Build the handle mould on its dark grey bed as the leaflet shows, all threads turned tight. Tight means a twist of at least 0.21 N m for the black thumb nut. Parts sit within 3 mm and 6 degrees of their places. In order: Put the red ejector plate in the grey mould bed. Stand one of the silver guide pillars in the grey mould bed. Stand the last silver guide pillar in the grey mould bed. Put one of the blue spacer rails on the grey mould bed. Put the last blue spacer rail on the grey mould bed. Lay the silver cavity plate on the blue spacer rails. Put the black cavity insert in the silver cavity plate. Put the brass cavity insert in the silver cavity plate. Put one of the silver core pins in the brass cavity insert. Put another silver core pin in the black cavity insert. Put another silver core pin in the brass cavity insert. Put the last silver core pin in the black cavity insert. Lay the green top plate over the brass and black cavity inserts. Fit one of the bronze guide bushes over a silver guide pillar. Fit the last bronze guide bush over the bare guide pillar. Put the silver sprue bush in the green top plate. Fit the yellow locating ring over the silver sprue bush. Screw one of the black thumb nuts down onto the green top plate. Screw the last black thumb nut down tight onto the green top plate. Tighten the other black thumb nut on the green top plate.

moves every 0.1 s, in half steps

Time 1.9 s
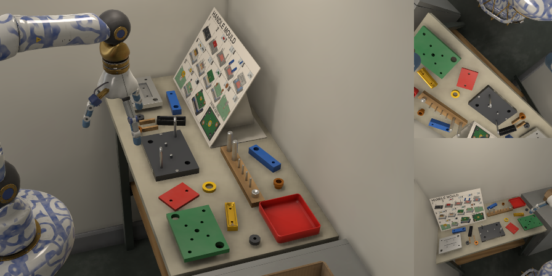C537 R453726564500600501445499584142t500418647i571541647m429541647e385656519

hold
B502503498
B509511491
B518521482
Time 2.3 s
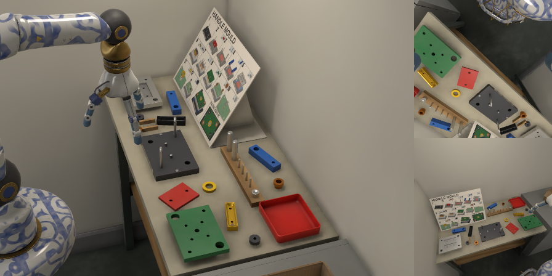C537 R454725565500600501447499585142t500418647i571541647m429541647e385656521

B526531474
B533539467
B538544462
B541547459
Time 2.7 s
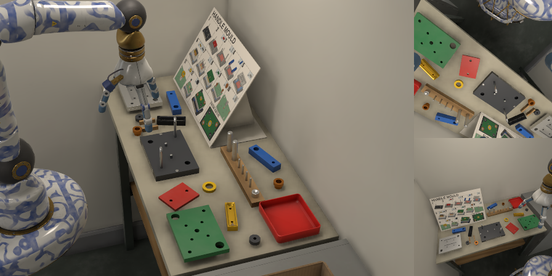C537 R462726580500600501455499589142t500418647i571541647m429541647e389656540

B542548459
B541547460
B536542464
B530535470
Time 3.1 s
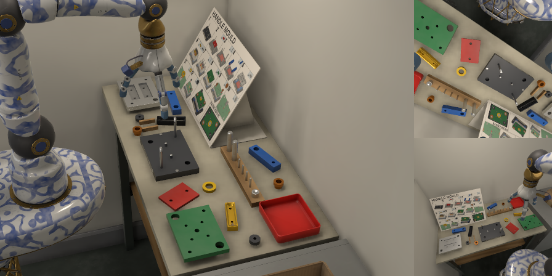C537 R473726594500600500466499594142t500418647i571541647m429541647e396656563

B522526477
B514516486
hold
hold
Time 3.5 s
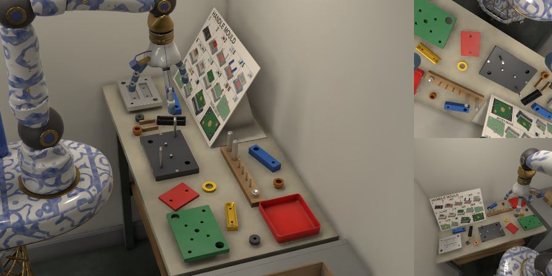C537 R476726598500600500469500595142t500418647i571541647m429541647e399656572

hold
hold
hold
hold
hold
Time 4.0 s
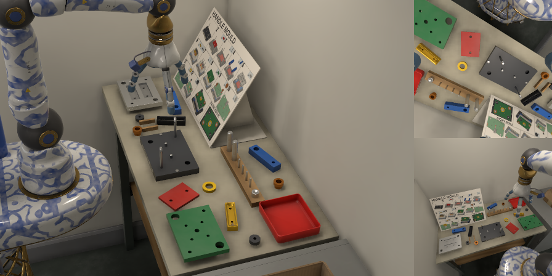C537 R476726597500600501469499595142t500418647i571541647m429541647e399656572

Rt500497499i503502499m497502499
Rt500489494i510506494m490506494
Rt500480487i518510488m482510488
Rt500477483i521512484m479512484
Rt500483486i516509487m484509487
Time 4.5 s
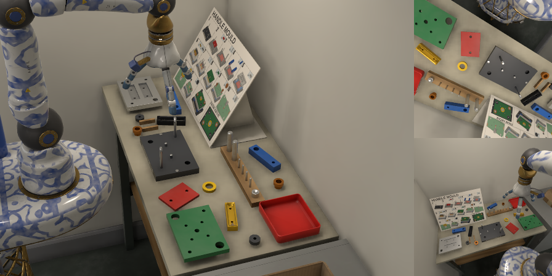C537 R476726597500600501469499595142t500403638i583548639m417548639e399656572

Rt500492492
hold
hold
Rt500499500i498499502m502499502
Rt500509509i487493511m513493511
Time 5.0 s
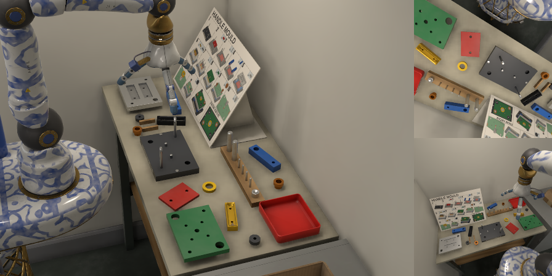C537 R476726597500600501469499595142t500391627i595555629m405555629e399656572

Rt500523517i482490514m518490514
Rt500522516i481489513m519489513
Ri480489511m520489511
Ri480488509m520488509
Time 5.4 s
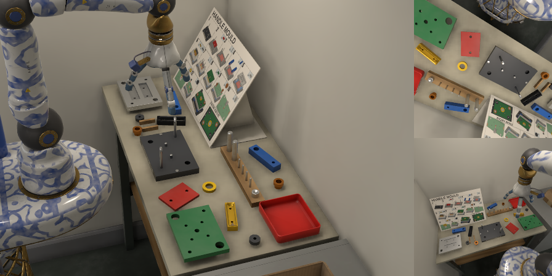C537 R476726597500600501469499595142t500413644i574543645m426543645e399656572

Ri479488507m521488507
Ri479488505m521488505
Ri479488503m521488503
Ri479488501m521488501
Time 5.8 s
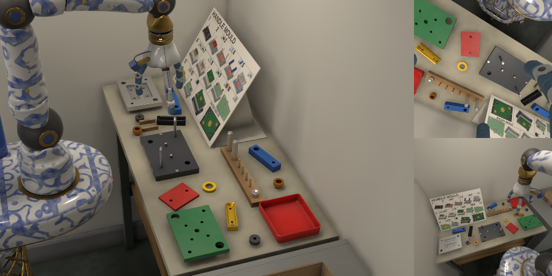C537 R476726597500600501469499595116t500415645i549528652m451528652e399656572

Ri479488499m521488499
Ri479488497m521488497
R502504499500502500500i480488495m520488495
R506524494500508500500i483490495m517490495
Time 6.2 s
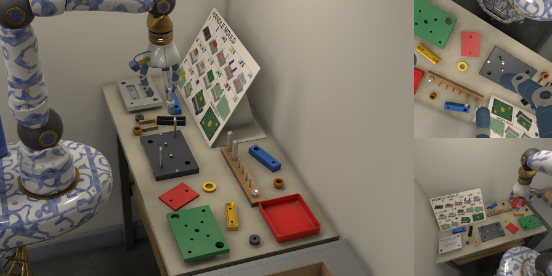C537 R476726597500600501469499595078t500414645i524514650m476514650e399656572

R512550489500520500500t500498499
R516570484500548500500t500497499i495497498m505497498
R517578481500574500500
R517574481502588499500
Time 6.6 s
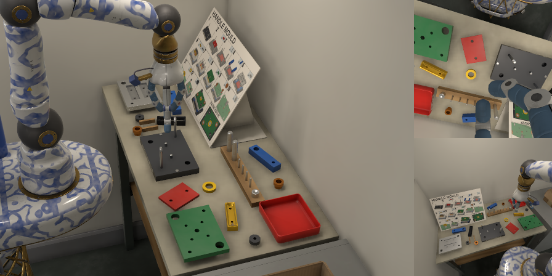C537 R479739595499600501501499600064t500412644i514508647m486508647e403656575

R515570482501594497500
R515566485499594498500
R515566485499594498500
R516564484499592498500
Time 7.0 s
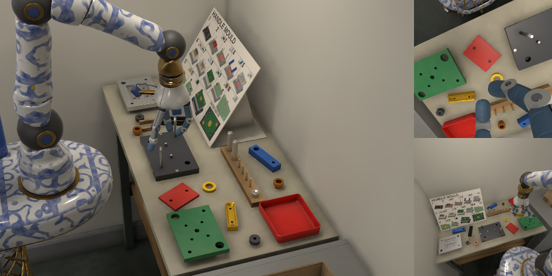C537 R483754591500600501564499577064t500411644i513508647m487508647e410656578

R515566485502592499500
R515566485502594499500
R515566485499594498500
R516564484499594498500
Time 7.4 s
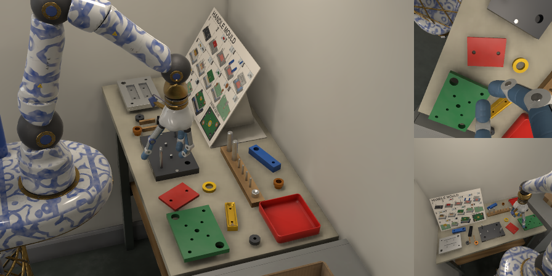C537 R486768588501600500598499520064t500411644i513508647m487508647e420658582

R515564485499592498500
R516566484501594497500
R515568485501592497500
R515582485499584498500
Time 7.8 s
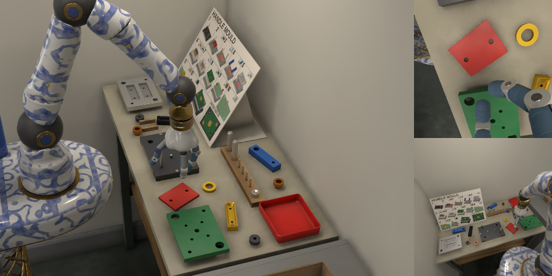C537 R489782585501600500589499454064t500411644i513508647m487508647e431662587

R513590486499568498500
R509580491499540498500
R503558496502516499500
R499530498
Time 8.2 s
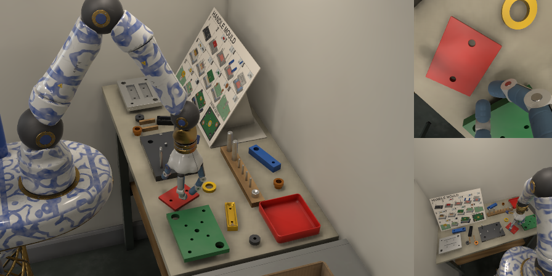C537 R491798583501600499569499427064t500411644i513508647m487508647e444669592

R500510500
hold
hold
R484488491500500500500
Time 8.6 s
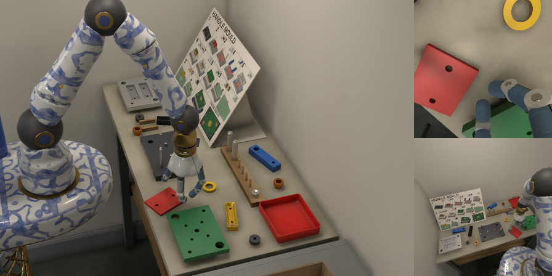C537 R491800583501600499569499427064t500411644i513508647m487508647e445670591

R468482483500502500500
R470496482
R483516489
R494518497
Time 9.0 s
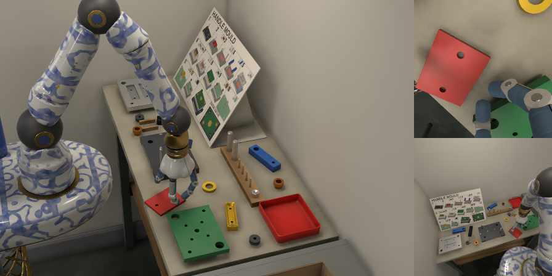C537 R486799580501600500568499427064t500411644i513508647m487508647e443668589

hold
hold
hold
R490498508500478500500
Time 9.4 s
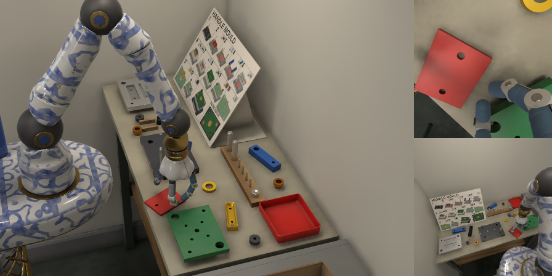C537 R486800580501600499568499427064t500411644i513508647m487508647e443668589

R483496514500454500500
R481494515500440500500
R485496510500434500500
R489496509500432500500
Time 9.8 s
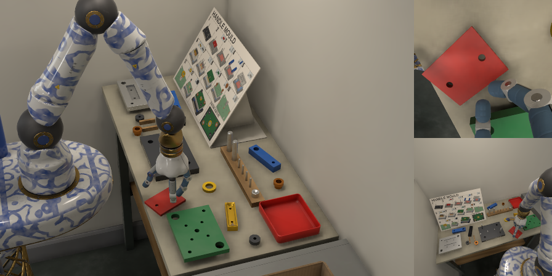C537 R482799582501600500591499459064t500411644i513508647m487508647e441666587

R490496508500430500500
R490498508498432501500
R490498508498432501500
R490496508500432500500
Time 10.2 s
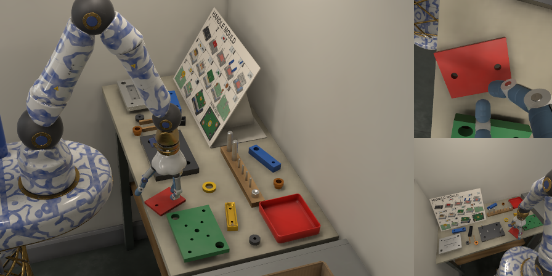C537 R480799584502600500600498508064t500411644i513508647m487508647e439665584

R489496509501432502500
R489498509501432502500
R491498509500432500500
R490498508500432500500
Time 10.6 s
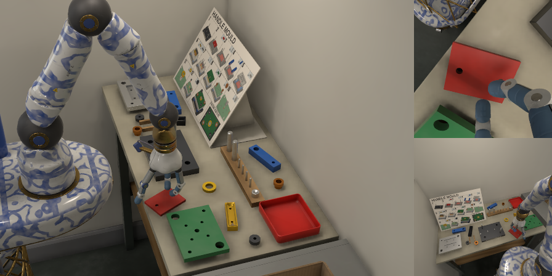C537 R478798586501600501584498555064t500411644i513508647m487508647e438664581

R490498508500432500500
R490498508500432500500
R490498510500432500500
R489498509501432502500
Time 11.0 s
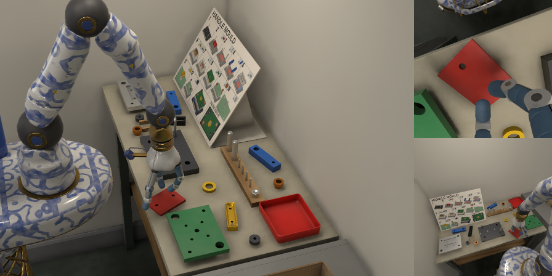C537 R476798587501600501552498585064t500411644i513508647m487508647e437664578

R489498509501432502500e497498495
R490500508500432500500
R490502510500432500500
R490502508500432500500
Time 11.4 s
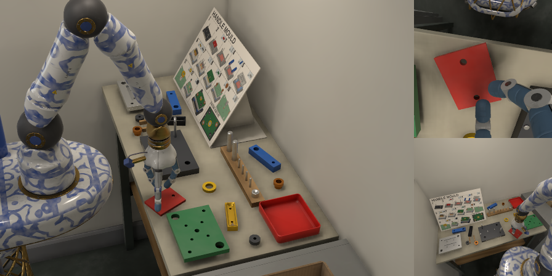C537 R474798589501600501505498600064t500411644i513508647m487508647e437664577

R490502508500432500500
R490504508500432500500
R489508509500432500500
R487518509500440500500
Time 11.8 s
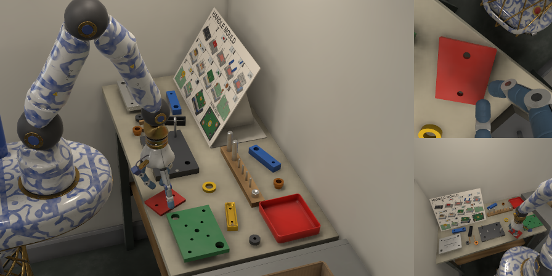C537 R472799591500600501457499590064t500411644i513508647m487508647e437664575

R488528511500452500500
R493520508500472500500
hold
R499500498
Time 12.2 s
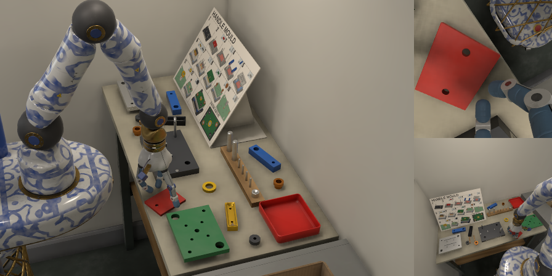C537 R470803592500600501432499574064t500411644i513508647m487508647e441666575

hold
hold
hold
R500502500
R500504500
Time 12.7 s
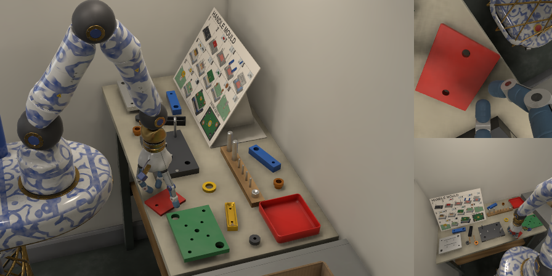C537 R470803592500600501433499574064t500411644i513508647m487508647e441666575

R500506500
R500508500
R500510500
R500512500
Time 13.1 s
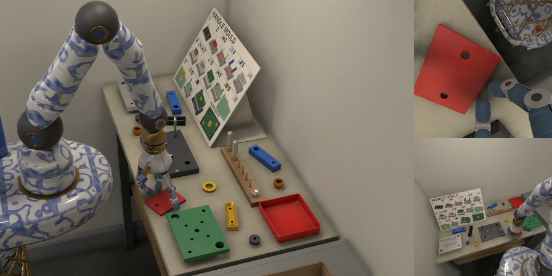C537 R470804592499600501433499574064t500411644i513508647m487508647e443667575

R500512500
R500512500
R500512500
R500510500
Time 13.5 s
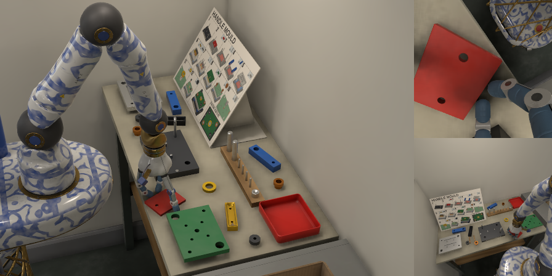C537 R470807592499600501433499574063t500411644i513507646m487507646e445668576

R500498500i500501501
R502498499m500501502
Ri500502502
R500500500i500500501
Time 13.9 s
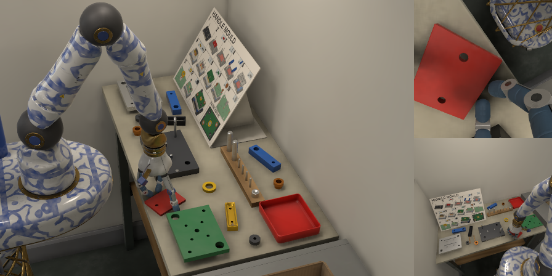C537 R470807592500600501433499574064t500411644i513508647m487508647e445668576

Rm500501500
Rm500501499
Rt500512502i494497499m506497499
R497502499m505497500
Rt500512502
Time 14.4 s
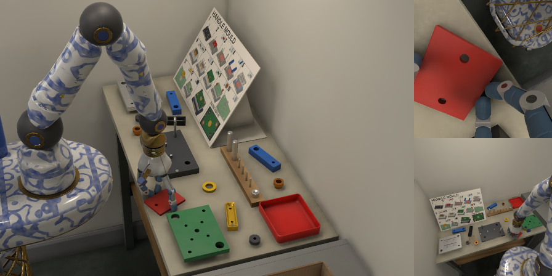C537 R470807592500600501433499574052t500421646i509506647m490506647e445668576

R498502501t500508501i500499500m504497500
Ri501500500m505497500
hold
Rt500519502i493495496m506496496
R496504497t500520502i492494496m507495495
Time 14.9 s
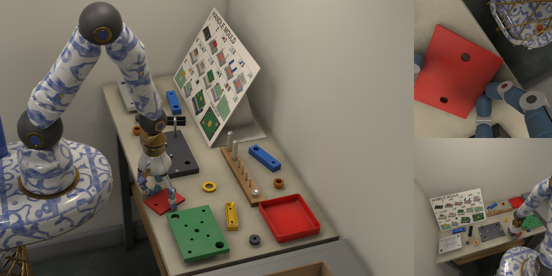C537 R470806593500600502433499574049t500422645i510506647m493506648e445668576

hold
hold
hold
hold
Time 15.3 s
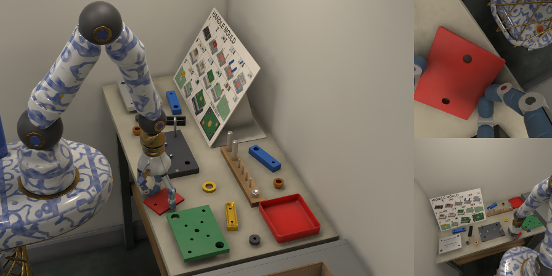C537 R470806592500600501433499574047t500426645i507507646m494508647e444668577

hold
hold
hold
hold
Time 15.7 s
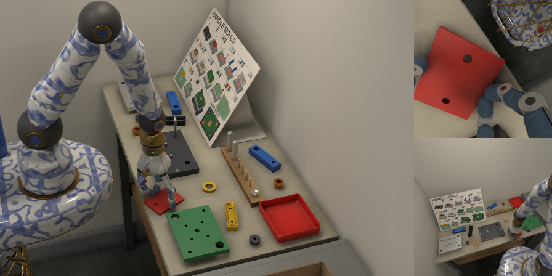C537 R470806592501600501433500574046t500427645i507507646m494508647e444668577

R498494501t500518502i492492496m508491495
R499480503t500518502i491492495m509491495
R502454508502504504500t500513501i490493495m510492494
R505428518501512502500t500514501i490492494m512491493
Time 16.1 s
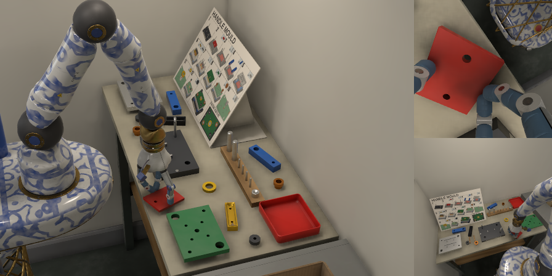C537 R469803593500600501433499574038t500435646i506506647m494506647e440665575

R510420531501532502500t500515501i489491493m513490492
R514428542503550501500t500516501i488491492m514490491
R517442548500562500500t500517500i487490490m515489489
R516454550500564500500t500518500i485489489m516489488
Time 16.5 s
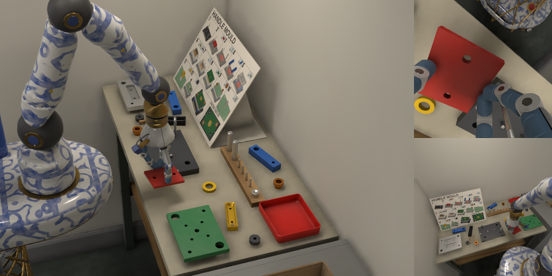C537 R472787601500600501460499592038t500435646i506506647m494506648e427660577

R519464551500566500500t500519501m517488488
R520470553502566499500t500520500i484488488m518487487
R519474556502566499500t500521500i483487487m519487486
R520476557502566499500t500522500i482487486m520486485
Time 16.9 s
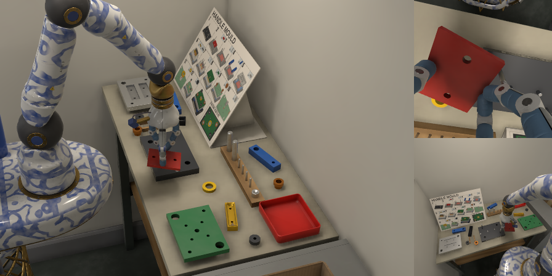C537 R476780612500600501507499600038t500435646i505506647m494506647e426660581

R520478557500566500500t500523500i481486485m521485484
R520478557500566500500t500524500i480486484m521485483
R520480557502566499500t500525500i479485483m522484482
R518480558502566499500t500526499i478484482m523484481
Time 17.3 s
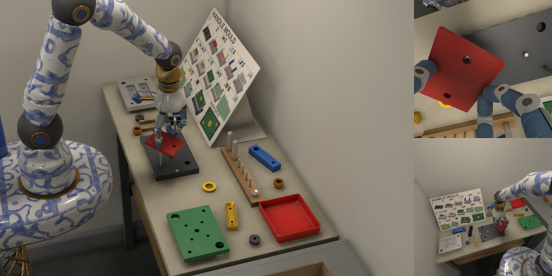C537 R480776624501600501552499585038t500435646i505506647m495506647e429661586

R520484557502566499500t500527499i477484481m524483480
R520494557500568500500t500528499i476483480m525483479
R516524546502566499500t500529499i476483479m526482478
R511556533502562499500t500530499i475482478m527482477
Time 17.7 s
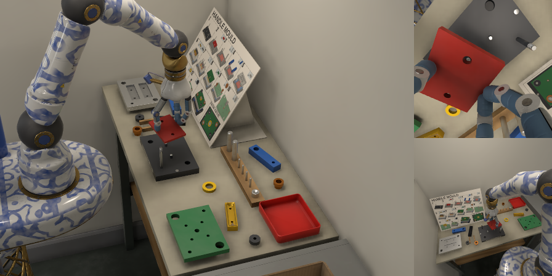C537 R483775636501600501586499551038t500435646i505506647m495506647e434664592

R507582521502546499500t500531498i474482477m528481476
R504590511500528500500t500532498i473481476m528481475
R500578504500512500500t500533498i473481475m529480474
R500558500t500534497i472480473m530480472
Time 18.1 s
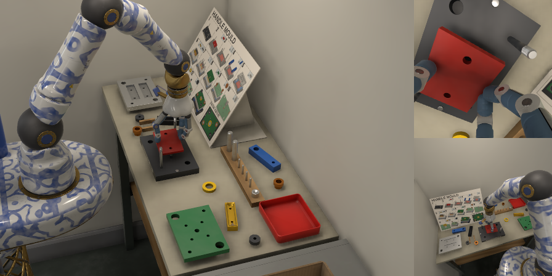C537 R484791639501600500596499529038t500435646i505506647m495506647e443671600

R500530500502500499500t500535497
hold
R497500499t500520495i470490477m530490476
Rt500511496i470495479
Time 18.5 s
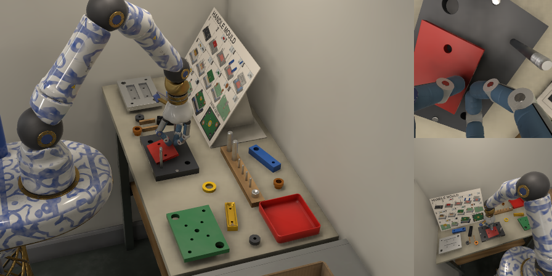C537 R484797639501600501596498529019t500469643i505490641m496490642e445673602

Rt500496504i499512506m501512505
Rt500495505i499513505
Rt500497504
Rt500502502
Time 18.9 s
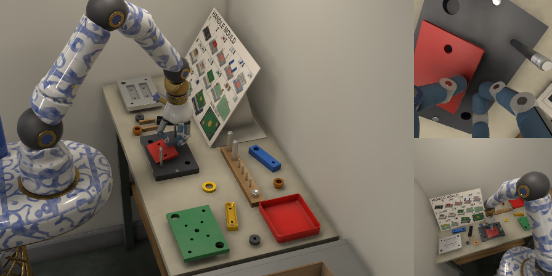C537 R484796639501600501596498529012t500471646i506501648m493501648e445672602

Rt500503501
Rt500504501
Rt500505500m503500498
Rt500506500
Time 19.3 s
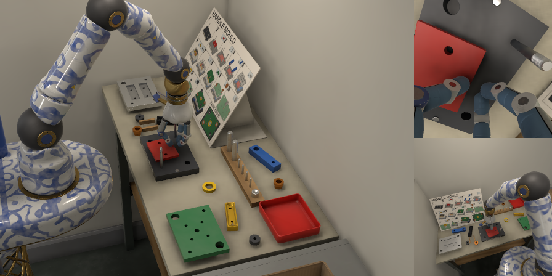C537 R484796639501600501596498529010t500475647i506502648m493502648e445672602

Rt500506500
Rt500506500
Rt500506500
Rt500506500
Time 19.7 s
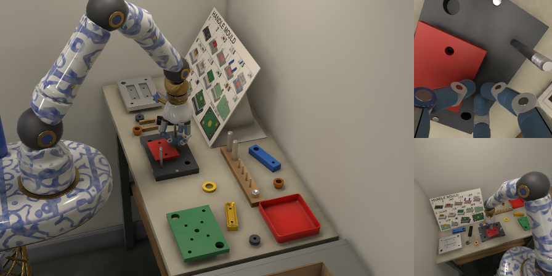C537 R484796639501600501596498529005t500482647i506502648m493502648e445672602

Rt500505500
Rt500505500
R500498500t500505500
R500496500t500505500
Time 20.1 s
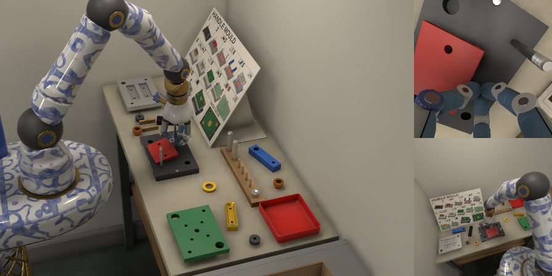C537 R484797639501600501596498529001t500488647i506502648m493502648e445672602

R500494500t500506500
R500492500t500506500
R500492500t500505497i493496496m508496496
R500490500t500504497i493496496m508496496
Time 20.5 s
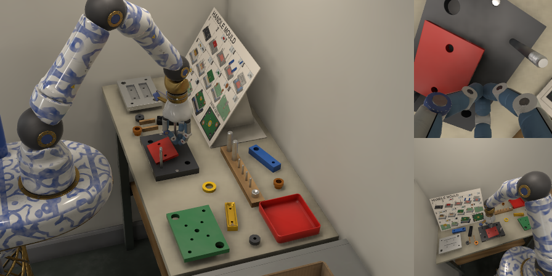C537 R484795639501600501596498529000t500492648i506504648m493504648e444672601

R500488500t500504497
R496490497502498495500i493496496
R488496495504494486500
R482500492505492479500
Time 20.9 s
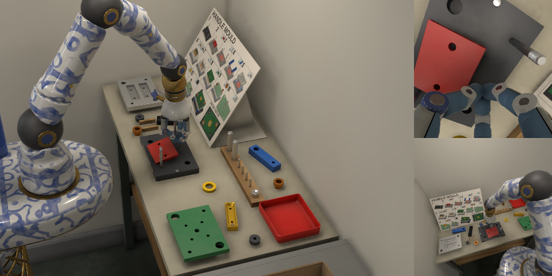C537 R484793639504600502595495530000t500492647i506503648m494503648e441670600

R479502491505492479500i494496496m507496496
R484500493502492483500
R493500495
R497500499501498497500
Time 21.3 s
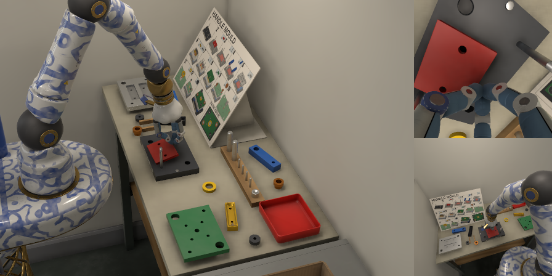C537 R481794637517598505592482535000t500492647i506503647m494503648e434667601

hold
hold
Rt500492498i508504500m493504500
Ri507504500
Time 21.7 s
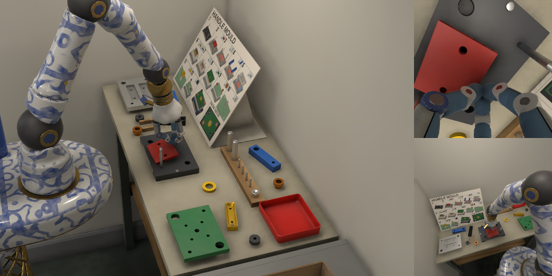C537 R481794637517598506592482535001t500491647i507503647m493503647e434667601

Rt500477506i507504500m493504500
Rt500477506i503503500m497503500
Rt500477504
Rt500476501m500501499
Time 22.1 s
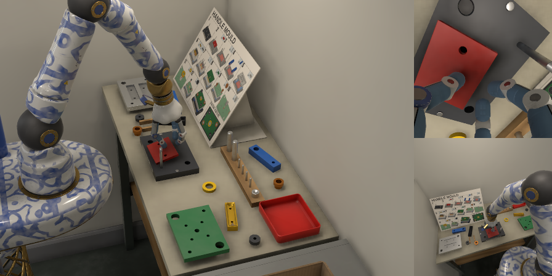C537 R481794637517598506592482535027t500465651i513508647m487508647e434667601

Rt500476500
Rt500476498
Rt500477496
Rt500482496
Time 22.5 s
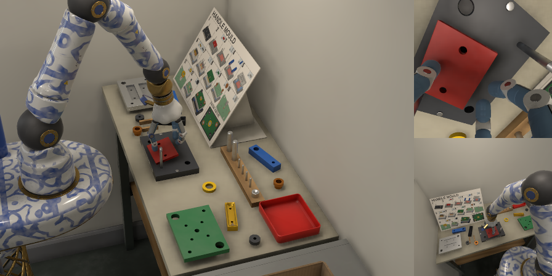C537 R481794637517598506592482535045t500438651i513508647m487508646e434667601

Rt500488497
Rt500492498
Rt500494499
R500504500t500495499
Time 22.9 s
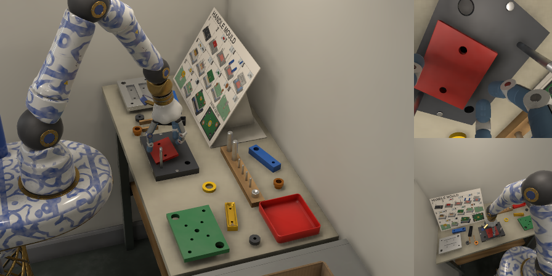C537 R481794637517598506592482535057t500421647i513508647m487508646e434667601

R499508498498502501500t500495499
R499512498t500494498
R500512500t500494498
R500512500t500494498
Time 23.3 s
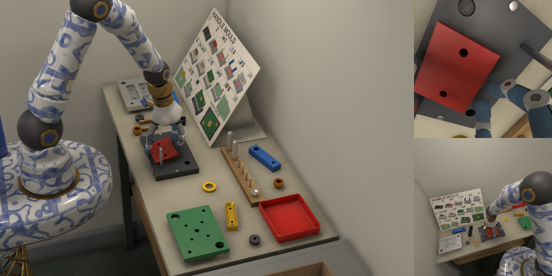C537 R480796637517598505592483535061t500415645i513508647m487508646e436668602

R503512501
R502510499
R502508499
hold
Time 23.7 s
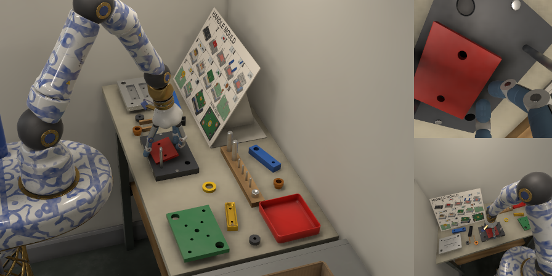C537 R481798637517598505592483535064t500410644i513508647m487508646e437669604

hold
hold
Rt500512503i496497500m503498500
Rt500513503i495497500m504498500
Rt500511502i495497500m504497500
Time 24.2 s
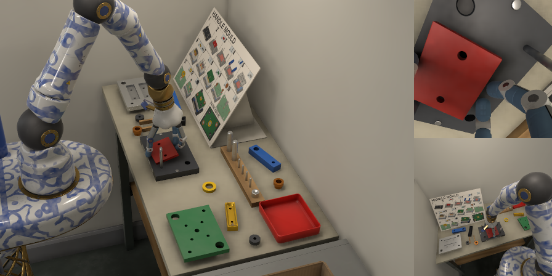C537 R481798637517598505592483535058t500416646i512507647m488507646e437669604

Rt500507500i495497499m504497500
Ri499499499m504497500
Rm505497500
Rt500506501i499498499m504497499
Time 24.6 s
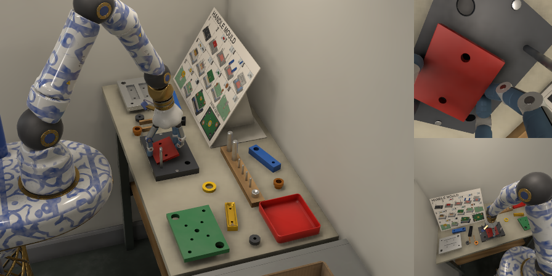C537 R481798637517598505592483535049t500422645i508506647m492506648e437669604

Rt500523502i489492494m510493493
R500500500t500520502i491494496m506494495
Rm506494495
R500504500500500500500t500515501i490493495m509493495
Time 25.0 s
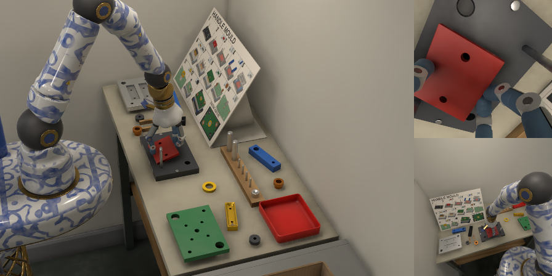C537 R481798637516599505592483535040t500433646i506505647m494505647e437669603

Rt500515501i488492494m511492494
Rt500515501i487490493m513491493
Rt500516501i486490492m513490492
Rt500517501i485489491m514489491
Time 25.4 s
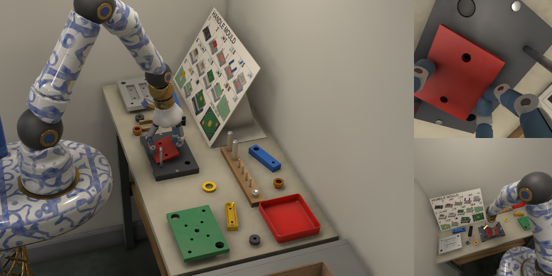C537 R481798637515599504592484535039t500434646i505506648m494506648e437669603

Rt500519500i484489489m515489489
Ri484488488m517488488
Rt500521500i483487487m518488487
Rt500498501i499499498m502497497
Rt500498502i507504500m492502500
Rt500502503
Rt500503503i505503501m492502500
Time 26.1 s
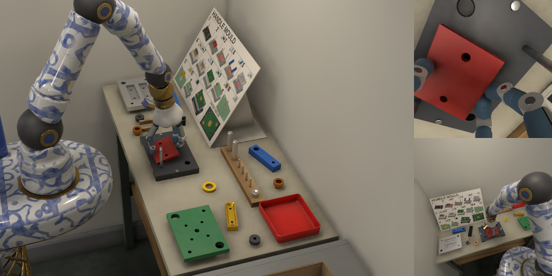C537 R481798637515599504592484535046t500433647i509508647m489507647e437669603

Rt500501502i501501501m492502499
Rt500497502m496501499
Rt500492499m500500499
Rt500486497m503499500
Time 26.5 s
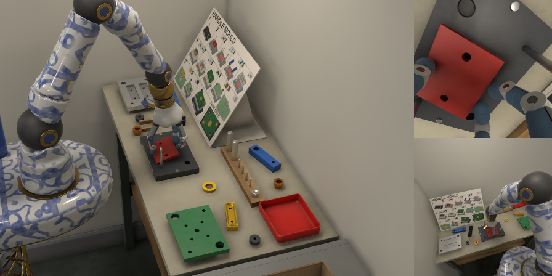C537 R481797637515599504593485535052t500431649i511509648m483508646e437669603

Rt500480493
Rt500479491
Rt500489496i500499500
Rt500499501i501499499
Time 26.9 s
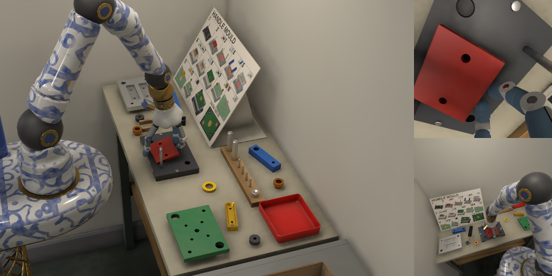C537 R481798637516599505592483535065t500408641i510509648m486507647e437669604

Ri502499499
Rt500501502
R498500496502500499500i502500499
R494502497
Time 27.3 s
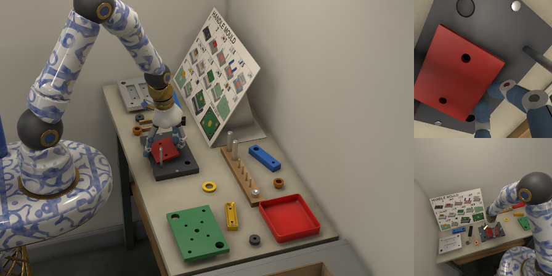C537 R481798637517598505592483535065t500409643i512508647m486507646e437669603

R491502496501500497500t500501500
R491502496503502496500i501500500
R488500495
R490500494503502496500
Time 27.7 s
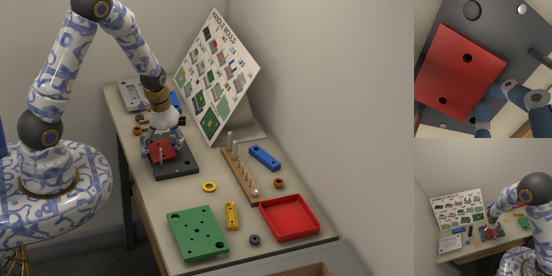C537 R479799636518598506592481534064t500410644i513508647m486508647e435668604

R491502496
R492502498
R496500497502500499500
hold
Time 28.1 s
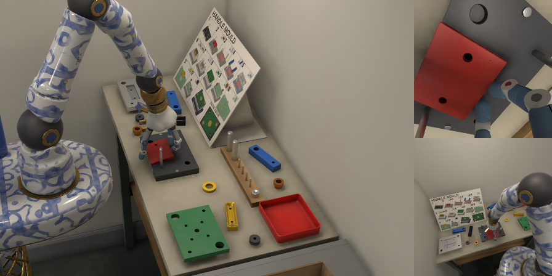C537 R477799635520598507592479533065t500410643i513508647m486508647e434667604

hold
hold
R500502500498504501500t500513503i496497500m504498500
R501504502497508504500
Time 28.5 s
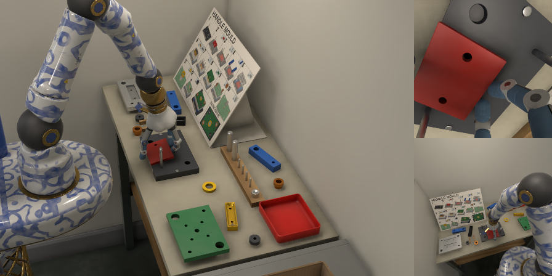C537 R477799635520598507593479531058t500417646i512507647m488507647e434667604

R501502502497508504500t500513502i496497500m504498500
R500500500t500510501i495497500
Ri495496500m500499500
Ri494495499m500499499
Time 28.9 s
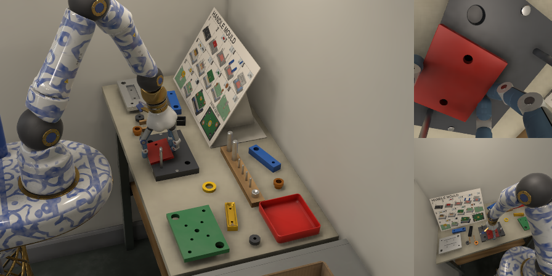C537 R477799635519598505594481529052t500423645i509508649m489508648e434668605

Rt500518502i493493495m507494496
Rt500529502i483487487m519488488
Rt500538500i475480477m528482479
Rt500539499i475477475m527479476
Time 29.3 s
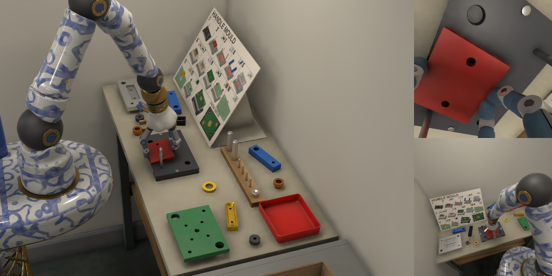C537 R477799635519598505594481529047t500428645i505510647m494510646e434668605

Rm525478477
Ri476476476m523478478
Rt500537500
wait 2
R503496501
R506492503499498503500
R512490505498498505500i477475477m523478479
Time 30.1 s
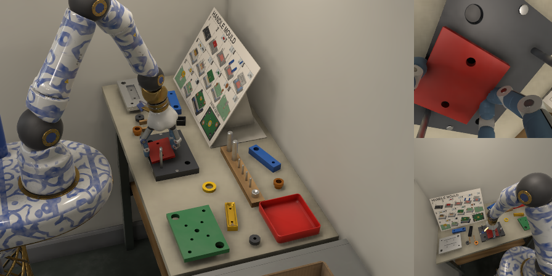C537 R478799636518598505594481529047t500428645i504510647m494509646e434668604

R516492507497496511500
R522496511496496514500
R525498512495496516500
R522500511497496515500
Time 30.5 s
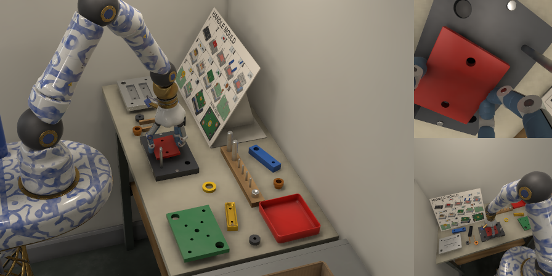C537 R482798638509600503594491532047t500428645i504509647m494509646e441670602

R516500509498496513500
R510500506
hold
Ri478475477m522477479
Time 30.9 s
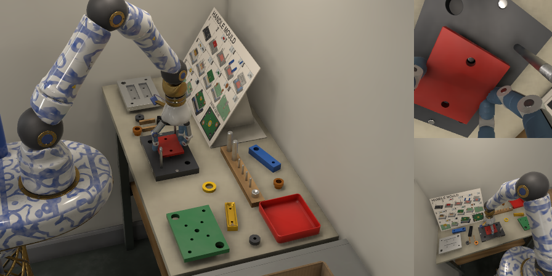C537 R484798639503600502594496534047t500428645i504509647m494509646e445673602

hold
hold
R501502497
R500504496498500501500
R501508497i479474478m522478480
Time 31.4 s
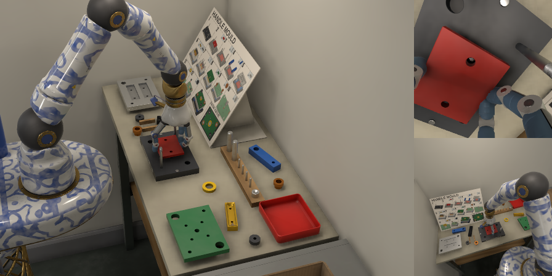C537 R484799639503600501594497534046t500428645i504509647m494509646e445673602

R500510500
R500510500
R499510498
R499510498
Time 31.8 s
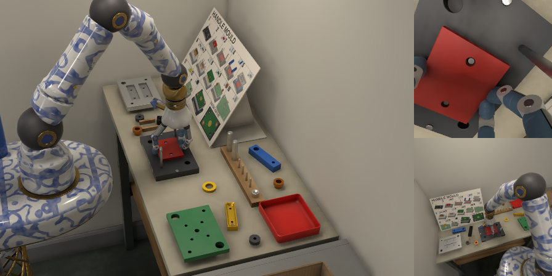C537 R484801639503600501594497534046t500428645i505509647m494509646e446674603

R500510500i479474478m521477481
hold
R500498500
Ri481474479m521478480
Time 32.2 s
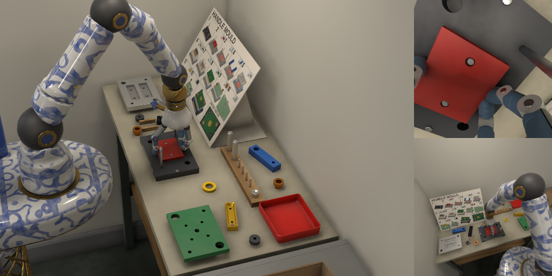C537 R484802639503600501594497534046t500427645i505509646m494508646e446674604

hold
hold
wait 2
Rt500500501i503499498m497500498
Rt500502503i506504500m494503500
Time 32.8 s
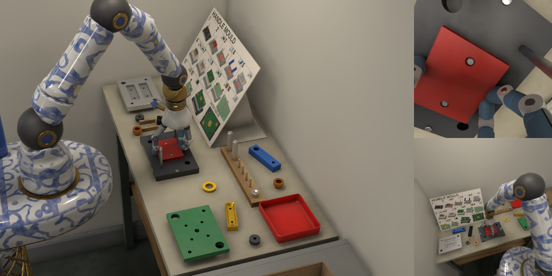C537 R484802639503600501594497534047t500426645i505509646m493509646e446674604

Rt500507505i506503500m494503500
Rt500509505i507503499m493503499
Rt500505503i507502499m493503499
Rt500498501i507502499m493503499
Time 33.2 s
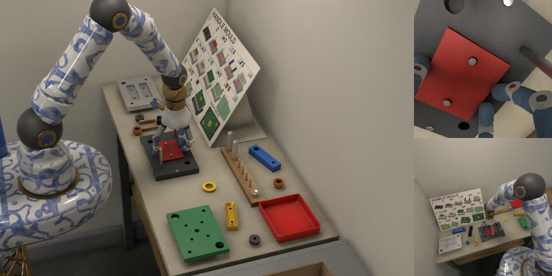C537 R484801639503600501594497534059t500427648i514513645m485513644e446674603

Rt500490497i508503501m495503501
R502502499t500482493i503502502m498501502
Rt500479490i500501501m500500501
Rt500483491i498499501m501499501
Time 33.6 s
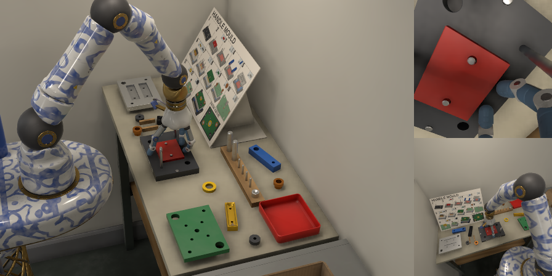C537 R484802639503600501594497534077t500407641i518516646m482515646e447674603

Rt500497499i500497500m500498500
Rt500505504i501497500m499497501
Rt500517508i504498500m496498501
R500498500t500530506
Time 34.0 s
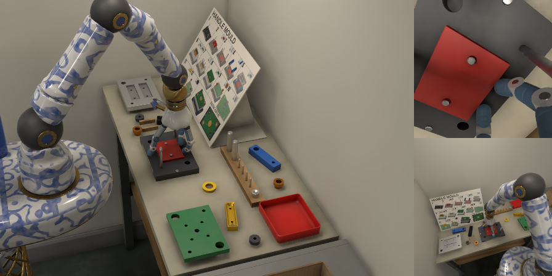C537 R484802639503600501594497534072t500415645i519513647m480512647e446674603

R500494500t500527503m498500500
R500490500t500522500
R501488502t500512501i494495497m507496497
R504484503t500521501i482489491m518489491
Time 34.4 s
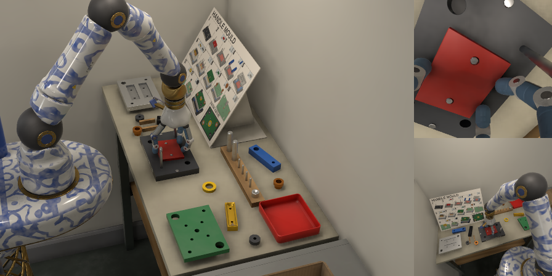C537 R483800639503600501594497534062t500431645i520513646m480512646e445674603

R505480502t500531500i473483484m527485484
R509476500t500533499i477486484m523487484
R516474500t500535498i483490490m517490490
R525474500t500532497m516495492
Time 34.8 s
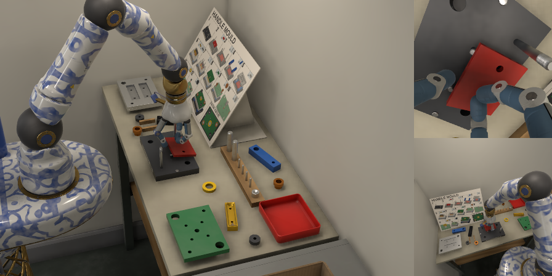C537 R484795638503600501594497534020t500457646i505498638m495497637e444672601

R523476496500502500500t500518495i490499494m510500495
R524474494t500512496
R530478493500504500500t500497504i516516508m483516508
R532480492500504500500t500499505i516515508
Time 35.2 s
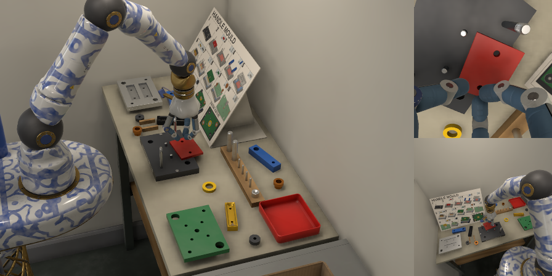C537 R490791637503600501595497533010t500474642i507500640m493500640e444671599

R534482491498504501500t500497504
R534484491498506501500t500503501i507505502
R535486490501506502500t500504501
R535486490501506502500t500503500
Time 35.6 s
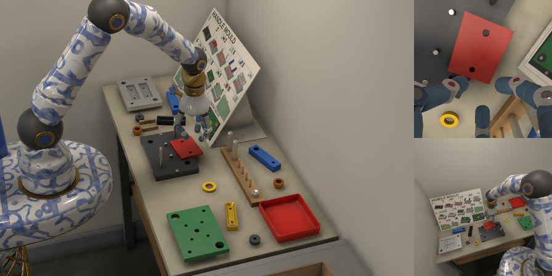C537 R497787636502600501596498529034t500473647i521512646m479512647e446672598

R535486490500506500500t500502500
R535488492
R535490492500504500500
R537490489498506501500
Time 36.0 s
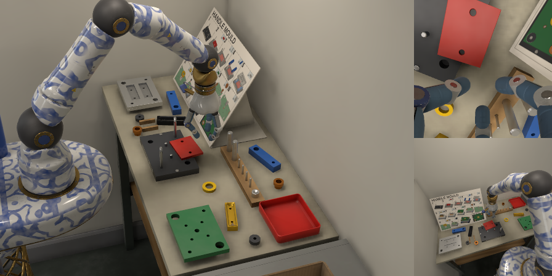C537 R505784634501600501597498525034t500475647i521512646m478512647e449674597

R537490489498506501500
R536490491500506500500
R536490491500506500500
R536490491500506500500
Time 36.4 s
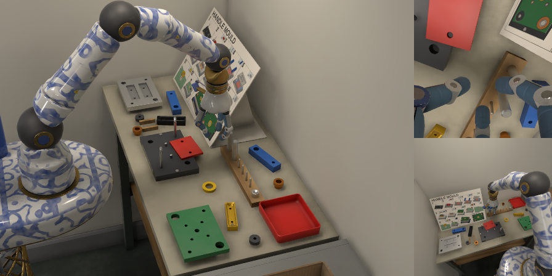C537 R513782632501600500598499521034t500475647i521512646m478512647e453676597

R535490490500504500500
R535492490500504500500
R535494490500504500500
R532496492
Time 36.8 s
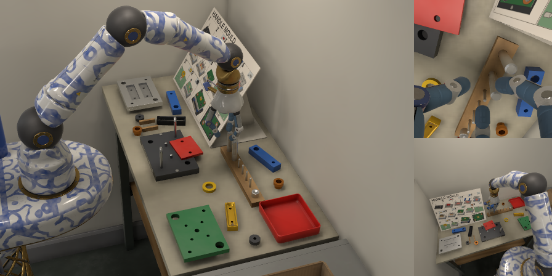C537 R519781630500600500598500518034t500475647i521512646m478512647e456680596

R528496493500502500500
R524500494
R522504495
R514506497
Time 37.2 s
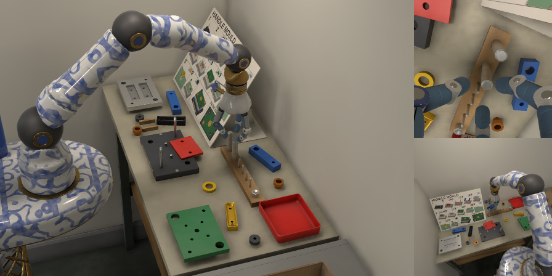C537 R525781629500600500599500517034t500475647i521512646m478512647e460683596

R508510498
R504510498
R502508499
R500504500
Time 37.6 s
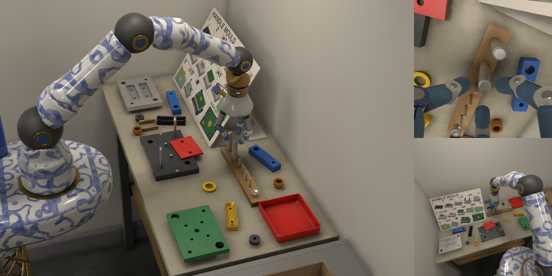C537 R526783628500600500599500517034t500475647i521512646m478512647e461684596

hold
hold
R501518502
R500536504
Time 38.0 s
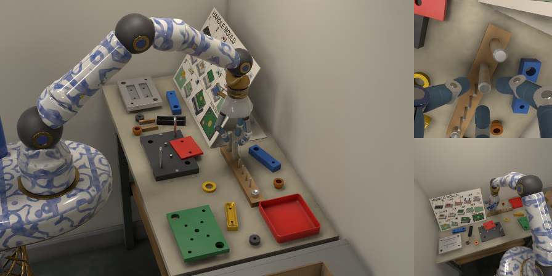C537 R526784629500600500598500517034t500475647i521512646m478512647e461685597

R500538504
R501528502
R500514500
hold
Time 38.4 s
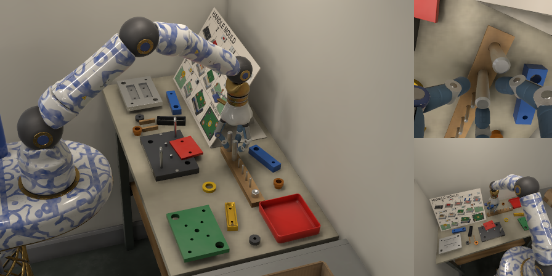C537 R526791629500600500598500517034t500475647i521512646m478512647e463687598

hold
hold
hold
R500472500
R496446502
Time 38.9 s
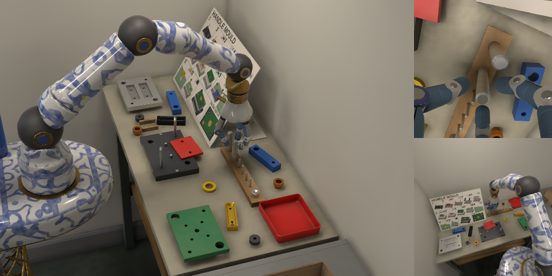C537 R526789629500600500598500517034t500475647i521512646m478512647e462686597

R475444514500496500500
R451462527500490500500
R426496543500482500500
R406526554500472500500
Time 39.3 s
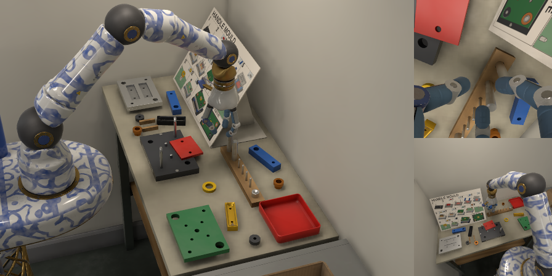C537 R517781634501600500597499524034t500475647i521512646m478512647e455679598

R404550553502468499500
R414560547502472499500
R440560533500482500500
R468552517500492500500
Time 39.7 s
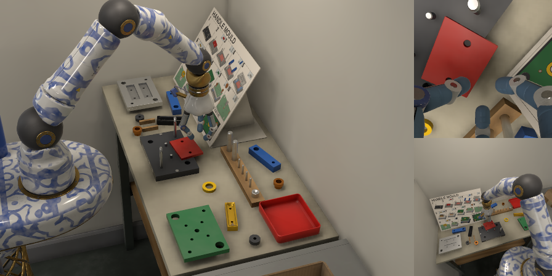C537 R500793644502600501591498542034t500475647i521512646m478512647e451678603

R489530504
hold
R500500500
hold
Rt500488500i493496500m507496500
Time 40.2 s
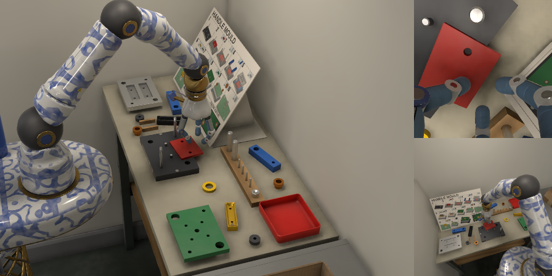C537 R498797644502600501590498543034t500475647i521512646m478512647e452679604

Rt500481502
Rt500479502i493496500m507496500
Rt500479501m504498500
Rt500481500
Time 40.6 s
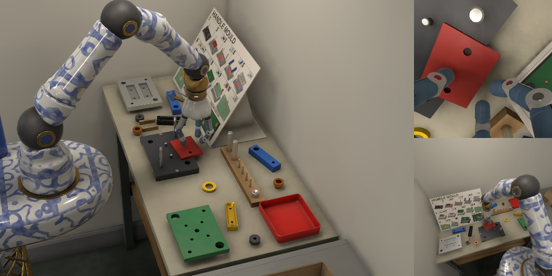C537 R498797644502600501590498543038t500452649i514508647m485508647e452679604

Rt500485500
Rt500489500
Rt500491500
Rt500492500
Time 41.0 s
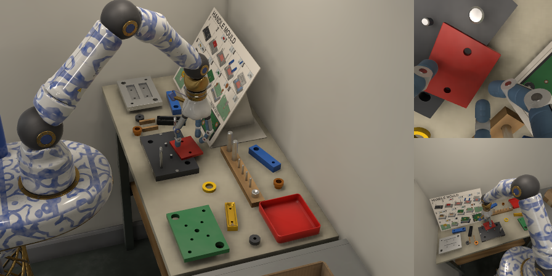C537 R498797644502600501590498543047t500436649i514508647m486508647e452679604

Rt500492499
Rt500492499
Rt500493499
Rt500494499
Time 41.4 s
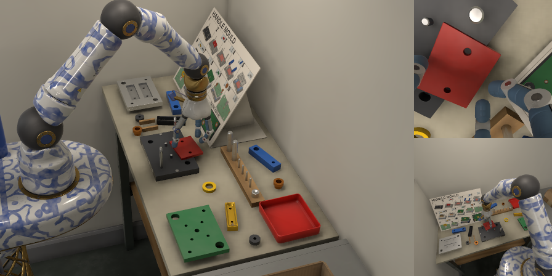C537 R498797644502600501590498543055t500424648i513508647m486508647e452679604

R500502500t500494499
R503510501t500494499
R503520501t500494498
R501522502t500493497
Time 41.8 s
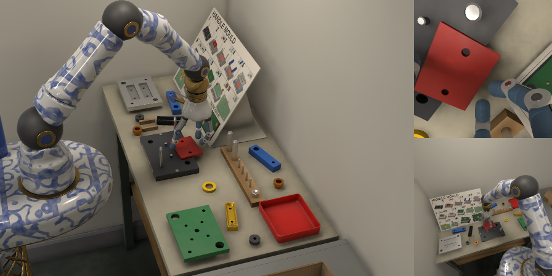C537 R498798644502600501590498543060t500418647i513508647m486508647e453680605

R500520500t500493497
R500514500
R500510500
R500506500
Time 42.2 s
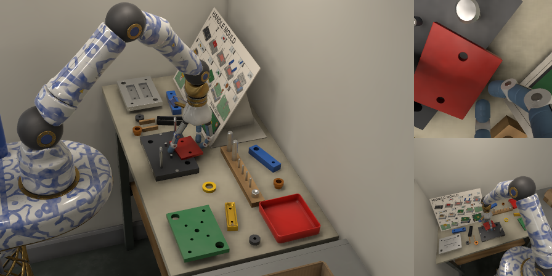C537 R498802645502600501590498543065t500410643i513508647m486508647e455682606

hold
Rt500499500
Rt500497499
Rt500510503i498499500m503499500
Rt500515504i496498500m505498500
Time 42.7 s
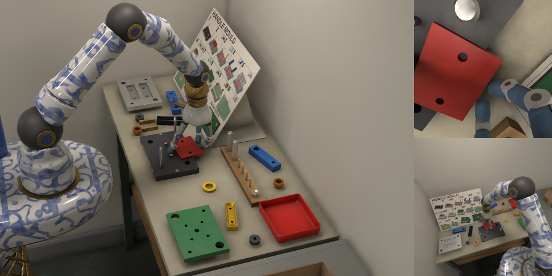C537 R498802645501600501590498543062t500413645i513507647m487507647e455682606

Ri496498500m505497500
Rt500512502i496498500m505497500
Rt500510501i496497500m505497500
Ri500499500m506496499
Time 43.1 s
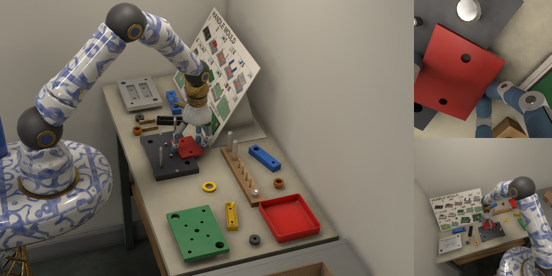C537 R498802645501600501590499543051t500421645i510506647m491506648e455682606

Rt500521502i490493494m510492493
Rt500530502i481487485m519486484
Rt500537501i474483478m524481477
Ri476481479
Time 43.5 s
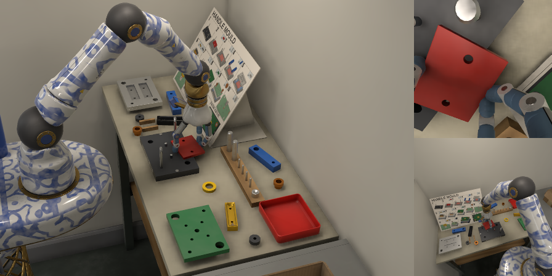C537 R498802645501600501590499543046t500426645i507508646m496508646e455682606

Rm522480480
Ri478481481m521479480
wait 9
Rm520478480
hold
hold
R500492500
R496482497
R480470493500506500500
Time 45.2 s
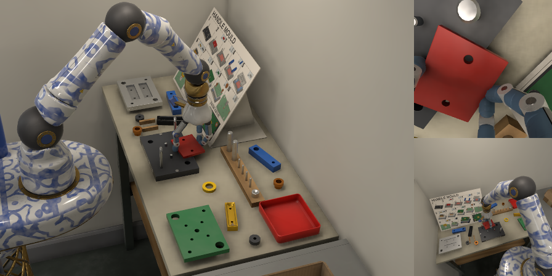C537 R498801644502600501590498543046t500426645i506508646m496508646e454681605

R463462486500512500500
R446470477501518497500
R440484474501520497500
R450502480500516500500
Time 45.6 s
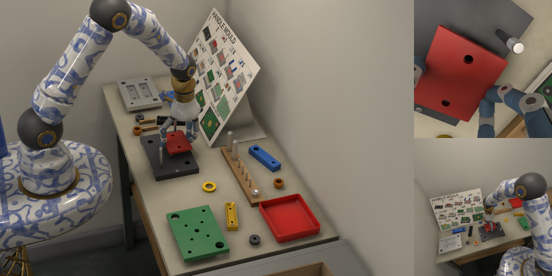C537 R488795640503600501595496532046t500426645i506508646m496508646e445673603

R470514487
R488514495
Rm519477480
hold
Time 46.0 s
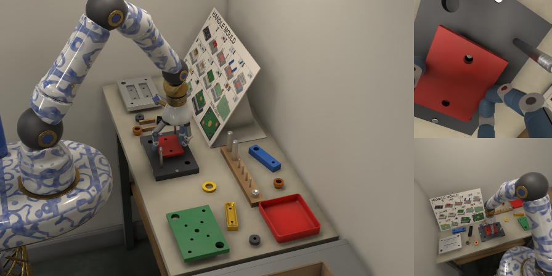C537 R484798639503600501596497529046t500426645i506508646m495508646e444673603

hold
R500500500
R500502500498500501500
R500506500
R499510498
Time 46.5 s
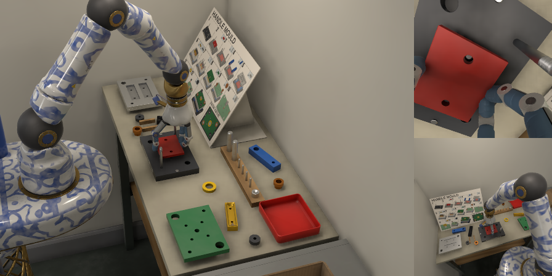C537 R484799639503600500596497529046t500426645i506508646m495508646e444673604

R499510498
R499510498
R500510500
R500512500i479480481m518476480
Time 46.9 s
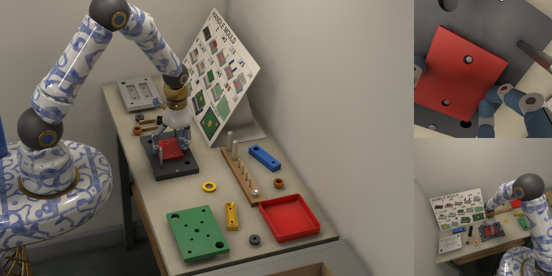C537 R484801638503600500596498529046t500426645i506508646m495508646e446674604

R500508500
R500504500
R500498500
Rm518477482
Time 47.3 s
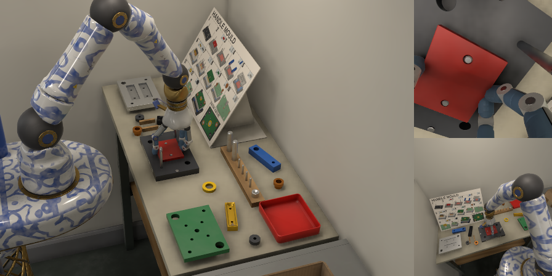C537 R484802638503600500596497529046t500425644i506507646m495507646e446675605

hold
hold
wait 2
Rt500502502i504502499m496502499
Rt500505504i506503500m494503500
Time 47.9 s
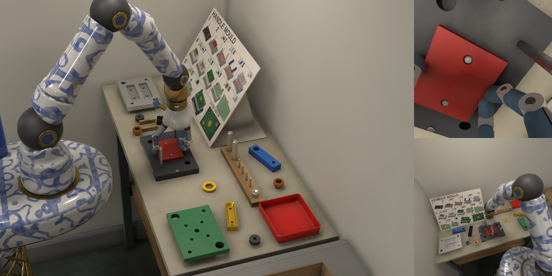C537 R484802638503600500596497529047t500425645i506508646m494508646e446675605

Rt500509505m494503500
Rt500509505i507502500m494502500
Rt500505503i507501499m493501499
Rt500499501i507501499m493500499
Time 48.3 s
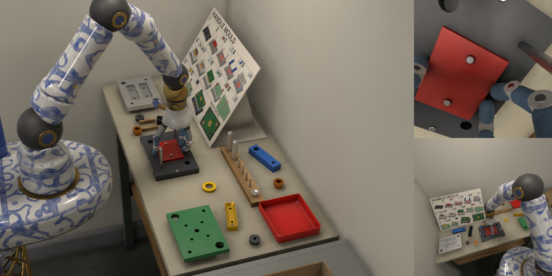C537 R484801638502600500596498529056t500426648i514511645m488512646e446675605

Rt500490497i507502499m493500499
R502502499t500483493i504503501m494503501
Rt500481491i501503501m498503501
Rt500485492i500501501
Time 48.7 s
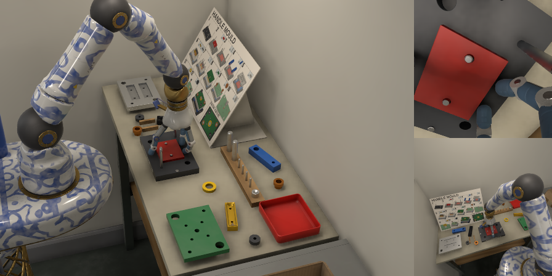C537 R484802638502600500596498529076t500410642i519514645m481513646e446675605

Rt500497500i500499501m500499501
Rt500504503i500498501
Ri500498501
R500492500t500504502m500498500
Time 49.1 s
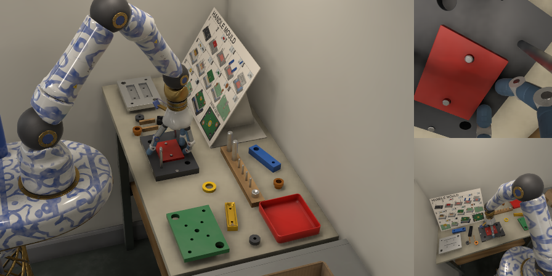C537 R484802638502600500596498529076t500409643i519513646m480513647e446675605

R500484500m500499500
R500478500t500501501i500499500
R500476500
R500484500
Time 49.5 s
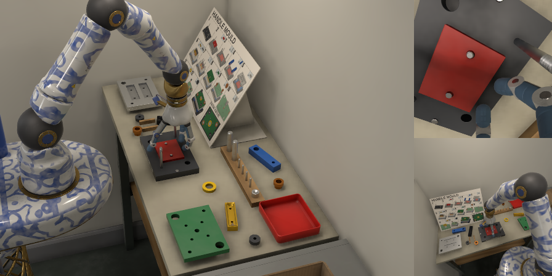C537 R484798638503600500596498529074t500410644i520512646m480512647e444673603

hold
hold
hold
R500496500t500510503i502501500m498501500
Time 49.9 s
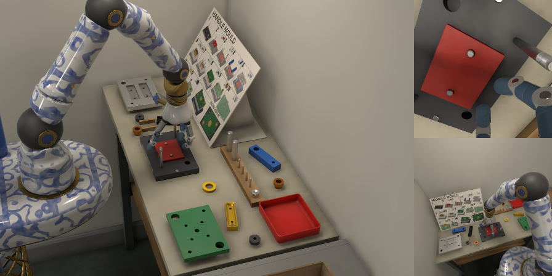C537 R484797638502600500596498529074t500411644i520512646m480512647e444672603

R500492500t500516503
R500490500t500518502
R500488500t500516500m499500500
R500484500t500515499
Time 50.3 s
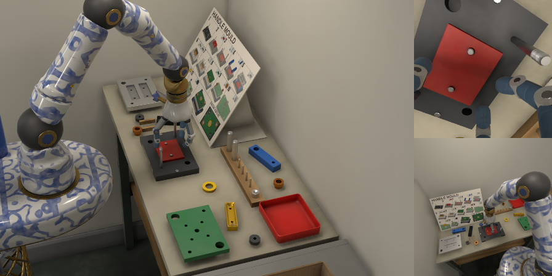C537 R485795638503600500596498529063t500431647i521513646m479513647e443672602

R502478499t500516499
R508476498t500517500
R514476497t500515500
R522478495500502500500t500513500
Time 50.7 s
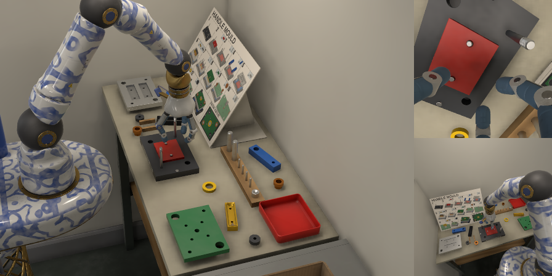C537 R487790638503600500596498529049t500453647i521513646m478513647e441670600

R528478493t500512500
R534480491500504500500t500512500
R536482491t500512500
R538486490499504503500t500512500
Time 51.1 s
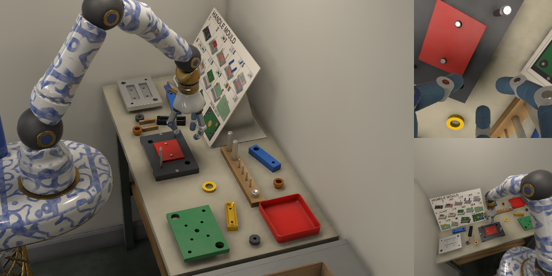C537 R494786636502600500596498527039t500468647i521513646m478512647e443670599

R538488490499504503500t500502500i496498499m504498499
R540488489500504500500t500507497i488493495m512493495
R540488489500504500500t500503500i501500500m499500500
R540490489500504500500t500507498i495497498m505497498
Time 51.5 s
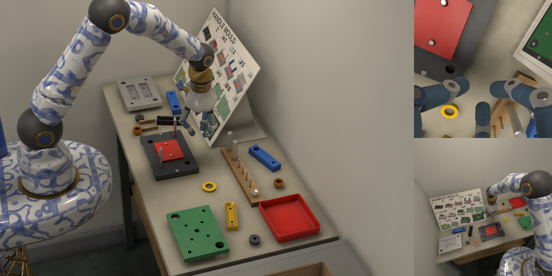C537 R501784635501600500597499524024t500474645i515509644m485509644e446672598

R540492489500504500500t500498502i507504503m493504503
R540492489500504500500t500500501
R542492488500504500500m495503502
R543492490500504500500
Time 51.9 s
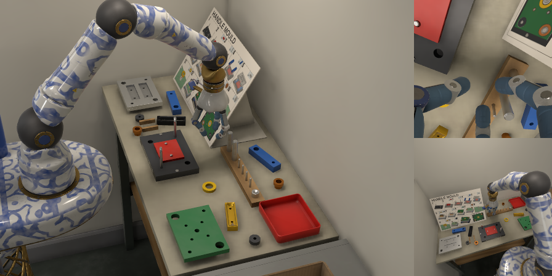C537 R511782632501600500598499521033t500475646i521512647m479512647e450675598

R540492489500504500500
R541492491500504500500
R541494491500504500500
R538496490
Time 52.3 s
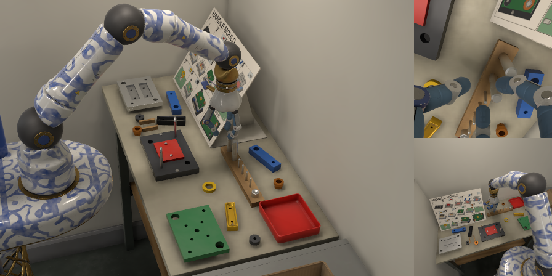C537 R519780631500600500598500518033t500475646i522513647m479512647e455679597

R534498491500502500500
R529500491
R524504494
R519508497
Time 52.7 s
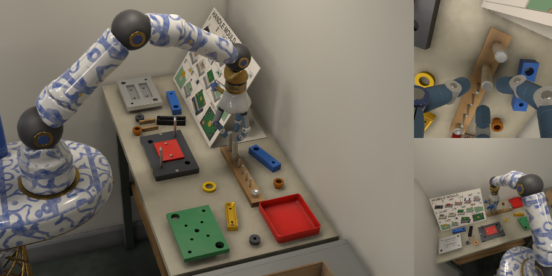C537 R525781629500600500598500518033t500475646i522513647m479512647e459682597

R512512498
R506512499
R502508499
hold
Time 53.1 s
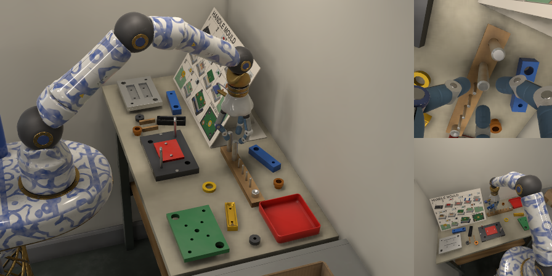C537 R526783629500600500598500518033t500475646i522513647m479512647e461684597

hold
R500500500
hold
R500504500
R498518501
R499534503500502500500
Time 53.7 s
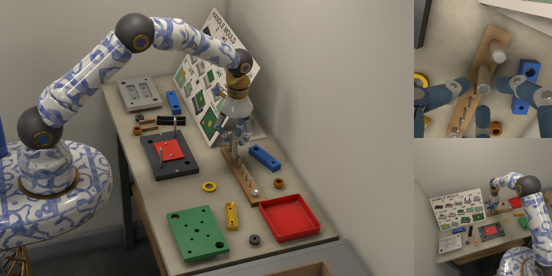C537 R526786629500600500598500518033t500475646i522513647m479512647e461685598

R501536502
R500528500
R500514500
R500504500
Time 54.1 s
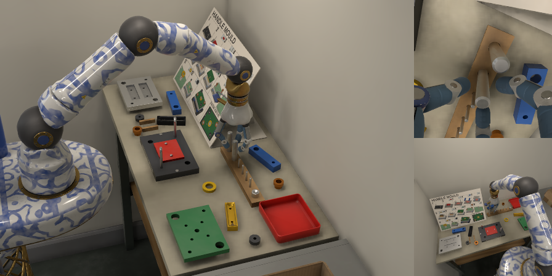C537 R526791629500600500599500517033t500475646i522513647m479512647e463687599

hold
hold
Rt500505500i495497500m505497500
hold
Rt500505500i495497500m505497500
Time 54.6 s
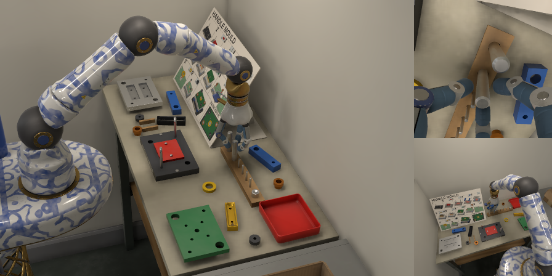C537 R526790629500600500599500517025t500480647i518510647m482510647e463687599

Rt500505500i495497500m505497500
Rt500505500i495497500m505497500
Rt500505500i495497500m505497500
Rt500505500i495497499m505497499
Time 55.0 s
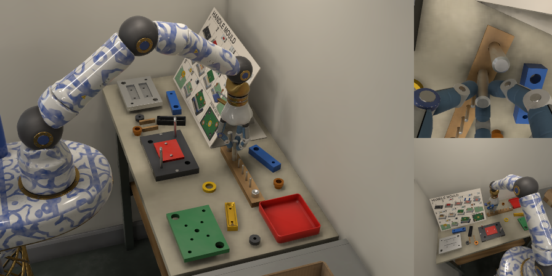C537 R526790629500600500599500517014t500485647i513508647m487507647e463687599

Rt500501500i495497499m501499499
Rt500503498i494497497m506497497
Rt500509495i488493493m513493493
Rt500511494i486492491m516492491
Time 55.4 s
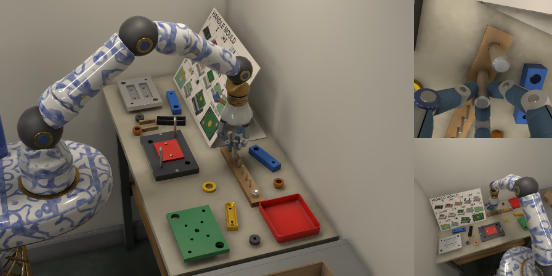C537 R526791629500600500599500517012t500486646i511507647m488507647e463687599

Ri487492492m515492492
R500492500m514492492
R500480500
R492460502
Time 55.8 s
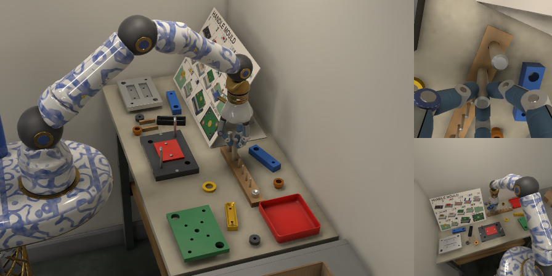C537 R526788629500600500599500517011t500486646i511506646m488506647e462687598

R481440506
R453434514t500511495i486492492m515492491
R419448527t500512494i485491490m517490490
R394468536t500514493i483490489m518489488
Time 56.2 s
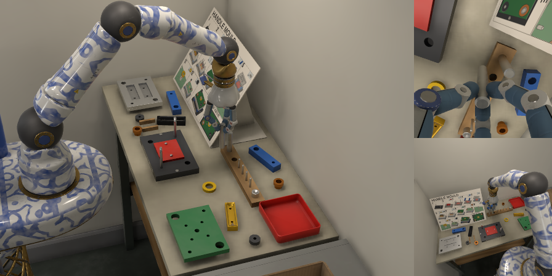C537 R514777633501600500599499517010t500486646i511506646m488506647e453677598

R383484540i482490488m519489487
R380492539
R380494539m519489488
R380494539
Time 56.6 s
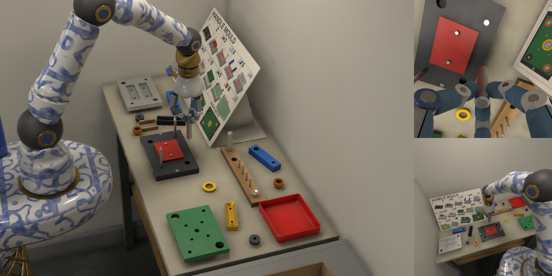C537 R489775641501600500599499517010t500486646i511506646m489506646e438668598

R380494539
R383504537
R393524534
R420540526
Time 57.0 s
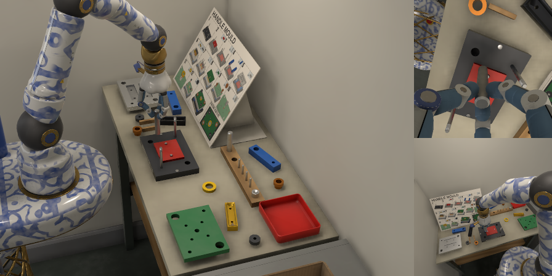C537 R466778648501600499599499517010t500486646i511506646m489506646e427663599

R456548515
R483538507
R496518502500498500500
R499504498500498500500
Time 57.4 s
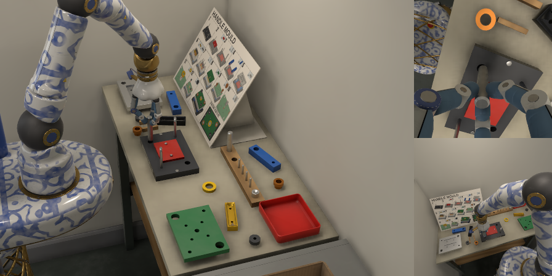C537 R462784649501600499598500518010t500486646i511506646m489506646e428665602

hold
R500498500
R500500500
R502502499499500503500
R501506497
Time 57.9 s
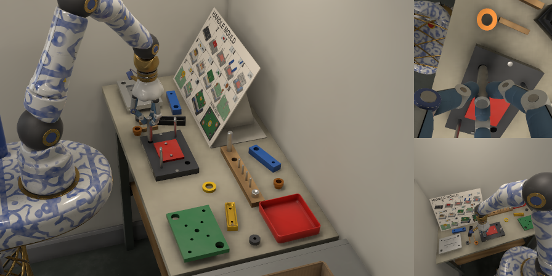C537 R462785649500600499598500518010t500486646i511506646m489506646e429665602

R501508497
R500510500
R500510500
R500510500
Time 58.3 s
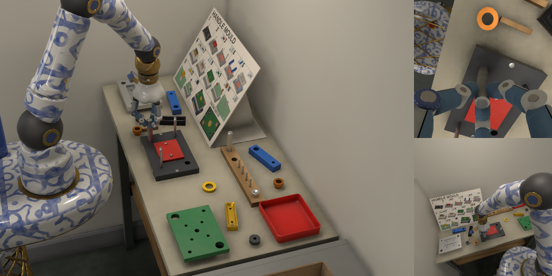C537 R462787649499600499598501518010t500486646i511506646m489506646e430666604

R500510500
R500510500
R500510500
R499508498
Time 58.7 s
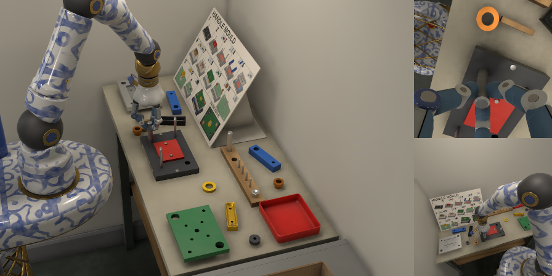C537 R462789649499600499598501518010t500486646i511506646m489506646e431667605

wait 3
Rt500510496i489493494m512492493
Rt500502499i497498499m503498499
Rt500499500i501500500m499500500
Rt500499500i501501500m499501500
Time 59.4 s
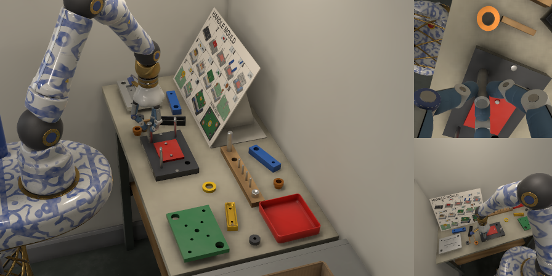C537 R462790649499600499598501518013t500485647i512507647m487507647e431667605

Rt500498499i501501499m499501499
R500496500t500498499i502501499m498501499
R500480500t500493500i507504500m493504500
R504460500t500492500i509505500m492505500
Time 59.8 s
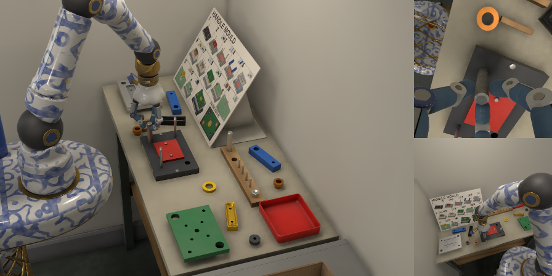C537 R462787649499600499598501518023t500480646i516509646m483509646e430666604

R519434497500496500500
R540420494500488500500t500497500
R575436486500466500500
R607462482498440501500
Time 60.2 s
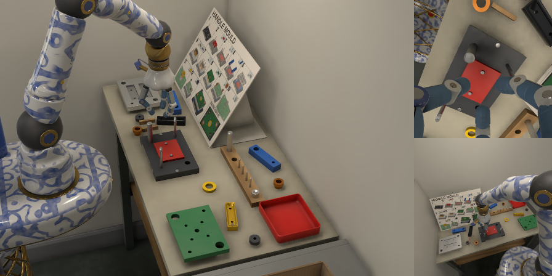C537 R473773647500600499594501535034t500475646i522512646m478512646e428663598

R625490479498422501500
R627506478500416500500
R626516476502414499500
R625522479502416499500
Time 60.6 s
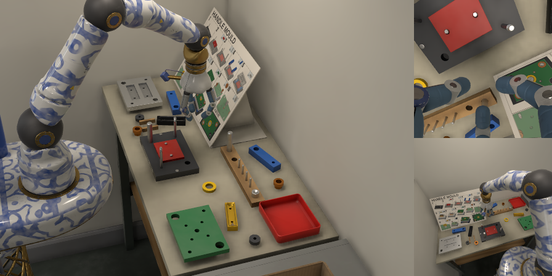C537 R500774643499600499558501582034t500475646i522512646m478512646e444671598

R625528479502422499500
R616532479501434497500
R585536485501458497500
R551534493
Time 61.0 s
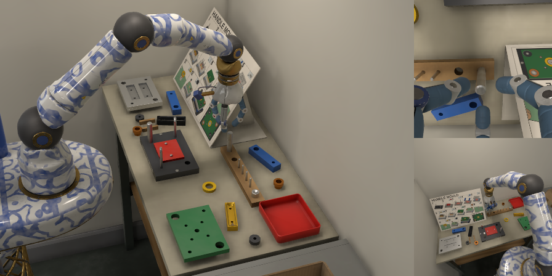C537 R520780640499600500523500597034t500475646i522512646m478512646e460683596

R523522496499496498500
hold
R500502500
hold
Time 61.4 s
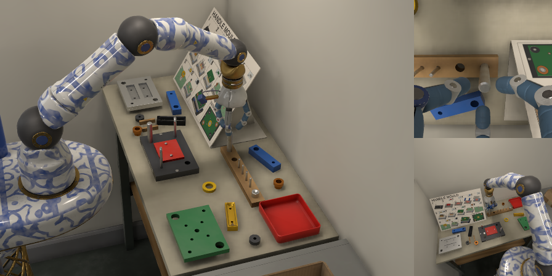C537 R523783639500600500521500598034t500475646i522512646m478512646e463686597

R500504500
R499518503502500499500
R498534505
R500536504
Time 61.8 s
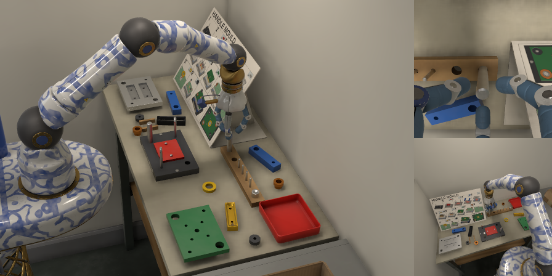C537 R523788640500600500521500598034t500475646i522512646m478512646e464687597

R501528502
R500516500
hold
hold
hold
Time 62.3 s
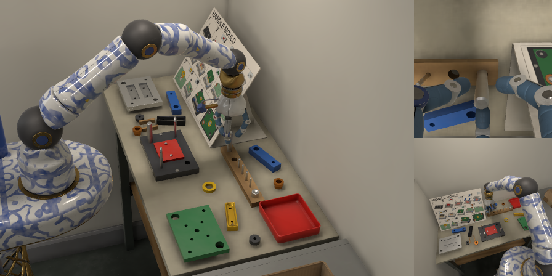C537 R523791640500600500521500598034t500475646i522512646m478512646e465689598

hold
Rt500502500i498499500m502499500
Rt500504500i496498500m504498500
hold
Rt500504500i496498500m504498500
Rt500504500i496498500m504498500
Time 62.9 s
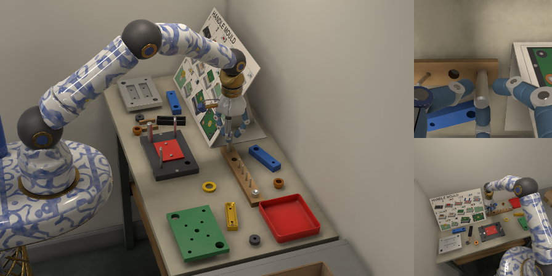C537 R523791640500600500521500598024t500480646i518510646m482510646e465689598

Rt500504500m504498500
Rt500504500i496498500m504498500
Rt500504500i496498500m504498500
Rt500504500i496498500m504498500
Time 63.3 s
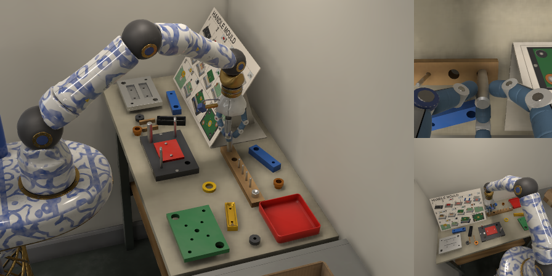C537 R523791640500600500521500598015t500485646i514508646m487508647e465689598

Rt500504500i496498500m504497500
Rt500499500i498499500m500499500
Rt500505498i494496497m507495496
Rt500511494i487492492m514492491
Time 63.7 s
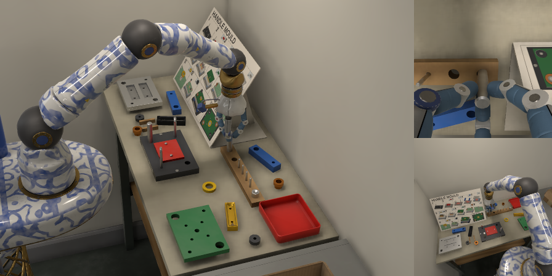C537 R523790640500600500521500598013t500485647i512507647m487507647e465689598

Rt500516492i482490488m520489487
R500496500t500512494i485492491m516491490
R500484500t500509495i489494493m513493492
R497470499
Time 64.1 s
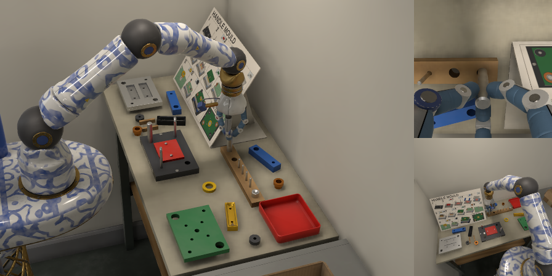C537 R523789640500600500521500598011t500487646i511507646m489507646e464689598

R484452491
R463444482t500510495i488493493m513492492
R428454464t500512494i486492491m515491491
R400478452t500513493i484491490m516490489e431430458
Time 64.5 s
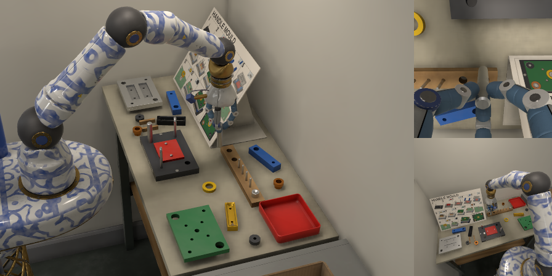C537 R515780636501600501521499598011t500487646i512506646m489507646e456679593

R388498445t500514493i483491489m517489489
R390510446
R416520460
R449528473
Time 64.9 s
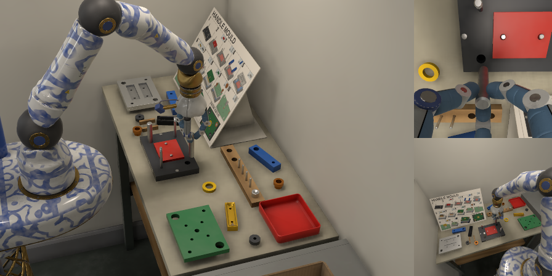C537 R494782626501600501521499598010t500487646i511506645m489507646e443668587

R477522488
hold
hold
hold
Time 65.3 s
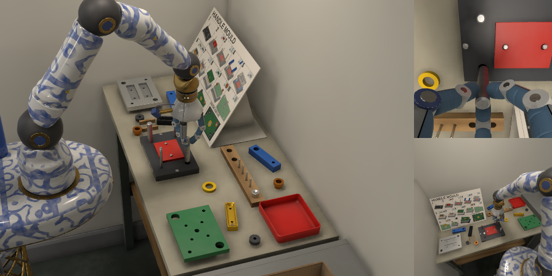C537 R491784624500600500521500598010t500487646i511506645m489507646e443668587

hold
R500500500
R500504500499500498500
R501508497
R499510498
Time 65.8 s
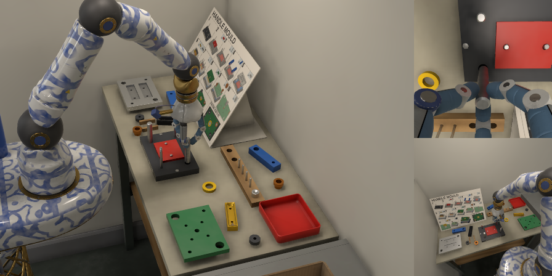C537 R491785624501600500521500598010t500487646i511506645m489507646e443668587

R500510500
R498510501
R500510500
R500510500
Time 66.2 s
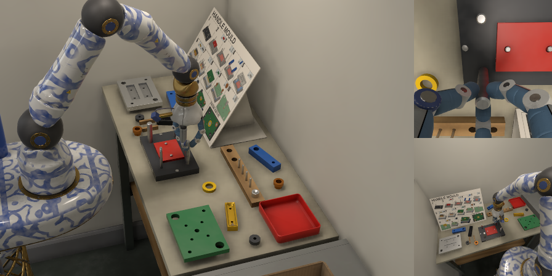C537 R491788624501600500521500598010t500487646i511506645m489507646e444669588

R500510500
R500510500
hold
hold
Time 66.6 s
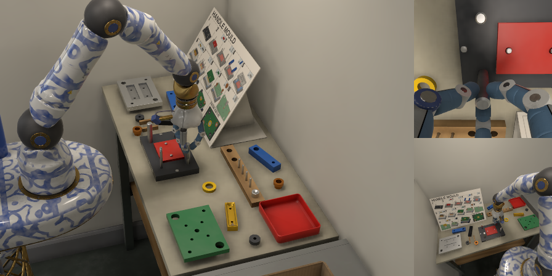C537 R491790624501600500521500598010t500487646i511506645m489507646e446670588

hold
Rt500510495i489493494m512492493
Rt500503498i497498498m504498498
Rt500499500i501500500m499500500
R500500500t500499500i501501500m499501500
Rt500498500i501501500m499501500
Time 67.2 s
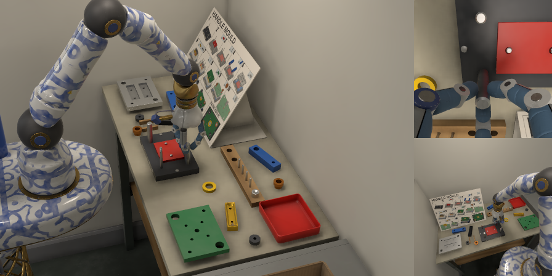C537 R491790624501600500521500598013t500485646i513507646m487508646e445670588

R500496500t500498500i502501500m498501500
R500480500t500493500i506503500m494503500
R504462500t500488500i511506500m489506500
R522448502500502500500t500484500i514509500m486508500
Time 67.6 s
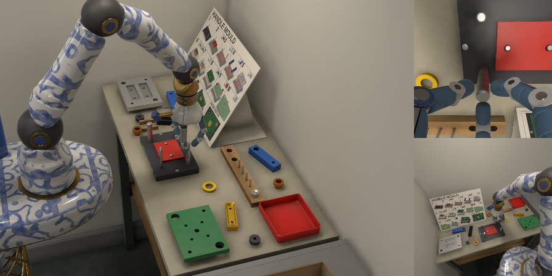C537 R491786624501600500521500598026t500478646i518510646m482511646e443668587

R548448508500506500500t500486500i513508500m487507500
R585468513500522500500i509505500
R612494516500538500500i504503500
R627516519500548500500i502501500
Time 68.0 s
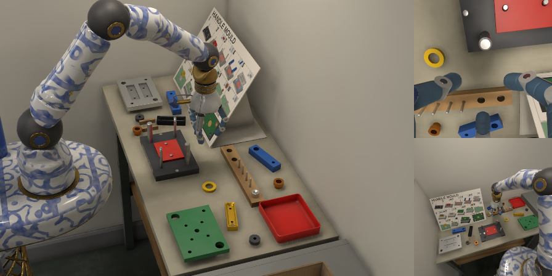C537 R504779626501600500532500595054t500465646i530517646m470517646e450673589

R625526520500552500500i501500500
R624532518500554500500
R623536516501554497500
R620544518501548497500
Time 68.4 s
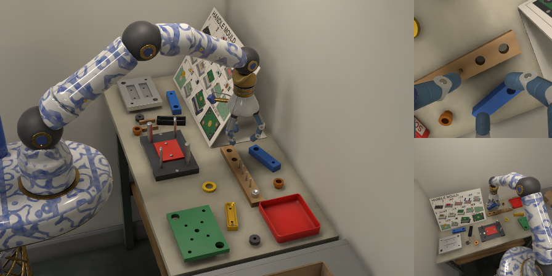C537 R533785631499600499568501573056t500464646i531518646m469518646e467692596

R610550517501540497500
R577552512501524497500
R542548506
R517530502
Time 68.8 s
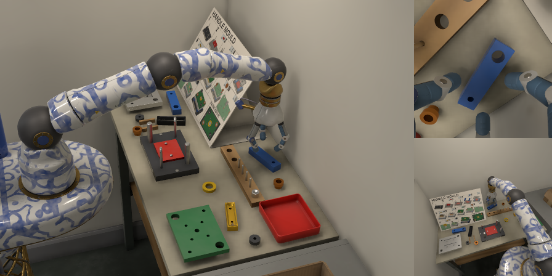C537 R549794633499600500580501559056t500464646i531518646m469518646e477715602

hold
R501502502
hold
R501504502
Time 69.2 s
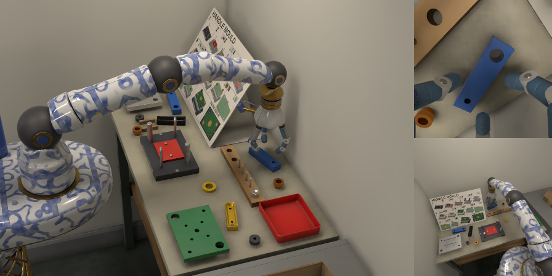C537 R550796633500600500580500559056t500464646i531518646m469518646e478716602

R502520504499502498500
R501538506
R500540504
R501530502
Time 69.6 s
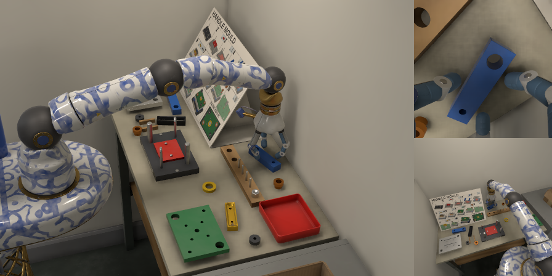C537 R551802634500600500581500559056t500464646i531518646m469518646e478720603

R500516500
hold
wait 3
Rt500502500i499500500m502499500
Rt500504500i497499500m504498500
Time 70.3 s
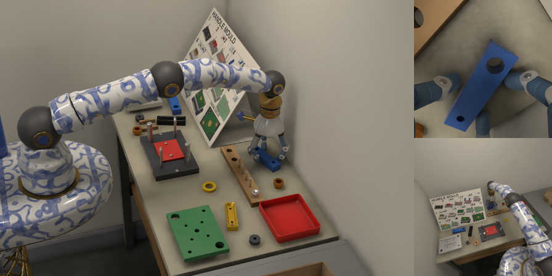C537 R551805634500600500581500559055t500464646i531518646m469518646e479721603

hold
Rt500504501i497498501m504498501
Rt500504501i497498501m504498501
Rt500504500i497498500m504498500
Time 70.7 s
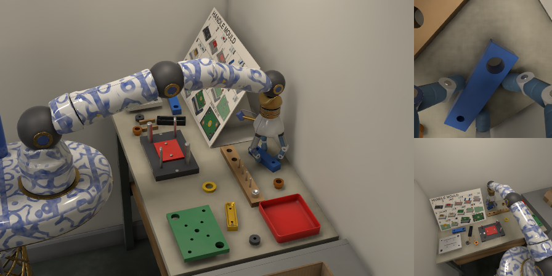C537 R551805634500600500581500559046t500469647i528516647m474515647e479721603

Rt500506500i496498500m505497500
Rt500501500i496498500m506496500
Ri499499500m505496499
Rt500506498i496497498m505496497
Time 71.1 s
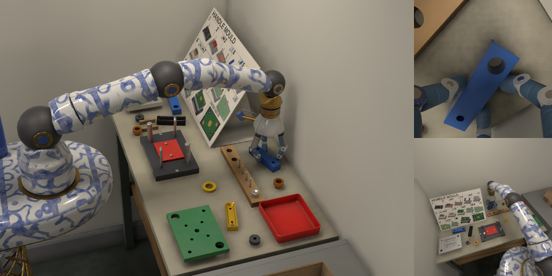C537 R551804634500600500581500559040t500471647i525515647m478514648e479721603

Rt500514495i488492495m512492494
Rt500521491i480487490m518488489
R499498498t500521491i481486490m518486489
R499488498t500523490i488486492m513485491
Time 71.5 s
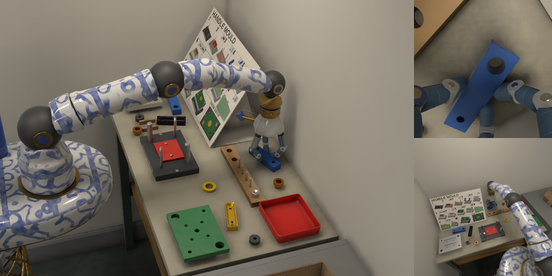C537 R551805634500600500581500559027t500473647i514513643m488513643e479721603

R495474498t500521491i490489493m511486492
R479452495502508499500i492489494m509487493
R458436491500518500500i492488494m509486493
R440434487500536500500
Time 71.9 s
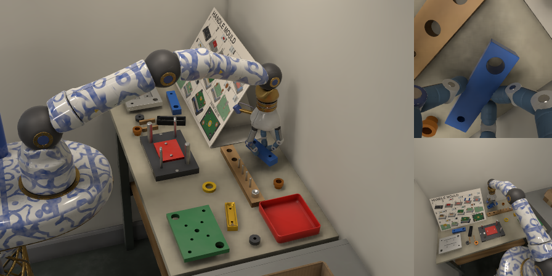C537 R548798634501600500583499555023t500473647i510513642m492513642e475709601

R430446486500552500500
R430458484498564501500i494488495m506485494
R434464484498566501500
R435470486501566502500i495487495
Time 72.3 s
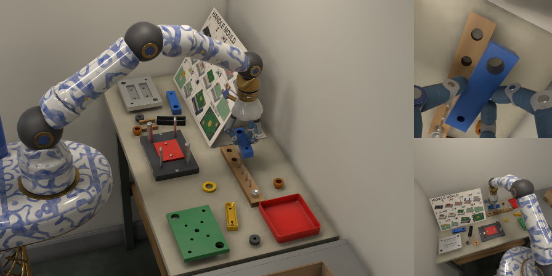C537 R532787630501600499599499514023t500472647i510512642m492513642e464690600

R435472486501566502500
R432474485499566503500
R432476485498566501500i496486495m505484494
R433478487498564501500
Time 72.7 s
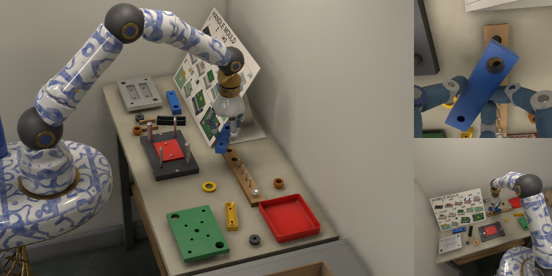C537 R520782627500600499596500473023t500472647i510512642m492513642e453679600

R433478487499564503500
R432478485501566502500
R432478485501566502500
R430480484499566503500t500522491i496486495m504483494
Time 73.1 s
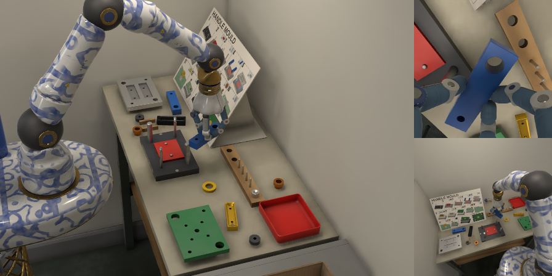C537 R506778624499600500573500432023t500472647i510512642m492512642e441670599

R428484485499564503500
R419488481498556501500
R411494480500546500500i497486496m503483494
R430508486501526502500
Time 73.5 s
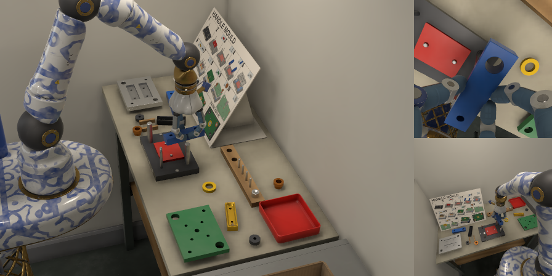C537 R490776620499600500538500407023t500472647i510512642m492512642e429663596

R461520492499510503500
R487518498
Rt500523490i499486496m502483495
hold
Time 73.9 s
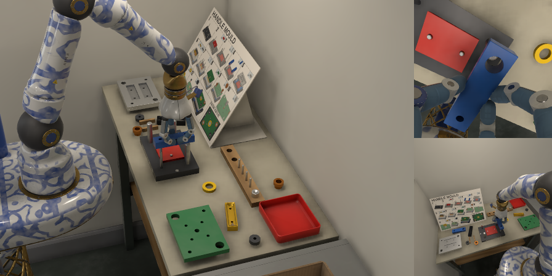C537 R482779618498600500530501405023t500471647i510511642m492512642e427662595

hold
R500500500
R501502497508500502500
R502504499514500504500
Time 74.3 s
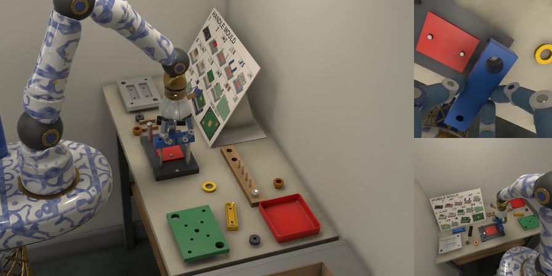C537 R482779619497600502530503405023t500471647i510511642m491511643e428662595

R504508498511500503500i500486497m501483495
R502510499
R500510500
R499510498
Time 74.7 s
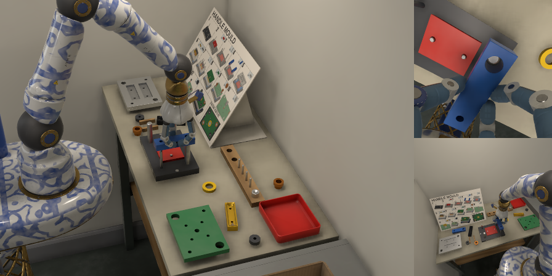C537 R483781619496600507530507405023t500471647i511511643m491511643e430663594

R499510498
R498510501i501486496m500482495
hold
R500500500
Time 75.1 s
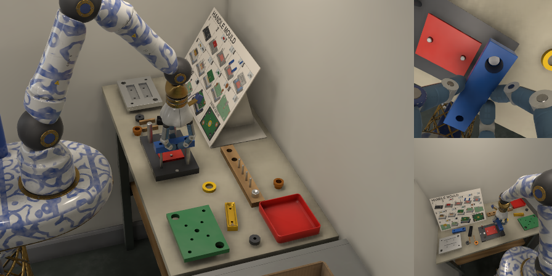C537 R483783619496600507530507405023t500471647i511511642m491511643e431664595

hold
hold
R500518500t500524489i501485497m500483496
R500536500
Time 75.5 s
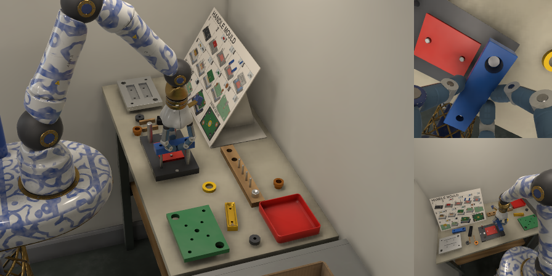C537 R483786618496600506530507405023t500471647i511511642m491511643e432664596

R500548500
R500548500
R500548500
R500544500
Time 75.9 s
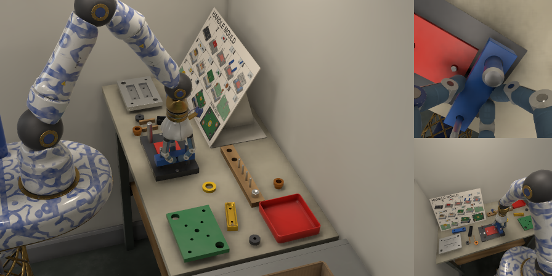C537 R483796619496600506530507405023t500471647i511511643m491511643e438668599

R500532500
R499518498
hold
R498502501
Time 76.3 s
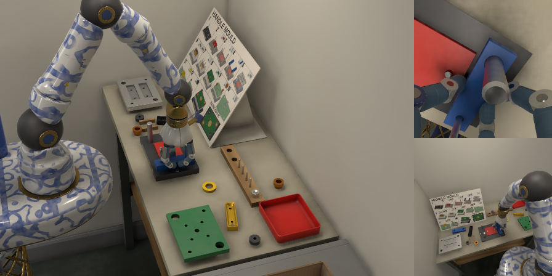C537 R483800618496600506530507405023t500471647i511511643m491511643e441670600

hold
hold
R500502500t500519493i498492498m502490497
Rt500507498i500496499m500496499
Rt500499500i501500500m499500500
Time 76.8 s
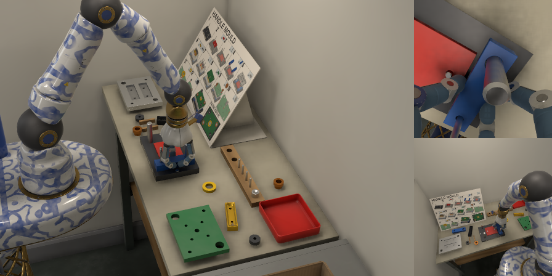C537 R483800618496600506530507405025t500470647i511511643m491512643e442670601

R500500500t500499500i502500500m499500500
R500498500t500498499i503501500m498501500
R500494500m497501500
R500480500t500495499i509503501m491503501
R500460500t500492500i516506503m481506503
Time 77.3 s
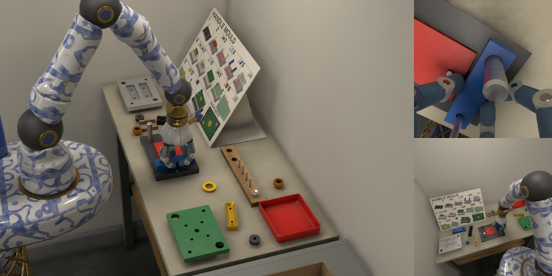C537 R483798618496600507530507405031t500467647i515513643m488513643e440670600

R500430500t500494500m483505503
R499402503498496501500t500499500i510503502m488503502
R498384505498476501500t500503500i505501501m494501501
R500380509500454500500i503500501
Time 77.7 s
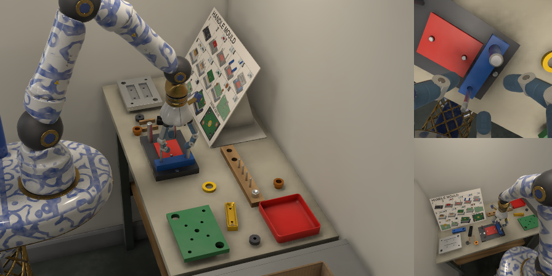C537 R483780619496600506536507407054t500462647i529518646m471518646e429663594

R501394511500430500500
R501412518498412501500
R500440532498404501500m499500500
R497466545498402501500
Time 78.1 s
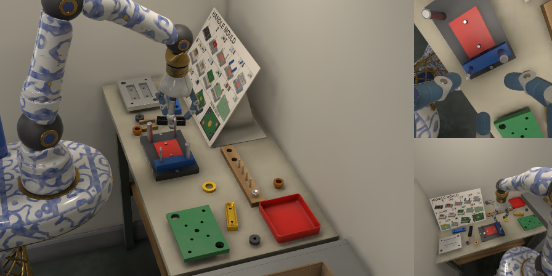C537 R482761623494600503581506442055t500464647i531518646m470518646e422660590

R496494555498404501500
R497514561500404500500
R498524563500404500500
R495526562500404500500
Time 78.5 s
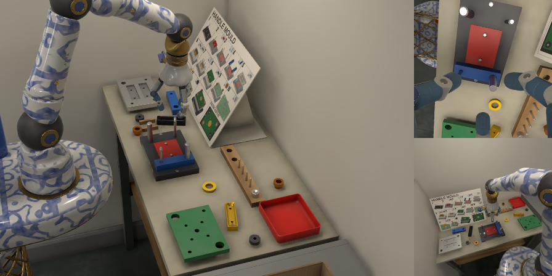C537 R482762633494600498600506499055t500464647i531518646m469518646e426662595

R495526562500406500500
R495526562503404501500
R495526562503404501500
R495524562502404499500
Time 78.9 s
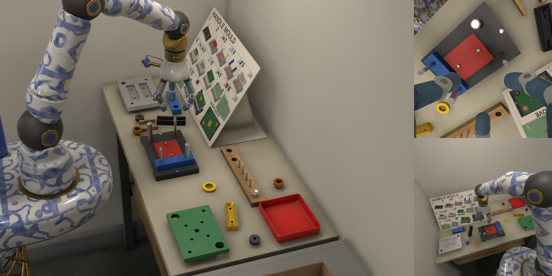C537 R480768648496600495571506570055t500464647i531518646m469518646e432666601

R495524562502406499500
R494524560500406500500
R496524559501406502500
R496524559503406501500
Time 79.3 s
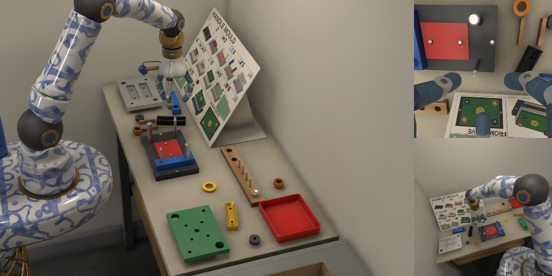C537 R479773659500600494519506598055t500464647i531518646m469518646e437671607

R494524560503404501500
R494524560501404502500
R495526562500404500500
R497526561502406499500
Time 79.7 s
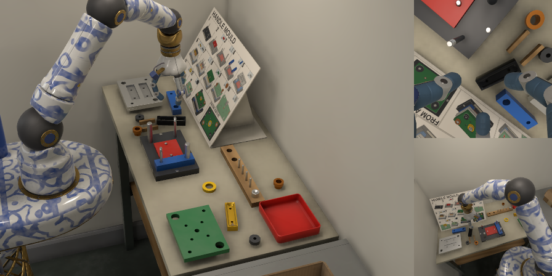C537 R478778672502600496452505587055t500464647i531518646m469518646e444677612

R496526559503404501500
R496526559501406502500
R496528564501404502500
R494532572500406500500
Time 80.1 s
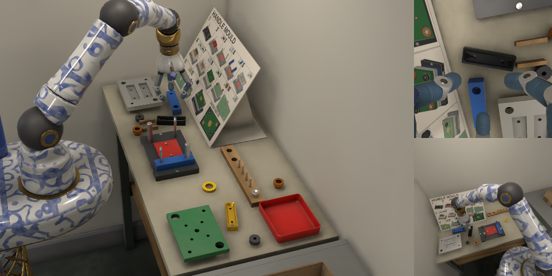C537 R477784686503600499404504528055t500464647i531518646m469518646e450686618

R494540584500416500500
R494548588500432500500
R494548572502458499500
R496540543502482499500
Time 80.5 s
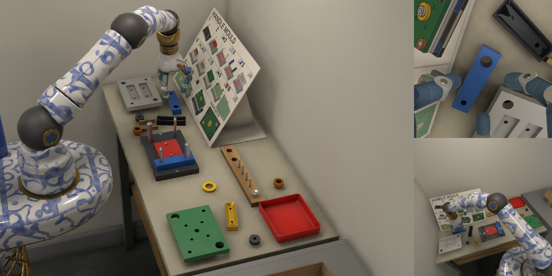C537 R476793703503600500402503479055t500464647i531518646m469518646e454701629

R497524520
hold
hold
hold
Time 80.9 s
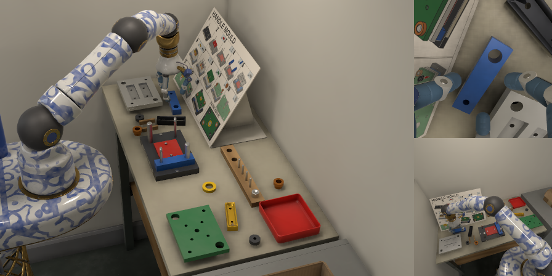C537 R476797706503600501403503477055t500464647i531518646m469518646e454705632

hold
R500520500
R500538500
R498540501
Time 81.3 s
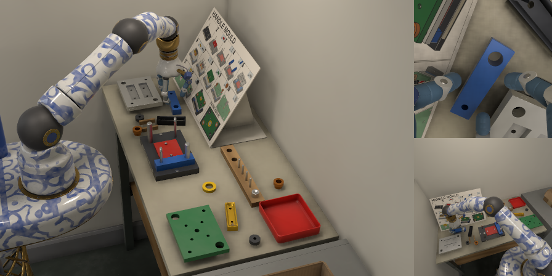C537 R476799706503600501403503477055t500464647i531518646m469518646e454706633

R497528499
R499516498
R500506500
hold
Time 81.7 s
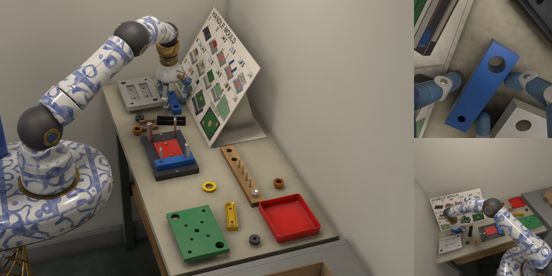C537 R475805706503600501403503477055t500464647i531518646m469518646e454708633

hold
Rt500503500i498499500m502499500
Rt500505500i496498500m504498500
Rt500505500
Rt500505500i496498500m504498500
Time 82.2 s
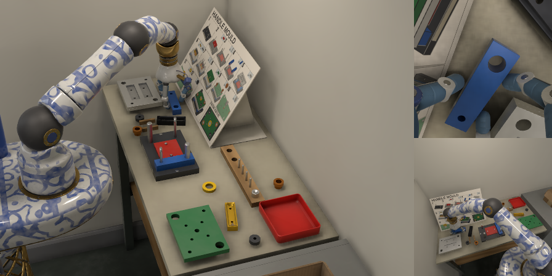C537 R475804706503600501403503477049t500468647i528516646m471517646e454708633

Rt500505500i496498500m504498500
Rt500505500i496498500m504498500
Rt500499500i496497500m504498500
Rt500499500i501500500m504497500
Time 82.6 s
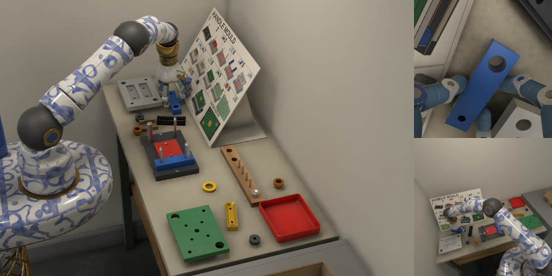C537 R475804706503600501403503477041t500471647i524515647m476515647e454708633

Rm504497500
Rm504497500
Rm504496500
Rt500504499i496497499m503497499
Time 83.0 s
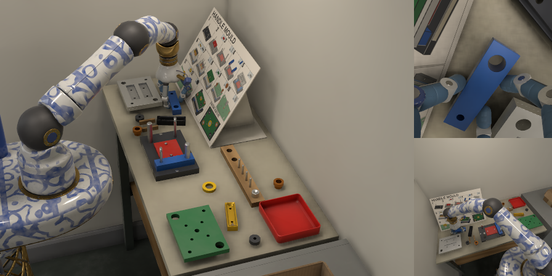C537 R475804706503600501403503477041t500470647i525515647m479513647e454708633

Rt500512496i487492495m511492494
Rt500519492i479488490m518488489
R500498500t500521491i481487490m519487488
R499488498t500522491i488488493m514486491
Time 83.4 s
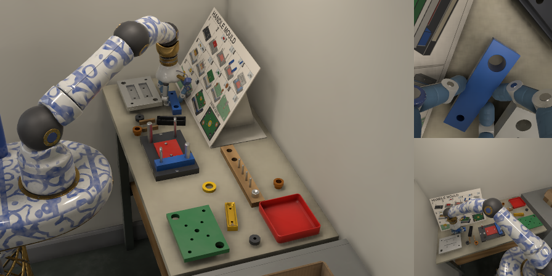C537 R475805706503600501403503477025t500472646i512512642m490512642e454708633

R499472494t500521492i490489494m511487493
R499452478502510499500i492489494m508487494
R496436459502522499500
R494438444500542500500
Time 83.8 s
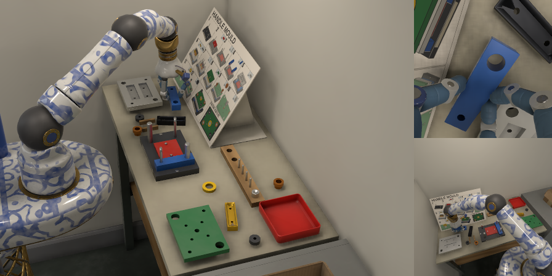C537 R475796701504600502401504485022t500472647i509512642m493512642e453700628

R494450439498558501500
R495460437498566501500i494488495m506486494
R494464435498566501500
R493466433498566501500
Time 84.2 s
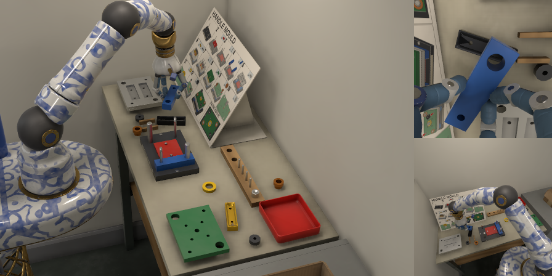C537 R474787688504600499404504528022t500471647i509512642m493512642e449687620

R495468432498566501500
R494470430498568501500t500521491i495487495m505485494
R492472431500568500500
R494474430500566500500
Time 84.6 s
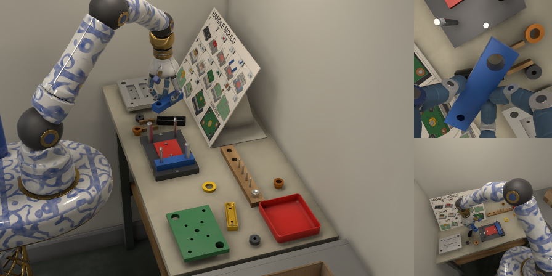C537 R472781674503600498428503569022t500471647i509511642m493512642e443676612

R494474430498566501500
R492476424498560501500i496486495m505484494
R492480420498552501500
R494496435498532501500
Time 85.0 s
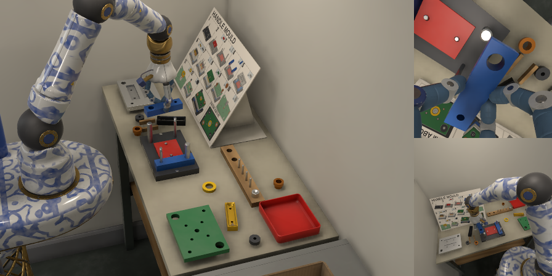C537 R471777661501600497460503592022t500471647i509511642m493511642e436668603

R496512459
R499514482498502501500i497486495m503484494
hold
R499500498
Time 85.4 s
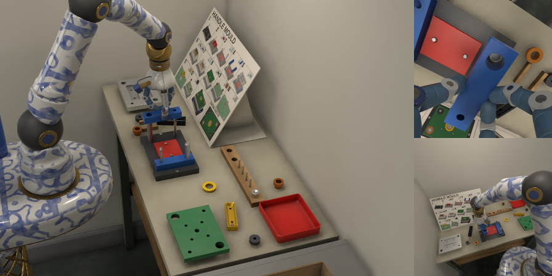C537 R471779653501600496470504595022t500471647i509511642m493511642e435667601

hold
hold
R500500504497500499500
R500502509497502499500i498486495m502484494
R499506510497502499500
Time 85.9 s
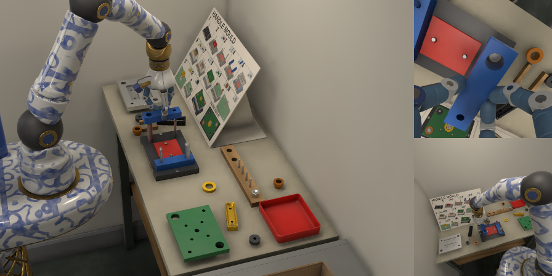C537 R471779653501600495470505595022t500471647i509511642m493511642e435668602

R499508503
R500510500m501484495
R500510500
R500510500i499486496m501483495
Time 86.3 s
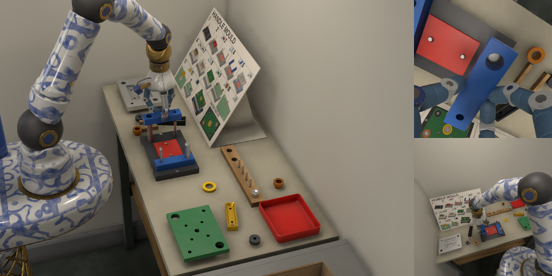C537 R471781654501600494470506595022t500470647i509510642m493511642e436669603

R499510498
hold
hold
hold
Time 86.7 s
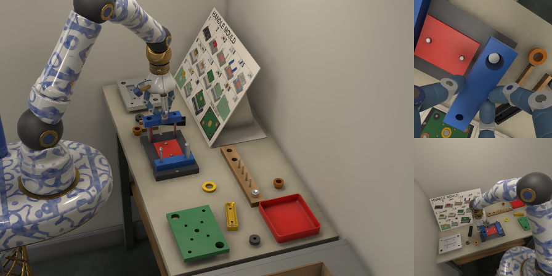C537 R471783654501600494470506595022t500470647i509510642m492510642e437669604

R500516500t500523490i500486496m500483495
R500536500
R500548500
R500550500
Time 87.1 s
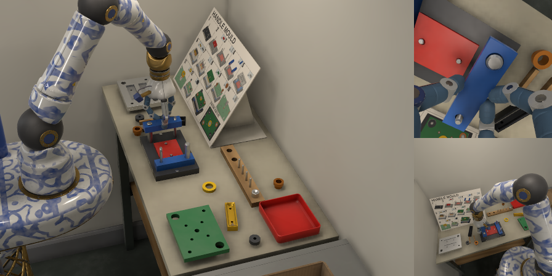C537 R471789654501600494470506595022t500470647i509510642m492510642e440672606

R500548500
R500544500
R497532499i501486497m499484496
R499518498
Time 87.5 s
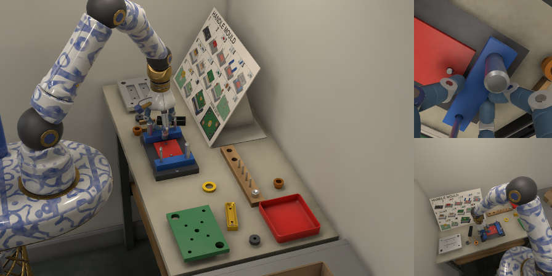C537 R471799654501600494470506595022t500470647i509510642m492510642e443676610

R500506500
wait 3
R499500498t500512496i499496498m501494498
R499502498t500499500i499500500m501500500
R500500500i501500500m499500500
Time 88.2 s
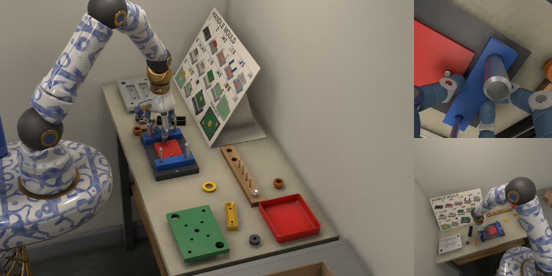C537 R470800654501600494470506595023t500469647i509511642m492511642e444676611

Rt500498500i502500500m498500500
R500498500t500498500i503500500m497500500
R499496498i504501500m496501500
R499492498t500493500i516506503m483506503
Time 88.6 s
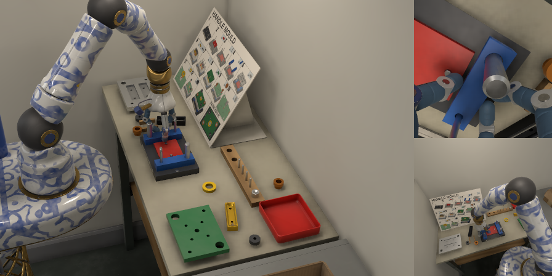C537 R470800654501600494470506595028t500466647i512511642m490512643e443676611

R502488499t500488499i522509503m476510503
R501484502t500484499i524511503m475511503
R499480503t500483499i521510502m478510501
R496478509t500483500i519510501m481509501
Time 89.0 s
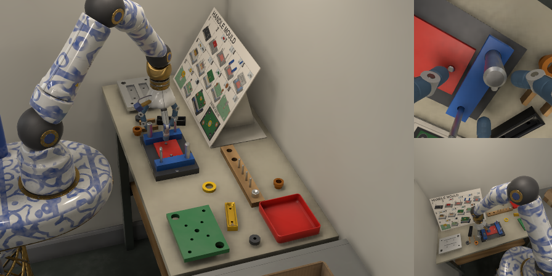C537 R470796655501600494470506595081t500447646i539524646m461524646e442675609

R493478520t500483500i518509500m482509500
R488480532t500482500i518510500m483509500
R486484540t500482500i517509500m483509500
R482488546502500499500t500484499i516509500m484509500
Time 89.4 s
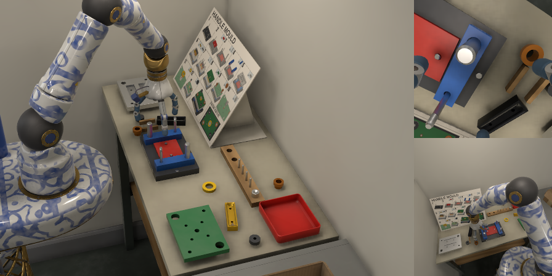C537 R468792661501600494470506595129t500424647i561535647m439535647e440674611

R482490551t500485496i516509498m484509498
R481490552503498501500t500490496
R481492552t500495498
R481494552503500501500t500500501
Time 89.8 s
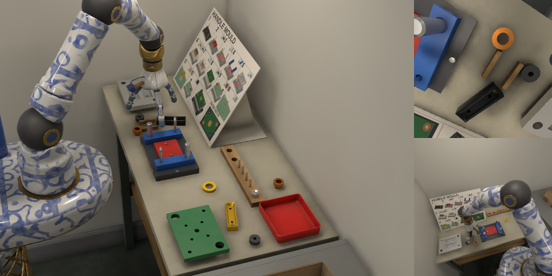C537 R464790671501600495470505595142t500412643i574543645m427542645e439676616

R481494552t500502501m499501499
R481496552503500501500
R481496552
R482496554
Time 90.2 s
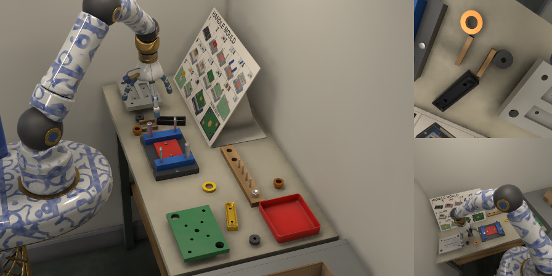C537 R459789683500600496470503595142t500414644i574543645m426543644e439680621

R482496554504500498500
R481496552504500500500
R481496549
R482498551503498501500
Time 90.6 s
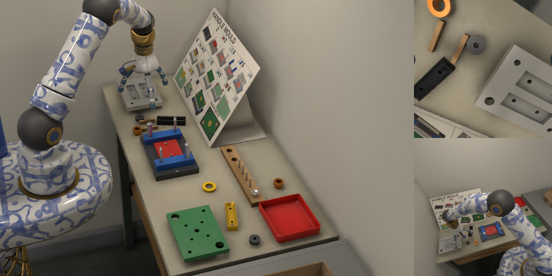C537 R455789694500600498470502595142t500414644i574543645m426543644e437684627

R482500554
R481500552
R481500552503500501500
R483502548
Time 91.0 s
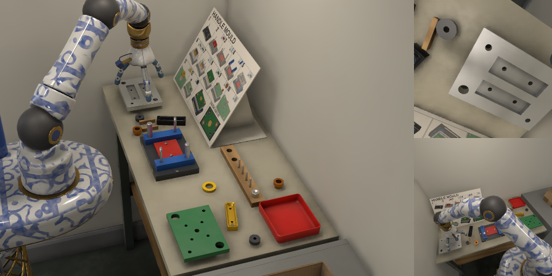C537 R451789705500600499469501595142t500414644i574543645m426543644e436689634

R485504543
R487508535502500499500
R489510526
R494512515
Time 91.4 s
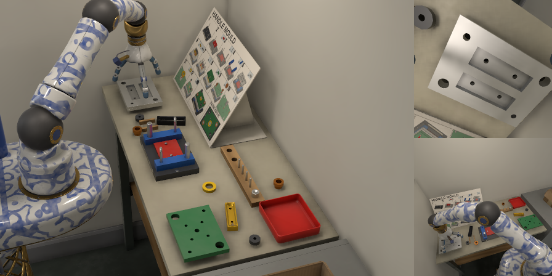C537 R448790712500600500469500595142t500414644i574543645m426543644e435694639

R498514505
hold
hold
hold
hold
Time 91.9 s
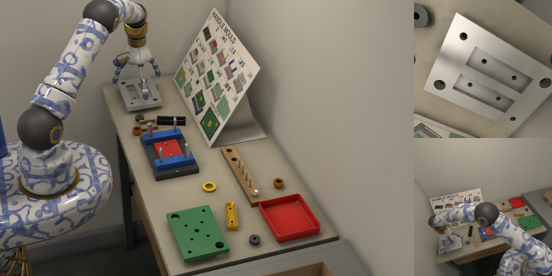C537 R448792712500600500469500595142t500414644i574543645m426543644e435696639

R499518498
R497536499
R498546501
R500548500
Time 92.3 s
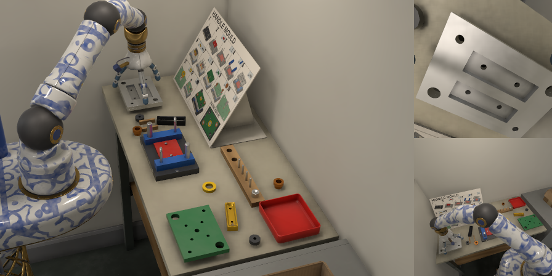C537 R448797712500600500469500595142t500414644i574543645m426543644e435698641

R500538500
R500526500
R500512500
hold
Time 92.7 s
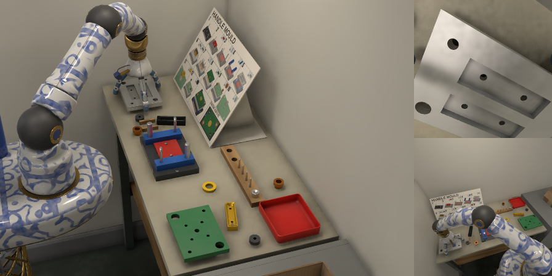C537 R448804712500600500469500595142t500414644i574543645m426543644e436701643

hold
hold
Rt500506503i494497502m504498503
hold
Rt500505502i496498502m504497502
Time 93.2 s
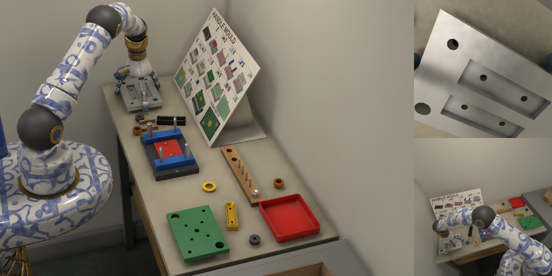C537 R448804712500600500469500595142t500418646i570541646m428542646e436701643

Rt500503500i496497500m506497500
Ri496497500m504497500
Rt500501500i496498500m499500500
Rt500504500i500501500
Rt500505500i501501500m499501500
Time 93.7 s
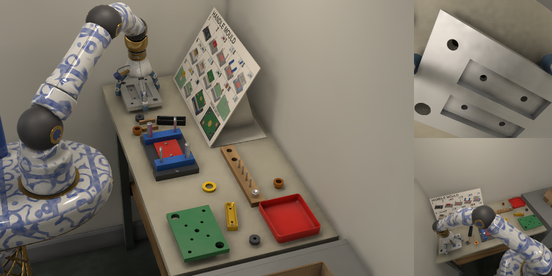C537 R448804712500600500469500595141t500423646i567539646m430540647e436701643

Rt500501500i498499500m502500500
Rt500513504i480488504m520489505
Rt500528505i461477502m539478505
Rt500541503i448471497m552470500
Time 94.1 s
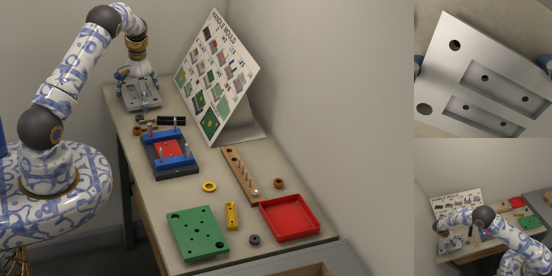C537 R448804712500600500469500595130t500428648i564533647m434534648e436701643

Rt500538501i448475496m551474499
Ri447479495m551478498
Ri446483494m553480497
Rt500529500i445483494m554480497
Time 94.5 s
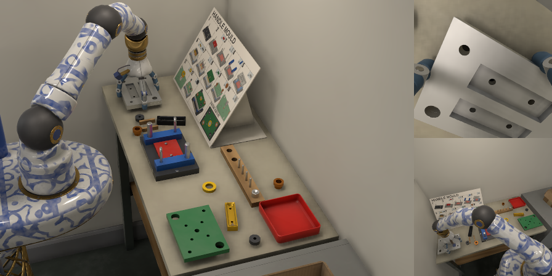C537 R448804712500600499469501595122t500436650i564530648m435532649e436701643

Rt500527500i444483494m555480497
Rt500496501
Rt500501502i445482494
Rt500504503
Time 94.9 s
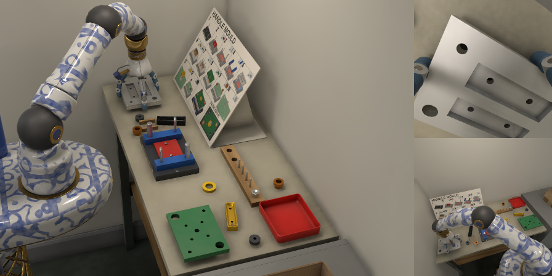C537 R448804713500600499469501595124t500431650i563528648m434529649e436702643

R501502497t500504502i445485494m555484497
Rt500503502
Rt500501501
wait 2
Rt500503499
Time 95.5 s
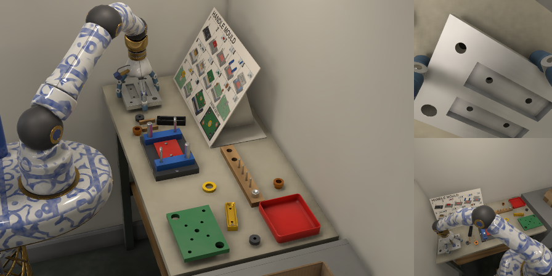C537 R448804712500600500469500595126t500428651i563527648m435528649e436701643

Rt500503498
Rt500503497
Ri445487494
Rt500503501
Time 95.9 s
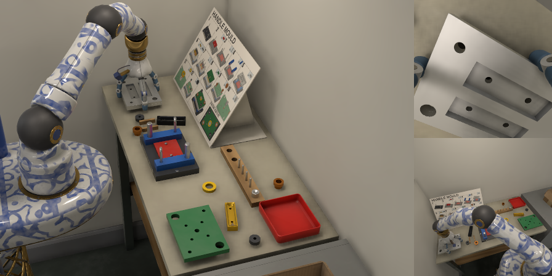C537 R448804712500600500469500595125t500429647i563526648m435527649e436701642

R500494500t500508504
R501482497
R506462485
R514438463t500502501
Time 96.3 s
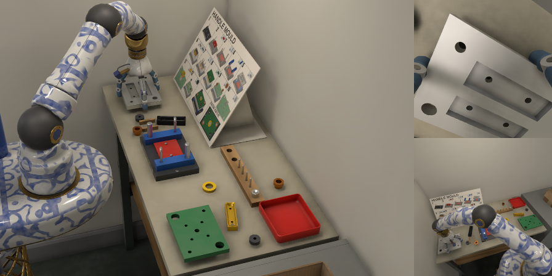C537 R448803712500600500469500595124t500429650i563526648m435527649e436699641

R521426438t500500501
R527434421
R532446409t500502502
R534456404t500502501
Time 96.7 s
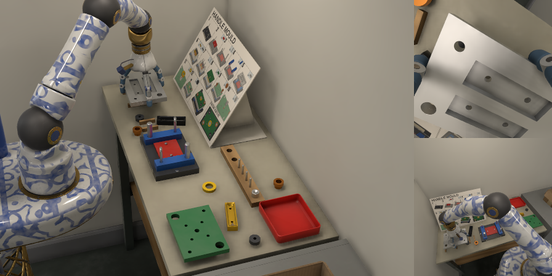C537 R454789696500600500469500595126t500426650i563525648m435527649e437684628

R534462401t500503501
R534466401
R535468398
R535470398
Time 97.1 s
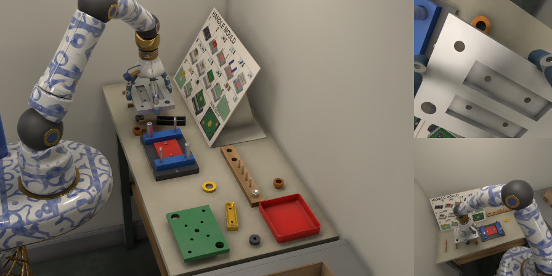C537 R461784678501600500469500595126t500426650i563525648m435527649e437673613

R535472398
R535474398
R535478398
R535480398
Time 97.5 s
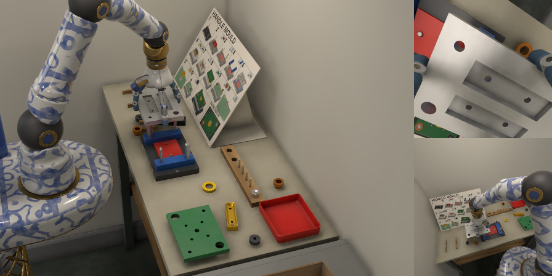C537 R468779657501600500469500595126t500426650i563525648m435527649e434666600

R535486398
R535496398
R529510416
R518524446
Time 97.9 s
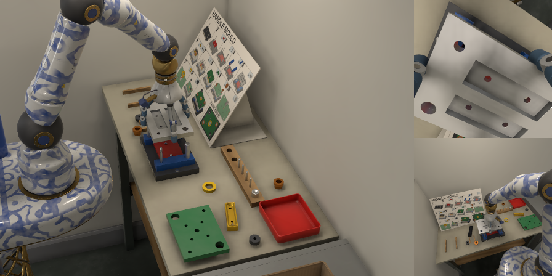C537 R477779634501600500469500595126t500426650i563525648m435526649e432663591

R508524473
R501512490
R501500497
hold
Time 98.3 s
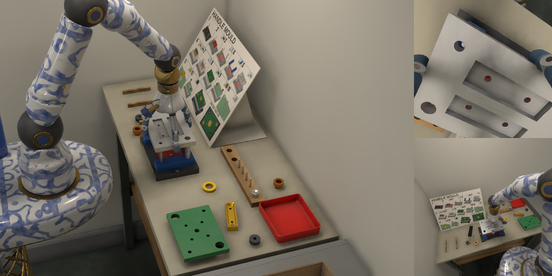C537 R478783631501600500469500595126t500426650i563525648m435526649e434664590

hold
hold
hold
R497496504499498498500
R497498504497498499500
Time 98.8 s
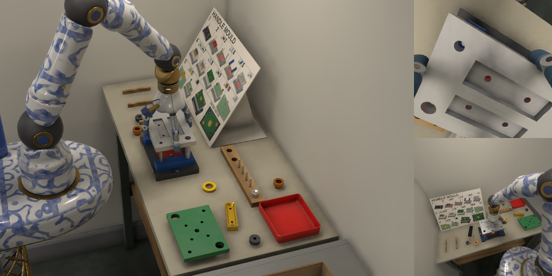C537 R478783631501600499469501595126t500426650i563525648m435526649e434664591

R497502504497500499500
R498506501
R497508499
R499506498
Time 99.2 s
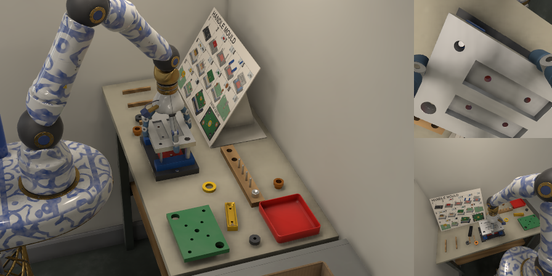C537 R478785632501600498469503595126t500426650i563525648m435526649e435665592

R500502500
hold
hold
hold
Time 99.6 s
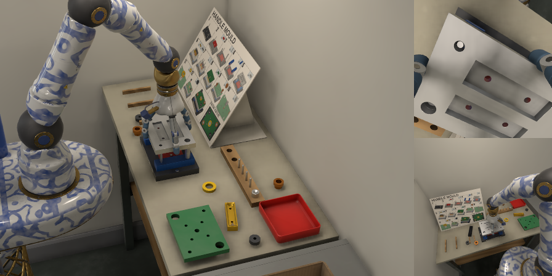C537 R478785632501600498469503595126t500426650i563525648m435526649e436665592

R500514500
R500534500
R500544500
R499540498
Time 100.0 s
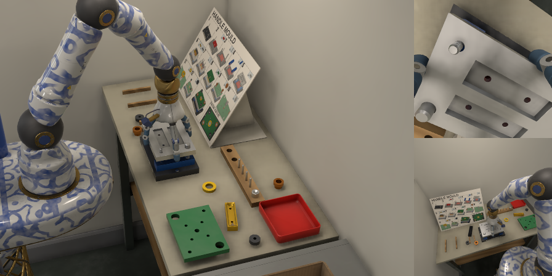C537 R478793632501600498469503595126t500426650i563525648m435526649e440668595

R497530499
R498516501
R500504500
hold
hold
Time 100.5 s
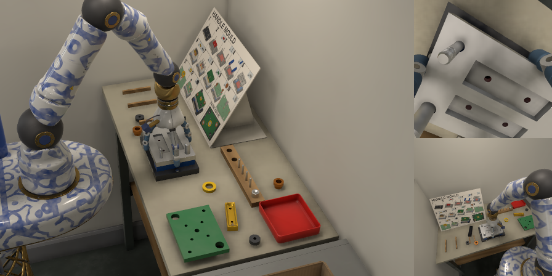C537 R478797632501600497469503595126t500426650i564525648m434526649e443670597

R499500498500500500500t500503500i456486498m542485500
R499498498t500501500i486496502m514496503
R500498500t500499500i500501500m500501500
R500500500t500499500i501502500m499502500
Rt500499500
R498496501i500501501
R500488500m501501501
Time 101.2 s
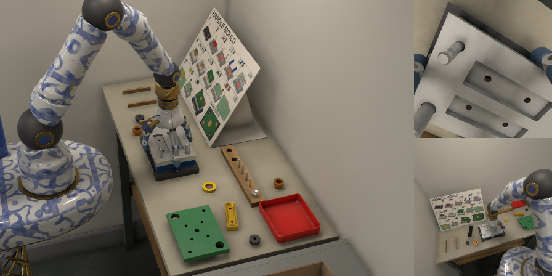C537 R478797632501600498469503595131t500424650i566526648m432527648e443670597

R499480498t500501500
R499472498t500503500i498500500m502500501
R500470500i498500500
R500480500t500501501i499500500
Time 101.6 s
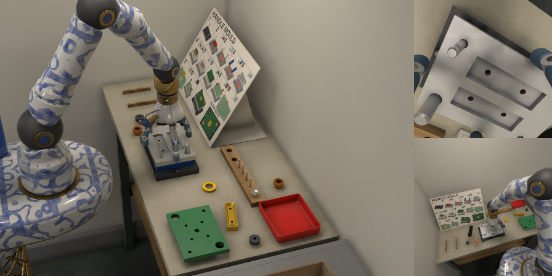C537 R478792631501600498469503595129t500426650i565526648m432528649e440668594

Rt500498500i503505500m499504500
Rt500495498i505510499m498508498
Rt500495497i504511499m498510498
R500498500t500497497i498507498m500508497
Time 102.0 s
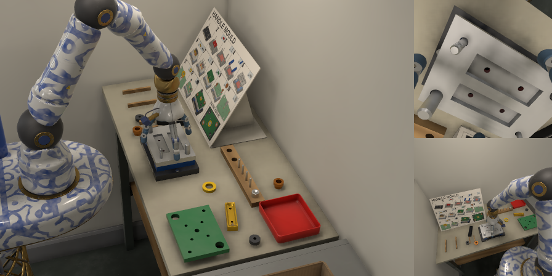C537 R478791631501600498469503595138t500422648i569535648m432535648e439667594

R499486503t500504499i492500499m505502499
R499472507t500511499i491497499m509497499
R500458521t500513500i491495500m510495500
R500454534500504500500i490495500m509495500
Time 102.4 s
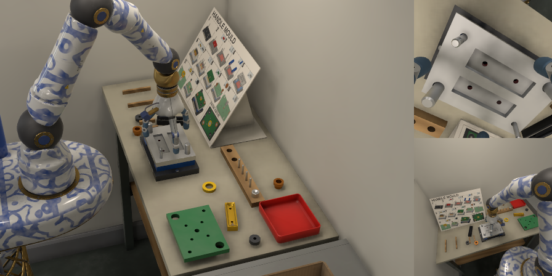C537 R478786633501600498469503595121t500432647i559534647m440534647e437666593

R499458553500508500500t500506500i490495500m510495500
R500466566501512502500t500504500i490495500m510494500
R499478576501516502500t500505500i490495500m509495500
R500486578503516501500t500506500i490494500m510494500
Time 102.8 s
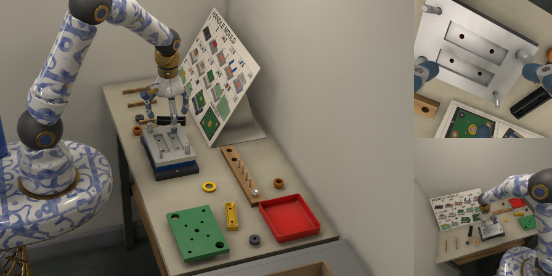C537 R477778646500600498477502597099t500439647i547528647m451528647e436667597

R499492581502516499500t500508500i490494500m510494500
R498498579502516499500t500509500i490494500m510494500
R499504581503516501500t500509500i490494500m510494500
R500510578503518501500t500508500i491495500m510494500
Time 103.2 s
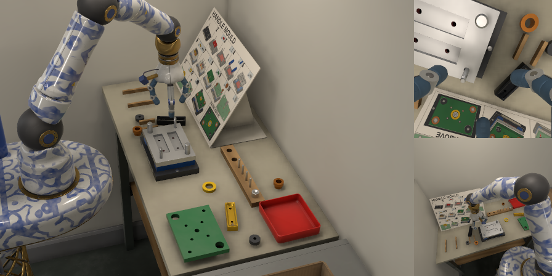C537 R477778663500600498488502599074t500449647i536521647m463521647e439671606

R500520575502518499500t500509500i495497500m505497500
R500532571504516498500t500512500i496498500m505497500
R499548560504512500500t500512500
R498558547503508501500t500508498i488493496m513493496
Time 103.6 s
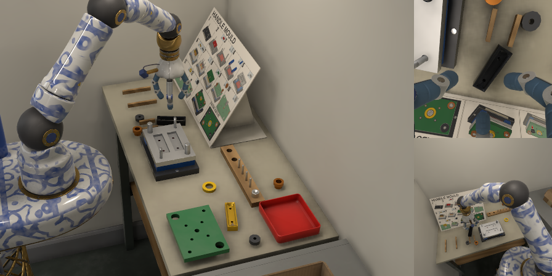C537 R476784678500600499500501600055t500462647i530517647m470517647e443680617

R499562530502504499500t500502500i500499500m501500500
R500556516t500501500i502501500m498501500
R500542504
R500530500
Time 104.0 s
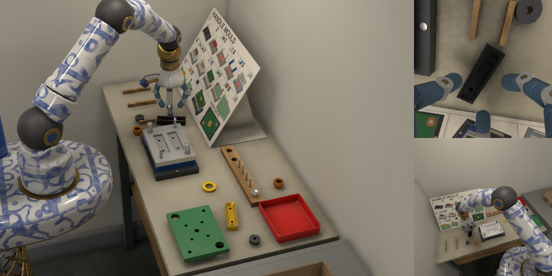C537 R476795682500600500502500600050t500465647i528516646m472516646e446686623

R500516500
hold
hold
hold
hold
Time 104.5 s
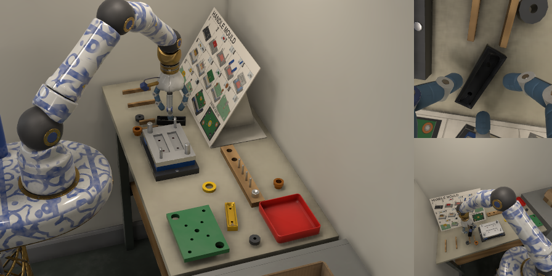C537 R476798682500600500502500600052t500466647i529517646m471517646e447687624

R500518500500502500500
R500536500
R500540500
R500530500
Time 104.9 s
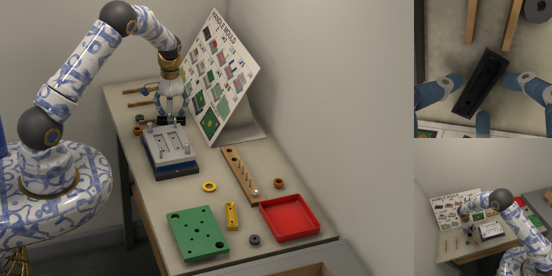C537 R476803682500600500503500600052t500466647i529517646m471517646e448690625

hold
R500504500
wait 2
Rt500505500i496498500m504498500
hold
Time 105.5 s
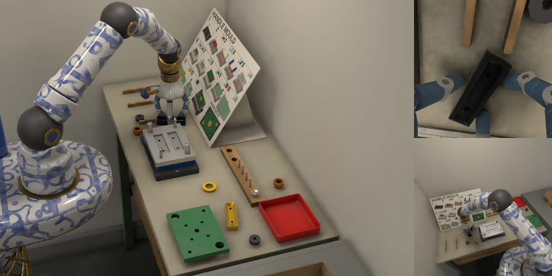C537 R476806682500600500503500600050t500467647i529517646m471517646e448691626

Rt500505500i496498500m504498500
Rt500505500i496498500m504498500
Rt500505500i496498500m504498500
Rt500501500i496498500m504498500
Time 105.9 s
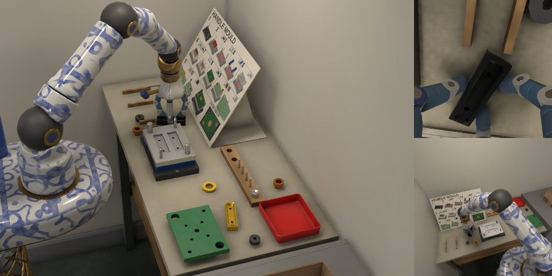C537 R476806682500600500503500600040t500472647i524514646m476514646e448691626

R500500500t500499499i496497500m504497500
Ri501500500m504497500
Rm504497500
Rm504496500
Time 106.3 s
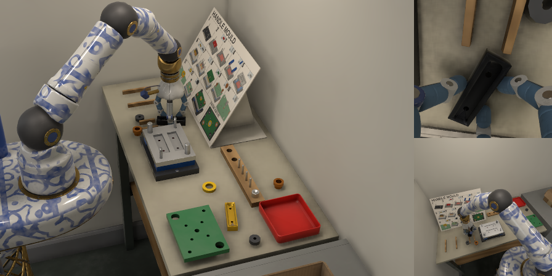C537 R476806682500600500503500600037t500471647i522513647m479513647e448691626

Rm505496500
Rt500505499i494496498m505496497
Rt500513496i484490493m514491492
Rt500520492i476486488m521486486
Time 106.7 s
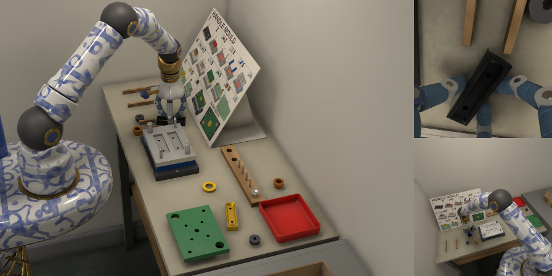C537 R476806682500600500503500600030t500472646i519512645m485511646e448691626

R500494500t500521491m519486487
R500482500t500524489i488487492m513485490
R502460495500502500500t500522490i490488492m512486490
R501436486500506500500
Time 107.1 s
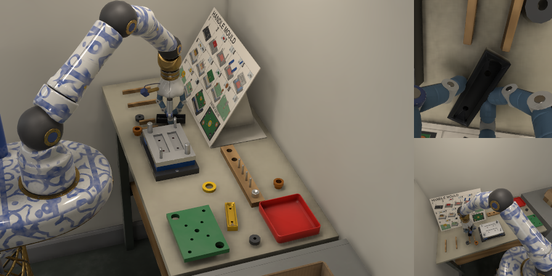C537 R476802682500600500503500600019t500472646i507510641m494510642e447689625

R504416470500520500500t500522491
R506412453498540501500
R510420440498556501500
R509432433498564501500
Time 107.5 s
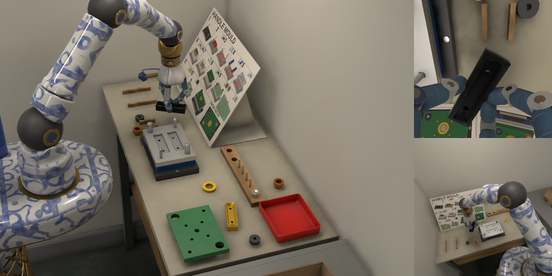C537 R478786673500600500528500596019t500472646i507510641m495510641e442678616

R510442426498566501500
R511450421500566500500
R513454420500564500500
R512456418498564501500m510486491
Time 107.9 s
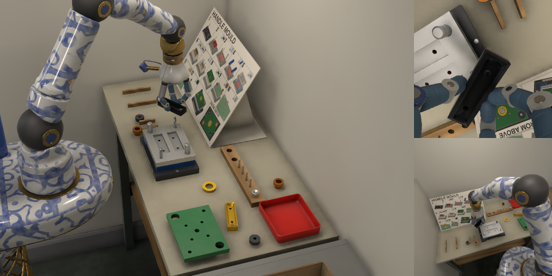C537 R480776659500600500565500576019t500472646i507510641m495510641e435669606

R512472418498564501500
R511498421498562501500
R509532433498550501500
R508570452498532501500
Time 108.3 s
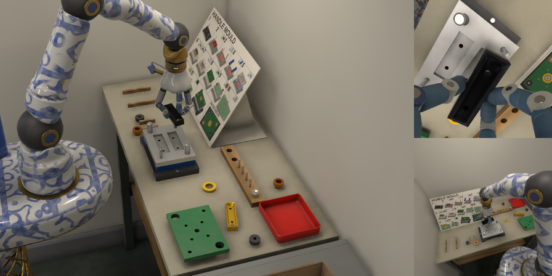C537 R483774642499600500593501537019t500472646i507510641m495510641e431665600

R503582473498518501500
R501570490
R499540498
R499516498
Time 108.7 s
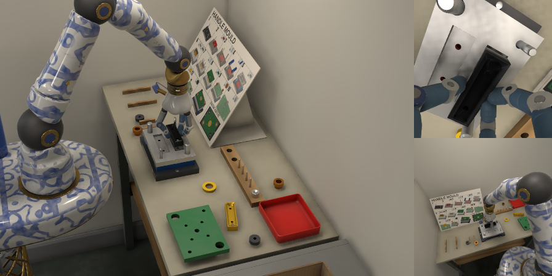C537 R483788638499600499596502529019t500472646i507510641m495510641e438669604

hold
R500496500
hold
Ri490487492m510485491
R500498500502500499500
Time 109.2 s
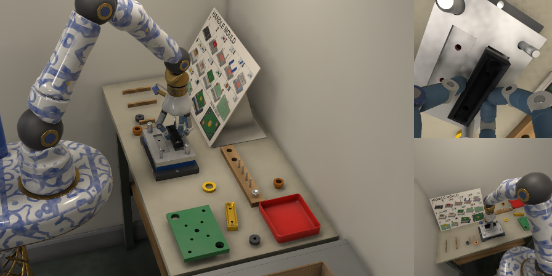C537 R483789638499600499596501530019t500472646i507510641m495510641e438669604

R501500502505500497500
R504504503510502497500
R504508503
R502508499
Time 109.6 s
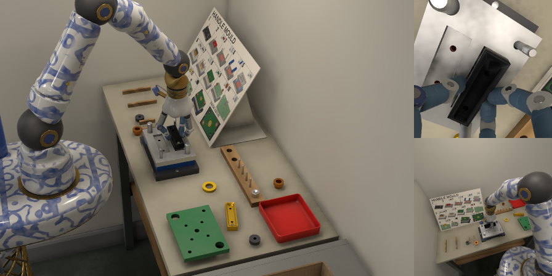C537 R484791639501600504596498529019t500472647i507510642m495510642e438669603

R498504496
R497502495
R498502496495500507500
R503504501490500515500
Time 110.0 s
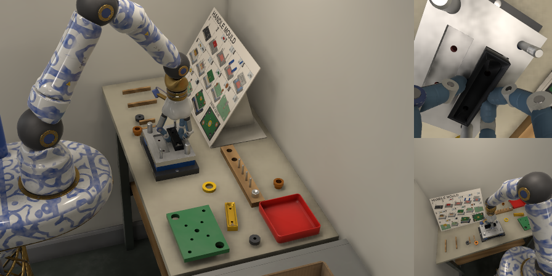C537 R484792638499600503596500529019t500472646i507510642m495510642e439670603

R504508503492500514500m509484491
R502506504
R501502502
R501502502
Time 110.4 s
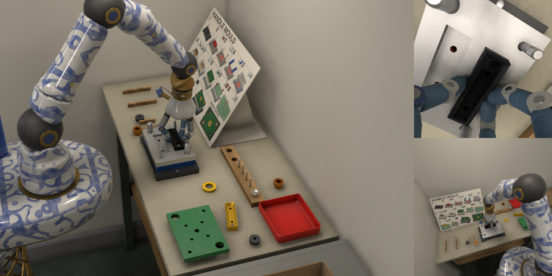C537 R484793638493600499596507529018t500472646i507510642m495510642e443673605

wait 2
R498504501t500512496i495493496m506493496
R496506500t500499500i499500500m501500500
R496504500i501500500m499500500
Rt500497500i501500499m498500499
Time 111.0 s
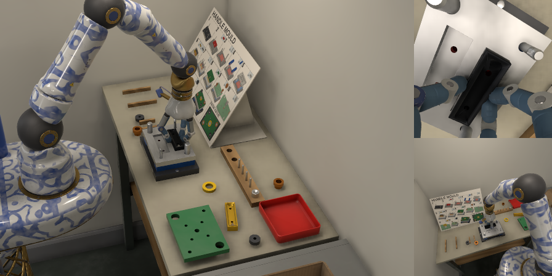C537 R484793638492600499595508529022t500471646i508512643m494512643e442673605

R498502501501500497500t500497500i502500499m498499499
R498498501t500496501i502500500m498500500
R499484498t500490501i515505503m484505503
R500466496t500490501i519505504m478508504
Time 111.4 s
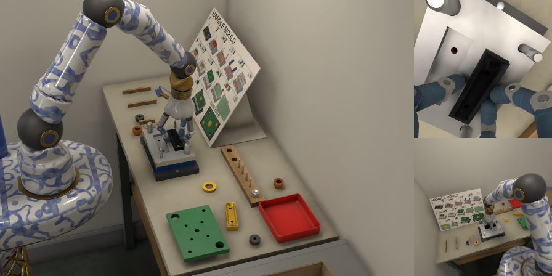C537 R484792639493600499596507529030t500466647i512513643m489513643e441672605

R509444484t500496500m479505503
R522432465500502500500t500502500i509502502m489502502
R537444434500504500500t500505500m497499501
R549466411499508498500
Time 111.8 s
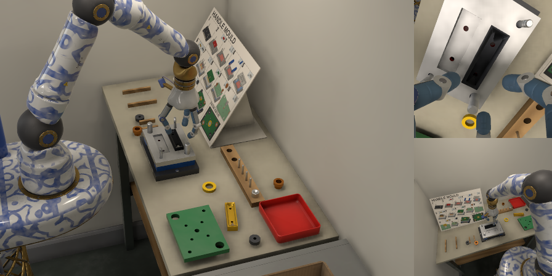C537 R488780631494600500596506528053t500464647i528517646m470518646e437667598

R556490398499510498500m500499500
R558506397499512498500
R559518396500512496500
R559524396500512496500
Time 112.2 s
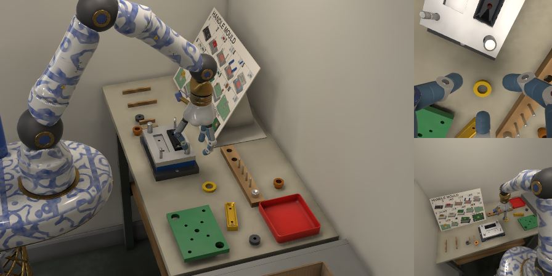C537 R499780613495600500598505521051t500466647i528517646m471517647e442668591

R558528397498512496500
R557530400498512496500
R557532400499512494500
R555534401500512496500
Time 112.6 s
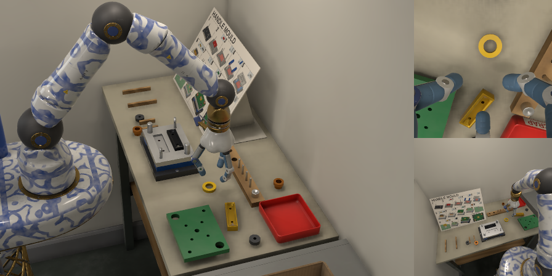C537 R513786589498600500599502511051t500466647i528517646m471517647e451673585

R553538405498510496500
R548542414498508496500
R534542438
R520538466
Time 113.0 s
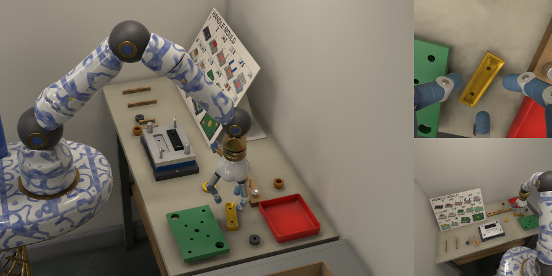C537 R523795572499600500600501505051t500466647i528517646m471517647e461681578

R507524487
hold
hold
hold
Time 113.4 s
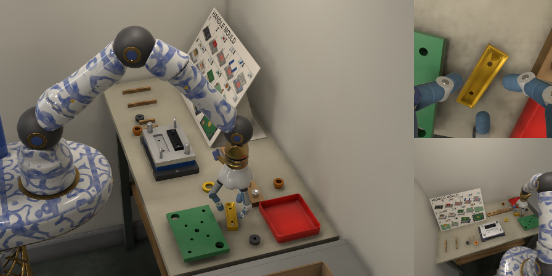C537 R524798570500600500600500505051t500466647i528517646m471517647e463683577

R501518502
R502536504
R504540503
R501530502
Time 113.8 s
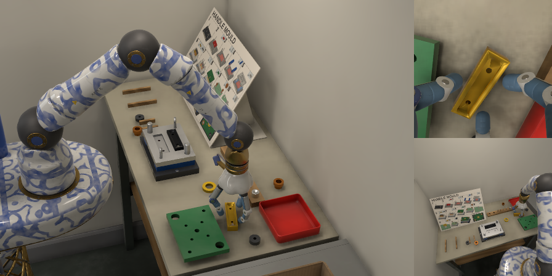C537 R524804570500600500600500505051t500466647i528517646m471517647e465686577

R500514500
hold
R500500500
hold
Rt500503500i499499501m502499500
Rt500506500i497498501m504498500
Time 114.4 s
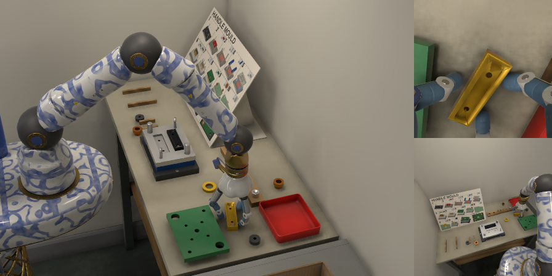C537 R524806570500600500600500505051t500466647i529517646m471517647e466687577

Ri496497500m504498500
Rt500506500i495497500m504498500
Rt500506500i495497500m504498500
Rt500501500i495497500m504498500
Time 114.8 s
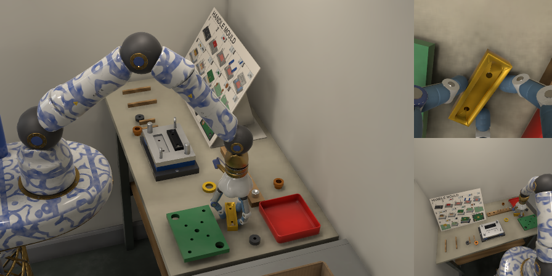C537 R524806570500600500600500505040t500473647i524514647m475514647e466687577

Ri500499500m504497500
Rm504497500
Rm504497500
Rm505497499
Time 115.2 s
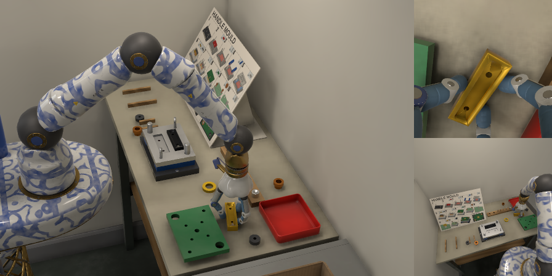C537 R524806570500600500600500505038t500471647i523514647m479513647e466687577

Rm505496499
Rm505496499
hold
Rt500510497i490494496m508494496
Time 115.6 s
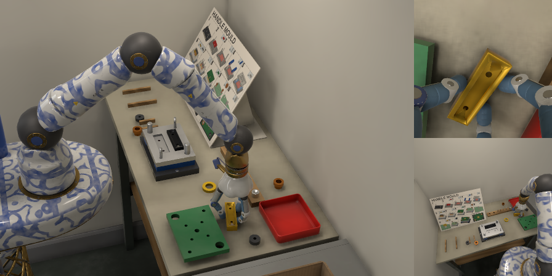C537 R524806570500600500600500505035t500471647i523513647m483512647e466687577

Rt500518493i480489490m517488490
Rt500524489i475485485m523484484
R500496500i483486490m518484487
R498486501t500525488i493487495m510484491
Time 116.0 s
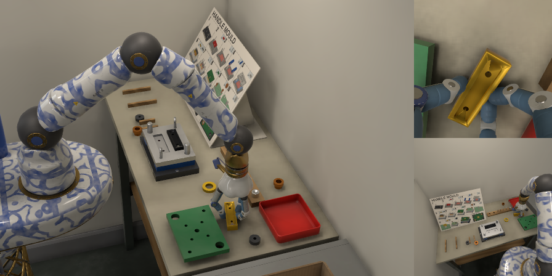C537 R524806570500600500600500505019t500473647i508511641m495511642e466687577

R495472507t500523489i489488492m512485490
R479452528t500523490
R462434551
R444432572500496500500
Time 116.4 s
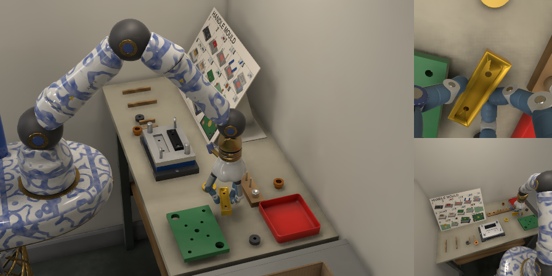C537 R519795578501600500600499506019t500473647i507511641m495511642e460680580

R435438584500490500500
R429446591501488502500
R428450592501488502500
R425454596501488502500
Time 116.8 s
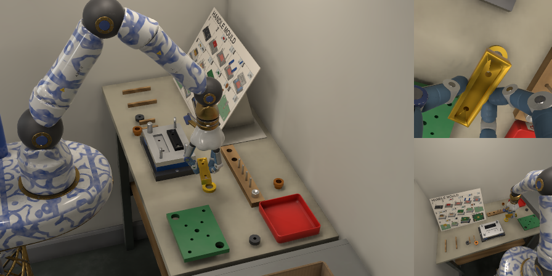C537 R504785596501600500599499514019t500473647i507511641m495511642e445669587

R426456598501488502500
R426456598499488503500
R425458596499488503500
R423458597501488502500
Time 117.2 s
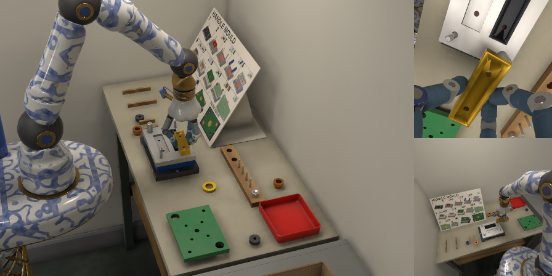C537 R490777614500600499598500522019t500473647i507511641m495511642e431663590

R427460595501488502500i490487492m511485490
R435474586501490502500
R447498570501492502500
R464542547
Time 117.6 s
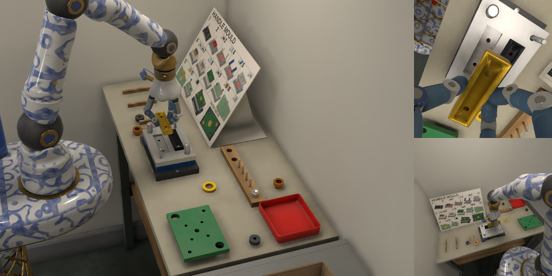C537 R476772631500600499596500528019t500473647i507511641m495511642e424661593

R478580530501496502500
R492582514
R497562504
R499532498
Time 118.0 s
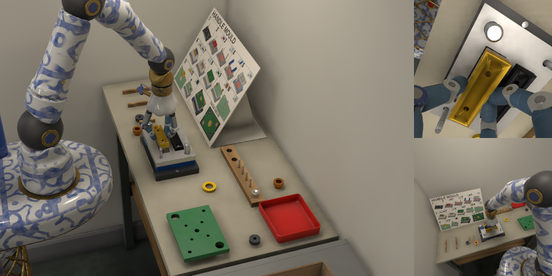C537 R473788635500600499595501530019t500473647i507511641m495511642e431665600

R499510498
Ri490486491m510484490
hold
hold
hold
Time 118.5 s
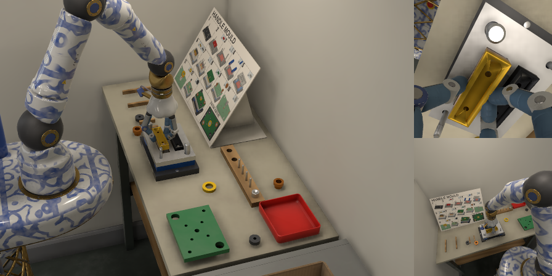C537 R473789635500600500595501530019t500473647i507511641m495511642e432666600

R502502499505502497500
R504506498510502497500
R502508499
R500508500
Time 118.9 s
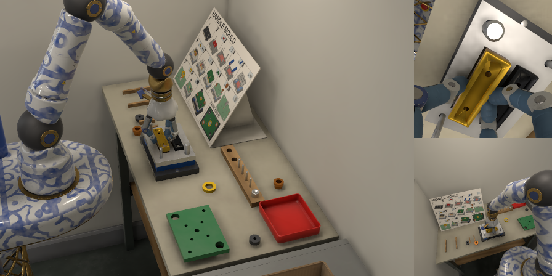C537 R473791635501600504596498529019t500473647i507511641m495511642e433666599

R499504498
R497500495
R500502496495500507500
R503506501490500515500
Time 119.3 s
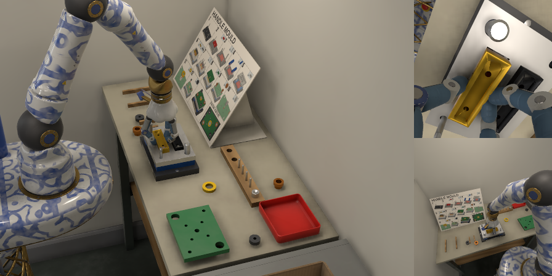C537 R473792634501600504596498529019t500473647i507511641m495511642e434666600

R504508503491500512500
R502506504
R501504502500500500500
hold
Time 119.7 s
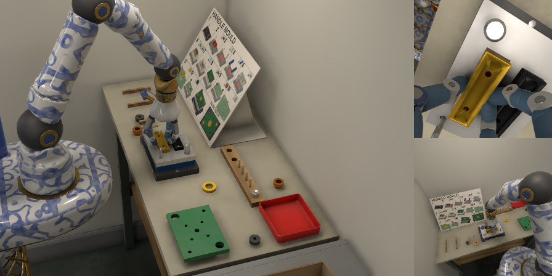C537 R473793635493600498595507529019t500473647i507511641m495511642e437668602

hold
R498506501t500512496i494493496m506493496
R498508501t500499500i499500500m501500500
R497506499i501500500m499500500
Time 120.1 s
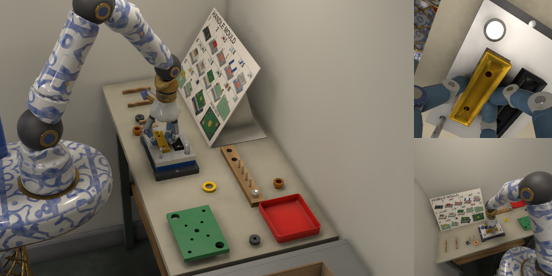C537 R473793635493600498595507529020t500473647i508512642m495512643e437668602

Rt500498500i502500500m499500500
R498504501t500497500i502500499m498500499
R498500501t500496501i503501500m497500500
R498486501t500493501i513504503m485504502
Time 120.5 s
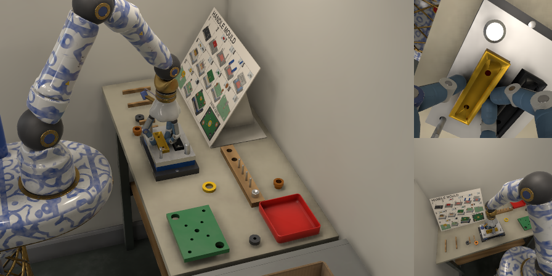C537 R473793635493600499595507529024t500470646i509512641m493513642e437668602

R504468498t500493500i517505504m480507503
R525446491t500498500i515503504m481504503
R550438484500496500500t500502499i508501502m491501502
R580452476501490497500t500505500
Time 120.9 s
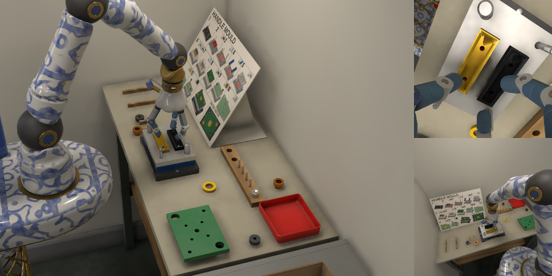C537 R480782633494600499595506531048t500466646i526516646m473517646e434666598

R604474470500484496500m500499501
R616492466500480496500t500502500
R618504465500480496500i501500501
R618512465502480495500m500499500
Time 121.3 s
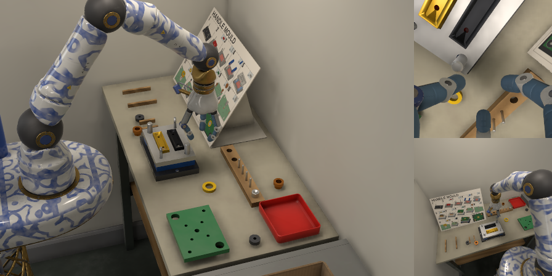C537 R504780626497600499590503544046t500469647i527516646m473516647e444671597

R616520466502480495500
R611528466502482495500
R602536469502486495500
R571542479
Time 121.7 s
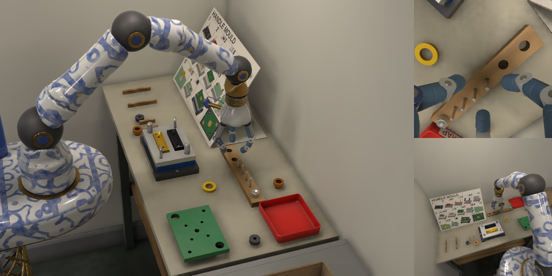C537 R526787620499600500584501554047t500469646i527516647m473516647e459682595

R537542489
R512528498
hold
hold
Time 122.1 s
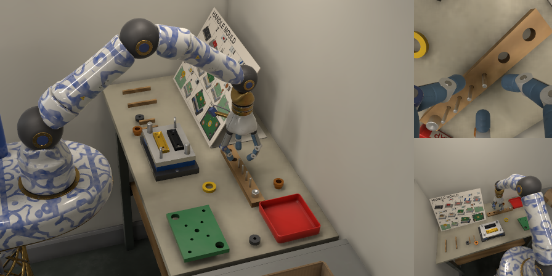C537 R529791619500600500584500554047t500469646i527516647m473516647e464687595

hold
hold
R501506502500498500500t500503500i497498500m503499500
R501512502t500508500i492495500m507496500
R501518502t500502499i496498499m503498499
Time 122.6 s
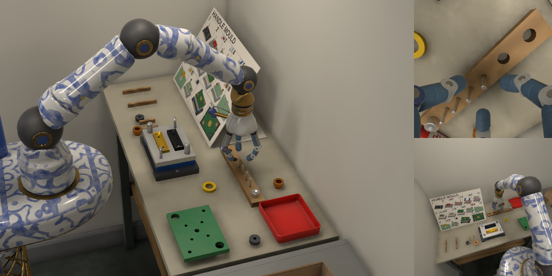C537 R529793619500600500584500555040t500472647i525514647m475514647e464688596

R501518502t500509497i488493495m512493495
R501516502t500504500i497498500m503498500
R500512500t500502501i498499501m502499501
R500510500i503501502m497501502
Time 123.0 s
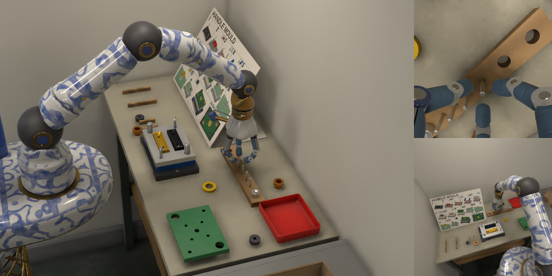C537 R530796620500600500584500555027t500478646i518511646m481511646e465689596

R500508500t500507497i491495496m509495496
Rt500501500i499500500m501500500
Rt500504499i494497498m505497498
Rt500508497i489493495m511494495
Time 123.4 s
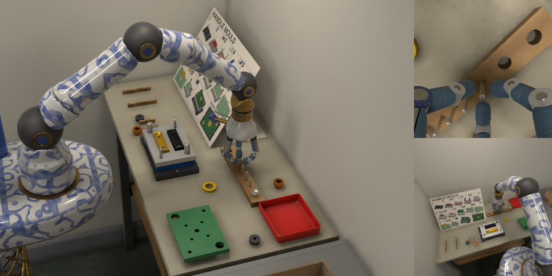C537 R530797620500600500584500555020t500481645i515509645m485509645e466690596

Rt500500501i500499500m500500501
Ri504502503m496502503
Rt500499503i503502504m497502504
hold
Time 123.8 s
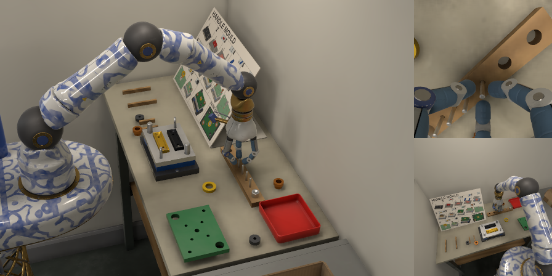C537 R530797620500600500584500555017t500482646i513508645m486508645e466690596

Rt500504501i497498501m503498501
Rt500505500i496498500m504498500
Rt500505500i496498500m504497500
Rt500506500i495497500m504497500
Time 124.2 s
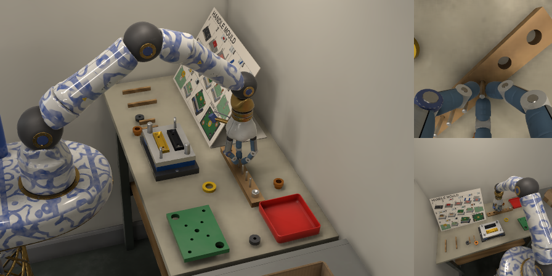C537 R530797620500600500584500555008t500488647i510506647m489506647e466690596

Rt500505500m504497500
Rt500505500i495497500m505498500
Rt500503498i497498498m504498498
Rt500505496i492496495m507496495
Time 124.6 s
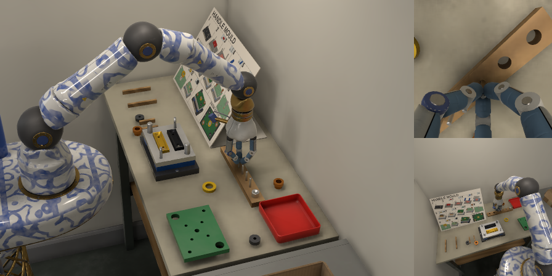C537 R530797620500600500584500555003t500491648i508505648m492505648e466690596

Rt500509495i489493492m511493492
Rt500509495
R500490500
R498476501
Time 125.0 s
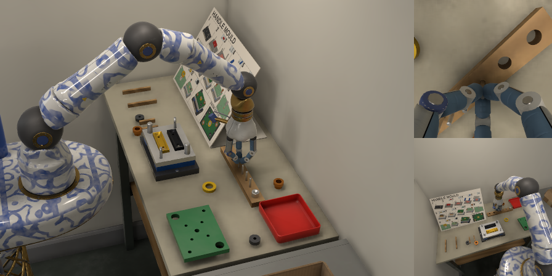C537 R530797620500600500584500555001t500492646i507504646m492504646e465690596

R490452503
R477436508500502500500t500508496
R448434517500512500500
R420444528500524500500
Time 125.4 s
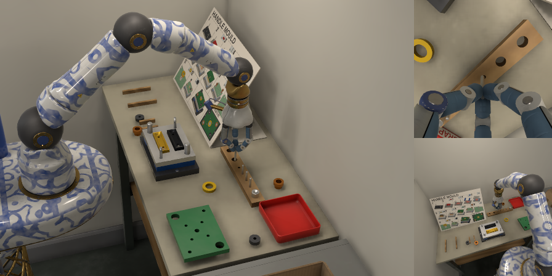C537 R524785622501600500585500552001t500492646i507504646m492504646e458682596

R400458535500534500500
R393468538501540502500
R391476539499542503500
R391482539499542503500
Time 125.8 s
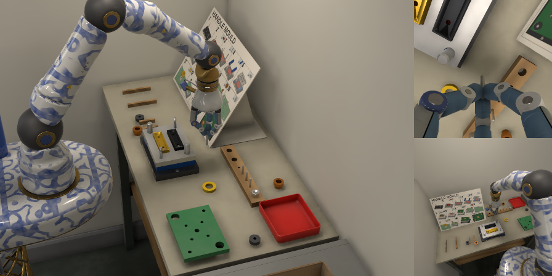C537 R505778628501600500595499531001t500491646i507504646m492504646e442670598

R390488540501544502500
R390492540501542502500
R395498537499534503500
R402504534499526503500
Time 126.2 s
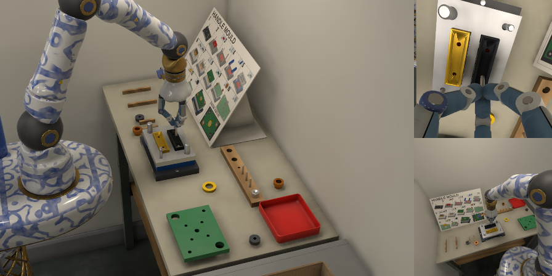C537 R480776637500600500600500499001t500491646i507504646m492504646e428664598

R429516525500516500500
R458524514
R483520507
hold
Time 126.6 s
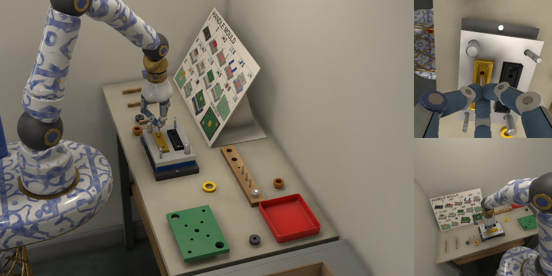C537 R469780640501600499600499492001t500491646i507504646m492504646e425663599

R500500500501500502500
hold
Ri489495494
hold
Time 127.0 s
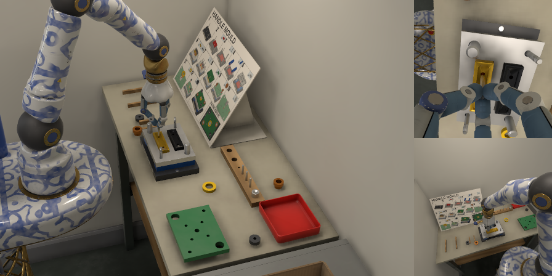C537 R469780640500600500600500492001t500491646i507504646m492504646e425663599

R500502500
R500504500502500499500
R498508501
R500510500
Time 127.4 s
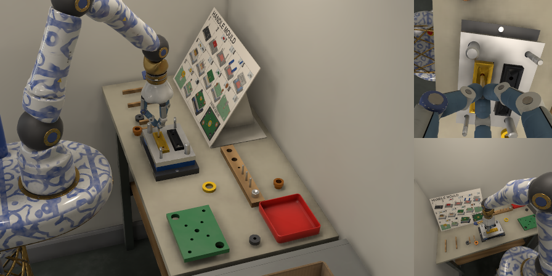C537 R469781640500600501600500492001t500492646i507504646m492504646e425663600

R500512500
R500510500
hold
hold
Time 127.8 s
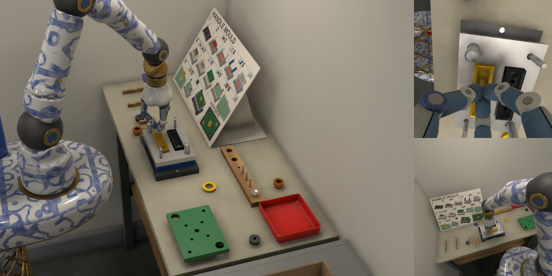C537 R469783640500600501600500492001t500492646i507504646m492504646e426664601

hold
R500518500
R500536500
R500536500
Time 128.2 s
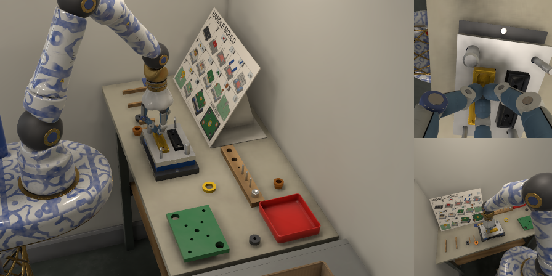C537 R469787640500600501600500492001t500492646i507504646m492504646e428665602

R500522500
R500510500
R500504500502500499500
hold
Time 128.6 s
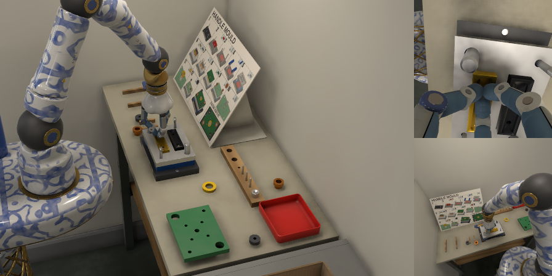C537 R469790640500600501600500492001t500492646i507504646m492504646e430666604

hold
R500500500t500506497i492495495m508495495
R500498500t500502499i497498498m503498498
Rt500499500i501500500m499500500
R500500500t500499500i501501500m499501500
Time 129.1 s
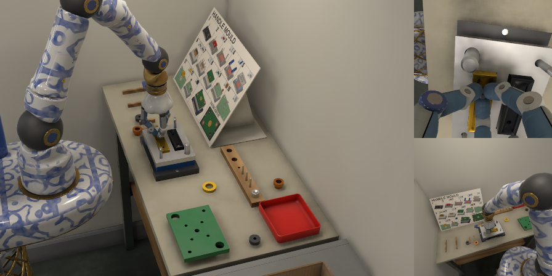C537 R469790640500600501600500492004t500490647i508505647m491505647e429666603

Rt500498500i501501500m499501500
R502496499t500498500i502501500m498501500
R502484499t500494500i506503500m495503500
R505470497t500494500i506503500
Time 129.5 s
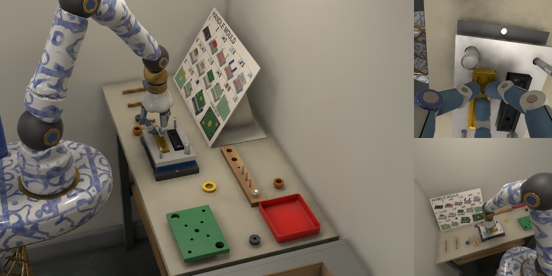C537 R469788640500600501600500492009t500488647i510506647m489506647e429665603

R525460488500498500500
R551460476498492501500
R578472464498482501500
R596488454498472501500
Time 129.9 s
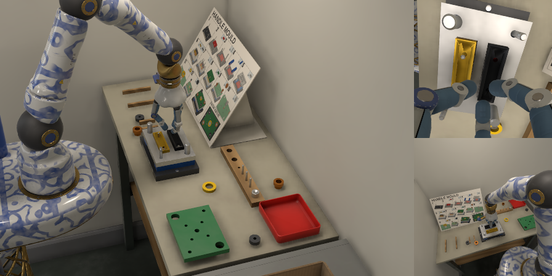C537 R482781635500600501600500501018t500483647i514508647m485508647e430664599

R603500450500466500500
R603506450500462500500
R603510450499460498500
R604514452499460498500
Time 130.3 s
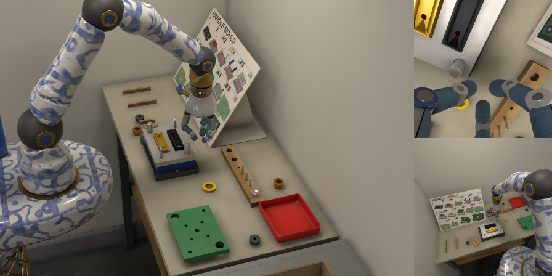C537 R501782626499600501597500525018t500483647i515508647m485508647e443670597

R604516452499462498500
R604518452499462498500
R597522453499468498500
R589526458499476498500
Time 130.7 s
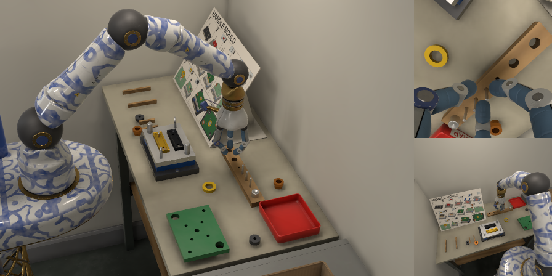C537 R525786615499600500586501551018t500483647i515508647m485508647e458680593

R563532470499486498500
R535532485
R513520495
hold
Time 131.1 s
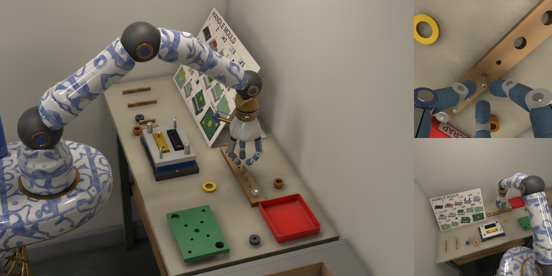C537 R532791612500600500584500555018t500483647i515508647m485508647e465687592

hold
hold
hold
hold
R502514504
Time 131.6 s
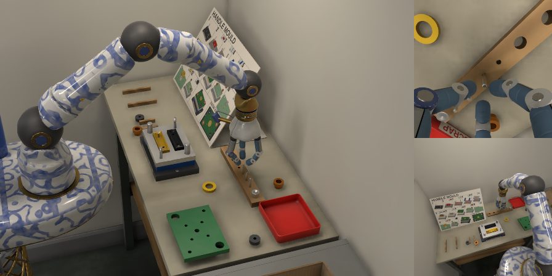C537 R532791612500600500584500554018t500483647i515508647m485508647e465687592

R502528504
R502528504
R500520500
R500510500
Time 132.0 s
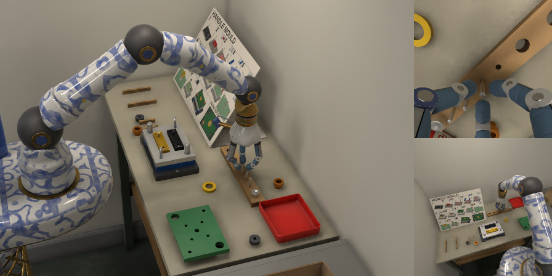C537 R532796613500600500584500554018t500483647i515508647m485508647e467690593

R500504500
hold
hold
Rt500505500i495497500m505497500
hold
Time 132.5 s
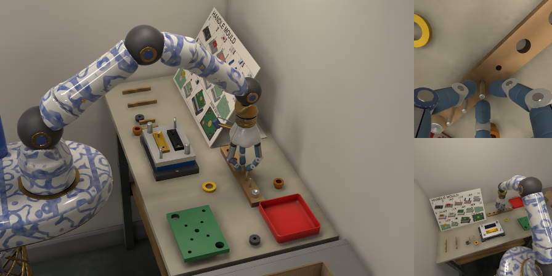C537 R532797613500600500584500554016t500484647i514508647m486508647e467690593

Rt500505500i495497500m505497500
Rt500505500i495497500m505497500
Rt500505500i495497500m505497500
Rt500505500i495497500m505497500
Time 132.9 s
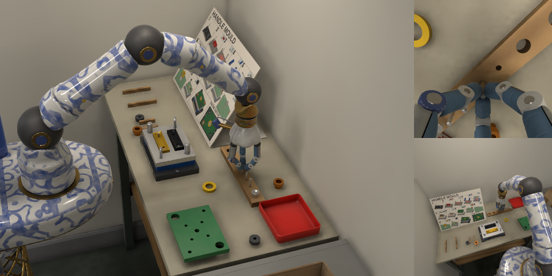C537 R532797613500600500584500554004t500490647i508505648m491505648e467690593

Rt500502499i496498498m504498498
Rt500505496i492496494m508495494
Rt500508494i488493491m512493491
Rt500509495
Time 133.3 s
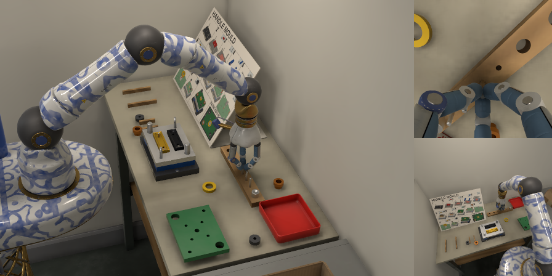C537 R532797613500600500584500554002t500491647i507504647m492504647e467690593

R500492500
R500480500i490494494
R491460505500502500500
R477438513500504500500
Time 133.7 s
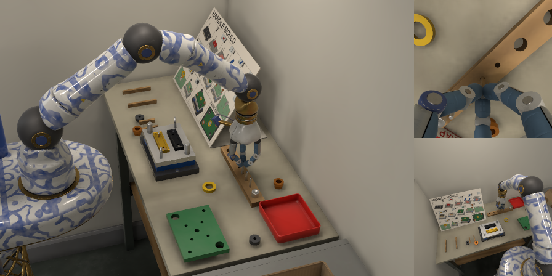C537 R532793613500600500584500554001t500491646i507504646m493504646e465688592

R452430529500512500500
R424438549500526500500
R401456561500540500500
R393468566500546500500
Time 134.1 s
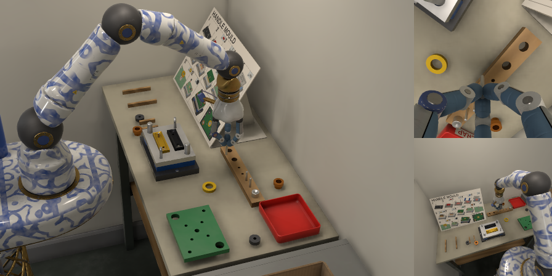C537 R517781622501600500592499539001t500491646i507504646m493504646e452676596

R391476567501548502500
R393482566501548502500
R391490567501546502500
R395496567501540502500
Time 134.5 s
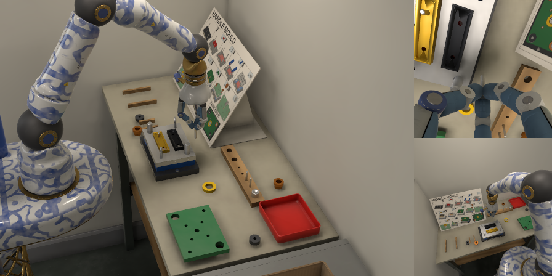C537 R497777634501600500600499510001t500491646i507504646m493504646e437668600

R412506556499528503500
R441518537499514503500
R469522519501506502500
R489512506
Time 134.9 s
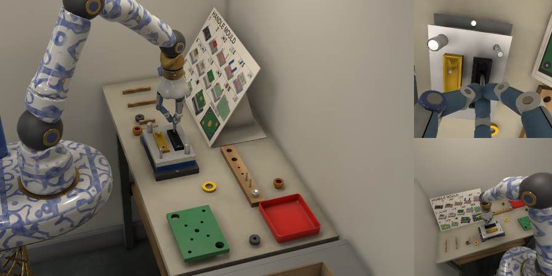C537 R480780644500600500600500492001t500491646i507504646m493504646e431666603

hold
R500500500
hold
R500502500
R500502500503500501500
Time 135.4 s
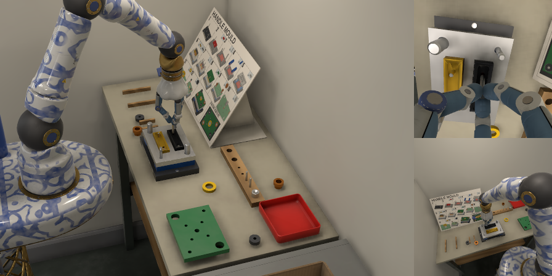C537 R480780644500600500600500492001t500491646i507504646m493504646e431666603

R500506500
R500508500
R500512500502500499500
R500512500
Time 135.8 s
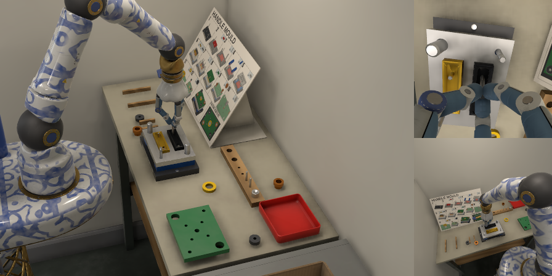C537 R480782644500600502600500492001t500491646i507504646m493504646e432667604

R499508498
hold
hold
R500518500
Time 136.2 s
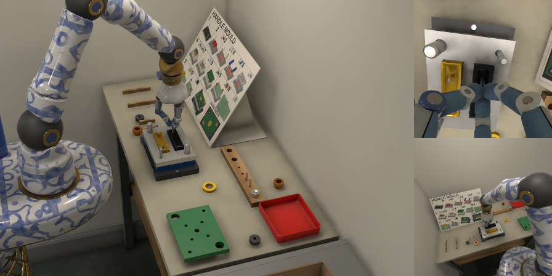C537 R480783644500600502600500492001t500491646i507504646m493504646e432667604

R500536500
R500536500
R500522500
R500510500m510493494
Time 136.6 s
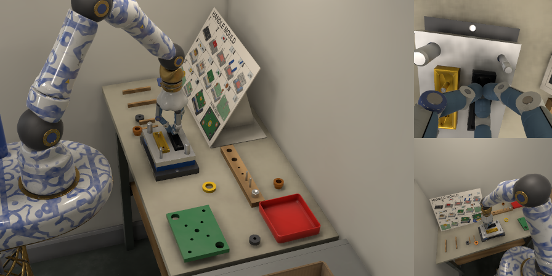C537 R480789644500600502600500492001t500491646i507504646m493504646e435669606

hold
hold
Rt500506497i492496496m508495496
R500498500t500502499i497499499m503498499
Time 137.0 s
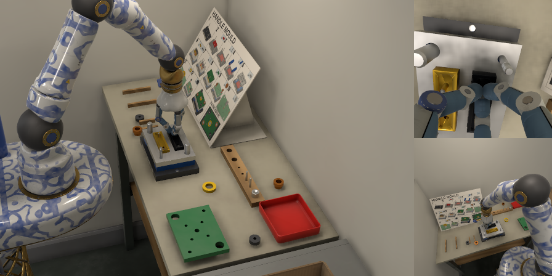C537 R480790644500600502600500492001t500491646i507504646m492504647e436669606

Rt500499500i501500500m500501500
R500500500t500499500i501500500m499501500
Rt500498499i502501499m499501499
R500496500t500498499i502501499m498501499
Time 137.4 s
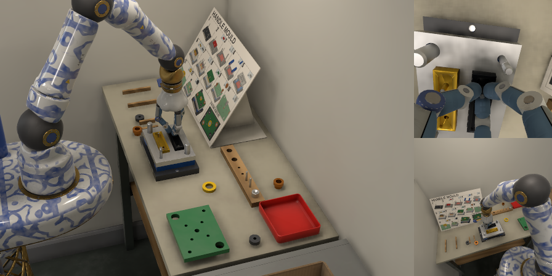C537 R480790644500600502600500492005t500489646i509505647m491505647e435669606

R502484499t500494500i506504500m495503500
R506470494m495503500
R526464477
R551468456
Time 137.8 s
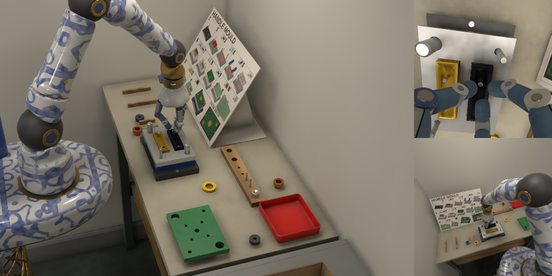C537 R482785642500600502600500492016t500483646i514508647m486507647e434668604

R573480437498500501500m499501500
R586492428
R591500425
R591504425
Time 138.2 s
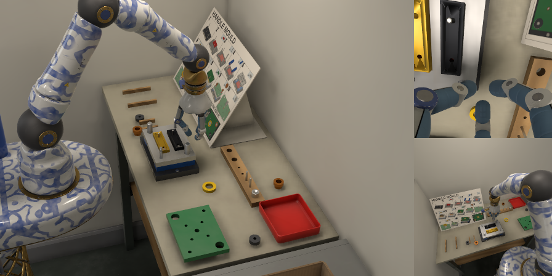C537 R499782628499600502600501492018t500483646i514508647m485508647e441670599

R590508423497500499500
R590510423
R591512425
R589514426
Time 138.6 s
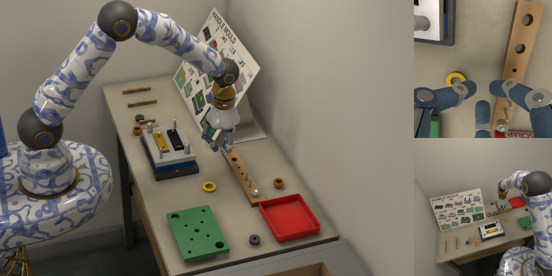C537 R518784613499600501600501492018t500483646i514508647m485508647e453677595

R587518427
R580522433
R557528450
R532530471
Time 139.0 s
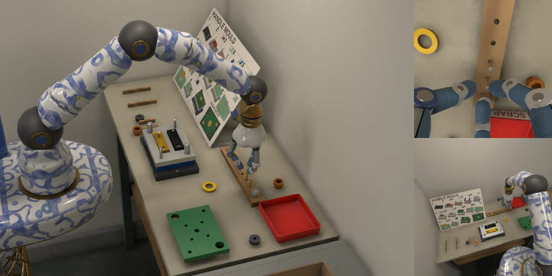C537 R535789599499600501600501492018t500483646i514508647m485508647e465687590

R512520489
R505508497499498498500
hold
hold
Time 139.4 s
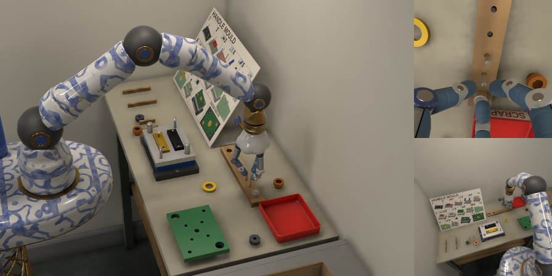C537 R537791598500600500600500493018t500483646i514508647m485508647e467689589

R500512504499502498500
R498526505
R500528504
R501520502
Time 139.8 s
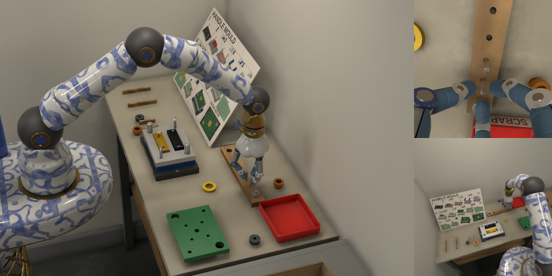C537 R537795599500600500600500492018t500483646i514508647m485508647e468690590

R500512500
hold
hold
hold
Rt500505500i496497500m504498500
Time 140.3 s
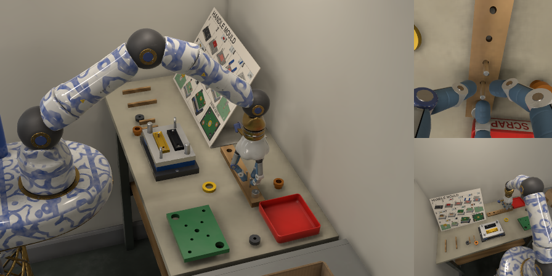C537 R537797599500600500600500492018t500483646i514508647m485508647e468691590

hold
Rt500505500i495497500m504498500
Rt500505500i495497500m505497500
Rt500505500i495497500
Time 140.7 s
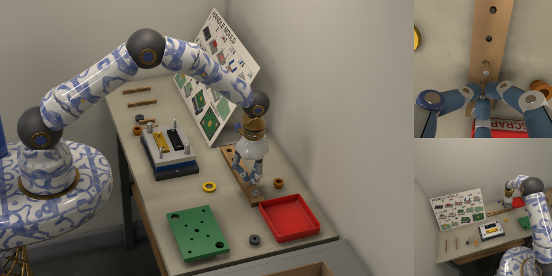C537 R537797599500600500600500492005t500490647i509505647m490506647e468691590

Rt500505500i495497500m505497500
Rt500501499i497499498m502499498
Rt500504497i493496495m507496495
Rt500507496i490494493m511494493
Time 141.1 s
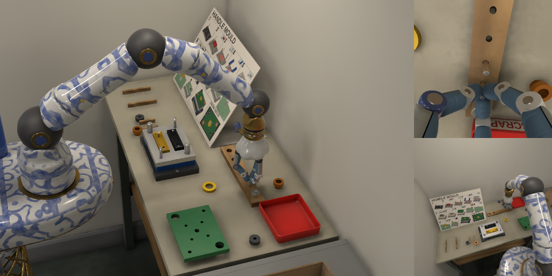C537 R537797599500600500600500492002t500491646i507504647m491505646e468691590

Rt500508495i489494493m511493493
R500492500t500508496m511494494
R500480500
R489458504
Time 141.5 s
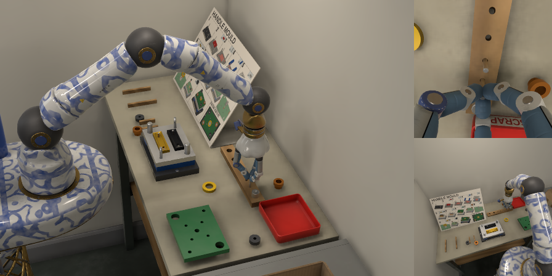C537 R537795599501600500600499492001t500492646i507503646m492505646e468690590

R473436513
R447426527
R419432540
R397442550
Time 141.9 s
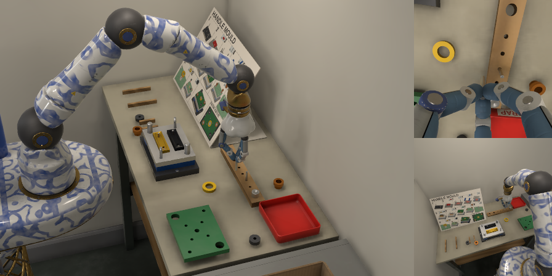C537 R523780605501600500600499492001t500492646i507504646m492505646e456678591

R389452555
R387460556
R387466556
R385472557499500503500
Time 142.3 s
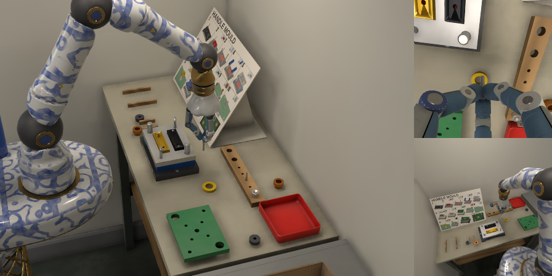C537 R503773615501600500600499492001t500492646i507504646m492505646e438666592

R383478558
R387496556
R394518552
R418538541
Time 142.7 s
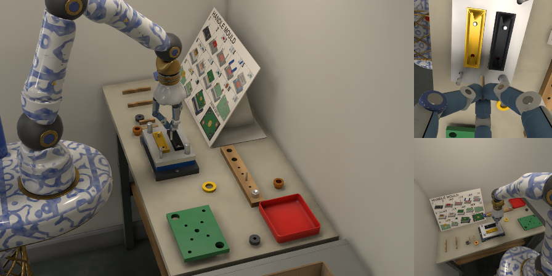C537 R479772625501600499600499492001t500492646i507504646m492505646e424660591

R454548523
R482542508i490495494m510493493
R495522503
hold
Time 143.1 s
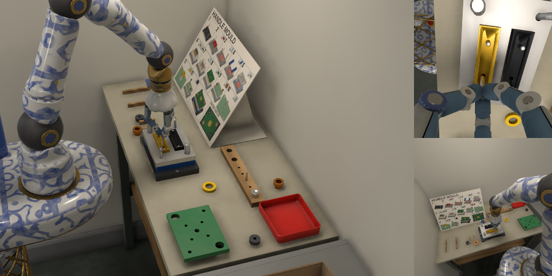C537 R473780629500600499600500492001t500492646i507504646m492504646e425661594

hold
hold
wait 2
R502502499502500499500
R504504498
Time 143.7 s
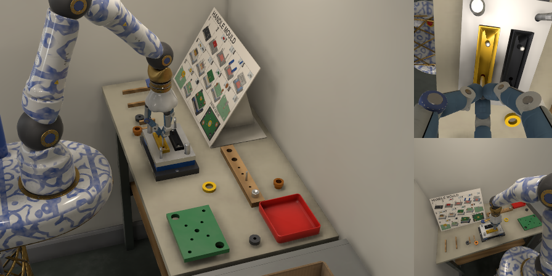C537 R473780629501600500600499492001t500492646i507504646m492504646e425661594

R504508498503500501500
R502510499
R499512498
R497510499
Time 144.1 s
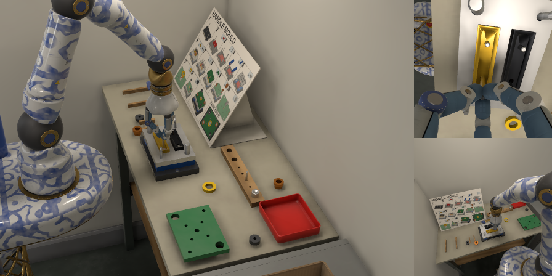C537 R473782628500600501600500492001t500492646i507504646m492504646e426662595

R500506500
hold
hold
R500518500
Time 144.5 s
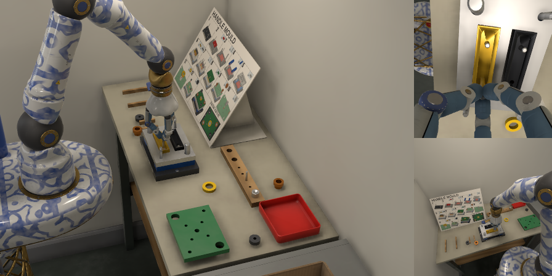C537 R473783628500600501600500492001t500492646i507504646m492504646e427662595

R500536500
R500536500
R499522498
R499510498
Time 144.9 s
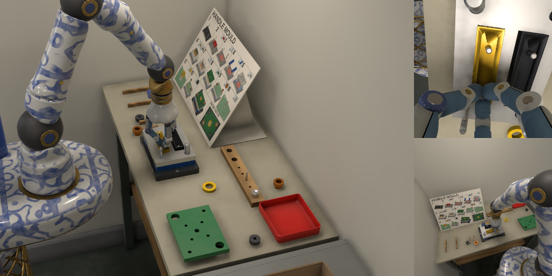C537 R473790628500600501600500492001t500492646i507504646m492504646e431664598

hold
hold
R500498500t500506497i492497496m507495496
Rt500502499i497499499m503498499
Rt500499500i501500500m499500500
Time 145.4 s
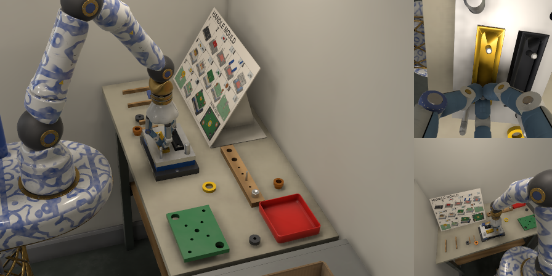C537 R473790628500600501600500492002t500491646i507504646m491505646e431664598

Rt500499500i501500500m499501500
Rt500498499i502501499m499501499
R500496500t500498499i502501499m498501499
R500480500t500494500i506504500m495503500
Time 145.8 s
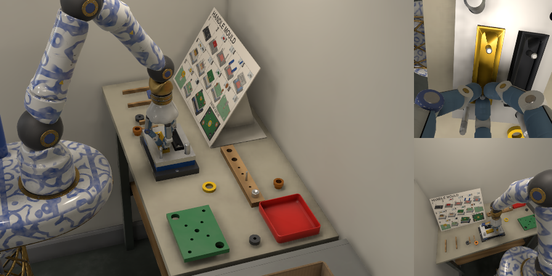C537 R473789628500600501600500492006t500489646i509505646m490506646e431664598

R508464498
R533456486t500496501m497502501
R567458472500504500500
R595474461500510500500
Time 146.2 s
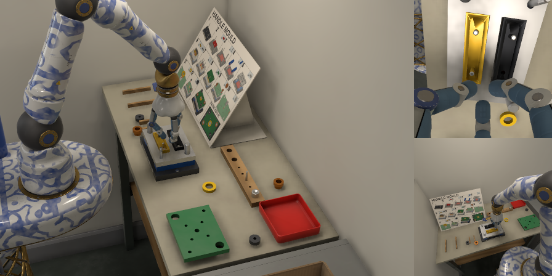C537 R480781626500600501600500491017t500484646i514508647m485508647e429663594

R610492455498516501500
R618506453497518499500
R620514452499518498500
R618518453499518498500
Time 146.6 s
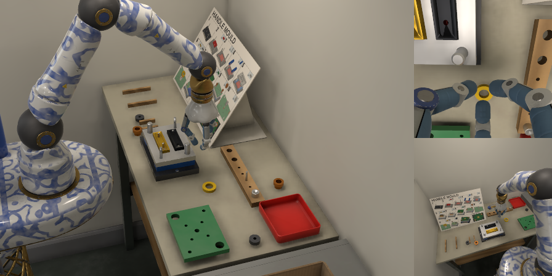C537 R504781617500600500598500479017t500484647i515508647m485508647e443670595

R615520452499518498500
R614526453499516498500
R605530458499512498500
R577536469499508498500
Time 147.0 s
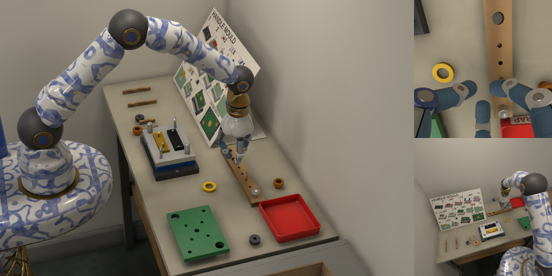C537 R528786607499600500595501468017t500484647i515508647m485508647e460683594

R545536482
R519522494
R506508499501500497500
hold
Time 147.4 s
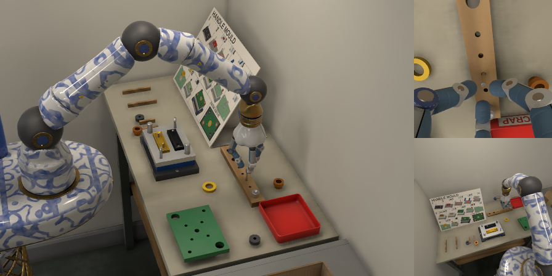C537 R534791605500600500594500467017t500484647i515508647m485508647e465688594

hold
R499514503
R499528503
R501530502
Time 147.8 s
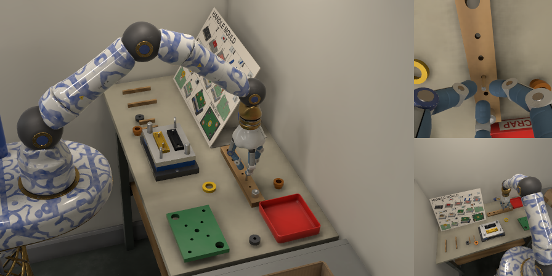C537 R534793605500600500594500467017t500484647i515508647m485508647e466689594

R500522500
R500510500
hold
R500500500
hold
Rt500503500i498499500m503498500
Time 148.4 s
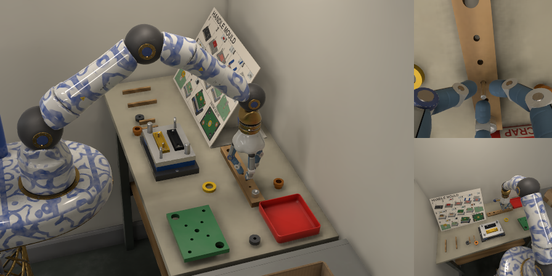C537 R534797605500600500594500467017t500484647i515508647m485508647e467690595

Rt500505500i496498500m505497500
Rt500505500i496498500
Rt500505500i496497500m505497500
Rt500505500i495497500m505497500
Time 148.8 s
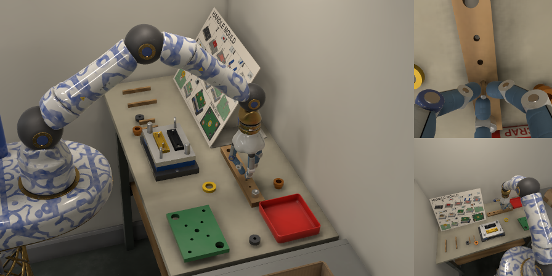C537 R534797605500600500594500467007t500489647i511506647m490506647e467690595

Rt500505500m505497500
Rt500501500i499500499m502499499
Rt500503498i495497497m506497496
Rt500506496i491495494m510495493
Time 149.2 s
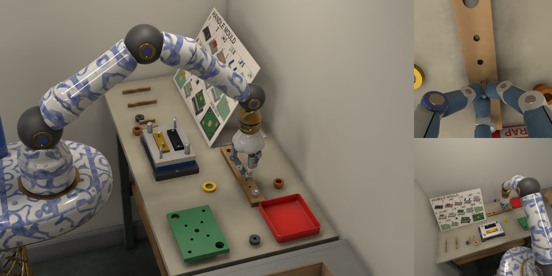C537 R534797605500600500594500467003t500491647i509505647m492504647e467690595

Rt500509495i488493493m512493493
R500498500m511494493
R500488500
R498476501i489494494
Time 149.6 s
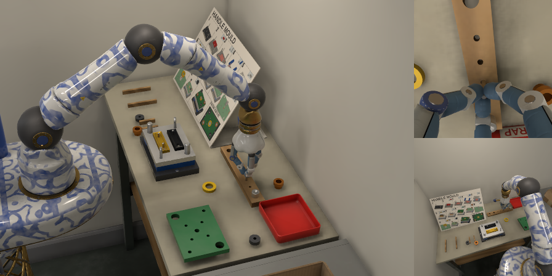C537 R534796605500600500594500467001t500492646i509504646m493504646e466690595

R489454506
R477434513
R450428525
R425434539
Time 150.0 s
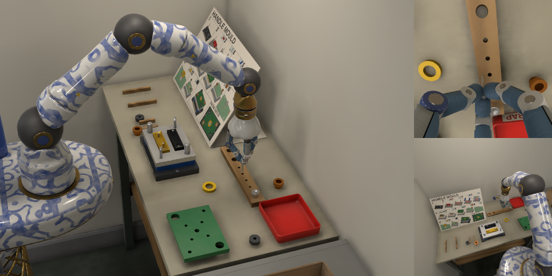C537 R529785608501600500594499467001t500492646i509504646m493504646e459682595

R412444548
R407452551
R403458551
R401464552
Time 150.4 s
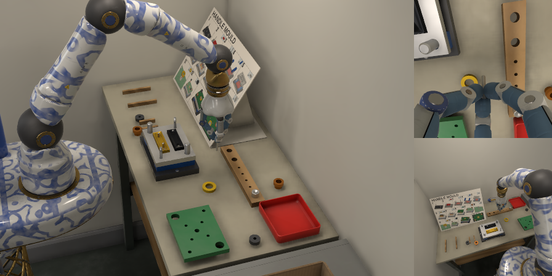C537 R510774618501600500594499467001t500492646i509504646m493504646e443670596

R400472555
R400484555
R411510549
R428536540
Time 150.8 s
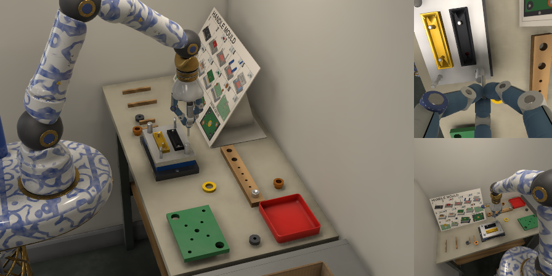C537 R489771629501600500594499467001t500492646i509504646m493504646e430664596

R456548524
R481546511
R496528502
R500510500
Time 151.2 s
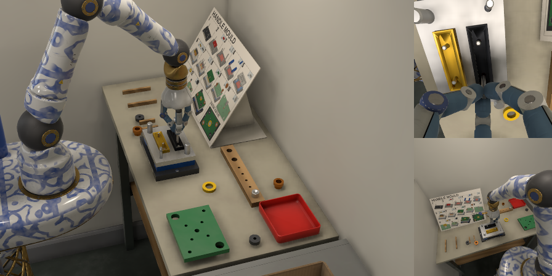C537 R484780632500600499594500467001t500492646i509504646m493504646e431665599

hold
Rm510494494
hold
R500502500
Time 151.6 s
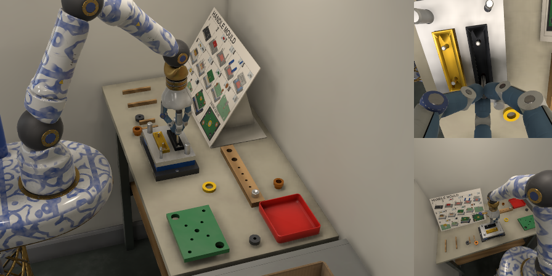C537 R484780632500600500594500467001t500492646i509504646m493504646e431665599

R499504498502500499500
R499508498
R500510500
R500512500
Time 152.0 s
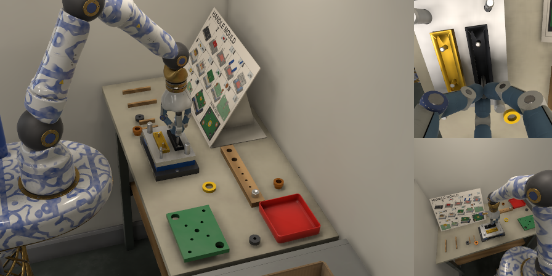C537 R483782632500600500594500467001t500492646i509504646m493504646e432665599

R500510500
hold
hold
hold
R500518500
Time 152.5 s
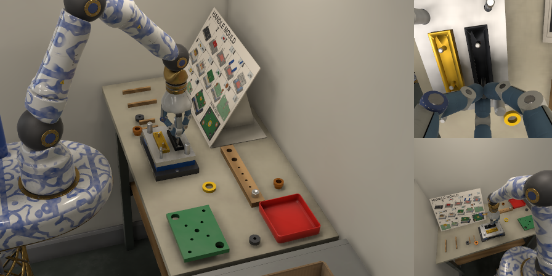C537 R483783632500600500594500467001t500492646i509504646m493504646e432666600

R500536500
R500536500
R500522500
R500510500
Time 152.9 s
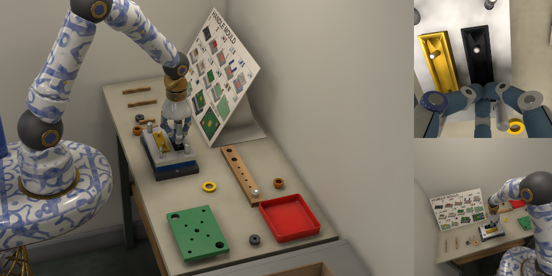C537 R483789632500600500594500467001t500492646i509504646m493504646e436668602

hold
hold
Rt500506497i491496495m507496496
R500498500t500502499i497498499m503499499
Rt500499500i501500500m499500500
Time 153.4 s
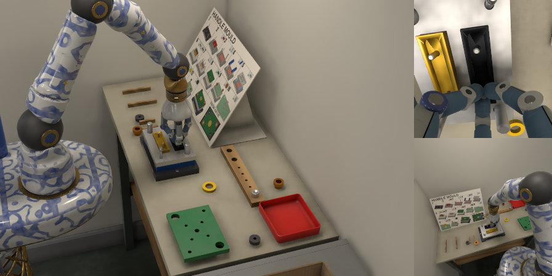C537 R484790632500600500594500467001t500492646i508505646m493504647e436668602

R500500500t500499500i501500500m499500500
Rt500498500i502501500m499501500
R500498500t500498500i502501500m498501500
R500492500t500494500i505503500m495503500
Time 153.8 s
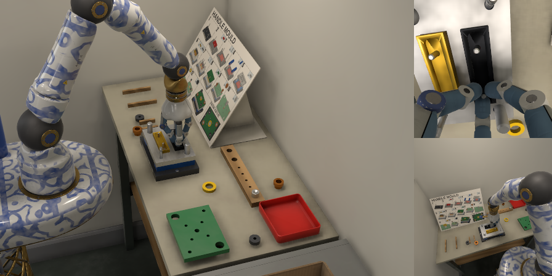C537 R484790632500600500594500467005t500490647i510505647m491505647e436668602

R500486500t500489500i510506500m490506500
R499480498t500485500i513508500m487508500
R500474496t500483500i515509500m484509500
R504468486t500482500i516510500m484510500
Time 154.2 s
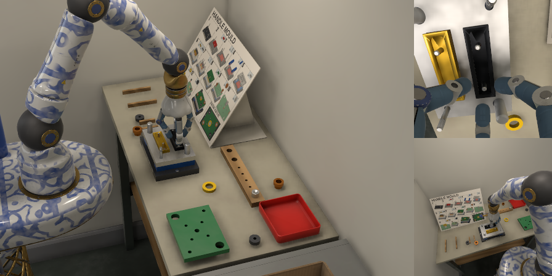C537 R483786632500600500594500467036t500474647i523513647m478512647e434666600

R504466475500502500500t500482500i516510500m483510500
R508472461500504500500t500482500i517510500m483510500
R509480450500508500500t500482500i516509500m484510500
R510488440500514500500t500482500i517509500m484510500
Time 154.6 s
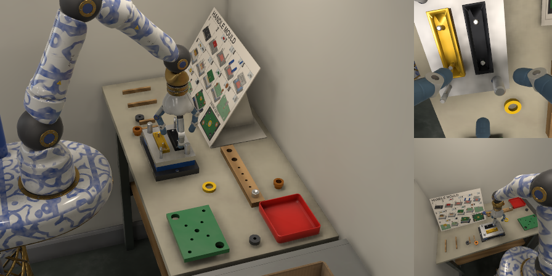C537 R485780624501600501593500464081t500451647i542524647m458524647e430664595

R509492438498520501500t500482500i516509500m484509500
R511496437498524501500t500482500i516510500m484509500
R511500437500526500500t500482499i516510499m484509499
R511504437500526500500t500483499i516509498m484509498
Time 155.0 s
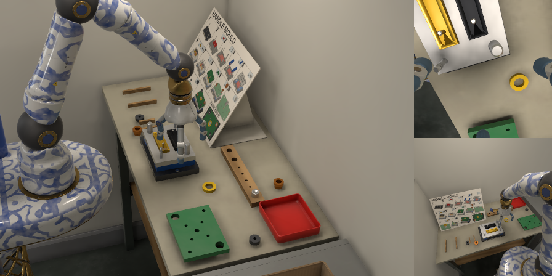C537 R487779611500600501586500449127t500428647i562536647m439536647e430662591

R511504437500526500500t500488498i512507497m487507497
R511506437498526501500t500492498
R512506439498528501500t500495498
R512508439498528501500t500497499
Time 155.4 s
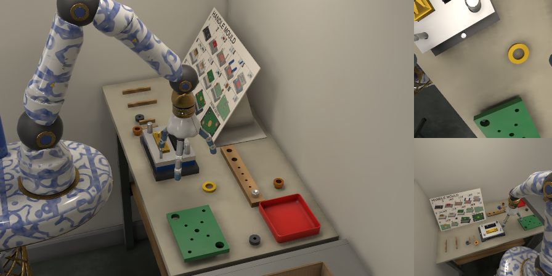C537 R490780599500600500576500436142t500415645i574543645m427542645e431662588

R511510437500526500500t500500499
R509510438499526498500t500501500
R509510438499526498500
R512510439500526500500
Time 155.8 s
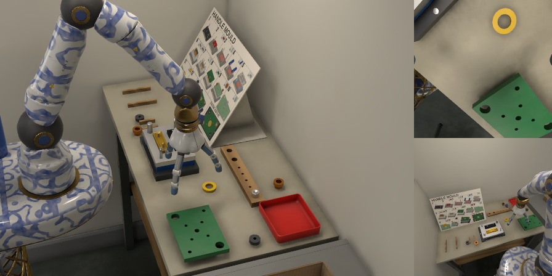C537 R492782586500600500562500422142t500414644i574543644m426542645e434663586

R512510439500526500500
R511510437498526501500
R509512438498526501500
R510514440500524500500
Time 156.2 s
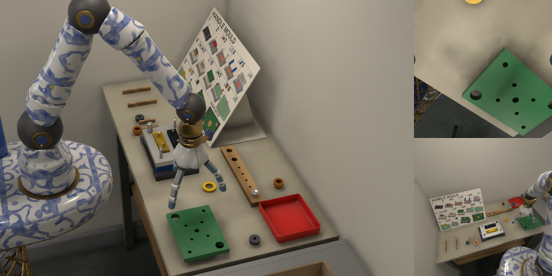C537 R495785572500600500544500410142t500414644i574543644m426542645e438665583

R510514440499522498500
R509516442499516498500
R509518447500512500500
R509520454
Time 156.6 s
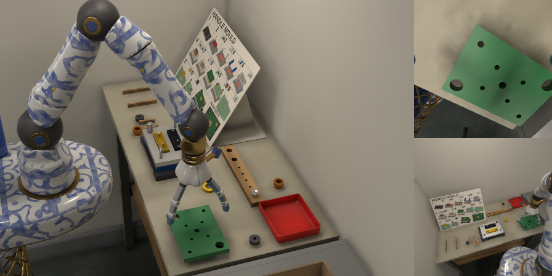C537 R497788560500600501532501405142t500414644i574543644m426542645e444668579

R507520467498504501500
R503520480
R501516493499500498500
R499510498
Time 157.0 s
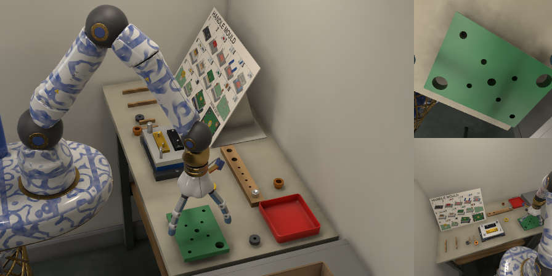C537 R498792555500600500531500405142t500414644i574543644m426542645e448670577

hold
hold
hold
R501516502
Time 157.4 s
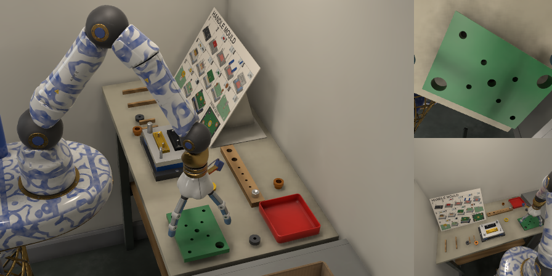C537 R498793555500600500531500405142t500414644i574543644m426542645e448670577

R502536504
R502548504
R501546502
R500538500
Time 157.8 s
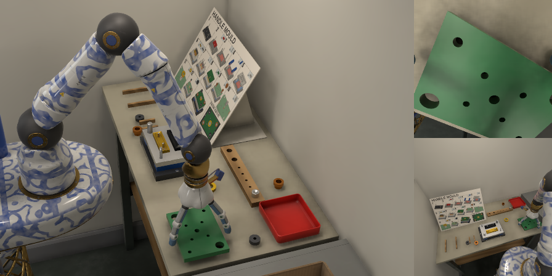C537 R499802555500600500531500405142t500414644i574543644m426542645e454674577

R500526500500500500500
R498514501
hold
hold
hold
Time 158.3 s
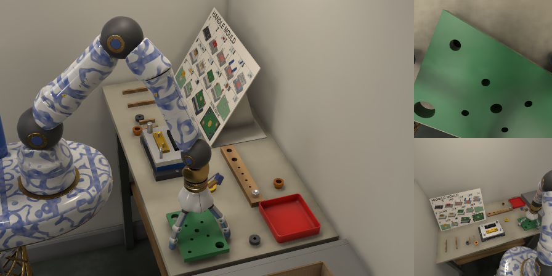C537 R498805556500600500531500405142t500414644i574543644m426542645e456676576

Rt500506502i497498502m503498502
hold
Rt500505502i497498502m504498502
Ri497498501m504498501
Ri495497500m505497500
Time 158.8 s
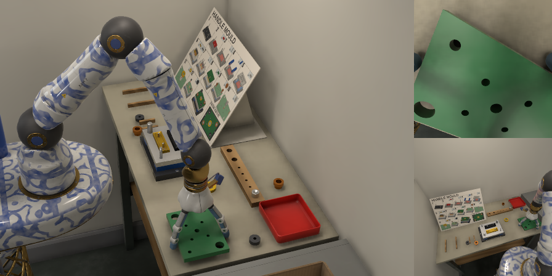C537 R498805556500600500531500405142t500420646i570540647m431540647e456676576

Rt500503500i495497500m504498500
Rt500505500i496498500m502499500
Ri500501500m499501500
Rt500504500i500501500
Rt500499501i497498501m503499501
Rt500513503i479488504m521488504
Rt500529503i460477502m540477502
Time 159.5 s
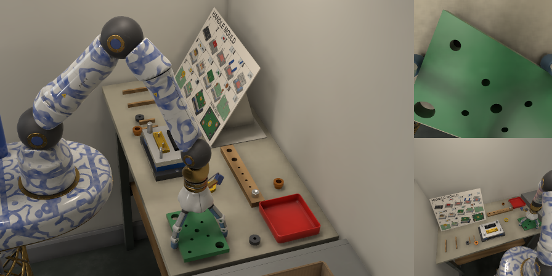C537 R498805556500600500531500405135t500425647i566537647m433538647e456676576

Rt500540501i447471496m553470497
Rm552474497
Ri446477495m554478496
Rt500528499i445481494m556480495
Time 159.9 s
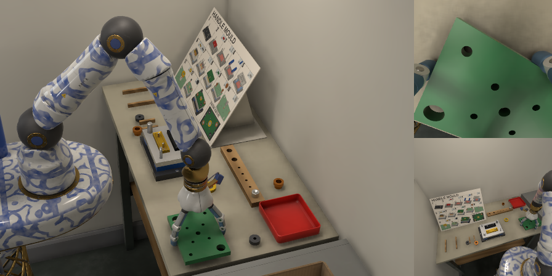C537 R498805556500600500531500405120t500438649i564529648m435530648e456676576

Rt500525499i443483494m557482495
hold
hold
Rt500493501i443483494m557482495
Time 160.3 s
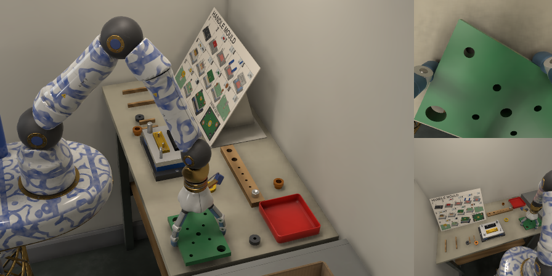C537 R498805556500600500531500405119t500440649i564530648m435531648e456676576

Rt500496501
Rt500497501
Rt500496500i443486494m556486495
Rt500496500i443487494
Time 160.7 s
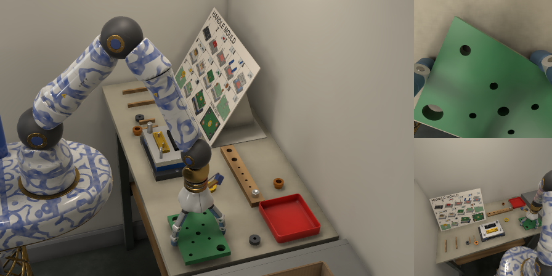C537 R498805555500600500531500405122t500433650i564527648m435527648e456676576

Rt500495500
hold
hold
hold
hold
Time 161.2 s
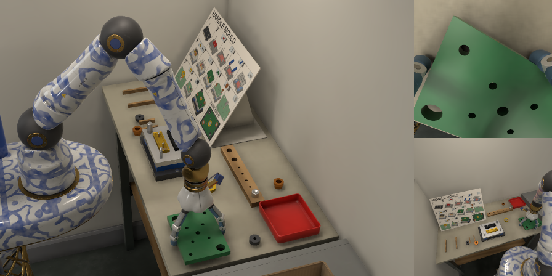C537 R498805556500600500531500405125t500428650i564526648m435527648e456676576

R500488500
R498476505
R495456523
R488442545
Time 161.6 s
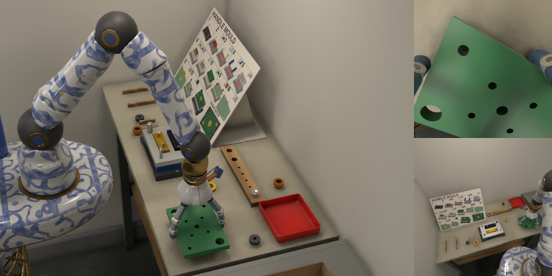C537 R498801557500600500531500405125t500428650i564525648m435526648e453674578

R484436566
R479442582
R477452590
R476460593
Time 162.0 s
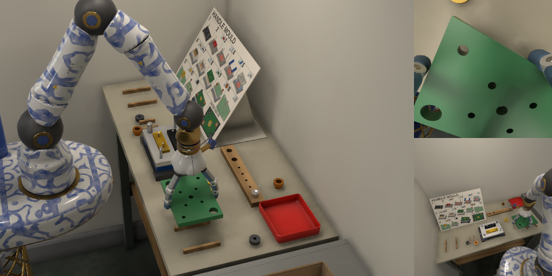C537 R494790573500600500531500405125t500428650i564525648m435526648e441666585

R476466593
R476470593
R477470595
R476472593
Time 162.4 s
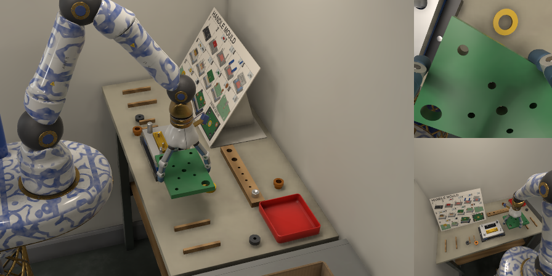C537 R488783596500600500531500405125t500428650i564525648m435526648e432663591

R474472594
R475474596
R476476598
R477478595
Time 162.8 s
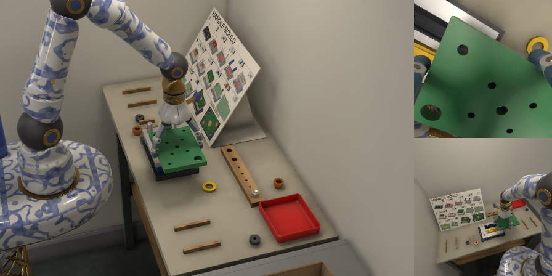C537 R482779616500600500531500405125t500428650i564525648m435526648e426662595

R475482596
R475486596
R475498596
R476508589
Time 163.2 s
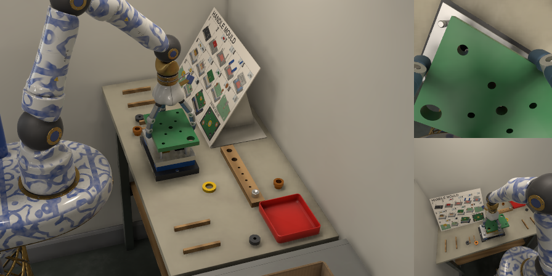C537 R477777633499600500531500405125t500428650i564525648m435526648e424663601

R484522562
R491528533
R499520510
hold
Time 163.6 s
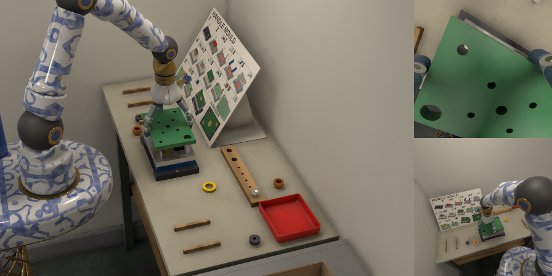C537 R475783642499600500531500405124t500428650i564524648m435526648e426666607

R500496500
hold
R499496498
R499498498497500499500
R500500496496502497500
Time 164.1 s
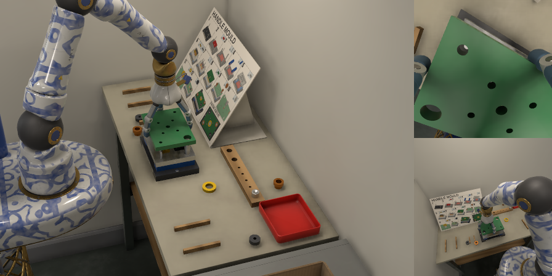C537 R475783642500600500531500405124t500428650i564524648m435526648e426666607

R499504498
R499506498
R499508498
R500508500
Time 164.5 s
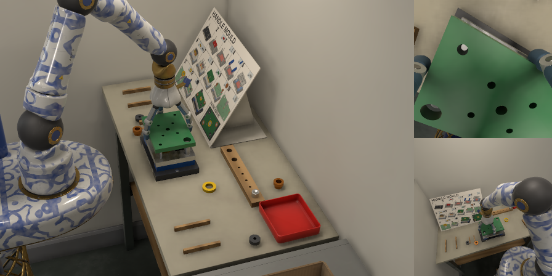C537 R475785642500600499530499405124t500428650i564524648m435526648e426667608

R500506500
R500506500
R499506498
R500508500
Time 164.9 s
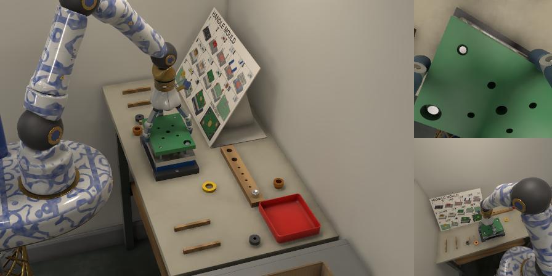C537 R475788642500600499530499405124t500428650i564524648m435526648e427667610

R500508500
R500508500
R499506498
R499506498
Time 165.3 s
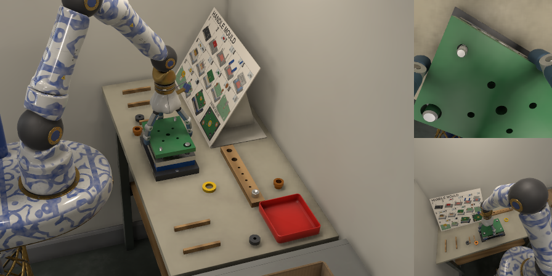C537 R475791642500600499530499405124t500428650i564524648m435526648e429668611

R500506500
R500502500
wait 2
R499500498t500504500i458486498m541485499
Rt500501500i489497502m511497502
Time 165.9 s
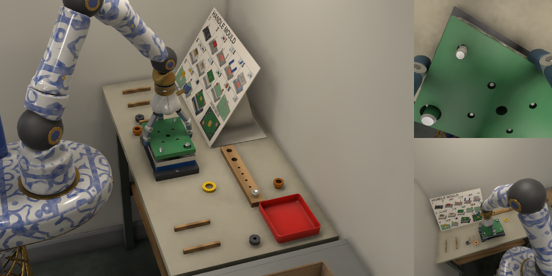C537 R475792642500600499530499405124t500428650i564524648m435526648e429669612

R500500500t500498500i500501500m500501500
Rt500497500i501502500m499502500
Rt500497500i501502501m499502501
R500496500t500497500i501502501m499502501
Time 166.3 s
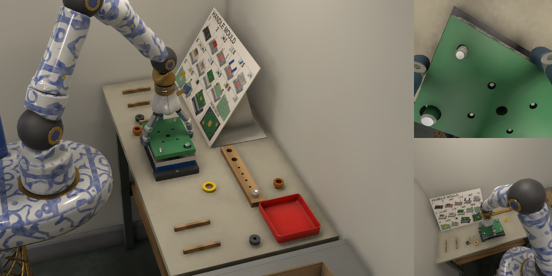C537 R475792642500600499530499405130t500426650i567525648m432526647e429669612

R500488500i501502501m499502501
R500480500t500501500
R500474500t500501500
R500472500t500499499i502505500m499504500
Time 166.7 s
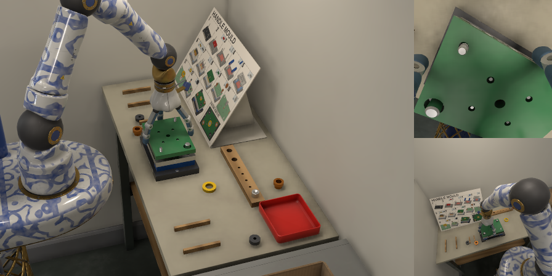C537 R475788642500600499530499405132t500425650i568527649m431528648e428668610

R500480500t500496498i502509499m499508499
Rt500495498i502510499m499509499
Rt500496498i501508499m500507499
Ri501505499m500505499
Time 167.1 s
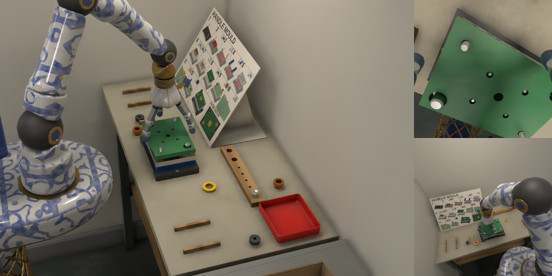C537 R475786642500600499530499405142t500421648i570536648m430537648e427667609

R498498501t500501499i499502499m502502499
R490490508500496500500t500507499i494498499m506498499
R482482517500492500500t500511499i491496499m510495499
R472472527500476500500t500511499i491496499m509495499
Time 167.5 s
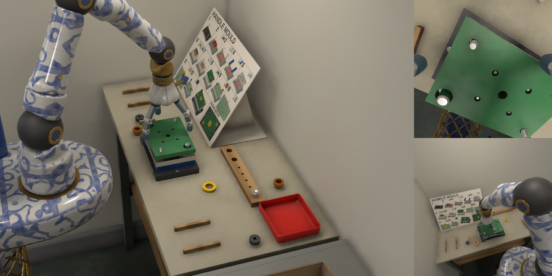C537 R473784644501600499533499406131t500427647i564536647m437537647e425666608

R466466533500460500500t500508500i491495500m510494500
R464462534500446500500t500505500i490494500m511494500
R465464531501440502500t500505500i490494500m511494500
R467466532501436502500t500505500i490495500m511494500
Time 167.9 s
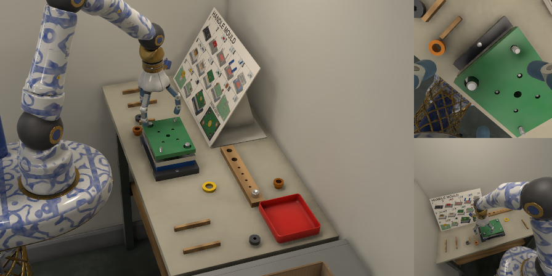C537 R465776650501600499564499423106t500436647i552530647m450529646e420663605

R467468532499436503500t500507500i490494500m511494500
R467468532498436501500t500508500i490494500m511494500
R467468532500438500500t500509500i490494500m510494500
R469468531501438502500t500509500i490494500m510494500
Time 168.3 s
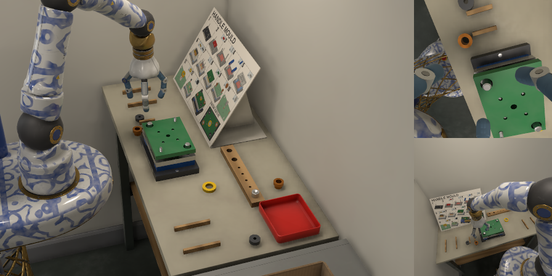C537 R459771656501600499589499455084t500444647i542524647m461523646e418662603

R471470530501438502500t500509500i489494500m510494500
R473488526501444502500t500509500i489494500m509494500
R476510522499448503500t500512500i494497500m504497500
R482532517498446501500t500512500i495497500m503498500
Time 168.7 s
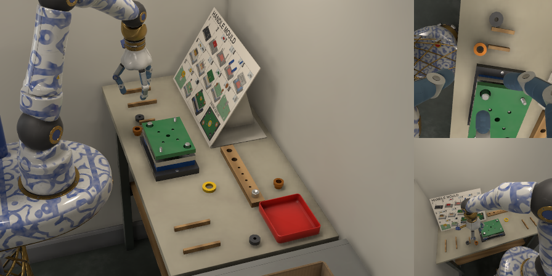C537 R452767662500600500600500501056t500457647i529517647m472516647e417662603

R488548511500440500500t500512500i497498500m502499500
R492556507501438502500t500503499i493496498m507496498
R496564505501440502500t500512496i481489493m519489493
R497572504500456500500t500502500i498499500m502499500
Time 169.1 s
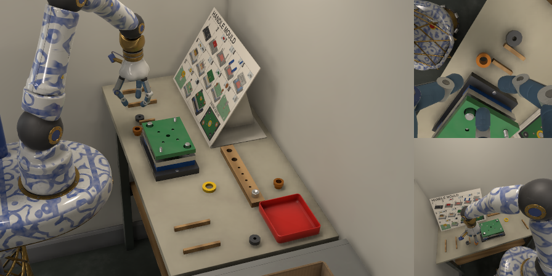C537 R451779664500600500590500543037t500468646i521512645m480512645e422665608

R496576502500472500500t500510498i492495497m508496497
R496574500t500498502i510506503m490506503
R498564501
R500548500502500499500m491505503
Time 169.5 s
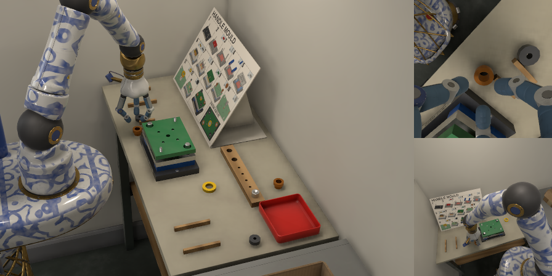C537 R450794665500600499584500554037t500472646i522513645m478513645e427671616

R500532500
R500516500t500499500
hold
hold
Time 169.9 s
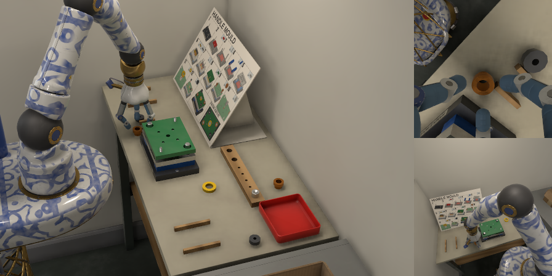C537 R450798665500600500584500554044t500470646i526515646m474515647e428672618

hold
hold
R502516499
R502530499
R500532500
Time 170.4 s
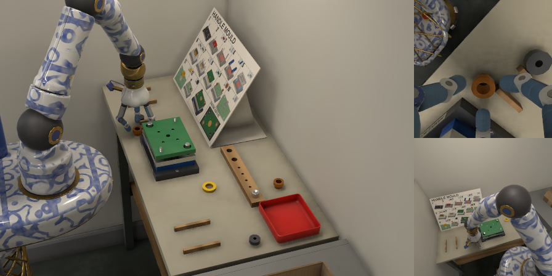C537 R450801665500600500584500554044t500470646i526515646m474515647e429674620

R499522498
R499512498
hold
hold
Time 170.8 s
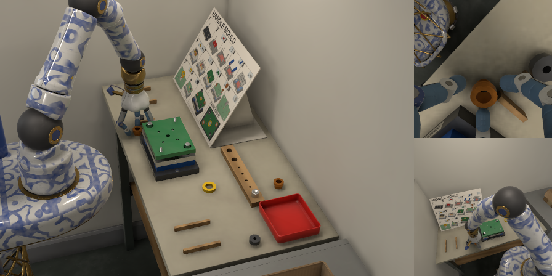C537 R450805665500600500584500554044t500470646i526515646m474515647e430676622

hold
Rt500505500i496498500m504497500
hold
Rt500505500i496498500m504497500
Rt500505500i496498500m505498500
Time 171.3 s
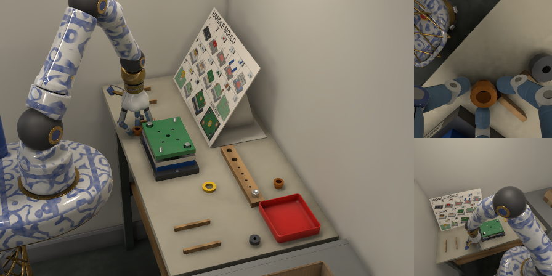C537 R450805664500600500584500554034t500476646i522513646m478512647e430676622

Rt500505500i496498500m505498500
Rt500505500i496498500m505498500
Rt500505500i496498500m504497500
Rt500501500i496497500m500499500
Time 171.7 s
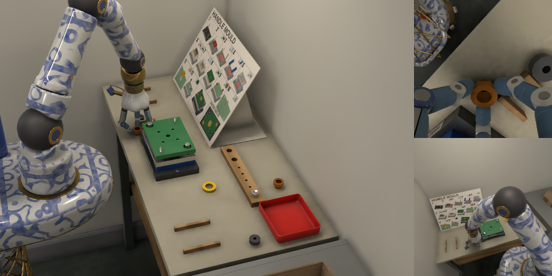C537 R450805664500600500584500554026t500480647i519511647m482510647e430676622

Rt500503498i496497498m505497497
Rt500508496i489493495m512494494
Rt500510495i488493493m514493493
hold
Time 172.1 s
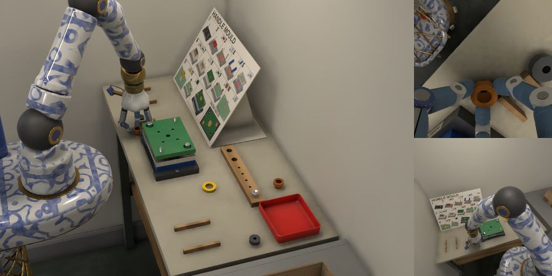C537 R450805665500600500584500554023t500481646i518510646m483509646e430676622

R500492500m512494495
R500478500
R503452496500502500500
R507422492500504500500
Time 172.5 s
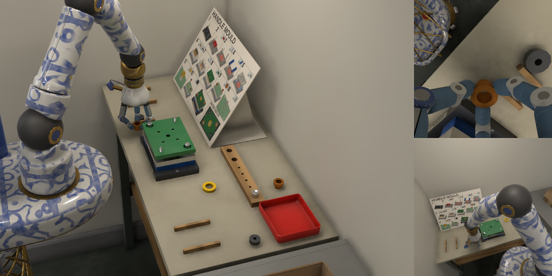C537 R450798664500600500584500554023t500481646i518510646m483509646e429673619

R517402477500508500500
R530396456498514501500t500510496i486492493m514493493
R541410441498516501500t500511495i484491492m515492492
R544438435500514500500t500513495i483490491m517491491
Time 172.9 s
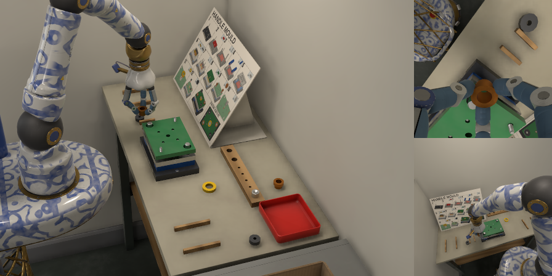C537 R456780656500600500588500547023t500481646i518510646m484509646e423664605

R538474445500510500500
R525514466
R511530487t500512494
R504520495
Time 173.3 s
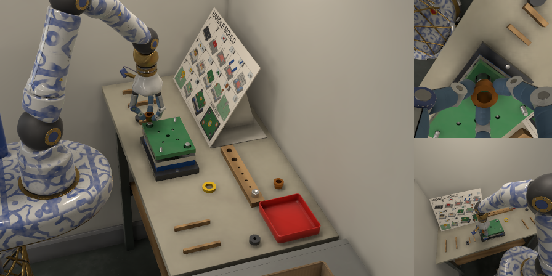C537 R462780649500600500590500543023t500482646i518510646m484509646e424663601

Rt500510495i485492492m514493492
Rt500508496i488493494m511495494
hold
R498500501
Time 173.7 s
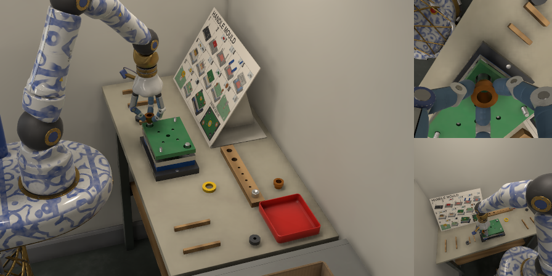C537 R462780649500600500590500543023t500481646i518510646m484510646e424663601

R499502498
R499506498501500502500
R499510498
R500510500
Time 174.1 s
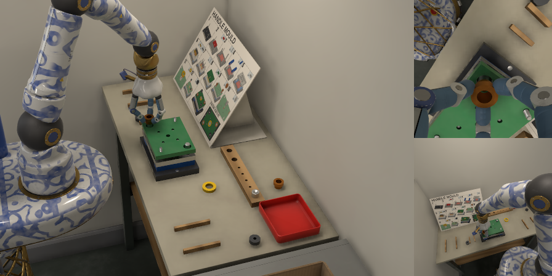C537 R461782648499600500590500543023t500481646i518510646m484510646e425663602

R500510500
R500512500
R500512500
R501506502
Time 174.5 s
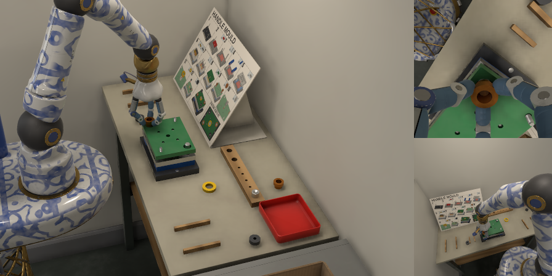C537 R462784648499600500590500543023t500481646i518510646m484510646e426664603

R501502502
R498502501
hold
R497500499
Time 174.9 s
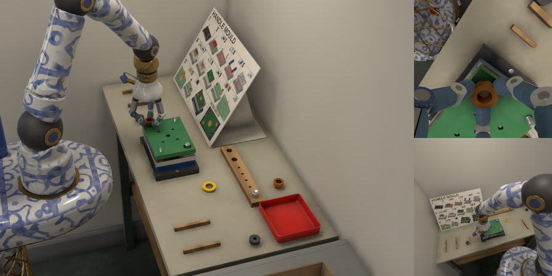C537 R461785648499600500590500543023t500481646i518510646m484510646e426664603

R499500498
R501500497
R502502499
R503502501
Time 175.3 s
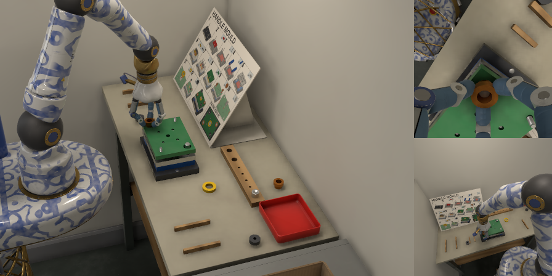C537 R462785648499600501590500543023t500482646i518510646m484510646e426664603

R501502502
R500506500
R497508499i487493494m511495496
hold
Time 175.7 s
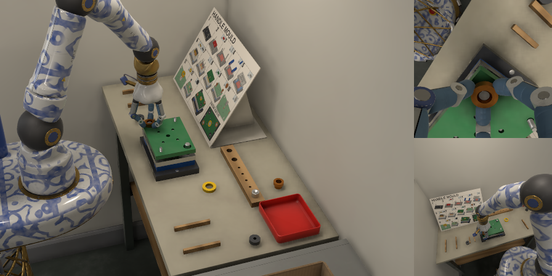C537 R462786648499600501590500543023t500482646i518510646m484510646e427665604

R500502500
Rm512495495
Ri486493493
Rt500506498i491495496m508496497
R500500500t500501499i498499499m502499499
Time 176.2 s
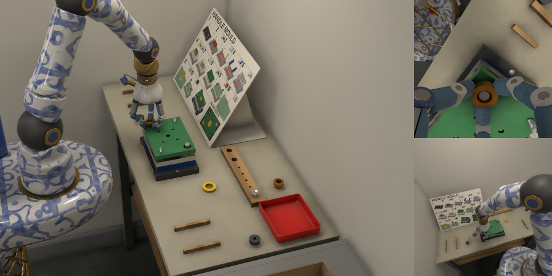C537 R462786648500600501590500543024t500481646i518511646m484510646e427665604

Rt500499500i501500500m499500500
Rt500499500i501501500m499501500
Rt500498500i501501500m498501500
Rt500498500i502501500m498502500
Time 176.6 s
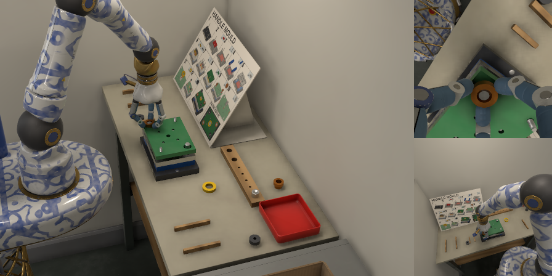C537 R462786648500600501590500543027t500479646i520512646m482510646e427665604

R500494500t500492500i506504500m493504500
R500476500t500492500i509505500m491505500
R511460494i505503500m493504500
R541450480m497502500
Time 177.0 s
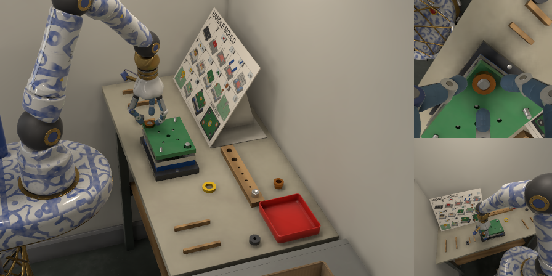C537 R462782648500600501590500543044t500471646i527516646m474515646e425664602

R574456464i499499500
R601474451
R613492444
R617506442
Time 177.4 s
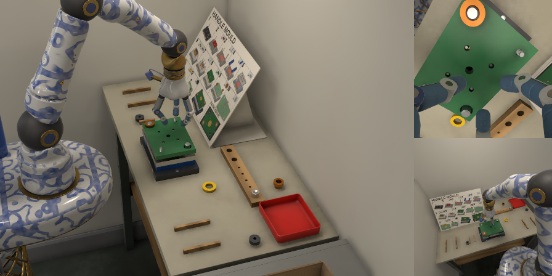C537 R481776639499600501590500543044t500471646i526515646m474515646e431665598

R617512442
R615518443499500498500
R615520443
R615524443
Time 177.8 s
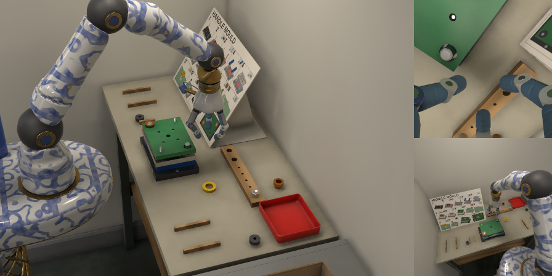C537 R509780626499600501590501543044t500471646i526515646m474515646e445672598

R615524443
R615526443498500496500
R613528444
R614532446
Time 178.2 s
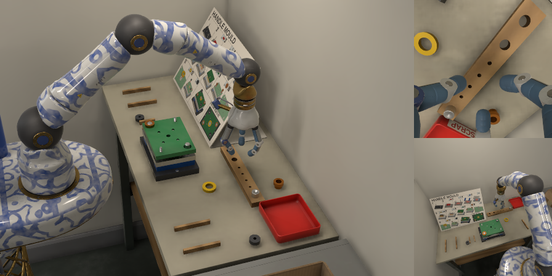C537 R533785615499600500590501543044t500471646i526515646m474515646e461685595

R612536447
R609540449
R596544454
R568546469
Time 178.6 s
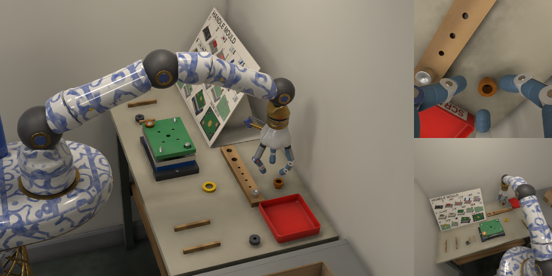C537 R554794604499600500590501543044t500471646i526515646m474515646e477705591

R537542484
R514524497499500498500
hold
R501500502
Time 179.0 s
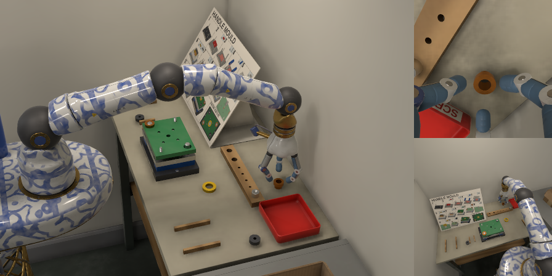C537 R557798603500600500590500543044t500471646i526515646m474515646e480714590

hold
R501504502
R502518504
R502530504
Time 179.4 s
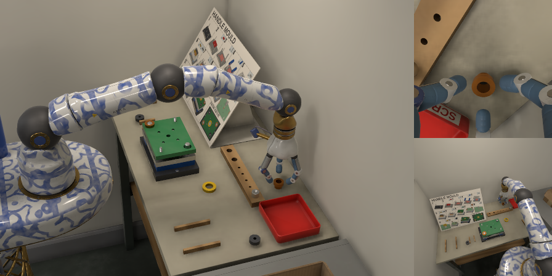C537 R558801604500600500590500543044t500471646i526515646m474515646e480715590

R501530502
R500522500501500497500
R500512500
hold
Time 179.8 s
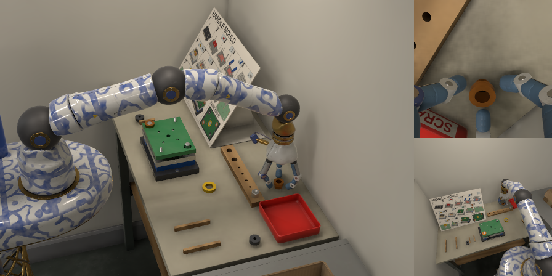C537 R558805604501600500590499543044t500471646i526515646m474515646e481717591

hold
Rt500503500i497499500m502498500
Rt500504500i496498500m503498500
Rm503498500
Rt500504500i496498500m504498500
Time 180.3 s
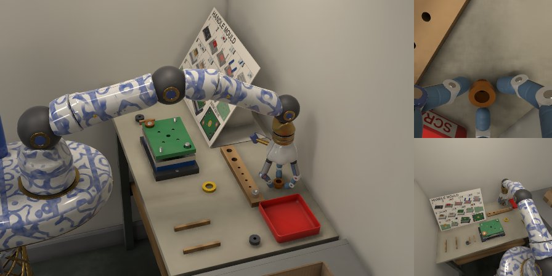C537 R558805604501600500590499543036t500474646i522513646m477514646e481717591

Rt500504500i497498500
Rt500504500i497498500m504498500
Rt500504500i496498500m504498500
Rt500504500i496498500
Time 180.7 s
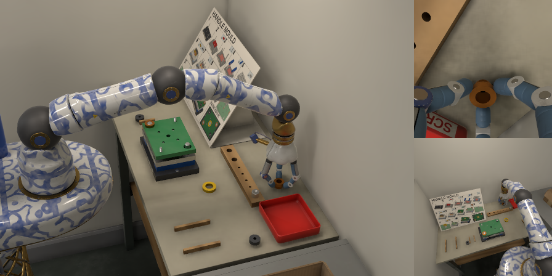C537 R558805604501600500590499543027t500479646i519511646m481511646e481717591

Rt500504500i496498500m504498500
Rt500500501i500499500m500499500
Rt500505498i493495497m507496497
Rt500510495i486491493m514492493
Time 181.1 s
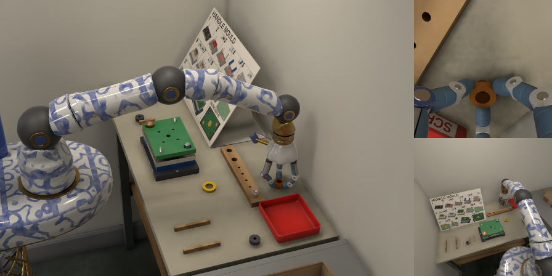C537 R558805604501600500590499543025t500480647i517510647m482511646e481717591

R498498501t500514493i483490491m517490491
R498486501t500509496i489493494m511493494
R490470503
R468452508500502500500
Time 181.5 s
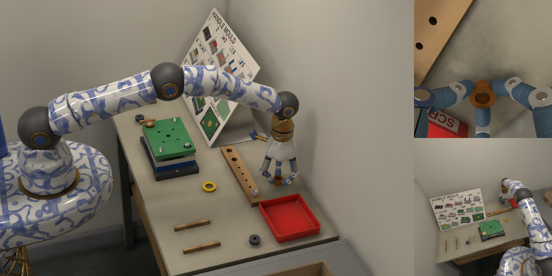C537 R556801604501600500590499543024t500481646i517510646m482510646e480714591

R443438518i489494494
R419436527501504502500t500509496m512493494
R403444531499506503500t500511495i487492493m513492493
R395452533499508503500t500512494i485491492m515491492
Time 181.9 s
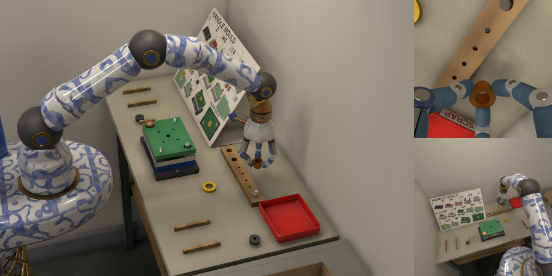C537 R539789610501600500592499540023t500481646i517510646m482510646e469693593

R390456533498508501500t500513493i484491491m516491491
R387460535501508502500t500513494
R388464537501508502500
R388466537499508503500
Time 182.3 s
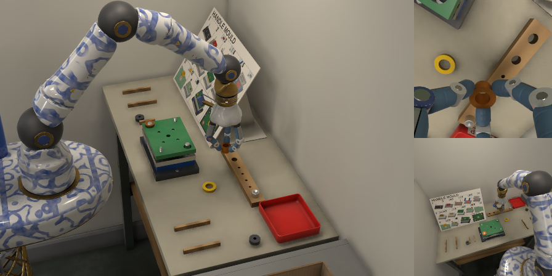C537 R516781616502600500594498535023t500481646i516510646m482510646e452676595

R388470537499508503500
R390478536499506503500
R403492531499504503500
R433510523
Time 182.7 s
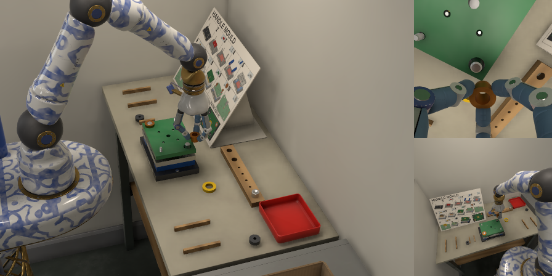C537 R494778623501600499595499531023t500481646i516510646m483510646e437666595

R462520514t500512495i485491492m515491492
R485516506t500510495i487492493m513492493
Rt500508496i490493495m511493495
hold
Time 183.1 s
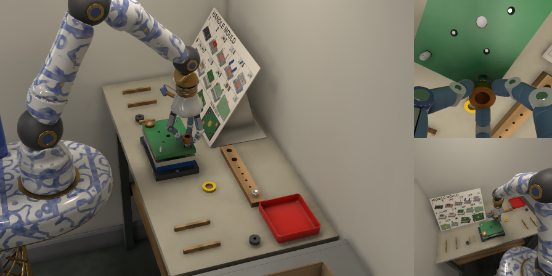C537 R491781624501600499595500531023t500481646i517510646m482510646e435666596

Rt500509496i489494495
hold
R502502499503500501500
R502504499
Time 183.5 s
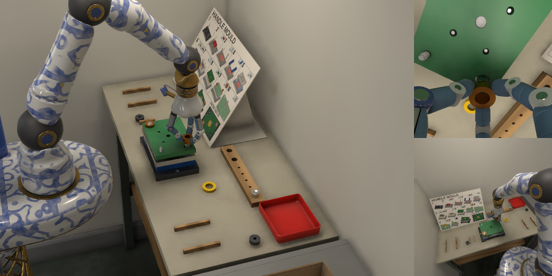C537 R491781624500600500595500531024t500480646i517510646m482510646e436666596

R500508500
R500510500
R500512500
R499512498
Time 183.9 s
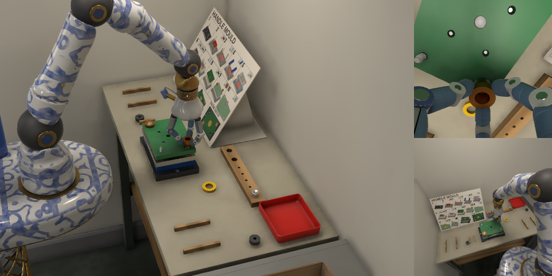C537 R491783624500600500595500531024t500480646i517510646m482510646e437667596

R500508500
R503506501
R501504502
hold
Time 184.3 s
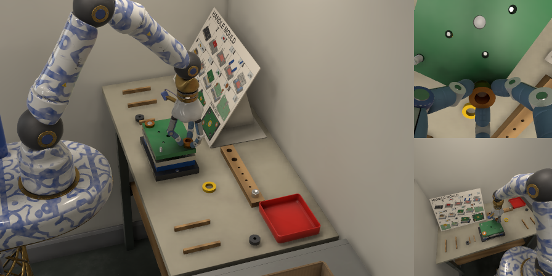C537 R491785624500600500595500531024t500480646i517510646m482510646e438667597

R497500499
hold
R499500498
R501500497
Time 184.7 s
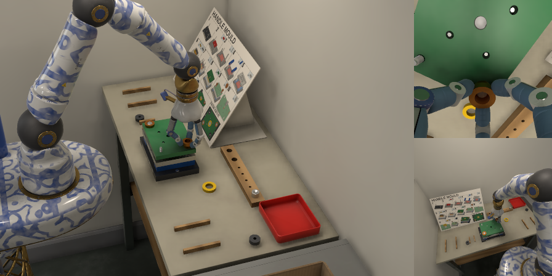C537 R491785624500600500595500531024t500480646i517510646m482510646e438667596

R502500499
R503500501
R501504502
R498508501
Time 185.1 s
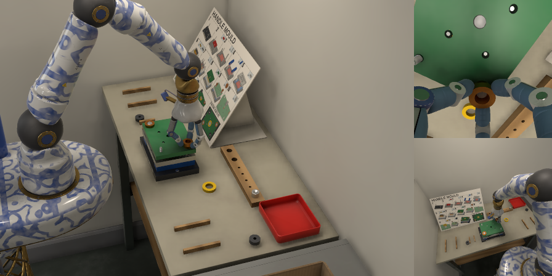C537 R491785624500600500595500531024t500480646i517510646m482510646e438667597

R498508501
R500504500
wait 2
Rt500507497i492495496m508495496
Rt500502499i497498499m503498499
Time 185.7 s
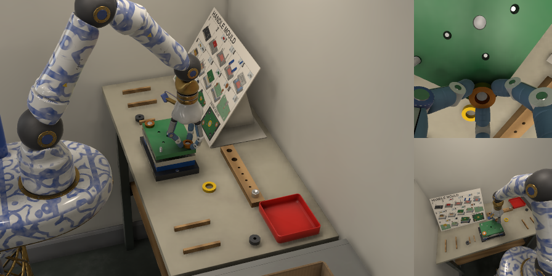C537 R491786624500600500595500531024t500480646i517510646m482510646e439668597

Rt500499500i501500500m499500500
Rt500499500i501501500m499501500
Rt500498500i502501500m499501500
R499496498t500498500i502501500m498501500
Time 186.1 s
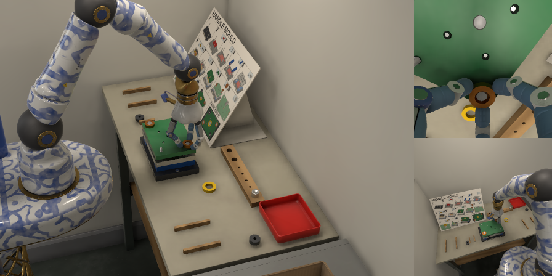C537 R491786624500600500595500531028t500478646i518511646m480511646e439668597

R499482498t500494500i505503500m495503500
R506468494t500494500i506503500
R529466477500504500500
R555474458500510500500
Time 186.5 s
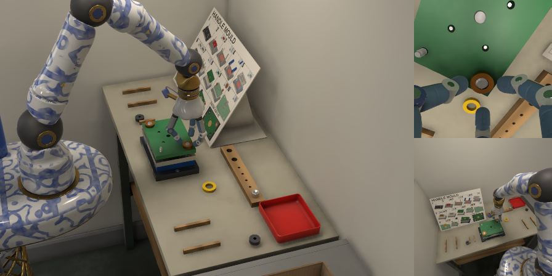C537 R494781622500600500595500530039t500472646i524514646m476514646e437666595

R577492441500520500500i501501500
R590506432500530500500
R596516429500534500500
R596520426499536498500
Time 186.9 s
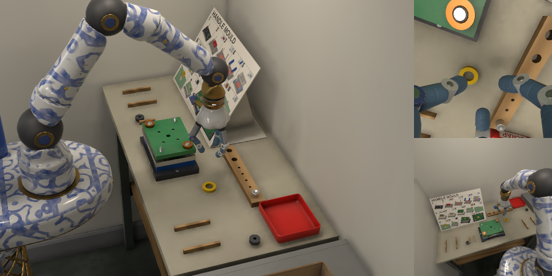C537 R512781609499600501599500511041t500472646i525514646m475514646e448672593

R595524427499538498500
R593528428499536498500
R590536432499532498500
R583544438499526498500
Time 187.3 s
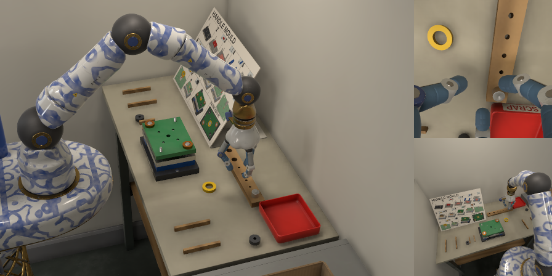C537 R531787595499600500599501486041t500472646i525514646m475514646e462683590

R556546457499514498500
R530542476
R512526493
hold
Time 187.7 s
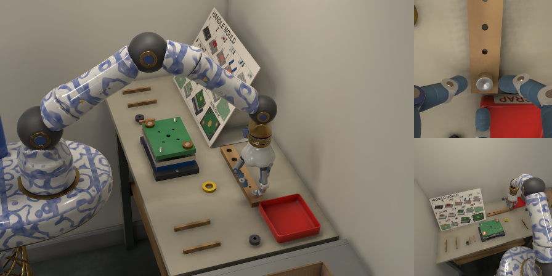C537 R539795588499600500598501480041t500472646i525514646m475514646e470692588

hold
hold
hold
R498516501500502500500t500502500i498499500m502499500
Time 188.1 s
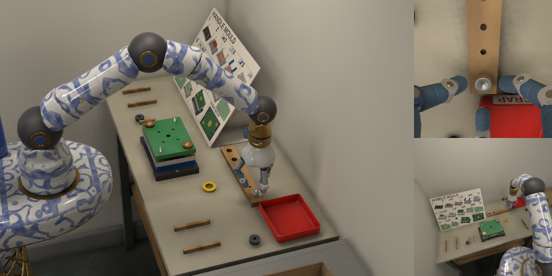C537 R540795589500600500598500480041t500472646i525514646m475514646e469692588

R498530501i497498499m503499499
R498534501500502500500t500506498i491495497m509495497
R500524500t500501500i499499500m501499500
R500512500t500505499i494496498m506496498
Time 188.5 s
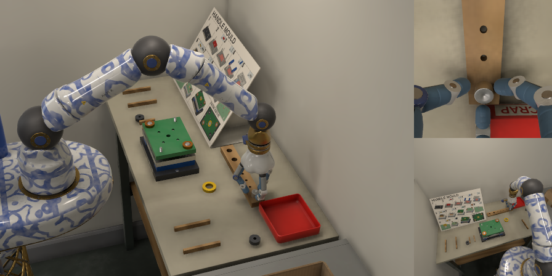C537 R540801589500600500598500478030t500476645i519511645m481511645e471695588

Rt500498502i503502502m497502502
Rt500498501
hold
Rt500503500i499499500m501499500
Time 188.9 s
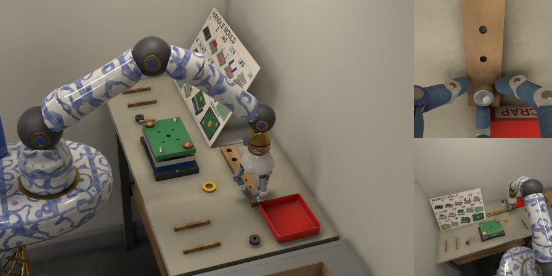C537 R540802589500600500598500478034t500474647i521513647m479512646e471695588

Rt500505500i496497500m504498500
Rt500505500
Rt500505500i496498500m504498500
Rt500505500i496498500m504498500
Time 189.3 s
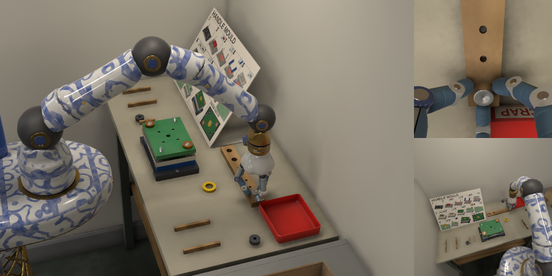C537 R540802589500600500598500478025t500480647i518510647m482510646e471695588

Rt500505500i496498500m504498500
Rt500505500i496498500m504498500
Rt500501500i499499500m501499500
Rt500505497i493496496m507496496
Rt500510494i487492492m513492492
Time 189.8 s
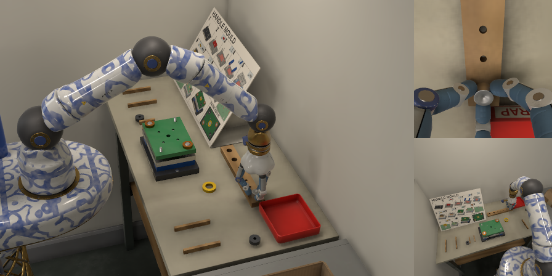C537 R540802589500600500598500478018t500484647i515509647m485509647e471695588

Rt500513493i483490490m516491490
Ri484491491
Rm515492492
hold
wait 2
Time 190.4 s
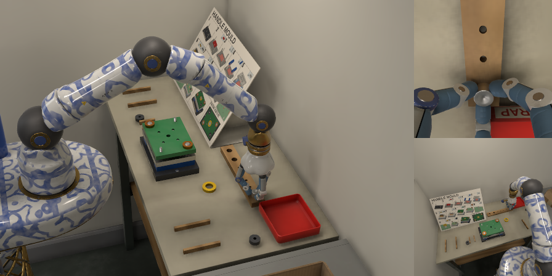C537 R540802589500600500598500478016t500485646i515508646m486508646e471695588

R500498500
R500488500
R496474502
R483454514
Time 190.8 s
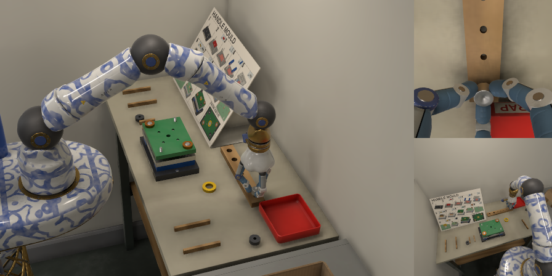C537 R539799589500600500598500478016t500485646i515508646m486508646e471694588

R465440528
R439438547500498500500
R421446560500494500500
R411454567500494500500
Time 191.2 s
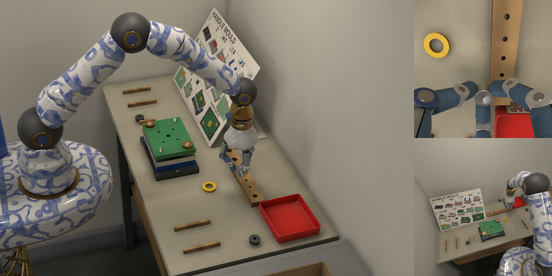C537 R526787599501600500598499481016t500485646i515508646m486508646e459681592

R409458571501492502500
R407464572499492503500
R405466573499492503500
R405470573499494503500
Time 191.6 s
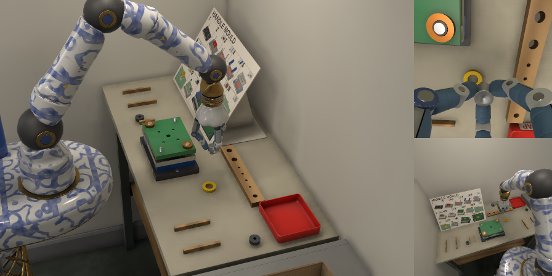C537 R506779614501600500599499486016t500485646i515508646m486508646e444670596

R407472572501494502500
R406478575501492502500
R406482575501492502500
R411498570
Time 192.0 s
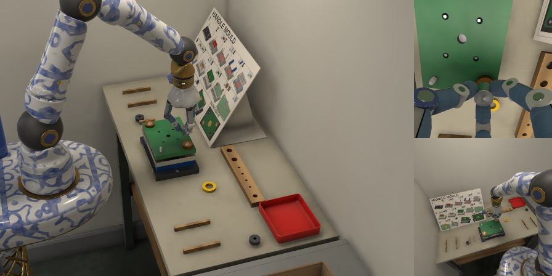C537 R486775629501600500600499491016t500485646i515508646m486508646e431664597

R418514563499496503500
R444530543
R471536523
R492526507
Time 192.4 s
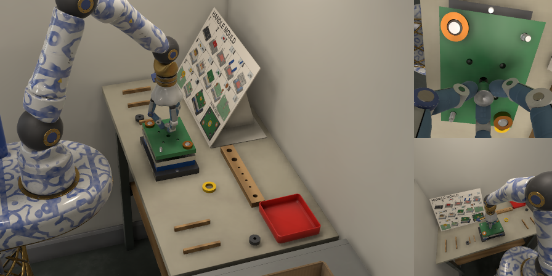C537 R476780636500600499600500492016t500485646i515508646m486508646e428664600

hold
hold
hold
hold
R500500500502500499500
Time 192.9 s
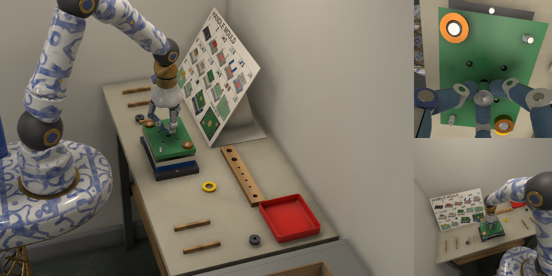C537 R476782636500600499600500492016t500485646i515508646m486508646e428664601

R502502499
R501504497504500498500
R501508497
R500510500
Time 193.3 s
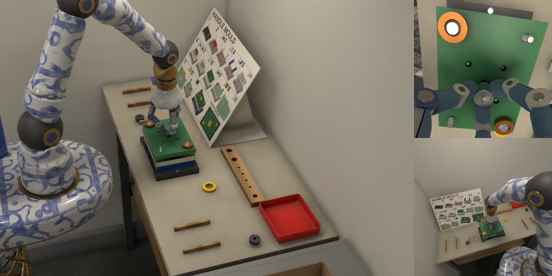C537 R476782636501600501600500492016t500485646i515508646m486508646e428664600

R500510500
R500510500
R500510500
R500512500
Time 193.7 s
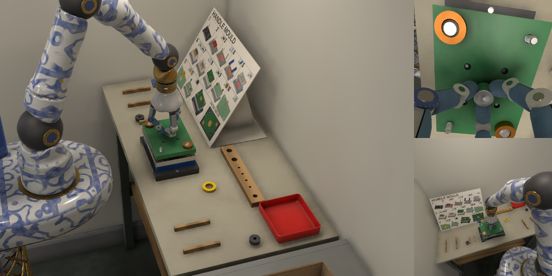C537 R476785636501600501600499492016t500485646i515508646m486508646e430665601

hold
hold
hold
R500502500t500507497i490495495m509495496
Rt500501499i498499499m502499499
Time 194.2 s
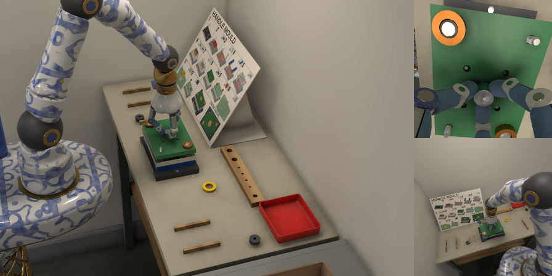C537 R476786636501600501600499492016t500485646i515508646m486508646e430665602

R500500500t500499500i501500500m499500500
Rt500499500i501501500m499501500
R500498500t500498500i501501500m498501500
R500494500t500498500i502501500m498501500
R502478499t500492500i506504500m494504500
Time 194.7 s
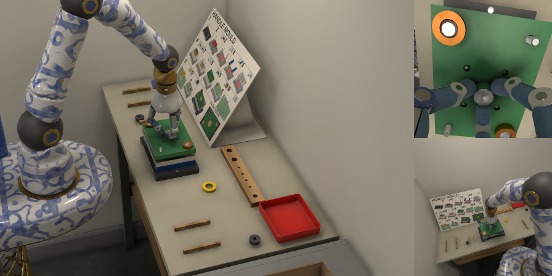C537 R476785636501600501600499492023t500481646i517510646m483510646e430665602

R505464493t500487500i511506500m489506500
R525466470t500486500i512507500m488507500
R549476443500496500500i508505500
R569498418498492501500
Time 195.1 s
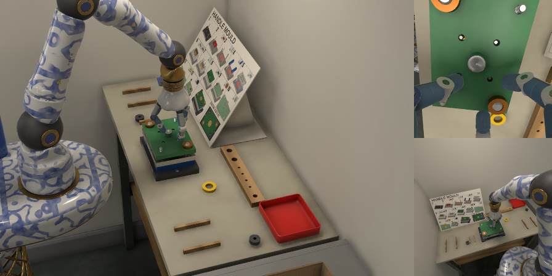C537 R484779628501600502600499494051t500467646i529517647m471517646e429664597

R579516406498490501500
R583528402498490501500
R582536404497488499500
R572554415497490499500
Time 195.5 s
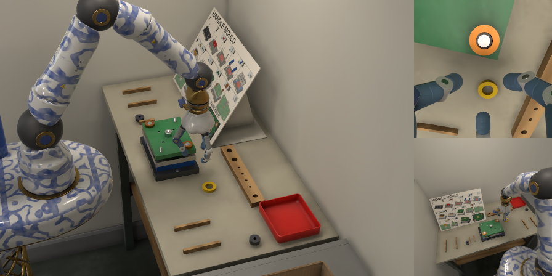C537 R501786609500600500600500502052t500466646i529517647m470517646e441668593

R559572429497492499500
R537574455499494498500
R517562481
R504536498
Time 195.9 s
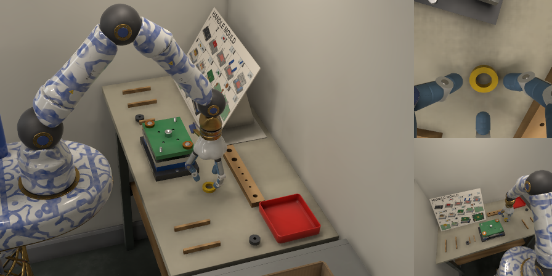C537 R508800601500600500600500505052t500466646i529517647m470517646e454676592

hold
hold
R498498501
hold
hold
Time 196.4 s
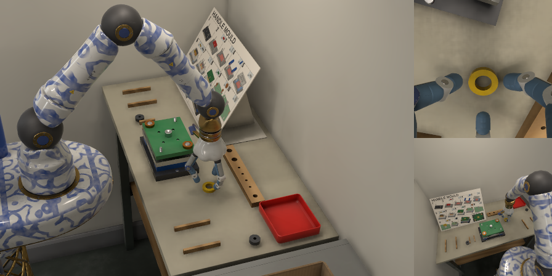C537 R507800601500600500600500505052t500466646i529517647m470517646e454677592

R498516501
R498532501501502502500
R500534500
R500524500500500500500
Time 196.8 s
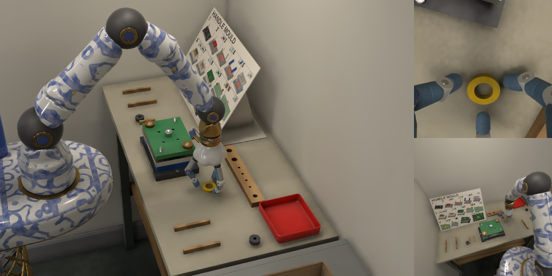C537 R507805601499600500600501504052t500466646i529517647m470517646e457679593

R500512500
hold
hold
Rt500504500i496498500m503498500
hold
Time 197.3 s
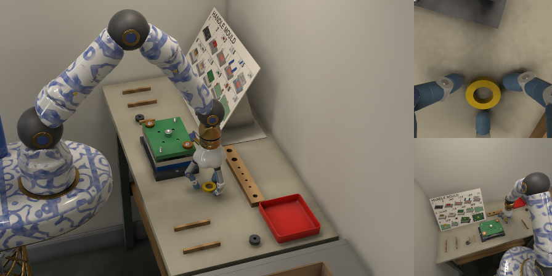C537 R507807601500600500600500505051t500467646i529517646m471517646e458680593

Rm503498500
Rt500504500i496498500m503498500
Ri497498500m503498500
Rt500504500i497498500m503498500
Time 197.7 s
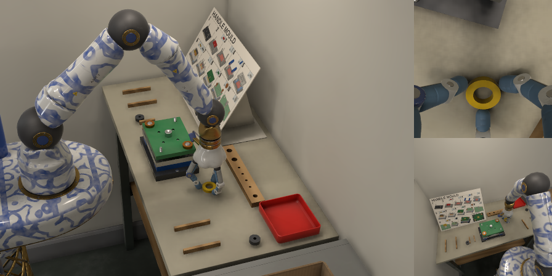C537 R507807601500600500600500505042t500472646i525515646m475515646e458680593

Rt500504500i497498500m503498500
Ri497498500m503498500
Rt500504500i497498500m503498500
Rt500499500i496498500m499500500
Rt500502499i496498499m504498499
Rt500506498i492495497m509495497
Rt500510496i489494495m513493494
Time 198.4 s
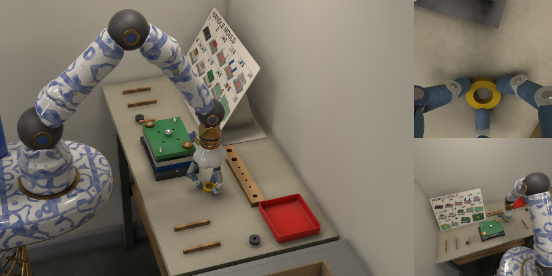C537 R507807601500600500600500505034t500476646i522513646m477513646e458680593

Rm512493495
R500494500t500508497
R500482500
R496458505
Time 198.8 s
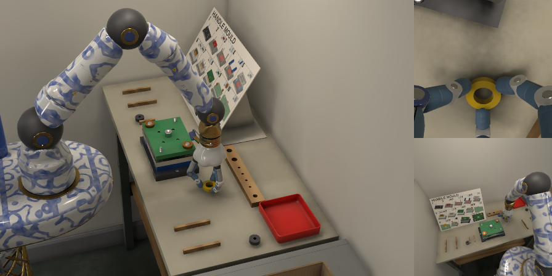C537 R507804601500600500600500505033t500477646i521512646m478513646e457679593

R491432512
R478414526
R463406545
R448414563
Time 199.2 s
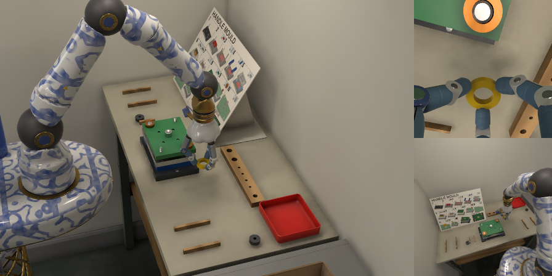C537 R501786608500600500600500505033t500477646i521512646m478512646e445670593

R437430576
R429446583
R426458589
R427474588
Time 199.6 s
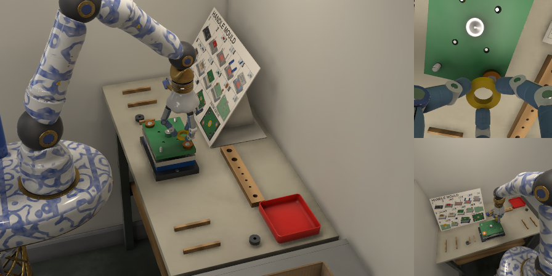C537 R486776625500600500600500505033t500477646i521512646m478512646e431663595

R432496583
R446516564
R467534536
R487534514
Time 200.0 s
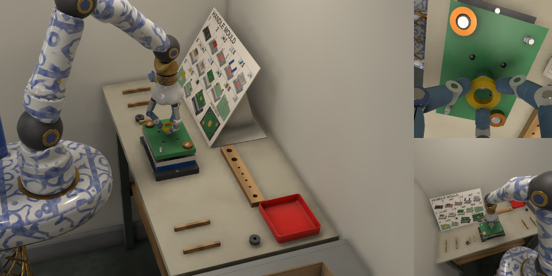C537 R477780636500600500600500505033t500477646i521512646m478512646e428663599

R497520504
hold
hold
hold
R500500500
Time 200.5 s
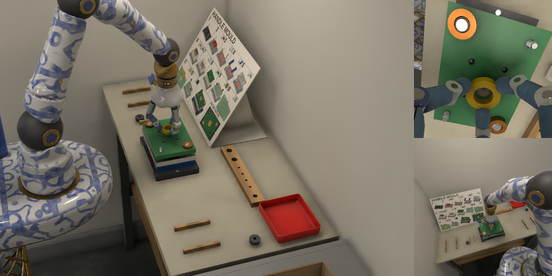C537 R476781636500600500600500505033t500477646i521512646m478512646e429664600

R501502502499500503500
R499506503
R501510502
R500510500
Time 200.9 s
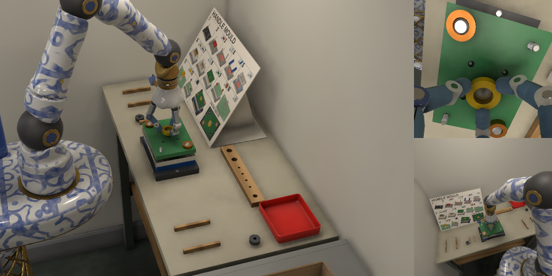C537 R476783637498600499600502505033t500477646i521512646m478512646e430665601

R499512498
R499512498
R500512500
R500510500
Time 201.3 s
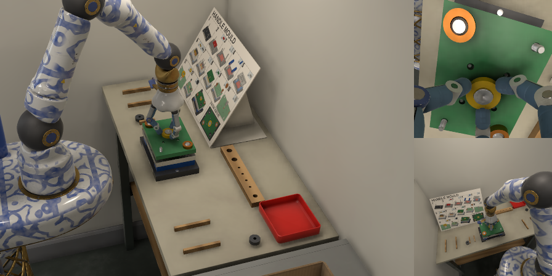C537 R476786637498600499600502505033t500477646i521512646m478512646e431666602

R500508500
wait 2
R500498500t500507497i490496496m510493495
Rt500503499i496498498m505497498
Rt500499500i501500500m500501500
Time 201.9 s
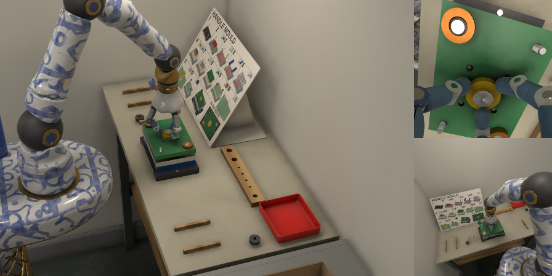C537 R476786637498600500600502505034t500476646i521512646m477513646e432666602

Rt500499500i501500500m499501500
Rt500498500i501501500m499501500
R500496500t500498500i502501500m498501500
R500482500t500496500i503502500m497502500
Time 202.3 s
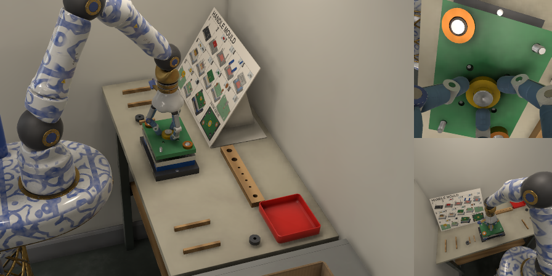C537 R476786637498600499600502505039t500473646i524513646m476514646e432666602

R503468494t500493500i505503500m495503500
R519456471i505503500
R535456444
R552468421500498500500t500498500
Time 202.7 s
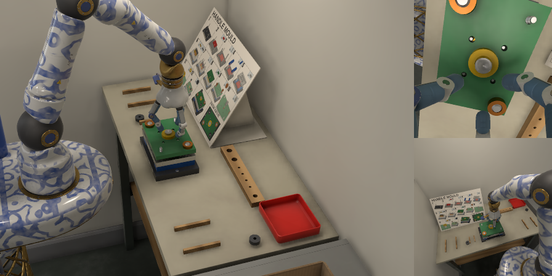C537 R482777629499600500600501505050t500467646i529516646m471517646e429663597

R562486406500496500500
R565500402
R566508400497496499500
R566512400497494499500
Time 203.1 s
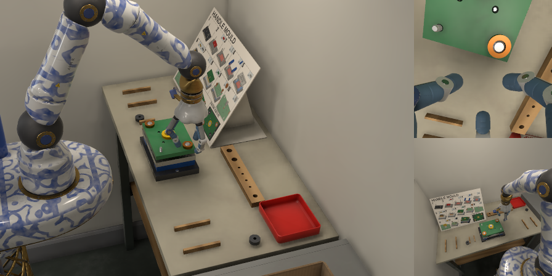C537 R494777611499600500600501508051t500466646i529517646m471517646e434664591

R564518401499494498500
R565520402499496498500e548520483
R565520402499496498500e551524481
R563522403499494498500
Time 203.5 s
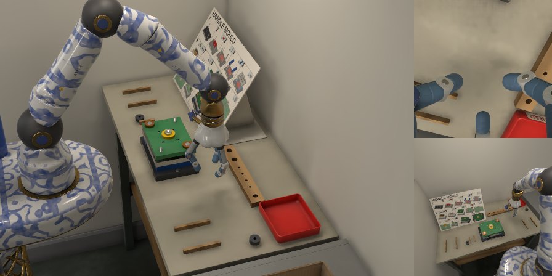C537 R510781588499600500599501512051t500466646i529517646m471517646e444668587

R563524403499494498500
R565526402499494498500
R565528402
R563530403499496498500
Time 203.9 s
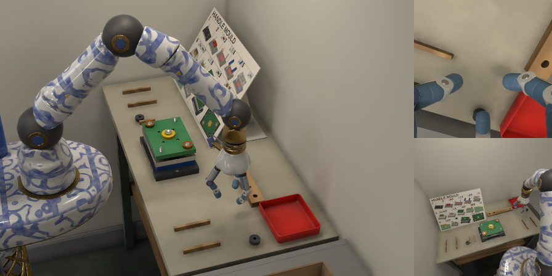C537 R522786570499600500599501515051t500466646i529517646m471517646e457677579

R561532407501496497500
R560538410501496497500
R557542416499498498500
R539542442
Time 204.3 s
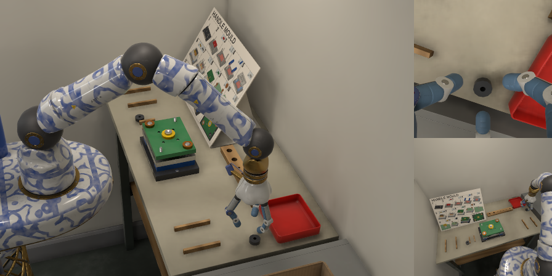C537 R536795550499600500598501518051t500466646i529517646m471517646e468689569

R522540470
R509524491
hold
R498500501
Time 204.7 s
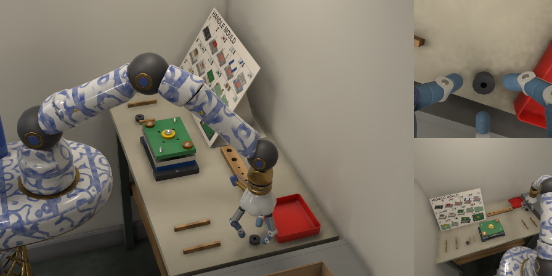C537 R537800548500600500598500518051t500466646i529517646m471517646e471694566

hold
R500502500t500502500i499499500m502499500
R501516502t500501500
R501530502t500504499i494497499m506496498
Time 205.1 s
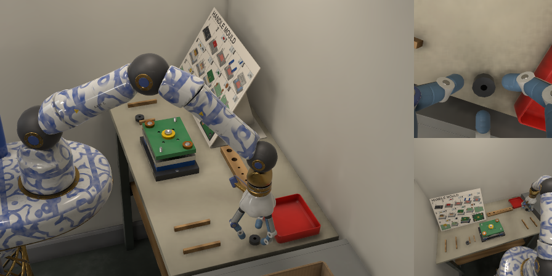C537 R537802548500600500598500518049t500467646i528516646m472516646e471694567

R501532502t500503501i497499501m502499501
R500524500t500502500i497499500m503498500
R500512500t500500501i501500501m499501501
hold
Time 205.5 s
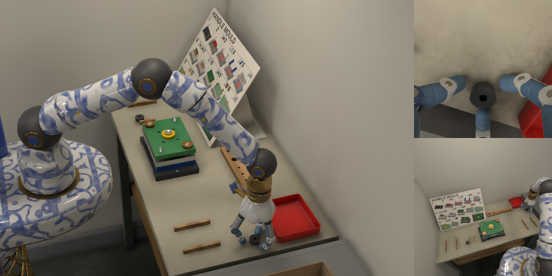C537 R537806548500600500598500518044t500469647i526515647m474515646e473697566

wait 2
Rt500505500i495498500m504498500
hold
Rt500505500i495498500m504497500
Rt500505500i495497500m504497500
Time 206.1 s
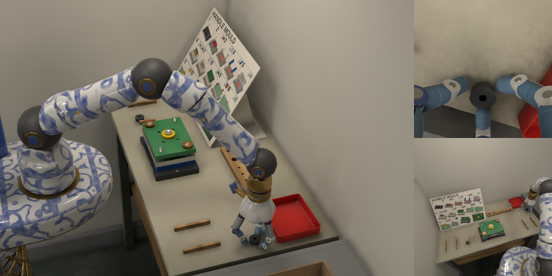C537 R537806548500600500598500518036t500474647i522513647m477513647e473697566

Rt500505500i496497500m504497500
Rt500505500i495497500m504498500
Rt500505500i495497500m504498500
Rt500501500i499499500m501500500
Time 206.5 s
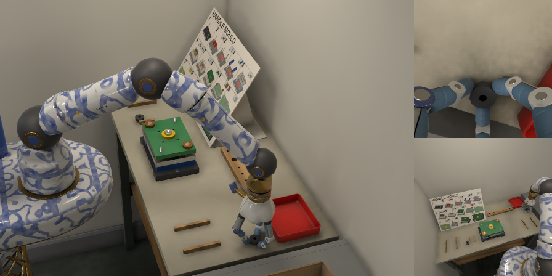C537 R537806548500600500598500518026t500479647i518510648m481511647e473697566

Rt500504498i495497497m505497497
Rt500507496i491495495m509495495
Rt500509496i488493494m512493494
Rm511494495
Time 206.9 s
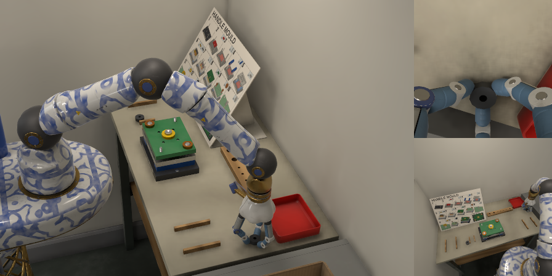C537 R537806548500600500598500518024t500480646i517510647m482510646e473697566

R498494501
R496482502
R487468514
R472452532500498500500
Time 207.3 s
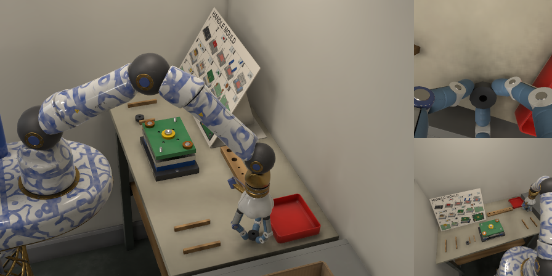C537 R536802550500600500598500518024t500480646i517510647m482510646e471694567

R452444554500494500500
R436446570500488500500
R427454579501484502500
R424460585501480502500
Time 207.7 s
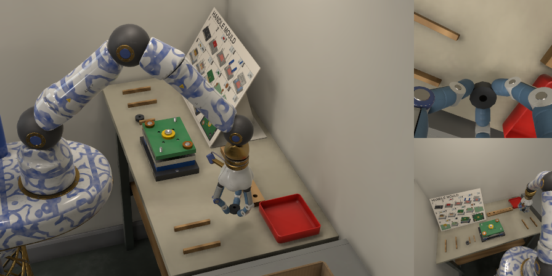C537 R524792562501600500597499525024t500480646i517510647m482510646e460680574

R422464586501478502500
R422466586499480503500
R420470587499480503500
R420472587501478502500
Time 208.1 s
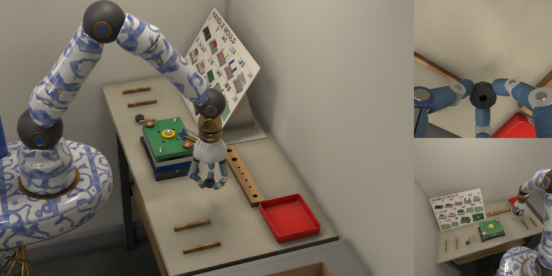C537 R505785582501600499591499541024t500480646i517510647m482510646e446669581

R420472587501478502500
R420474587501478502500
R420476590499478503500
R421478589499480503500
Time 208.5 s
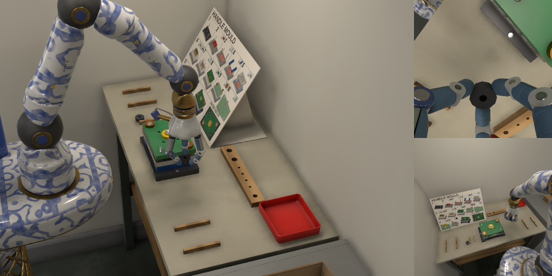C537 R488779600501600499583500555024t500480646i517510647m482510646e432662585

R422484586501484502500
R423490584501488502500
R434502571501492502500
R458518548
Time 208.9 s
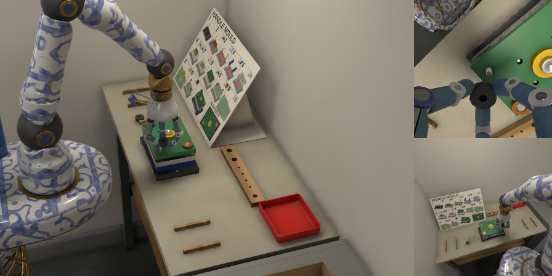C537 R473779616501600499579500561024t500480646i517510647m482510646e423659587

R481520524
R493512508
hold
R500500500501498502500
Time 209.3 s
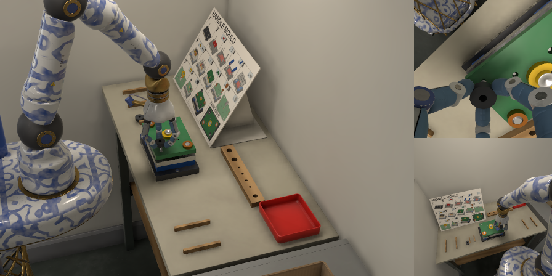C537 R472781617500600499579500561024t500480646i517510647m482510646e424660589

hold
hold
hold
hold
R502502499503500501500
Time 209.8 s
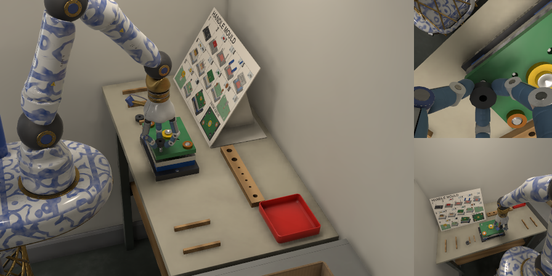C537 R472781617500600499578501562024t500480646i517510647m482510646e424660589

R502506499504500503500m510495496
R501510497
R500510500
R500510500
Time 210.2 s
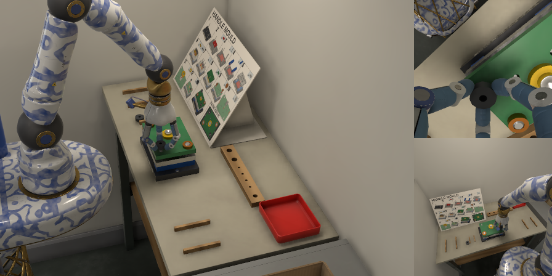C537 R472783617499600501578501562024t500480646i517510647m482510646e426660589

R500510500
R500512500500502500500
R500508500500532500500
R500504500500574500500
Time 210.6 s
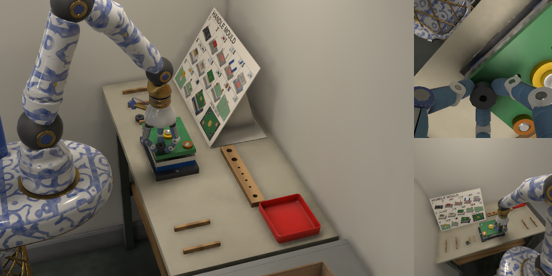C537 R472785617499600501587501549024t500480646i517509646m483510646e427661590

R500500500500482500500
hold
R500500500
hold
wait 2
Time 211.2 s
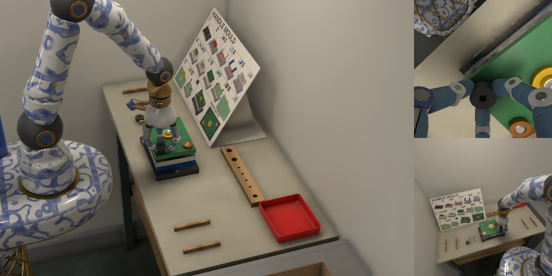C537 R472785617499600501579501562024t500480646i517510646m482510646e427661589

R500500500500544500500
R500500500500590500500
R500500500498610501500
R500500500498604501500
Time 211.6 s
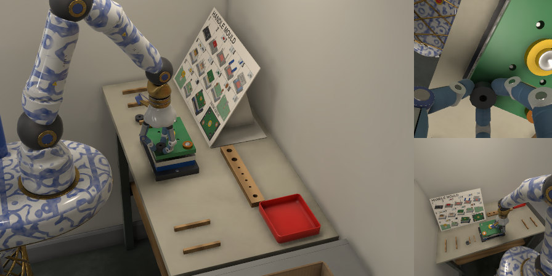C537 R472785617499600501599501516024t500480646i517509647m483510646e426661591

R500500500500566500500
R500500500500526500500
hold
hold
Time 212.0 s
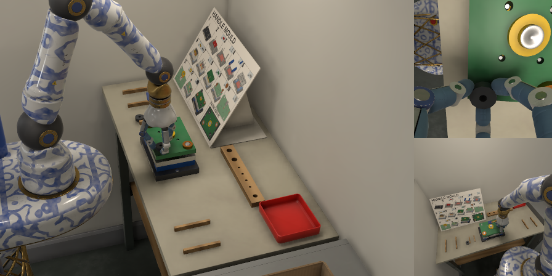C537 R472785617498600501599502486024t500480646i517509647m483510646e426661592

R500498500499528498500t500506497i491496495m507496497
R502496499498558496500t500502499i497498499m502499499
R505498497499572498500t500499500i501500500m499500500
R508498493500574500500t500499500i501501500m499501500
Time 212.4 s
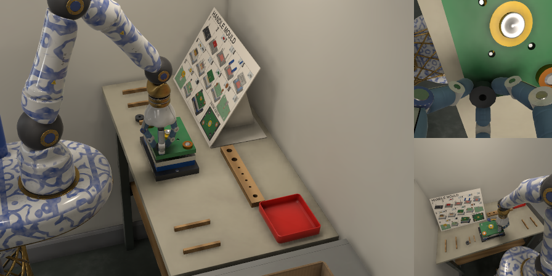C537 R472785617500600500589500454026t500478647i518509647m482510646e425661593

R508498489500574500500t500499500i501502500m498501500
R508498486499568498500t500500499i502502500m497502500
R508500486499544498500t500499499i506504500m495503500
R509500488t500494498i510506500m490506500
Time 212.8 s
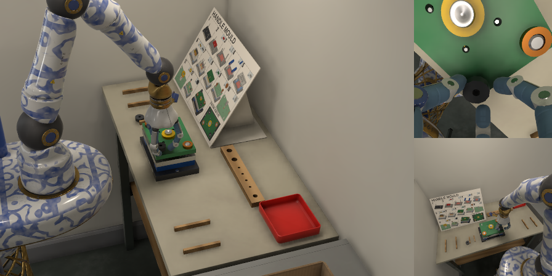C537 R474784615500600500560500420036t500469648i521511647m479512646e424661593

R509500488t500490497i513508500m487508500
R509500488500500500500t500485497i515509500m484509500
R509500491t500481497i516510500m484509500
R507500492t500484498
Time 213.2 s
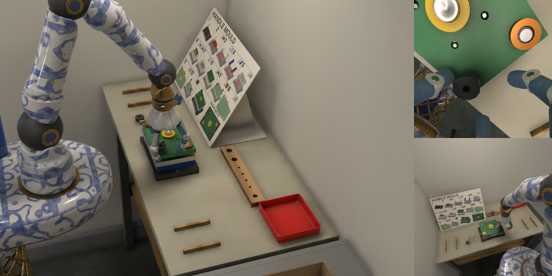C537 R475784613500600500559500419073t500452645i537521647m463522646e425661593

R508500489t500496501
R512500489t500503502
R522500495t500505502
R531500499
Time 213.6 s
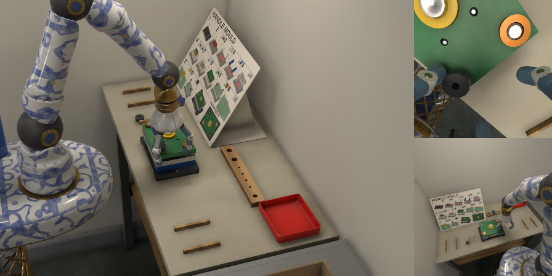C537 R478784611500600500559500419087t500446646i543525647m457525646e427661593

R535500490t500505501
R533500477
R519500464t500508500
R502500458t500509500
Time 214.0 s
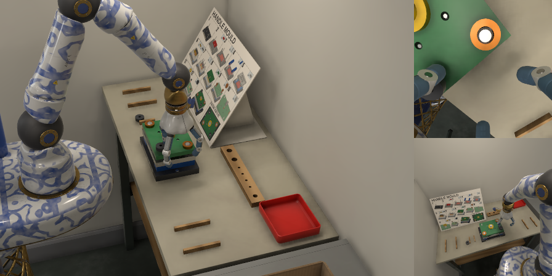C537 R485784608500600501559500419087t500446647i543525647m457525646e430663593

R480500461t500508499
R466500471
R463500491t500499500
R464500506t500497500
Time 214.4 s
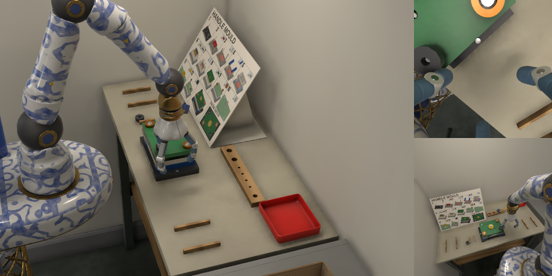C537 R480784602500600500559500419081t500454646i543525647m457525646e427661590

R470500521t500496500
R482500533t500494500
R499500539t500493501
R515500540t500493501
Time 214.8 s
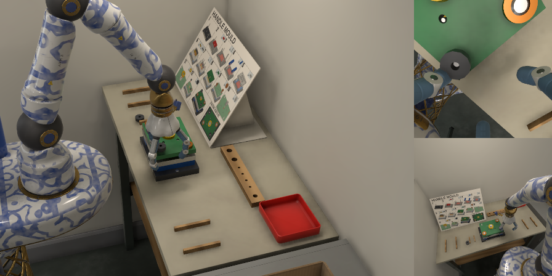C537 R475784607500600500560500420084t500451646i543525647m457525646e425660591

R533500530t500496500
R539500513
R537500493t500502500
R531500478t500504500
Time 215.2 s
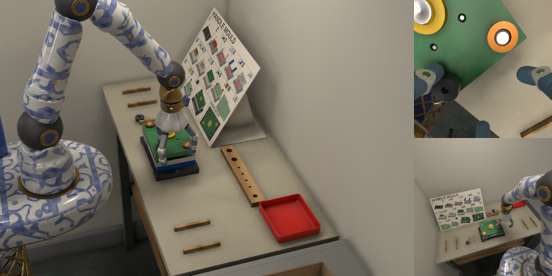C537 R482785611500600500559500420089t500443646i543525647m457525646e429662594

R520500466t500507500
R505500459t500509500
R482500460t500510500
R463500466t500508500
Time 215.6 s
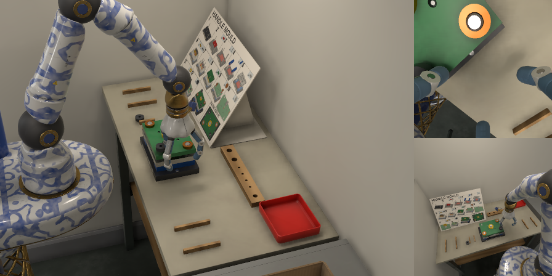C537 R484785604500600501558501418083t500452646i543525647m457525646e430662591

R459500488
R463500507t500499500
R470500521t500497500
R479500532t500493500
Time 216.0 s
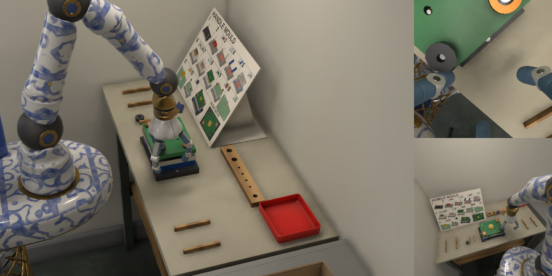C537 R477785603500600500559500419080t500457646i543525647m457525646e425660589

R499500539t500492501
R515500540t500492501
R534500529t500495500
R541500512
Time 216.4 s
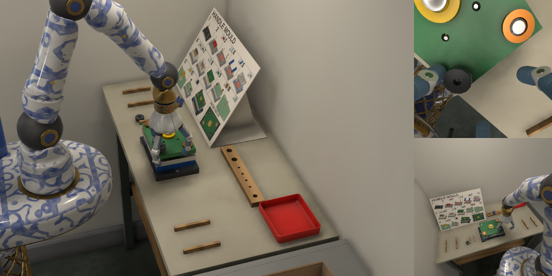C537 R478785611500600500560500420087t500445647i543525647m457525646e427661593

R537500493t500502500
R531500478t500504500
R518500467t500507500
R503500460t500509500
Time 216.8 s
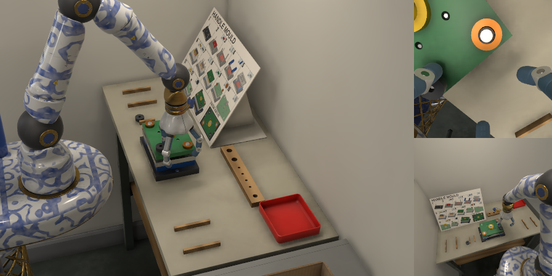C537 R485785609500600501559500419089t500442646i543525647m457525646e431663593

R482500460t500510500
R463502466t500508500
R458500486t500502500
R463500507t500499500
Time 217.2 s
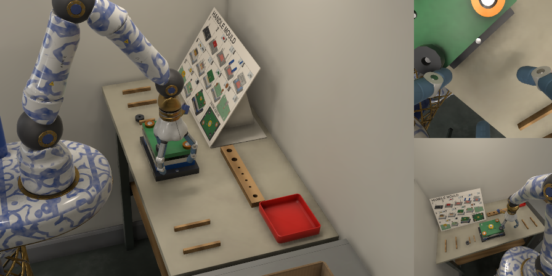C537 R479785602500600501559500419082t500454646i543525647m457525646e427661590

R470500521t500497500
R482500533t500494500
R499500539t500494500
R514500538t500493501
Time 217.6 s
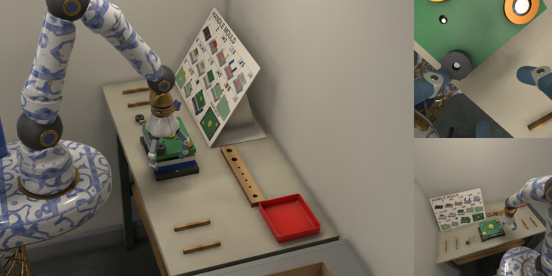C537 R475785607500600500560500420083t500451646i543525647m457525646e425661591

R518500524t500496501
R509500509
Rt500502500
hold
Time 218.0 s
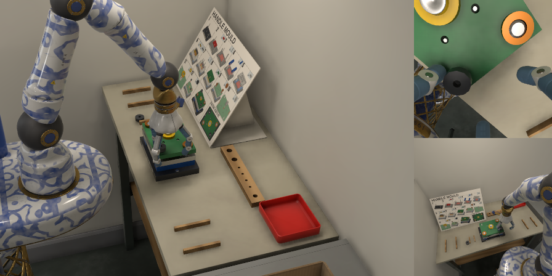C537 R477785611500600500559500420087t500446647i543525647m457525646e426661592

R504500500t500503499
R517500502t500503499
R530500501t500504500
R536500491t500505500
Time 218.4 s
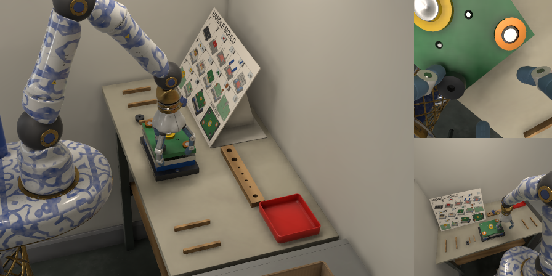C537 R480785611500600500559500420087t500445646i543525647m457525646e428662593

R533498477t500507500
R520500466500498500500t500509500
R502500458t500510500
R480500461
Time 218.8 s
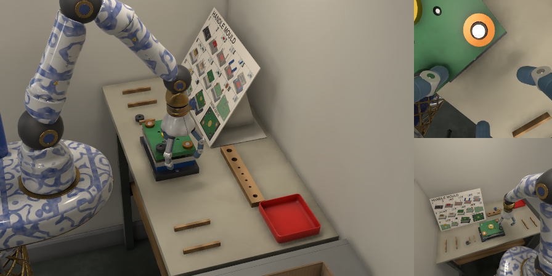C537 R485785608500600501559501419085t500449647i543525647m457525646e431663592

R467500470
R474500487t500498500
R485500497t500496500
R488500502
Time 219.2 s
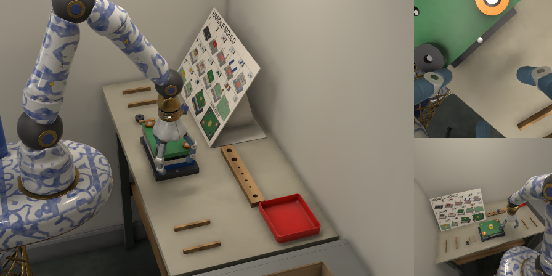C537 R480785602500600500560500420082t500453647i543525647m457525646e428661590

R487500505
R487500505t500497500
R486500508t500495500
R486500519500498500500
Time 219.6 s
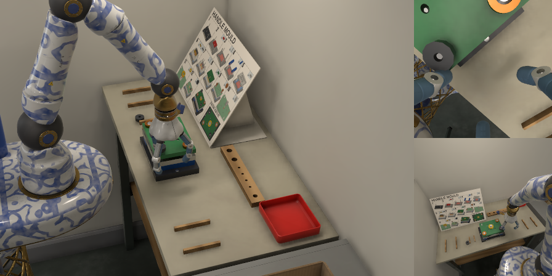C537 R478785603500600500560500420082t500454646i543525647m457525646e426661590

R488500532t500494500
R499500539t500493500
R514498538
R516500525
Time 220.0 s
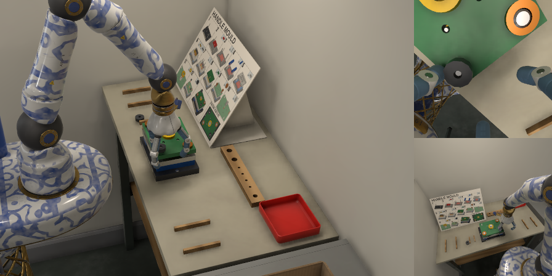C537 R476785610500600500561500421087t500445646i543525647m457525646e426661592

R508500510
Rt500503500
Rt500504500
R503500501
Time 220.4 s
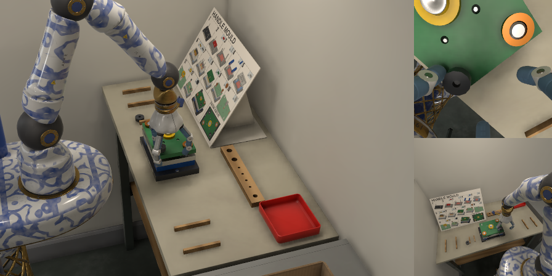C537 R477785611500600500561500421086t500447646i543525647m457525646e427661593

R517500502t500504500
R530498501t500504500
R536500491t500506500
R533500477t500507500
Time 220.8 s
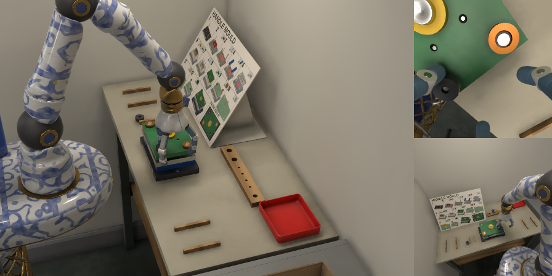C537 R482785611500600500561501421088t500445646i543525647m457525646e430663594

R520500466500498500500t500509500
R502500458t500510500
R480500461t500508500
R469500469
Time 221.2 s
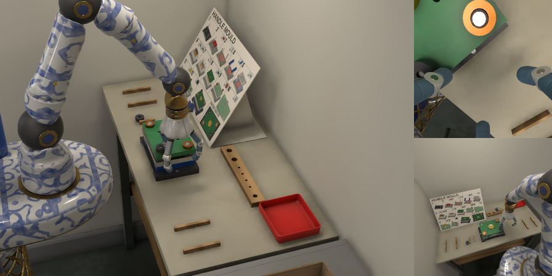C537 R484785605499600501560501420082t500454646i543525647m457525646e430662591

R476500486t500498500
R485500497t500496500
R486500503t500496500
R488500502t500497500
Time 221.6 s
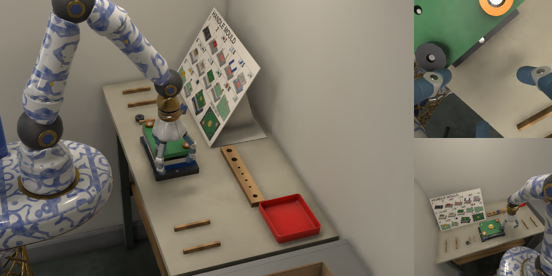C537 R479785602500600500561500421082t500453646i543525647m457525646e428661590

R487500505
R486498508t500496500
R486498519t500495500
R487500530500498500500t500494500
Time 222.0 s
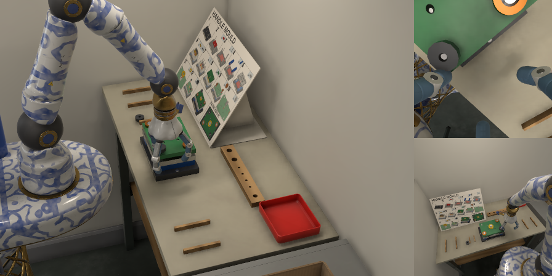C537 R476785604500600500562500421082t500453646i543525647m457525646e426661590

R499500539
R515500540t500494500
R532500528
R532500517t500501500
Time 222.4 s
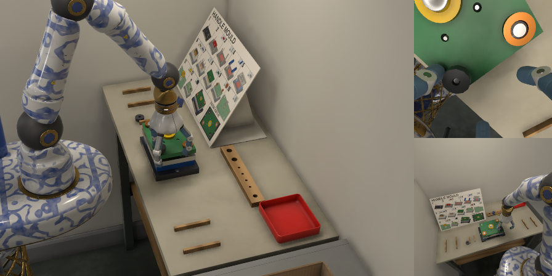C537 R478785611500600500562500422088t500445646i543525647m457525646e428662593

R501500513t500503501
R468500513t500505501
R466500509t500504500
hold
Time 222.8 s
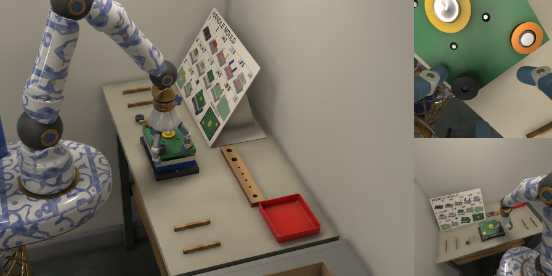C537 R476785613500600500562500422085t500448647i543525647m457525646e426661593

hold
hold
R497474511500498500500t500503500i498499500m502499500
R491454525500494500500t500508500i493496500m507496500
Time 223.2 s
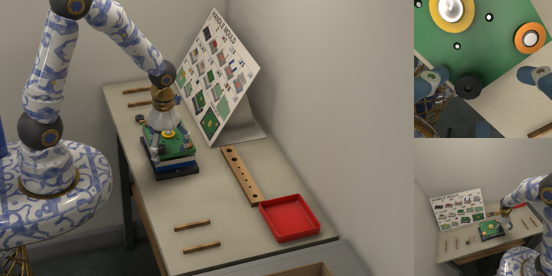C537 R475784614500600500562500422084t500450647i543525647m457525646e425661593

R479452557500472500500t500512500i490494500m510494500
R469468585500448500500t500512500i490494500m510494500
R467484598500426500500t500512500i489494500m510494500
R467498594500412500500t500501500i498499500m502499500
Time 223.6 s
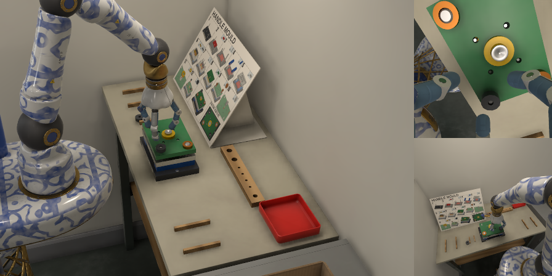C537 R470776627500600500580500441061t500463647i534520647m466519646e420660593

R470508590501406502500t500505499i493496498m506496499
R470512590501406502500t500504500i496498500m503498500
R469516588501408502500m504498500
R469518588501406502500t500501500i499499500m501499500
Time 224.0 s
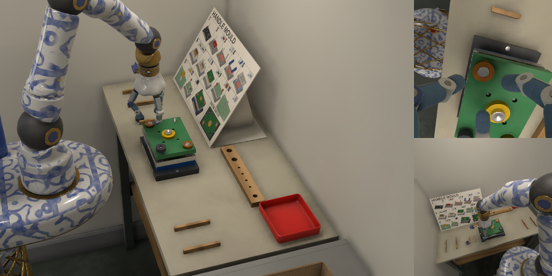C537 R462779648500600499599500512047t500469647i527516646m472516646e424663601

R470522587501406502500t500505498i494496498m507496498
R472524586502406499500t500501500i499499500m501500500
R470528587502406499500t500504499i496497499m504498499
R469534585503410501500t500498501i502501501m498501501
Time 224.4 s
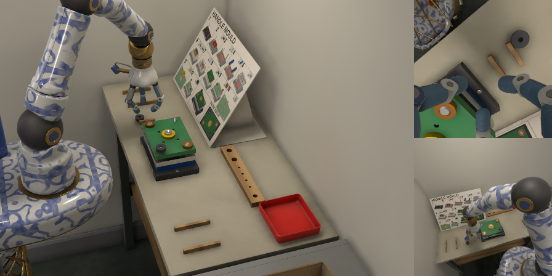C537 R456784666500600499569500573040t500472646i524514646m476514646e429668611

R471550584501426502500
R472564577502446499500m498501501
R480564555502470499500
R490552524
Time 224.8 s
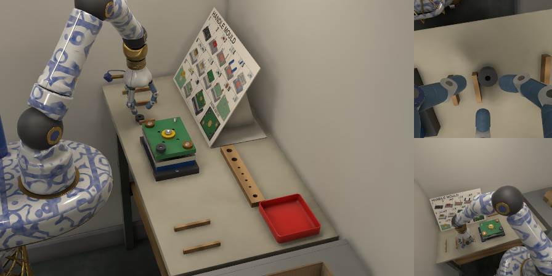C537 R450795682500600499533501594043t500470646i526514646m474515646e434678624

R500528504
R500510500502500499500
hold
hold
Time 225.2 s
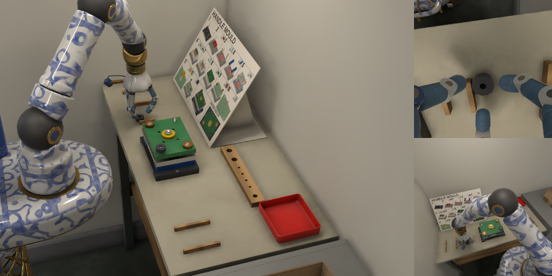C537 R450799683500600500533500594043t500470646i526514646m474515646e435680626

R502516499
R502532499500502500500
R502534499
R500524500
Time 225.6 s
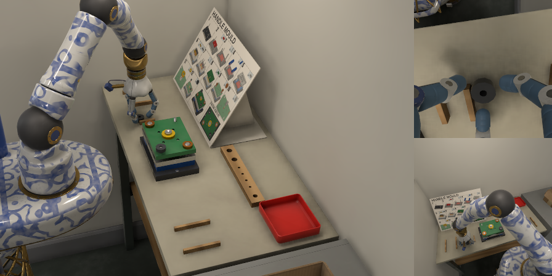C537 R450804683500600500534500594043t500470646i526514646m474515646e436683628

R500512500
hold
hold
hold
Rt500505500i496498500m504498500
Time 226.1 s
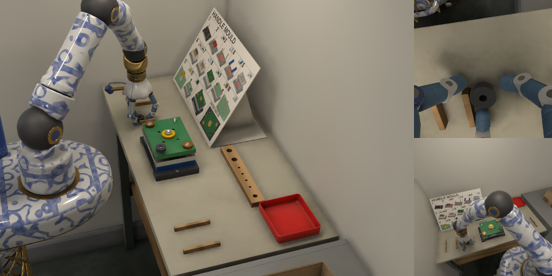C537 R450806683500600500534500594043t500470646i526514646m474515646e436684629

hold
Rt500505500i496498500m504498500
Rt500505500i496498500m504498500
Rt500504500i496498500m504498500
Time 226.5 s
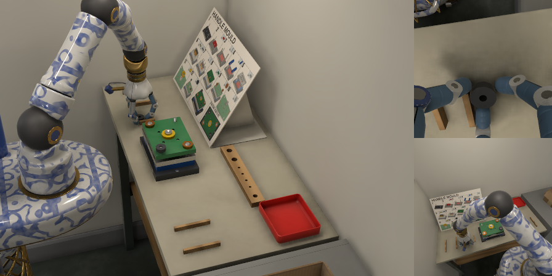C537 R450806683500600500534500594031t500477646i521512646m479512646e436684628

Rt500505500i496498500m504498500
Rt500505500i496498500m504498500
Rt500499500i496498500m500499500
Rt500502499i498498499m503498499
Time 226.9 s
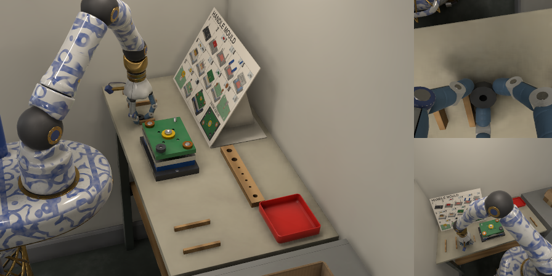C537 R450806683500600500534500594026t500480647i518511647m481511647e436684628

Rt500505498i494496497m507496497
Rt500510496i491494495m511494495
Ri490494495m511494495
R500494500
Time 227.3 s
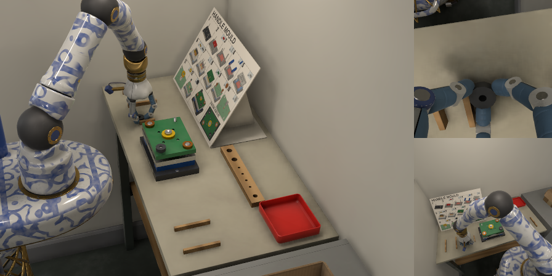C537 R450806683500600500534500594024t500480646i517510646m482511646e436684629

R502482499
R509464491500494500500
R521442479500486500500m509493495
R533434468500470500500
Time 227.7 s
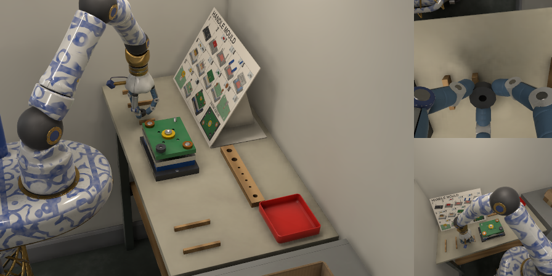C537 R452799681500600500529500596024t500481646i517510646m482511646e436680624

R544436460498450501500
R552446453498438501500
R556452448500434500500
R557456446500434500500
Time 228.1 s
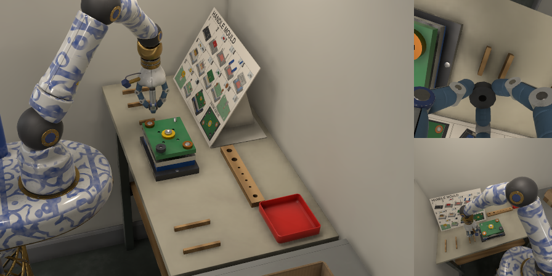C537 R464786670500600501483499599024t500480646i517510646m482510646e440674611

R559460445498434501500
R560464444498438501500
R564468442500444500500
R554482449500460500500
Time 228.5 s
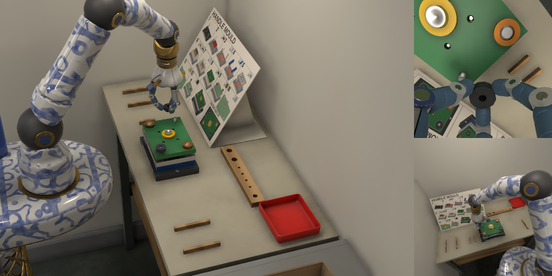C537 R475779660500600501447499585024t500480646i517510646m482510646e444671600

R538506465498480501500
R520516482498492501500
R508510493
hold
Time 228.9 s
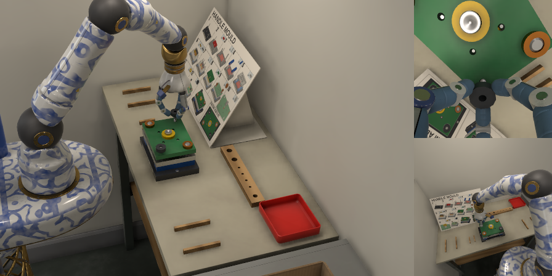C537 R481781655499600500439499579024t500480646i517510646m482510646e446672597

R498500501
hold
hold
R499502498
R499506498499500498500
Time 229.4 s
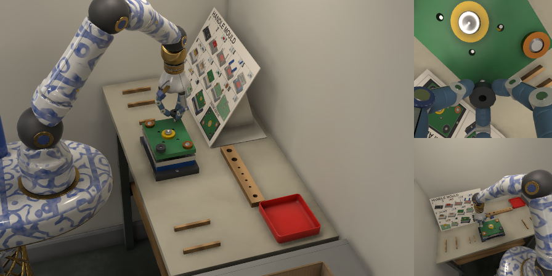C537 R481781655499600500439499579024t500480646i517510646m482510646e446672597

R499510498
R498510501
R500510500
R500512500
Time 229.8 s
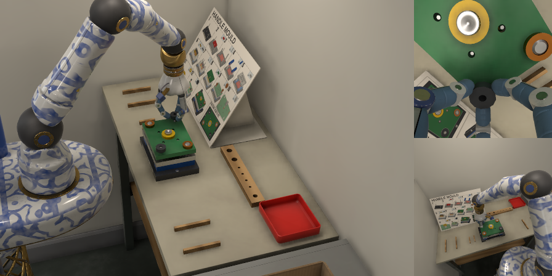C537 R481783655500600500439500579024t500480646i517510646m482510646e447673598

R500512500500506500500
R500506500500540500500
R500498500500498500500
hold
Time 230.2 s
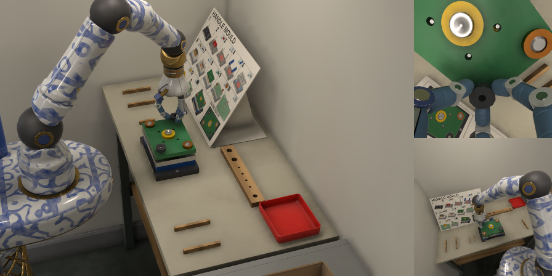C537 R481784655500600500441500581024t500480646i517510646m482510646e447673599

Ri492493495m509494496
hold
R500500500
hold
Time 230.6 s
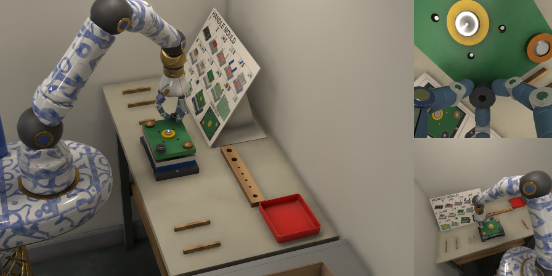C537 R481784655500600500440500580024t500480646i517510646m482510646e447673599

R500500500500506500500
R500500500500544500500
R500500500502584499500
R500500500502606499500
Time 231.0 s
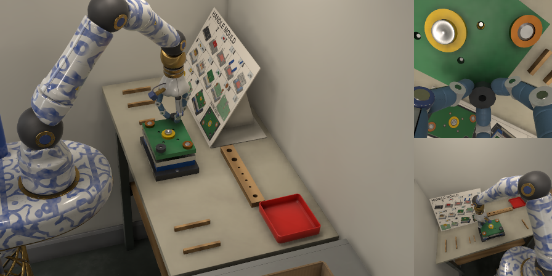C537 R481784655500600500476500597024t500480646i518509646m483511646e446673600

R499500498500610500500m507492496
R500500500500610500500
R500500500500602500500
R499500498500566500500
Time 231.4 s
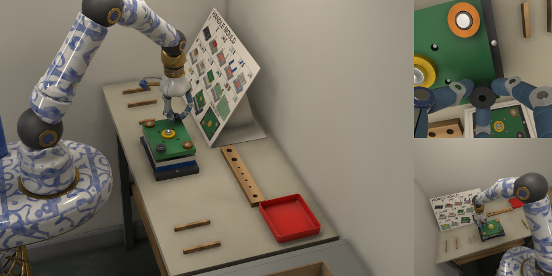C537 R481785655500600500548500588024t500480646i517509646m482510646e441672604

R499500498500526500500
hold
hold
R500498500t500507497i493496497m506494497
R500498500500496500500t500502499i498499499m502498499
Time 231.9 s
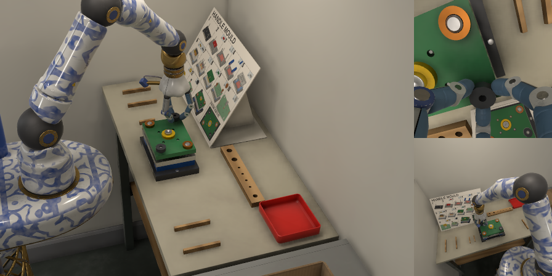C537 R481784655500600500552500585024t500480646i517509646m482510646e441671605

R500498504500474500500t500499500i501500500m499500500
R502498508501448502500t500499500i501500500m499501500
R501498513501436502500t500499500i502501500m499501500
R500500516500434500500t500499499i503502500m498502500
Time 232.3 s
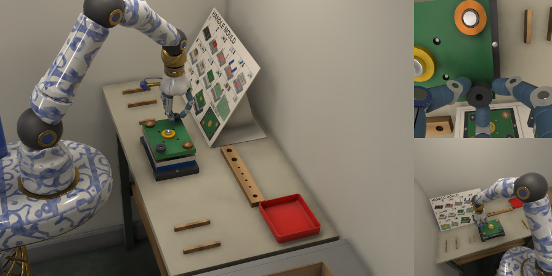C537 R480784656499600500525500597029t500475648i518510646m481511646e443672604

R498500517502434499500t500497499i505503500m495503500
R497500515502432499500t500493498i510506500m490506500
R493500513500432500500t500488498i514508501m486508501
R488500511500432500500t500484497i516510500m484509500
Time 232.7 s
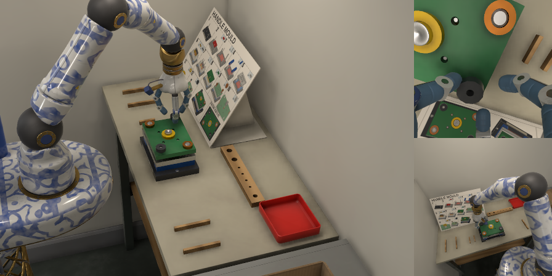C537 R479784659500600500477500597052t500463647i528515646m472516647e445673603

R486500508500434500500t500481497i516510500m484509500
R484500504500438500500t500486499m489506500
R487500505500460500500t500497501
R486500508t500503502
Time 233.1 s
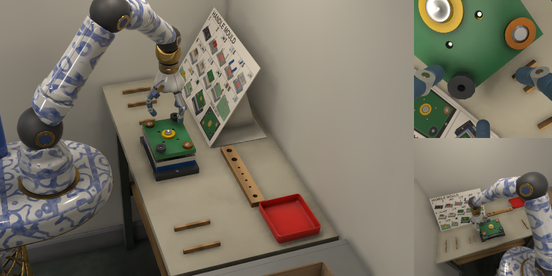C537 R476784660500600500440500580086t500445645i543524646m457525647e446674602

R478500505t500505502
R467498502t500503501
R462498510
R466500521501500502500t500506500
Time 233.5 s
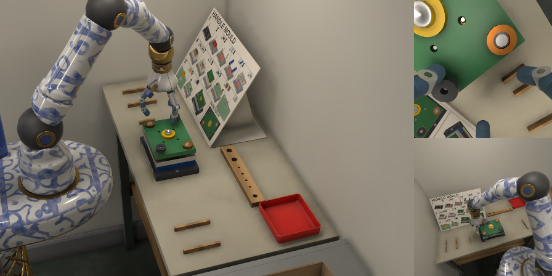C537 R471784661500600500440500580087t500445647i543525646m457525647e444672602

R480500534t500507500
R497500540t500508500
R516500537
R529500527
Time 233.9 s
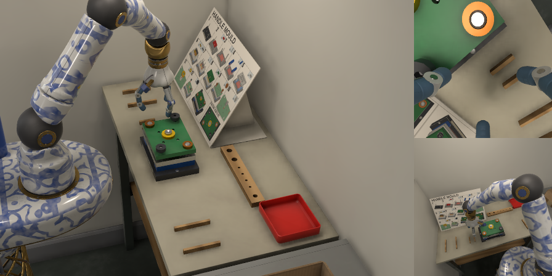C537 R468784667499600500440500580082t500452647i543525646m457525647e445674606

R535500510t500499500
R537500496t500497500
R531502478t500496500
R520500466t500494500
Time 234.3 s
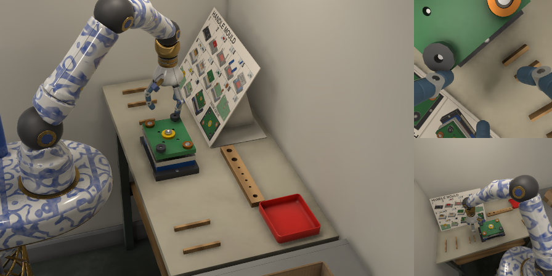C537 R476784669499600500439499579080t500456646i543525646m457525647e448677606

R502500458t500492500
R486500458t500491500
R466500466t500494500
R458498486
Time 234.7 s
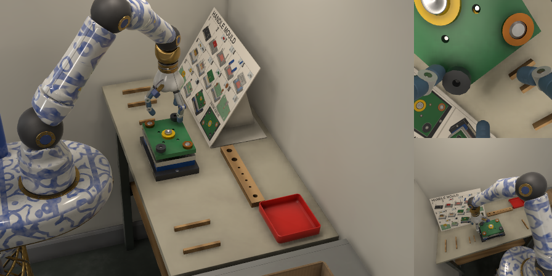C537 R475784661500600500439499579087t500445646i543525646m457525647e446674602

R460500506t500502500
R468500520t500504500
R482500533t500506500
R496500539500500500500t500507500
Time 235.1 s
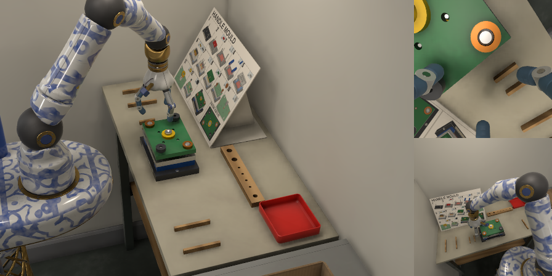C537 R468784664499600500440500580088t500444646i543525646m457525647e444673604

R516500537t500508500
R534500534t500507500
R539500513
R538500495t500499500
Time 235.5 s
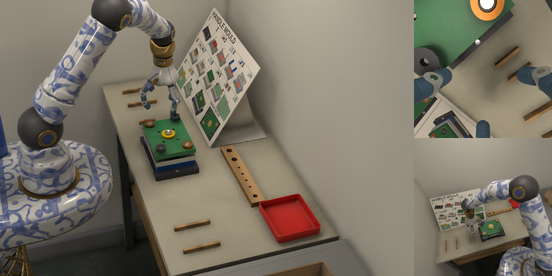C537 R473784670499600500440500580082t500454646i543525646m457525647e447676607

R530500479t500497500
R521500468t500494501
R503500460t500491501
R487500455t500489501
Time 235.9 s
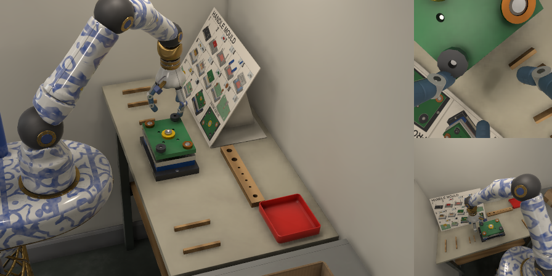C537 R478784666500600501439499579080t500455646i543525646m457525647e448676604

R465502462t500490500
R456498483
R463500507
R469500522t500503500
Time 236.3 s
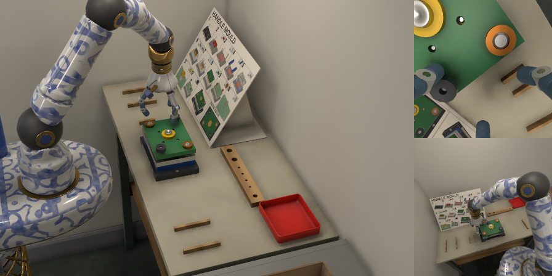C537 R471785661500600500439500580088t500444646i543525646m457525647e444672602

R482500533t500505500
R494500540t500507500
R516500537t500508500
R536500533t500508500
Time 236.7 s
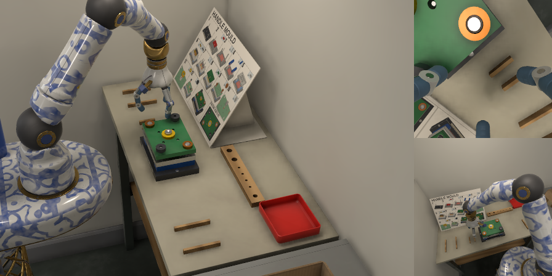C537 R468784668500600500441500581084t500450646i543525646m457525647e444674607

R542500514
R538500495
R529500477t500498501
R520500466t500495501
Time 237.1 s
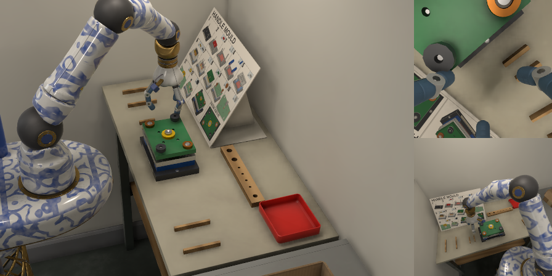C537 R475785669499600500440500580080t500456646i543525646m457525647e448677607

R505500459t500491501
R489500456t500488501
R481502465t500488500
Rt500497500
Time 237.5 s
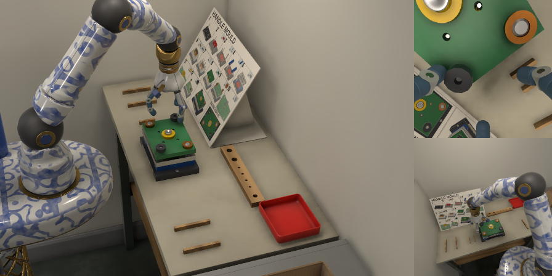C537 R476785661500600500439500579087t500446647i543525646m457525647e447674602

hold
Rt500501500
R497498499t500503500
R483500498t500504500
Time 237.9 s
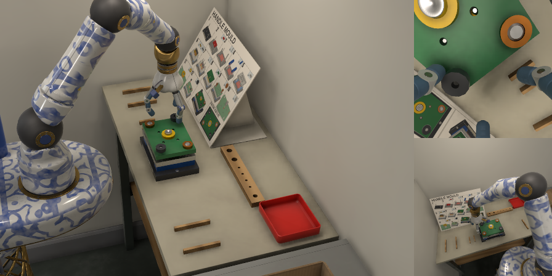C537 R475785661500600500440500580087t500446647i543525646m457525647e446674602

R469500497t500505500
R463498507
R466498521t500507499
R480500534t500508499
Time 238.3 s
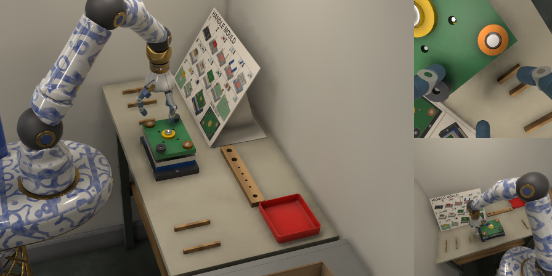C537 R470785662500600500440500580087t500445647i543525646m457525647e444672603

R496500539500498500500t500508499
R516500537t500506500
R529500527t500502500
R535500510t500498501
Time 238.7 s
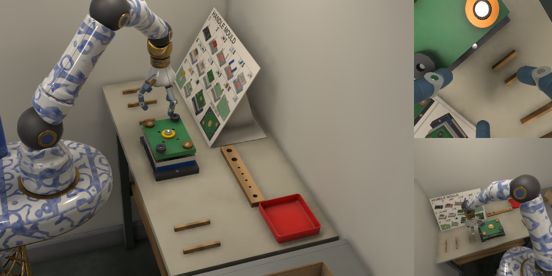C537 R471785669500600500439500579081t500454646i543525646m457525647e446676607

R536500494t500496501
R529500477t500496500
R520500466t500494500
R502500458t500491500
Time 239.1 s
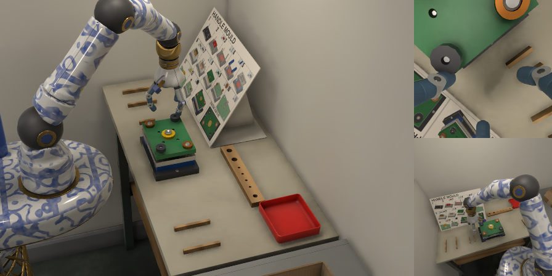C537 R476785668500600500439500579079t500457646i543525646m457525647e448677606

R485500456t500489501
R464500463498502501500t500490500
R459498484t500499500
R462500505t500502500
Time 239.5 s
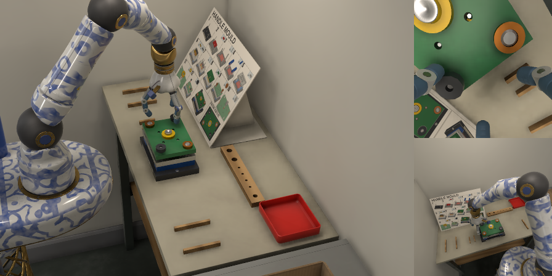C537 R472785661500600500438500579088t500444646i543525646m457525647e445673602

R468500520t500504500
R482500533t500506500
R492500534t500507500
R493500508t500507500
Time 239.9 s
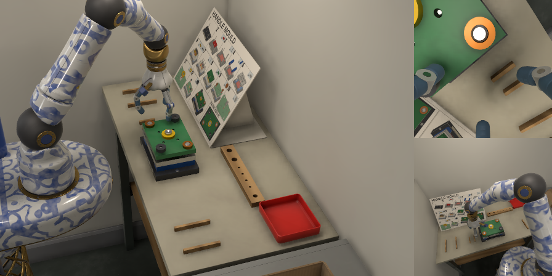C537 R467785664500600499439500580088t500444646i543525646m457525647e444673605

R495500478502496499500t500507500
R508500457t500503500
R530498459t500499500
R552500478
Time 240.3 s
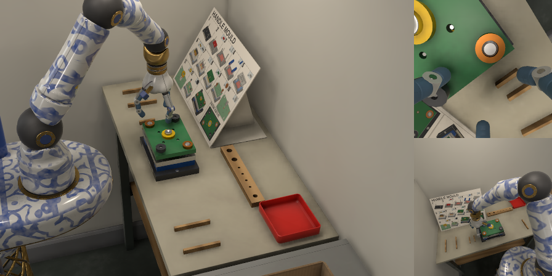C537 R469785659500600500438500579083t500451647i543525646m457525647e443671601

R558500493
R537500500
R513500499
R500498500500498500500
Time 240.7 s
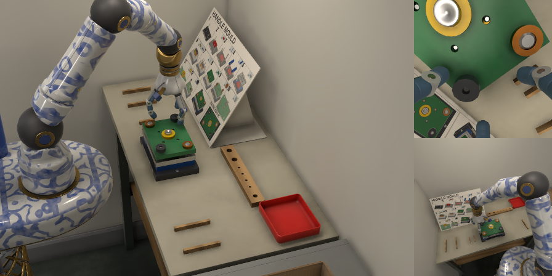C537 R477785658500600500438500579084t500450646i543525646m457525647e447674601

R500500500
R500500500500500500500
R499500503
R494500510
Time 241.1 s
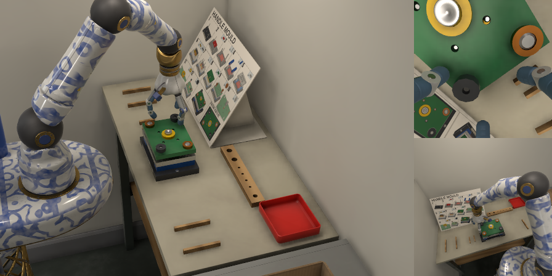C537 R477785659500600500438500578084t500450646i543525646m457525647e447674601

R487500518
R475500512
R465500503
R462500510t500503500
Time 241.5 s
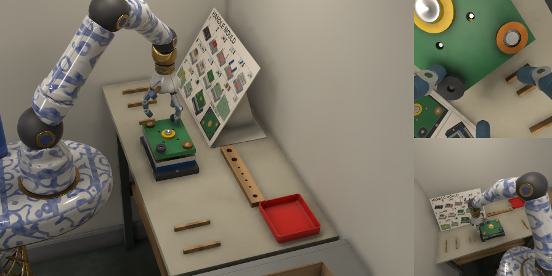C537 R473785660500600500438500578087t500445647i543525646m457525647e445673602

R465500524500498500500t500506500
R478500535t500508500
R498500542t500509500
R520500541t500509500
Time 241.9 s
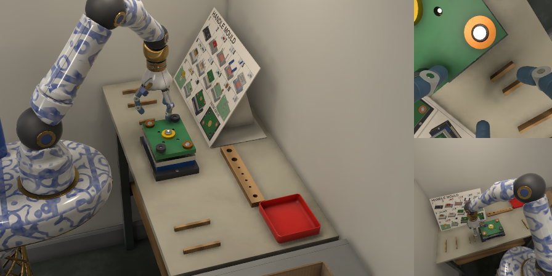C537 R467785666500600500438500579083t500451647i543525646m457525647e444674606

R536500528
R536500507t500499500
R534500491t500497500
R528500476500498500500t500496500
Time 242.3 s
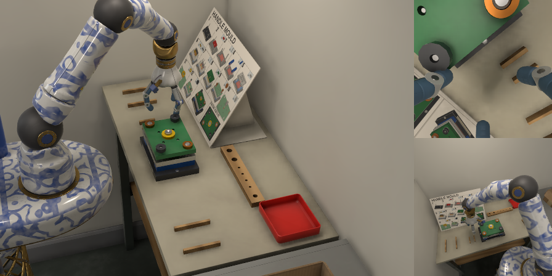C537 R475785669500600500437500578081t500455646i543525646m457525647e448677607

R516500464t500494500
R497500458
R483500457500500500500t500492500
R490498465t500497500
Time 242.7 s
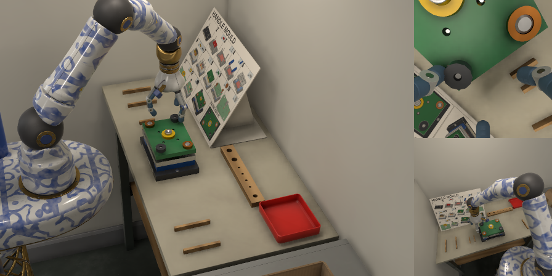C537 R477786663500600500436500577086t500447646i543525646m457525647e447675603

R509498475t500501500
R514500488t500502500
Rt500503500
R500500500
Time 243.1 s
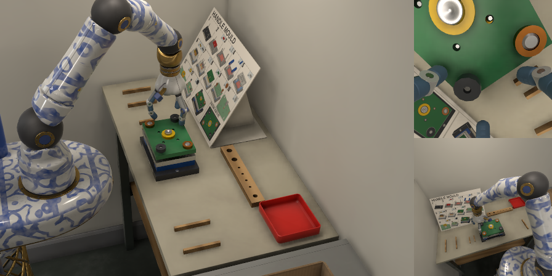C537 R478785659500600500436500577085t500448646i543525646m457525647e447674601

hold
Rt500503500i497499500m502499499
R501500497500502500500t500505500i496497500m504498499
R503500496500504500500t500505500i496497500m504498500
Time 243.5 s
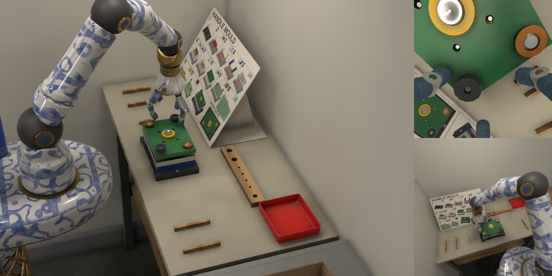C537 R478786658500600500437500578079t500453646i541523646m459524646e447674601

R505500493500504500500t500505500i496497500m504497500
R505500493500504500500t500505500i496498500m504497500
R503500494500504500500t500505500i496498500m504498500
R504500495500504500500t500505500i496498500m504498500
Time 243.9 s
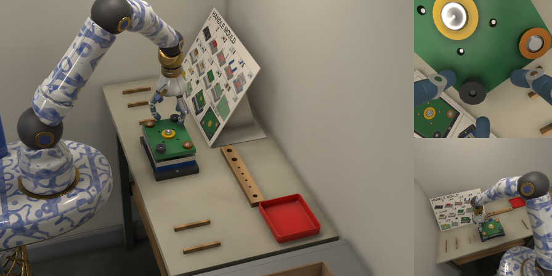C537 R479786657500600500439500579069t500458646i537521646m463521646e447674600

R504500495500504500500t500505500i496498500m504498500
R504500495500504500500t500505500i496498500m504498500
R503500494500504500500t500505500i496498500m504498500
R505500493500504500500t500505500i496498500m504498500
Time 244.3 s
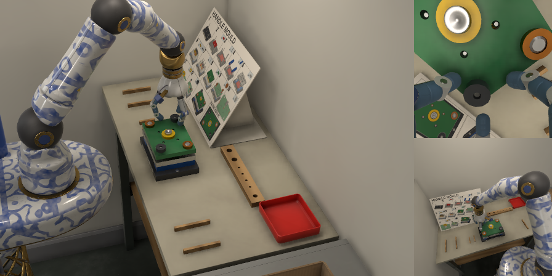C537 R480786656500600500441500581059t500464647i533519646m467519646e447674600

R505498493500506500500t500505500i496498500m504498500
R504498495t500505500i496498500m504498500
R503500496500504500500t500505500i496498500m504498500
R504502495500504500500t500505500i496498500m504498500
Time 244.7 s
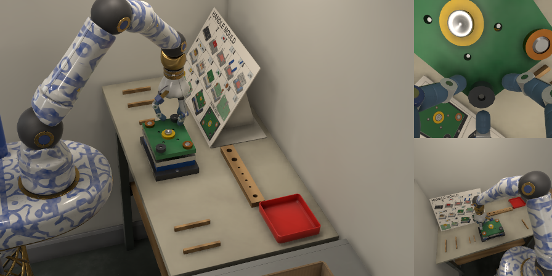C537 R481786655500600500444500583046t500471646i528516646m472516646e447674599

R503500496500504500500t500505500i496498500m504498500
R501500497499504498500t500505500i496498500m504498500
R500500500499504498500t500505500i496498500m504498500
R500500500500504500500t500505500i497498500m504497500
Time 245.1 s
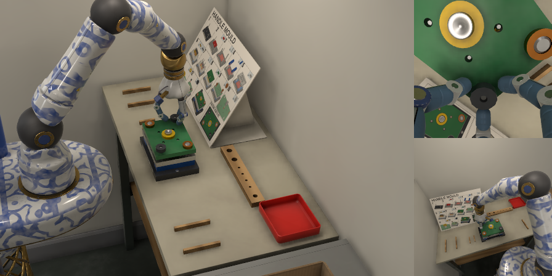C537 R481786655501600500447500585035t500477646i523514646m477514646e447673600

R500498500500504500500t500505500i497498500m504497500
R500498500500510500500t500505500i497498500m504497500
R498500501500544500500t500505500i497498500m504498500
R498500501500580500500t500499500i496498500m504498500
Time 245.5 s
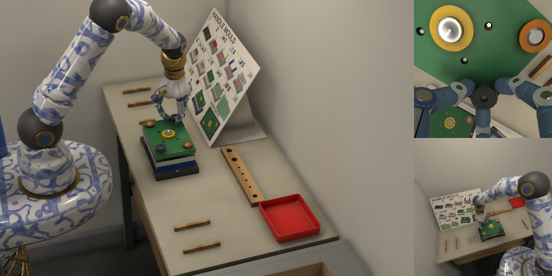C537 R481786655500600500467500594027t500481647i520512646m481511647e446673600

R498500501500600500500i496498500m499500500
R498500501500604500500t500499499i496498500m499500500
R500500500502604499500t500503499i499500500m502499499
R502498499502604499500t500513495i488493494m514492494
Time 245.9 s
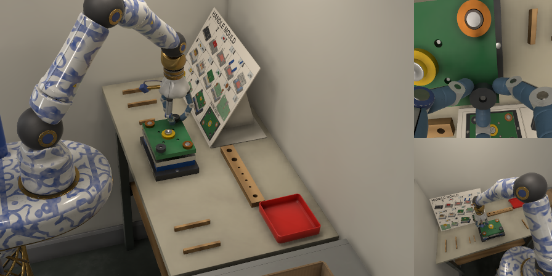C537 R481786655500600500540500592026t500480647i519511647m481511647e442672604

R502498499500604500500t500521490i476487485m525485485
R500500500500600500500t500526485i469482477m530481478
R500498500499582498500i470483478m528481479
R500498500499562498500i471483479
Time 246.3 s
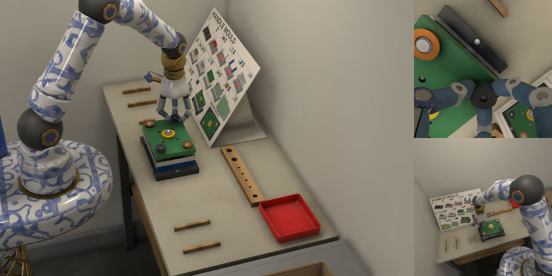C537 R481786655500600499587500549022t500482646i517510646m485511646e439672608

R500498500500550500500t500522488i474484482m524483483
R500498500502546499500t500518491i479488487m519486488
R500498500502546499500
R500498500500548500500m519485488
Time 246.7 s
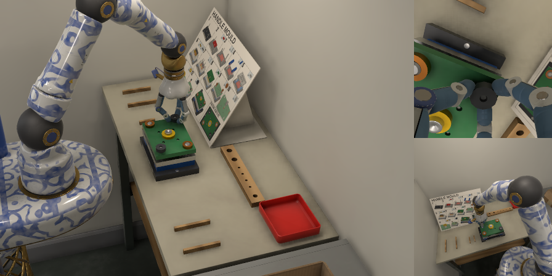C537 R481786655500600500598500520022t500482646i517510646m484511646e437672610

R500498500500548500500
R500498500499548498500
R500498500499546498500
R500498500502546499500
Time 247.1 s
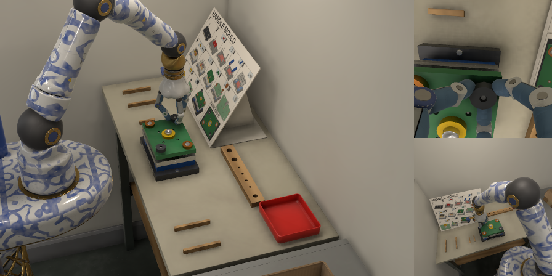C537 R481786655500600499599500486022t500482646i517510646m484511646e435672612

R502498499502548499500
R502498499500548500500
R500498500500546500500t500520490i478487486m520484486
R500498500500548500500t500518491i480487488m519485488
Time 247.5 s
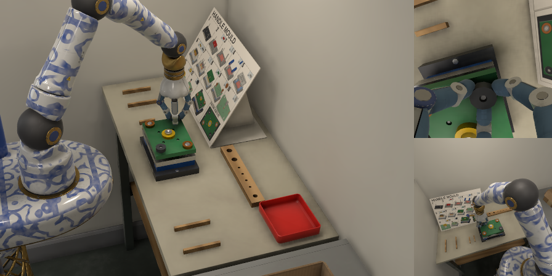C537 R481786655500600500586500450022t500481646i517510646m484511646e434672613

R500496500499548498500
R500496500499548498500
R502498499501546497500i479488487
R502498499502546499500m518484487
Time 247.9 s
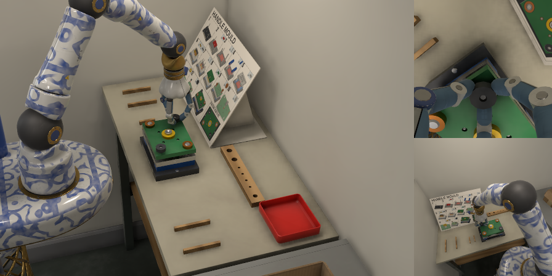C537 R481786655500600500567500426022t500481646i517509646m484511646e432672615

R502496499500548500500t500521489i476487485m521482485
R502496499500548500500t501524487i473485482m524481482
R500498500499548498500t501526485i471484479m526479479
R500496500501548497500
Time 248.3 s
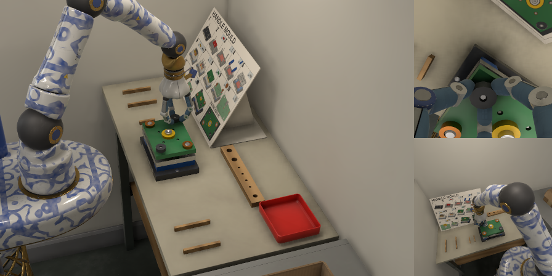C537 R481786655500600500538500408022t500481646i518509646m485511646e430672617

R502496499500548500500t501526485m525479480
R502496499500546500500t501526485
R502496499499534498500
R502496499499524498500
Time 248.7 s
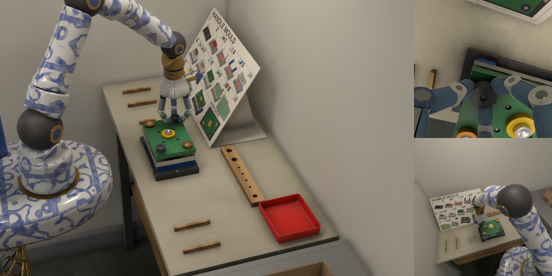C537 R480786655500600500507500400022t500481646i518507646m486512646e429673619

R502496499500518500500t501526485i469486479m524477480
R504496498500516500500
R504496498500516500500
R504496498499516498500t501526485i468488479m523476480
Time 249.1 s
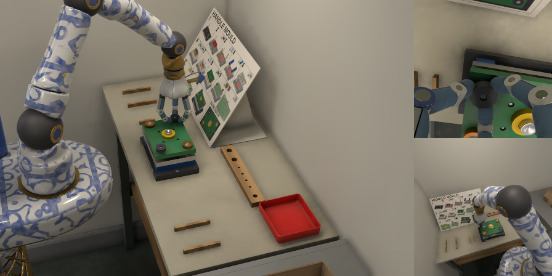C537 R480786655499600500495500400022t500481646i519507646m486512646e428673620

R504496498499510498500
hold
hold
R500500500500500500500
hold
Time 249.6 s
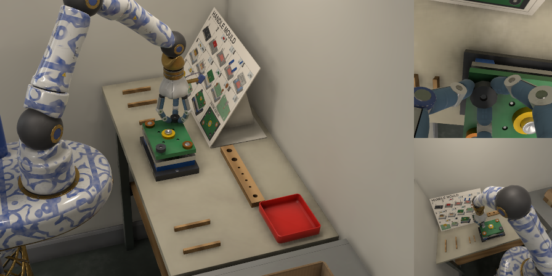C537 R480786655500600500493500400022t500481646i519508646m485511646e428673620

Rt501526485i468488479m523476480
Rt501526485i468489480m523478481
Rt501524486i468487480m526488483
Rt501524485i468486479m527490483
Rt501513494i483492492m514494493
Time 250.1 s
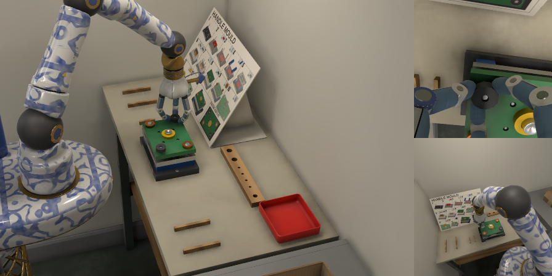C537 R480786655500600500493500400021t500483646i519509646m483503645e428673620

Rt500499500i499500500m500499500
Ri501500500m499500500
Rt500499500i500501500m499500500
R501500497t500499499i501501499m499501499
Rt500498499i502502499m498501499
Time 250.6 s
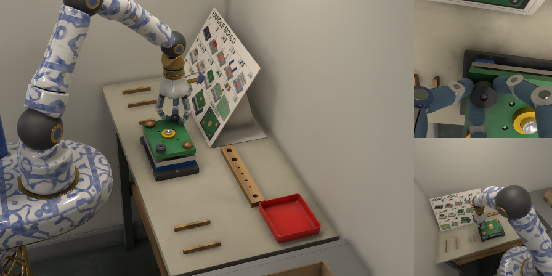C537 R480786655500600500492500400027t500479646i521510646m480503645e428673620

Rt500492500i506504500m493507501
Rt500491500i504504500m494509501
Rt500493501m496509502
Rt500498500
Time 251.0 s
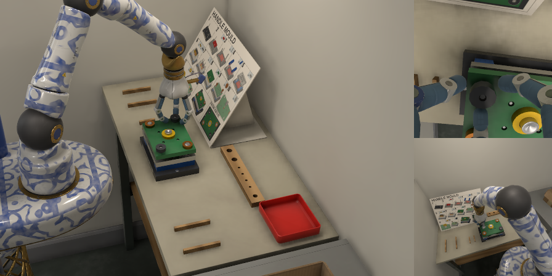C537 R481786655500600499492499400042t500470646i525514646m475512646e428673620

R500498500500478500500
R502498499500436500500t500501500m500502500
R502498499500402500500
R502498499501390502500
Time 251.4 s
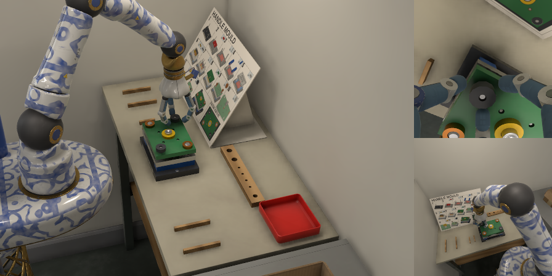C537 R481786655500600500541500409042t500471646i525514646m475514646e430672618

R500498500501390502500
R500498500500390500500
R500500500498390501500
R500500500498390501500
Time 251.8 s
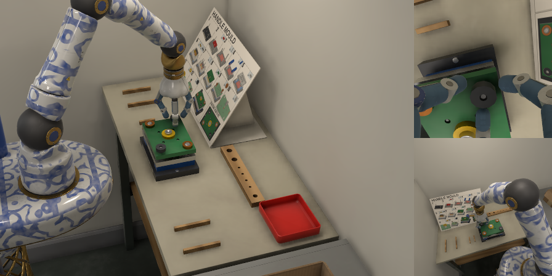C537 R481786655500600499594500466042t500471646i525514646m475515646e434672613

R502500499499390503500
R502500499501390502500
R500500500500416500500
R500500500500456500500
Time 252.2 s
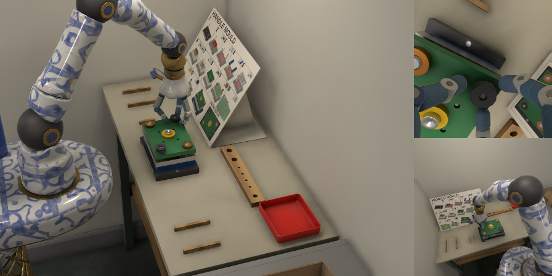C537 R481786655500600500595500532042t500471646i525514646m475515646e437672609

hold
hold
hold
R497498499500504500500t500504500i497498500m504498500
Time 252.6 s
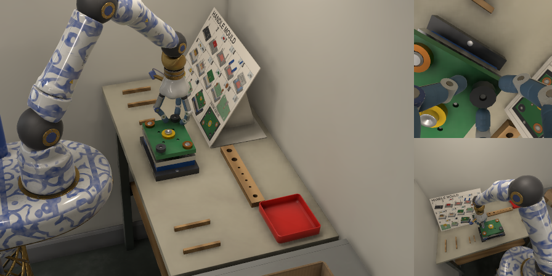C537 R481786655500600500594500533042t500471646i525514646m475515646e438672609

R497498499500506500500
R498498501500506500500t500505500i497498500m504498500
R500500500500504500500t500504500i496498500m504498500
R500500500500504500500t500504500m504498500
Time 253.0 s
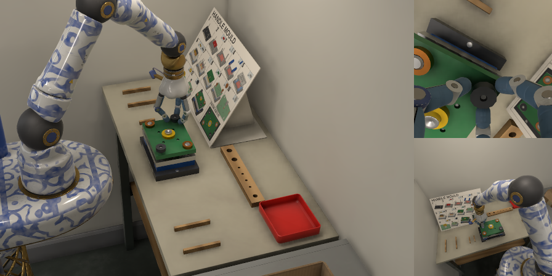C537 R481786655500600500595500530032t500476646i521512646m479512646e437671609

R500500500500508500500t500504500i496498500m504497500
R500500500500522500500t500504500i496498500m504497500
R500500500500538500500t500504500i499500500m502499500
R500500500500546500500t500504498i494497497m506496497
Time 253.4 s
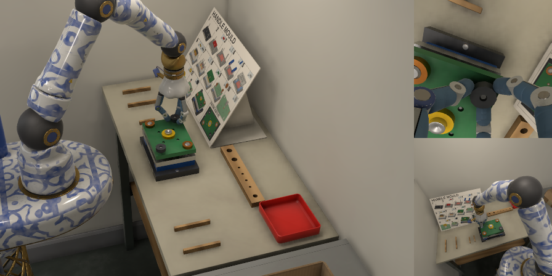C537 R481786655500600500599500515026t500480647i519511647m482511647e437671610

R500500500500548500500t500513494i483491491m517489490
R500498500500548500500t500518491i478488487m522485486
R498498501502548499500t500518491i477488487m521483486
R498498501502548499500t500521489i474488485m522481484
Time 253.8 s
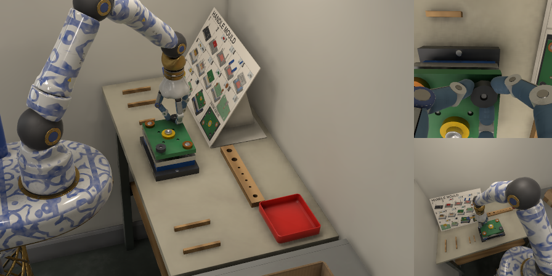C537 R481786654500600500597500476023t500481646i520507646m487513646e435672612

R499498503500546500500t500523487i470489482m522478482
R500498504500536500500t500523486i467489479m523479481
R502498504501524497500i465490478m521479481
R502498504501518497500t500523487i465491479m521478481
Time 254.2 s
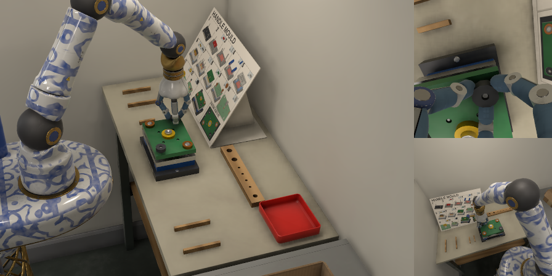C537 R480786654500600500590500456022t500482646i521506646m488512645e434671613

R502496504500516500500
R500500500500500500500
Ri465493479m521477481
hold
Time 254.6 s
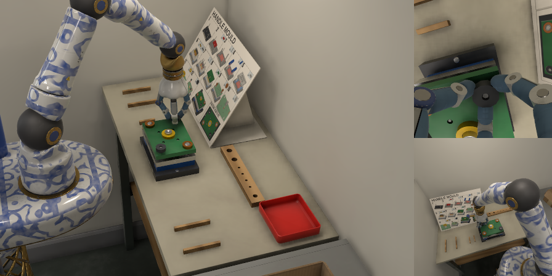C537 R480786654500600500589500454022t500482645i521506646m487511645e433671613

hold
Rt501522487i464493479m521478482
Rt501521488i465492479m522480482
Rt500511495i483494492m511490493
R500502500t500499500i500499500m501500500
Ri501500500m499501500
R501500502t500499500i500501500
Rt500499500i500502500m498500500
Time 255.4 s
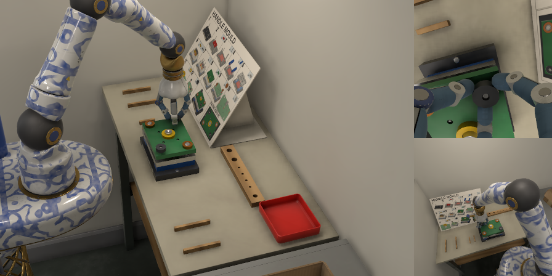C537 R480786654500600500589500454026t500480646i523507646m485512646e433671613

R502498499t500497500i502502500m498501500
R501482497t500491500i506507500m491504500
R501458497t500491500i504507500m490504500
R496444484500484500500i501505500m492503501
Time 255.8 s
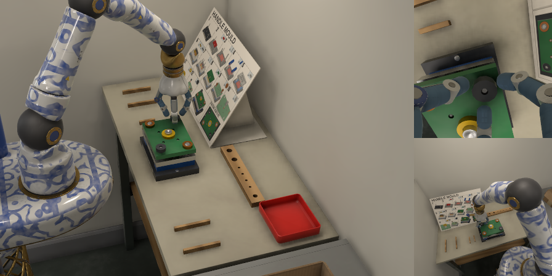C537 R480782654500600500589500454040t500472646i527512646m478514646e432670612

R491442464500458500500t500498501m496501501
R486456450498432501500i499501500
R487474448498416501500
R488490449499408503500
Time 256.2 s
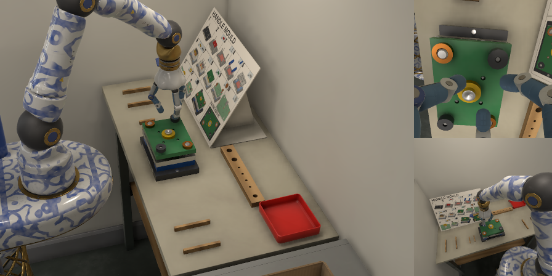C537 R478773645501600500600499496044t500470647i526515646m474515647e427664601

R488496449499406503500
R488500449498404501500
R488502449498404501500
R488504449498404501500
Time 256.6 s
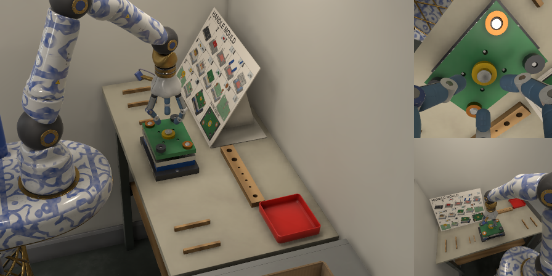C537 R476773635500600500580500560044t500470647i526515646m474515647e425661594

R488506449499406503500
R488510449501404502500
R488514449500404500500
R487528452498418501500
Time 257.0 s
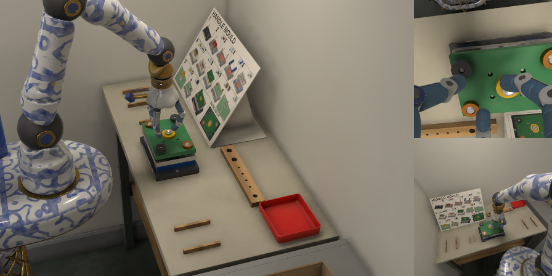C537 R473775624500600501523499597044t500470647i526515646m474515647e423659588

R488546454498444501500
R493550467500468500500
R496542484500486500500
R499526498
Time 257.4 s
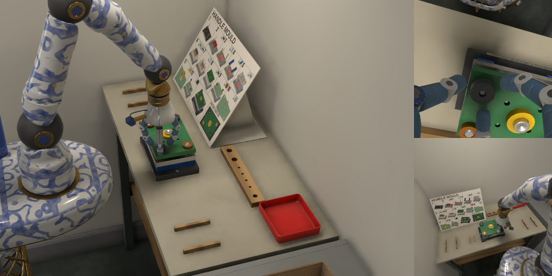C537 R472784617500600501495499600044t500470647i526515646m474515647e427661588

hold
hold
hold
hold
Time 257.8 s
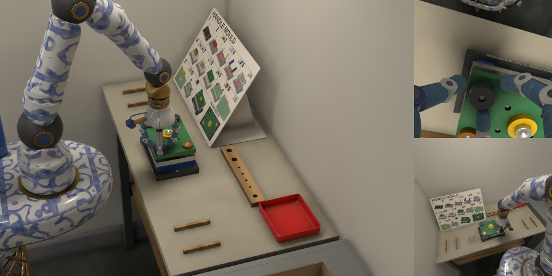C537 R472786617500600500495500600044t500470647i526515646m474515647e428661588

R502500499499502498500t500504500i497499500m503498500
R504500498t500506500i496498500m504497500
R502500499500504500500t500506500i496498500m504497500
R502500499500504500500t500506500i496498500m504497500
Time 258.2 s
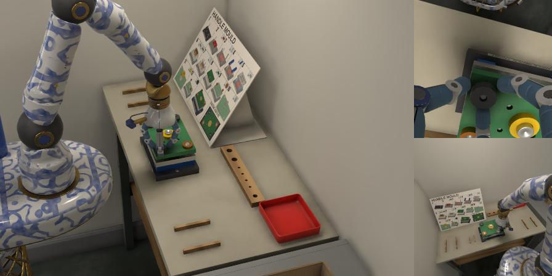C537 R472786617500600500497500600034t500476647i523513646m478513647e428661588

R500500500500504500500t500506500i496498500m504498500
R500500500500510500500t500506500i496498500m504498500
R500500500500544500500t500501499i496498500m505498500
R498500501500580500500t500500499i496497500m504497500
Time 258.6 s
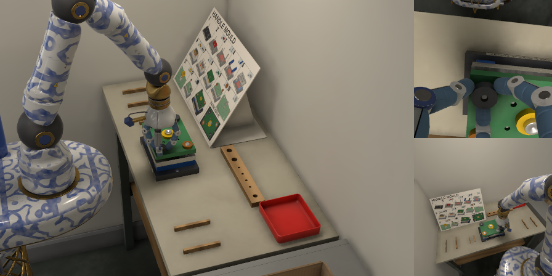C537 R472786617500600500510500599027t500480647i520511647m482511647e428661589

R499498503500600500500t500503499i499500500m501499500
R500500500500604500500t500513496i488494494m512492494
R499500498499604498500t500522489i478488486m523484484
R500500500501604497500t500527484i470483479m530481477
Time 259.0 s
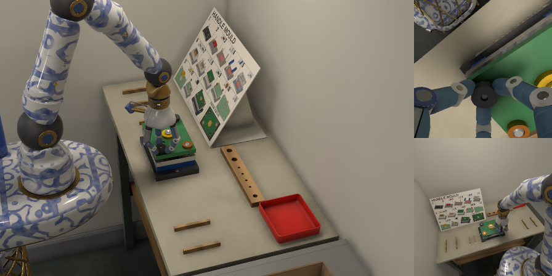C537 R472786617500600499580500559022t500482646i518510646m484510646e427661591

R501500502502604499500t500526485m528482478
R501498502502604499500m528482479
R501498502500604500500t500525486m527482480
R501498502499600498500i470484479
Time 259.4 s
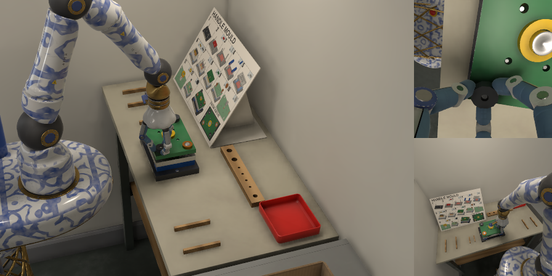C537 R472786617500600500599500489021t500482646i518509646m485510646e425661593

R504498503501582497500
R504498503501562497500
R503498501502550499500
R503498501500548500500
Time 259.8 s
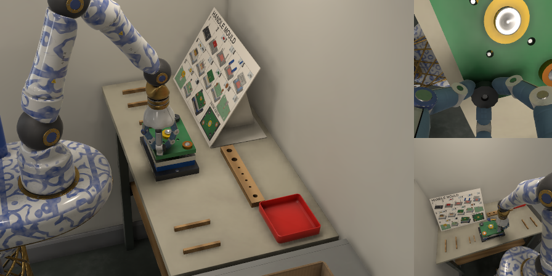C537 R472786617500600500587500451021t500482646i519509646m485510646e424661595

R504498500499548498500
R505498502499548498500
R505498502501536497500i468487479m525481481
R505498502502524499500
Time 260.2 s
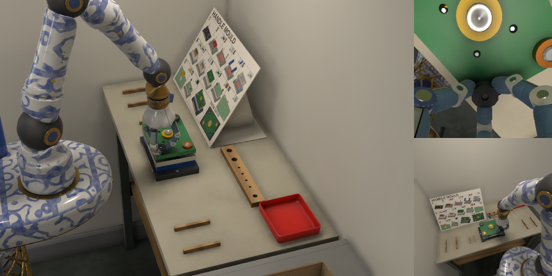C537 R472786617500600500567500425021t500482646i519508646m486510645e424661596

R505498502500518500500
R504498500500516500500
R504498500499516498500
R504498500499518498500i467487479m524480481
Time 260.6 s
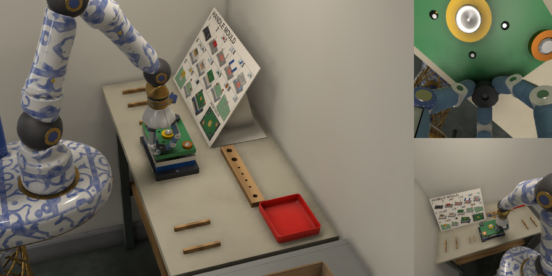C537 R472786617500600500558500418021t500482646i520508646m486510645e424661596

R506498499499518498500
R506498499500516500500
R506498499502516499500
R506498499501518497500t501525486i466488479m523480481
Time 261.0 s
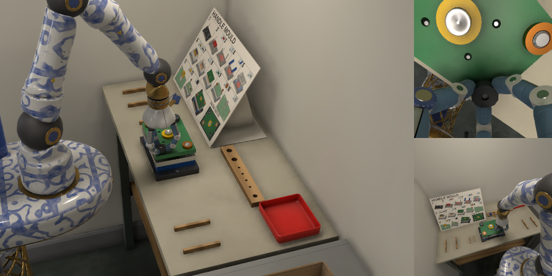C537 R472786617500600500548500412021t500482646i520508646m486509645e424661597

R506498499499518498500
R506498499500516500500
R502500499500494500500t501525486i466488478
hold
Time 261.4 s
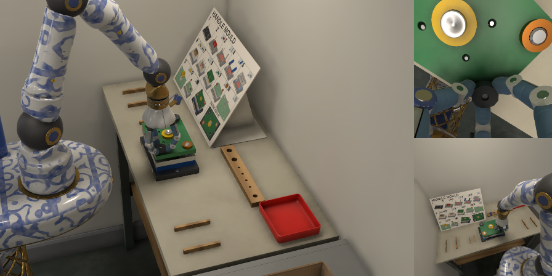C537 R472786617500600500546500411021t500482646i519509646m485508645e423661597

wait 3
Rt501513494i481493491m513490492
R502502499t500501500i499500500m501500500
Rt500499500i501500500m499501500
R502500499t500499500i501501500
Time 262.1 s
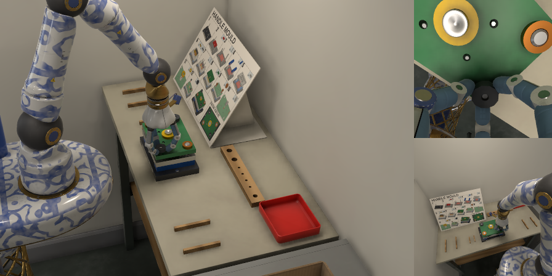C537 R472786617500600500546500411025t500480647i521510647m483509646e423661597

R502498499t500498500i501501500m499500500
R500494500i501502500m498501500
R500482500t500491499i506505500m492505500
R500462500i505504500
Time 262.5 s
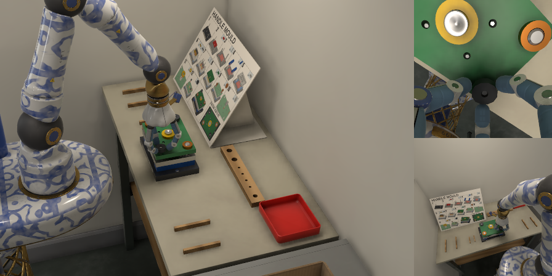C537 R472783617500600500546500411035t500474647i524513647m479511646e422661596

R500432500t500494500i503502500
R499412498m498502501
R501418497i499500500
R502438499
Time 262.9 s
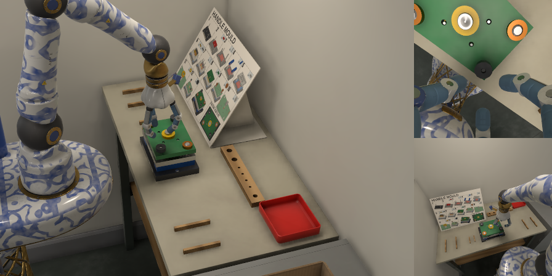C537 R472767617501600500546500411042t500471647i525514647m475514647e414657587

R501466502
hold
hold
hold
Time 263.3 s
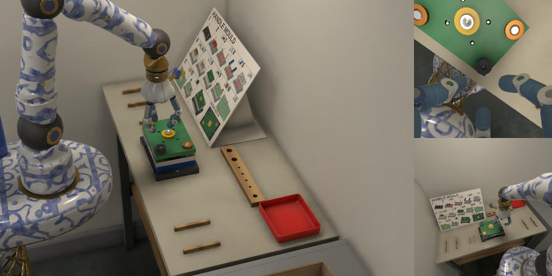C537 R472765617500600500546500411042t500471647i525514647m475514647e412657585

hold
hold
hold
hold
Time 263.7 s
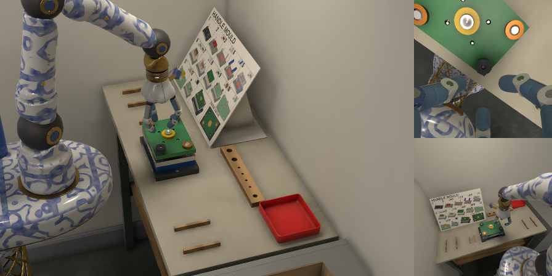C537 R472765617500600500546500411042t500471647i525514647m475514647e412657585

hold
hold
hold
hold
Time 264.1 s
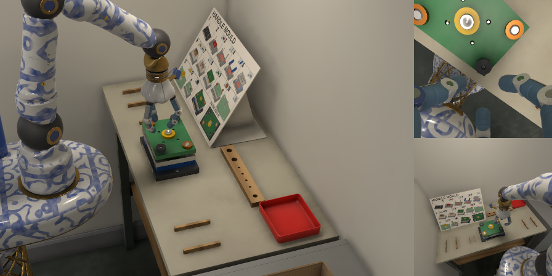C537 R472765617500600500546500411042t500471647i525514647m475514647e412657585

done
